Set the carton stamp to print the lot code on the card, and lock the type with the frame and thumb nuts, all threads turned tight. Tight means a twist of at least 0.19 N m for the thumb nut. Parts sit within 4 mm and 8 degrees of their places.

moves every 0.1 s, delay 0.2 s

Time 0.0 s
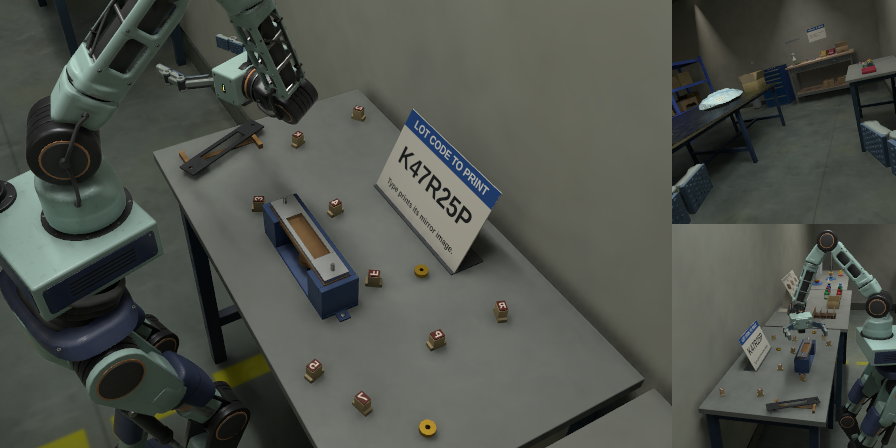C544 R428685559425508566566502575138e451599489

hold
B499498500
B495492500
B489484500
B484477500
B481473500
B479470500
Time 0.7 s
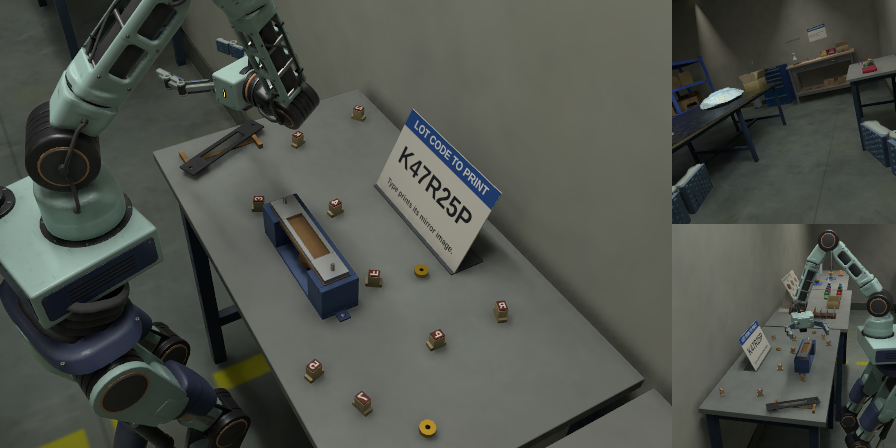C544 R429685552425508565566502575138e452599481

B478468499
B480469499
B482473500
B485478500
B490485500
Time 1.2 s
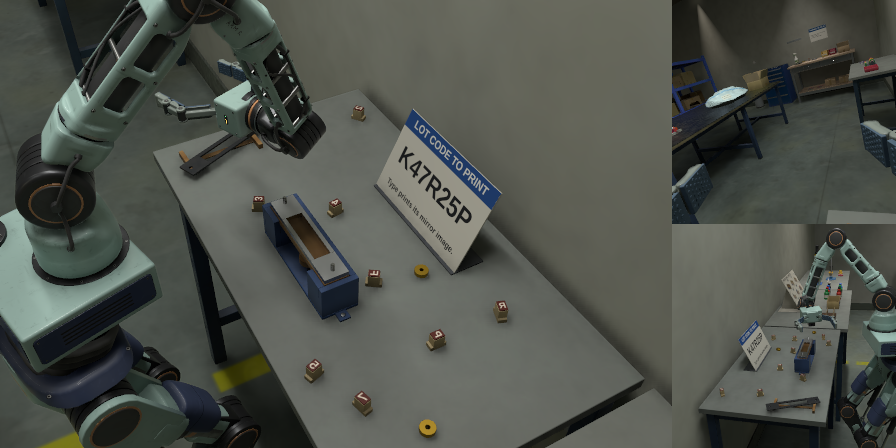C544 R432685532425508566566502575138e455599461

B495493500
hold
hold
hold
hold
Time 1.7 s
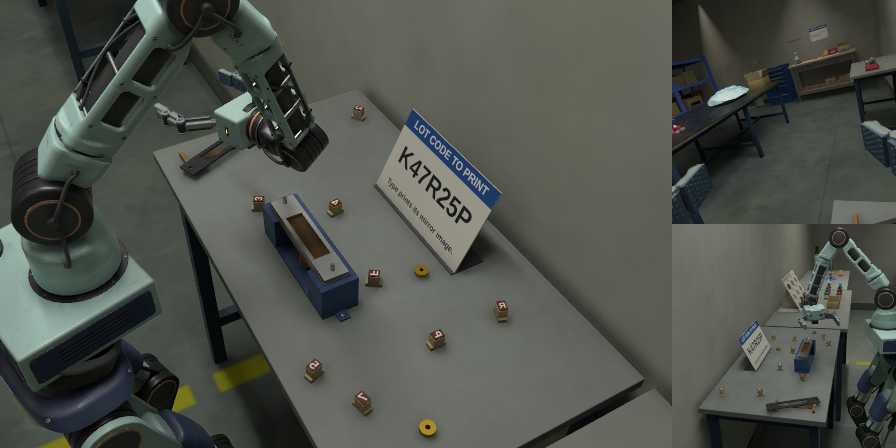C544 R432685527425508566566502575138e456599457

hold
R500499500
R502493500
R506485499
R516477498499501499500
R527472496498503497500
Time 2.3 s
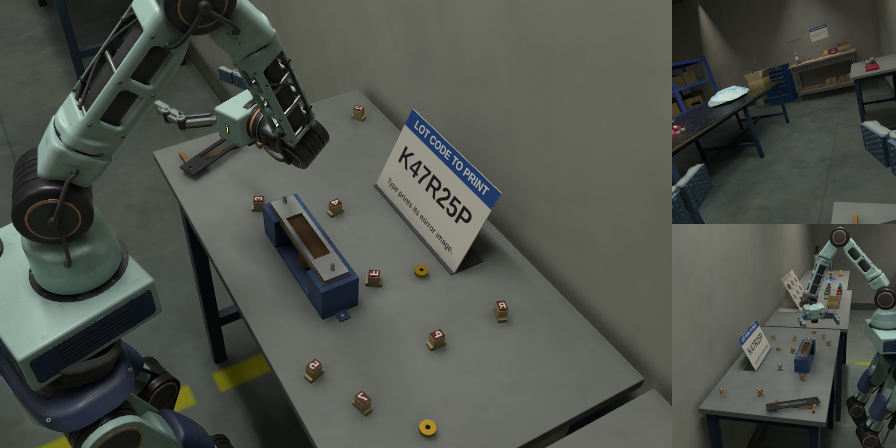C544 R434681527425508566566502575138e454597456

R535471494497505496500
R540472493495506495500
R543475492493508494500
R543477491493510493500
R544479488492511492500
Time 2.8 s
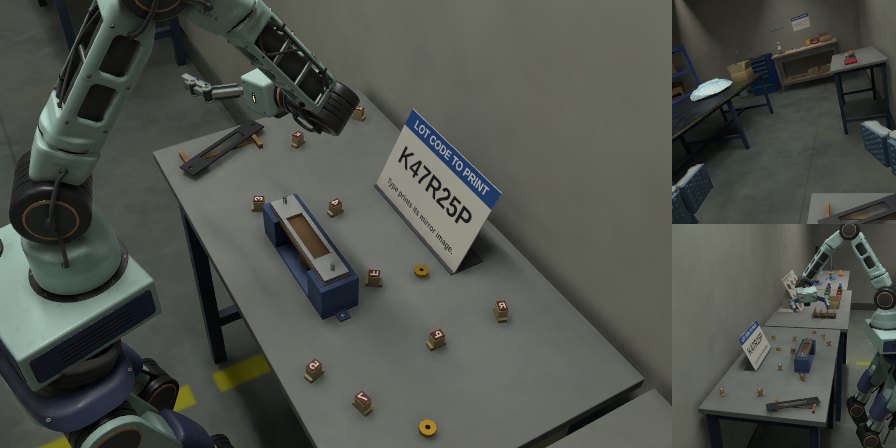C544 R453667524433520572573502568138e443589449

R544481487491511492500
R545481486490511493500
R545481484490512494500
R543482482490511494500
R543483481490511494500
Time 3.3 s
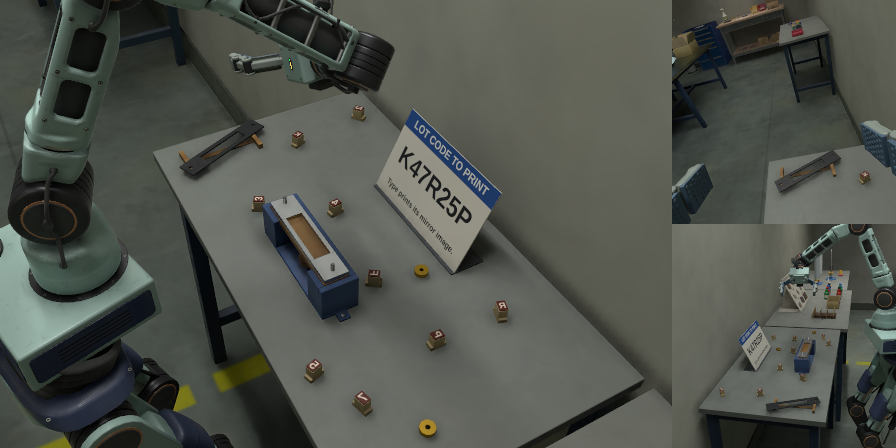C544 R478655516453542578586502551138e435584445

R543483479489511494500
R542484477489511495500
R541484476489512495500
R540485474489512496500
R538485471489511496500
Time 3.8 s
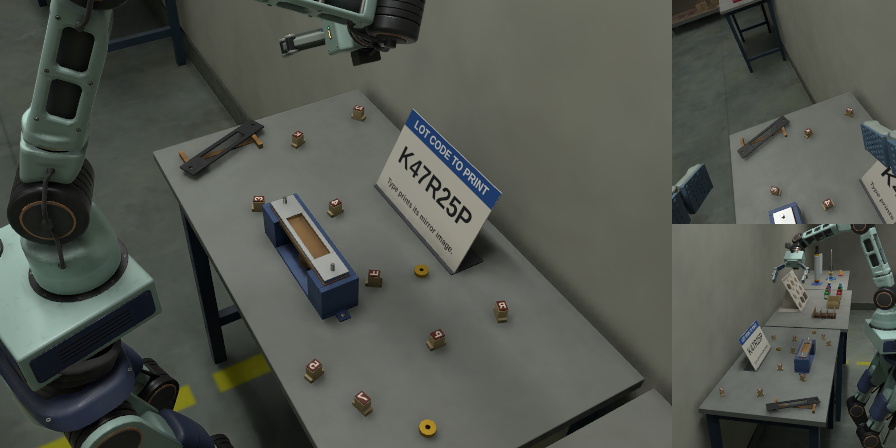C544 R502646504475562574595501531138e433584443

R537486469489511497500
R535486468489511497500
R534487466489510498500
R532487463490509498500
R529489461493507499500
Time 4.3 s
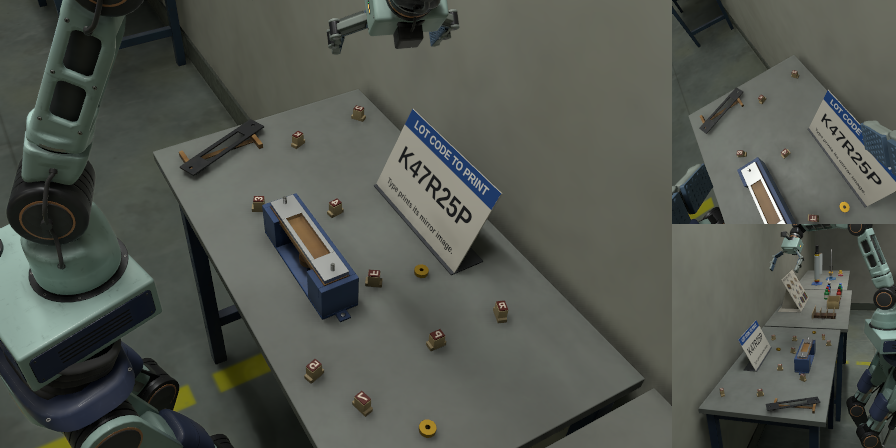C544 R522638486493578563599501511138e439586443

R523491462495505499500
R518494466497503500500
R511498476
R506502484
R502502493500500499500
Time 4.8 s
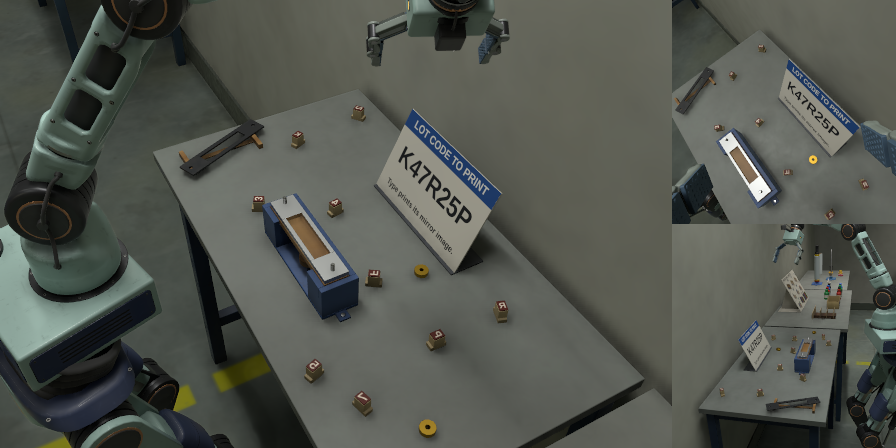C544 R534633467498583556600501503138e449592439

hold
hold
hold
hold
R500500500
R501503497500500500460
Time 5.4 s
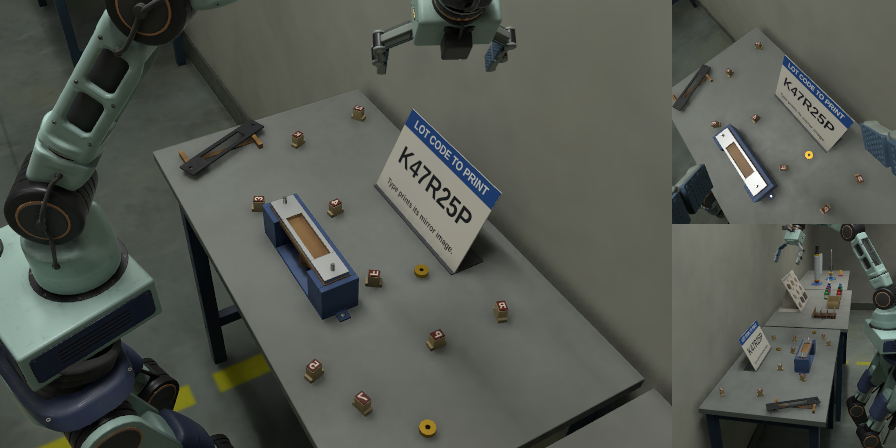C544 R534634466499583556600500503138e449592438

R503508493500500500460
R506519487500499500460
R508532482501498500460
R509542479502497501460
R509547478502495501460
R508549480502494500460
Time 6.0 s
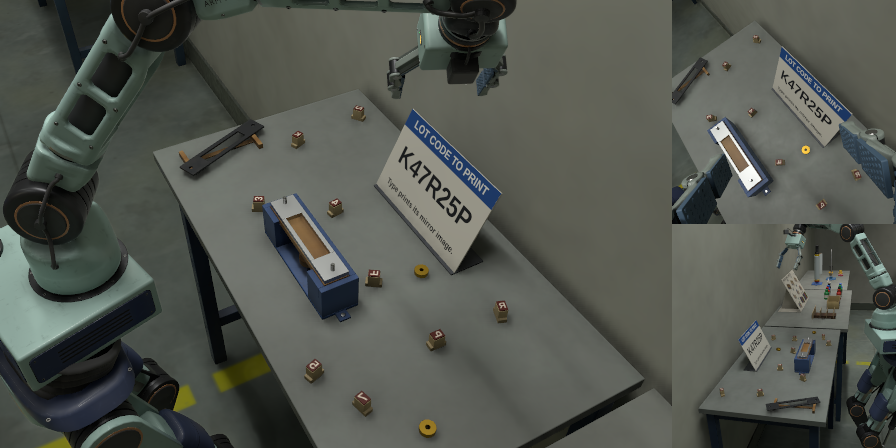C544 R537645459497582557600500505093e453595435

R507550481502493500472
R507550482503493500500
R508550483503493500500
R507551483502493500500
R506551485502493500500
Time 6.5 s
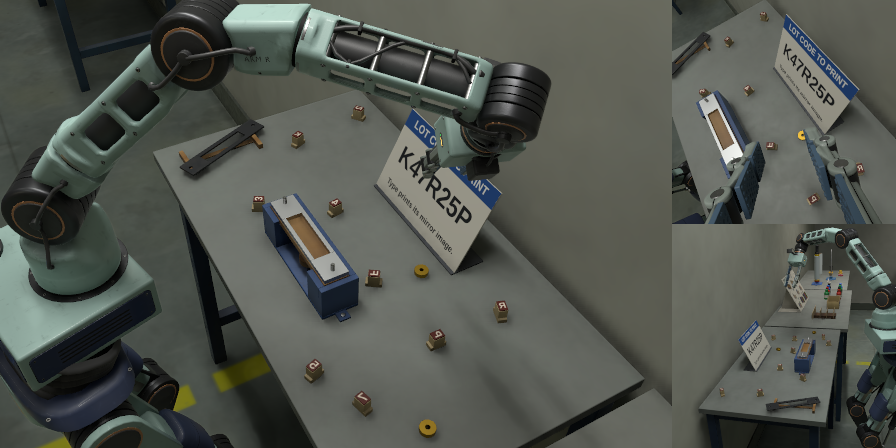C544 R541672448489579560598500517044e465607429

R506551486503493501500
R505551486503493501500
R505552488502493501500
R504552490502493500500
R503553491502494500500
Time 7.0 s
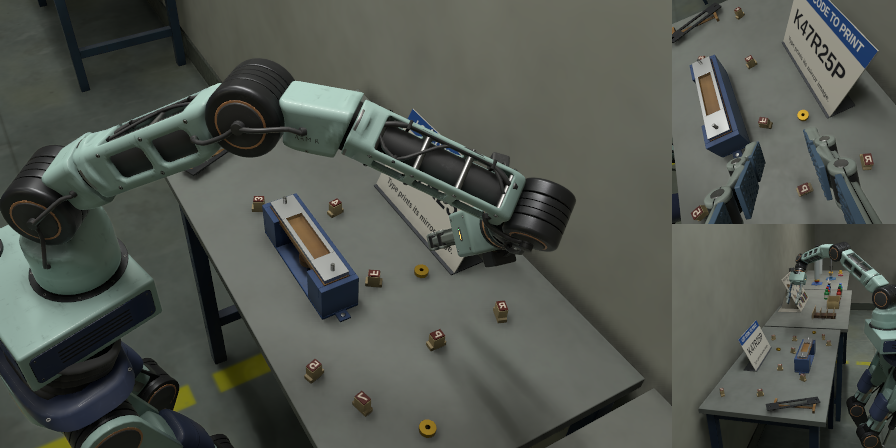C544 R544701440479575562595501531044e478627422

R503553492502495501500
R503552494502495501500
R502547496501497500500
R501537497
R501525499500500499500
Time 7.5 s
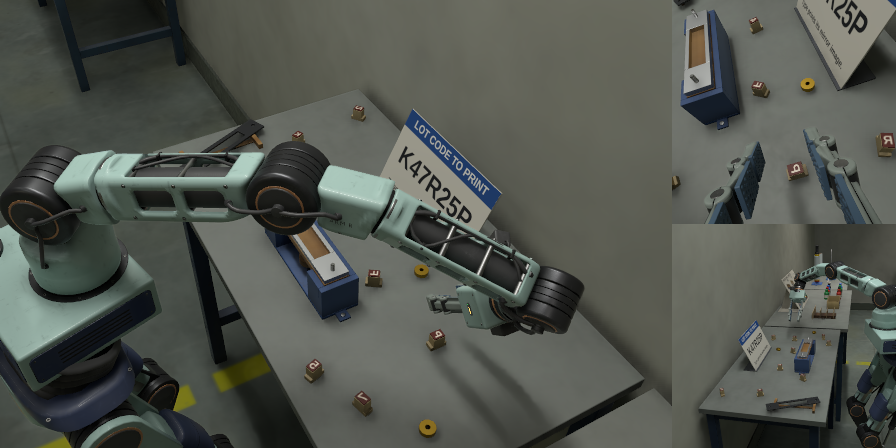C544 R545732436470572562591501542044e486654417

R501514500
R501506500500500500500
hold
hold
hold
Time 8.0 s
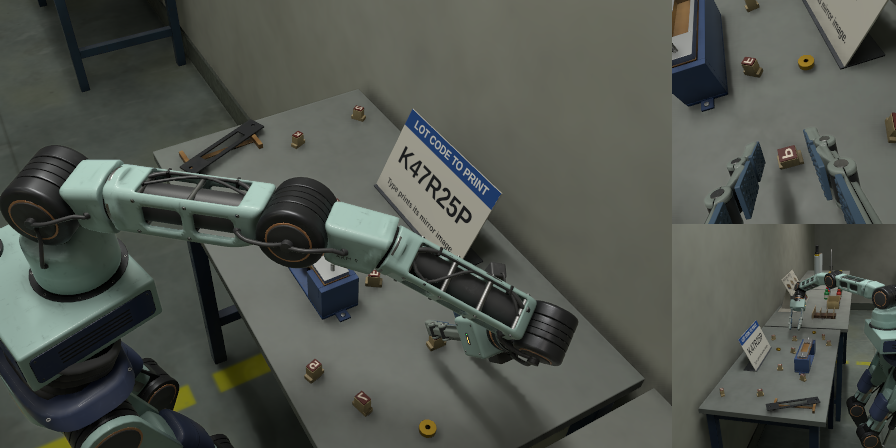C544 R546739436470572563591500542044e486661416

R498506502500499500500
R497512503
R496518505499499500500
R497519505499499500493
R497517505
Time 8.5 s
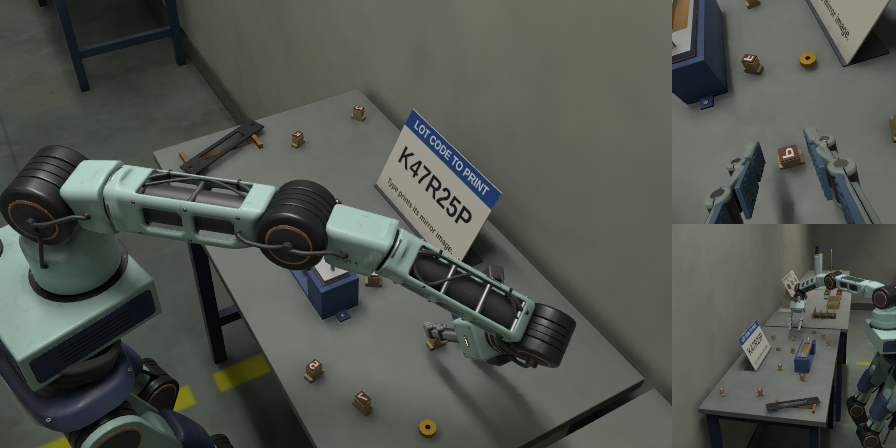C544 R545743436470572562590501543044e487662417

R498514503
R498508502
R499504501
hold
hold
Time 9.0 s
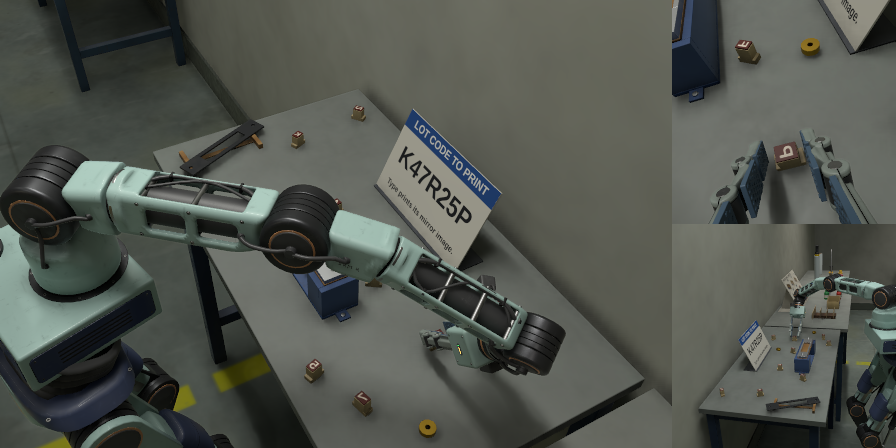C544 R543750438469573562590501544037e487664418

R500500500500500500463
hold
hold
hold
hold
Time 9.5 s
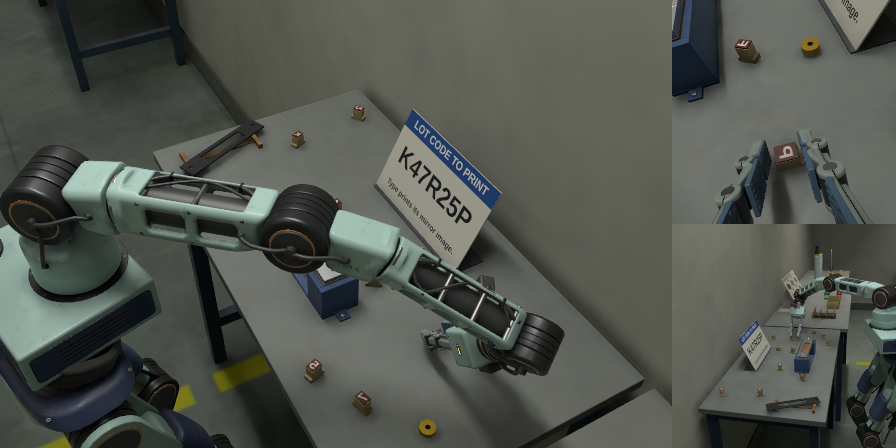C544 R543750439469573562590501544022e487665418

hold
hold
hold
R500493500
R500484501
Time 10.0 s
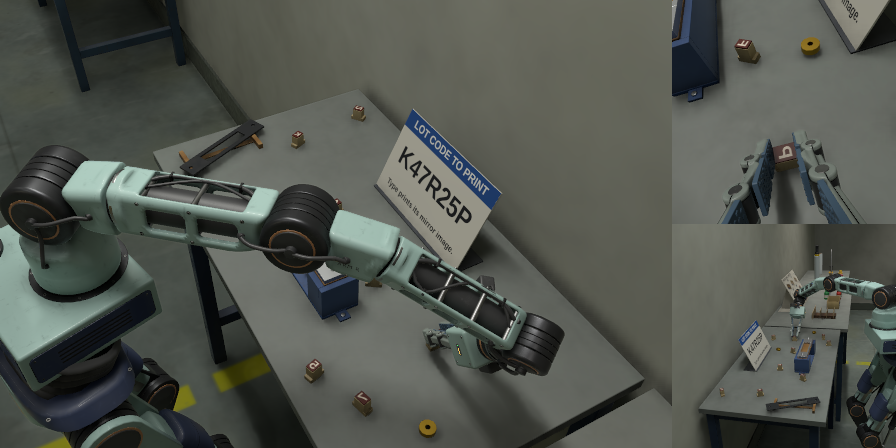C544 R543750439469573561590501544021e487665418

R496473504
R490465509
R482463517
R474467524500499500500
R470473528
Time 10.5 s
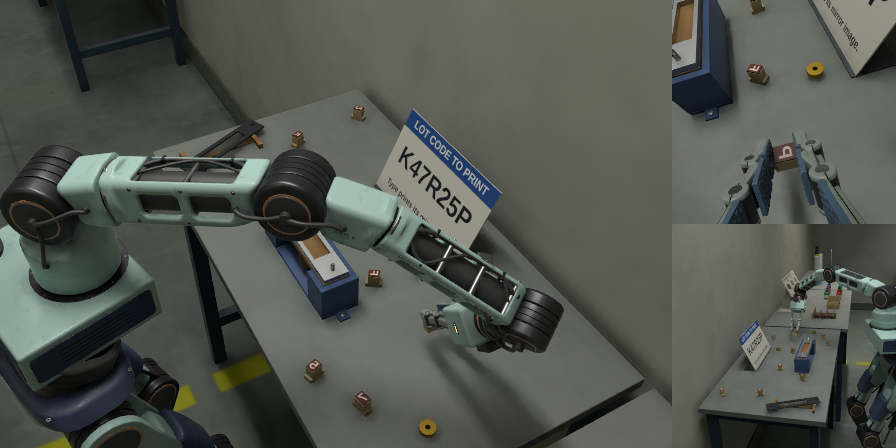C544 R539736443470573562590500544021e485644421

R468478529
R466482531500499501500
R465485533
R465489533
R465491533
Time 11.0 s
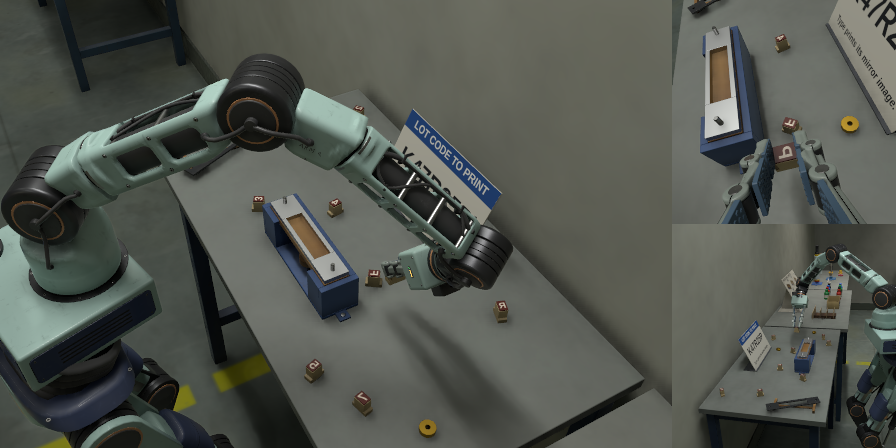C544 R521724459470573561590500544021e474618430

R464493534
R464495534500499500500
R464497534
R464498534
R464500534501499501500
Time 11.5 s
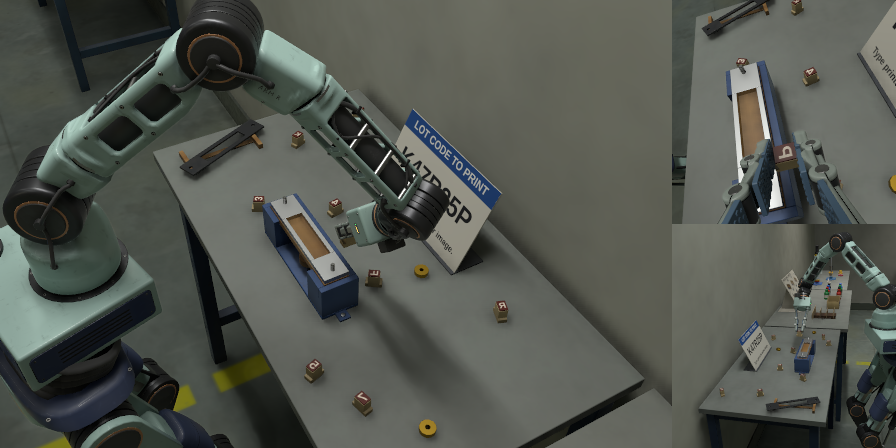C544 R502720478469573561589500545021e464604438

R465503533
R469506529
R474508524
R483509516
R491509509
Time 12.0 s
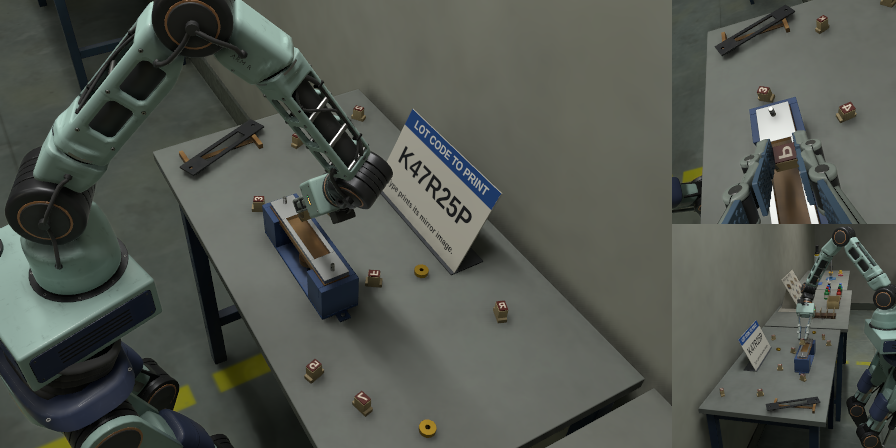C544 R484723494468572561589500546021e457598444

R496505503
hold
hold
hold
hold
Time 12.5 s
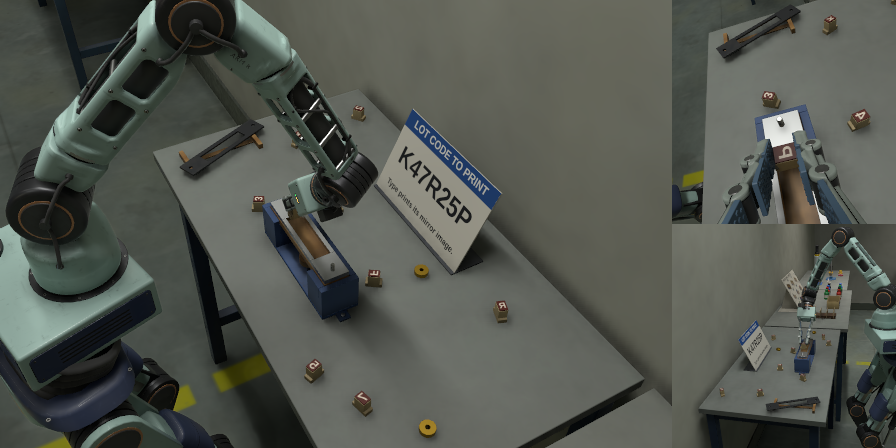C544 R481725497468572561589500546021e458599445

hold
R499501501499499500500
R498502502
R498503502
R498505501
R499506501
R500507501500500499500
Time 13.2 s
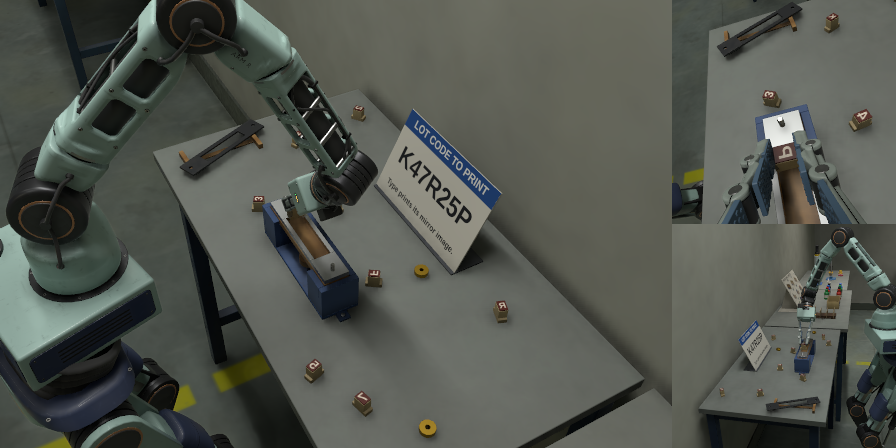C544 R481726497467573560588501547021e459600446

R500507501
R499506501
R500505501
R500504500
hold
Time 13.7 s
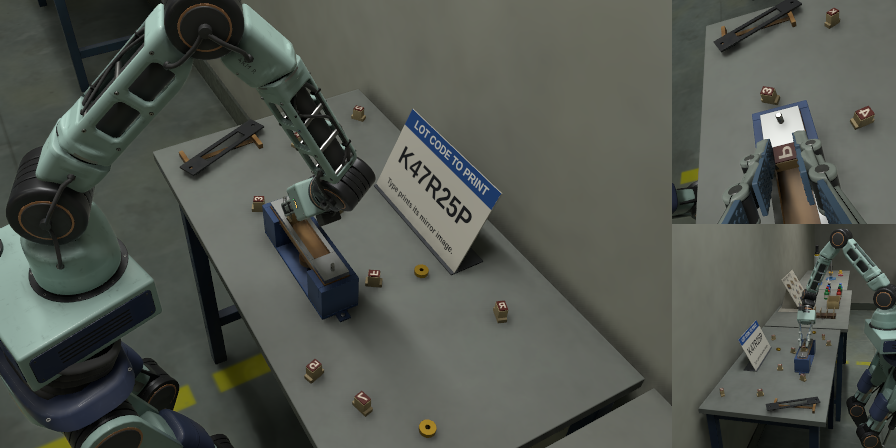C544 R480729498468573560588500547021e460601446

hold
R500502500500500500518
hold
hold
hold
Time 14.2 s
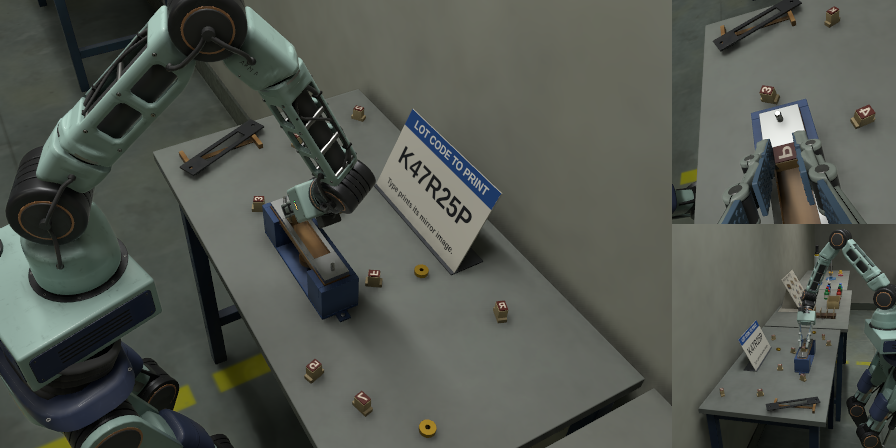C544 R480730498468573561588500547025e461602446

hold
hold
R500496500
R500488500
R500485509
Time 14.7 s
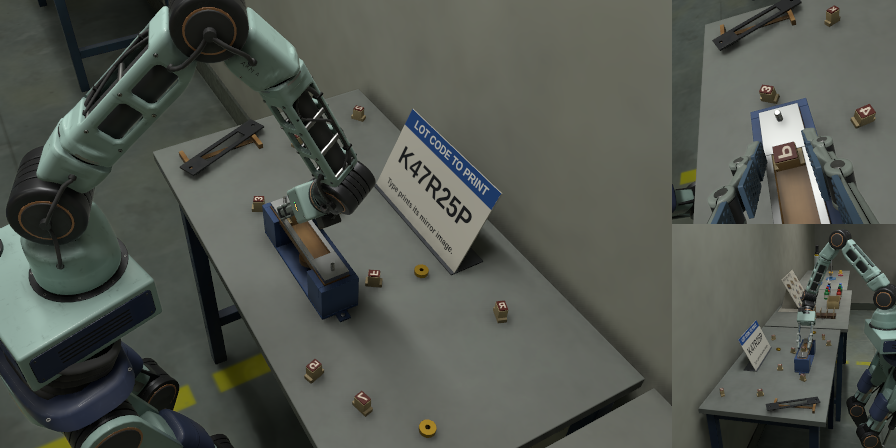C544 R480730498468573560588500547040e461602446

R500487526500499500500
R501492541500497501504
R500498548501495501500
R500503550502493501500
R501505550503493501500
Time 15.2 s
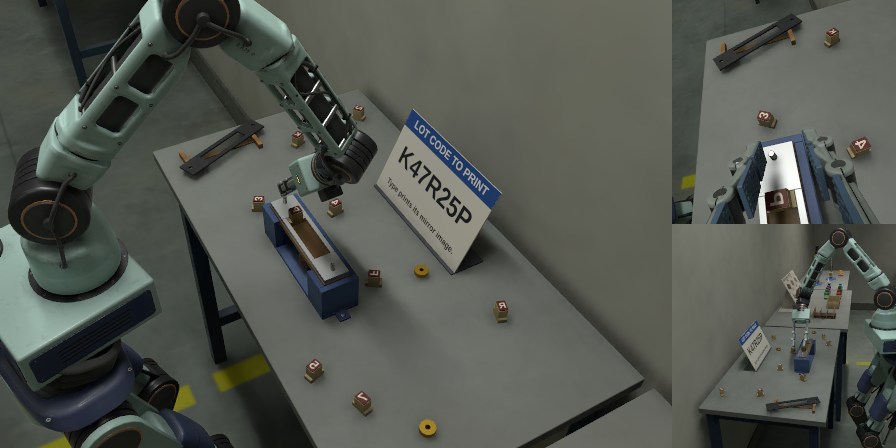C544 R480725513464572559586501551044e459601453

R500506551503492501500
R500507550502492501500
R500508551502492501500
R500509549503492501500
R500510549503492502500
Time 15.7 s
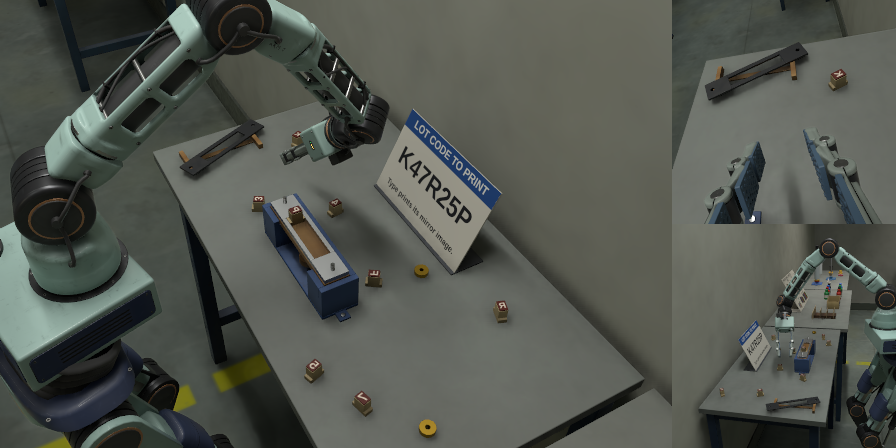C544 R481728541453569555577501564044e466614468

R501510549503493502500
R500512550502493501500
R500513549502493501500
R500515545502495501500
R501517540502497501500
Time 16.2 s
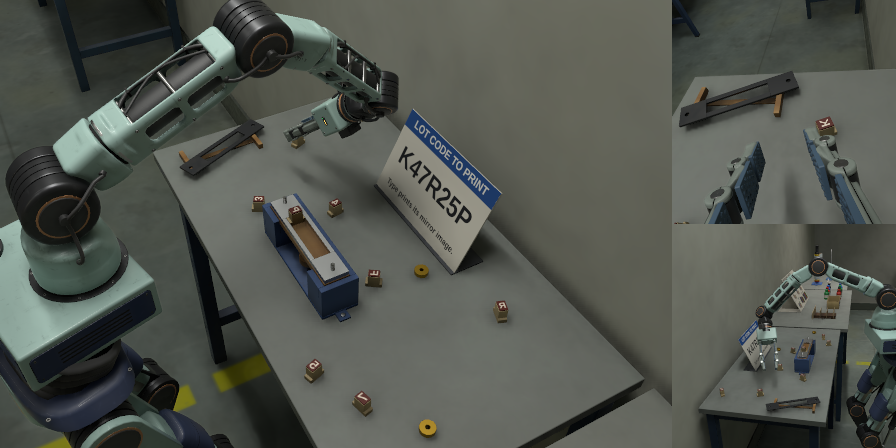C544 R481734569443565550566501575044e470635485

R501516530502498500500
R501514518
R501509507
R500504502
hold
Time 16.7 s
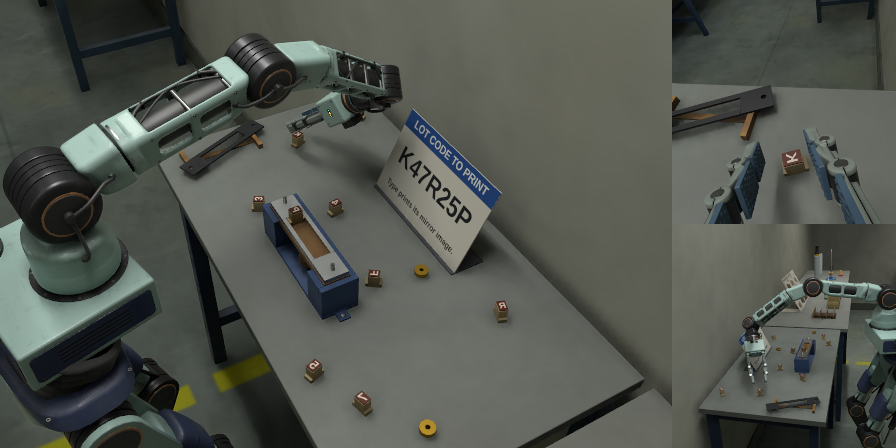C544 R481742582440564548563500578044e469653494

R501499500
hold
R500502500
R498507502
R496512503
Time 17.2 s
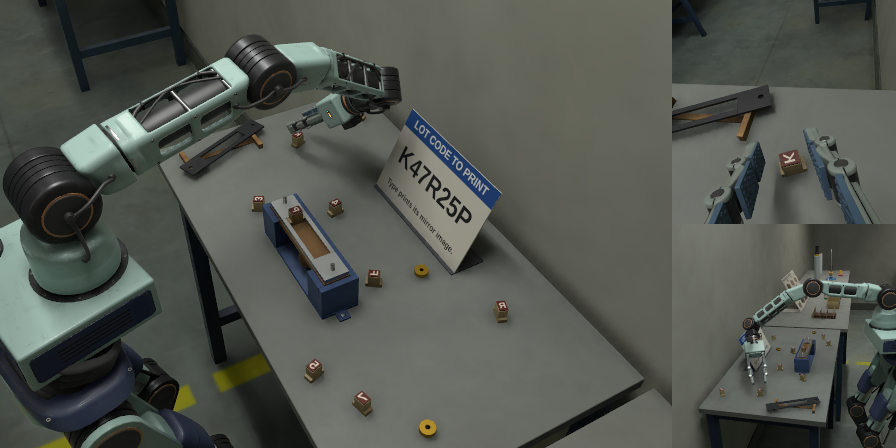C544 R481742583441564549563500577044e469653494

R495515504
R496515504500500500493
R497512503
R497508502
R498504501
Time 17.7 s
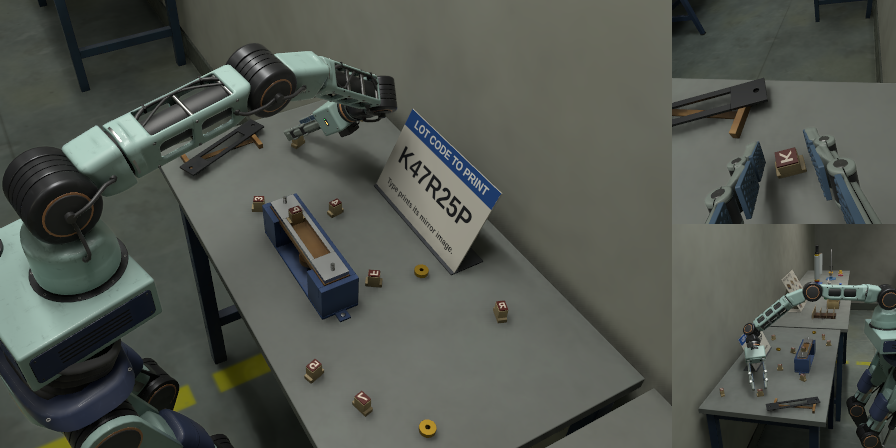C544 R479750584440564549563500577037e469659496

hold
R500501500
hold
R500500500500499500463
hold
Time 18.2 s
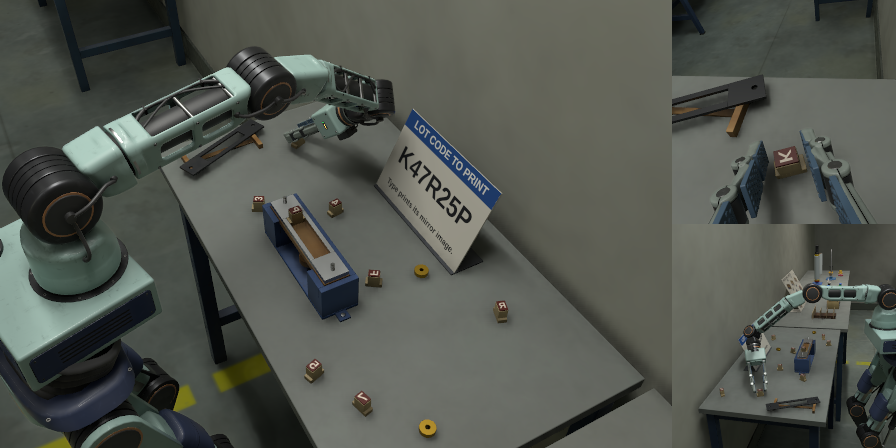C544 R478751585441564549563500577037e469659496

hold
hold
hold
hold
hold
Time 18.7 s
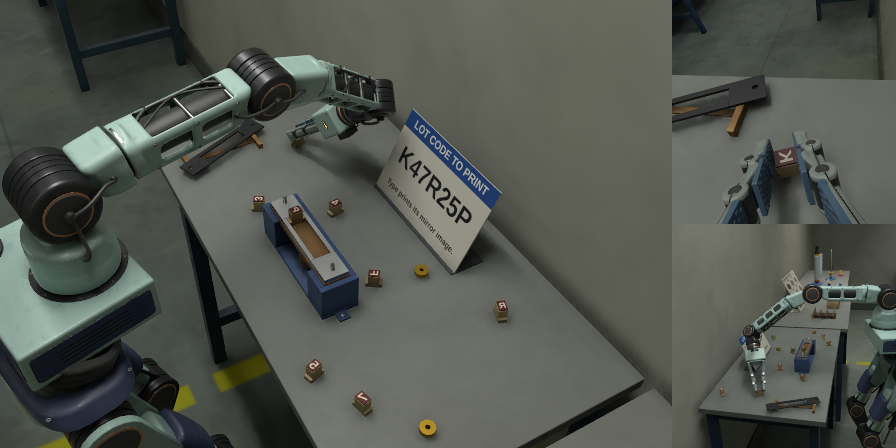C544 R478751585440564548563500578021e468660496

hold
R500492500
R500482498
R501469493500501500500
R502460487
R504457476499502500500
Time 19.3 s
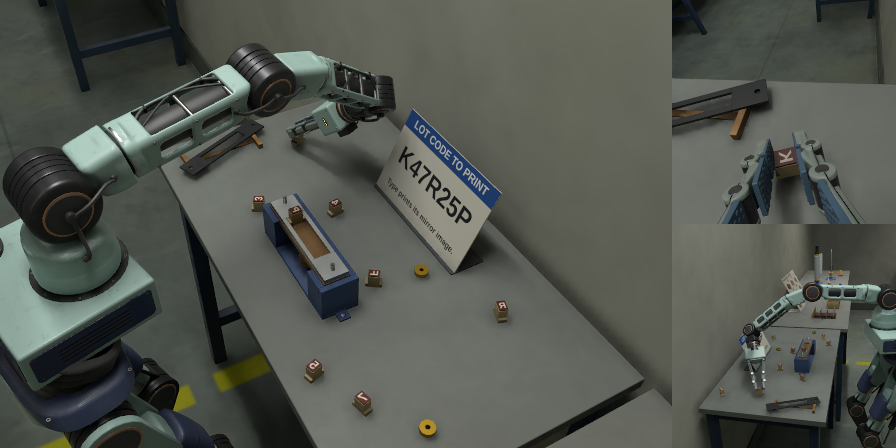C544 R478743584441564549563500577022e469652494

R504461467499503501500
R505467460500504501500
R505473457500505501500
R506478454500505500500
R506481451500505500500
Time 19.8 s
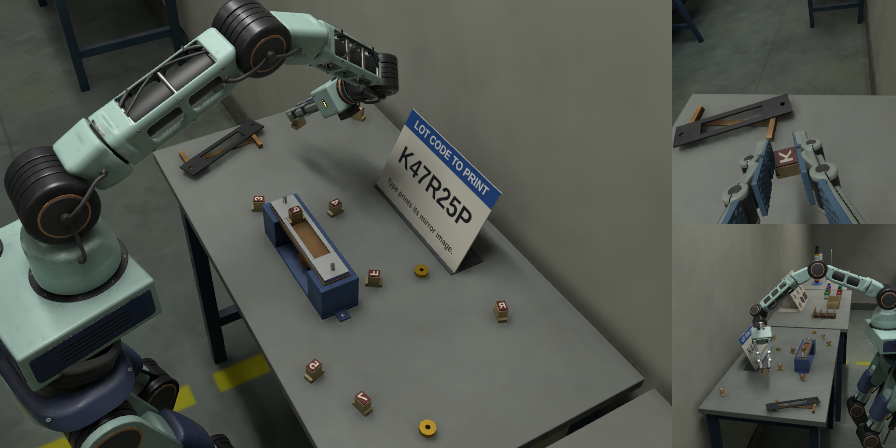C544 R481725568444564553568500573022e468626480

R506485450500505501500
R507487450499505501500
R507490449499505501500
R507493448500506500500
R507495449500506500500
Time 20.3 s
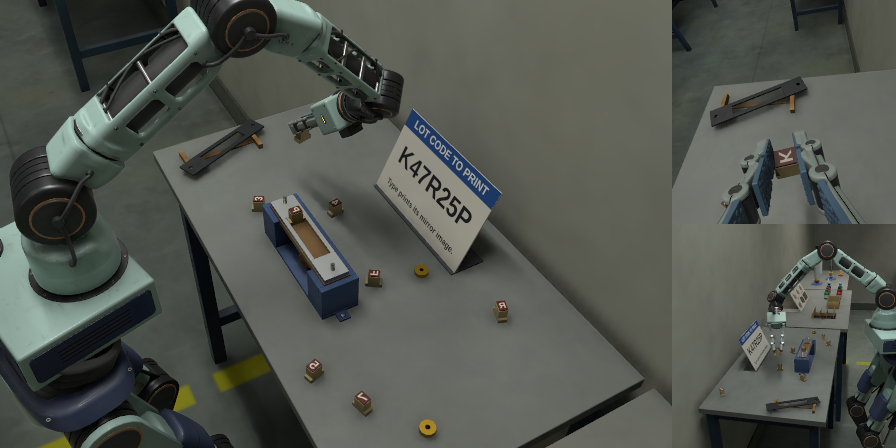C544 R484716541450564558576500565021e464609462

R507496448500505501500
R507499448500505501500
R507501449499505500500
R507502449499505500500
R506505449500505500500
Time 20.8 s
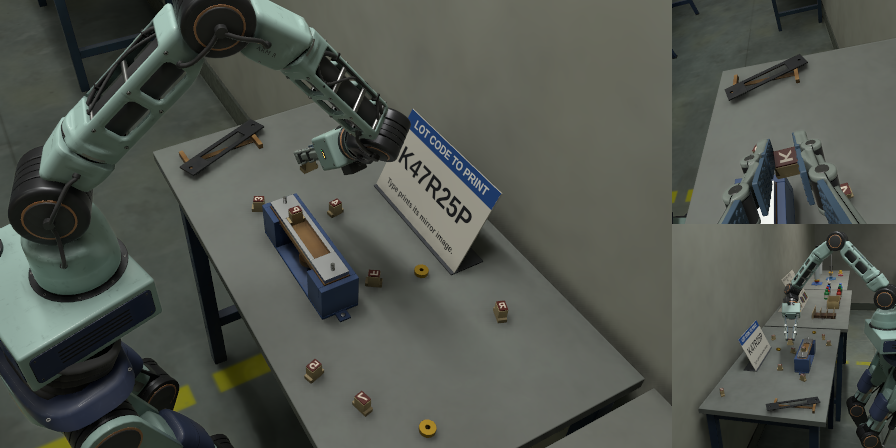C544 R487714512457564564583500556021e461602448

R506509449500505501500
R507512451500504501500
R506517456499502500500
R504520464499501500500
R503518478
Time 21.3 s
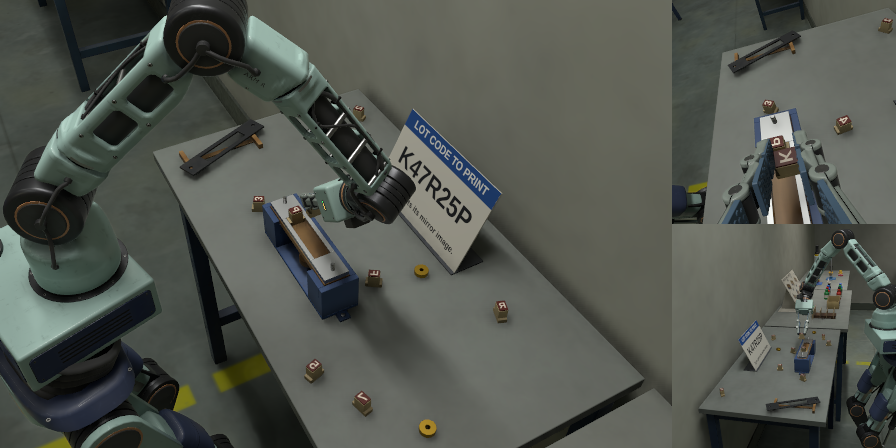C544 R491718484463563568588500548021e463604436

R502515490
R501509497
hold
hold
hold
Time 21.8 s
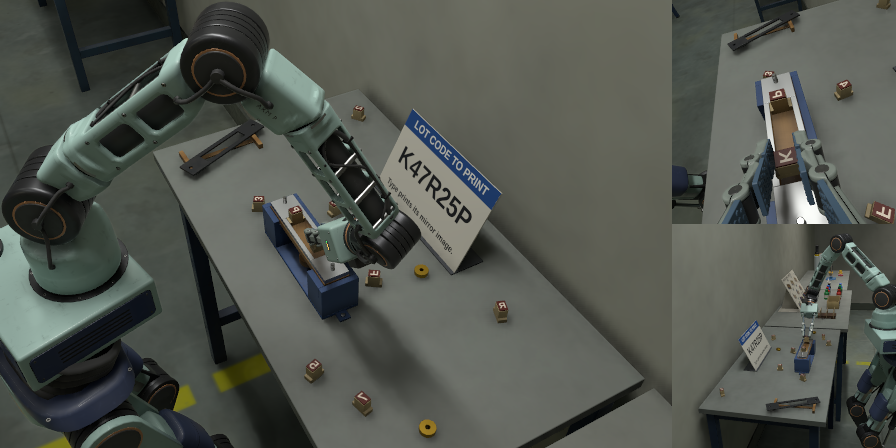C544 R492725476463564568588501547021e467608433

hold
R500503500500501499500
R500506499
R500507499
R500507500
R500506500
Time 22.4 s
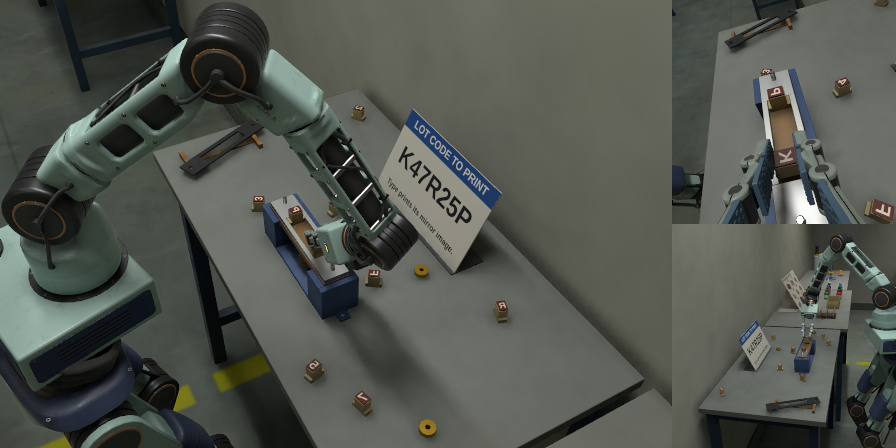C544 R492727475464564568588500547021e468609433

R501506499
R501505499
R500504499
hold
R500501500
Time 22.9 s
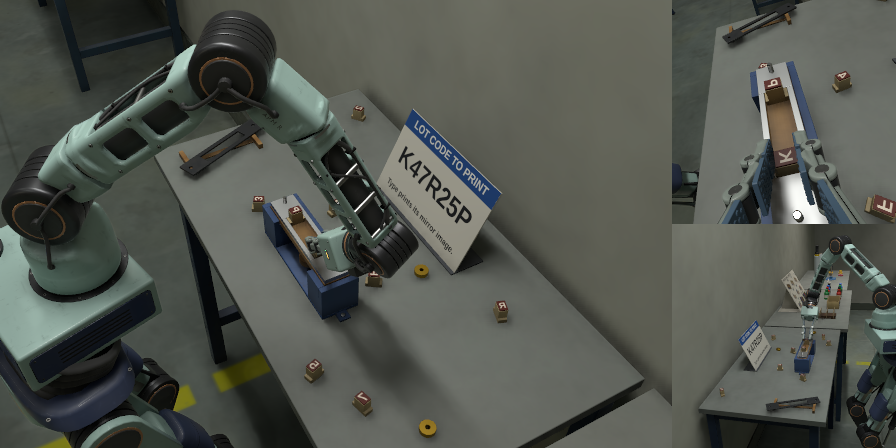C544 R492730475464564568588500547021e469611432

hold
hold
R500501500500500500518
hold
hold
hold
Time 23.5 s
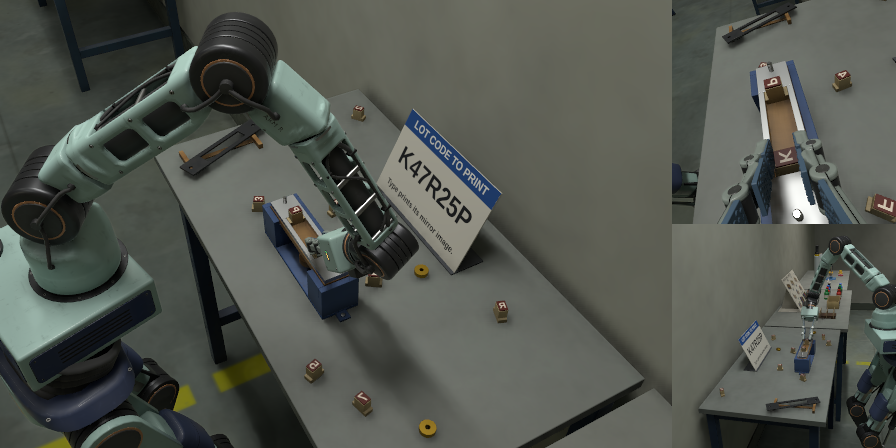C544 R492731475464564568588500547030e470611432

hold
R500500500
R500496500
R500490500
R500483492500499500500
R500478479500498500500
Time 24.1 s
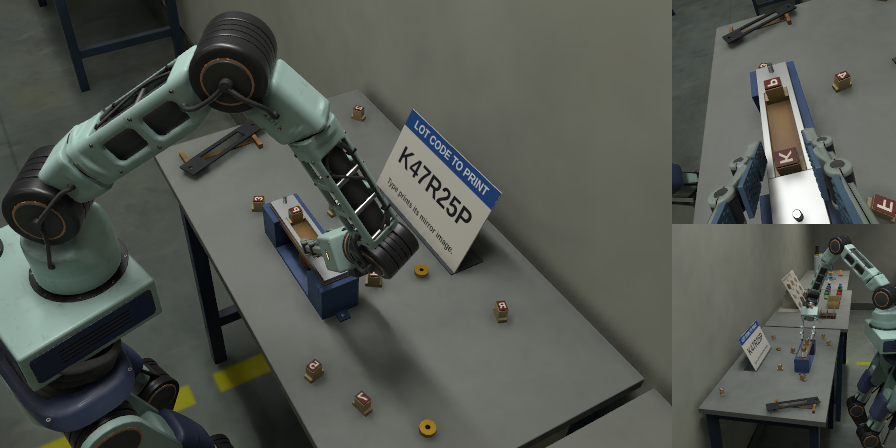C544 R492729475464564568588500547040e469610433

R500481466499497499504
R501489456499494499500
R501497451499492500500
R501503449498491500500
R500507449498491499500
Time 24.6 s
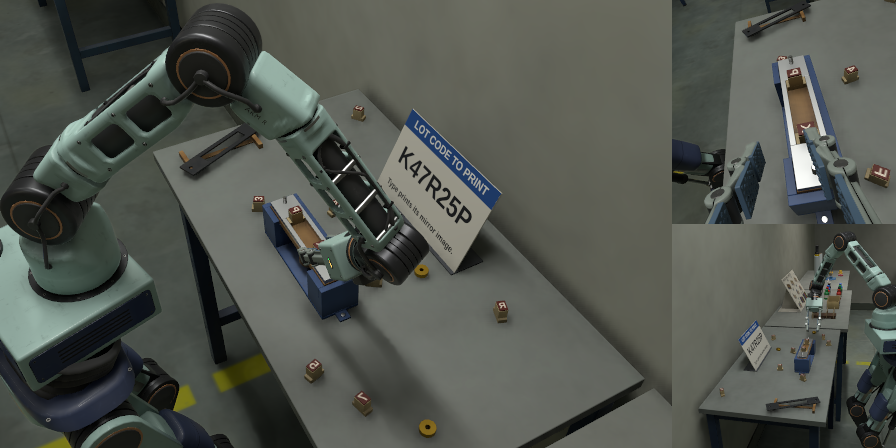C544 R492721456460566564584500554044e466607427

R500511452498491499500
R500517453498491499500
R500523456498491499500
R500528463498492499500
R501531473498495499500
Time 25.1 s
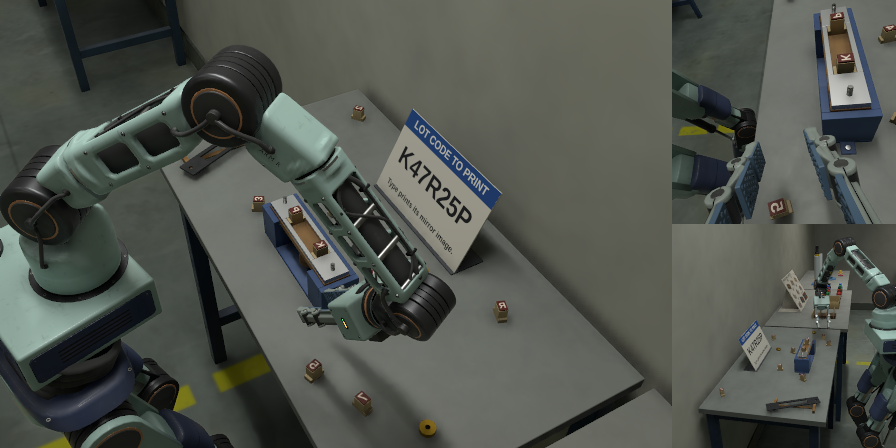C544 R492729429451569554574500567044e471617418

R501528484499497499500
R500520493
R500512499
hold
hold
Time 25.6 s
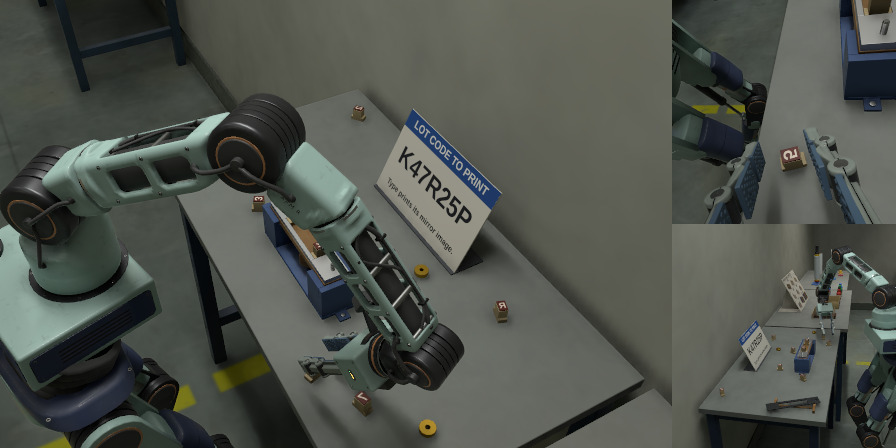C544 R492741421448569550570500571044e476627414

hold
R498505501
R497511502
R497515504
R496516504499499500493
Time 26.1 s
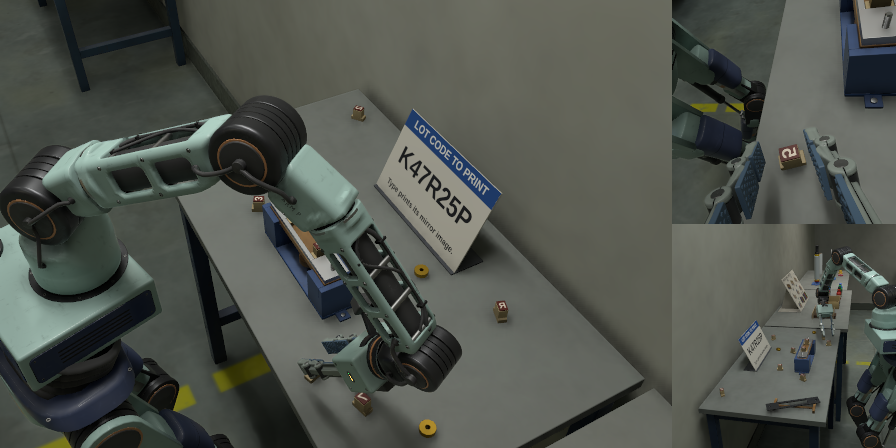C544 R492743422449570550570500571044e477628414

R496514504
R497511503500500500500
R498506502
R499503500
hold
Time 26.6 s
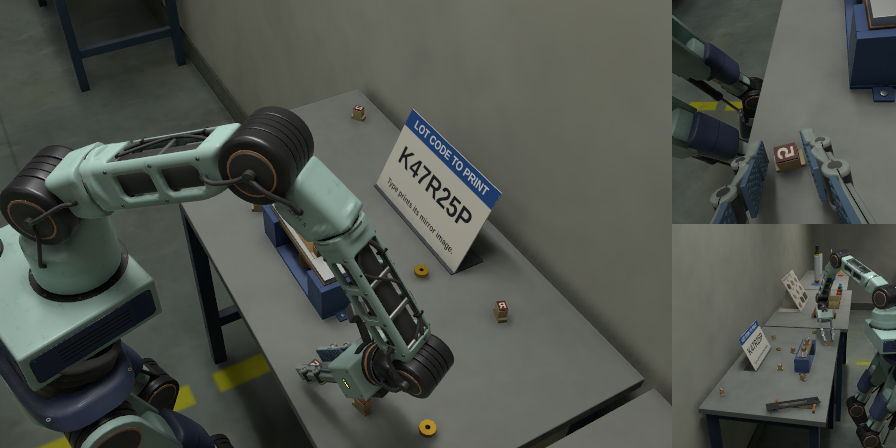C544 R490750423448570550570501572037e479631415

hold
R500500500500500500463
hold
hold
hold
hold
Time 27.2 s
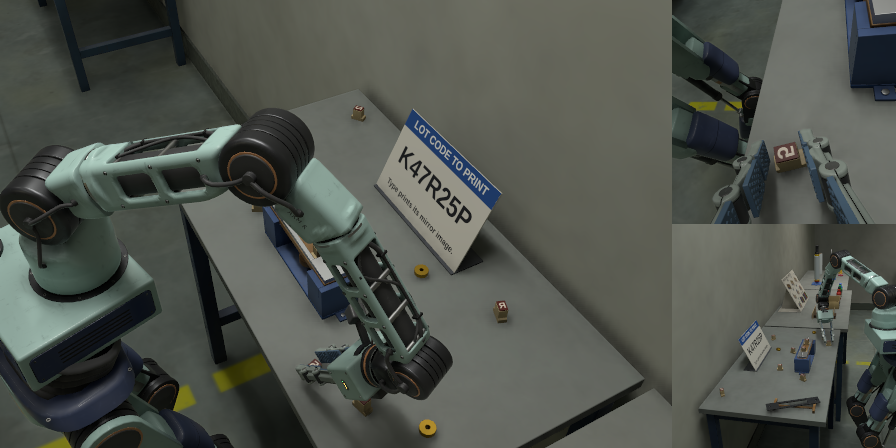C544 R490750423448570550570501572022e479632415

hold
hold
hold
R500493500
R500484501
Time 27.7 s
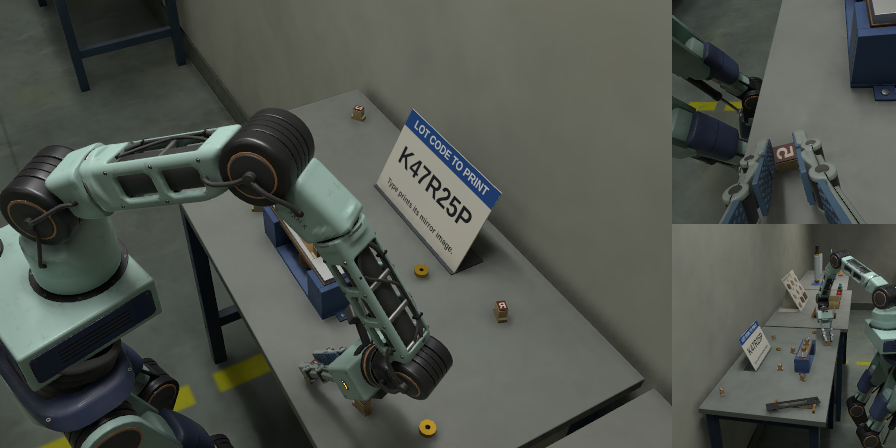C544 R490750423448570550570501572021e479632415

R500472504500501500500
R499464510500502500500
R498460519500503500500
R497462527500504501500
R496466535501506501500
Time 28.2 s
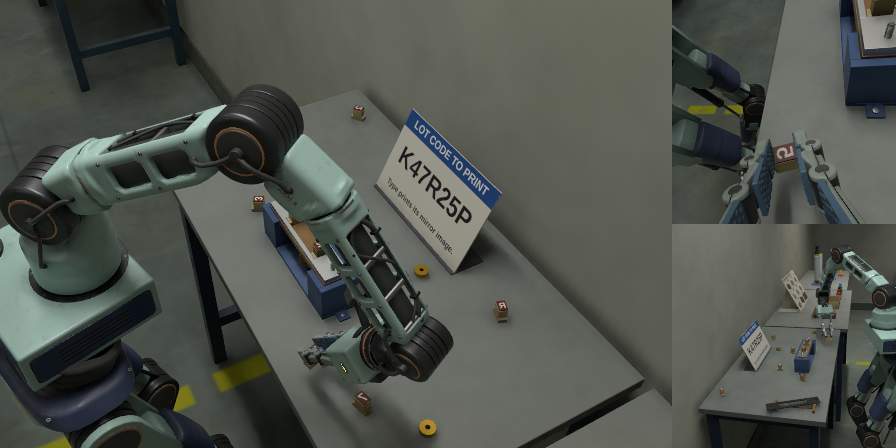C544 R490737426450570550571500570021e473619418

R496472540501507501500
R496477543501507500500
R496482545500506500500
R495486546500506500500
R495489547501507500500
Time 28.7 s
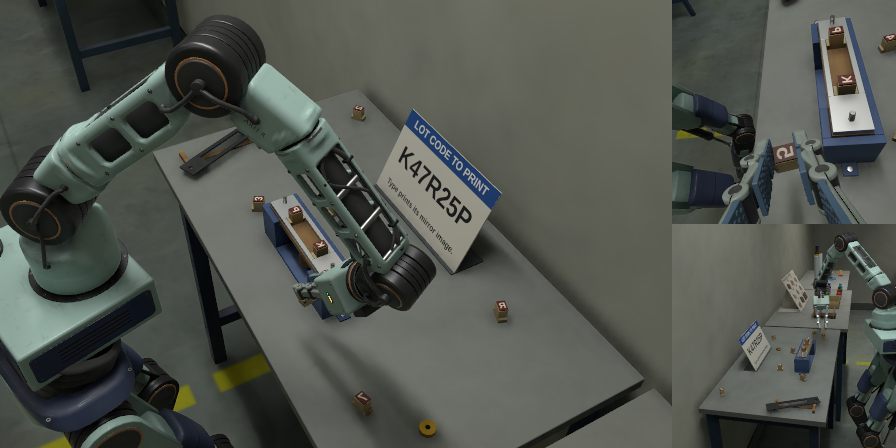C544 R488721447456570556579500561021e463604428

R495492548501507500500
R495495548501507500500
R495498548500506500500
R495501548500506500500
R496505542500504500500
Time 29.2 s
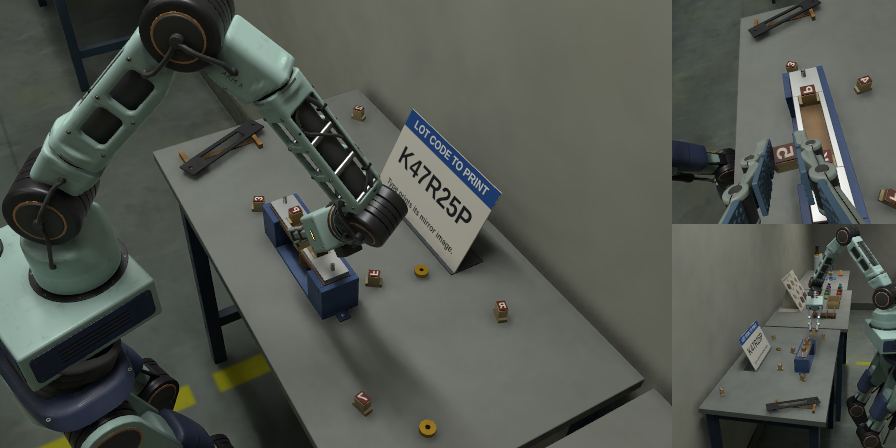C544 R485716474463570561586500551021e456597437

R496508534501502500500
R498510523
R499509512500501500500
R500505504
R500502501
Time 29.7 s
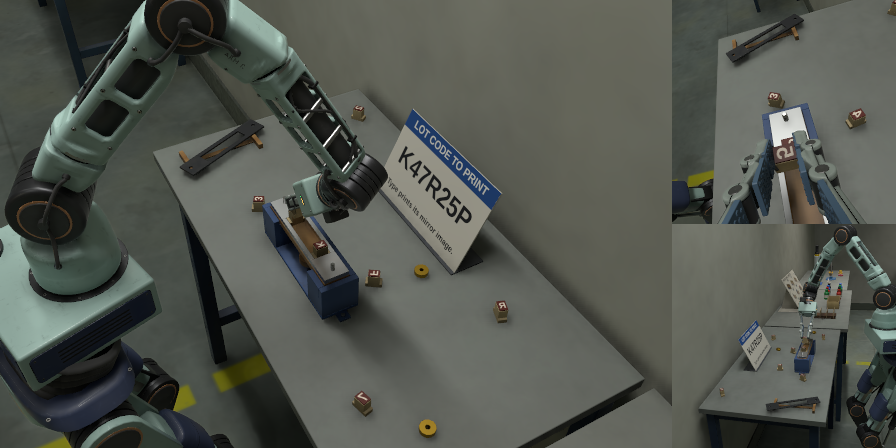C544 R483720493466570563588501547021e457598443

hold
hold
R499500501
R499502501
R499506501
R500510500
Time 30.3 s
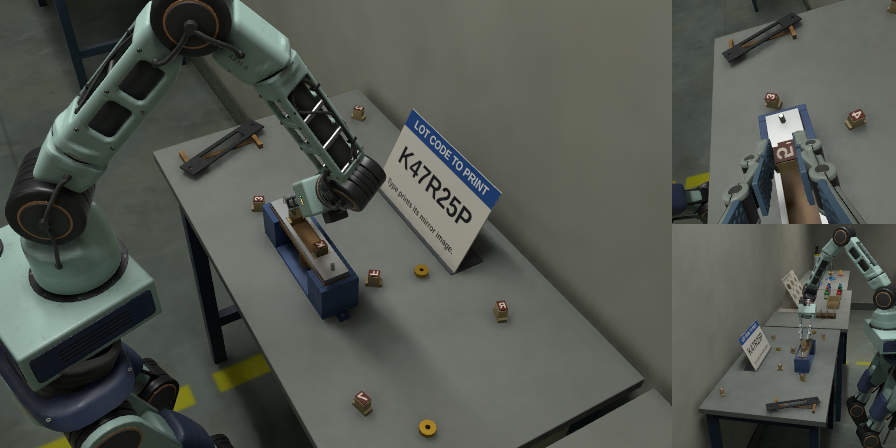C544 R483721493467570563589501546021e458599443

R500512500
R500512500
R500510500
R500507500
R500506501
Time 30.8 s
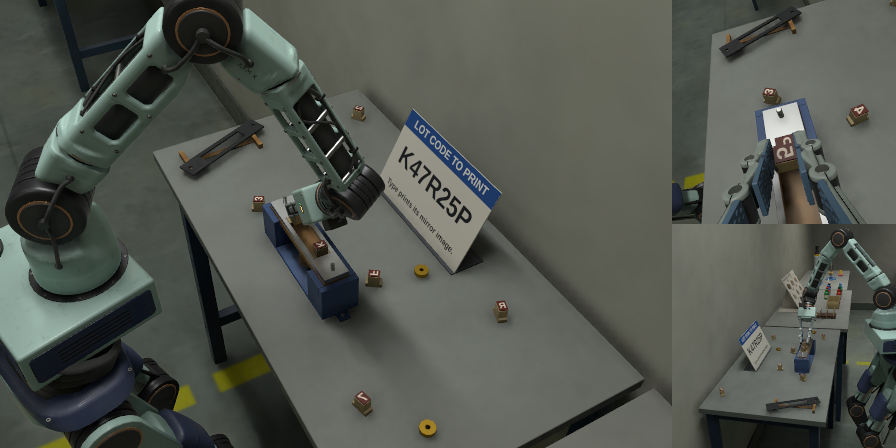C544 R482727494466570563589501547021e461602443

R499506501
R500506501
R500504501
R500502500
hold
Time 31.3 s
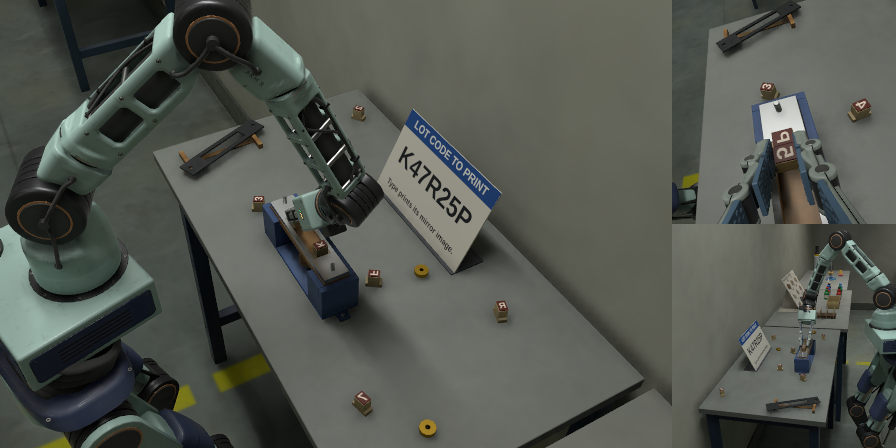C544 R482730494466570563589501546021e463604444

hold
R500500500500500500518
hold
hold
hold
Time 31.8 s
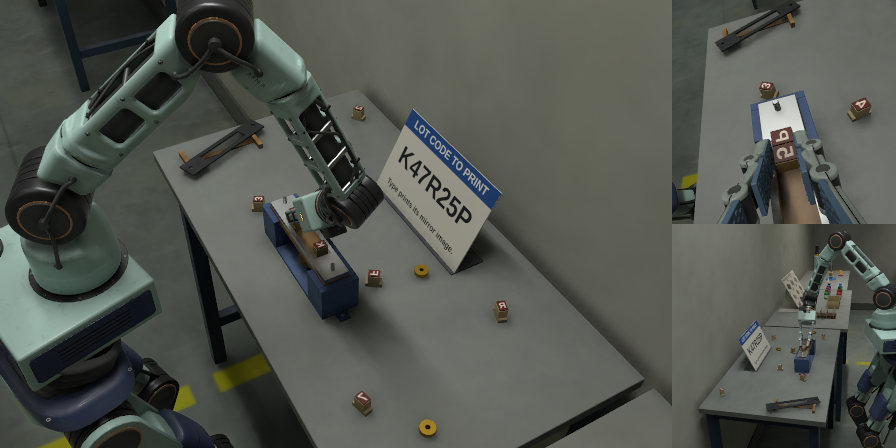C544 R482730494467570563589501546032e463604443

hold
hold
R500497500
R500491500
R503484505
R508477513
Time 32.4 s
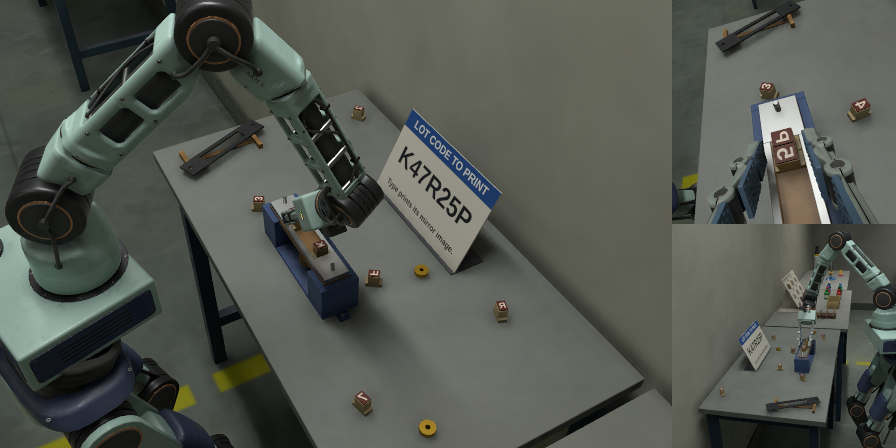C544 R482729494467570563589501546040e462603443

R515480523501498500504
R521489531501496500500
R524501536501495501500
R525510538501495501500
R523519534501495501500
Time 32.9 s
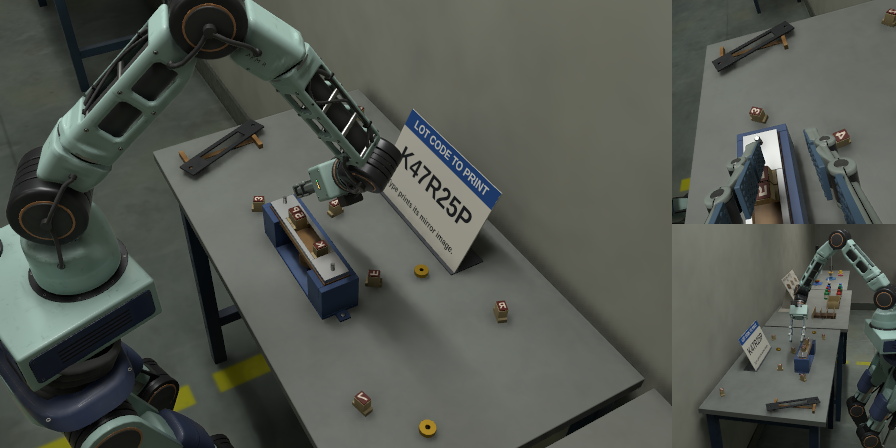C544 R491721507463569562586500551044e463604450

R520527530502495500500
R515532523502496500500
R510533515501498500500
R505528508501499499500
R502519502
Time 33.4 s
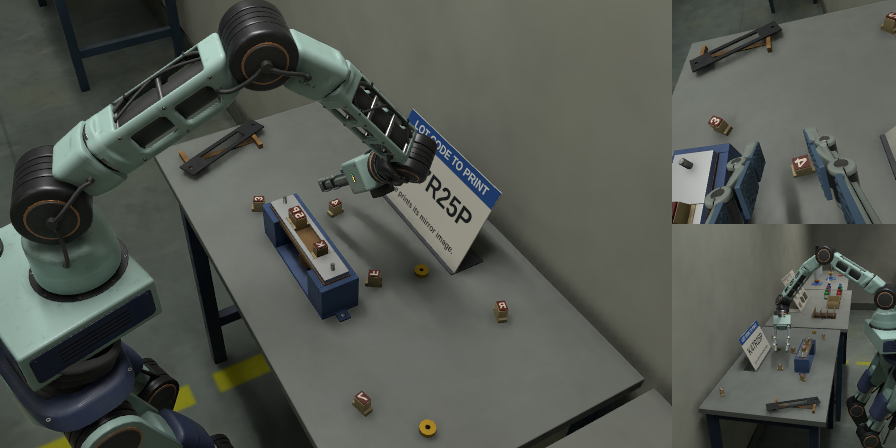C544 R501736522456567559581501559044e475623459

R501511500
hold
hold
hold
R499505501
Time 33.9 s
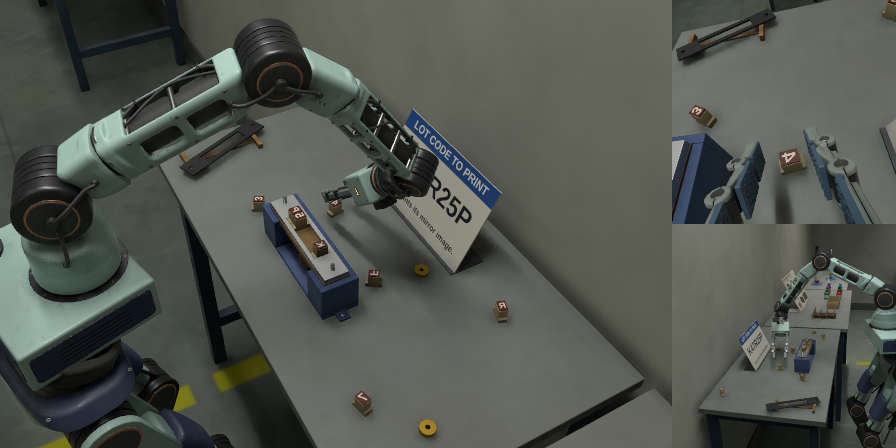C544 R501741523457567560581500559044e478628459

R498511503499499500500
R497515505
R497515505500499500493
R496513504
R497510503
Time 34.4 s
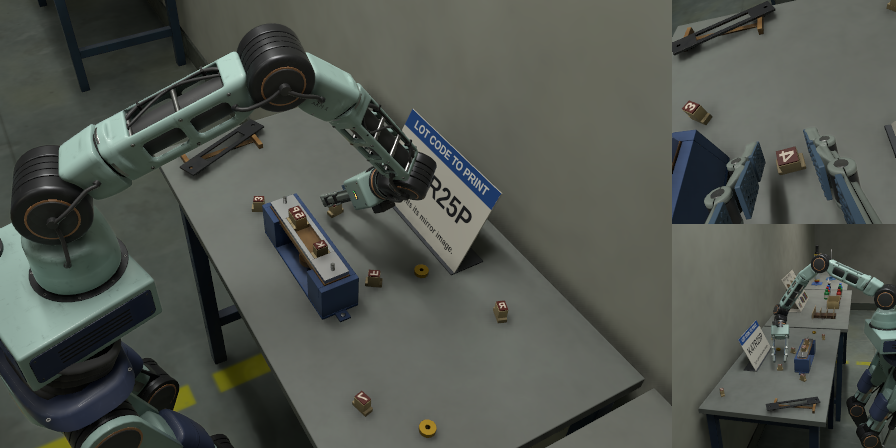C544 R500747524456568559580500560044e479632461

R498507502
R499504501
hold
R500500500
R500500500500500500463
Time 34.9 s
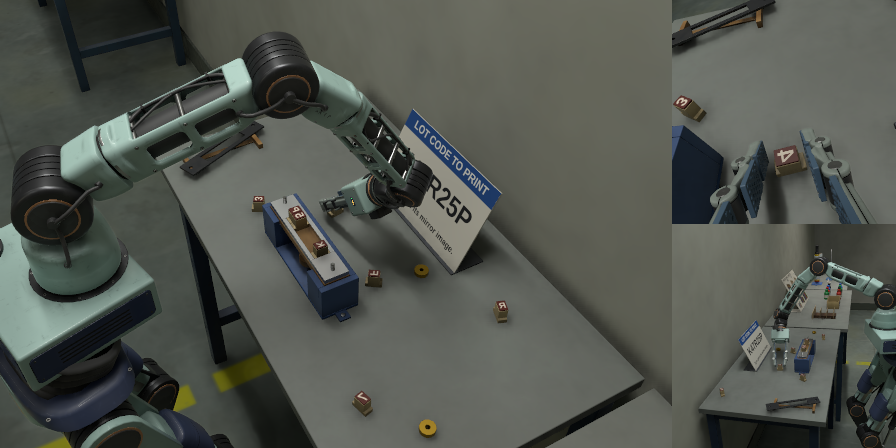C544 R499751525456568559580500560037e480634462

hold
hold
hold
hold
hold
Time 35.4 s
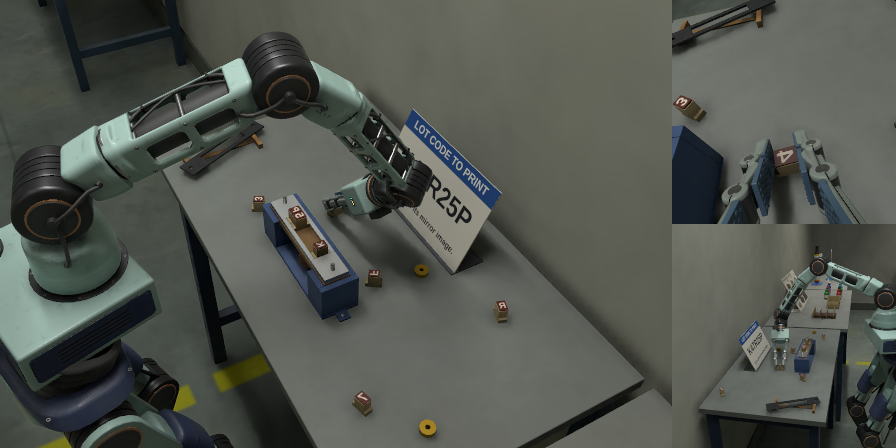C544 R499751525456568559580500560022e480634462

hold
hold
R500493500
R500484499
R500471497
R499461493500501500500
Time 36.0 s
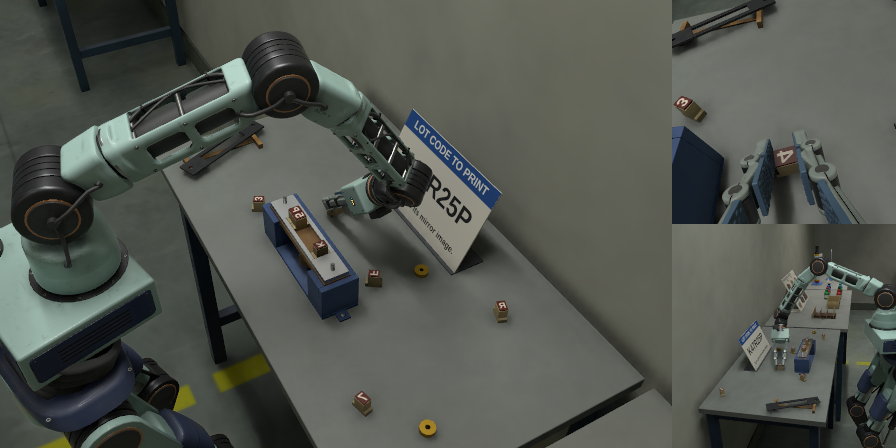C544 R499748525456568559580500560021e479631461

R497457485500503500500
R495458477500504501500
R494463469500504501500
R492468464500504501500
R491475459500504501500
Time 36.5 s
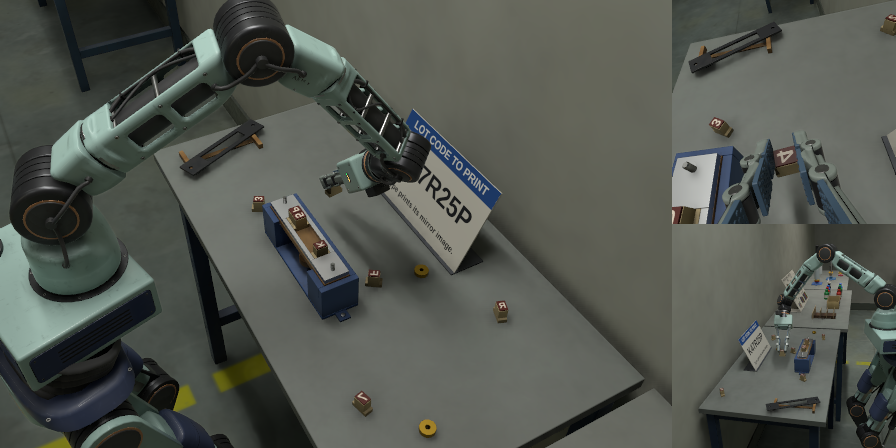C544 R497726515460568561584500555021e469612454

R491482455500504501500
R491490453500504501500
R490496453500503501500
R491503458500502500500
R493508465500502500500
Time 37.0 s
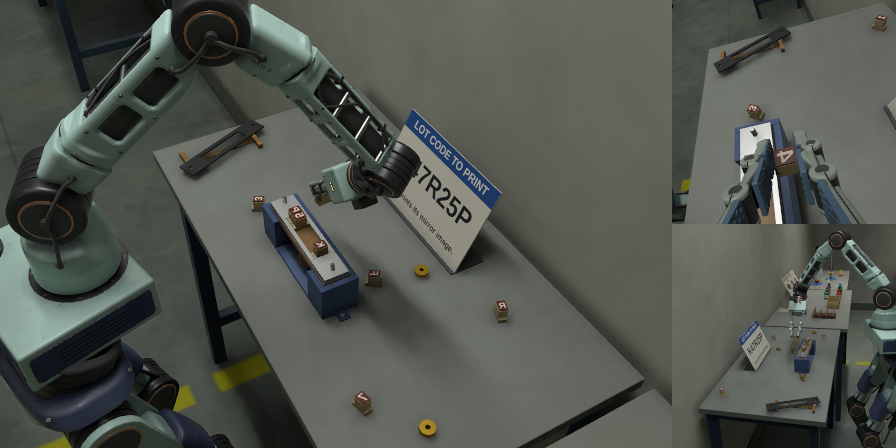C544 R493717493465568565588500548021e461601442

R495511477
R497511488
hold
R500502500
hold
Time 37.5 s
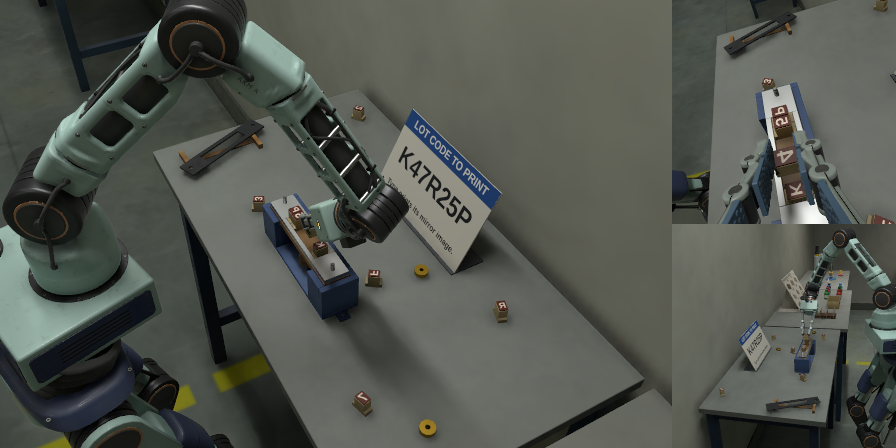C544 R490721480466567566589500546021e462602437

hold
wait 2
R501501499
R501502499
R501506499
R500511500
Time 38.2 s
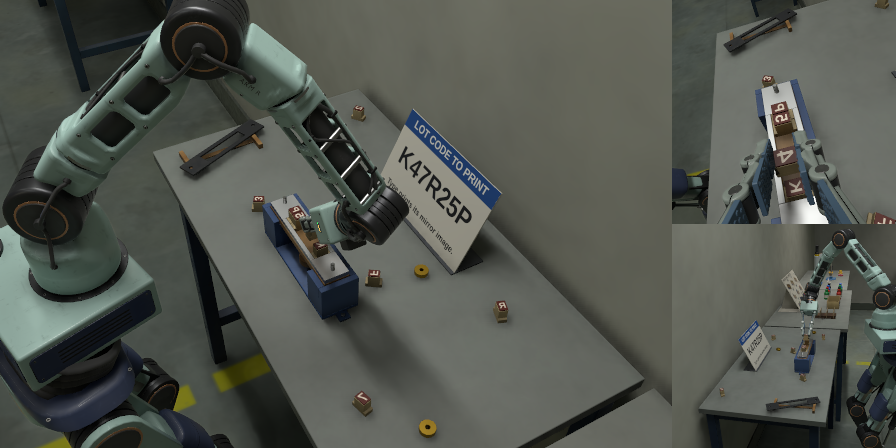C544 R490722479466568565589500546021e462602437

R500512500
R500511500
R500510500
R500508499499501500500
R500506499
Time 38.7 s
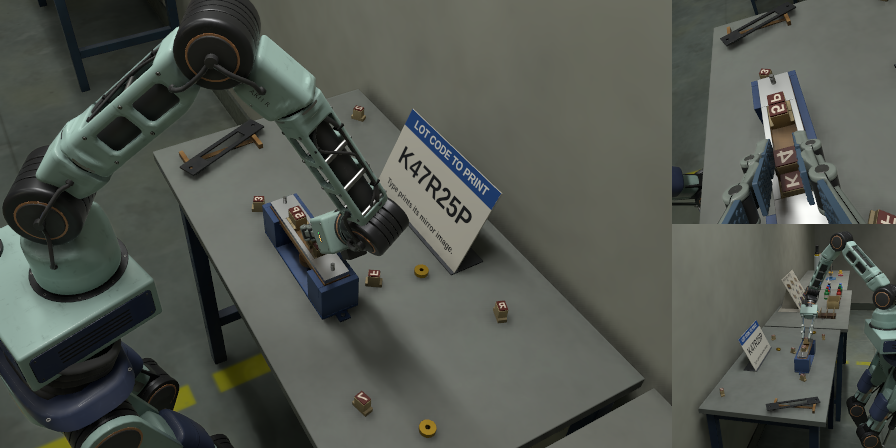C544 R490728479466567565589500546021e466606436

R500506499
R501506499
R501504499
R500502500
hold
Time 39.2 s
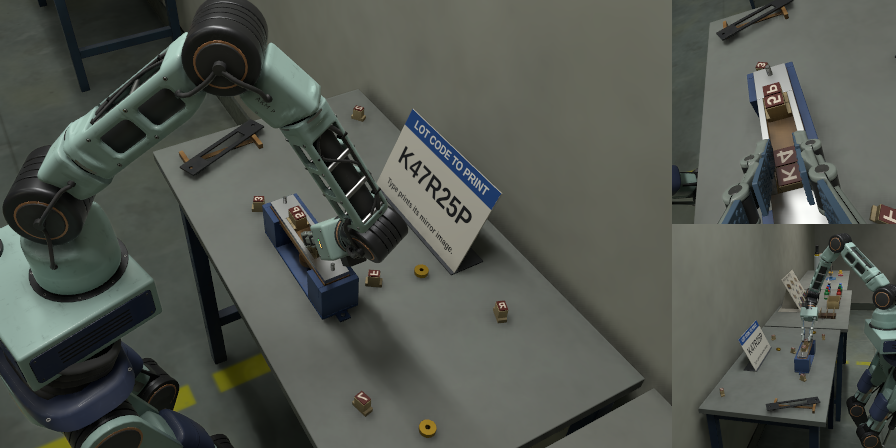C544 R490730479466568565589501545021e467608436

hold
R500501500500500500518
hold
hold
hold
hold
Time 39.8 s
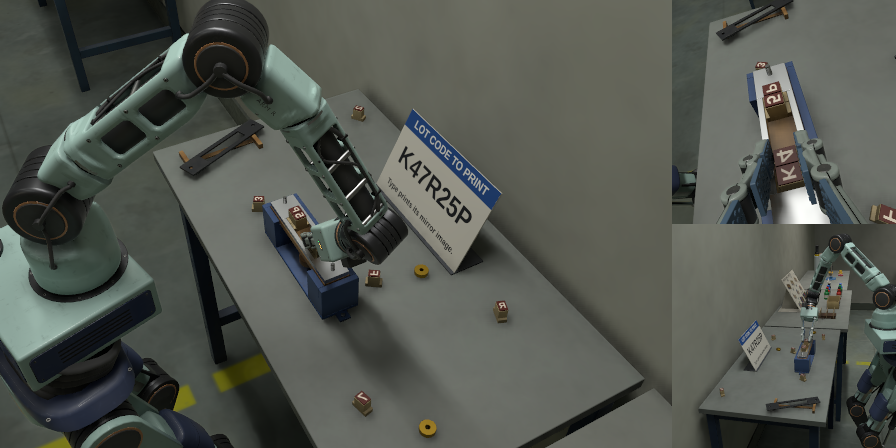C544 R490731479466568565589500545034e467608436

hold
R500496500
R500488500
R502482492500497500500
R507480478500493500500
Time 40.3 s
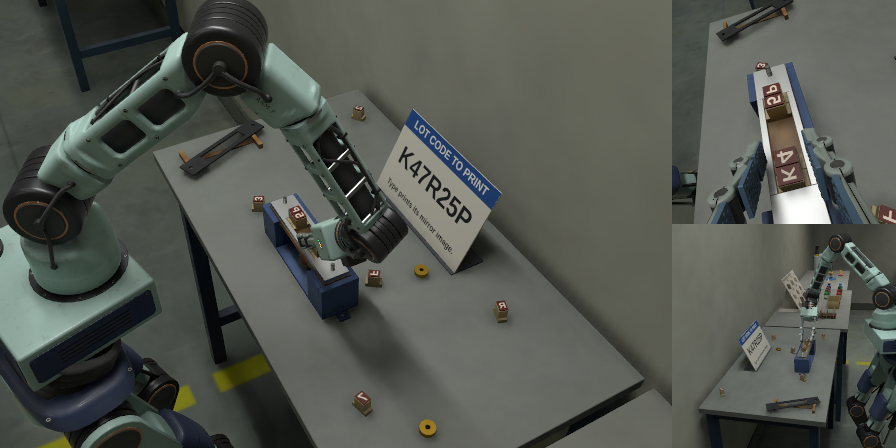C544 R490728479467568565589500545040e466606436

R510483470500489500504
R510490470500485500500
R508496474500483501500
R507499477500482501500
R507500479500482500500
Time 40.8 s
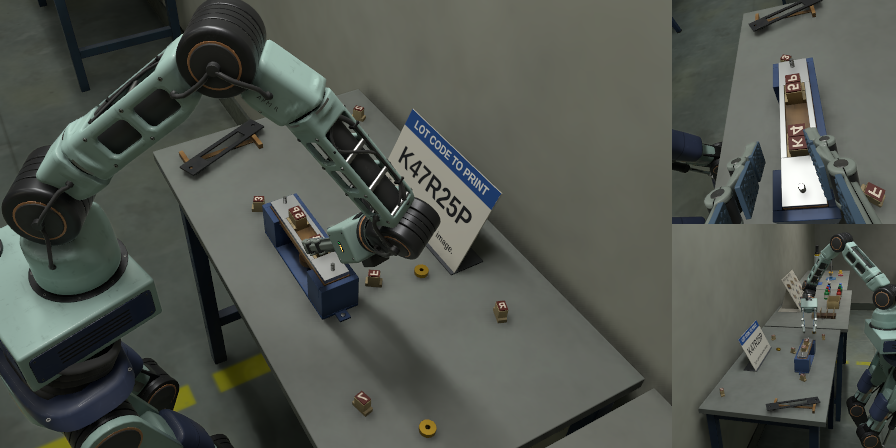C544 R494721465453568556577500564044e468609434

R506500480500482499500
R506500480499482500500
R506501480499482500500
R506501480500482500500
R506501480500482500500
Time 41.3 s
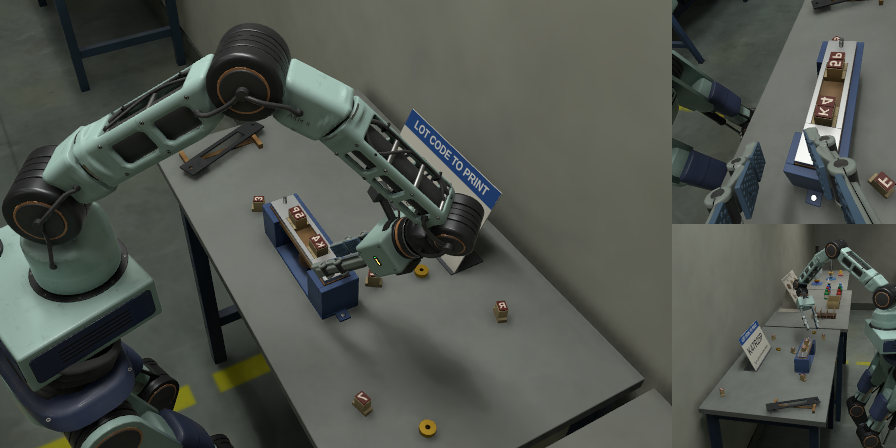C544 R498721454437568537551501586044e474617435

R507502480500482500500
R507503480500482499500
R506503480500482499500
R506503480500482500500
R507504480500482500500
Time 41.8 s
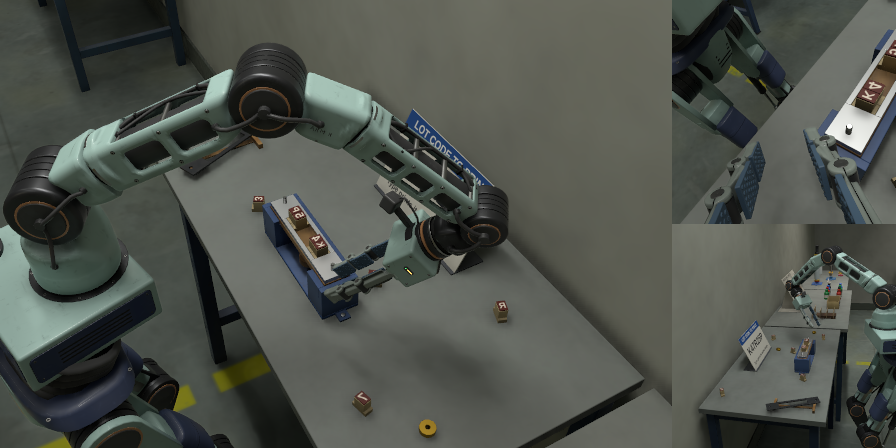C544 R502722442428569513519500598044e479625437

R507504479499481500500
R507504480499481499500
R506505481500482499500
R507506480500482500500
R507507480500482500500
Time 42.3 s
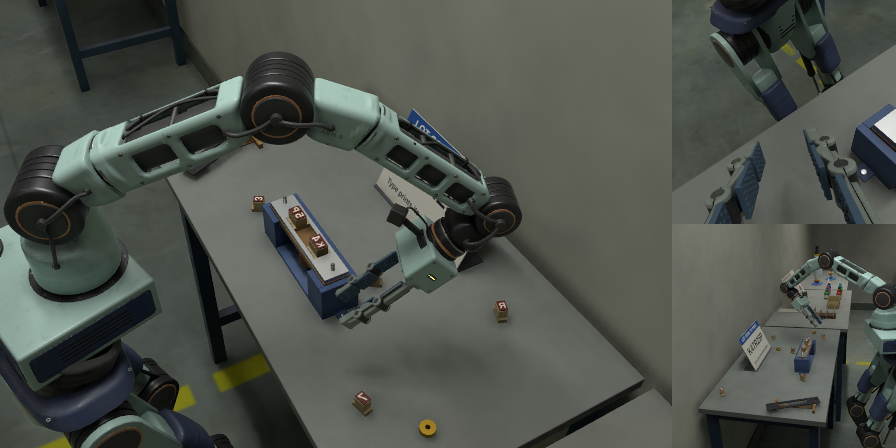C544 R506724431429569488484500599044e481629441

R507508481500482499500
R506508481500482499500
R507510481500482500500
R507513480500482500500
R507518480500483499500
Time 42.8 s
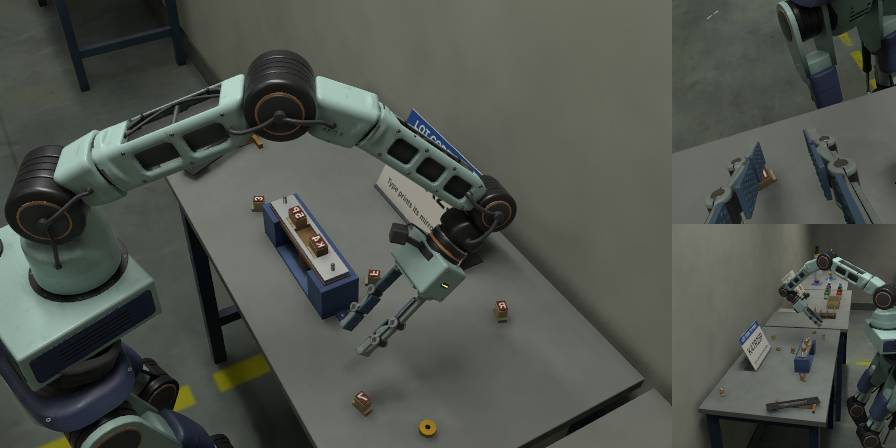C544 R509729420437569465451500587044e481630444

R506523481499486499500
R505524485499490499500
R503520492500494500500
R502512497
R501505500
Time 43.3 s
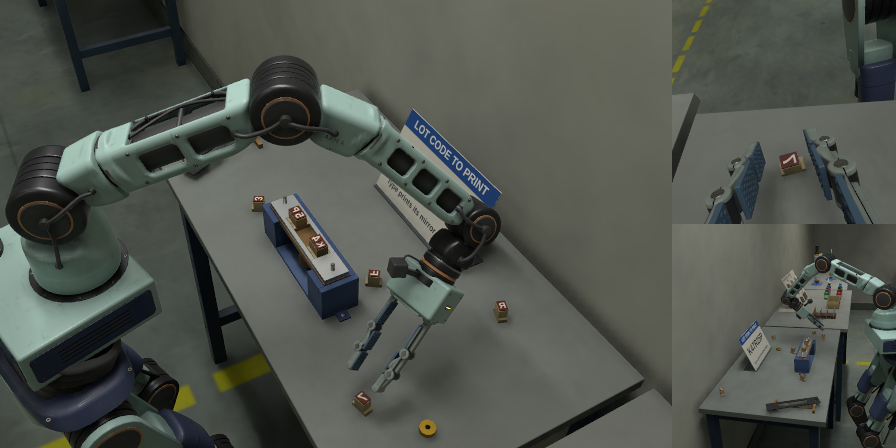C544 R512740412446569451433500574044e483634445

R500501500
hold
hold
R499505499
R497510498
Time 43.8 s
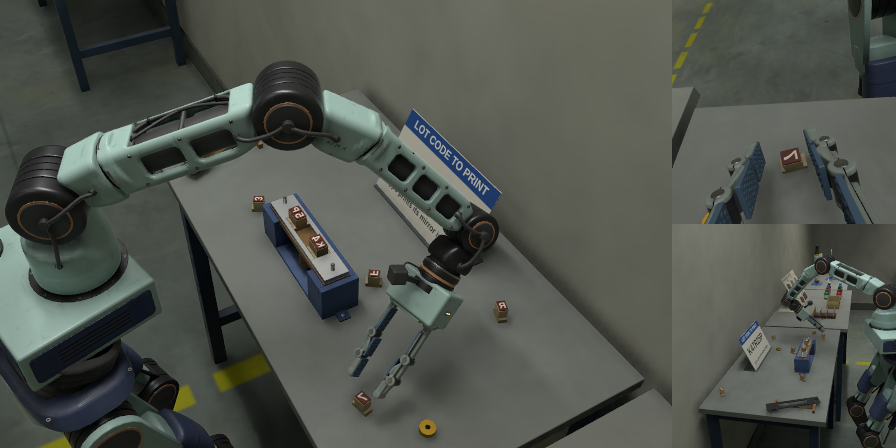C544 R512741412447569451433500574044e483635445

R495514497
R495516497500500499493
R497514497
R498510498
R498507498
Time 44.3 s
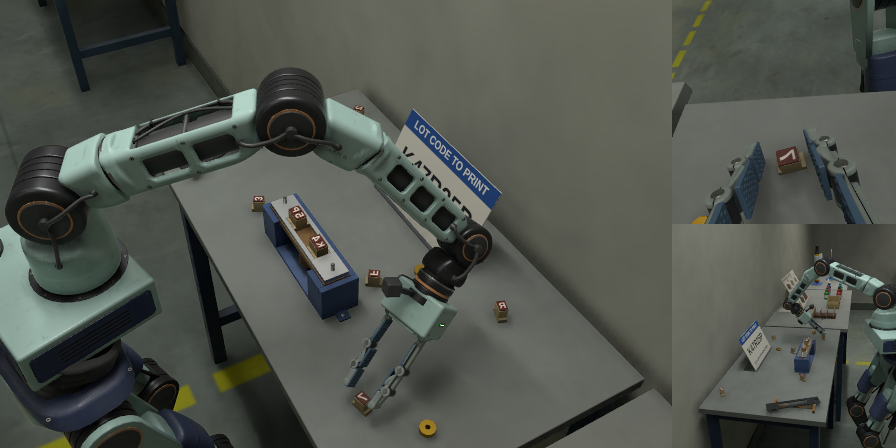C544 R510748410447570451433501574038e484638445

R498504499
hold
hold
R500500500500500500463
hold
hold
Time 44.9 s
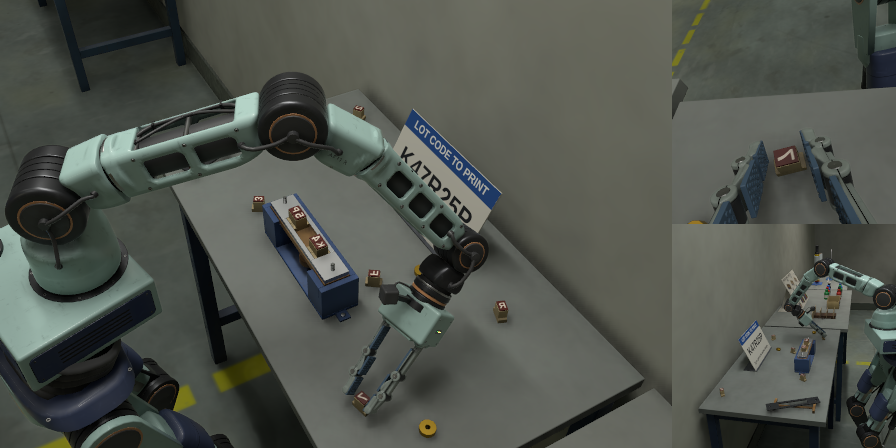C544 R510750410447570451433501574034e485639445

hold
hold
hold
hold
hold
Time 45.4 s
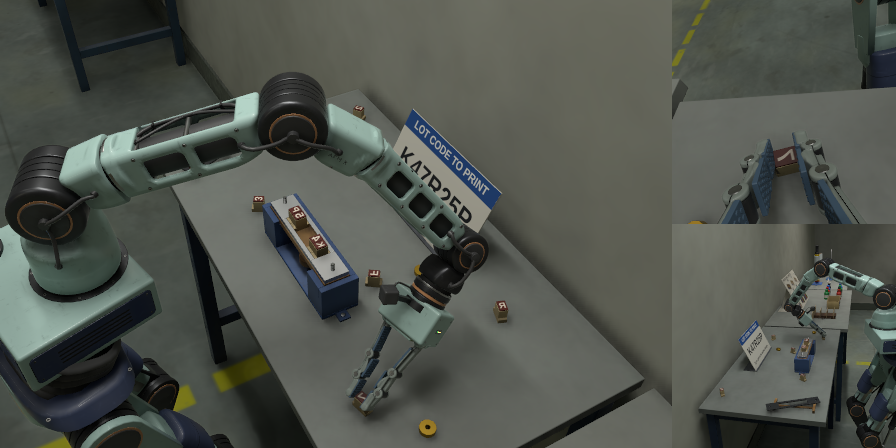C544 R510750410447570451433501574021e485639444

R500492500
R500482501500501500500
R499470506500505500500
R497463511500509501500
R495465515500514501500
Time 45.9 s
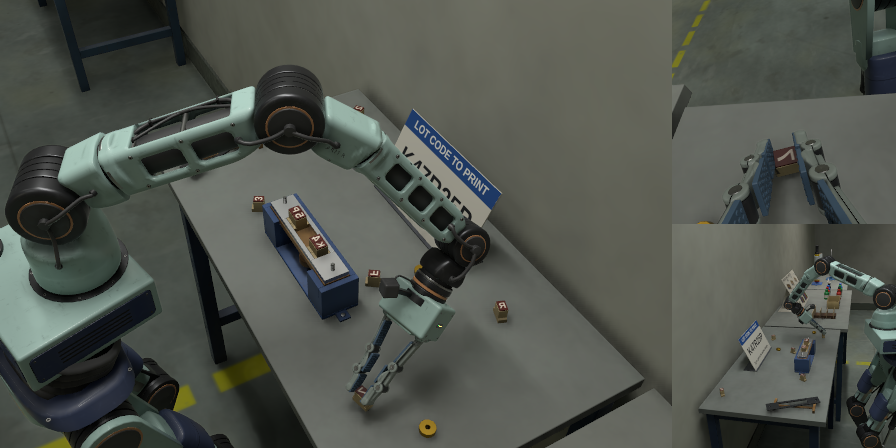C544 R510743411446570453435501576021e483634444

R494472518500517501500
R494479519500518501500
R493482519500518500500
R493485519500518500500
R494487520500519500500
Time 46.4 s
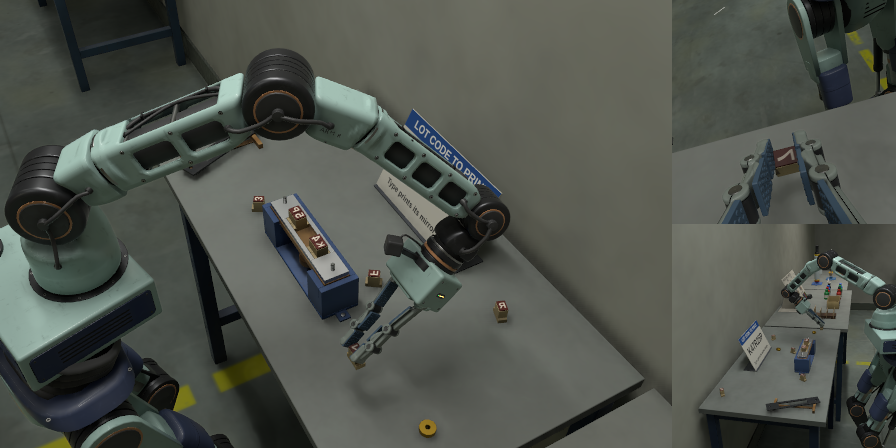C544 R507728420434570471460501592021e480628442

R494489521500518501500
R493490521501518501500e498495490
R493491522501518500500
R493491522500518500500
R493492523500518500500
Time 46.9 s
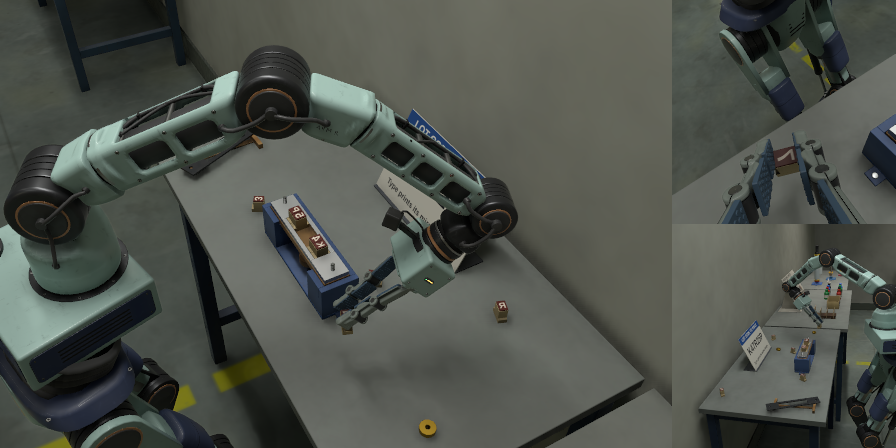C544 R503722432428570496494500600021e479625439

R493494523500518500500
R493494523501518500500
R493494524501519501500
R493495524500519500500
R493496523500518500500
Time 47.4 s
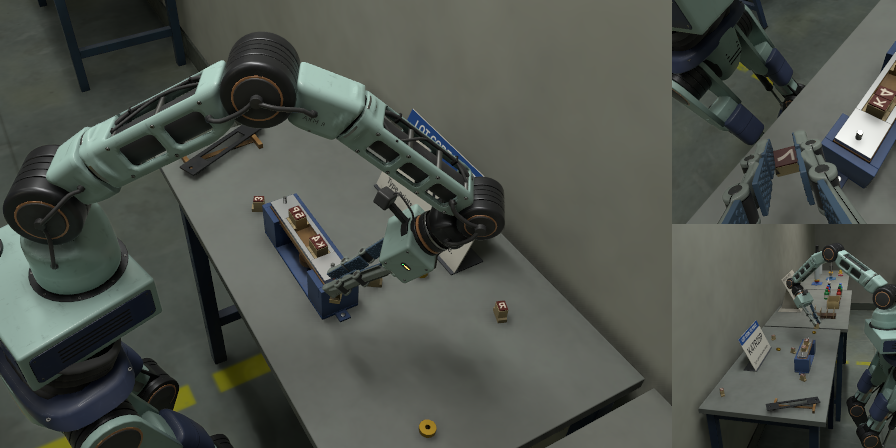C544 R499718445431570520529500596021e475619437

R493497523500517500500
R494497523500518500500
R494497524500518500500
R493498523501518500500
R493499524501518500500
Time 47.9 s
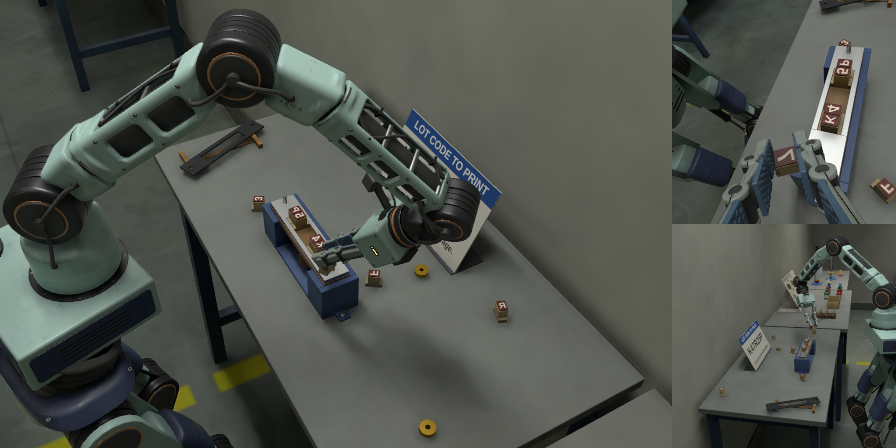C544 R495716458442570542559501581021e469610436

R494500524500518500500
R493501527500518500500
R491502530500517500500
R490504532500514500500
R490507533500511500500
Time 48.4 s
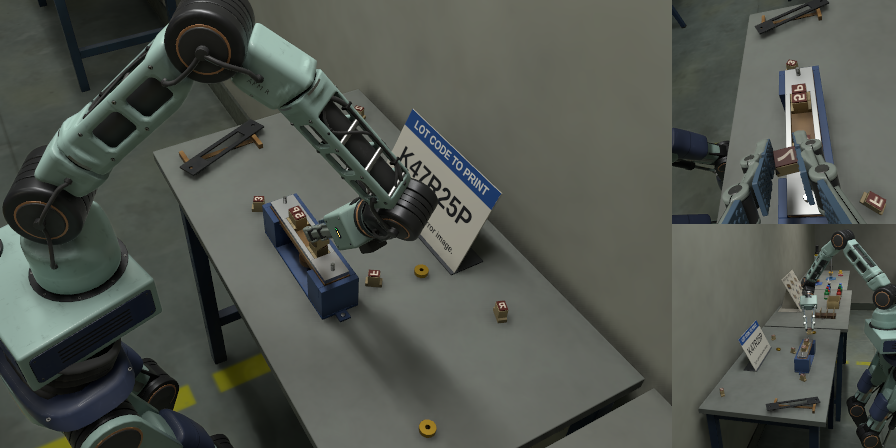C544 R491717473459570559583501556021e461602437

R493510524500507500500
R496510514
R499506506
R500502501
hold
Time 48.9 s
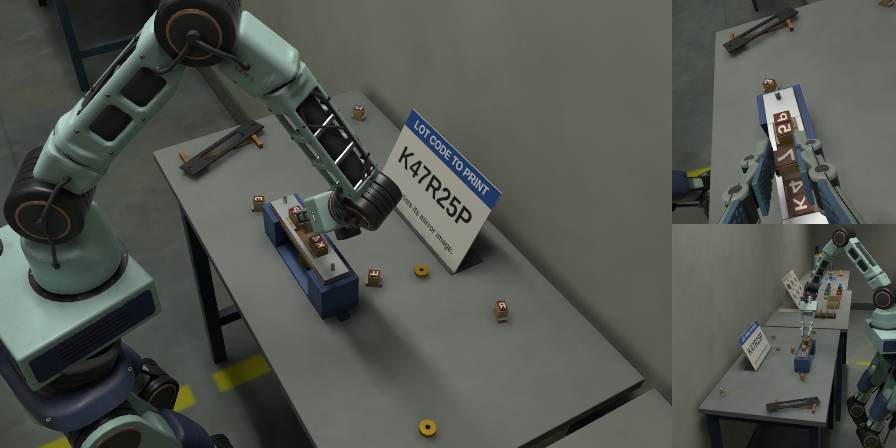C544 R488721484466570563589501546021e460600440

hold
R500505499500501500500
R500511498
R500513498
R501512500
R501510500
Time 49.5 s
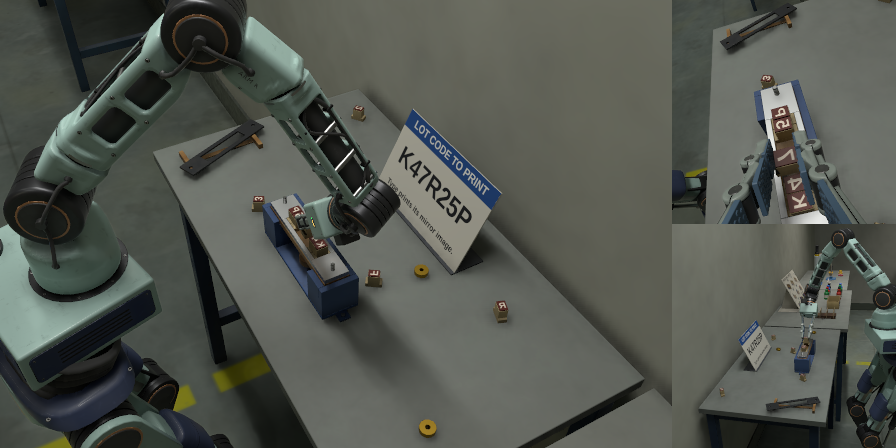C544 R488725483467569564589501546021e462602439

R501508500
R500506499
R500506499
R500505499
R501504500
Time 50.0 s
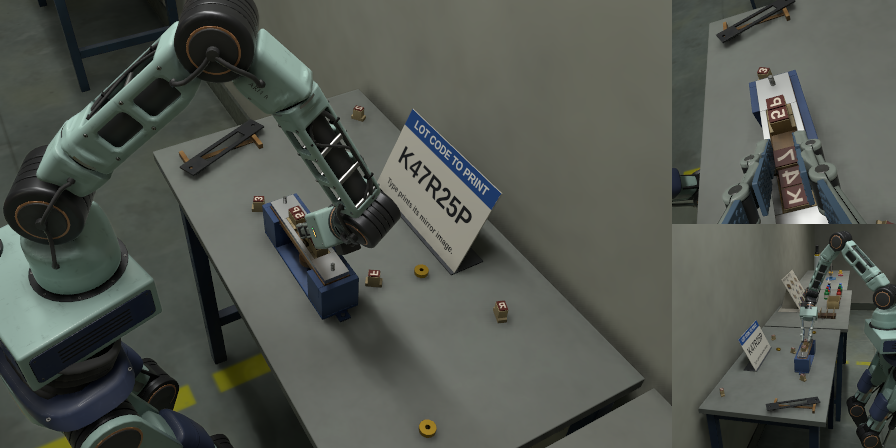C544 R488730483467570564589501546021e465605439

hold
R500501500
hold
hold
R500501499500500500518
hold
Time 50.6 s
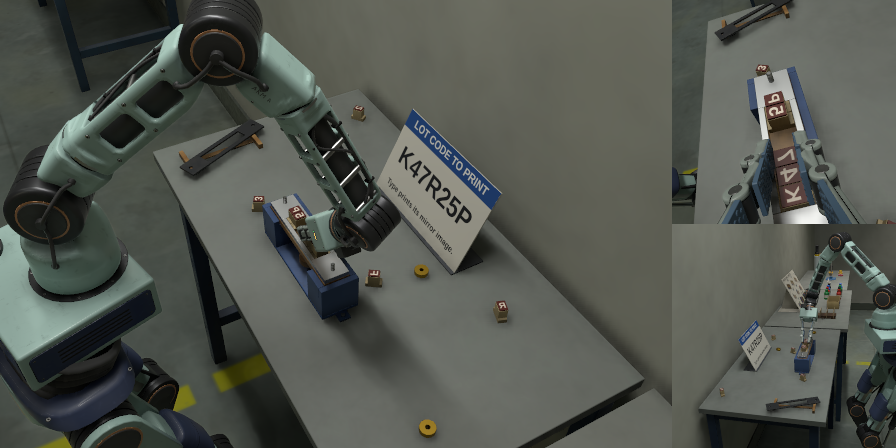C544 R488730483467570564589501546021e466606439

R500500500
hold
hold
hold
R500496500
R500488500
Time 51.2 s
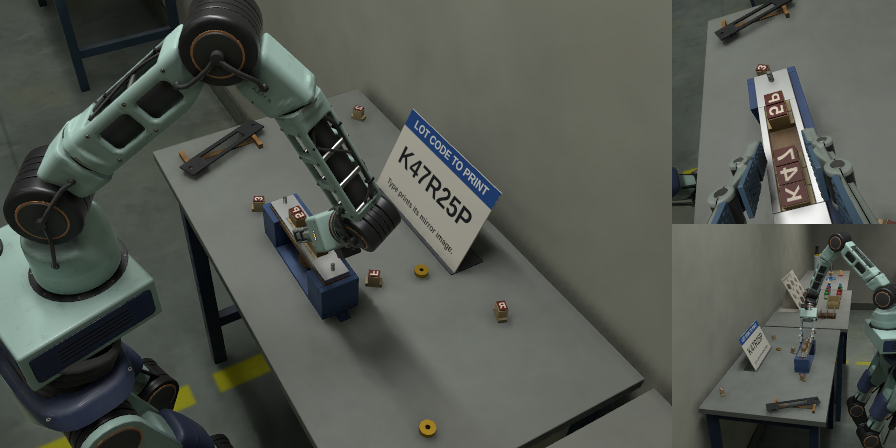C544 R488730483467570564589501546040e466606439

R502484510
R505487528500501500500
R508493543500503500504
R509498550501505500500
R510501551501507500500
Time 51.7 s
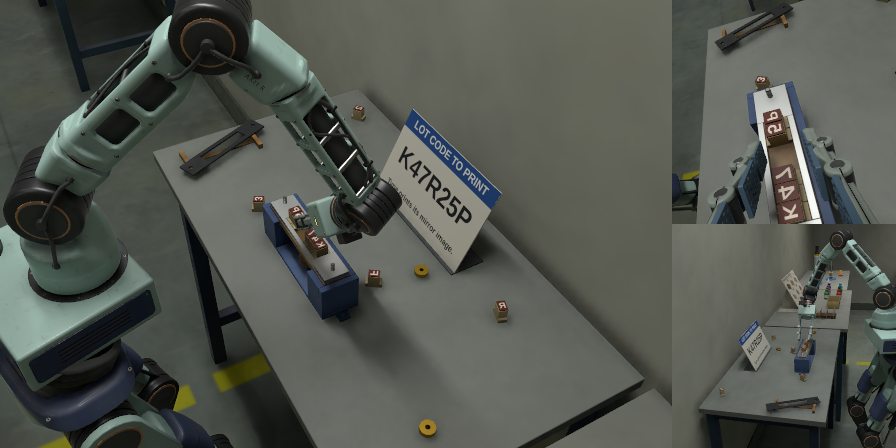C544 R490725494468570564590501544041e462603444

R510502552502510501500
R510503552502512501500
R510504552502513500500
R511504552503512499500
R511504551503512500500
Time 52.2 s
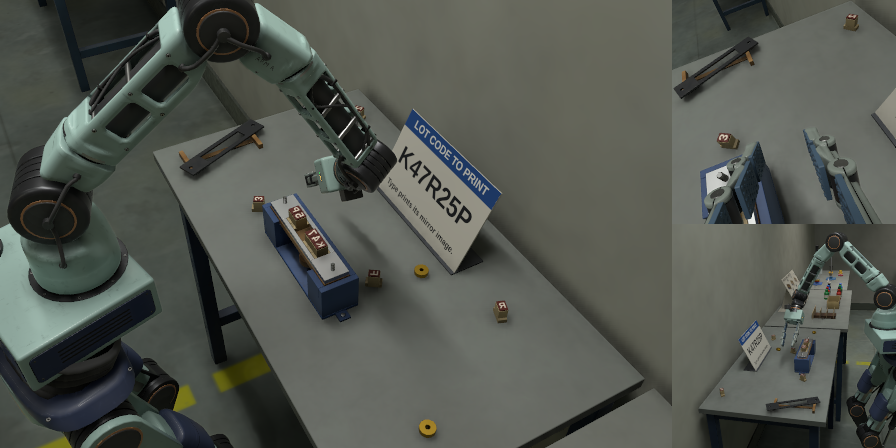C544 R495726519478568570596501529044e464606453

R511505551502513500500
R510506552502513500500
R510506552502513499500
R512507552502513499500
R511507551502513499500
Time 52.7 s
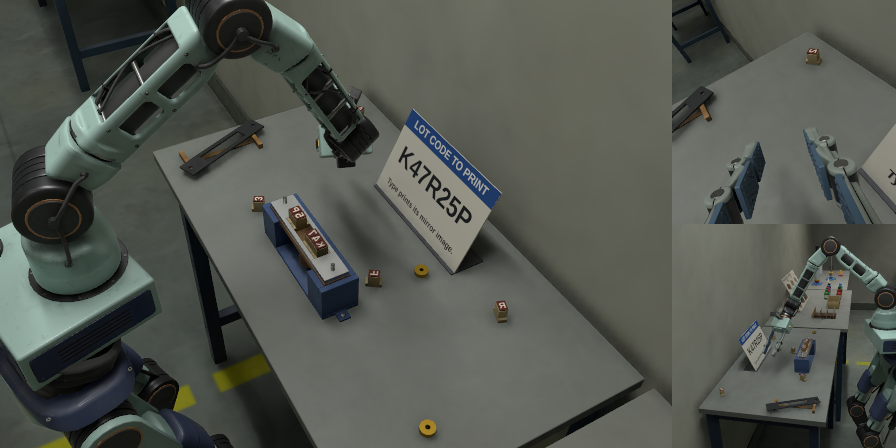C544 R500728548494565576600501507044e466611463

R511508552503513499500
R511508551503513499500
R511509551502513499500
R511510551502511499500
R511511551502510499500
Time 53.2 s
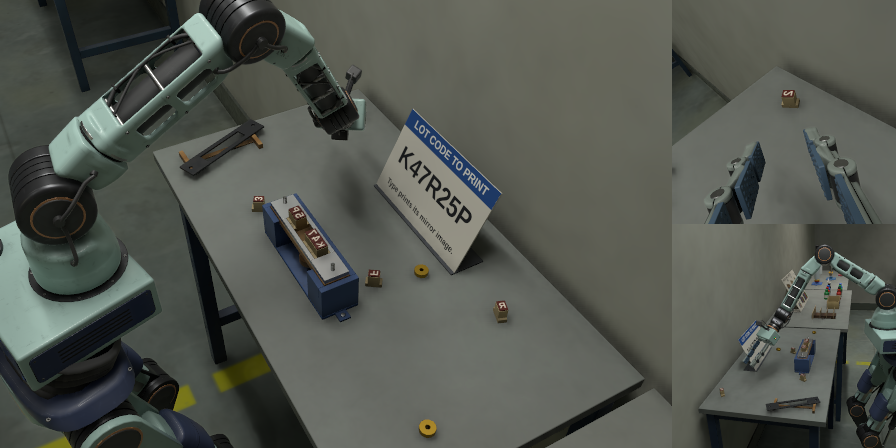C544 R506732576512562578599500484044e467622477

R511512547501508499500
R510513543501505499500
R509514533501503499500
R505513521500502499500
R503509510
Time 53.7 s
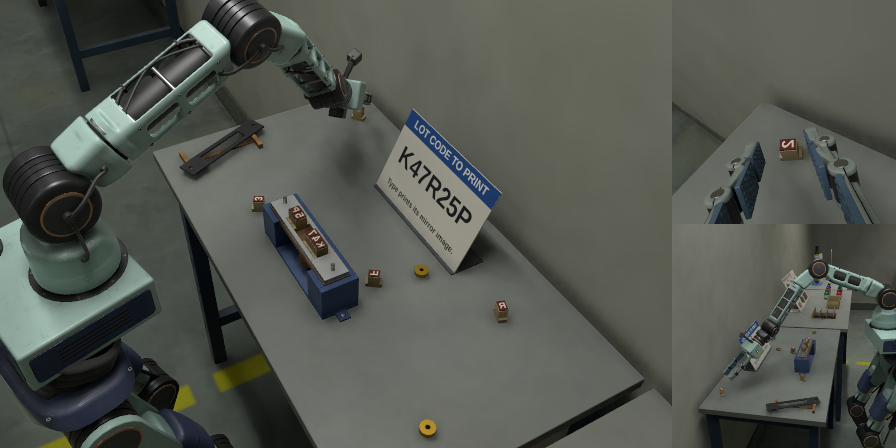C544 R511739602523560577596500471044e464637493

hold
hold
hold
hold
R496500495
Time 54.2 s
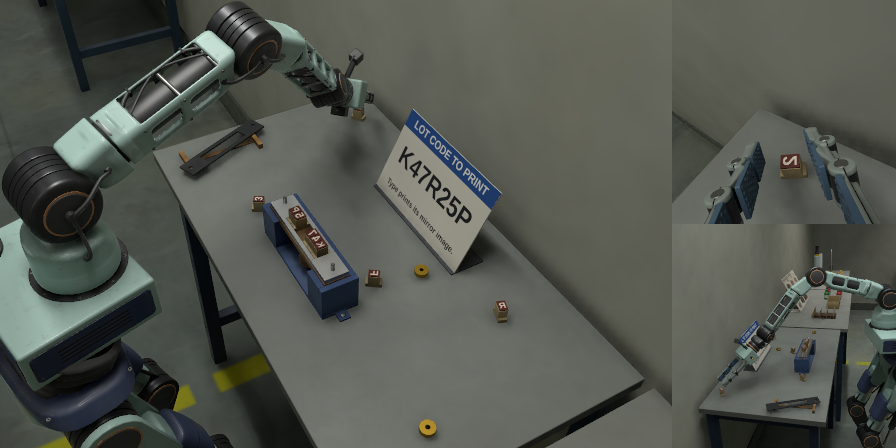C544 R512742606524560576595499470044e464640496

R491500488500501500500
R485499480500503500500
R483499475500505500500
R487499481500508500500
R495500493500510500500
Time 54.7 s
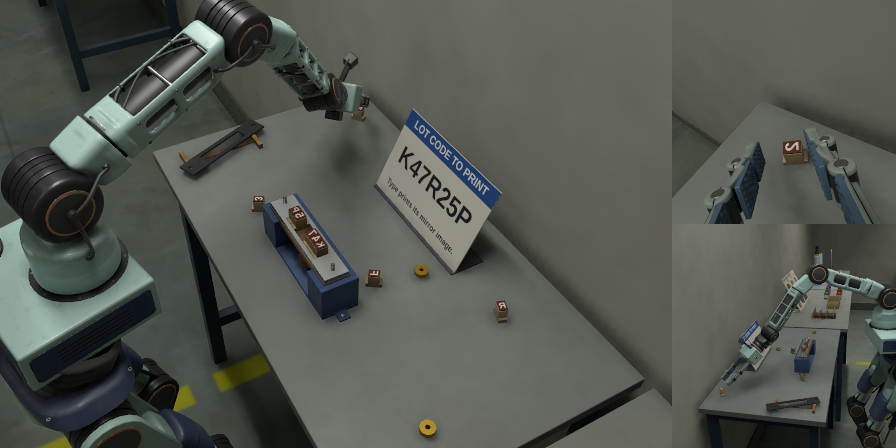C544 R507742599526560576595500467044e456631499

R507501513500509500500e478506521
R516500527500507500500e482517522
R515501525e488518517
R510500516500502500500e493513511
R505500506
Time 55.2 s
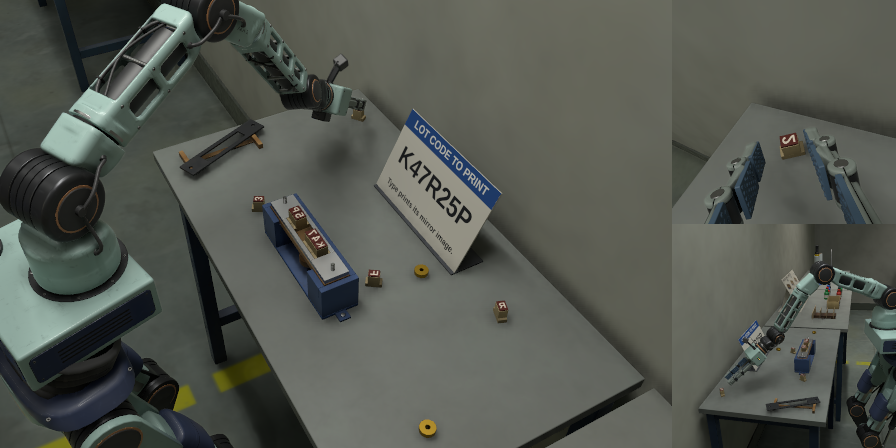C544 R509742604537560571589500454044e446634509

R501501502
hold
hold
R501505502
R502510504
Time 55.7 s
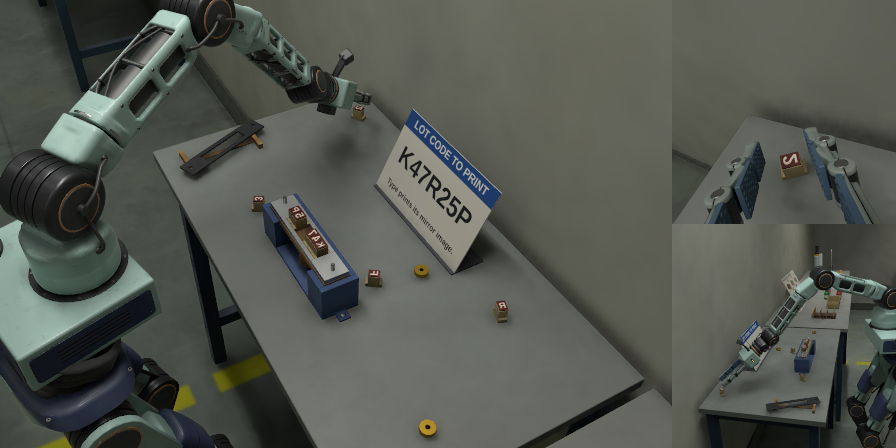C544 R511742606538560571588500453044e445636510

R503515505
R503515506500500500493
R503514505
R502511503
R501507502
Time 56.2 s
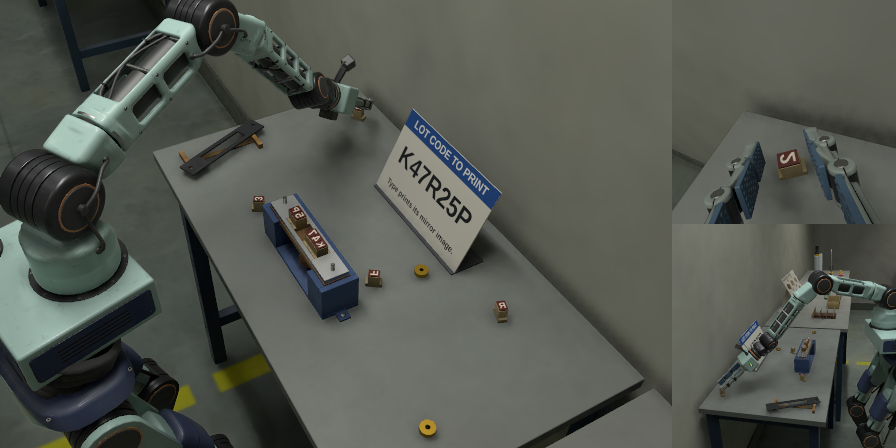C544 R512749608538560571588500453042e446643512

R501503502
hold
hold
R500500499500500500463
hold
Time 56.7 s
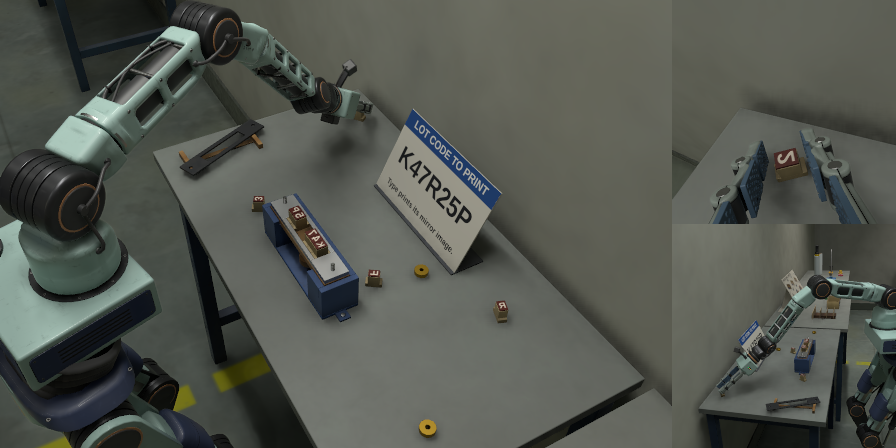C544 R512751609538560571588500453037e447646512

R500500500
hold
hold
hold
hold
hold
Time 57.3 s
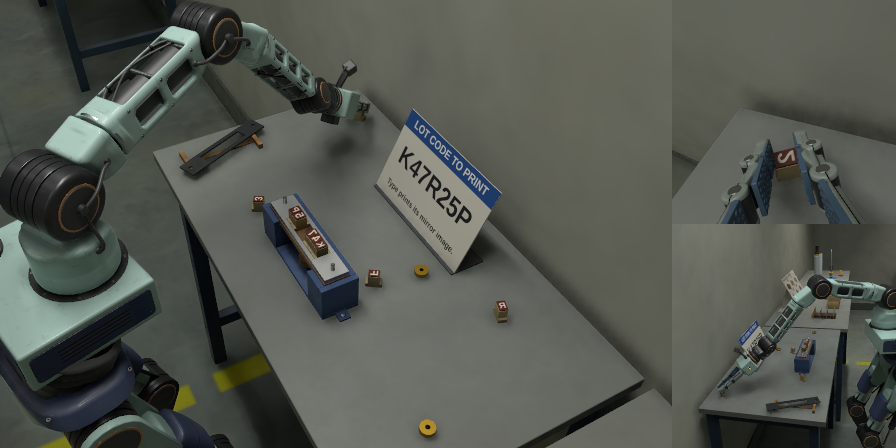C544 R512751609538560571588500453022e447646512

hold
hold
R500492500
R500481498499501500500
R498468491498503501500e483469499
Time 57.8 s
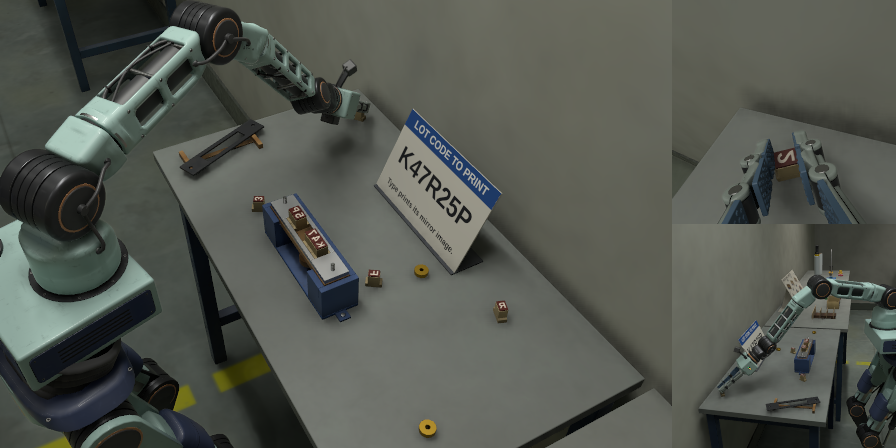C544 R512750609538560571588500453021e447645512

R495462482497507502500e470460501
R492465474496511503500e460460503
R492471468494515504500e456465503
R493478469494517504500e460472501
R494484471494518504500e469479499
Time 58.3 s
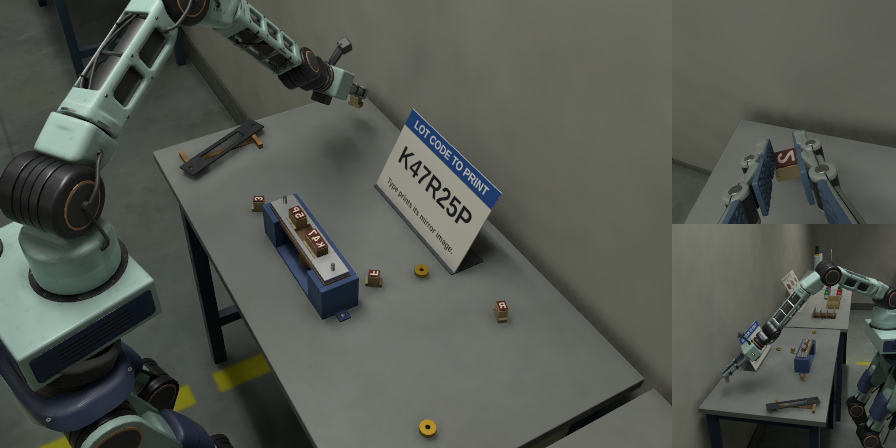C544 R510732598545565560580500440021e431626512

R494488472494518505500
R493490472495518506500
R493491472496519506500e490485492
R493493472496519505500e496485490
R493492472496519505500e500486489
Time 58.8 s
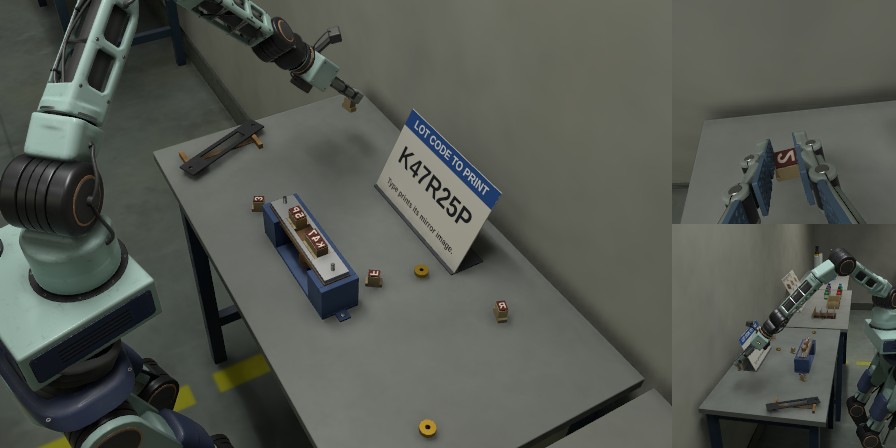C544 R506725582556574537556500417021e419615510

R493493471497518505500e501487489
R493494471498518504500e499489491
R493494471499519503500e496491494
R492495471499519503500e498491493
R492496470499519502500e498493494
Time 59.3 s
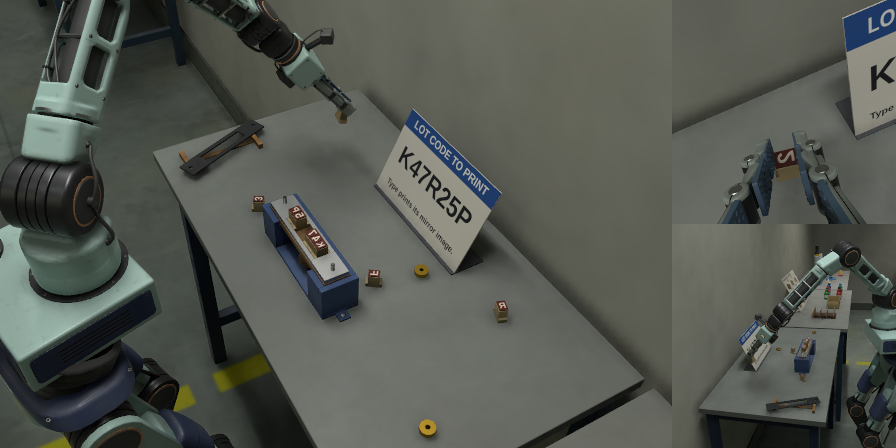C544 R503720566559579514524499403021e418608505

R493496470499519501500e495494496
R492496471500518501500e492496498
R493497470500519500500
R493497470499519499500e495498499
R492497470499519498500e499497498
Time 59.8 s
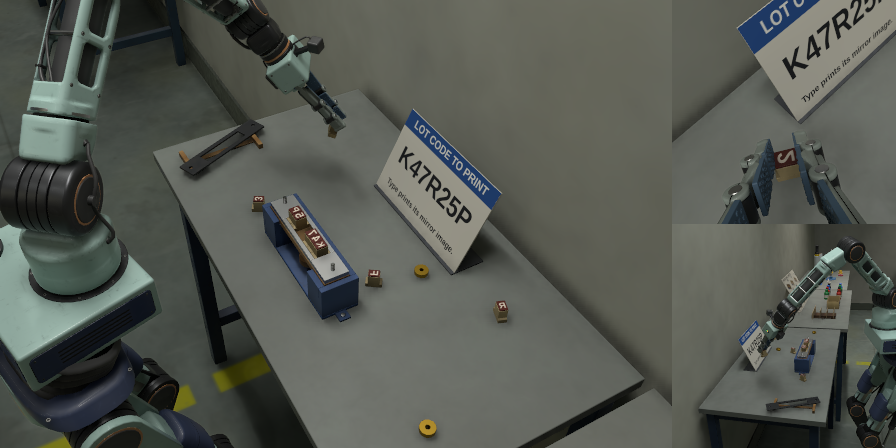C544 R498718550559580493489499401021e414605502

R493497470499519497500
R493498470498518496500
R492499470497518496500
R493499470497519495500
R493499472497518495500
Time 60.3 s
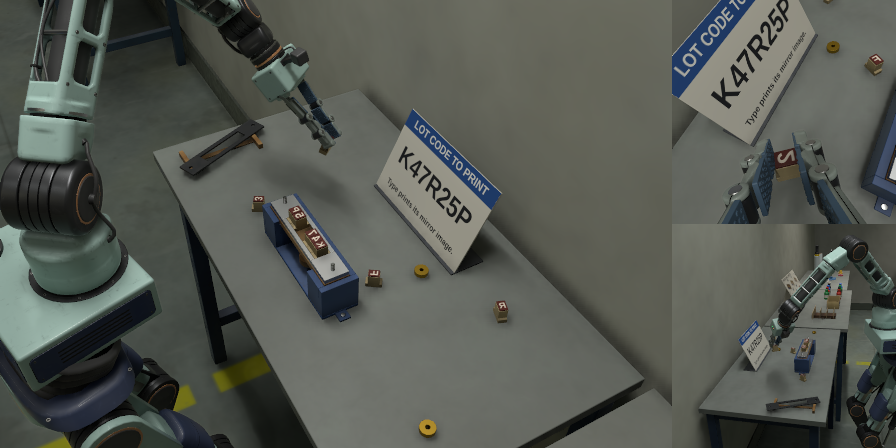C544 R494716532557575468452499412021e412605503

R493499471496518496500e503506505
R493499471495518496500e507506504
R493500470495517495500e505508506
R492501469494517495500
R490502464494517495500
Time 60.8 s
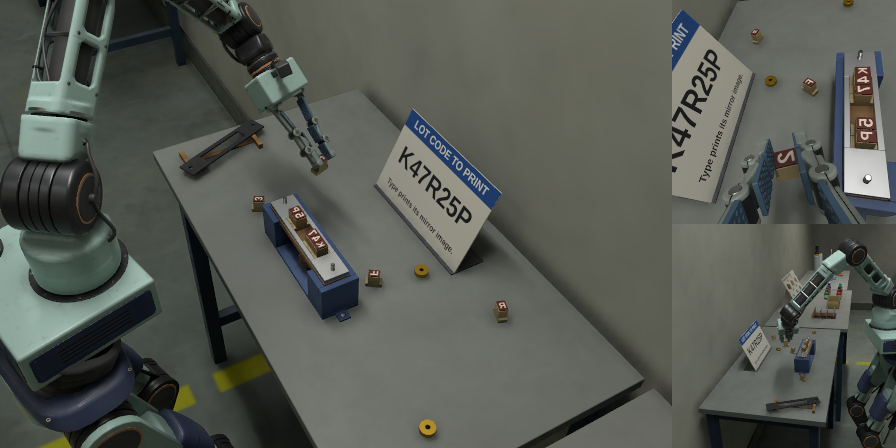C544 R490716517551567446428499431021e412608506

R490503460494516496500
R489505458495513497500
R490507461496509498500
R492508470498505499500
R495508483499502500500
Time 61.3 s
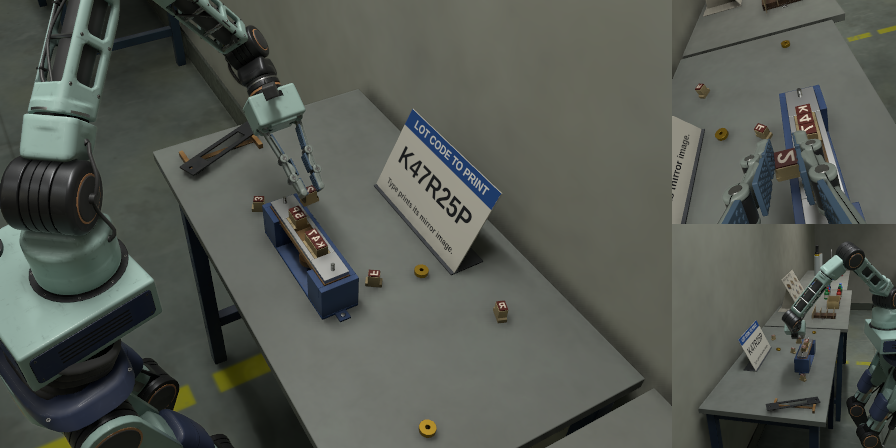C544 R485718496539558429413500452021e413611508

R498506493
hold
hold
hold
hold
hold
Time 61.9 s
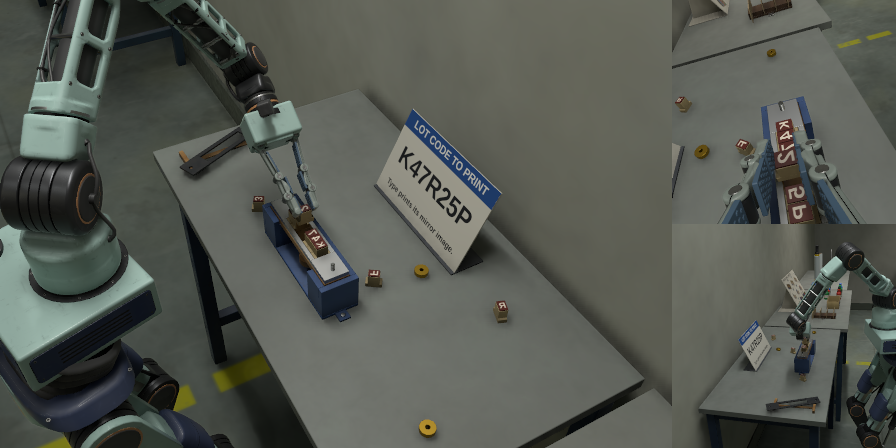C544 R483720491538557427412499453021e413611508

R500500501
hold
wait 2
R499505501500501500500
R499510501
R499512501
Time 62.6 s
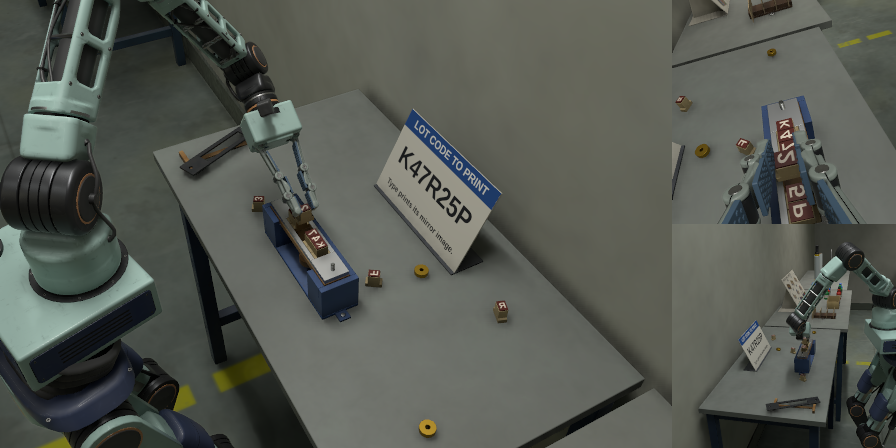C544 R483721492538557427411499454021e413612509

R499512500
R500510500
R500508500
R500506501
R500506501
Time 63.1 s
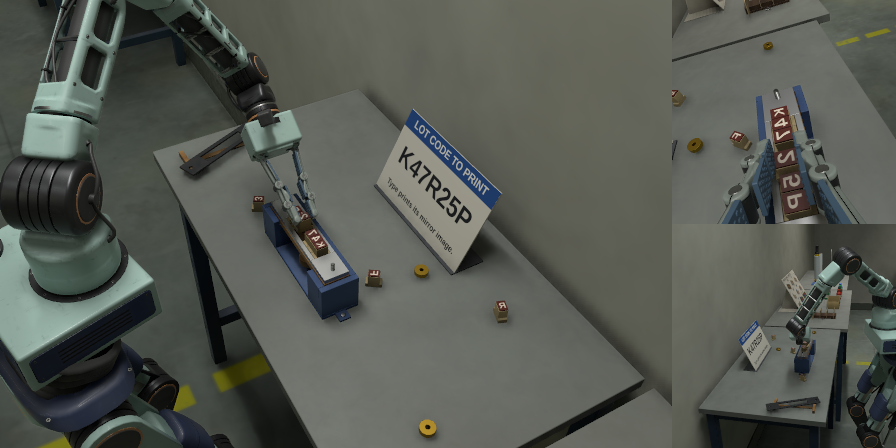C544 R483727492537557427411499454021e414616511

R500505501
R500504501
hold
R500501500
hold
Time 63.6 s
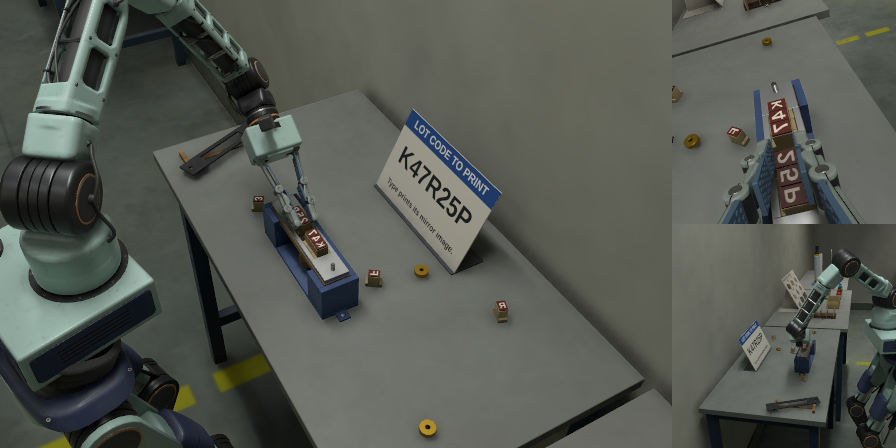C544 R483729492537557427411499454021e415618512

hold
R500500500500500500518
hold
hold
hold
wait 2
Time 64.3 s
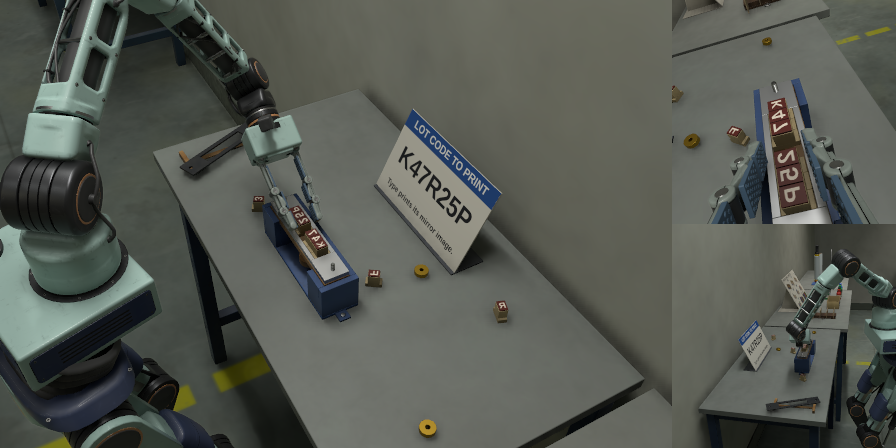C544 R483729492538557427411499454040e415617512

R500496500
R500489500
R508483496501499500500
R522481490502497501500
R534484484504494503504e510482483
R539490482507491505500
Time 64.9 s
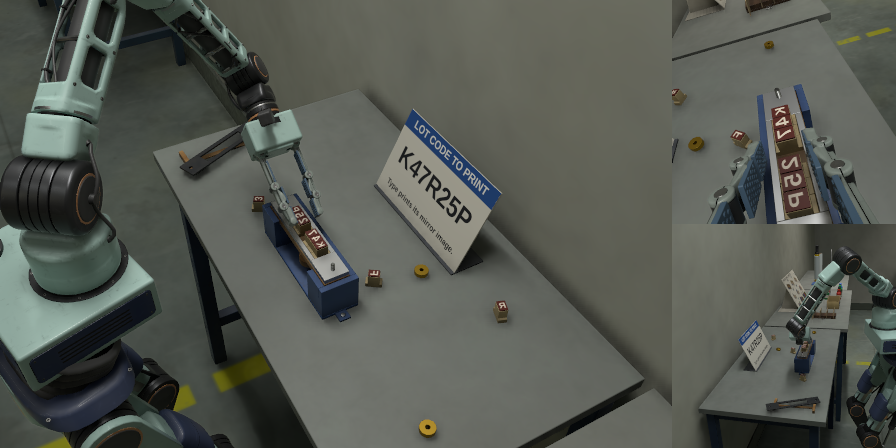C544 R485724491538558428412500453040e416612508

R537494484508488505500
R534497486508486506500
R532499487508485506500
R531500486508485506500
R531501486507484506500
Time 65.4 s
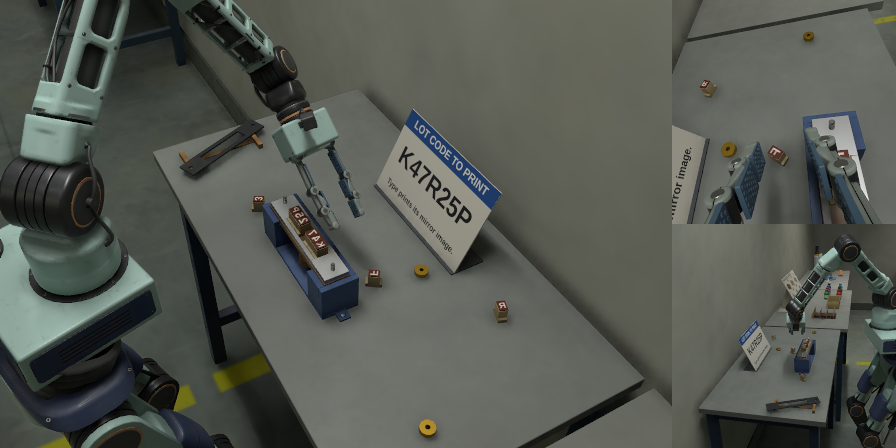C544 R505720483544571445423498436044e424601495

R533501486505484506500
R534501486504483504500
R535502485503483503500
R535503485501483501500
R537504484500482499500
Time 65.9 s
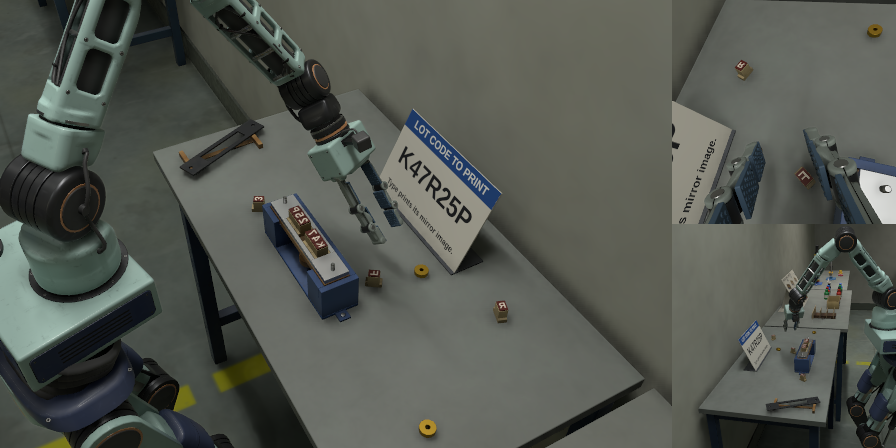C544 R523721475549581467446498416044e435597482

R535505485499483498500
R533505485499484496500
R529506487499486494500
R525506490499487494500
R525505492499487493500
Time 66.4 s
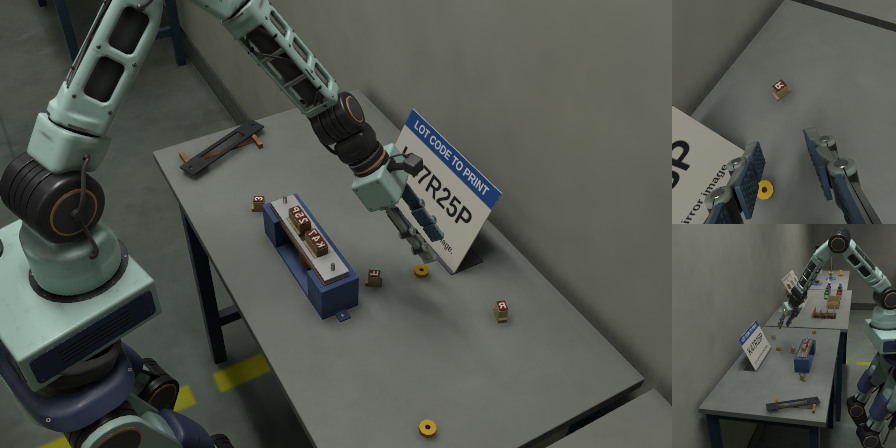C544 R542724466558580484475498403044e443604486

R527505490499487491500
R531508488499486489500
R534513487500486488500
R533519486500488490500
R528525487500492492500
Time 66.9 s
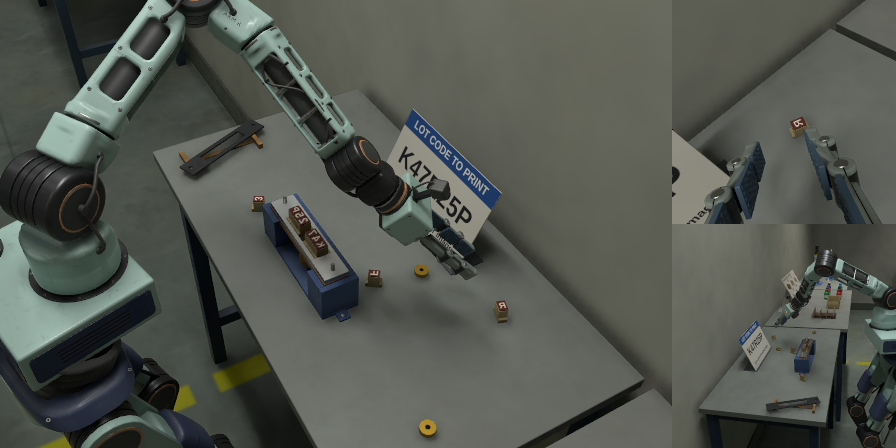C544 R557729460571570499500499400044e451631503

R520525491501495495500
R510521496
R503513499500499499500
R500506500500500499500
hold
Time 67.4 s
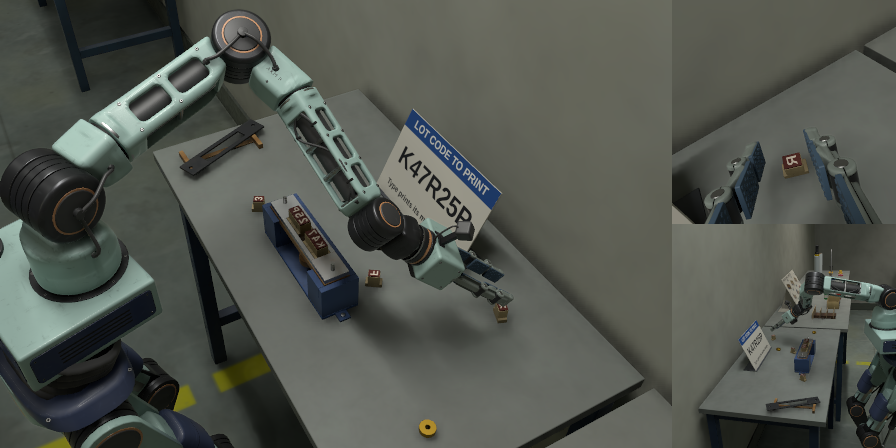C544 R568741455577563509512499401044e462648501

hold
R502505501
R504511501
R505515500e504515500
R505516500500500500493e504516500
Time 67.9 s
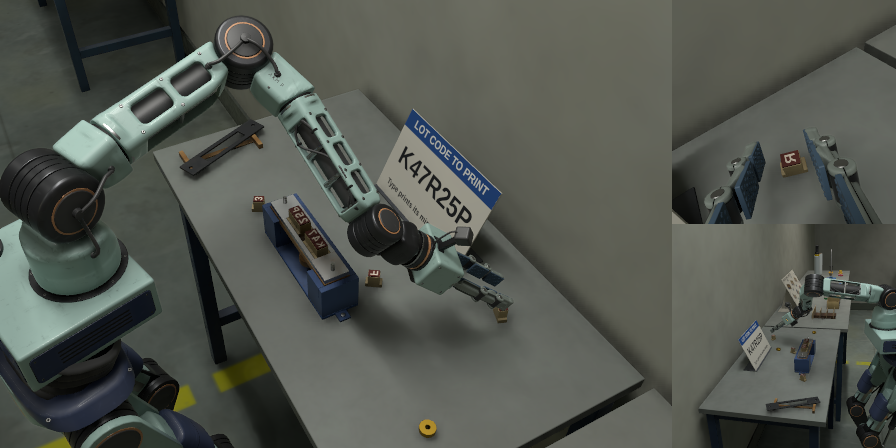C544 R568742455577563509512499401044e462650501

R505513501e504514499
R504511500
R503507500
R501504500
hold
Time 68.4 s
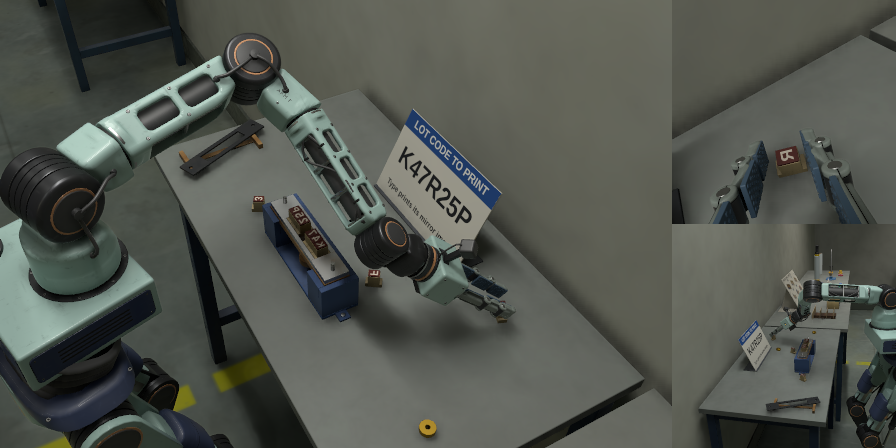C544 R571750455577563509512499401037e464657500

hold
R500500500500500500463
hold
hold
hold
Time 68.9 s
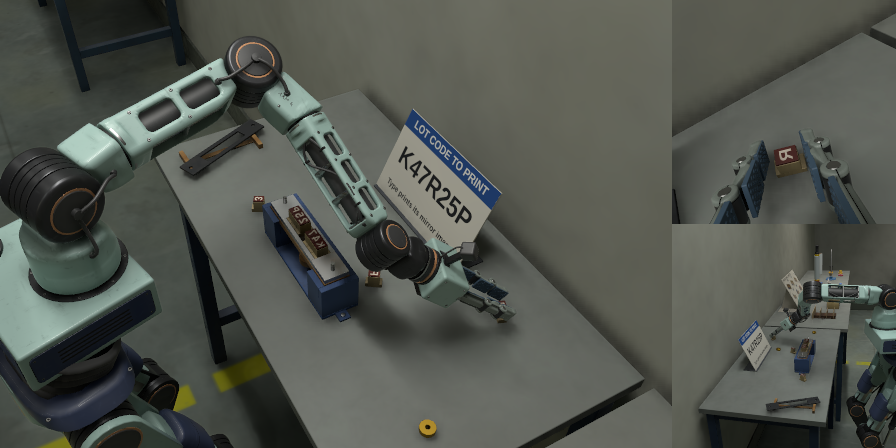C544 R571750455577563509512499401025e464657500

hold
hold
hold
hold
R500492500
R500483501
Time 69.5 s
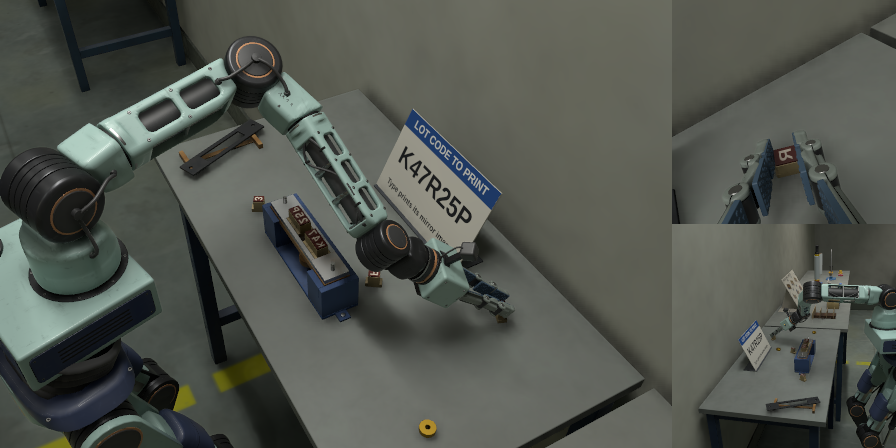C544 R571750455577563509512499401021e464657500

R499471504500502500500
R498461508500504500500e484465506
R493458515500508501500e474460511
R488460521500512501500
R481466525499515500500
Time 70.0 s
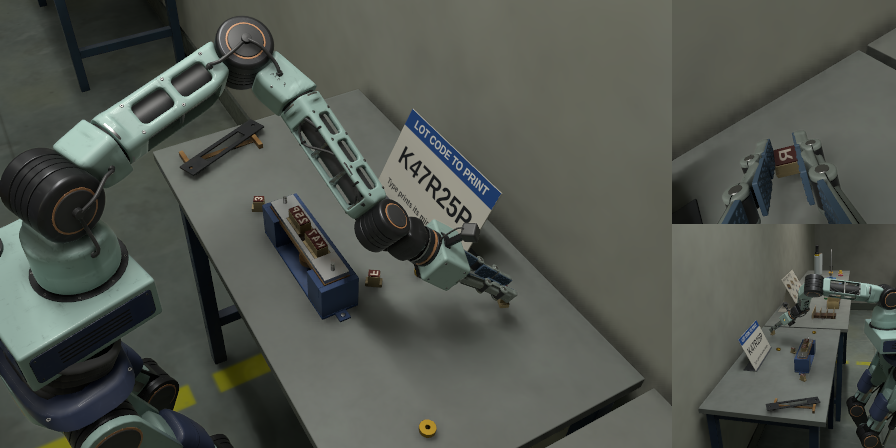C544 R570736458578563505508499400021e458642503

R474474525499517500500
R468481524500518500500
R464486522500518500500e457481513
R462489520500518500500
R461491518500518500500
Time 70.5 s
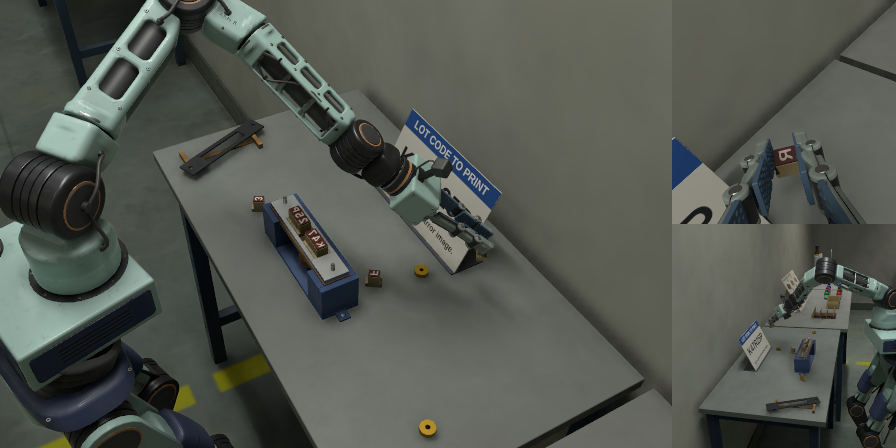C544 R557720471576563482478498403021e434625511

R459494516500518500500e476478495
R459497514500518501500e483478491
R458497514500518500500e487481491
R457499512500518501500e491485491
R456499511499518501500e495488492
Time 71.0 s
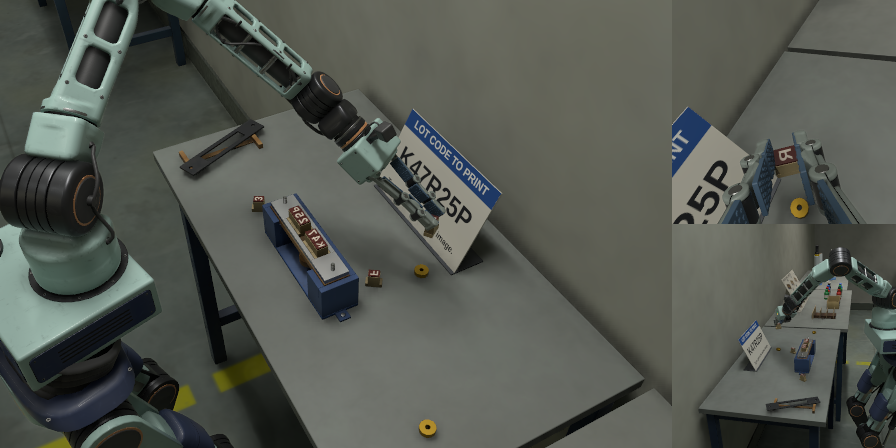C544 R535716480566562458447499415021e420614509

R456501510500518501500e500490492
R456502509500518500500e500494495
R456503508500518500500e502497496
R453505508500517501500e503496495
R452506507500515501500e501496496
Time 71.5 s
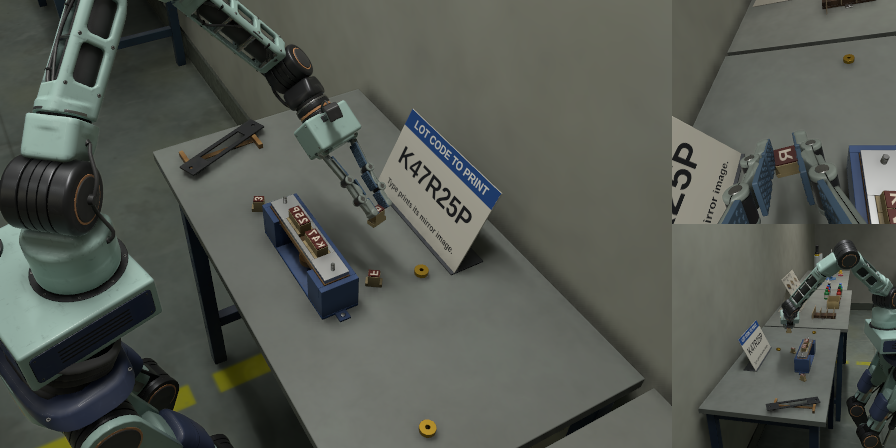C544 R511715486550561438423499437021e418609505

R455507506500511501500e494497500
R462508504500507501500e490499503
R473510502e492501503
R484509501
R493506501
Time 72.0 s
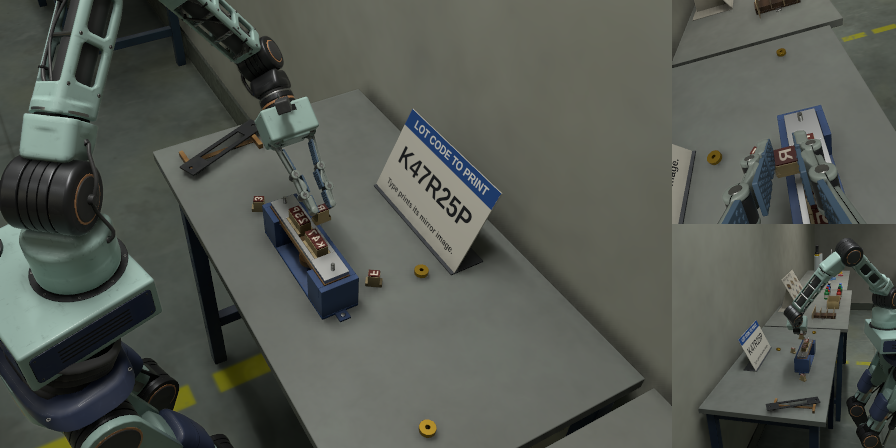C544 R488718489537561430412499453021e414608505

hold
hold
hold
R500500500
R499502500500501499500
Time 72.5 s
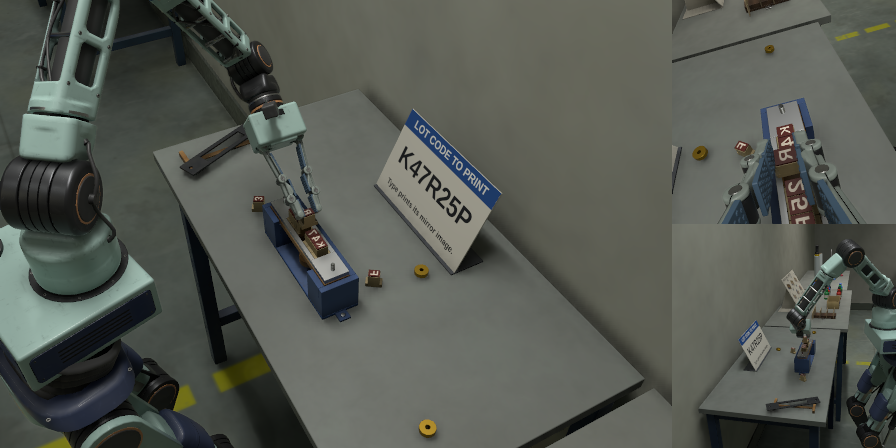C544 R485720489536561429411499454021e414608506

R499506500
R500510500
R500512500
R500512500
R500510500
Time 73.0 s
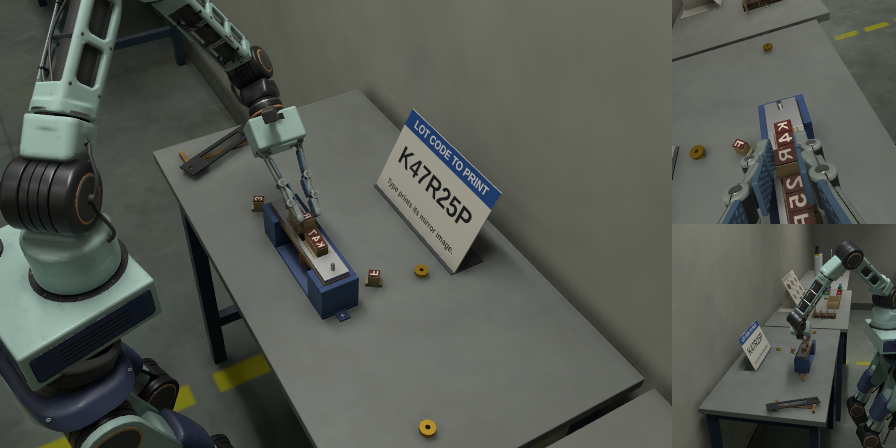C544 R485724489536560429411499455021e415611508

R500508500
R500507500
R500506500
R500505500
R500504500
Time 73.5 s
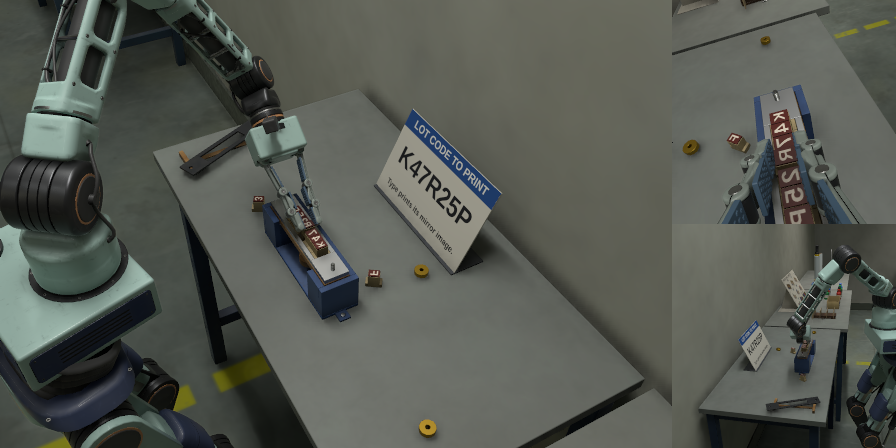C544 R485728489536560429411499454021e415614510

hold
R500501500
hold
hold
R500501500501500500518
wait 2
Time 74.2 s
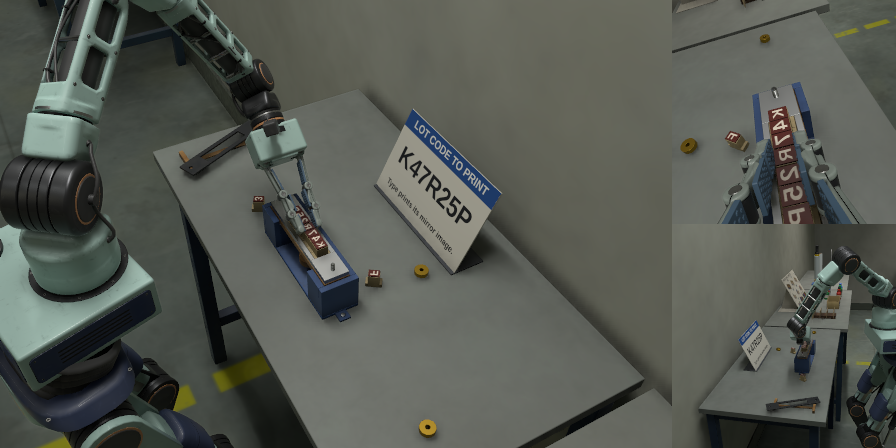C544 R485729489536561429411500454021e416615510

hold
hold
hold
R500495501
R499488501
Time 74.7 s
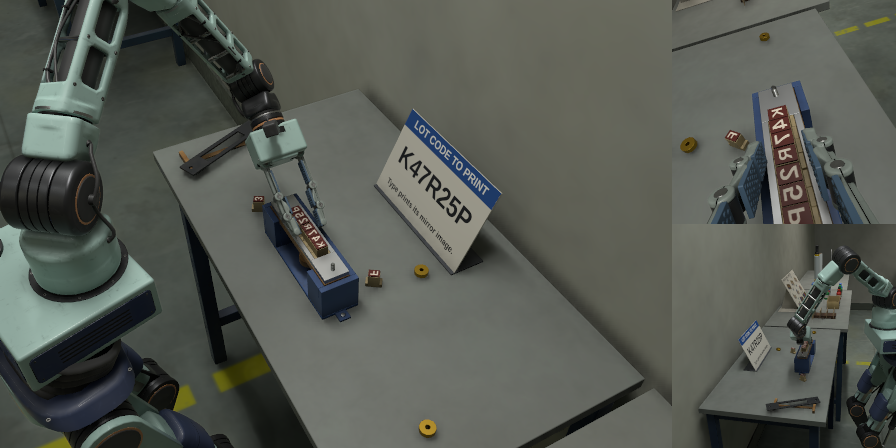C544 R485729489536561429411500454040e416615510

R494485509
R485487524
R477493536499500500522
R473499542
R471503543e496511509
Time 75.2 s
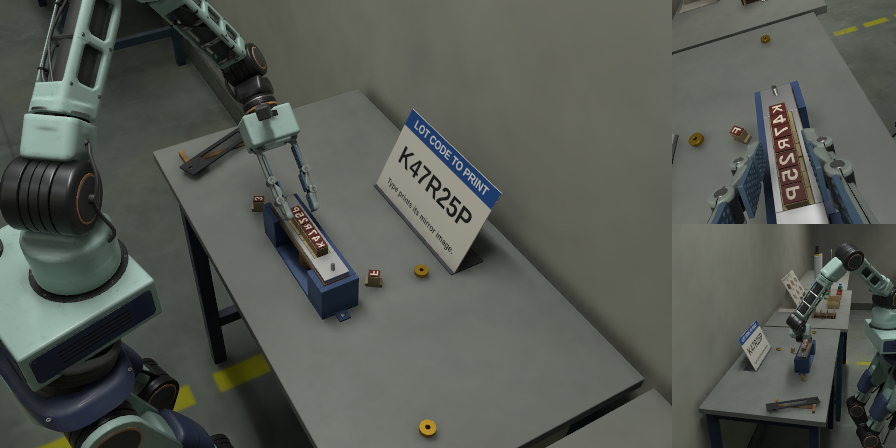C544 R477723500536561429411500454044e412612509

R471505544
R472506543500498500500
R473507542500495500500
R477506536501491500500
R482505528501486501500
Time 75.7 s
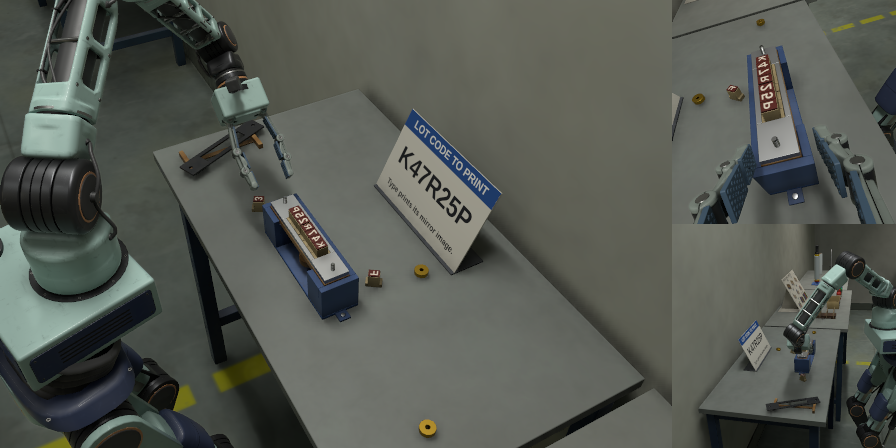C544 R463726522539560430413500451062e407620516

R487503521501483501500
R490502516501482500500
R492503515501481500500
R492503514500482501500
R492502514500482501500
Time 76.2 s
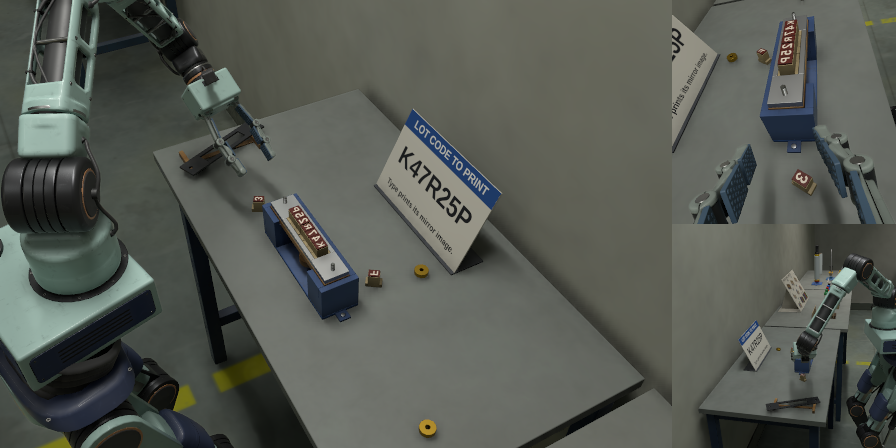C544 R456728534558562446432500427062e397619515

R492502514500482500500
R492503514500482500500
R492503514501482501500
R492503514501482501500
R491503514500482501500
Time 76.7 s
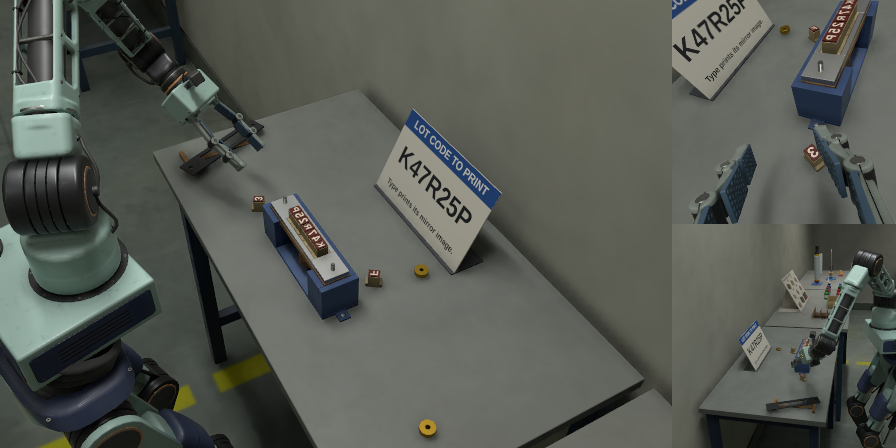C544 R452729542572563469461499408062e390615512

R491503514500482500500
R492503514500482500500
R491503514500481501500e485494492
R491503514500481501500
R491503514500482501500
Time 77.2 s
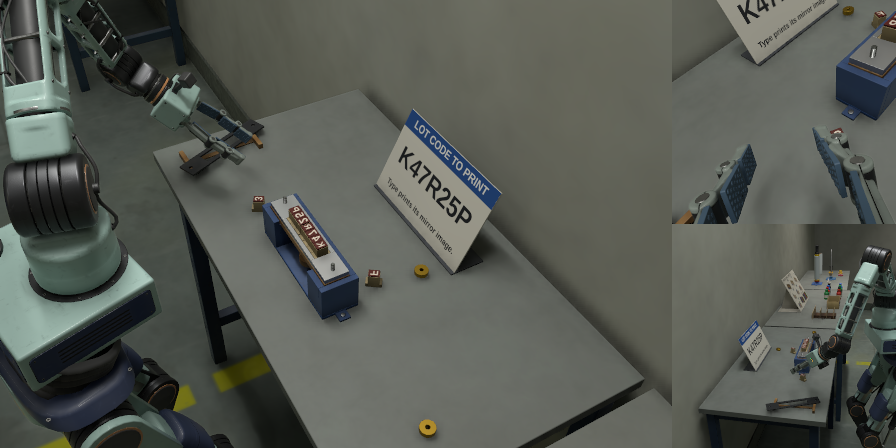C544 R447731550577563495495499400062e383611508

R492503514500482501500
R492504514500482501500
R491504513501482500500
R491503514501482500500
R491504513500482501500
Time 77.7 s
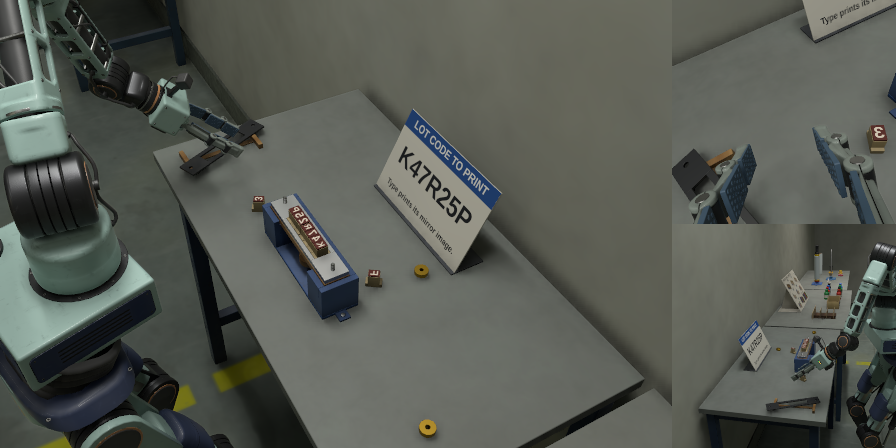C544 R443733558573564522530499405062e376609504

R491504513499482501500
R491505513499482500500
R491506513500482500500e524495503
R491506515500482501500e548491506
R490506518500482501500e549494507
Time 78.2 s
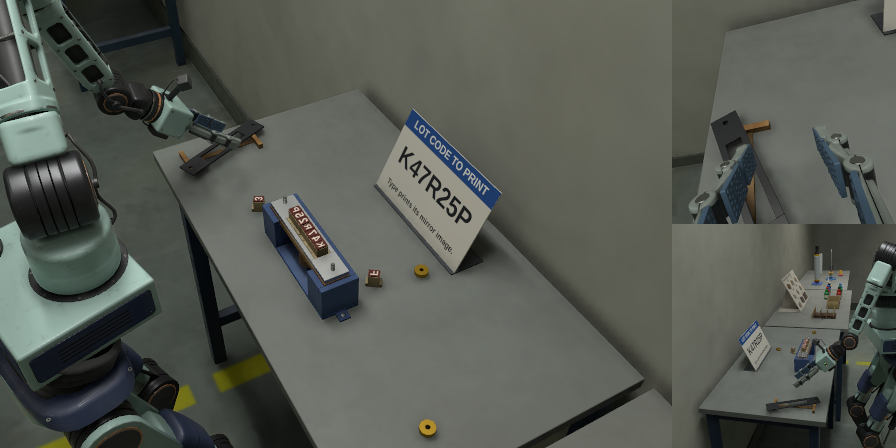C544 R437736565561565545560498420062e377609504

R487508521500484501500e537501508
R487511519500488501500e527507509
R491512513500493500500e520509509
R496509507500496500500e514508507
R498504503e507503503
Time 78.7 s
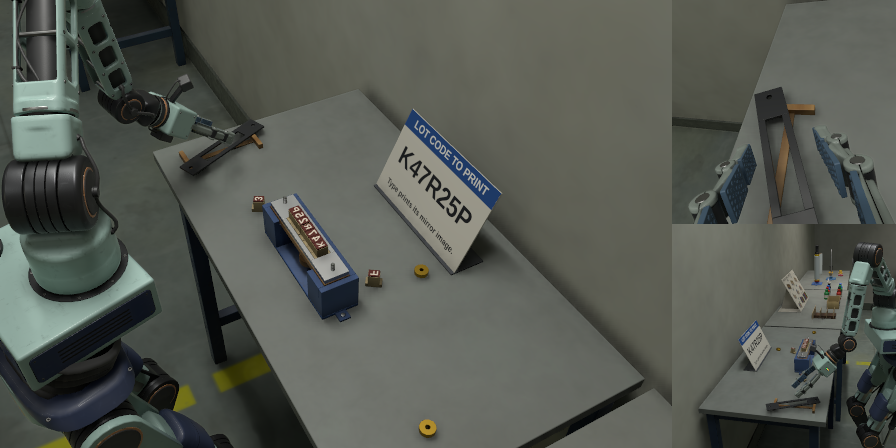C544 R431741574548566558578499437062e395610509

Re503501500
hold
hold
R501505502500501500500
R502510505e508510508
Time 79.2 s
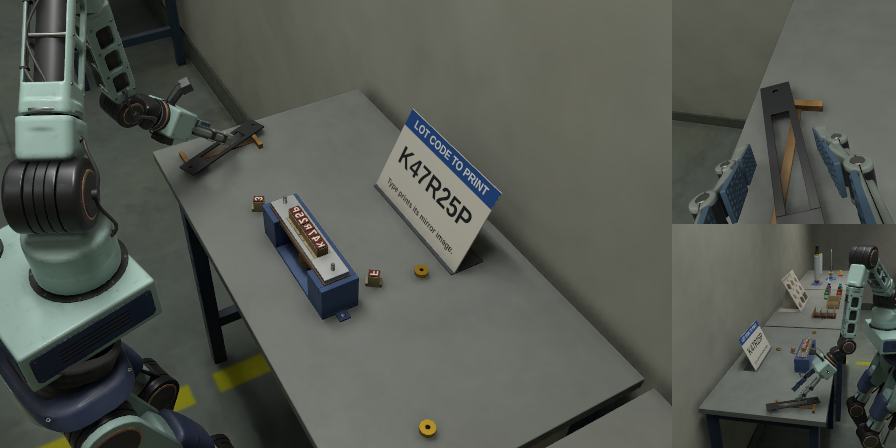C544 R431742575547566559579499438062e397611509

R503514506e515513510
R504515506501501500494e518515511
R503514505e516514509
R503511504e512510506
R502506502e510506503
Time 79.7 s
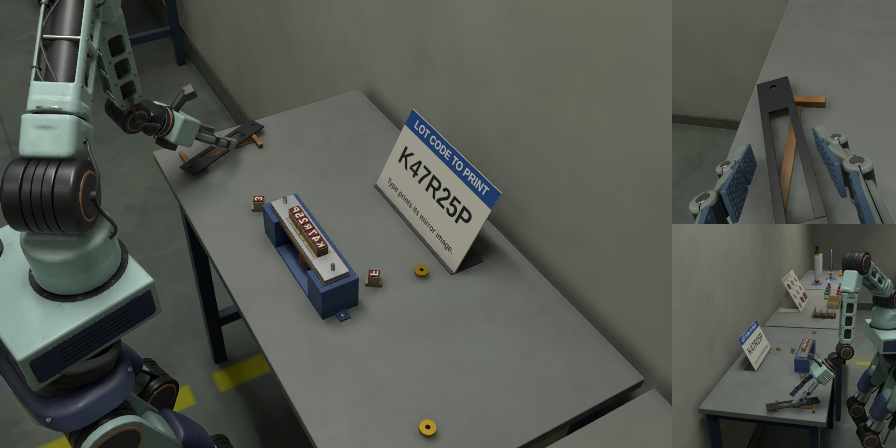C544 R432749578548566558577500437055e404618514

R501503501e509503501
Re506501500
hold
hold
R500500500500500500460
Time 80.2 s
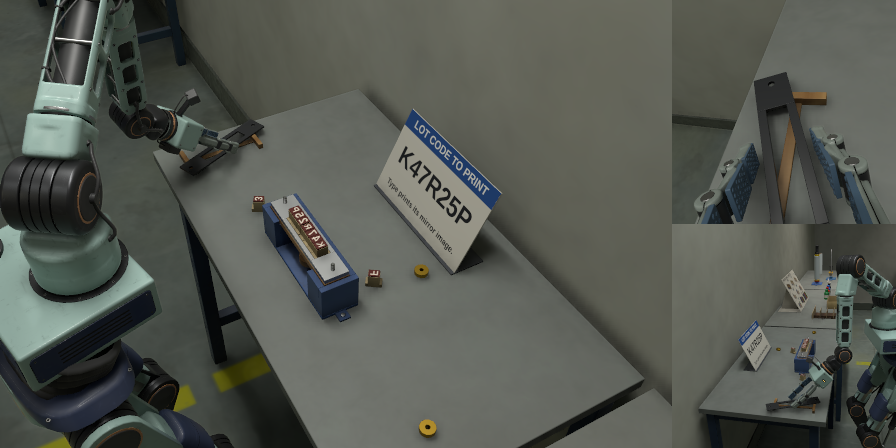C544 R433751578548566558578500437056e408620515

R500500500500500500460
R500500500500500500460
R500500500500500500460
R500500500500500500490
R500500500500500500490
R500500500500500500490
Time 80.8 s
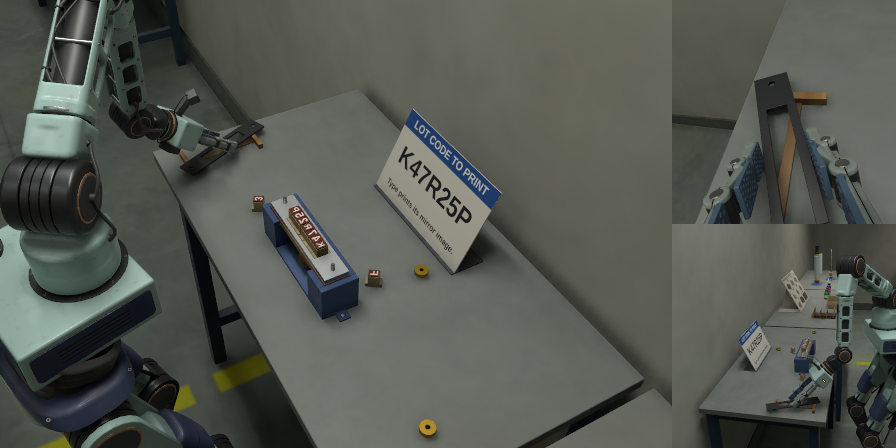C544 R433751578548566558577500437045e408620515

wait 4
R500492500e507493495
R501482499e512485489
R505469492500504500500e506474481
R509462484500508500500e498468476
R513465478500512500500e493470477
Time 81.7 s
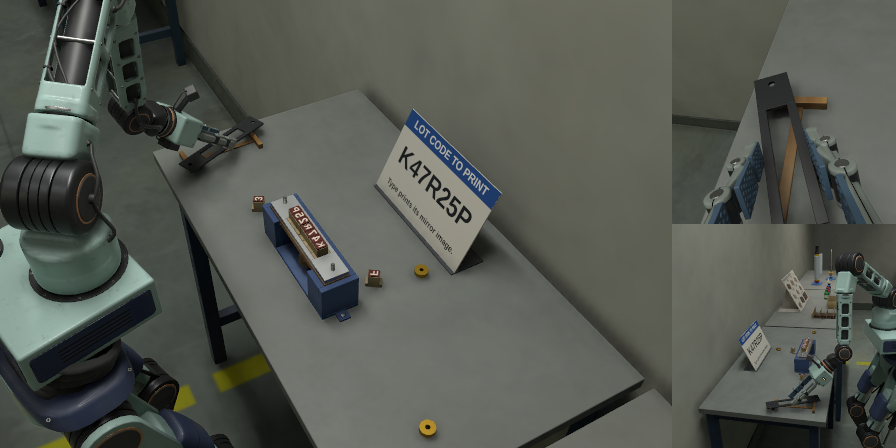C544 R434746577548566558577500436044e410614510

R517472474500516500500
R517480474500518500500
R515486475500519499500
R515489476500519499500
R515490476499519500500
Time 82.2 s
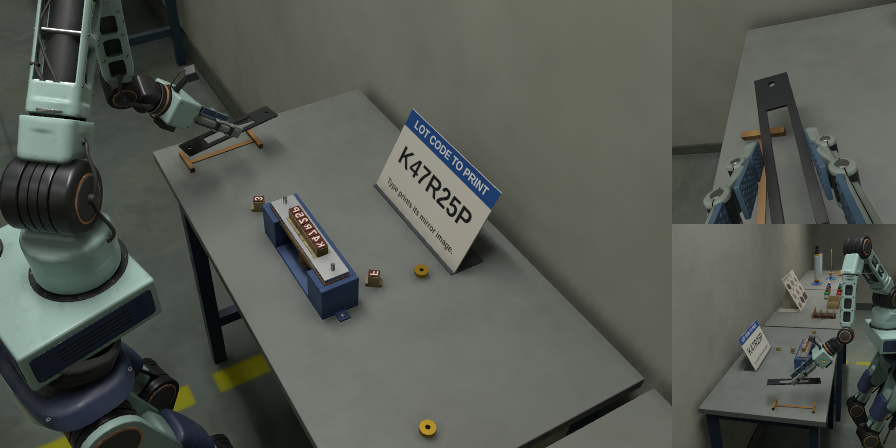C544 R441730565561566543557500418044e407602501

R515490476499519500500e495496496
R514491476500519500500e494497497
R514493476500519499500
R515494475500519499500
R516494475500519500500
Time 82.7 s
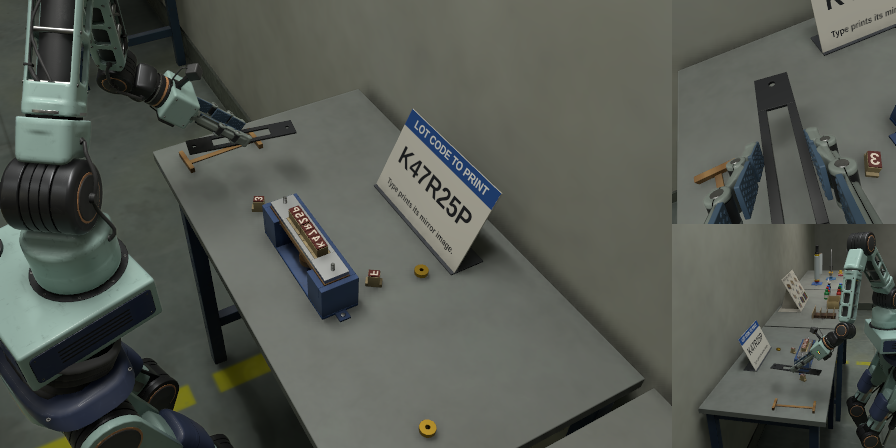C544 R449725551573566518525500403044e406600499

R515494476500518500500
R515495475500518500500
R515496475500519499500
R515496475500519500500
R514497475499518500500
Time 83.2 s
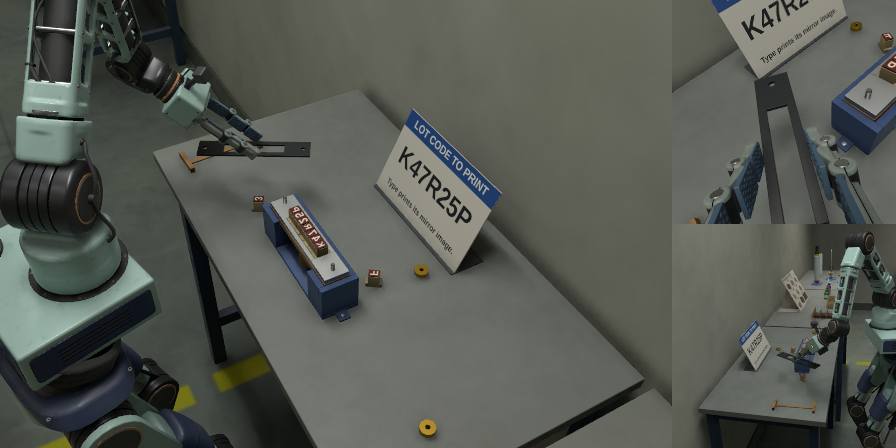C544 R458722537575566492489500401044e409600498

R515497475500518500500
R515498475500519500500
R515498475500519500500
R515499474499519499500
R514499475500518499500
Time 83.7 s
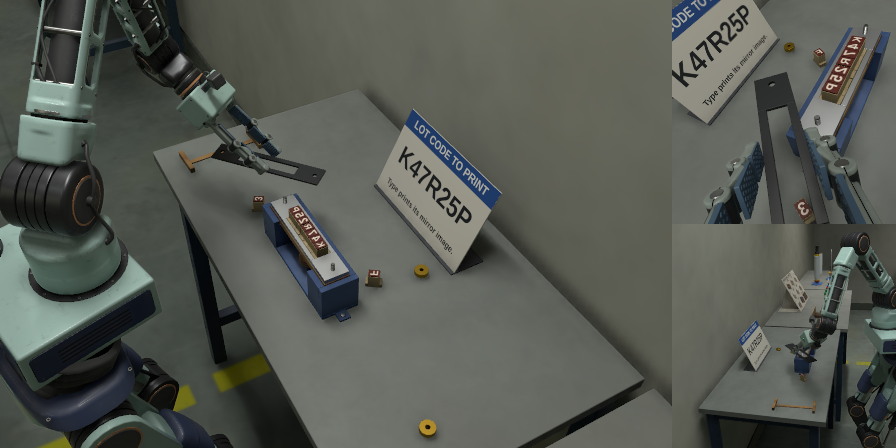C544 R465720523567566466455499411044e415601498

R514499475500518500500
R515499474500518500500
R515501474500518500500
R516502471499518500500
R519503467499517500500
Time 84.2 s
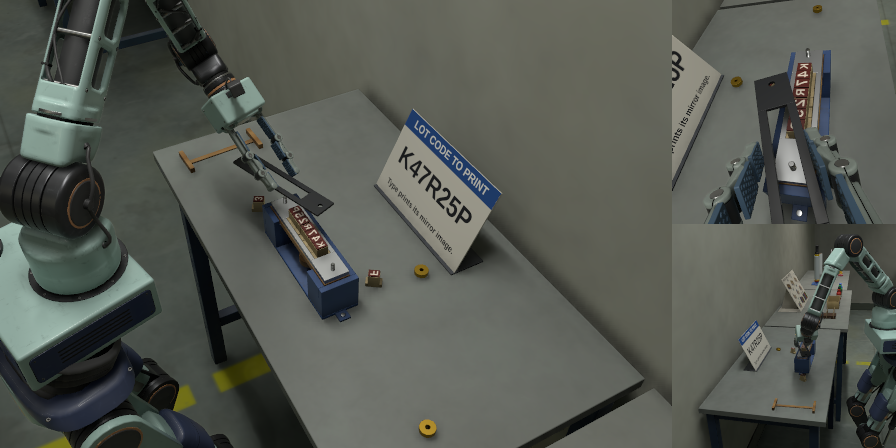C544 R473720509551566445427500431044e423603498

R521505466500514500500
R520507466500510499500
R514509475500505500500
R508509485500502500500
R503505495
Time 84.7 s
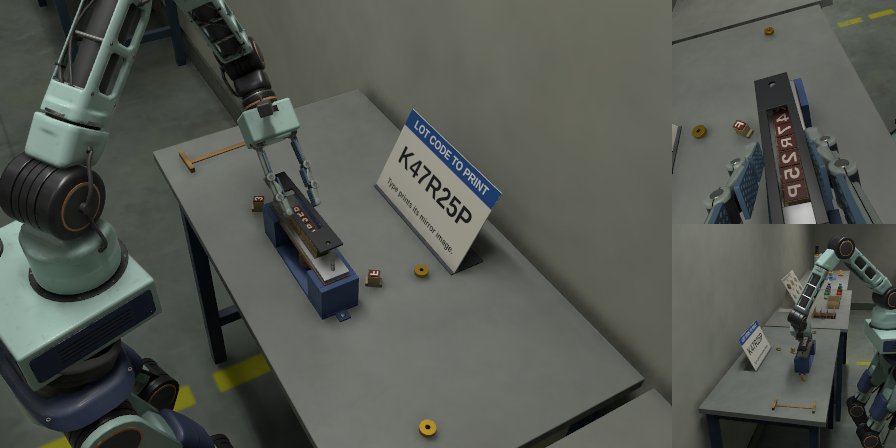C544 R483723491535565433412499453044e432605495

R501501499
hold
hold
R500501500
R499503500501501500500
R499505500
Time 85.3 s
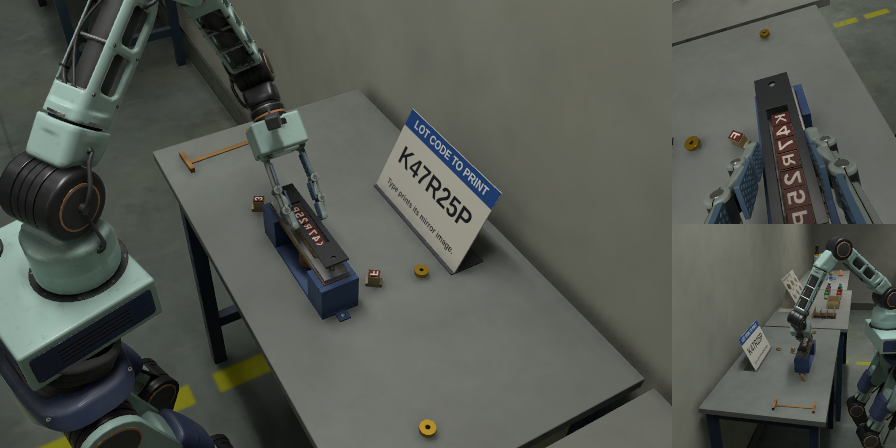C544 R485725489535565433411499454044e433606495

R499505500500500500500
R500506501
R500508500
R500508500
R500508500
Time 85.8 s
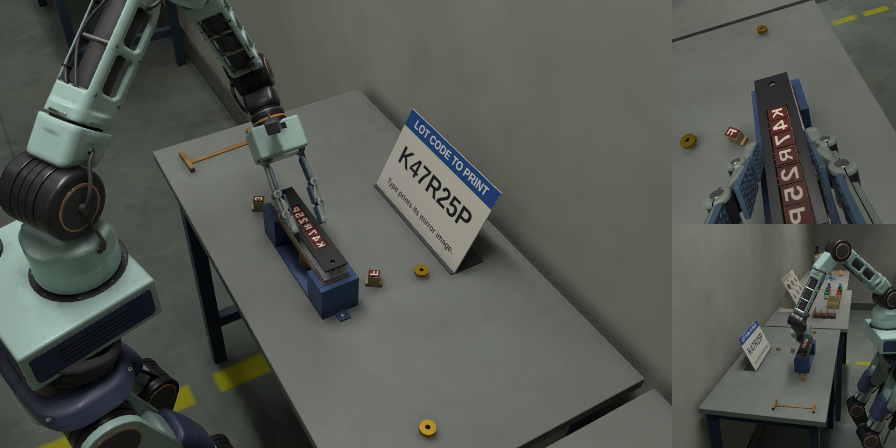C544 R485729489534566433411499454044e434608497

R500507500
R500506500
hold
hold
R500501500501500500521
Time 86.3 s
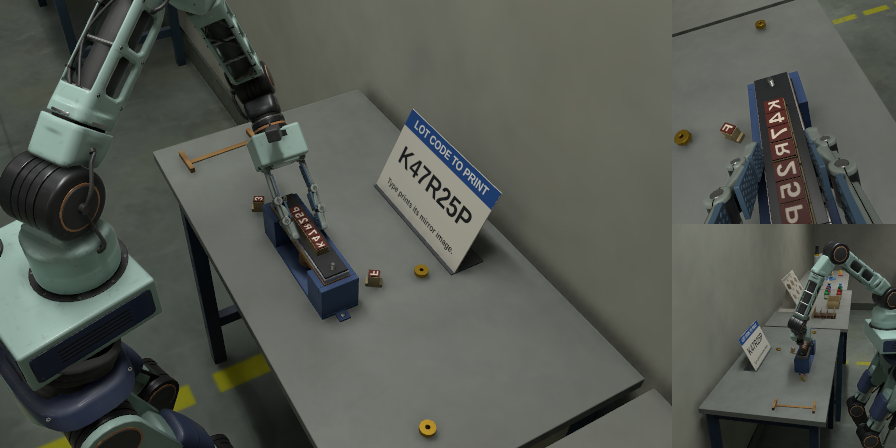C544 R485732489534565433411499454044e435610499

hold
hold
hold
R500500500
hold
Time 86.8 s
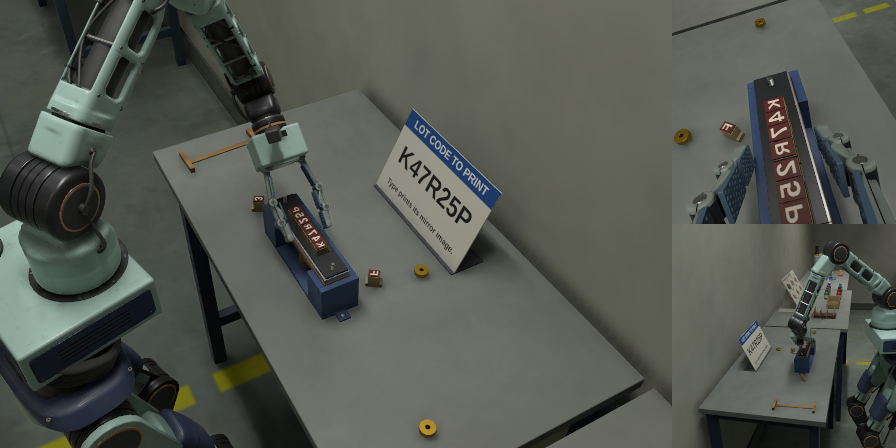C544 R485732489534566433411500454066e435610498

R500499500
R500492500
R501484498
R507481487
R514482474501500501482
R520490464504500503500
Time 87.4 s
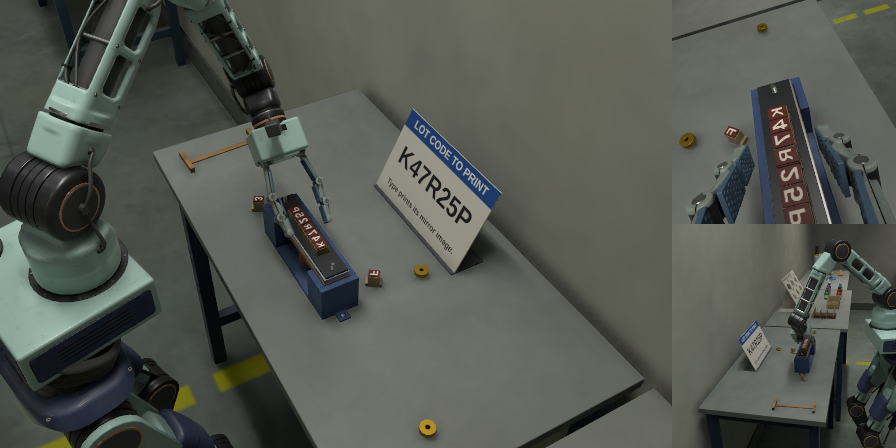C544 R486726487534566433411500454065e434605495

R524499457507500504500
R525504454510500505500
R525505454512500506500
R525505454513500506500
R525507455513500506500
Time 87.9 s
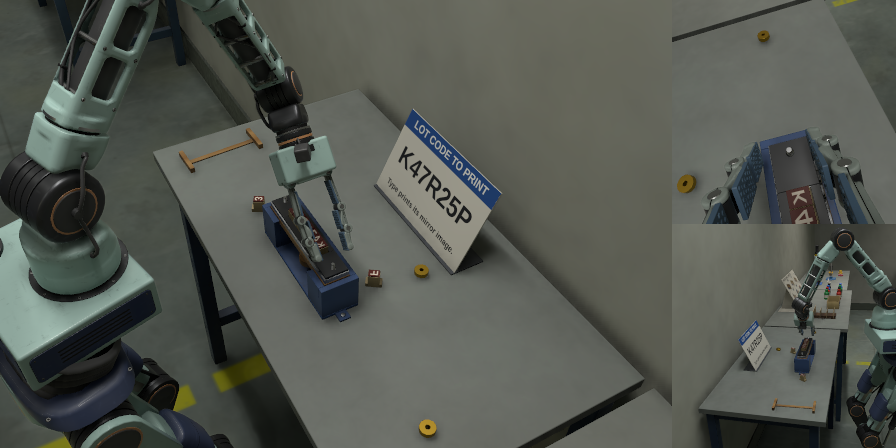C544 R498725463528578444411499454047e439596477

R524507455513500507500
R524507456513500507500
R523508458512499506500
R522508460511499505500
R521508461511500505500
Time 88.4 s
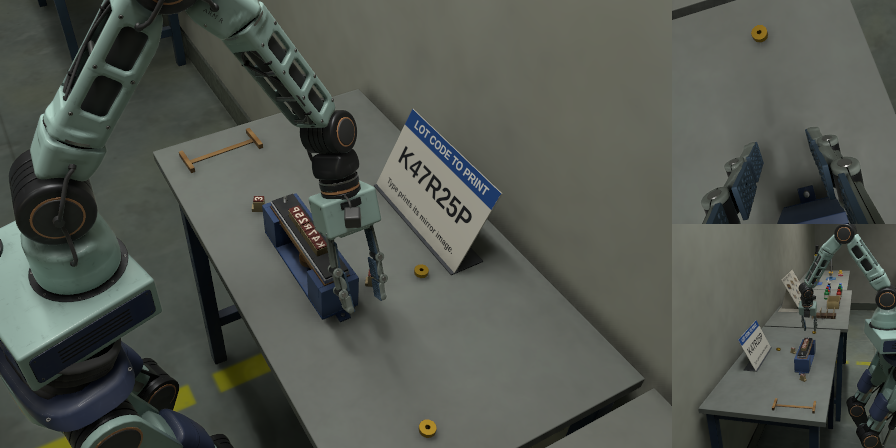C544 R511730439516592465411498454047e449593454

R521508462511500506500
R521510461512500506500
R521511460512500506500e515522437
R523513457511499505500e513530429
R523515456510499504500e510537430
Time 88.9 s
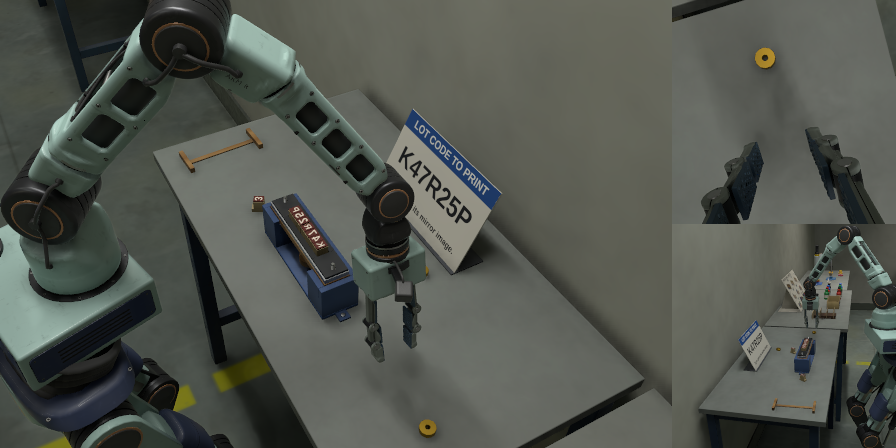C544 R522735419504599487411498454047e459601424

R521517459508500503500e508540439
R518517465505501502500e506538452
R512515477e505527472
R506513488
R503507497500500499500
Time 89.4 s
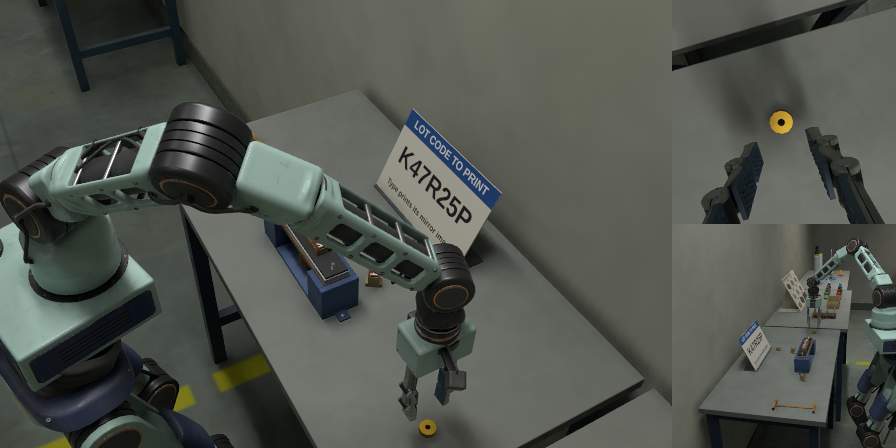C544 R533744399498600500411498454047e464621396

R501503499
hold
hold
R500504500500497500500
R499510500500495500500
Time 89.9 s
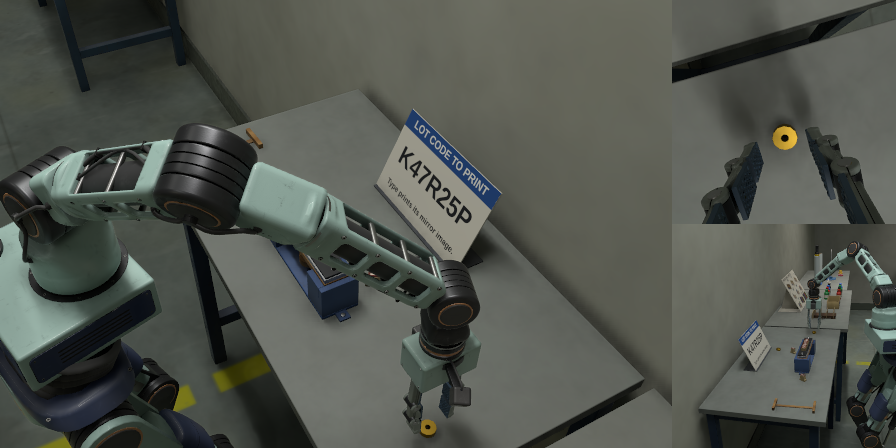C544 R534746398499600500411499454047e464622395

R499514500500495500500
R499515501500496500496
R500513501
R500510500500499500500
R500507500
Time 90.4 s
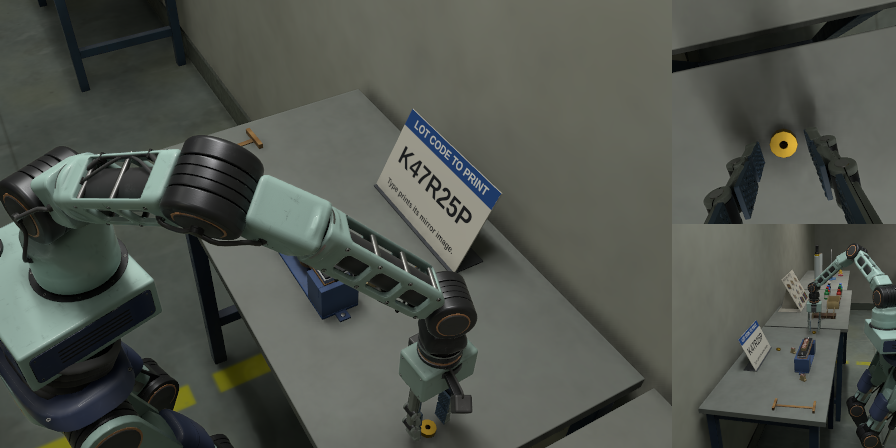C544 R533753398499600500415499447043e466626394

R500504500
hold
hold
R500500500500500500460
R500500500500500500460
R500500500500500500460
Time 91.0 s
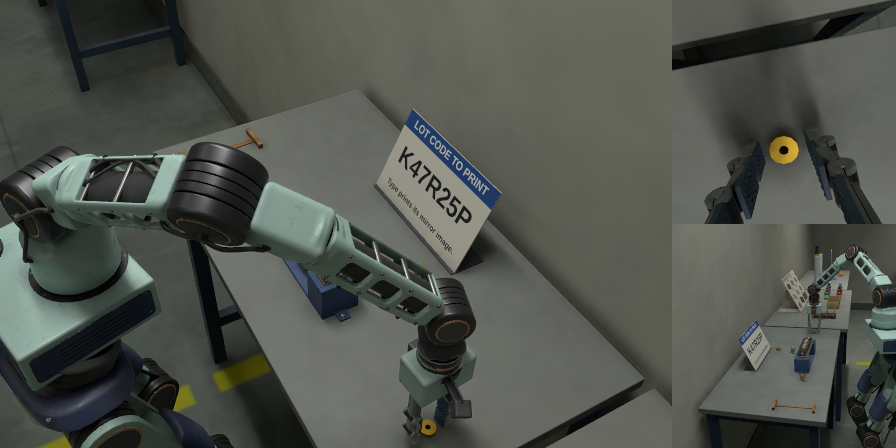C544 R533755398498600500415499447043e467628394

R500500500500500500464
hold
hold
hold
hold
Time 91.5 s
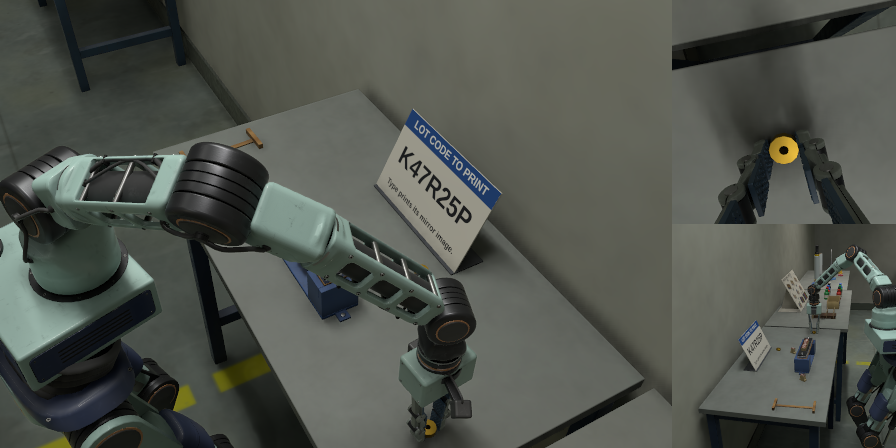C544 R533755398498600500415499447027e467628394

R500492500
R498482503
R492473514500498500500
R486469526500495500500
R481471535500492500500
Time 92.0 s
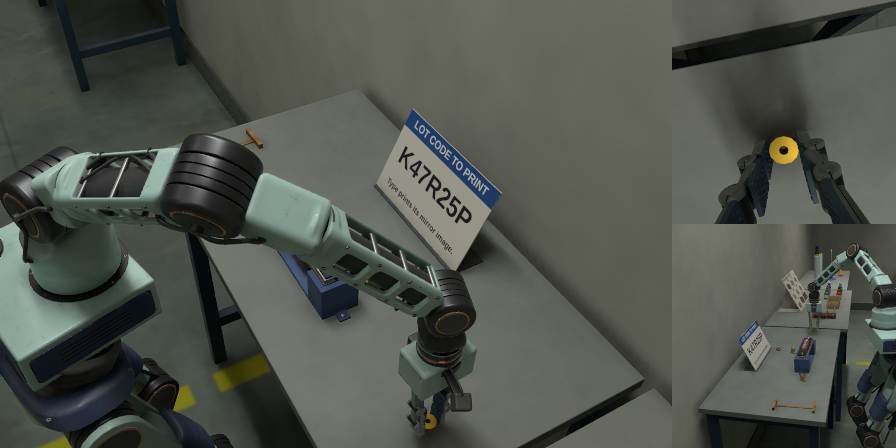C544 R532748401499600500416499446026e464622395

R478475540500489501500
R476479542500486501500
R476481545500485501500
R475483545500485501500
R475485545501485501500
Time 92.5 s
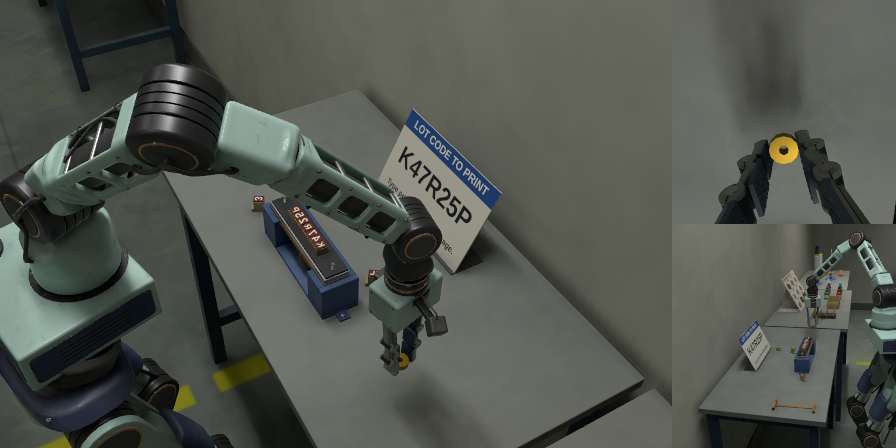C544 R519733425499600499432499427026e456606404

R475486546501486501500
R475487546500486501500
R475489546500486500500
R475491545501487500500
R477493542501490501500
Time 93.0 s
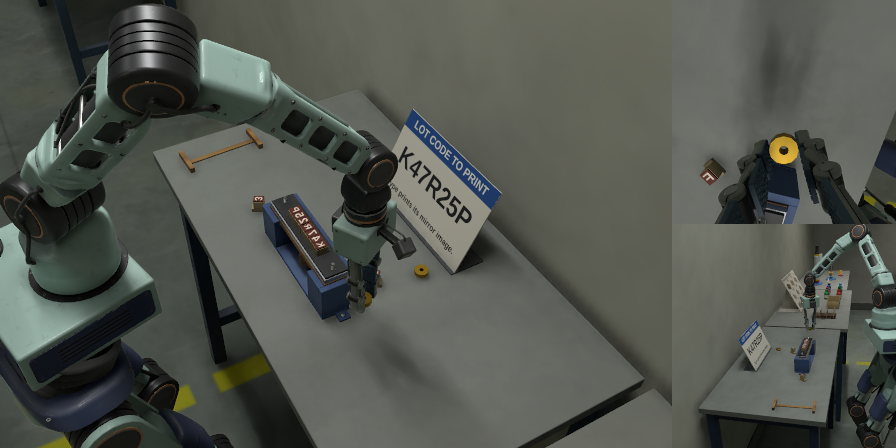C544 R506727448500600499452499412026e451597415

R480496537500494501500
R485501527500497501500
R491504516501495500500
R497503507501477500500
R499501502501456501500e508511481
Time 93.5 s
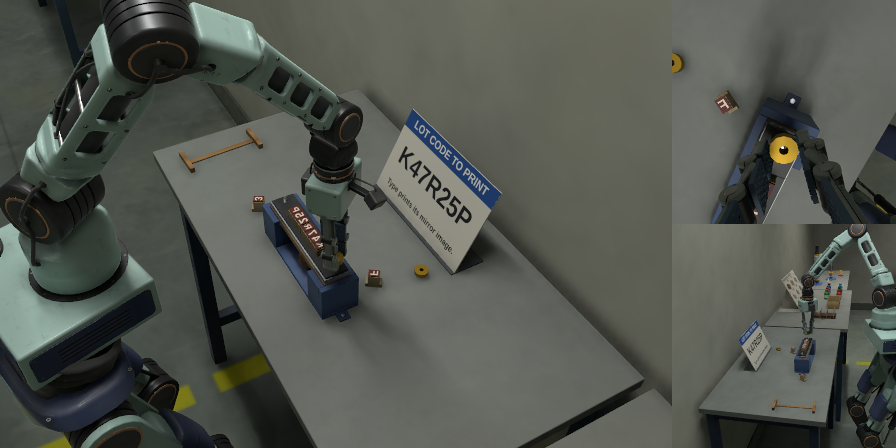C544 R497725465499600499464499407026e450594423

R500500500500448501500
R501500499500446500500
R500500500500445500500
R500500500501446500500
R500500500501446500500e508518477
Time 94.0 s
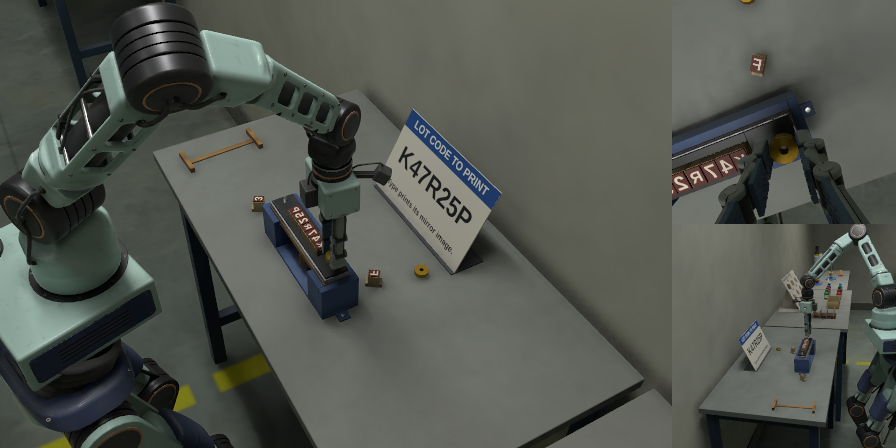C544 R497725465499600499554500416026e454601412

R500500500500446500500
R500500500500446500500
R500500500500446501500
R500501500500446501500
R500501500501446500500
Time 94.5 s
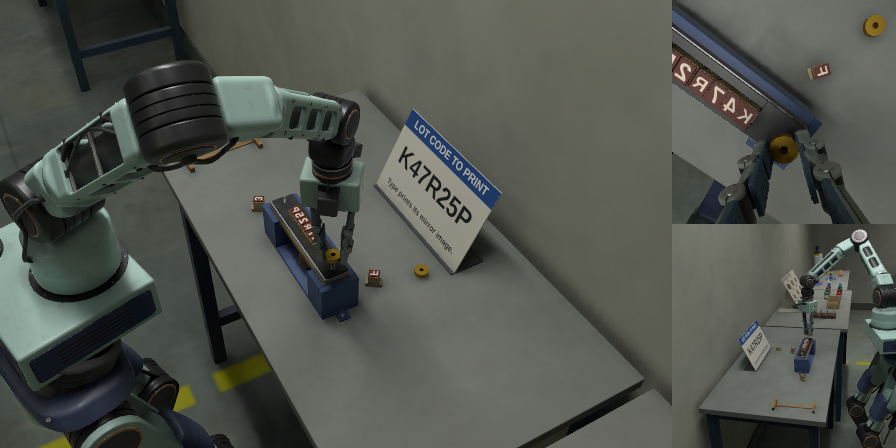C544 R497725465499600499600501504026e458610401

R500500500501446500500
R500500500500446500500e507521486
R500500500500446500500
R500500500500446500500
R500500500500446500500
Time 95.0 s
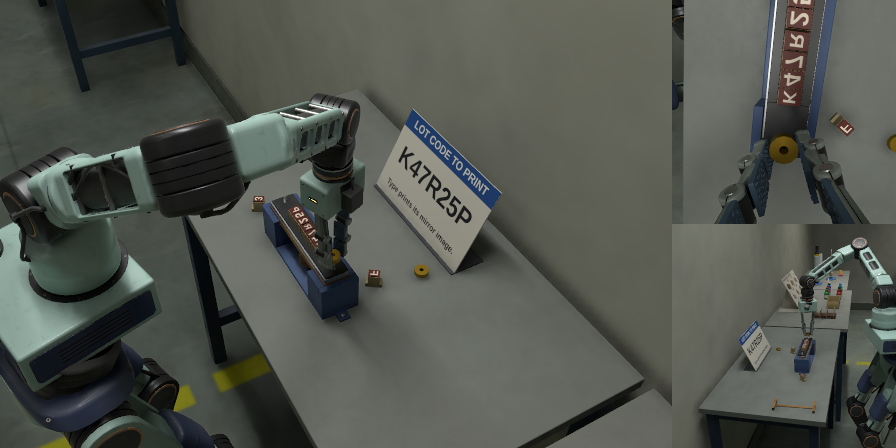C544 R497725465499600499548501588026e462621393

R500500500500446500500
R500500500500446500500e506520491
R500500500500446500500
R500500500500445500500
R500500500500449501500
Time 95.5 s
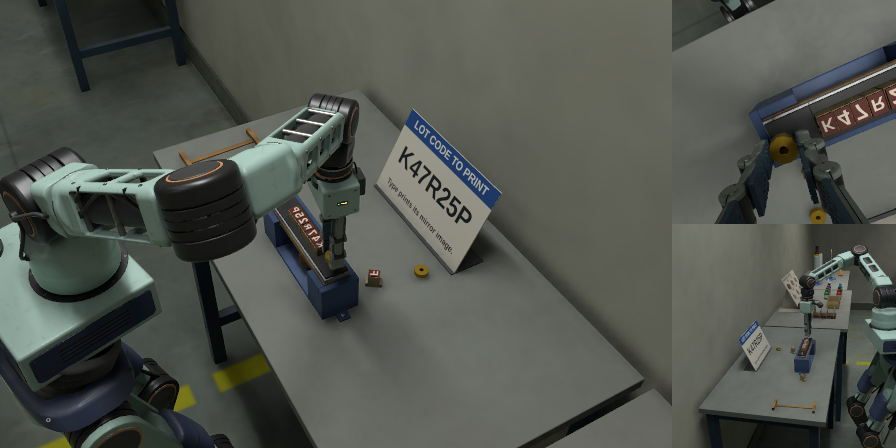C544 R497725465499600499450501586026e465631388

R500500500500469501500
R500501500500489500500
R500500500
hold
R500500500500500500500
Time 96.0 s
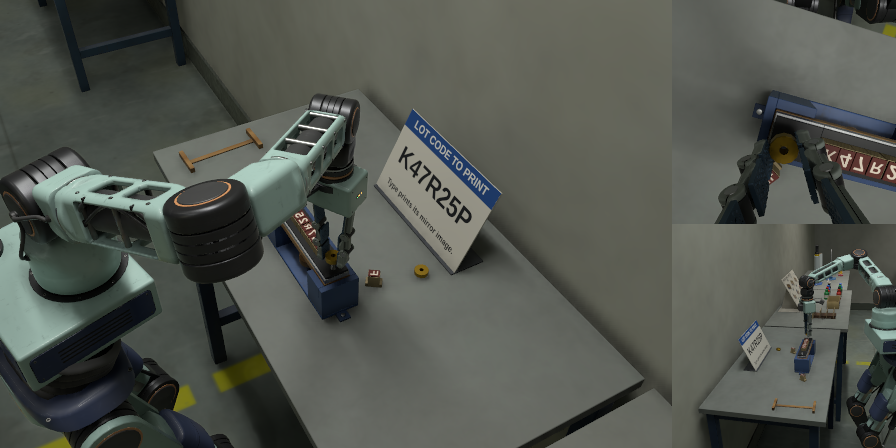C544 R497725465499600499415500552026e466634387

R500503500
R500506501501500499500
R500506501
R500505500
R500504500
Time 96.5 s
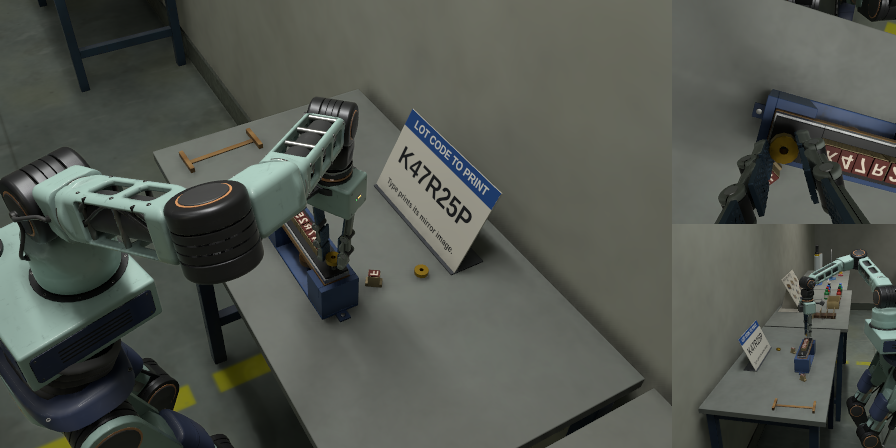C544 R497727465500600499415500552026e466635387

R500505500
R500505500e502506500
R500504500
hold
hold
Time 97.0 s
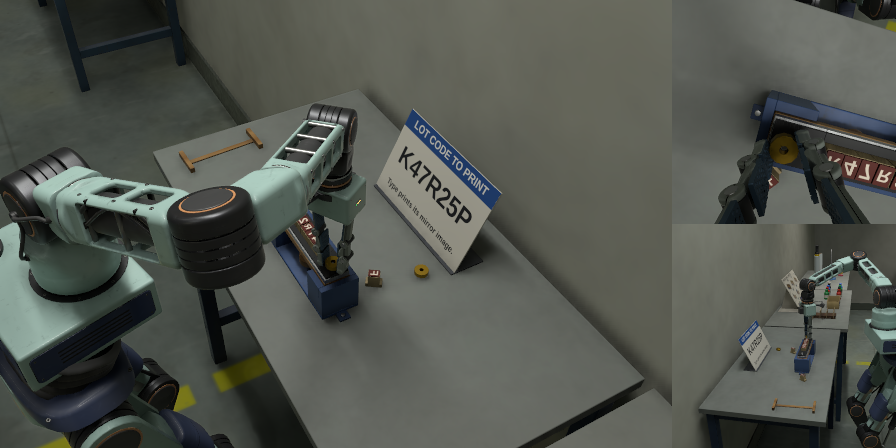C544 R497730465500600499415500552026e466637387

R500501500500522500500
R501501500500544500500e499489505
R500501500500552500500
R500501501500552500500
R500500501500552500500e498488507
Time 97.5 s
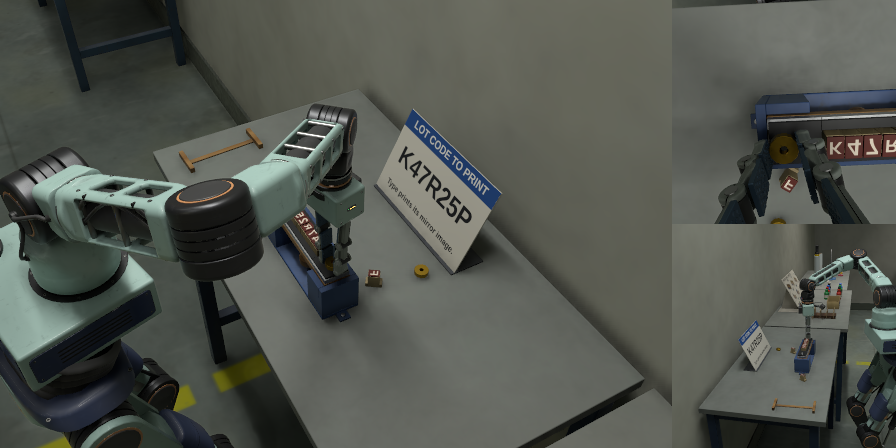C544 R497730465500600499452501588026e466633388

R500500501500552500500
R500500501500551500500
R500500501500552500500
R500500501501553500500e496486507
R501500500501552500500
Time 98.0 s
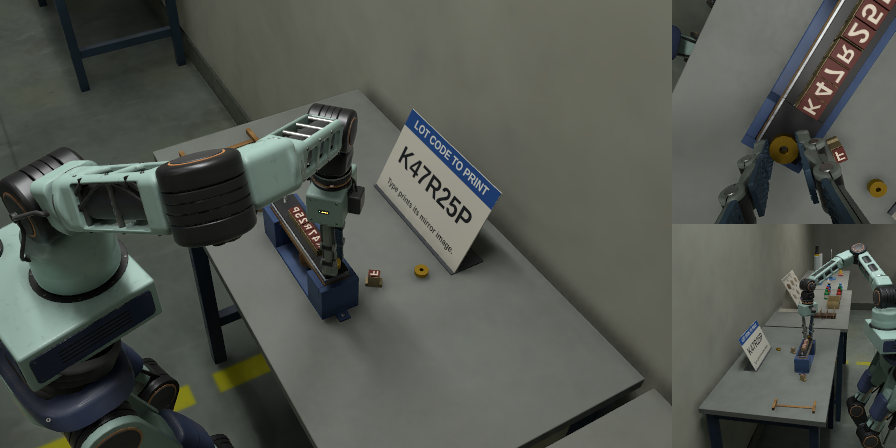C544 R497730465500600499547501588026e464624393

R501500501501552500500
R501500501501551500500
R501500501501552500500e495485511
R501500501501552500500
R501500501501552500500
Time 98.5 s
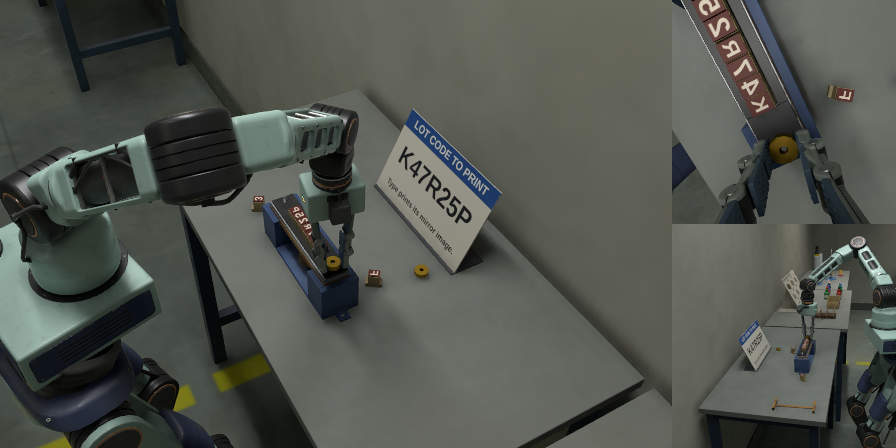C544 R497730465499600499600501510026e461616399

R501500501500552499500e494484514
R501500501500553499500
R501500501501552500500
R501500501501552499500
R501500501500551499500
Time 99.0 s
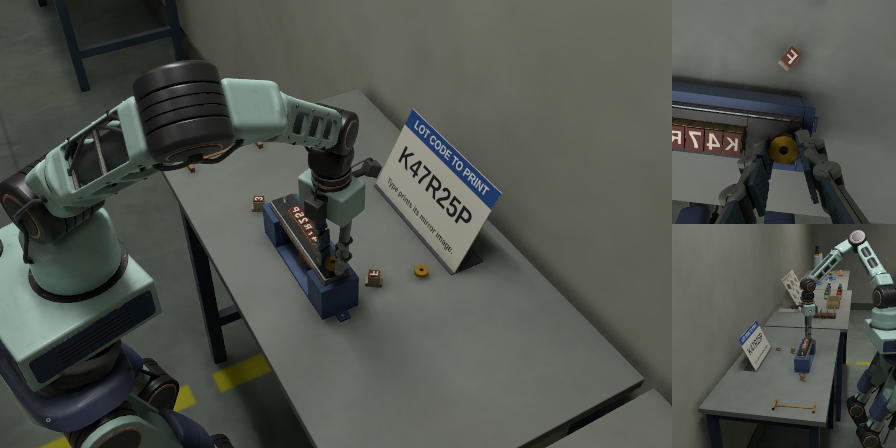C544 R496730465499600499554500416026e458607407

R501500501501551500500
R501500500501553499500
R501500500500552499500e494489518
R501500500501552499500
R501500500501552499500
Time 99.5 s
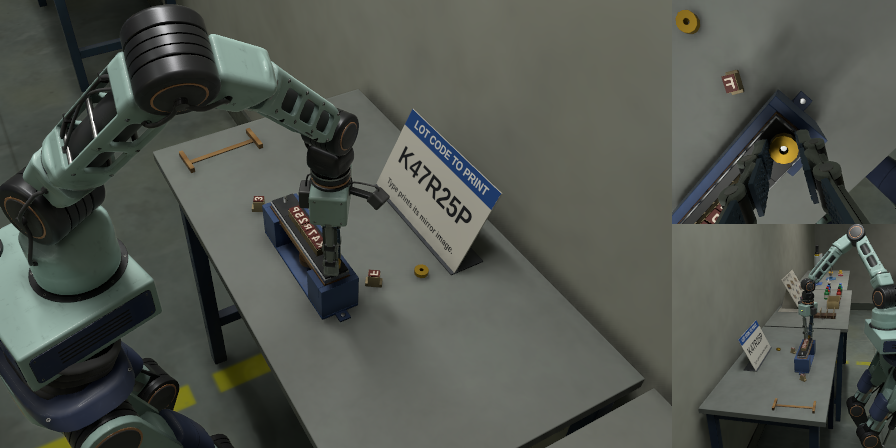C544 R496730465499600499470499405026e455599417

R501501501500552499500
R501501501500552500500
R501500500501552499500
R501500500501552499500
R501500500501552499500
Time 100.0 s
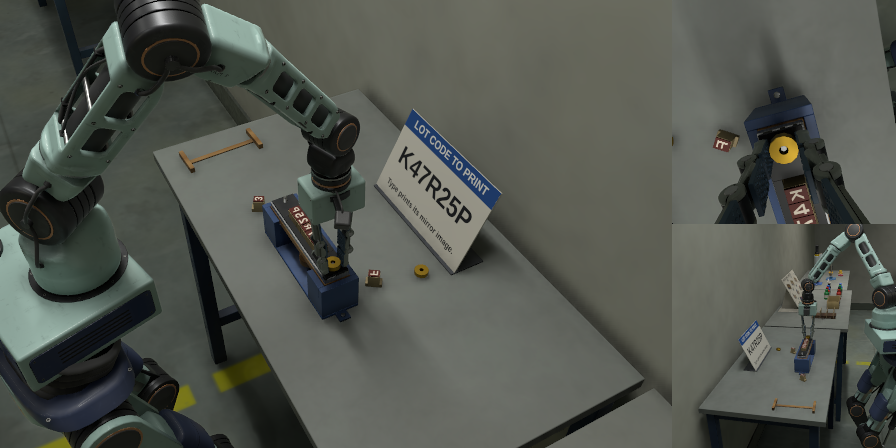C544 R496730465499600499404499472026e452595428

R501500500501552499500
R501500500501550499500
R501500500500538499500e497497509
R501500500500524499510
R501500500500512499508
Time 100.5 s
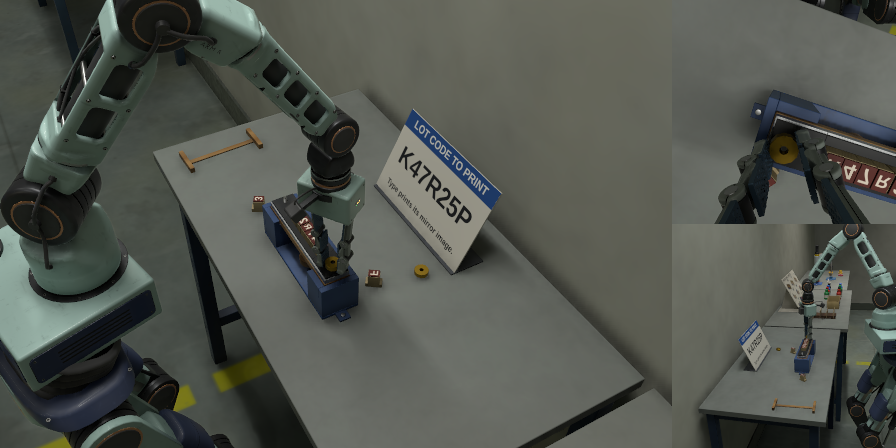C544 R496730465499600499419500558026e449592436

hold
hold
R499501500500495500500
R499501500500476500500
R500500500500456500500
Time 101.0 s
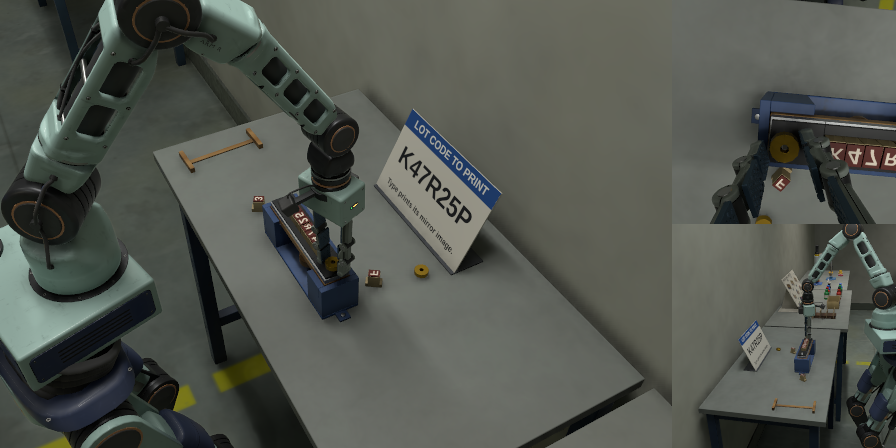C544 R496730466500600499424500565035e449592437

R500500499499447500500
R500500500499445500500
R500500500500445500500
R500500500500445500500
R500501500499444500500
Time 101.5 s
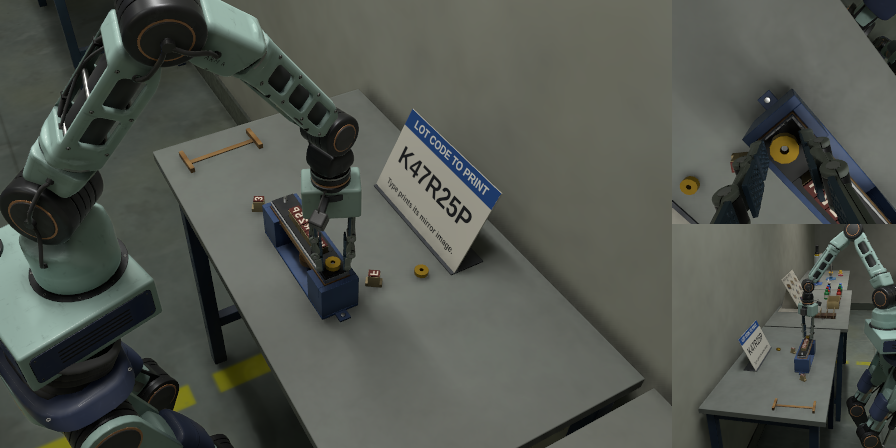C544 R497730466500600499403500476035e451594428

R500500500499445500500
R500500500500446500500e507511476
R500500499500445500500
R500500500500445500500
R500500500500445500500
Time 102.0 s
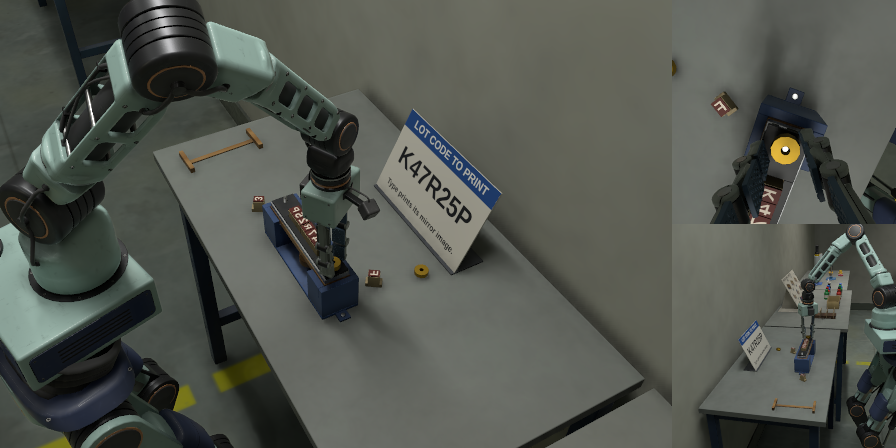C544 R497730465500600500472500404035e455600417

R500501500500445500500
R500501500500445500500
R500500500500445500500e507518480
R500500500499446500500
R500500500500445500500
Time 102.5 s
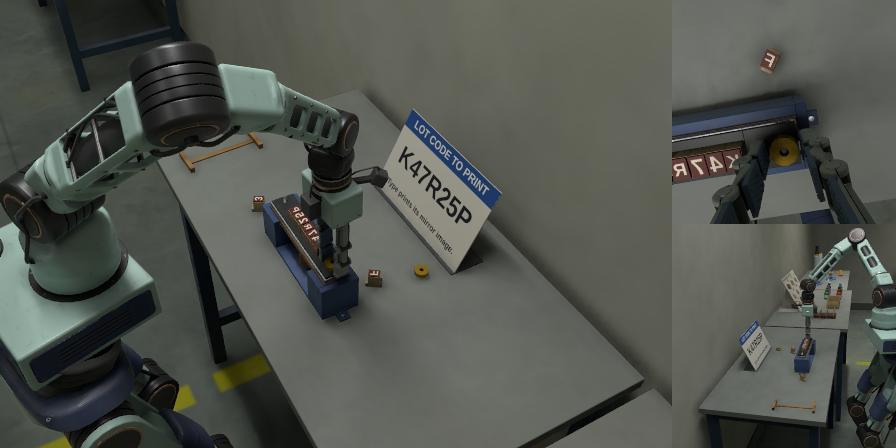C544 R497730465500600500577500436035e459608406

R500500500500444500500
R500500500500445500500e507520483
R500501500500445500500
R500501500500444500500
R499500500500445500500
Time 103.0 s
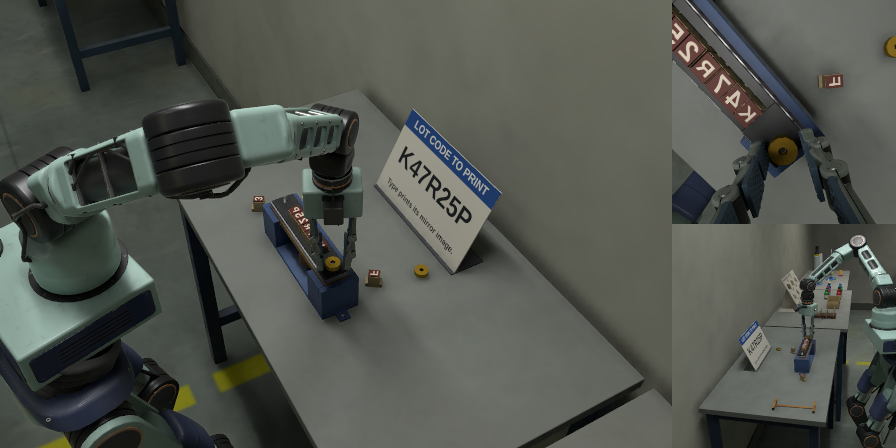C544 R497730466500600500597500524035e462618397

R499500500500445500500e505518489
R500500500500445500500
R500501500500445500500
R500500500500445499500e504518492
R500500500500445500500
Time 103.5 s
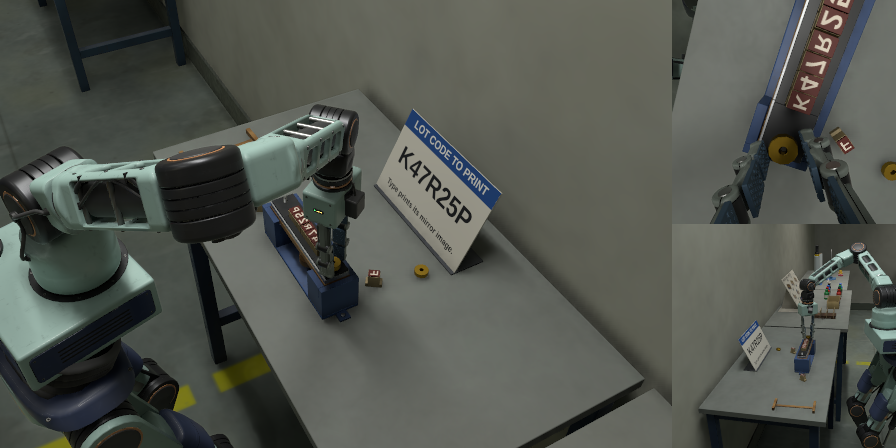C544 R497730465499600500528500596035e465627391

R500500500500444500500
R500500500500445500500e504515495
R500500500499449500500
R500501500500467499500
hold
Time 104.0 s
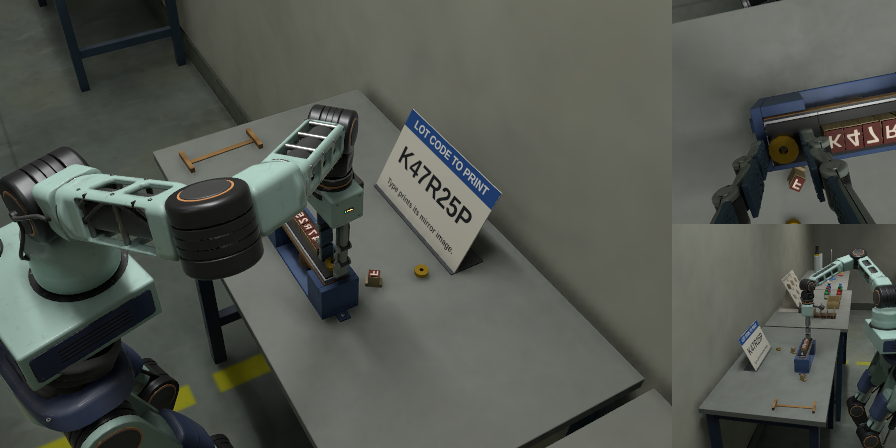C544 R497730465499600499432500574035e466636387

hold
hold
R500500500500500501465
hold
hold
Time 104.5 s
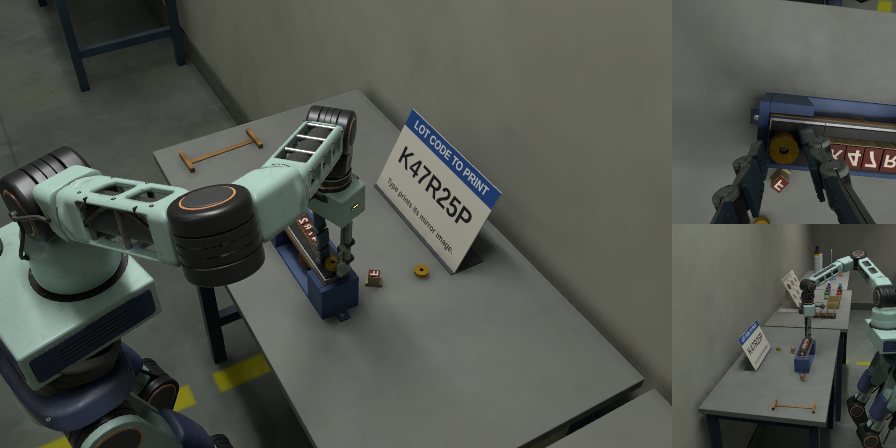C544 R497730465500600500425500566032e466636387

hold
hold
hold
R500500500499504500500
R500500500499523500500e500495503
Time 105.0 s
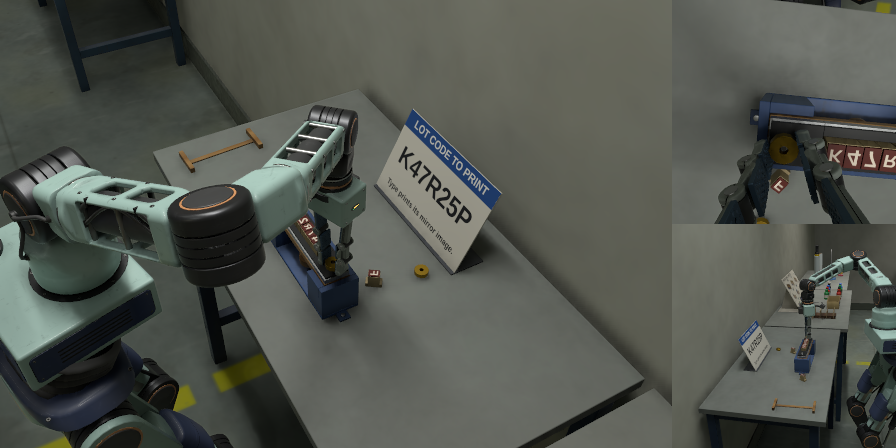C544 R497730465499600500425500566026e466636387

R500500500500543500500
R500500500500552500500e497486506
R500500500499553500500
R500500501500554500500e498486508
R500500501500555500500
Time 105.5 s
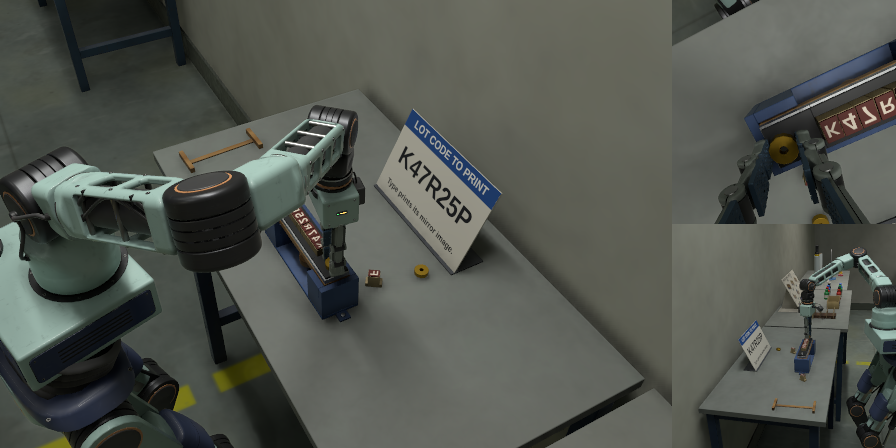C544 R497730465500600500489500599026e465630389

R500500501500554500500
R500500501500553500500e496485508
R500500501500554501500
R500500501500555501500
R500500501500554500500e496484512
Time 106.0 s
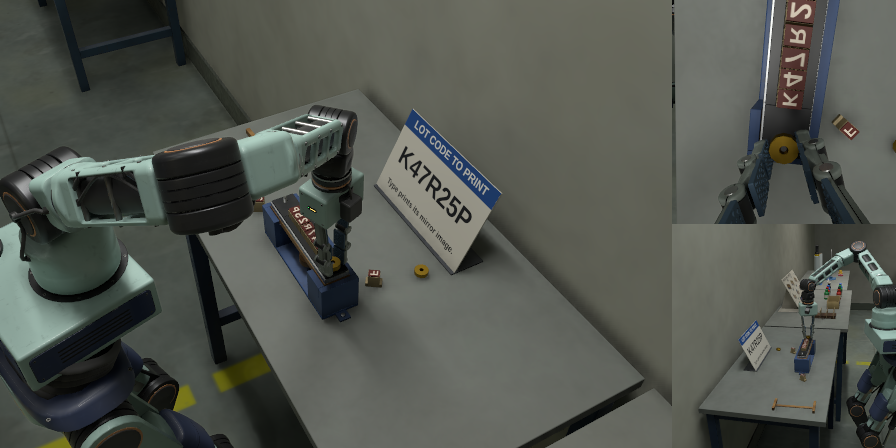C544 R497730465500600500580500561026e463622394

R500500501500553500500
R501500501501554500500
R501500501501554500500
R501500501501554500500
R501500501501554500500e495486515
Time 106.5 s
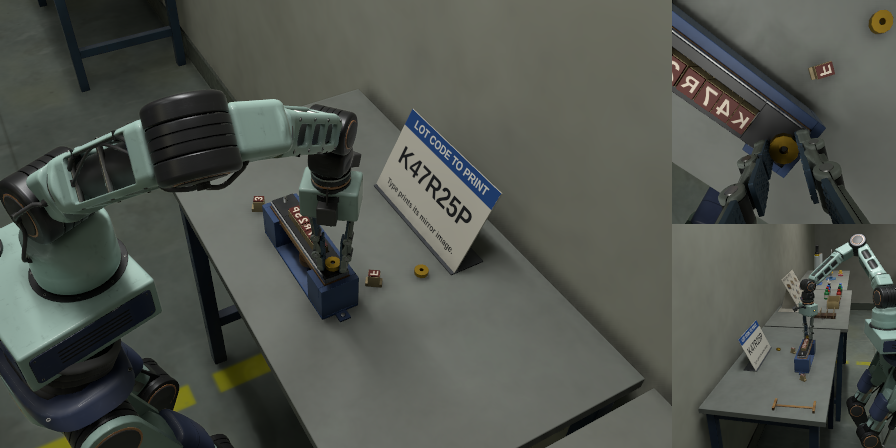C544 R497730465500600499593500463026e460612402

R501500501501554500500
R501500501501554500500
R502500501501554500500
R502500501501554500500
R502500500501554499500e493488517
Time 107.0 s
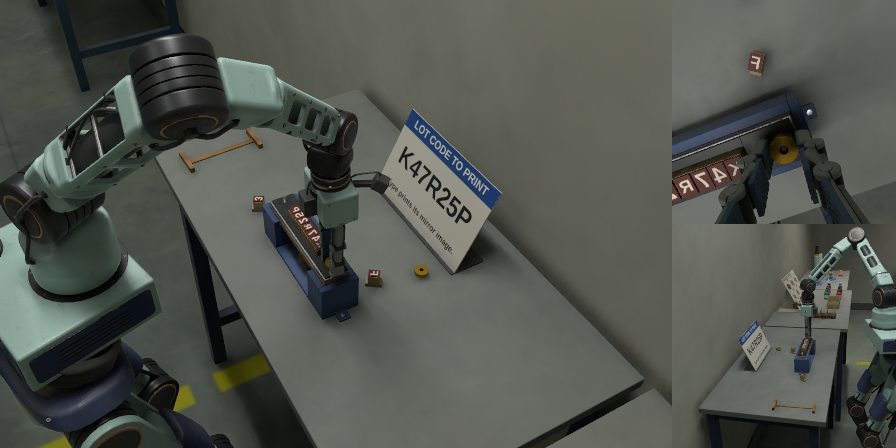C544 R496730465500600499517499402026e457603412

R502500500501554499500
R502500500501554499500
R501500500501554499500
R501500500501554499500
R501500500501553499500
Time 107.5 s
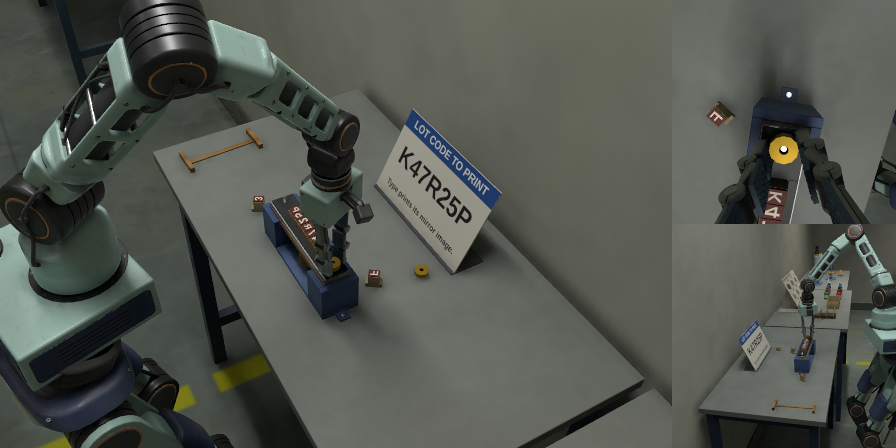C544 R496731465499600499424499435026e454597423

R501500500501553499500
R501500500500554499500e494493516
R501500500500554499500
R501500500500551499500
R501500500500539499500
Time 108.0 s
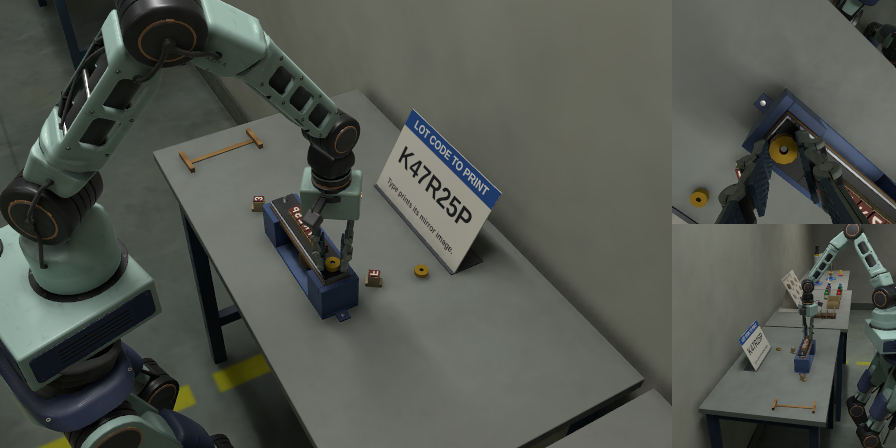C544 R496731466499600500405499530026e451593432

R501500500500524499510
R501500500500511499508
hold
hold
R499500500499496499500
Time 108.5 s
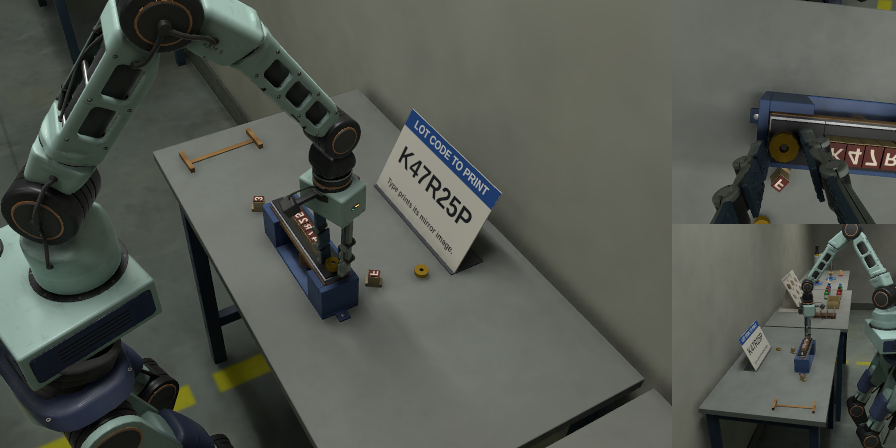C544 R497731466499600500425500566035e450592436

R499500500499477499500
R499500500500456500500
R500500499500446501500
R501500500499444500500
R500500500499445500500e506507480
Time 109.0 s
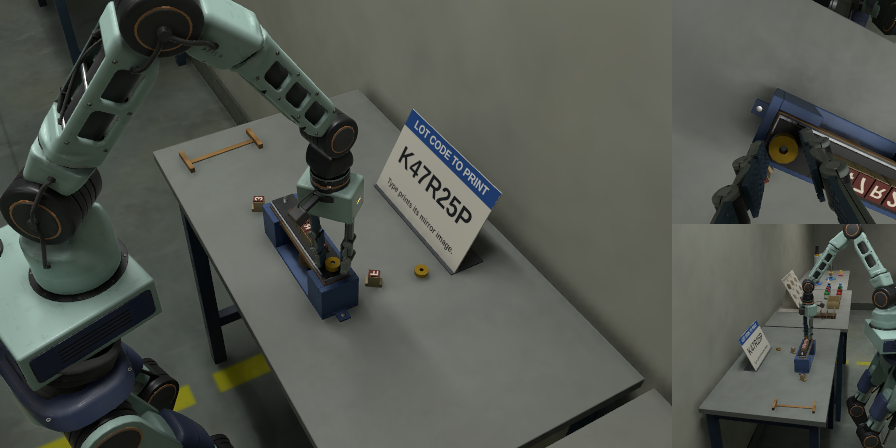C544 R496731465500600500401500517035e451593432

R499500500500446500500
R501500500500445500500
R500501500500445500500
R500501500500445500500
R500500500500445500500
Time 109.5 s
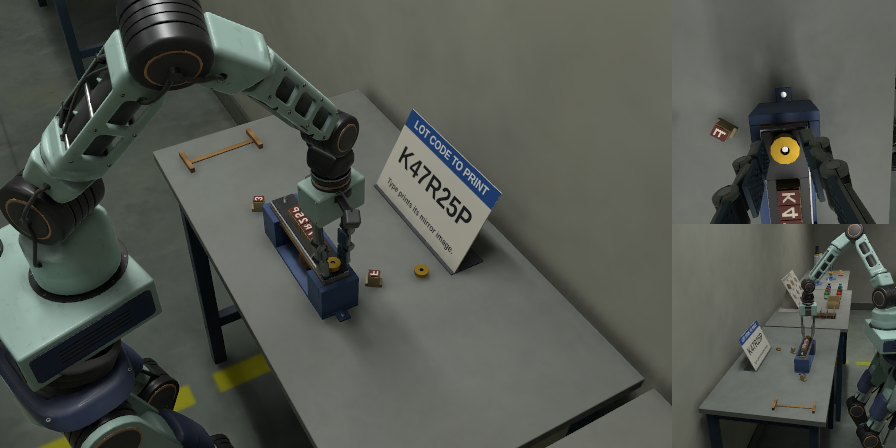C544 R497731466500600500436500423035e454598421

R500500500499446500500e508514478
R500500500499446500500
R500500500500445500500
R500500500500445500500
R500501500500445500500
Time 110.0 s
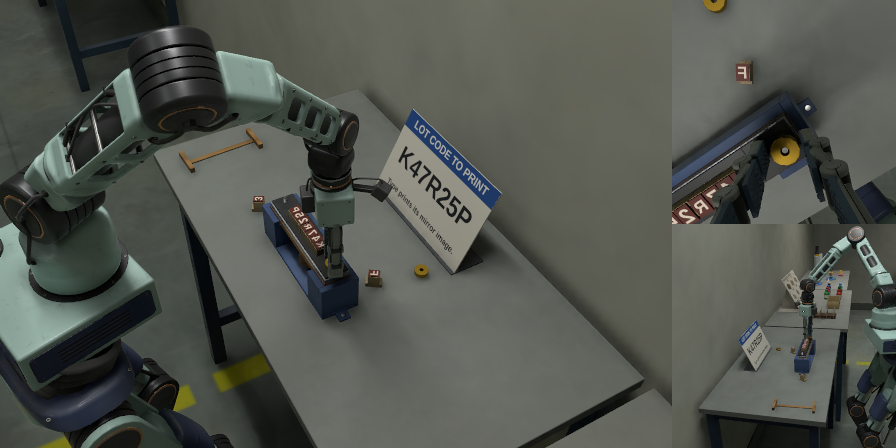C544 R497730466500600499535500406035e458605409

R500501500500445500500
R500500500500445500500
R500500500500445500500e506520481
R500500500500444500500
R500500499500445500500
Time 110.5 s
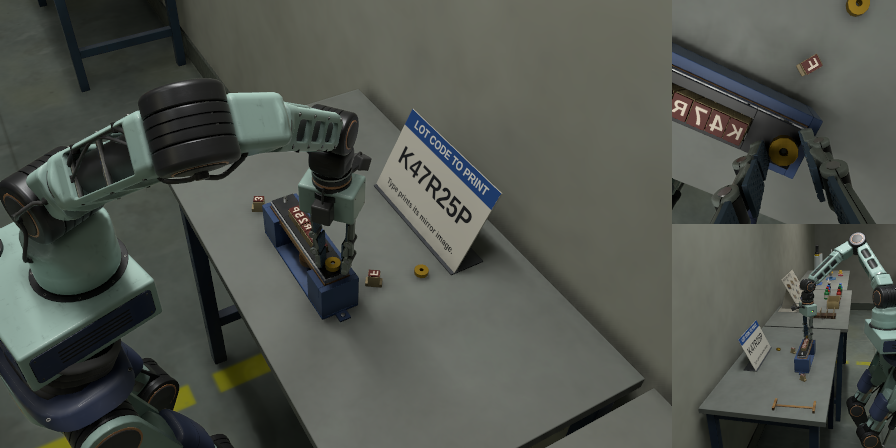C544 R497730466500600500599500483035e461615400

R500500500500445500500
R500501500499445500500e506519488
R500501500499445500500
R499500500500444500500
R500500500500445500500
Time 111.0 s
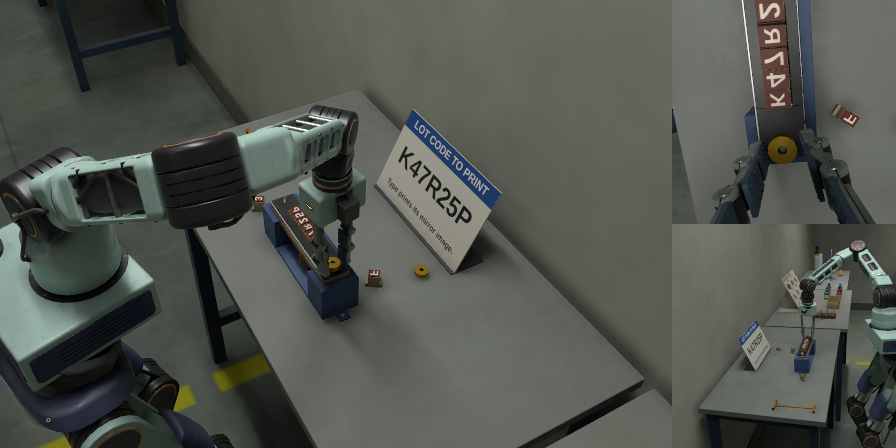C544 R497730465500600499556501583035e464625393

R500500500500445500500e504517491
R500500500500445500500
R499500500500445500500
R500500501500445500500e504516495
R500501500499449500500
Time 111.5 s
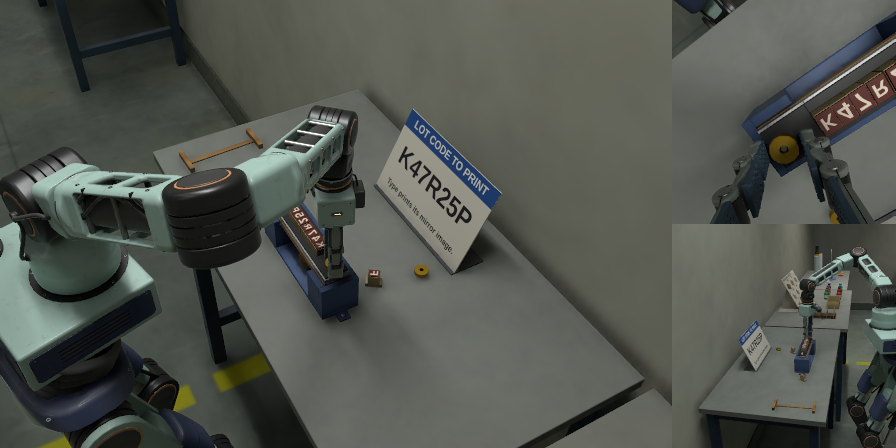C544 R497730465500600500465500594035e466633388

R500501500499468500500
R500500501500489500500
hold
hold
R500500500500500500465
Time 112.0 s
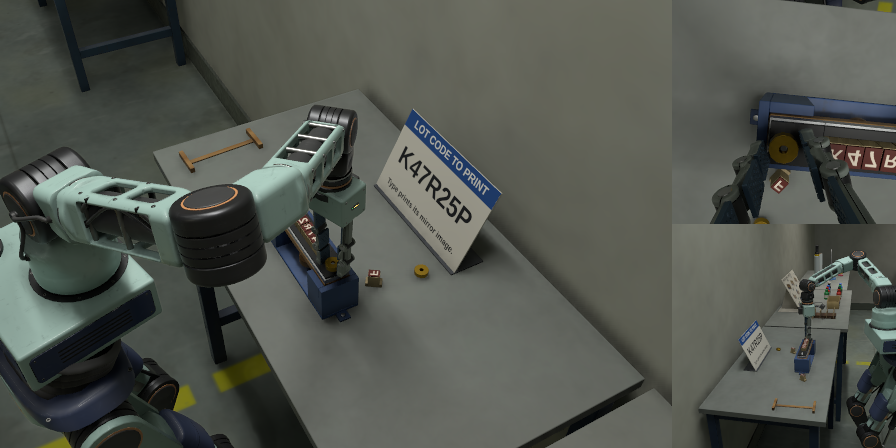C544 R497730466500600499425500566035e467637387

hold
hold
hold
hold
hold
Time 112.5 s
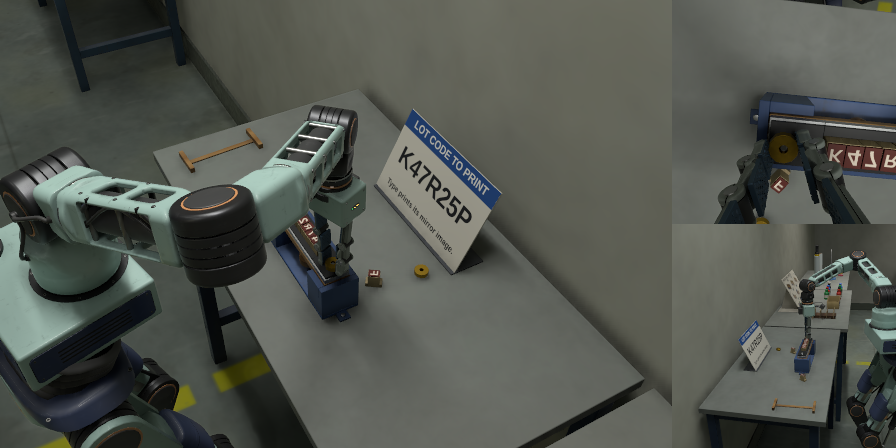C544 R497730466500600499425500566027e467637387

R500500499500504500500
R500500499500523500500e499496501
R500500500500543500500
R500500500500552500500e497487504
R499500500500554500500
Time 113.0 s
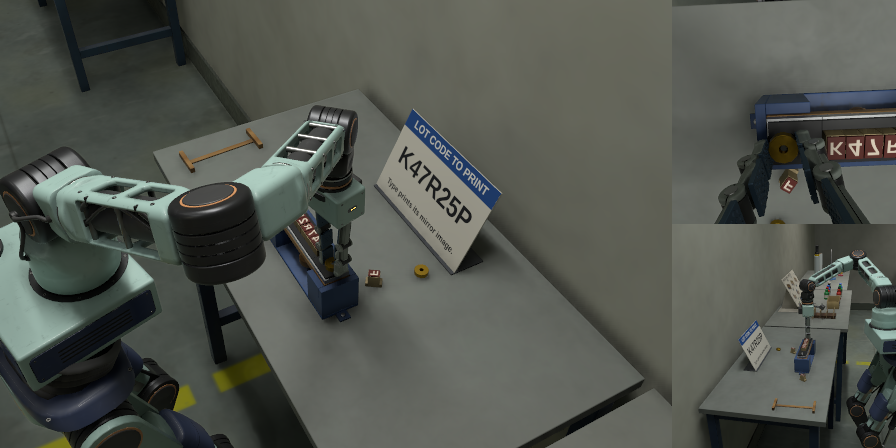C544 R497730465500600499451501587026e466634388

R499500500500554500500
R499500501500554500500e497486507
R500500501500554500500
R500500501500554500500
R500500501500554500500e497485509
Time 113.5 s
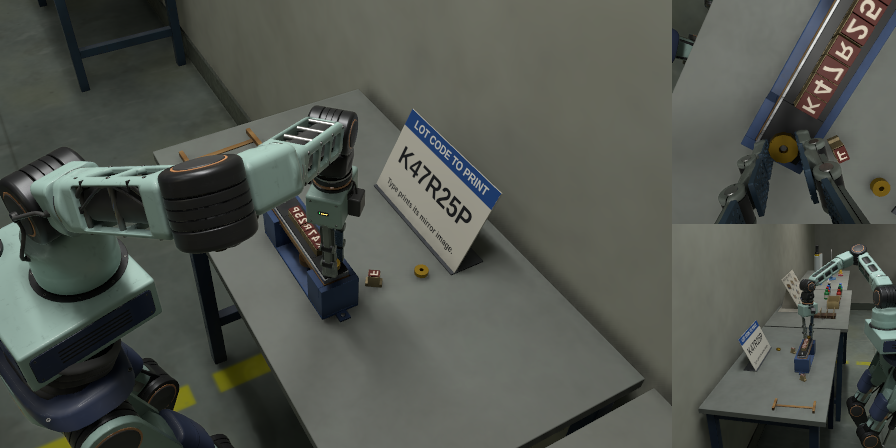C544 R497731465500600499549501587026e464626392

R500500502500554500500
R500500502500554500500
R500500502501554500500
R500500502501553500500e495484512
R501500502501554500500
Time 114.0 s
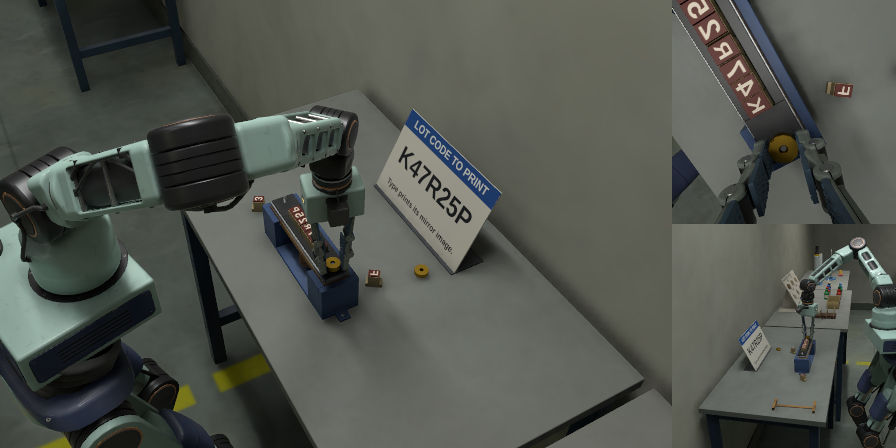C544 R497731465500600499600500503026e462617398

R501500502501554500500
R501500502501554500500e494485515
R502500502501553500500
R502500502501553500500
R502500501501554499500
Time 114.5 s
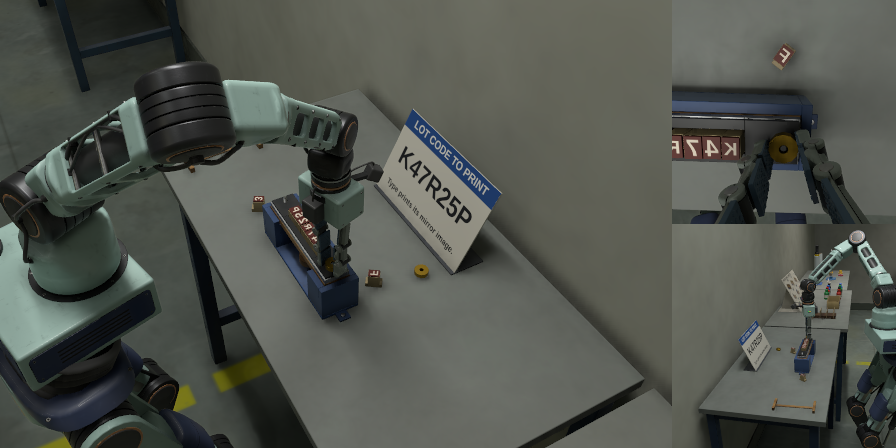C544 R496731465499600499555500416026e459608407

R502500501501554499500e493486518
R502500501501554499500
R503500501501554499500
R502500500501554499500
R502500500501554499500
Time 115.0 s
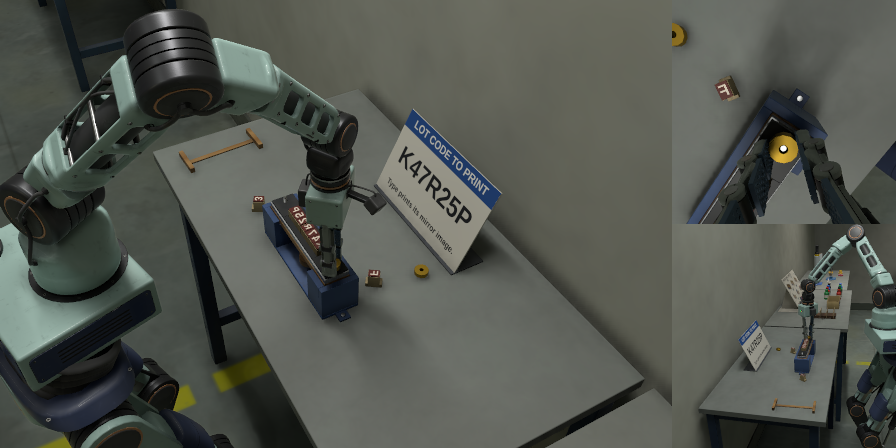C544 R496731466499600499457499410026e455600418

R502500500501554499500
R502500499500554499500e494492517
R502500499500554499500
R501500499500554499500
R501500500500554499500
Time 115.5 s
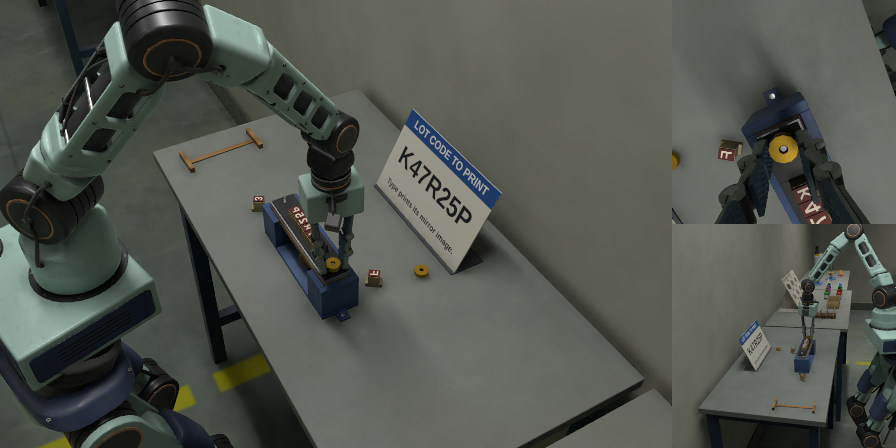C544 R496731466499600499401499490026e452595428

R500500500500551499500
R500500500500538499500
R500500500500524499510
R500500500500511499508
R500500500500503500500
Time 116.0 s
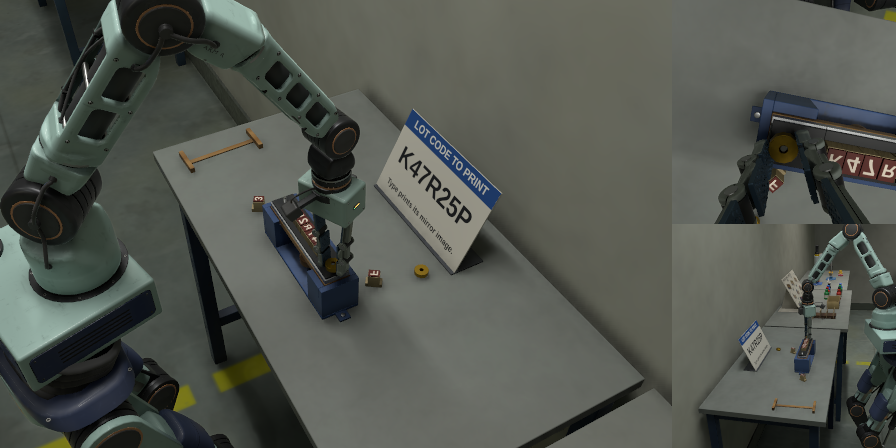C544 R496731465499600500423500564029e450593436

hold
R500500500500496500500
R499500500499477500500
R500500500499457500500
R501500500500448500500e505505481
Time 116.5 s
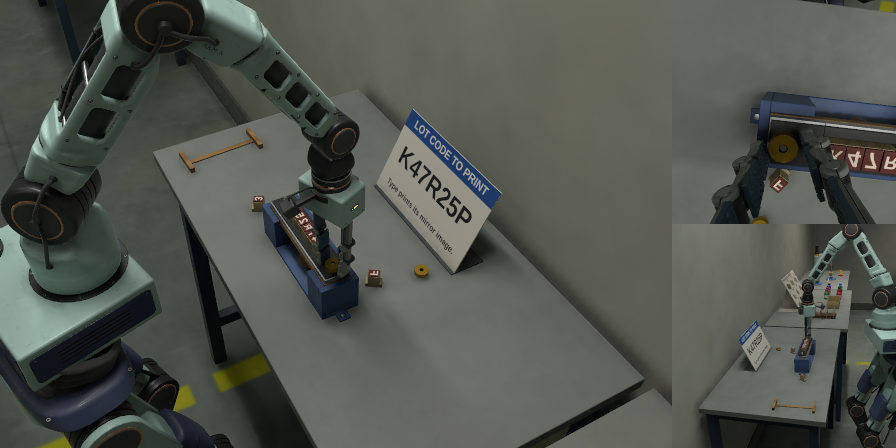C544 R496731466499600499416500555035e450593435

R500500500500446500500
R500500500500447500500
R500500500500447500500
R500500500500446500500e506509479
R499501500500446500500
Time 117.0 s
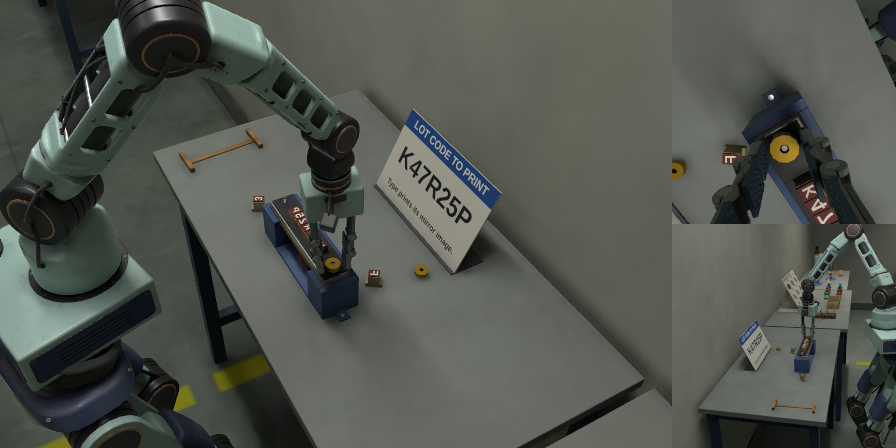C544 R497731465500600500409499459035e453596425

R500500500500447499500
R500500500500447499500
R500500500499447500500e508514478
R501500500499447500500
R501501500500446500500
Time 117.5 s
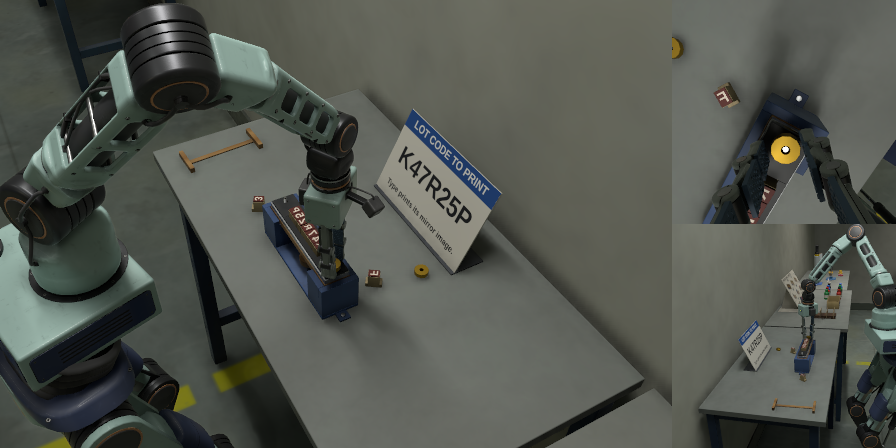C544 R497731466500600500487500401035e456602414

R499501500500446500500
R500500500500447500500
R500500500500447500500
R500500500500447500500e507519482
R500500500500451500500
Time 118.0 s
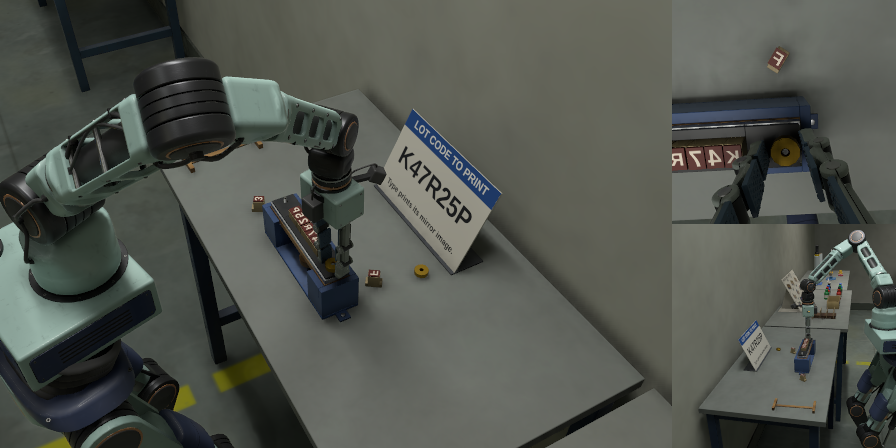C544 R497731466500600500578500437035e460610404

R500500500500469500500
hold
hold
R500501500500500500500
hold
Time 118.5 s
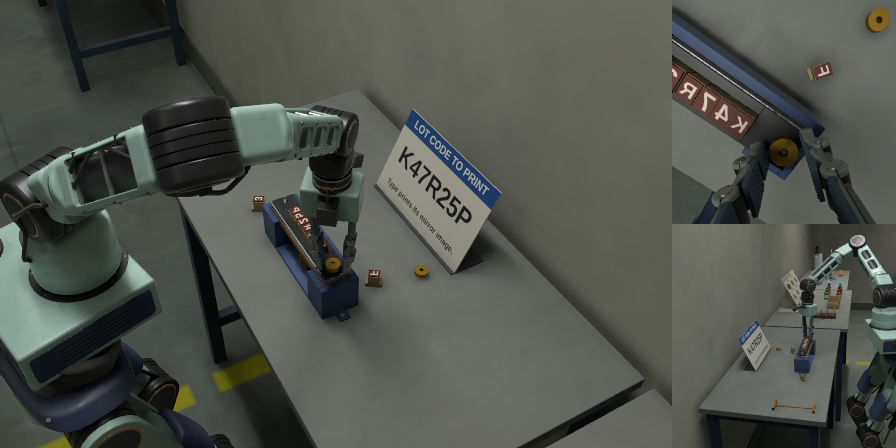C544 R497731466500600500598500480035e461615399

R500500500500499500497
R499500500500495500500
R499500499500491500500
R500500499500493500500
hold
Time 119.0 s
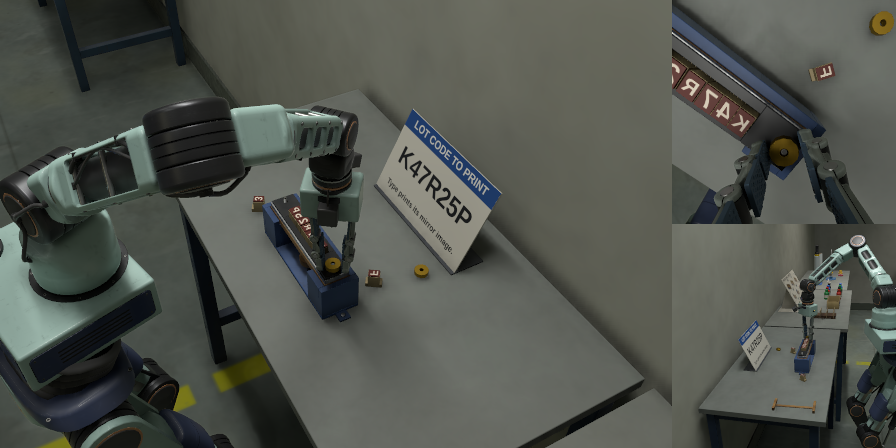C544 R497731465500600500599500487032e461616399

hold
R500500500500500500468
hold
hold
hold
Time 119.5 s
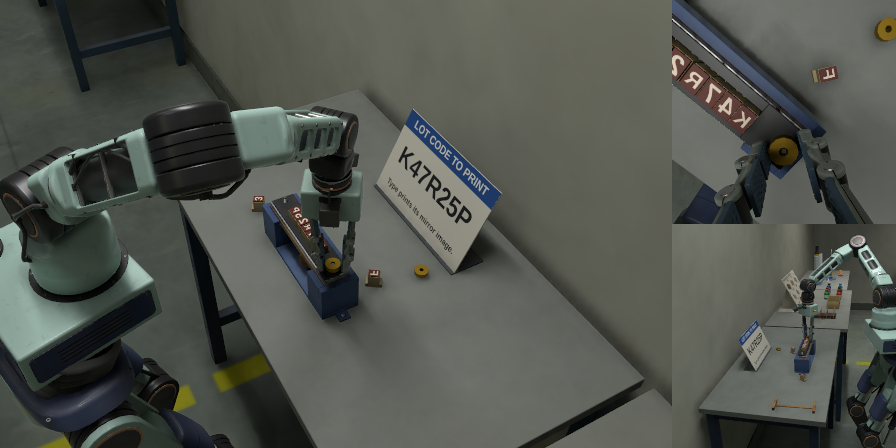C544 R497731465500600500599500490027e462616398

hold
hold
R500500500500503500500
R500500500500519500500
R500500500500537500500e497489510
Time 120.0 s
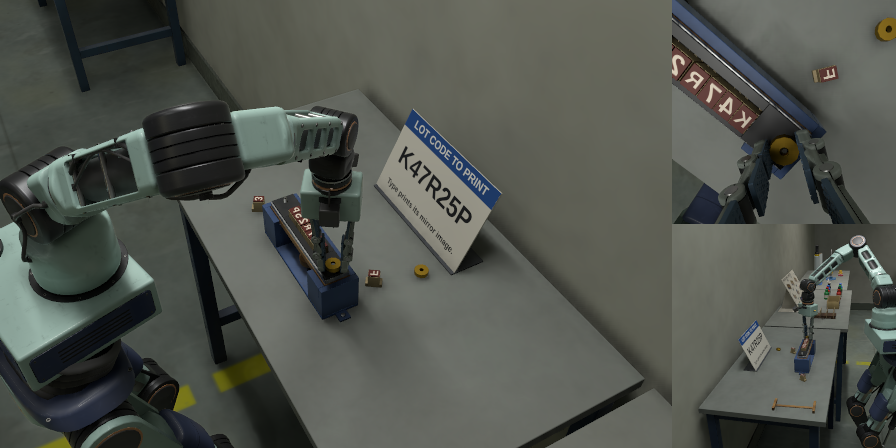C544 R497731465500600500599500488026e461616398

R500500500500545500500
R500500500500546500500
R500500500500546500500
R500500500500545500500e495488514
R500500500500546500500
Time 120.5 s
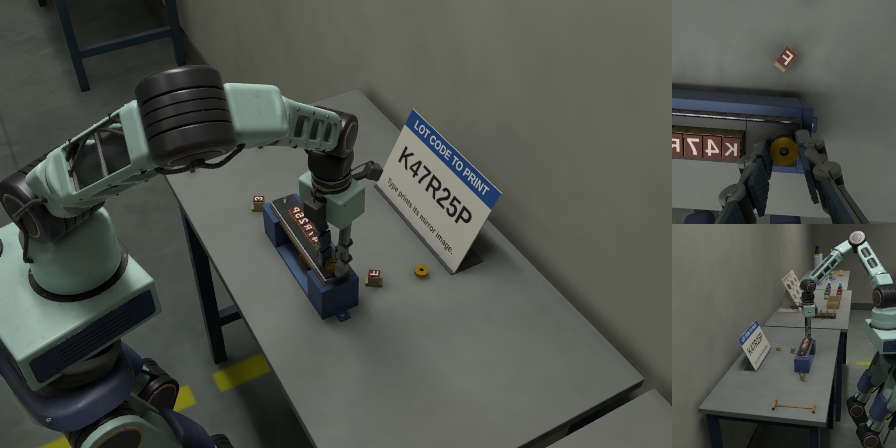C544 R497731465500600500554500416026e459608406

R500500500501545500500
R500500501501539500500
R500500501501532500500
R500500500501525500500
R500500500501518500500
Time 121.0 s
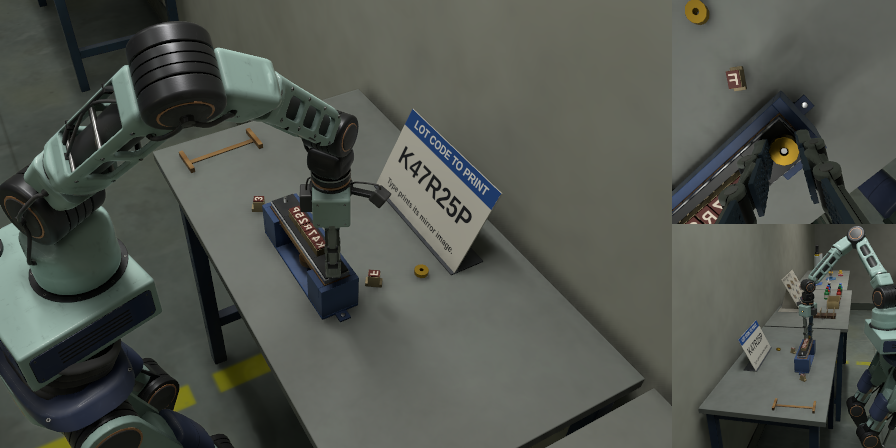C544 R497731465500600499489499401026e456602414

R500500500501510500500
hold
hold
R501500501501502500511
hold
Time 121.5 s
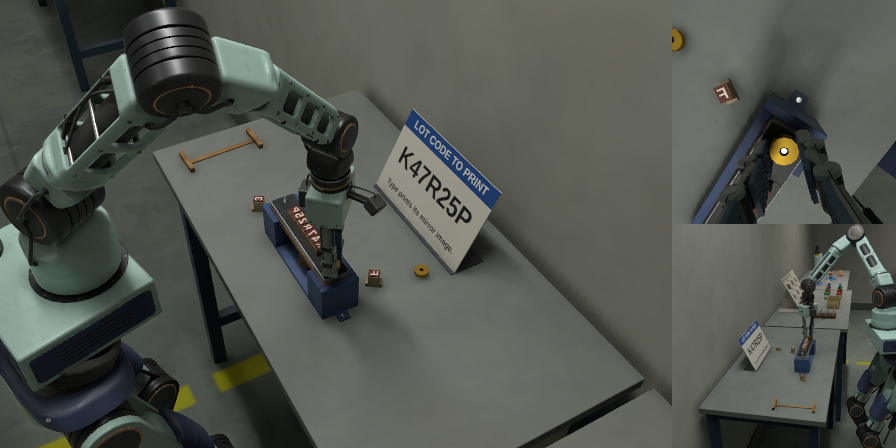C544 R496731465500600499474499403026e456601416

hold
hold
R500500499500497500500
R499500499500477500500
R499500500500456500500e506513481
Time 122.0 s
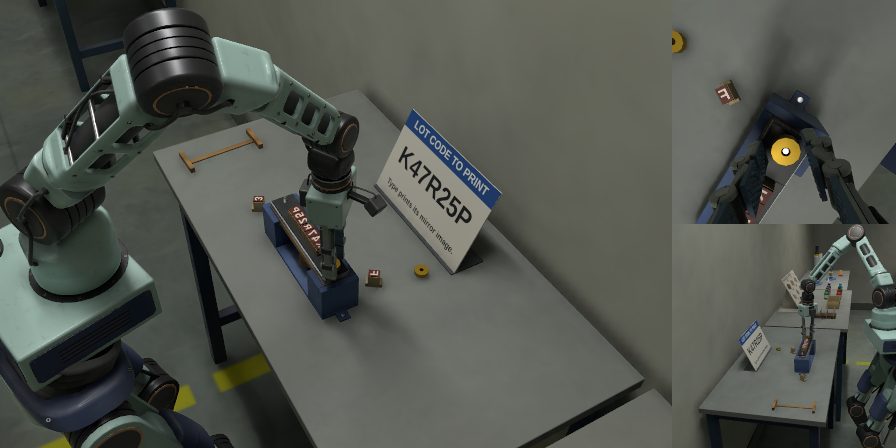C544 R497731465500600500475500403038e456601415

R500500500500446500500
R501500500500445500500
R500501500500445500500
R499501500500445500500
R499500500500445500500e507518482
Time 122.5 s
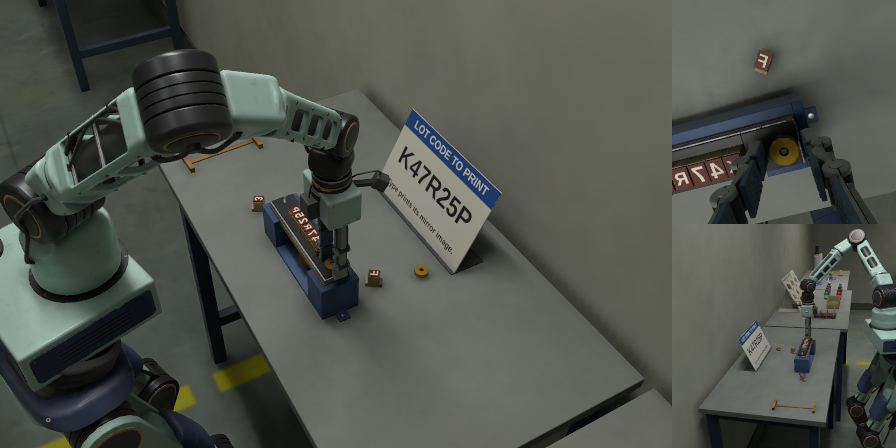C544 R497731465499600500564500423038e459609405

R500500500500445500500
R500500500500445500500
R500500500500446500500e505519486
R499501500500445499500
R500501500500444499500
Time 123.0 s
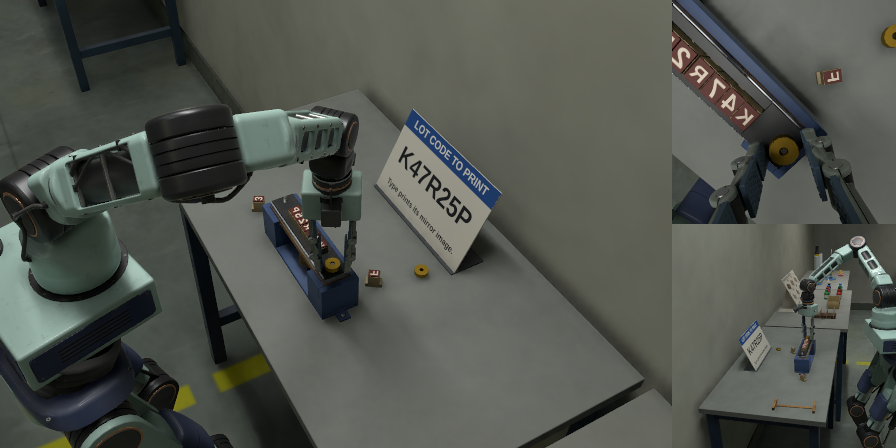C544 R497731465499600500596501526038e463619396

R500500500500444500500
R500500500500445500500e505519490
R500500500499446500500
R500499500499449500500
R500493500500468500500
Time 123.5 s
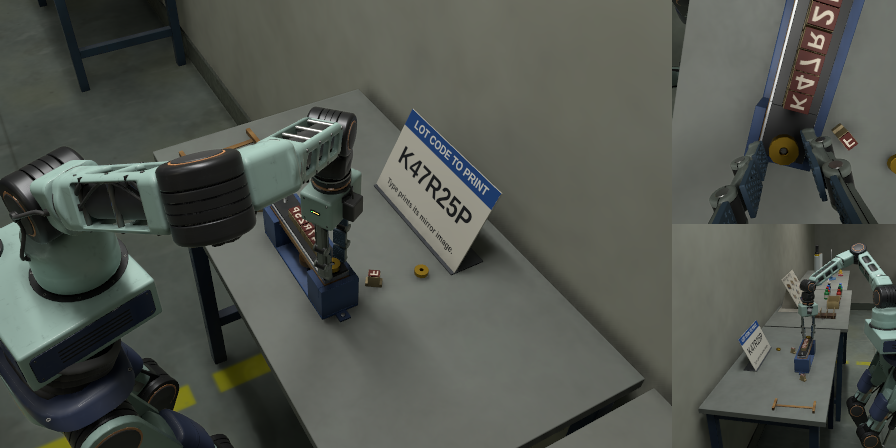C544 R497731465500600499535501594038e465628391

R502487501500488500500
R515487506500495500500e506503506
R531492514500494500510
R540502516500489500500
R543509517500484500500
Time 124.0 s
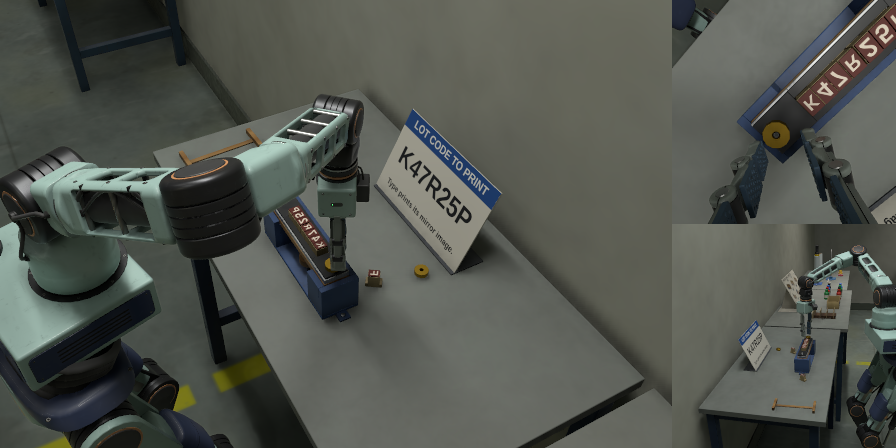C544 R504726468500600500502500600039e468631392

R544513517500483500500
R543516517499482499500
R542519517500482499500
R540522516500482499500e518529526
R536525514500485498500
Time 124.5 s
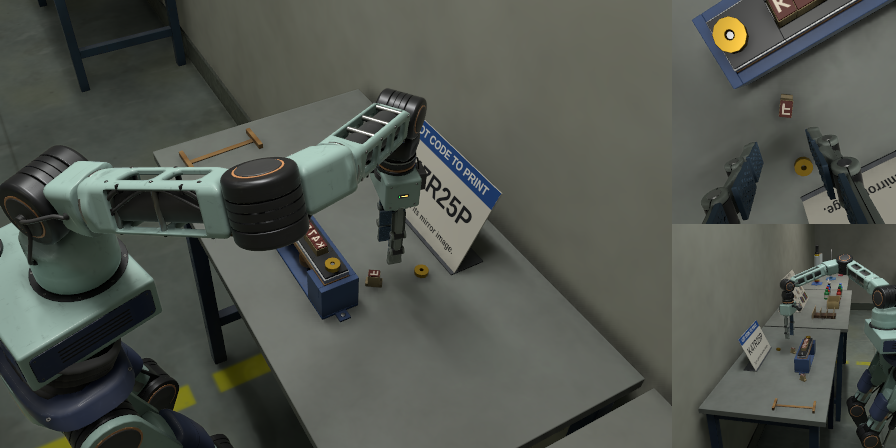C544 R527733477498600499470501595048e480643407

R528525511500490498500
R518521507500494499500
R509515503
R503508501
hold
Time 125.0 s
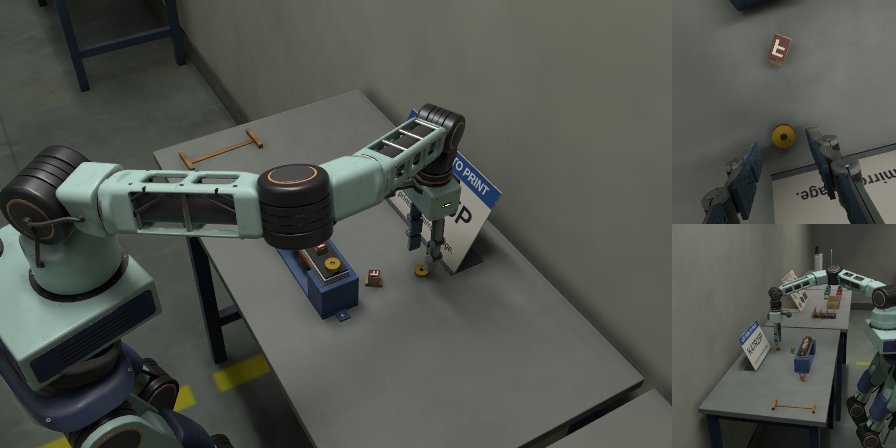C544 R539745482498600498454501589048e486655418

R500500500
hold
hold
hold
R500505500500494500500
R500510500500490500500
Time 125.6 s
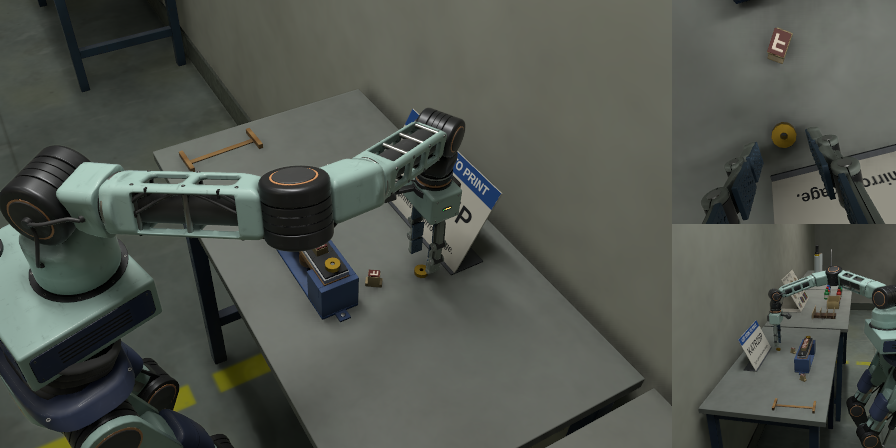C544 R540746482499600499454501589048e486655417

R499514500501490500500
R499515500501492499495
R499513499500496499500
R500510500500498500500
R500506500
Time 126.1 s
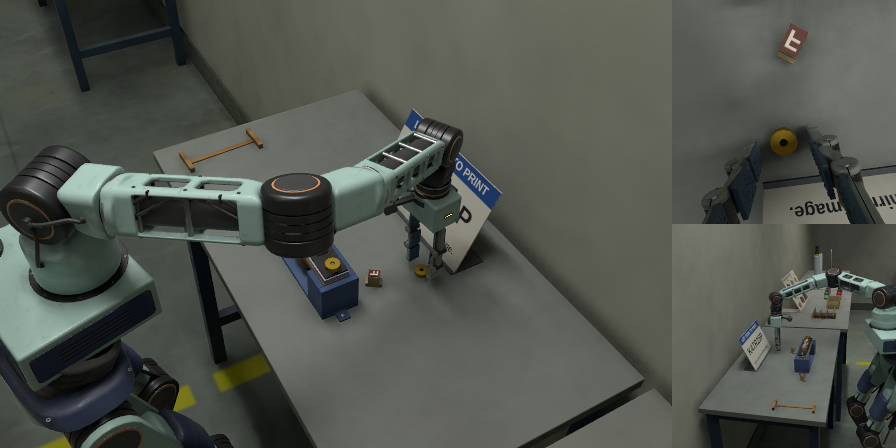C544 R539752482500600499442500581046e486658417

R500504500
hold
hold
R500500500500500500460
R500500500500500500460
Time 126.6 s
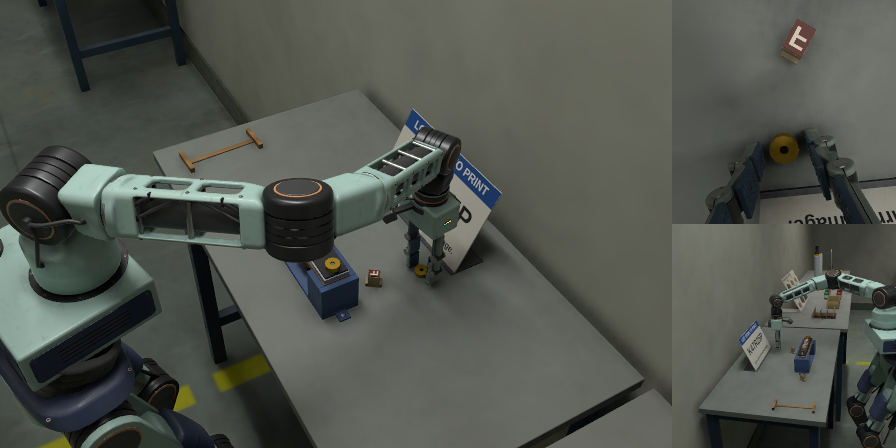C544 R539754482499600499441500581043e487660417

R500500500500500500460
R500500500500500500465
hold
hold
hold
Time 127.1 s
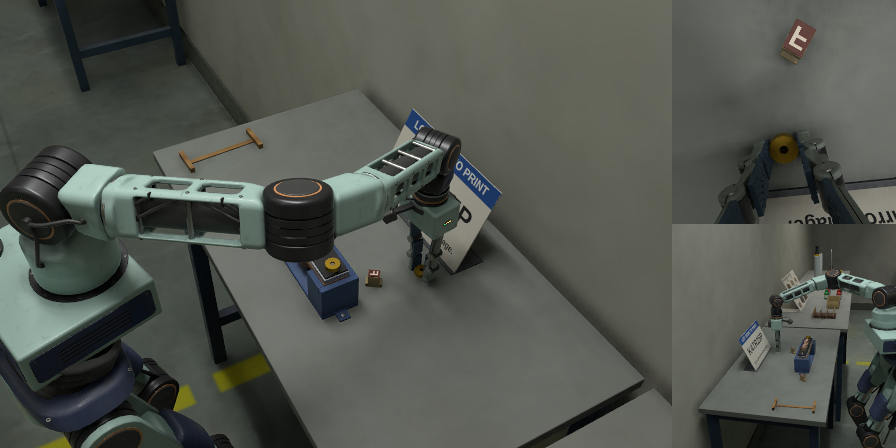C544 R539754482499600499441500581027e487660417

hold
R500493500
R499484500
R496471501500499500500
R491463503500497500500
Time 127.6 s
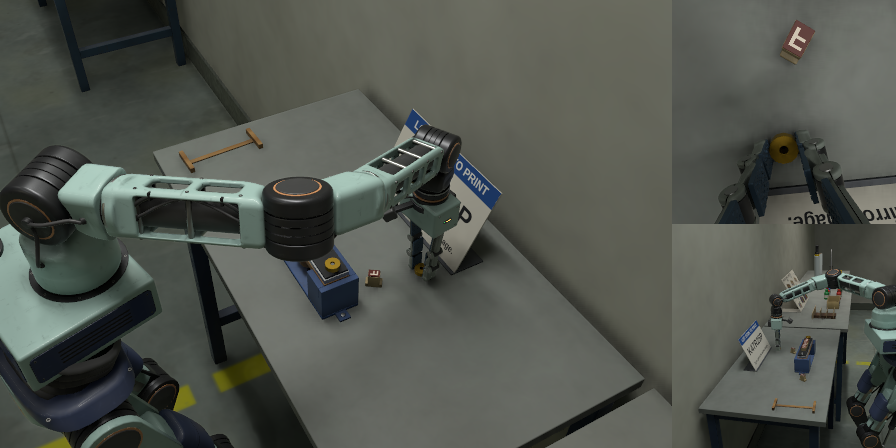C544 R539751482499600499441500581026e486658417

R483460508500495500500e495478495
R474462511499492501500e494479495
R467468514499490501500e494480496
R463473516500489501500
R460478517500489501500
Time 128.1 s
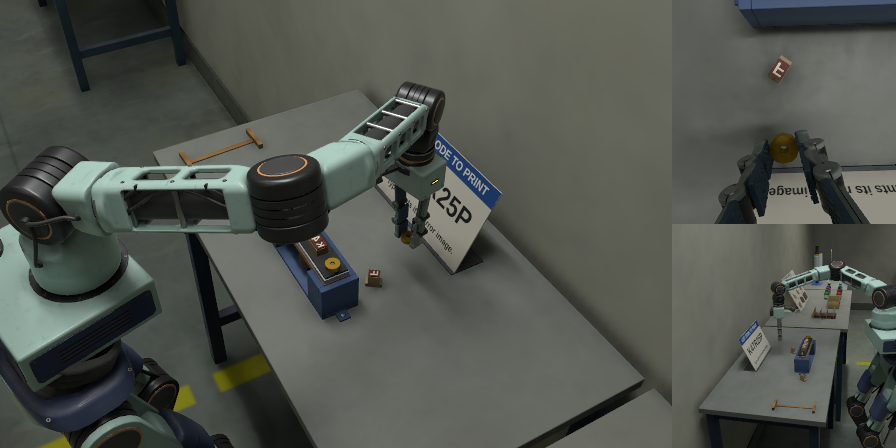C544 R528731487500600499431501573026e483645414

R457483517500489501500
R456487519500488501500
R455490519500488501500
R455493519500489501500e500494507
R454496519500489501500e501496508
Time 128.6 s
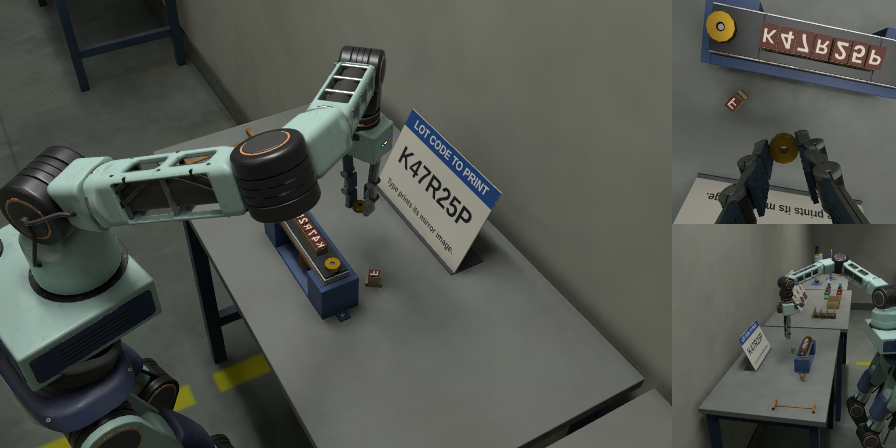C544 R505722497501600499417501556026e480637414

R454499519500489501500e502497513
R455502519500490501500e503497516
R460505517500493500500e503498517
R467508514500496500500e504502516
R478510509e503503511
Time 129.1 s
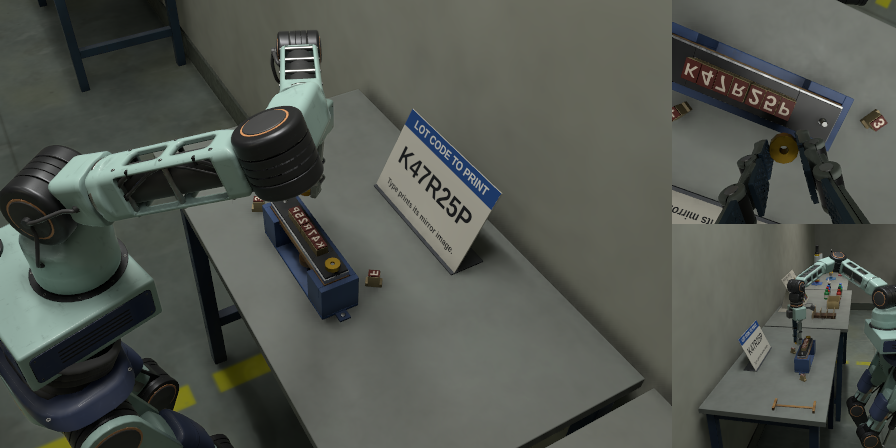C544 R479722508501600499408502539026e482634422

R489509505500496501500
R496505502500480501500
R499502501500465501500
R500500500500474500500
hold
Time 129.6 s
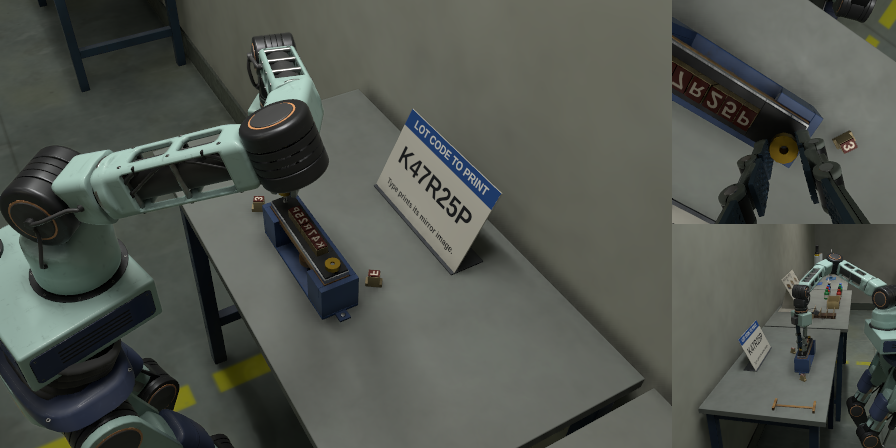C544 R474725510500600499401500511026e483637425

R500500500500499500500
hold
R501501500
R500503500
R499506500501500500500
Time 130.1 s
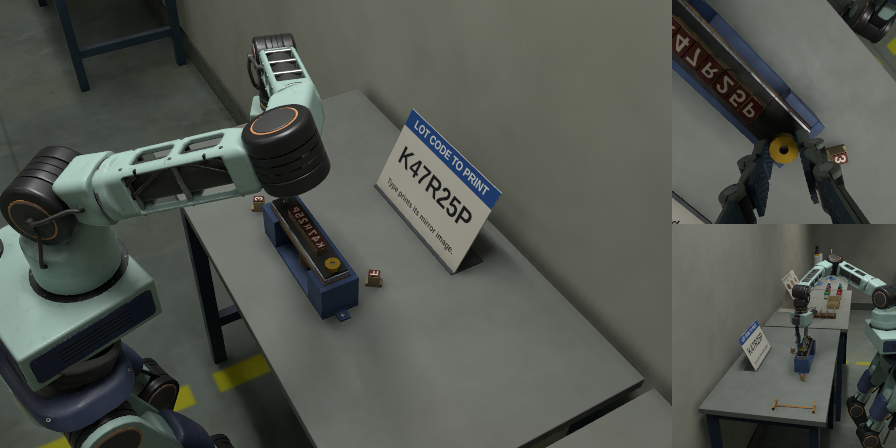C544 R474725510500600499400500503026e483638425

R499506501
R500505500
R500505500
R500505500
R500505500
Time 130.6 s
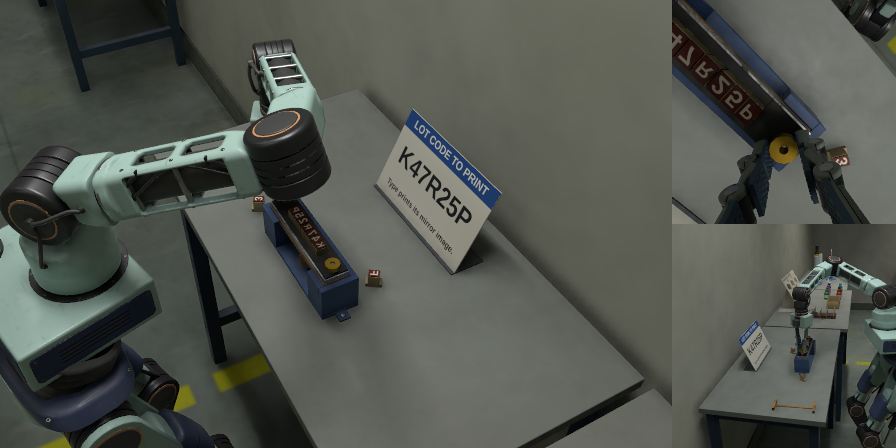C544 R474728510500600500400500503026e484639425

R500504500
hold
hold
R501502500500522500500e500499501
R501501500500544500500
R501501500500552500500e496488503
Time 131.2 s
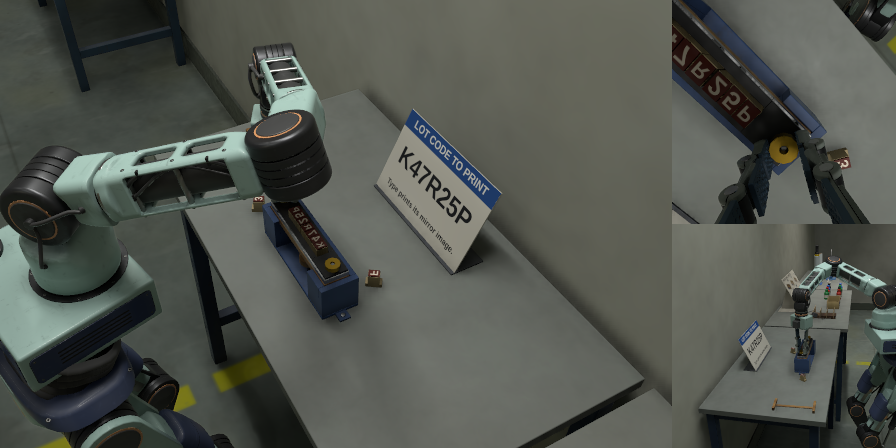C544 R474730510500600500400500507026e484639425

R501500501500552500500
R501500501500552500500e496489503
R501500501500552500500
R501500501500552500500
R501500501500553500500e495486504
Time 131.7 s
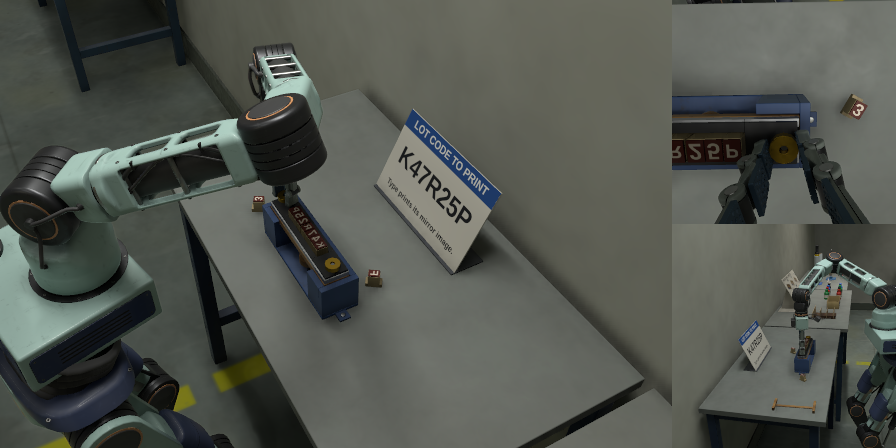C544 R474730510500600499458501591026e482633427

R501500501500552500500
R501500501501552500500
R501500501501553500500
R501500501500552500500e493486505
R501500501501552500500
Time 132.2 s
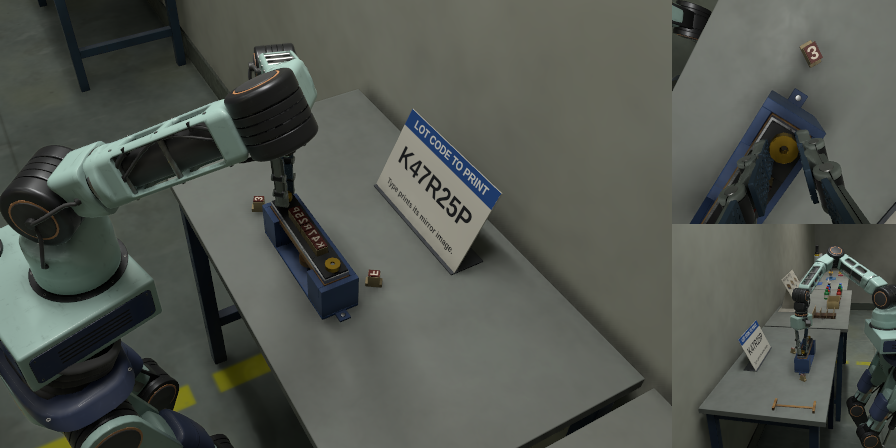C544 R474730510500600499545501590026e478624430

R501500501501552500500
R501500501501552500500
R501500501501551500500
R501500501501552500500e490485508
R501500501501552500500
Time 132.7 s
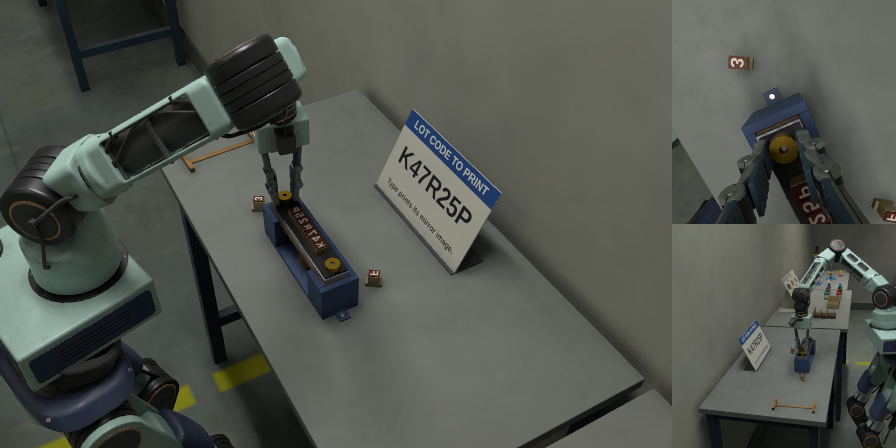C544 R474730510500600499599500513026e473615434

R501500501501552500500
R501500501501552500500
R501500501501553500500
R501500501501552500500e487486511
R501500501501552500500
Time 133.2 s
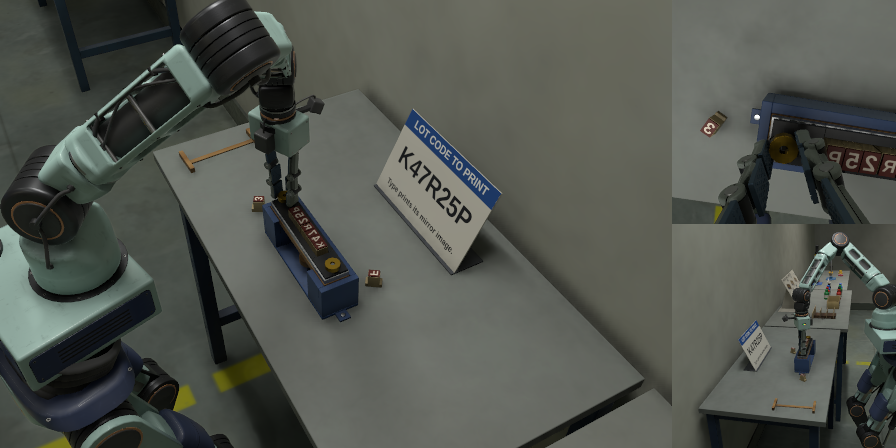C544 R474730510500600499565500424026e466606441

R501500501501553500500
R501500501501552500500
R501500501501552500500
R501500501501553500500
R501500500501552499500
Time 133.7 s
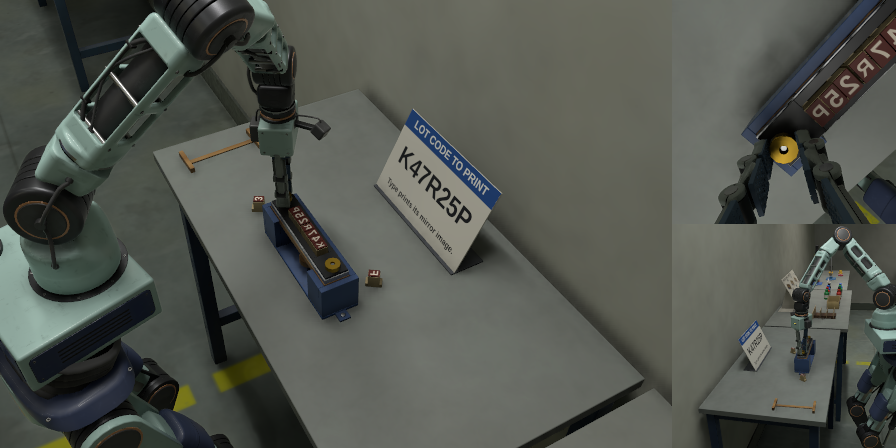C544 R473730510500600499473499404026e458599449

R501500500501552499500e486492511
R501500500501551500500
R501500500501552500500
R501500501501550499500
R500500501501538499500
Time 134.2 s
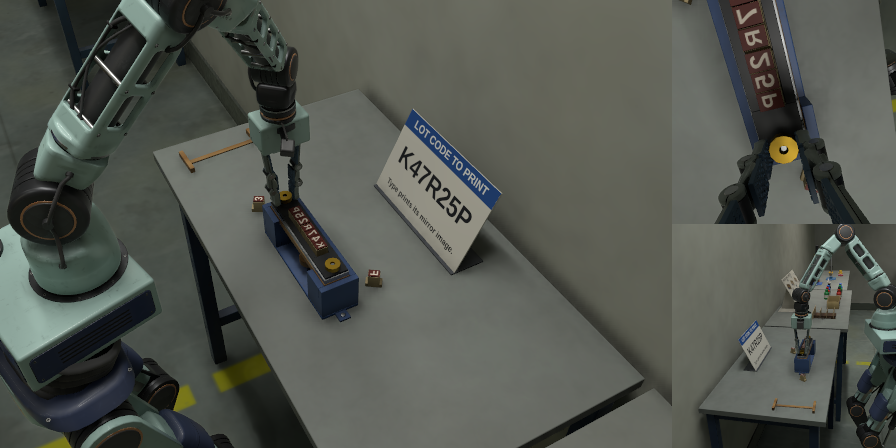C544 R473730510499600499405499470026e451595455

R500500501501523499510
R500500501501511499508
hold
hold
R500500499500496500500
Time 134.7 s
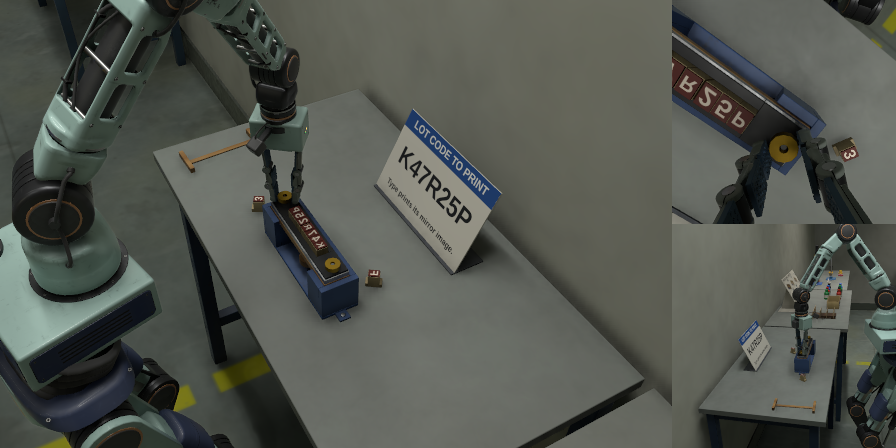C544 R473730510500600499402500520035e447594459

R500500499500477500500
R500500499500456500500
R500501499499446499500
R500501500499445499500
R500500500499445500500e517509484
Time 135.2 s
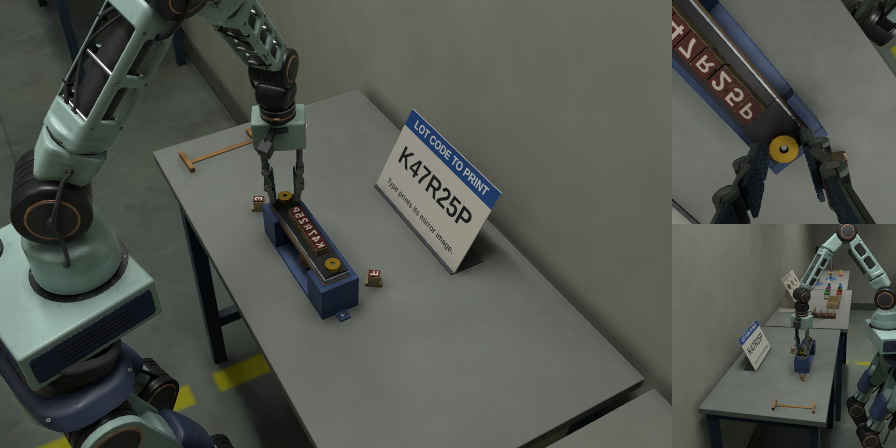C544 R474730510500600500403500476035e451595455

R501500500500445500500
R501500500500445500500
R499500500500446500500
R500500500500445500500
R500501500500445500500
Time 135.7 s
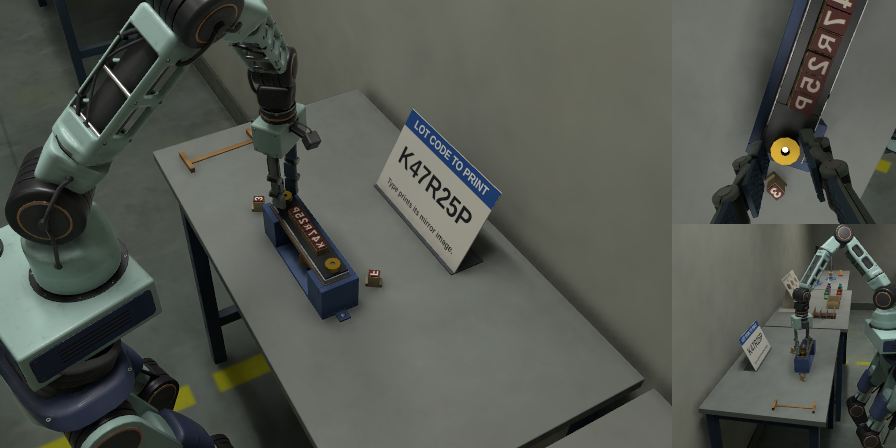C544 R474730510500600500473500404035e459600446

R500501500500445499500
R500500500500445499500e516517485
R500500500500445500500
R501500500500445500500
R500500501500445500500
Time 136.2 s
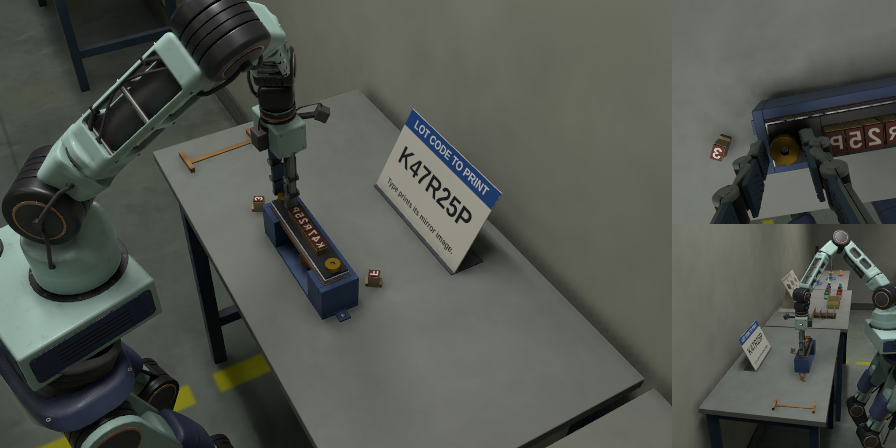C544 R474730510500600500569500428035e468609438

R500500500500445500500
R500501500500445500500
R500501500500445499500e513520490
R499500500500445499500
R500500499500445500500
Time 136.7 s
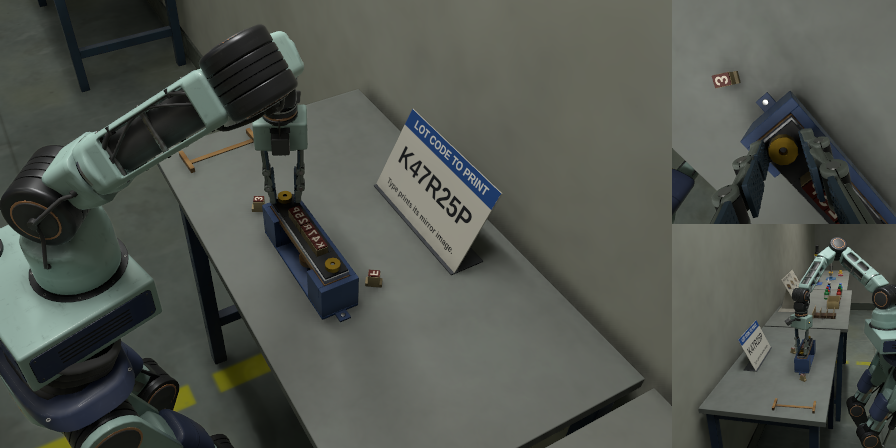C544 R474730510500600500597500524035e475619432

R500500500499445500500
R500500501500444500500e509519494
R500500500500446500500
R500500499500445500500
R500500500500444499500e507516496
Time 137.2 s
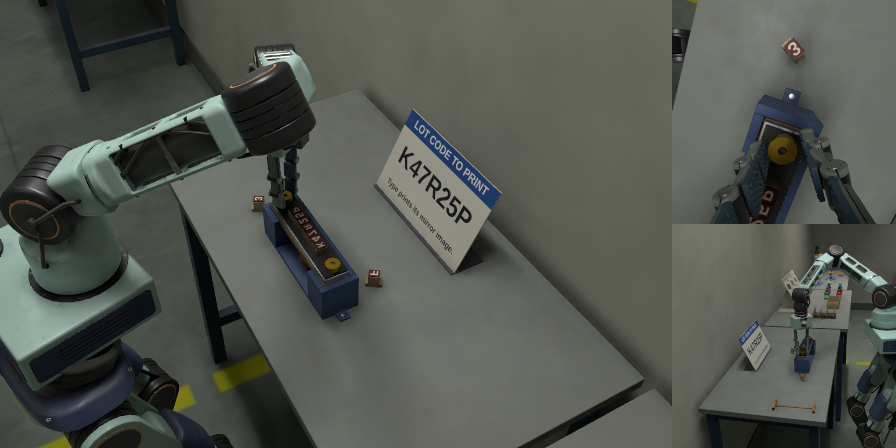C544 R474730510500600500528500596035e480628428

R500501501500444499500
R500501500500445500500
R500500500500445500500e505515497
R500500500500445500500
R500500500500448500500
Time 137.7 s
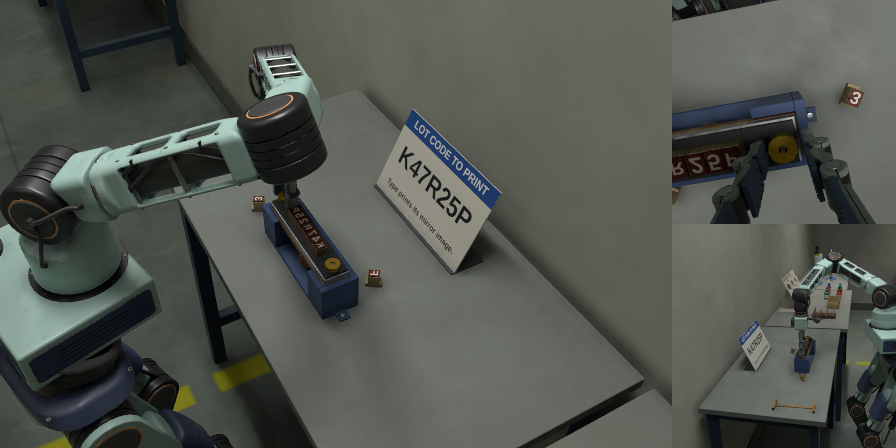C544 R474730510500600500431500572035e483636426

R500500500500469499500
R500500500500490500500e501505500
R500500500500498500500
hold
R500500500500500500465
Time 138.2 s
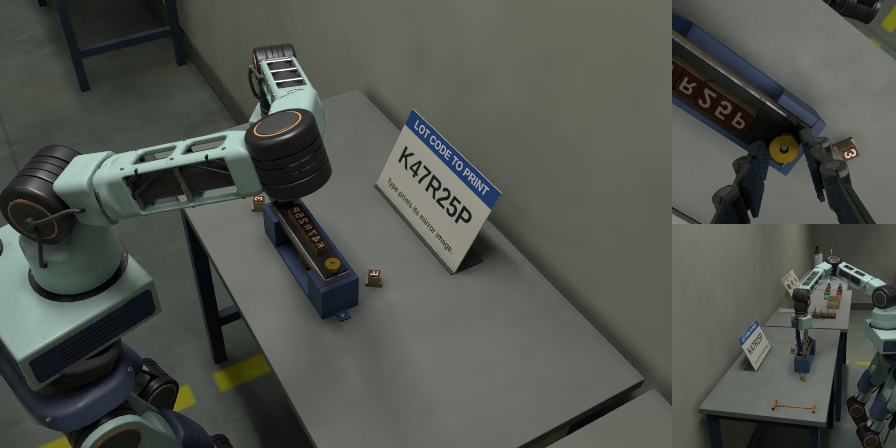C544 R474730510500600500402500520035e484640425

R500500500
hold
hold
hold
hold
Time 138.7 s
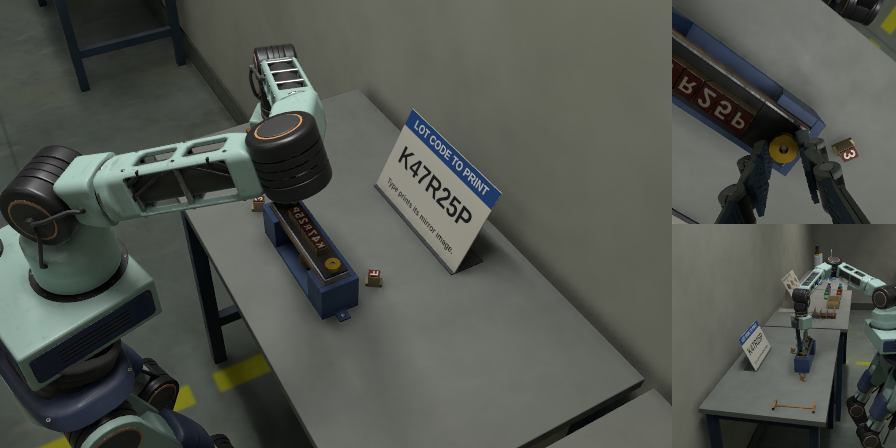C544 R474730510500600500402500520027e484640425

R500500500500504500500
R500500500500523500500
R500500500500543500500e497490503
R500500500499553500500
R500500500500554500500e496487504
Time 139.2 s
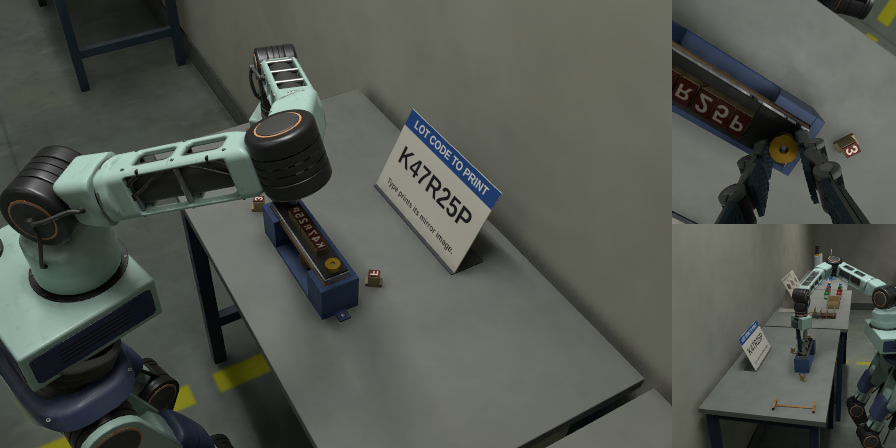C544 R474730510500600500410500543026e483638426

R500500500500554500500
R500500500500554501500
R500500501500554501500e494486504
R500500501500554501500
R500500501500554501500e494487505
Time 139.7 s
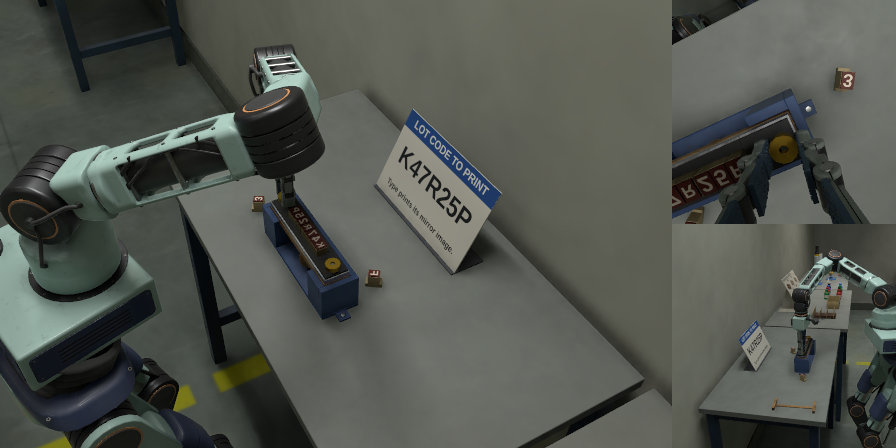C544 R474730510500600500489500599026e481630428

R500500501500554500500
R500500501500554500500
R500500501501555500500e492485505
R500500501501554500500
R500500501501554501500
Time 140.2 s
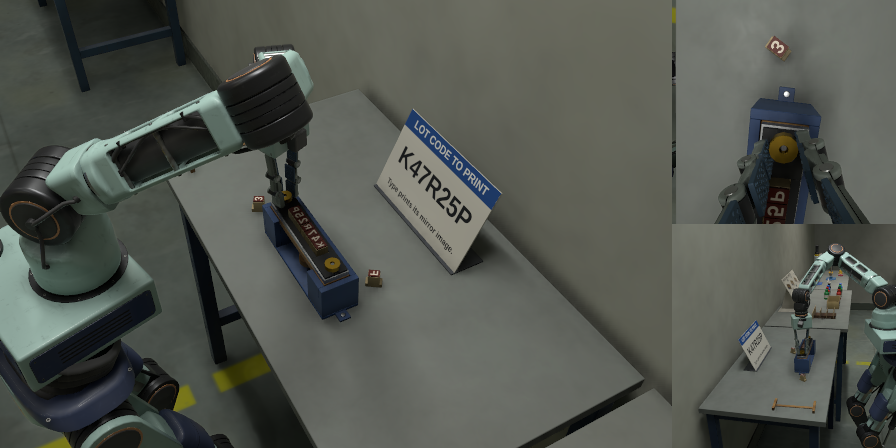C544 R474730510500600499579500561026e476621431

R501500501501554501500
R501500501501554500500e489484508
R501500501501554500500
R501500501501554500500
R502500501501554500500
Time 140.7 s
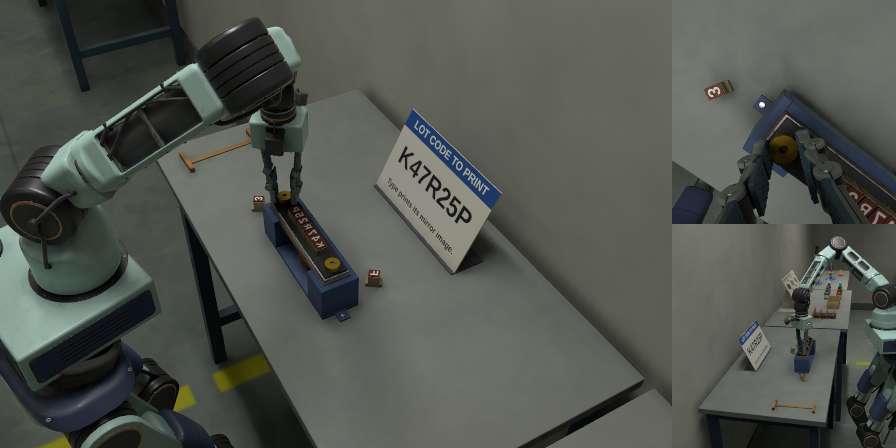C544 R474730510500600499593500464026e470611437

R502500501501554500500
R502500501501554500500e487486510
R502500501501554500500
R502500500502554500500
R502500500502554500500
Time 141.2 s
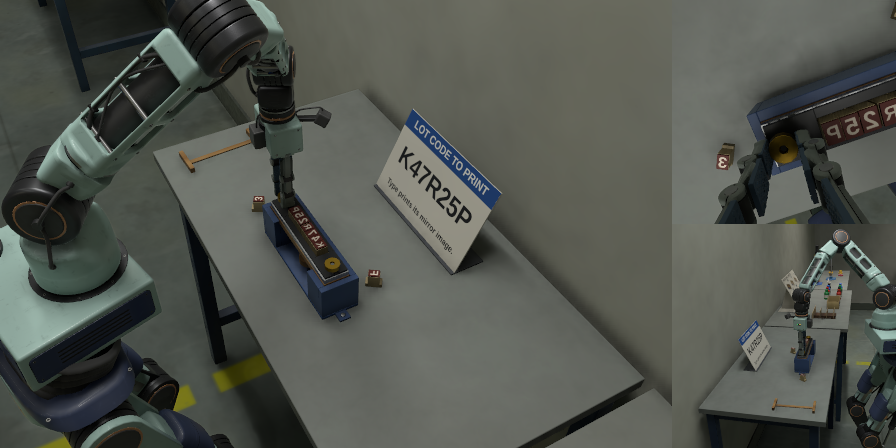C544 R473730510500600499518499402026e462603445

R502500500501554500500
R502500500501554499500
R502500500501555499500
R502500500501554499500e486491511
R501500499501554499500
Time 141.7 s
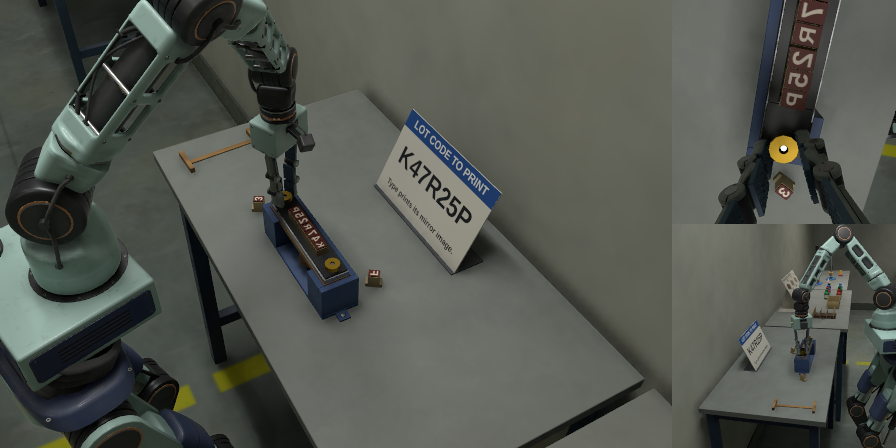C544 R473730510499600499426499433026e454597453

R501500499501552499500
R501500499501539499500
R501500500500524499510
R501500500500511500508
hold
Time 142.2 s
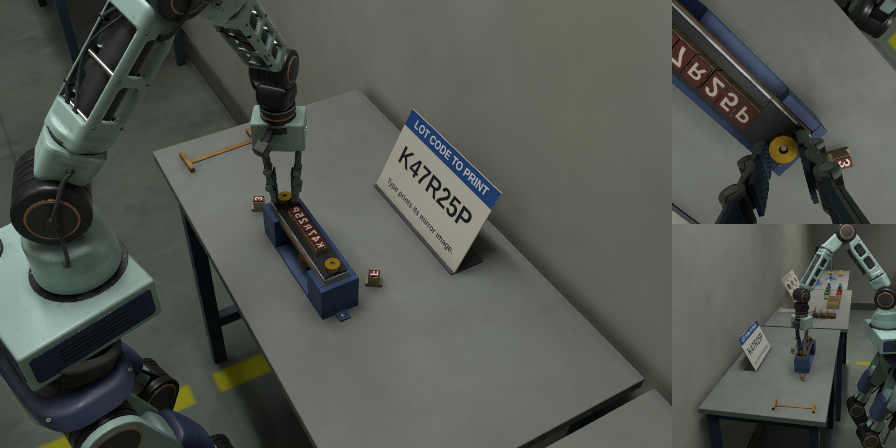C544 R473731510500600499401500514026e448594458

R499500499500500499500
R499500499500496499500
R500500500500477500500
R500500500499456500500
R500501500499447499500
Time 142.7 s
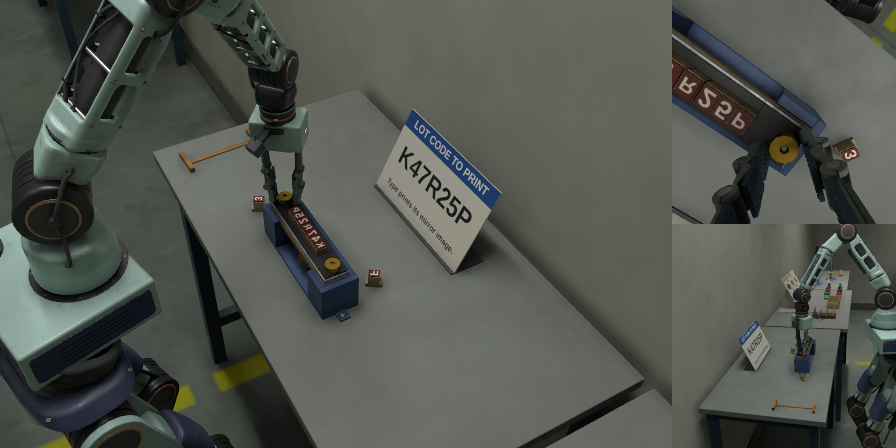C544 R473730510500600500401500513035e449594457

R500500500500445499500
R500500500500444500500e517510482
R500500500500445500500
R500500500499445500500
R500500500499445500500
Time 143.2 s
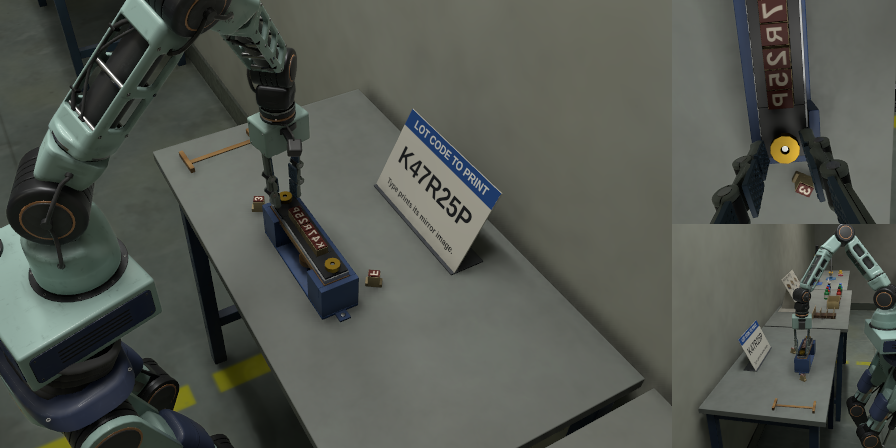C544 R474730510500600500436500423035e457599449

R500501500500445500500
R500501500500445500500
R500500500500446500500e517516484
R500500500500445500500
R500500500500445500500
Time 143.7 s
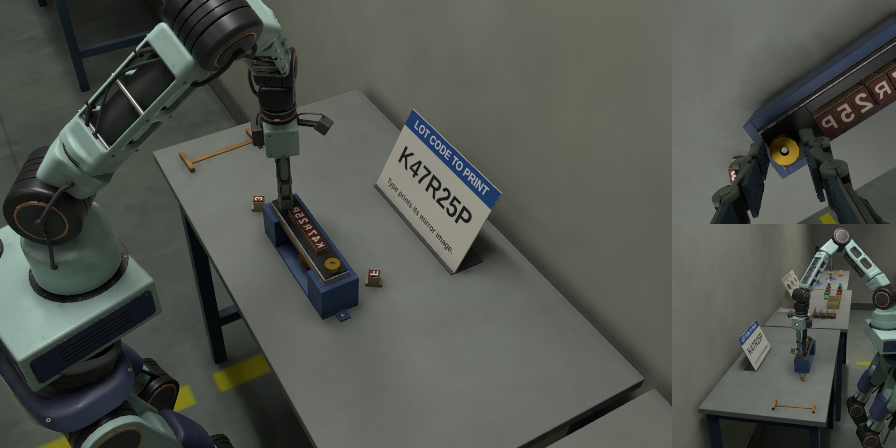C544 R474730510500600499535500406035e466606441

R500500500500445500500
R500500500500445500500
R500501500500446500500e513519488
R500501500500445500500
R500500500500445500500
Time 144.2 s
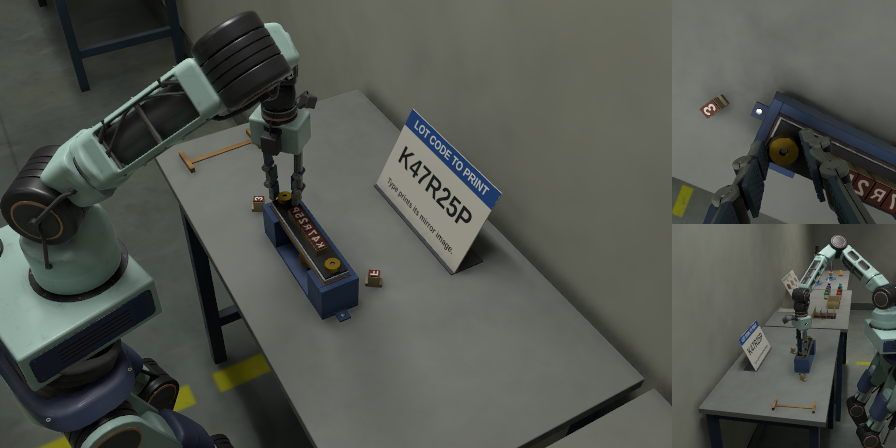C544 R474730510500600500599500483035e473616434

R500500500500445500500
R500500500500445500500e510518491
R500500500501445500500
R500500500500444500500
R500500500500446499500e508517495
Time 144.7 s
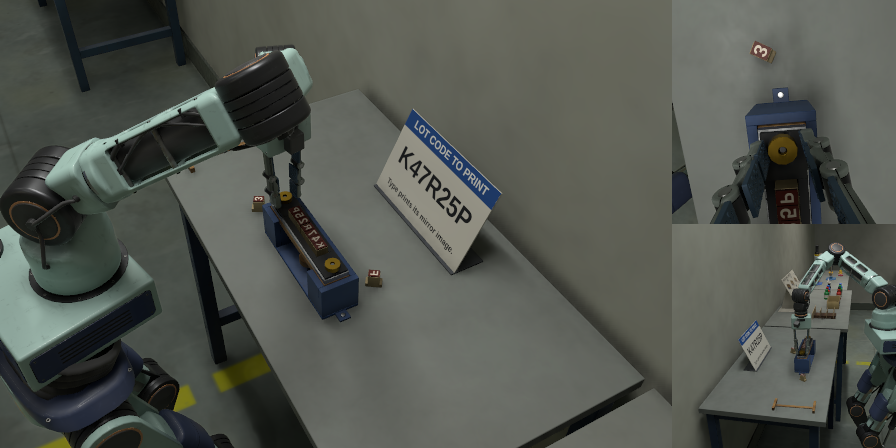C544 R474730510500600500564501577035e479626429

R500500501500445499500
R500501500500445500500
R500501500500445500500
R500500500500445500500e506516496
R499500500500445500500
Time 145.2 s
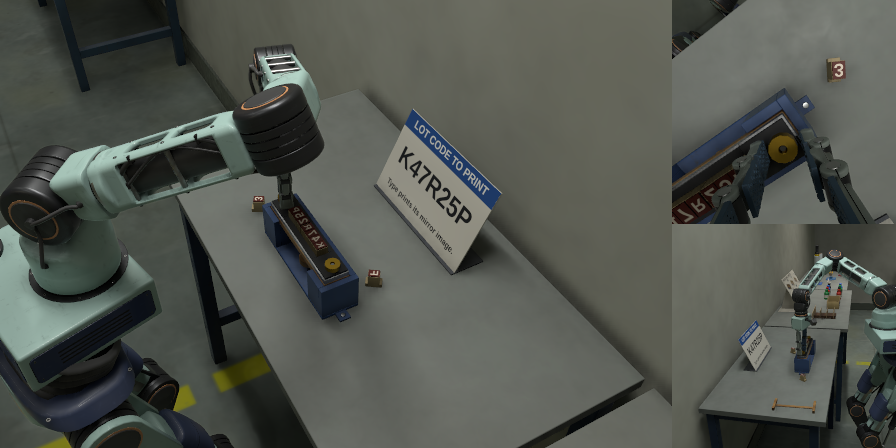C544 R474730510500600500466500594035e482634427

R500500500500445499500
R500500500500448499500e504514497
R500500500500468500500
R500500500500489500500
R500500500
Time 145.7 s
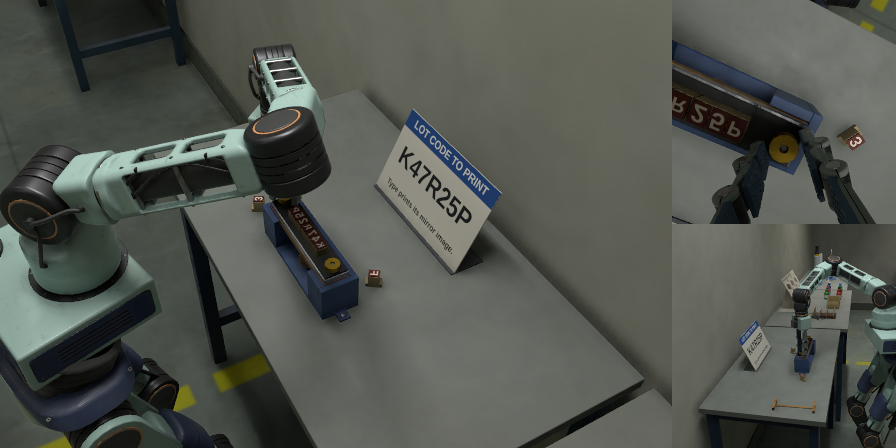C544 R474730510500600500403500524035e484641425

R500500500500500500500
hold
hold
R500500500500500500465
hold
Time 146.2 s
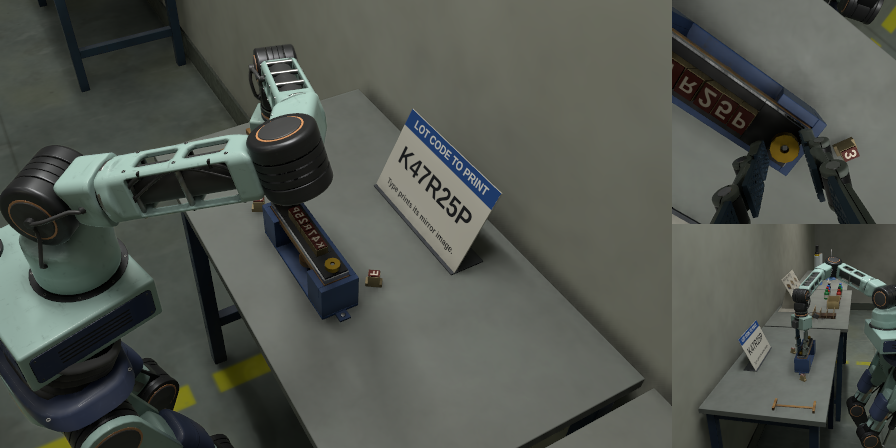C544 R474730510500600500402500520035e484641425

hold
hold
hold
hold
R500500500499504500500
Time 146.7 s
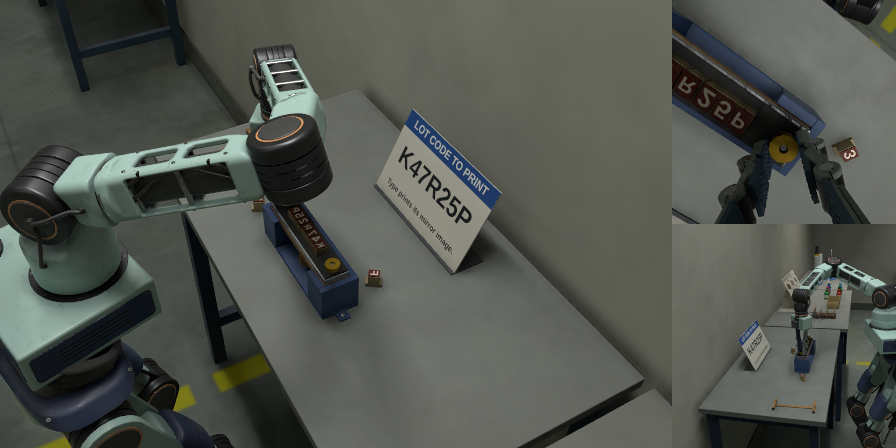C544 R474730510500600500402500520027e484641425

R500500500499523500500
R500500500500543500500
R500500500500552500500e496488503
R500500500500554500500
R500500500500554501500
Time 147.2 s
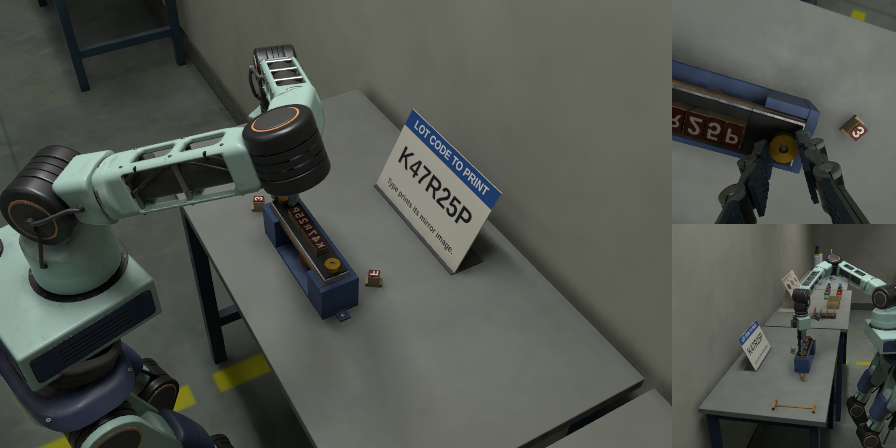C544 R474730510500600500426500568026e483637426

R500500500500554501500e496488504
R499500500500554501500
R499500501500554501500
R499500501500555501500e494487505
R500500501500554501500
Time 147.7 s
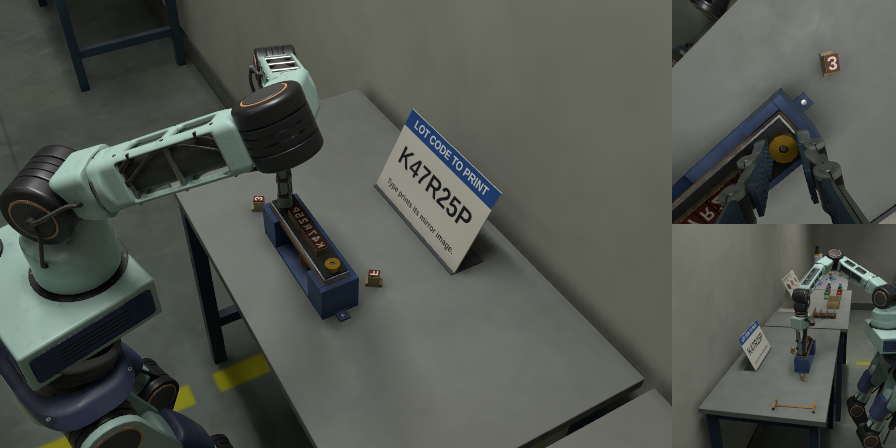C544 R474730510500600499519500598026e480628429

R500500501500554501500
R500500501500554500500e492484506
R500500501501553500500
R500500501501554500500
R501500502501555500500e490484508
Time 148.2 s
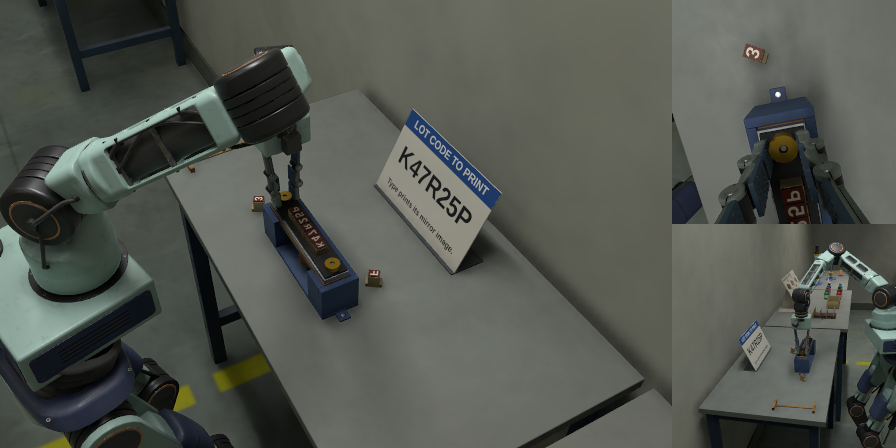C544 R474730510500600499594500535026e476620432

R501500502501554501500
R501500502501554501500
R501500502501554500500
R502500501501554500500e487484510
R502500501501554500500
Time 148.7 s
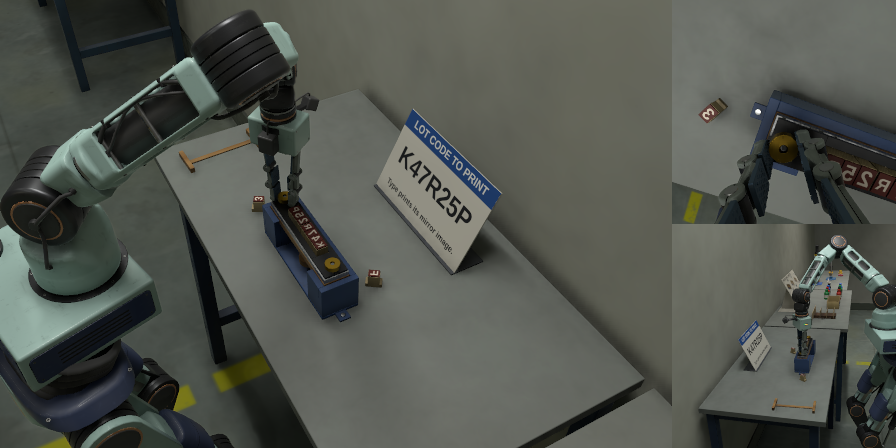C544 R473730510500600499571499430026e469610438

R502500501501554500500
R502500501501554500500
R502500501501553500500e487487511
R502500500501554499500
R502500500501554499500
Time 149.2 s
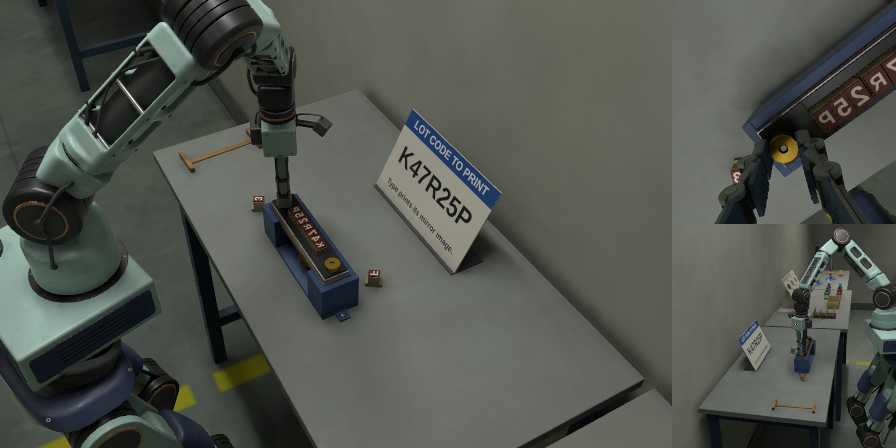C544 R473731510499600499477499403026e462602446

R502500500501554499500
R502500499501554499500
R502500499501554499500e486491511
R502500499501554499500
R501500499501552499500
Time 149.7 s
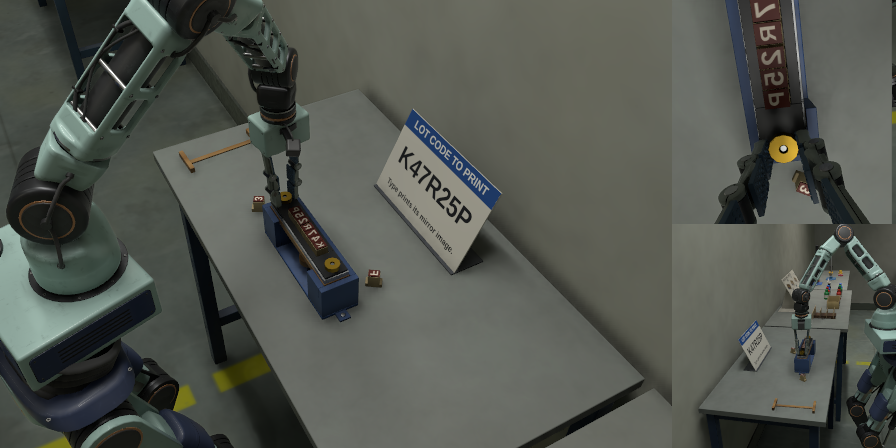C544 R473731510499600499409499459026e454597453

R501500500501539499500
R501500500500525499510
R501500500500512500508
R500500500
hold
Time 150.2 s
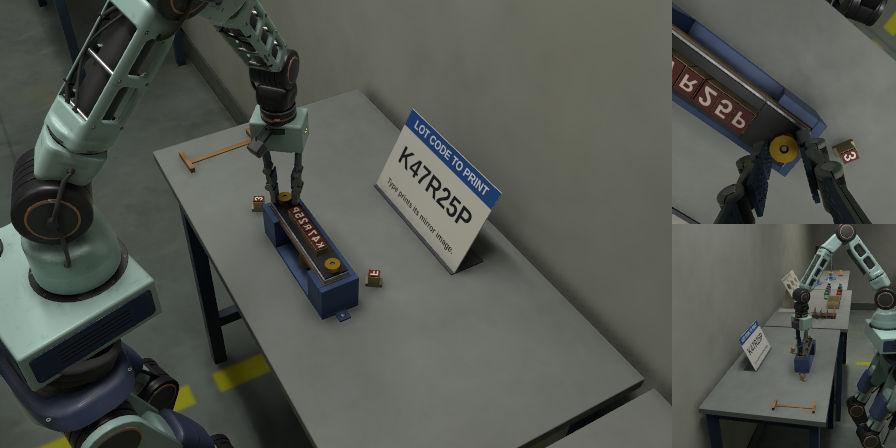C544 R474731510500600499402500520035e449594458

R499500500500496499500
R500500500500476499500
R500501499500456500500
R500501499499447500500
R500500500499444500500
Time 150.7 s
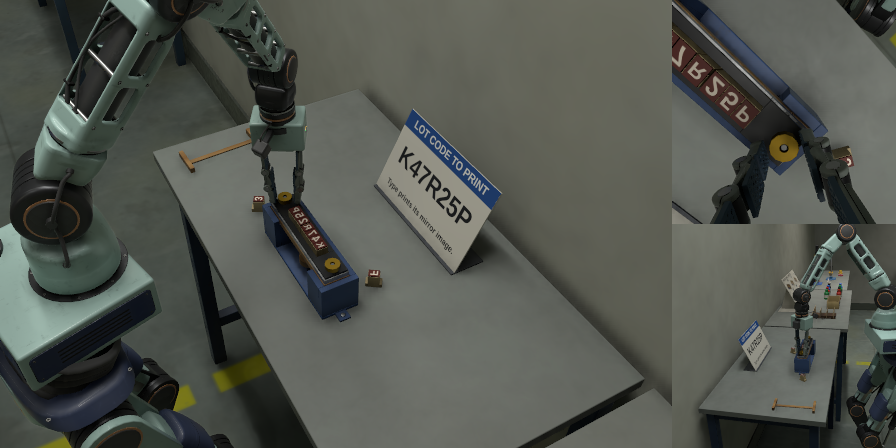C544 R474731510500600500401500486035e451595455

R500500500500445500500e517510483
R500500500500445500500
R500500500500446499500
R500500501500445499500
R500500500500445500500e517515483
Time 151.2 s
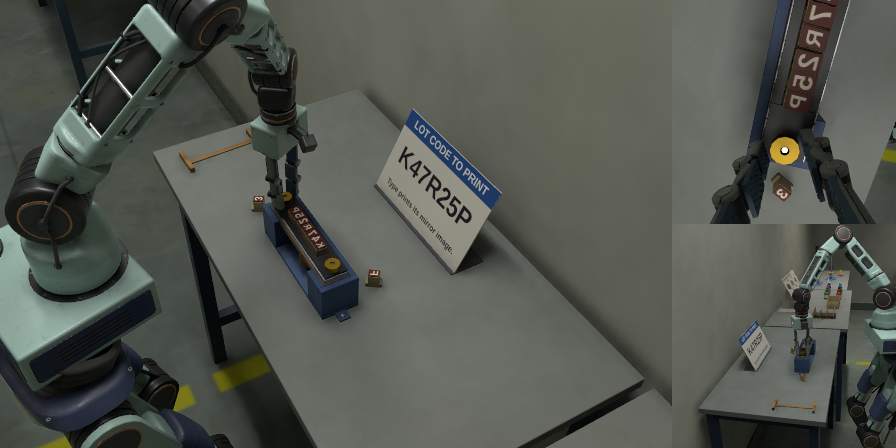C544 R474731510500600500463500407035e459600447

R500500500500449500500
R500500500500468500500
hold
R500501500
hold
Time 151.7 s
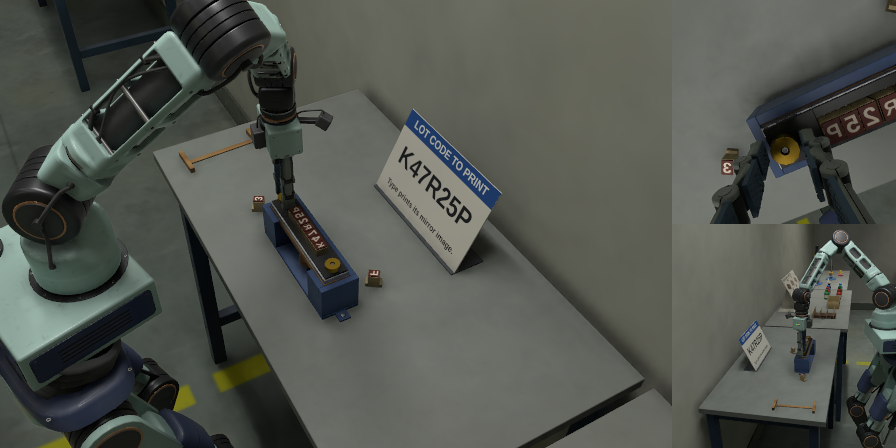C544 R474730510500600500532500405035e465606441

hold
R500500500500500500500
R500500500500500500465
hold
hold
hold
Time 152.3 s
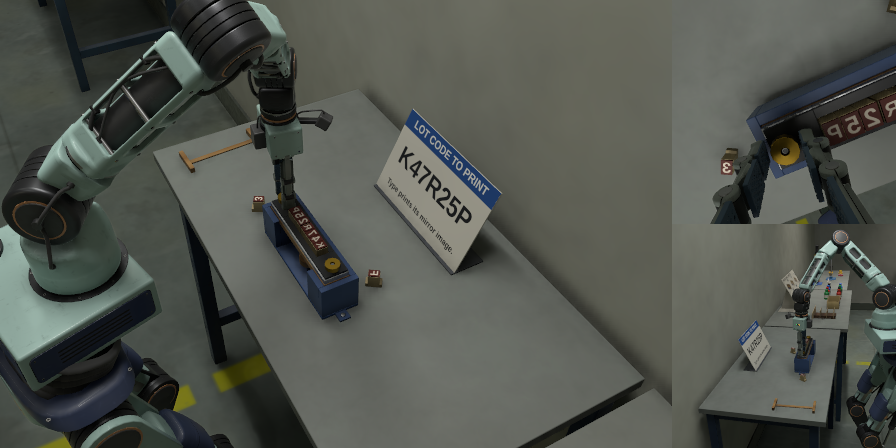C544 R474731510500600500531500405028e465606442

hold
hold
R500500500500510500500
R500500500500528500500
R500500500500541500500
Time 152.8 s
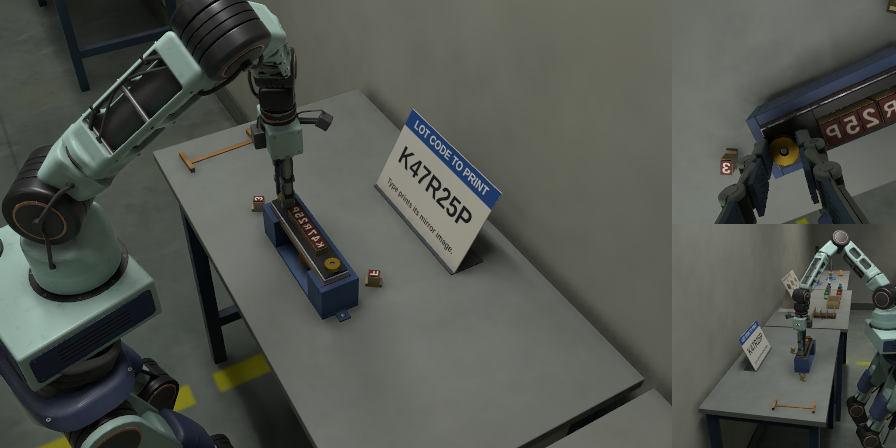C544 R474731510500600500526500403027e465605442

R500500500500545500500e489490510
R500500500500544500500
R500500500501545500500
R500500501501544500500
R500500501501544500500
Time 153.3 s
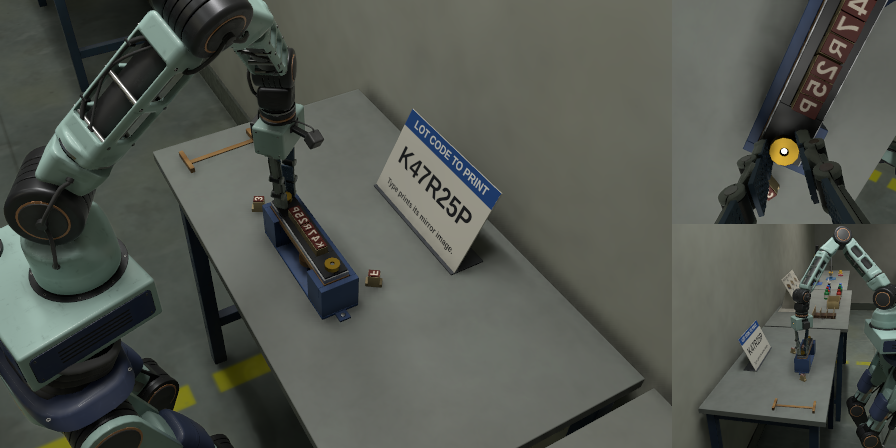C544 R474731510500600500447500415027e458600448

R500500501501542500500
R501500501501535500500
R501500501501527500500
R501500501501521500500
R501500501501514500500
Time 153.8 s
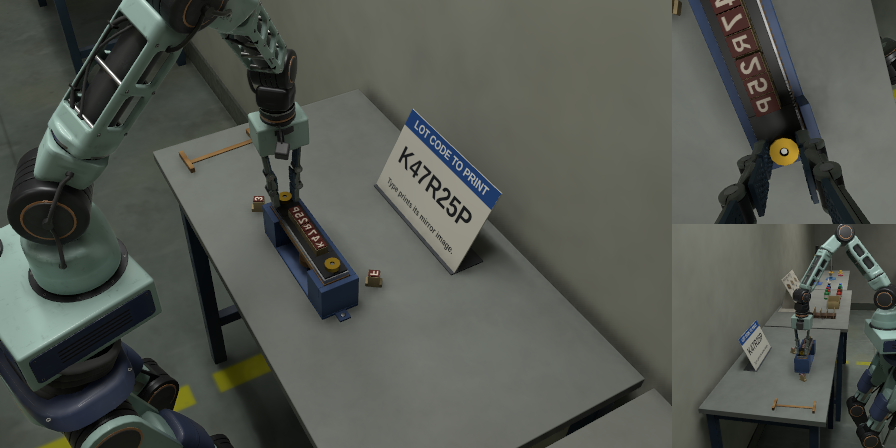C544 R473731509500600499405500469027e452596454

R501500501501507500500
hold
hold
R501500501501508500500
R501500501501514500500
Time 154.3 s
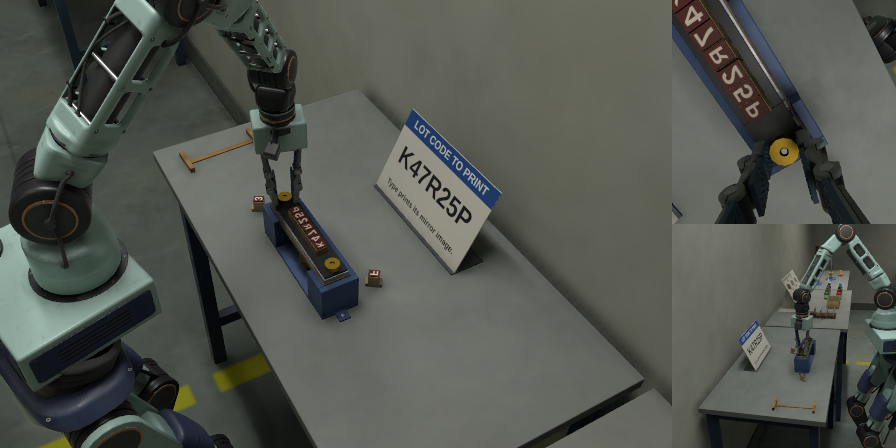C544 R473731509500600499402500481027e451595455

R501500501501515500500
R501500501501513500500
R501500501501509500500
hold
hold
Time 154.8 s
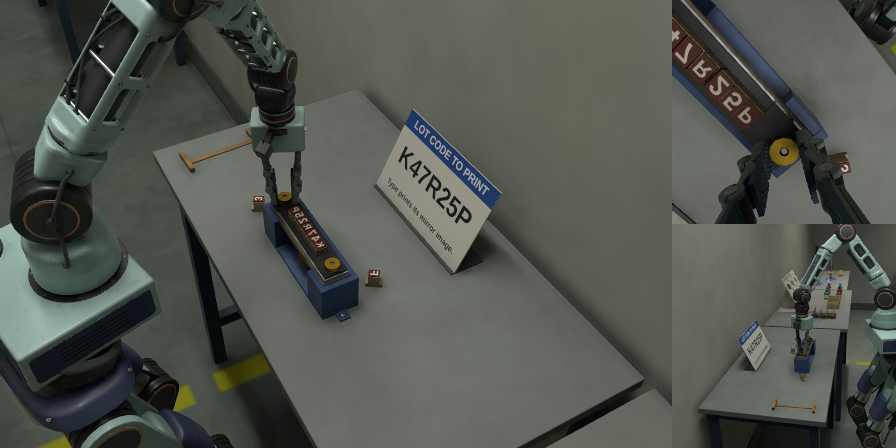C544 R473731509500600499400500500027e450595457

R501500501501502500511
hold
hold
hold
R500499500
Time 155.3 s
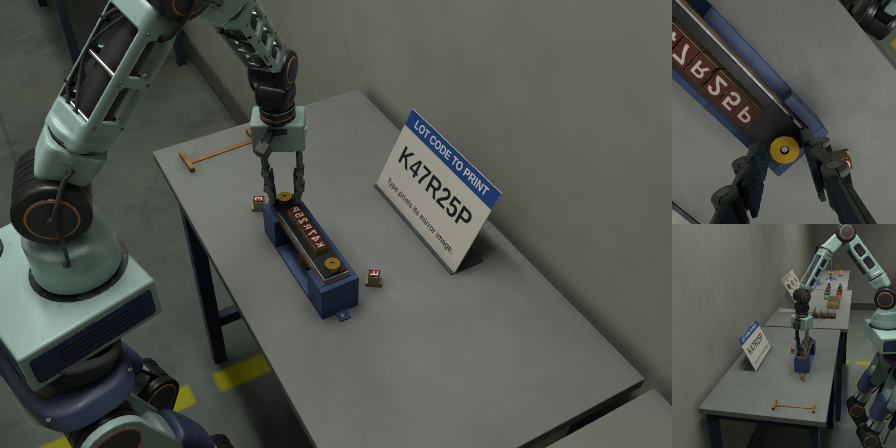C544 R474731510500600500400500502038e450595457

R500492500
R499484499
R497474497499495500500
R495467496499489500500e484487481
R494466493500485501500e482487479
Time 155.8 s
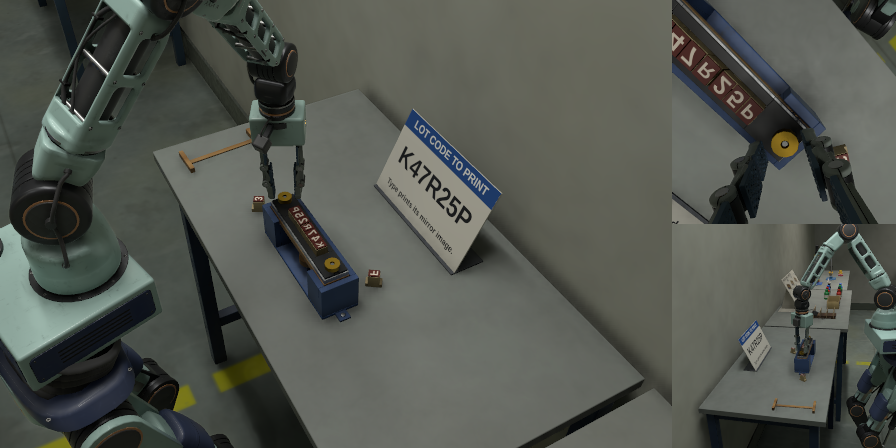C544 R473724509501600499400501500038e446591454

R492471490499483501500e480487483
R489474489499482500500e480488483
R487475488499482500500e482490480
R487477487500484501500e482491480
R487481487500487501500e481492483
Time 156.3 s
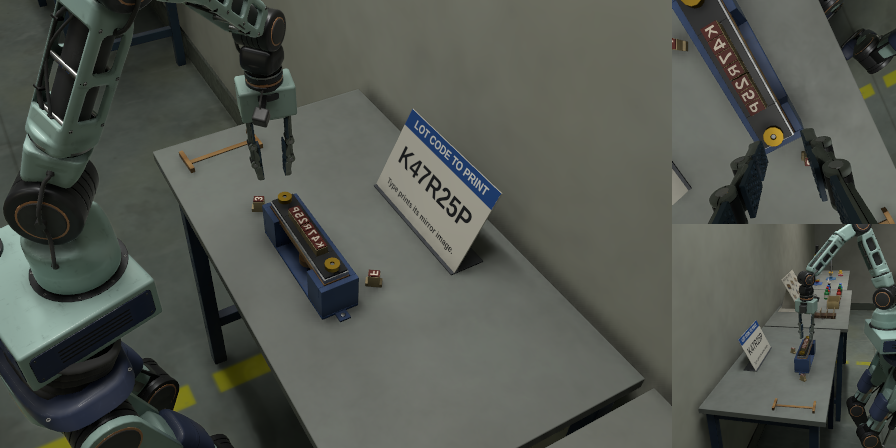C544 R468708504501600499405500468038e435584443

R489489489499491500500e486495488
R492496492e493498493
hold
R499500499500500501500
hold
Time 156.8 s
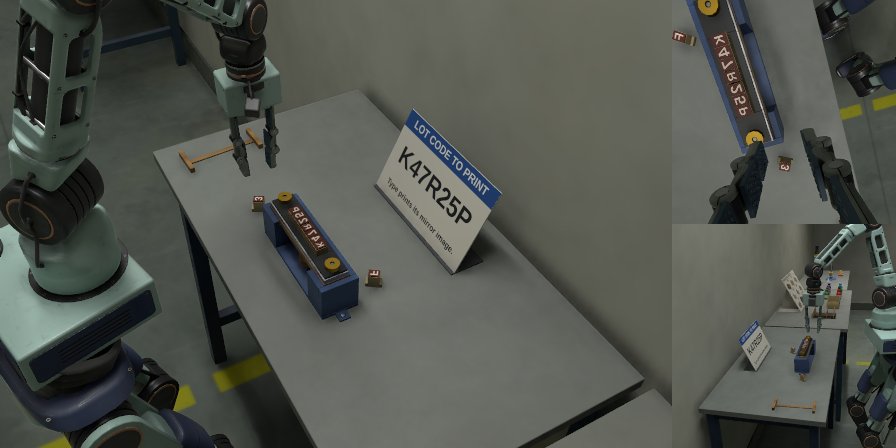C544 R463702499501600499410500456038e427581437

hold
hold
hold
hold
hold
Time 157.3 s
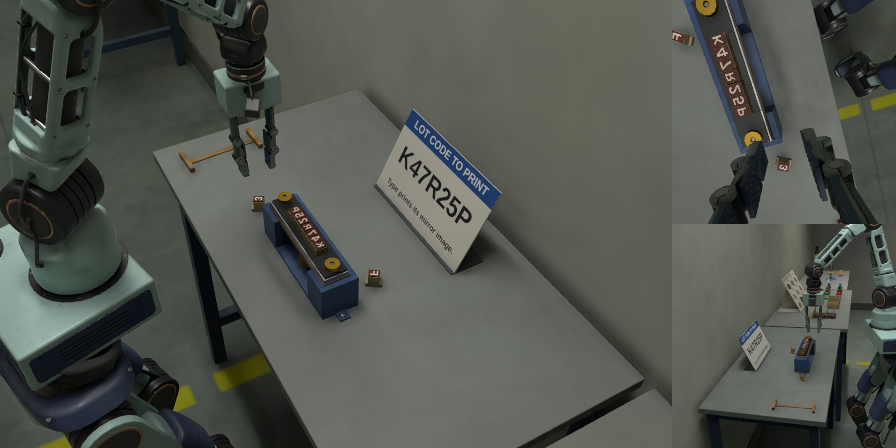C544 R463702499500600499410499456038e428582437

hold
hold
hold
hold
hold
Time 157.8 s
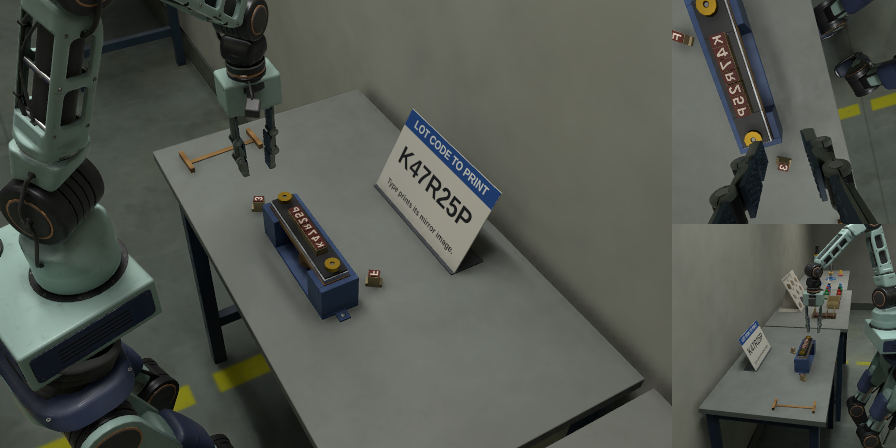C544 R463702499500600499410499456038e428582437

done
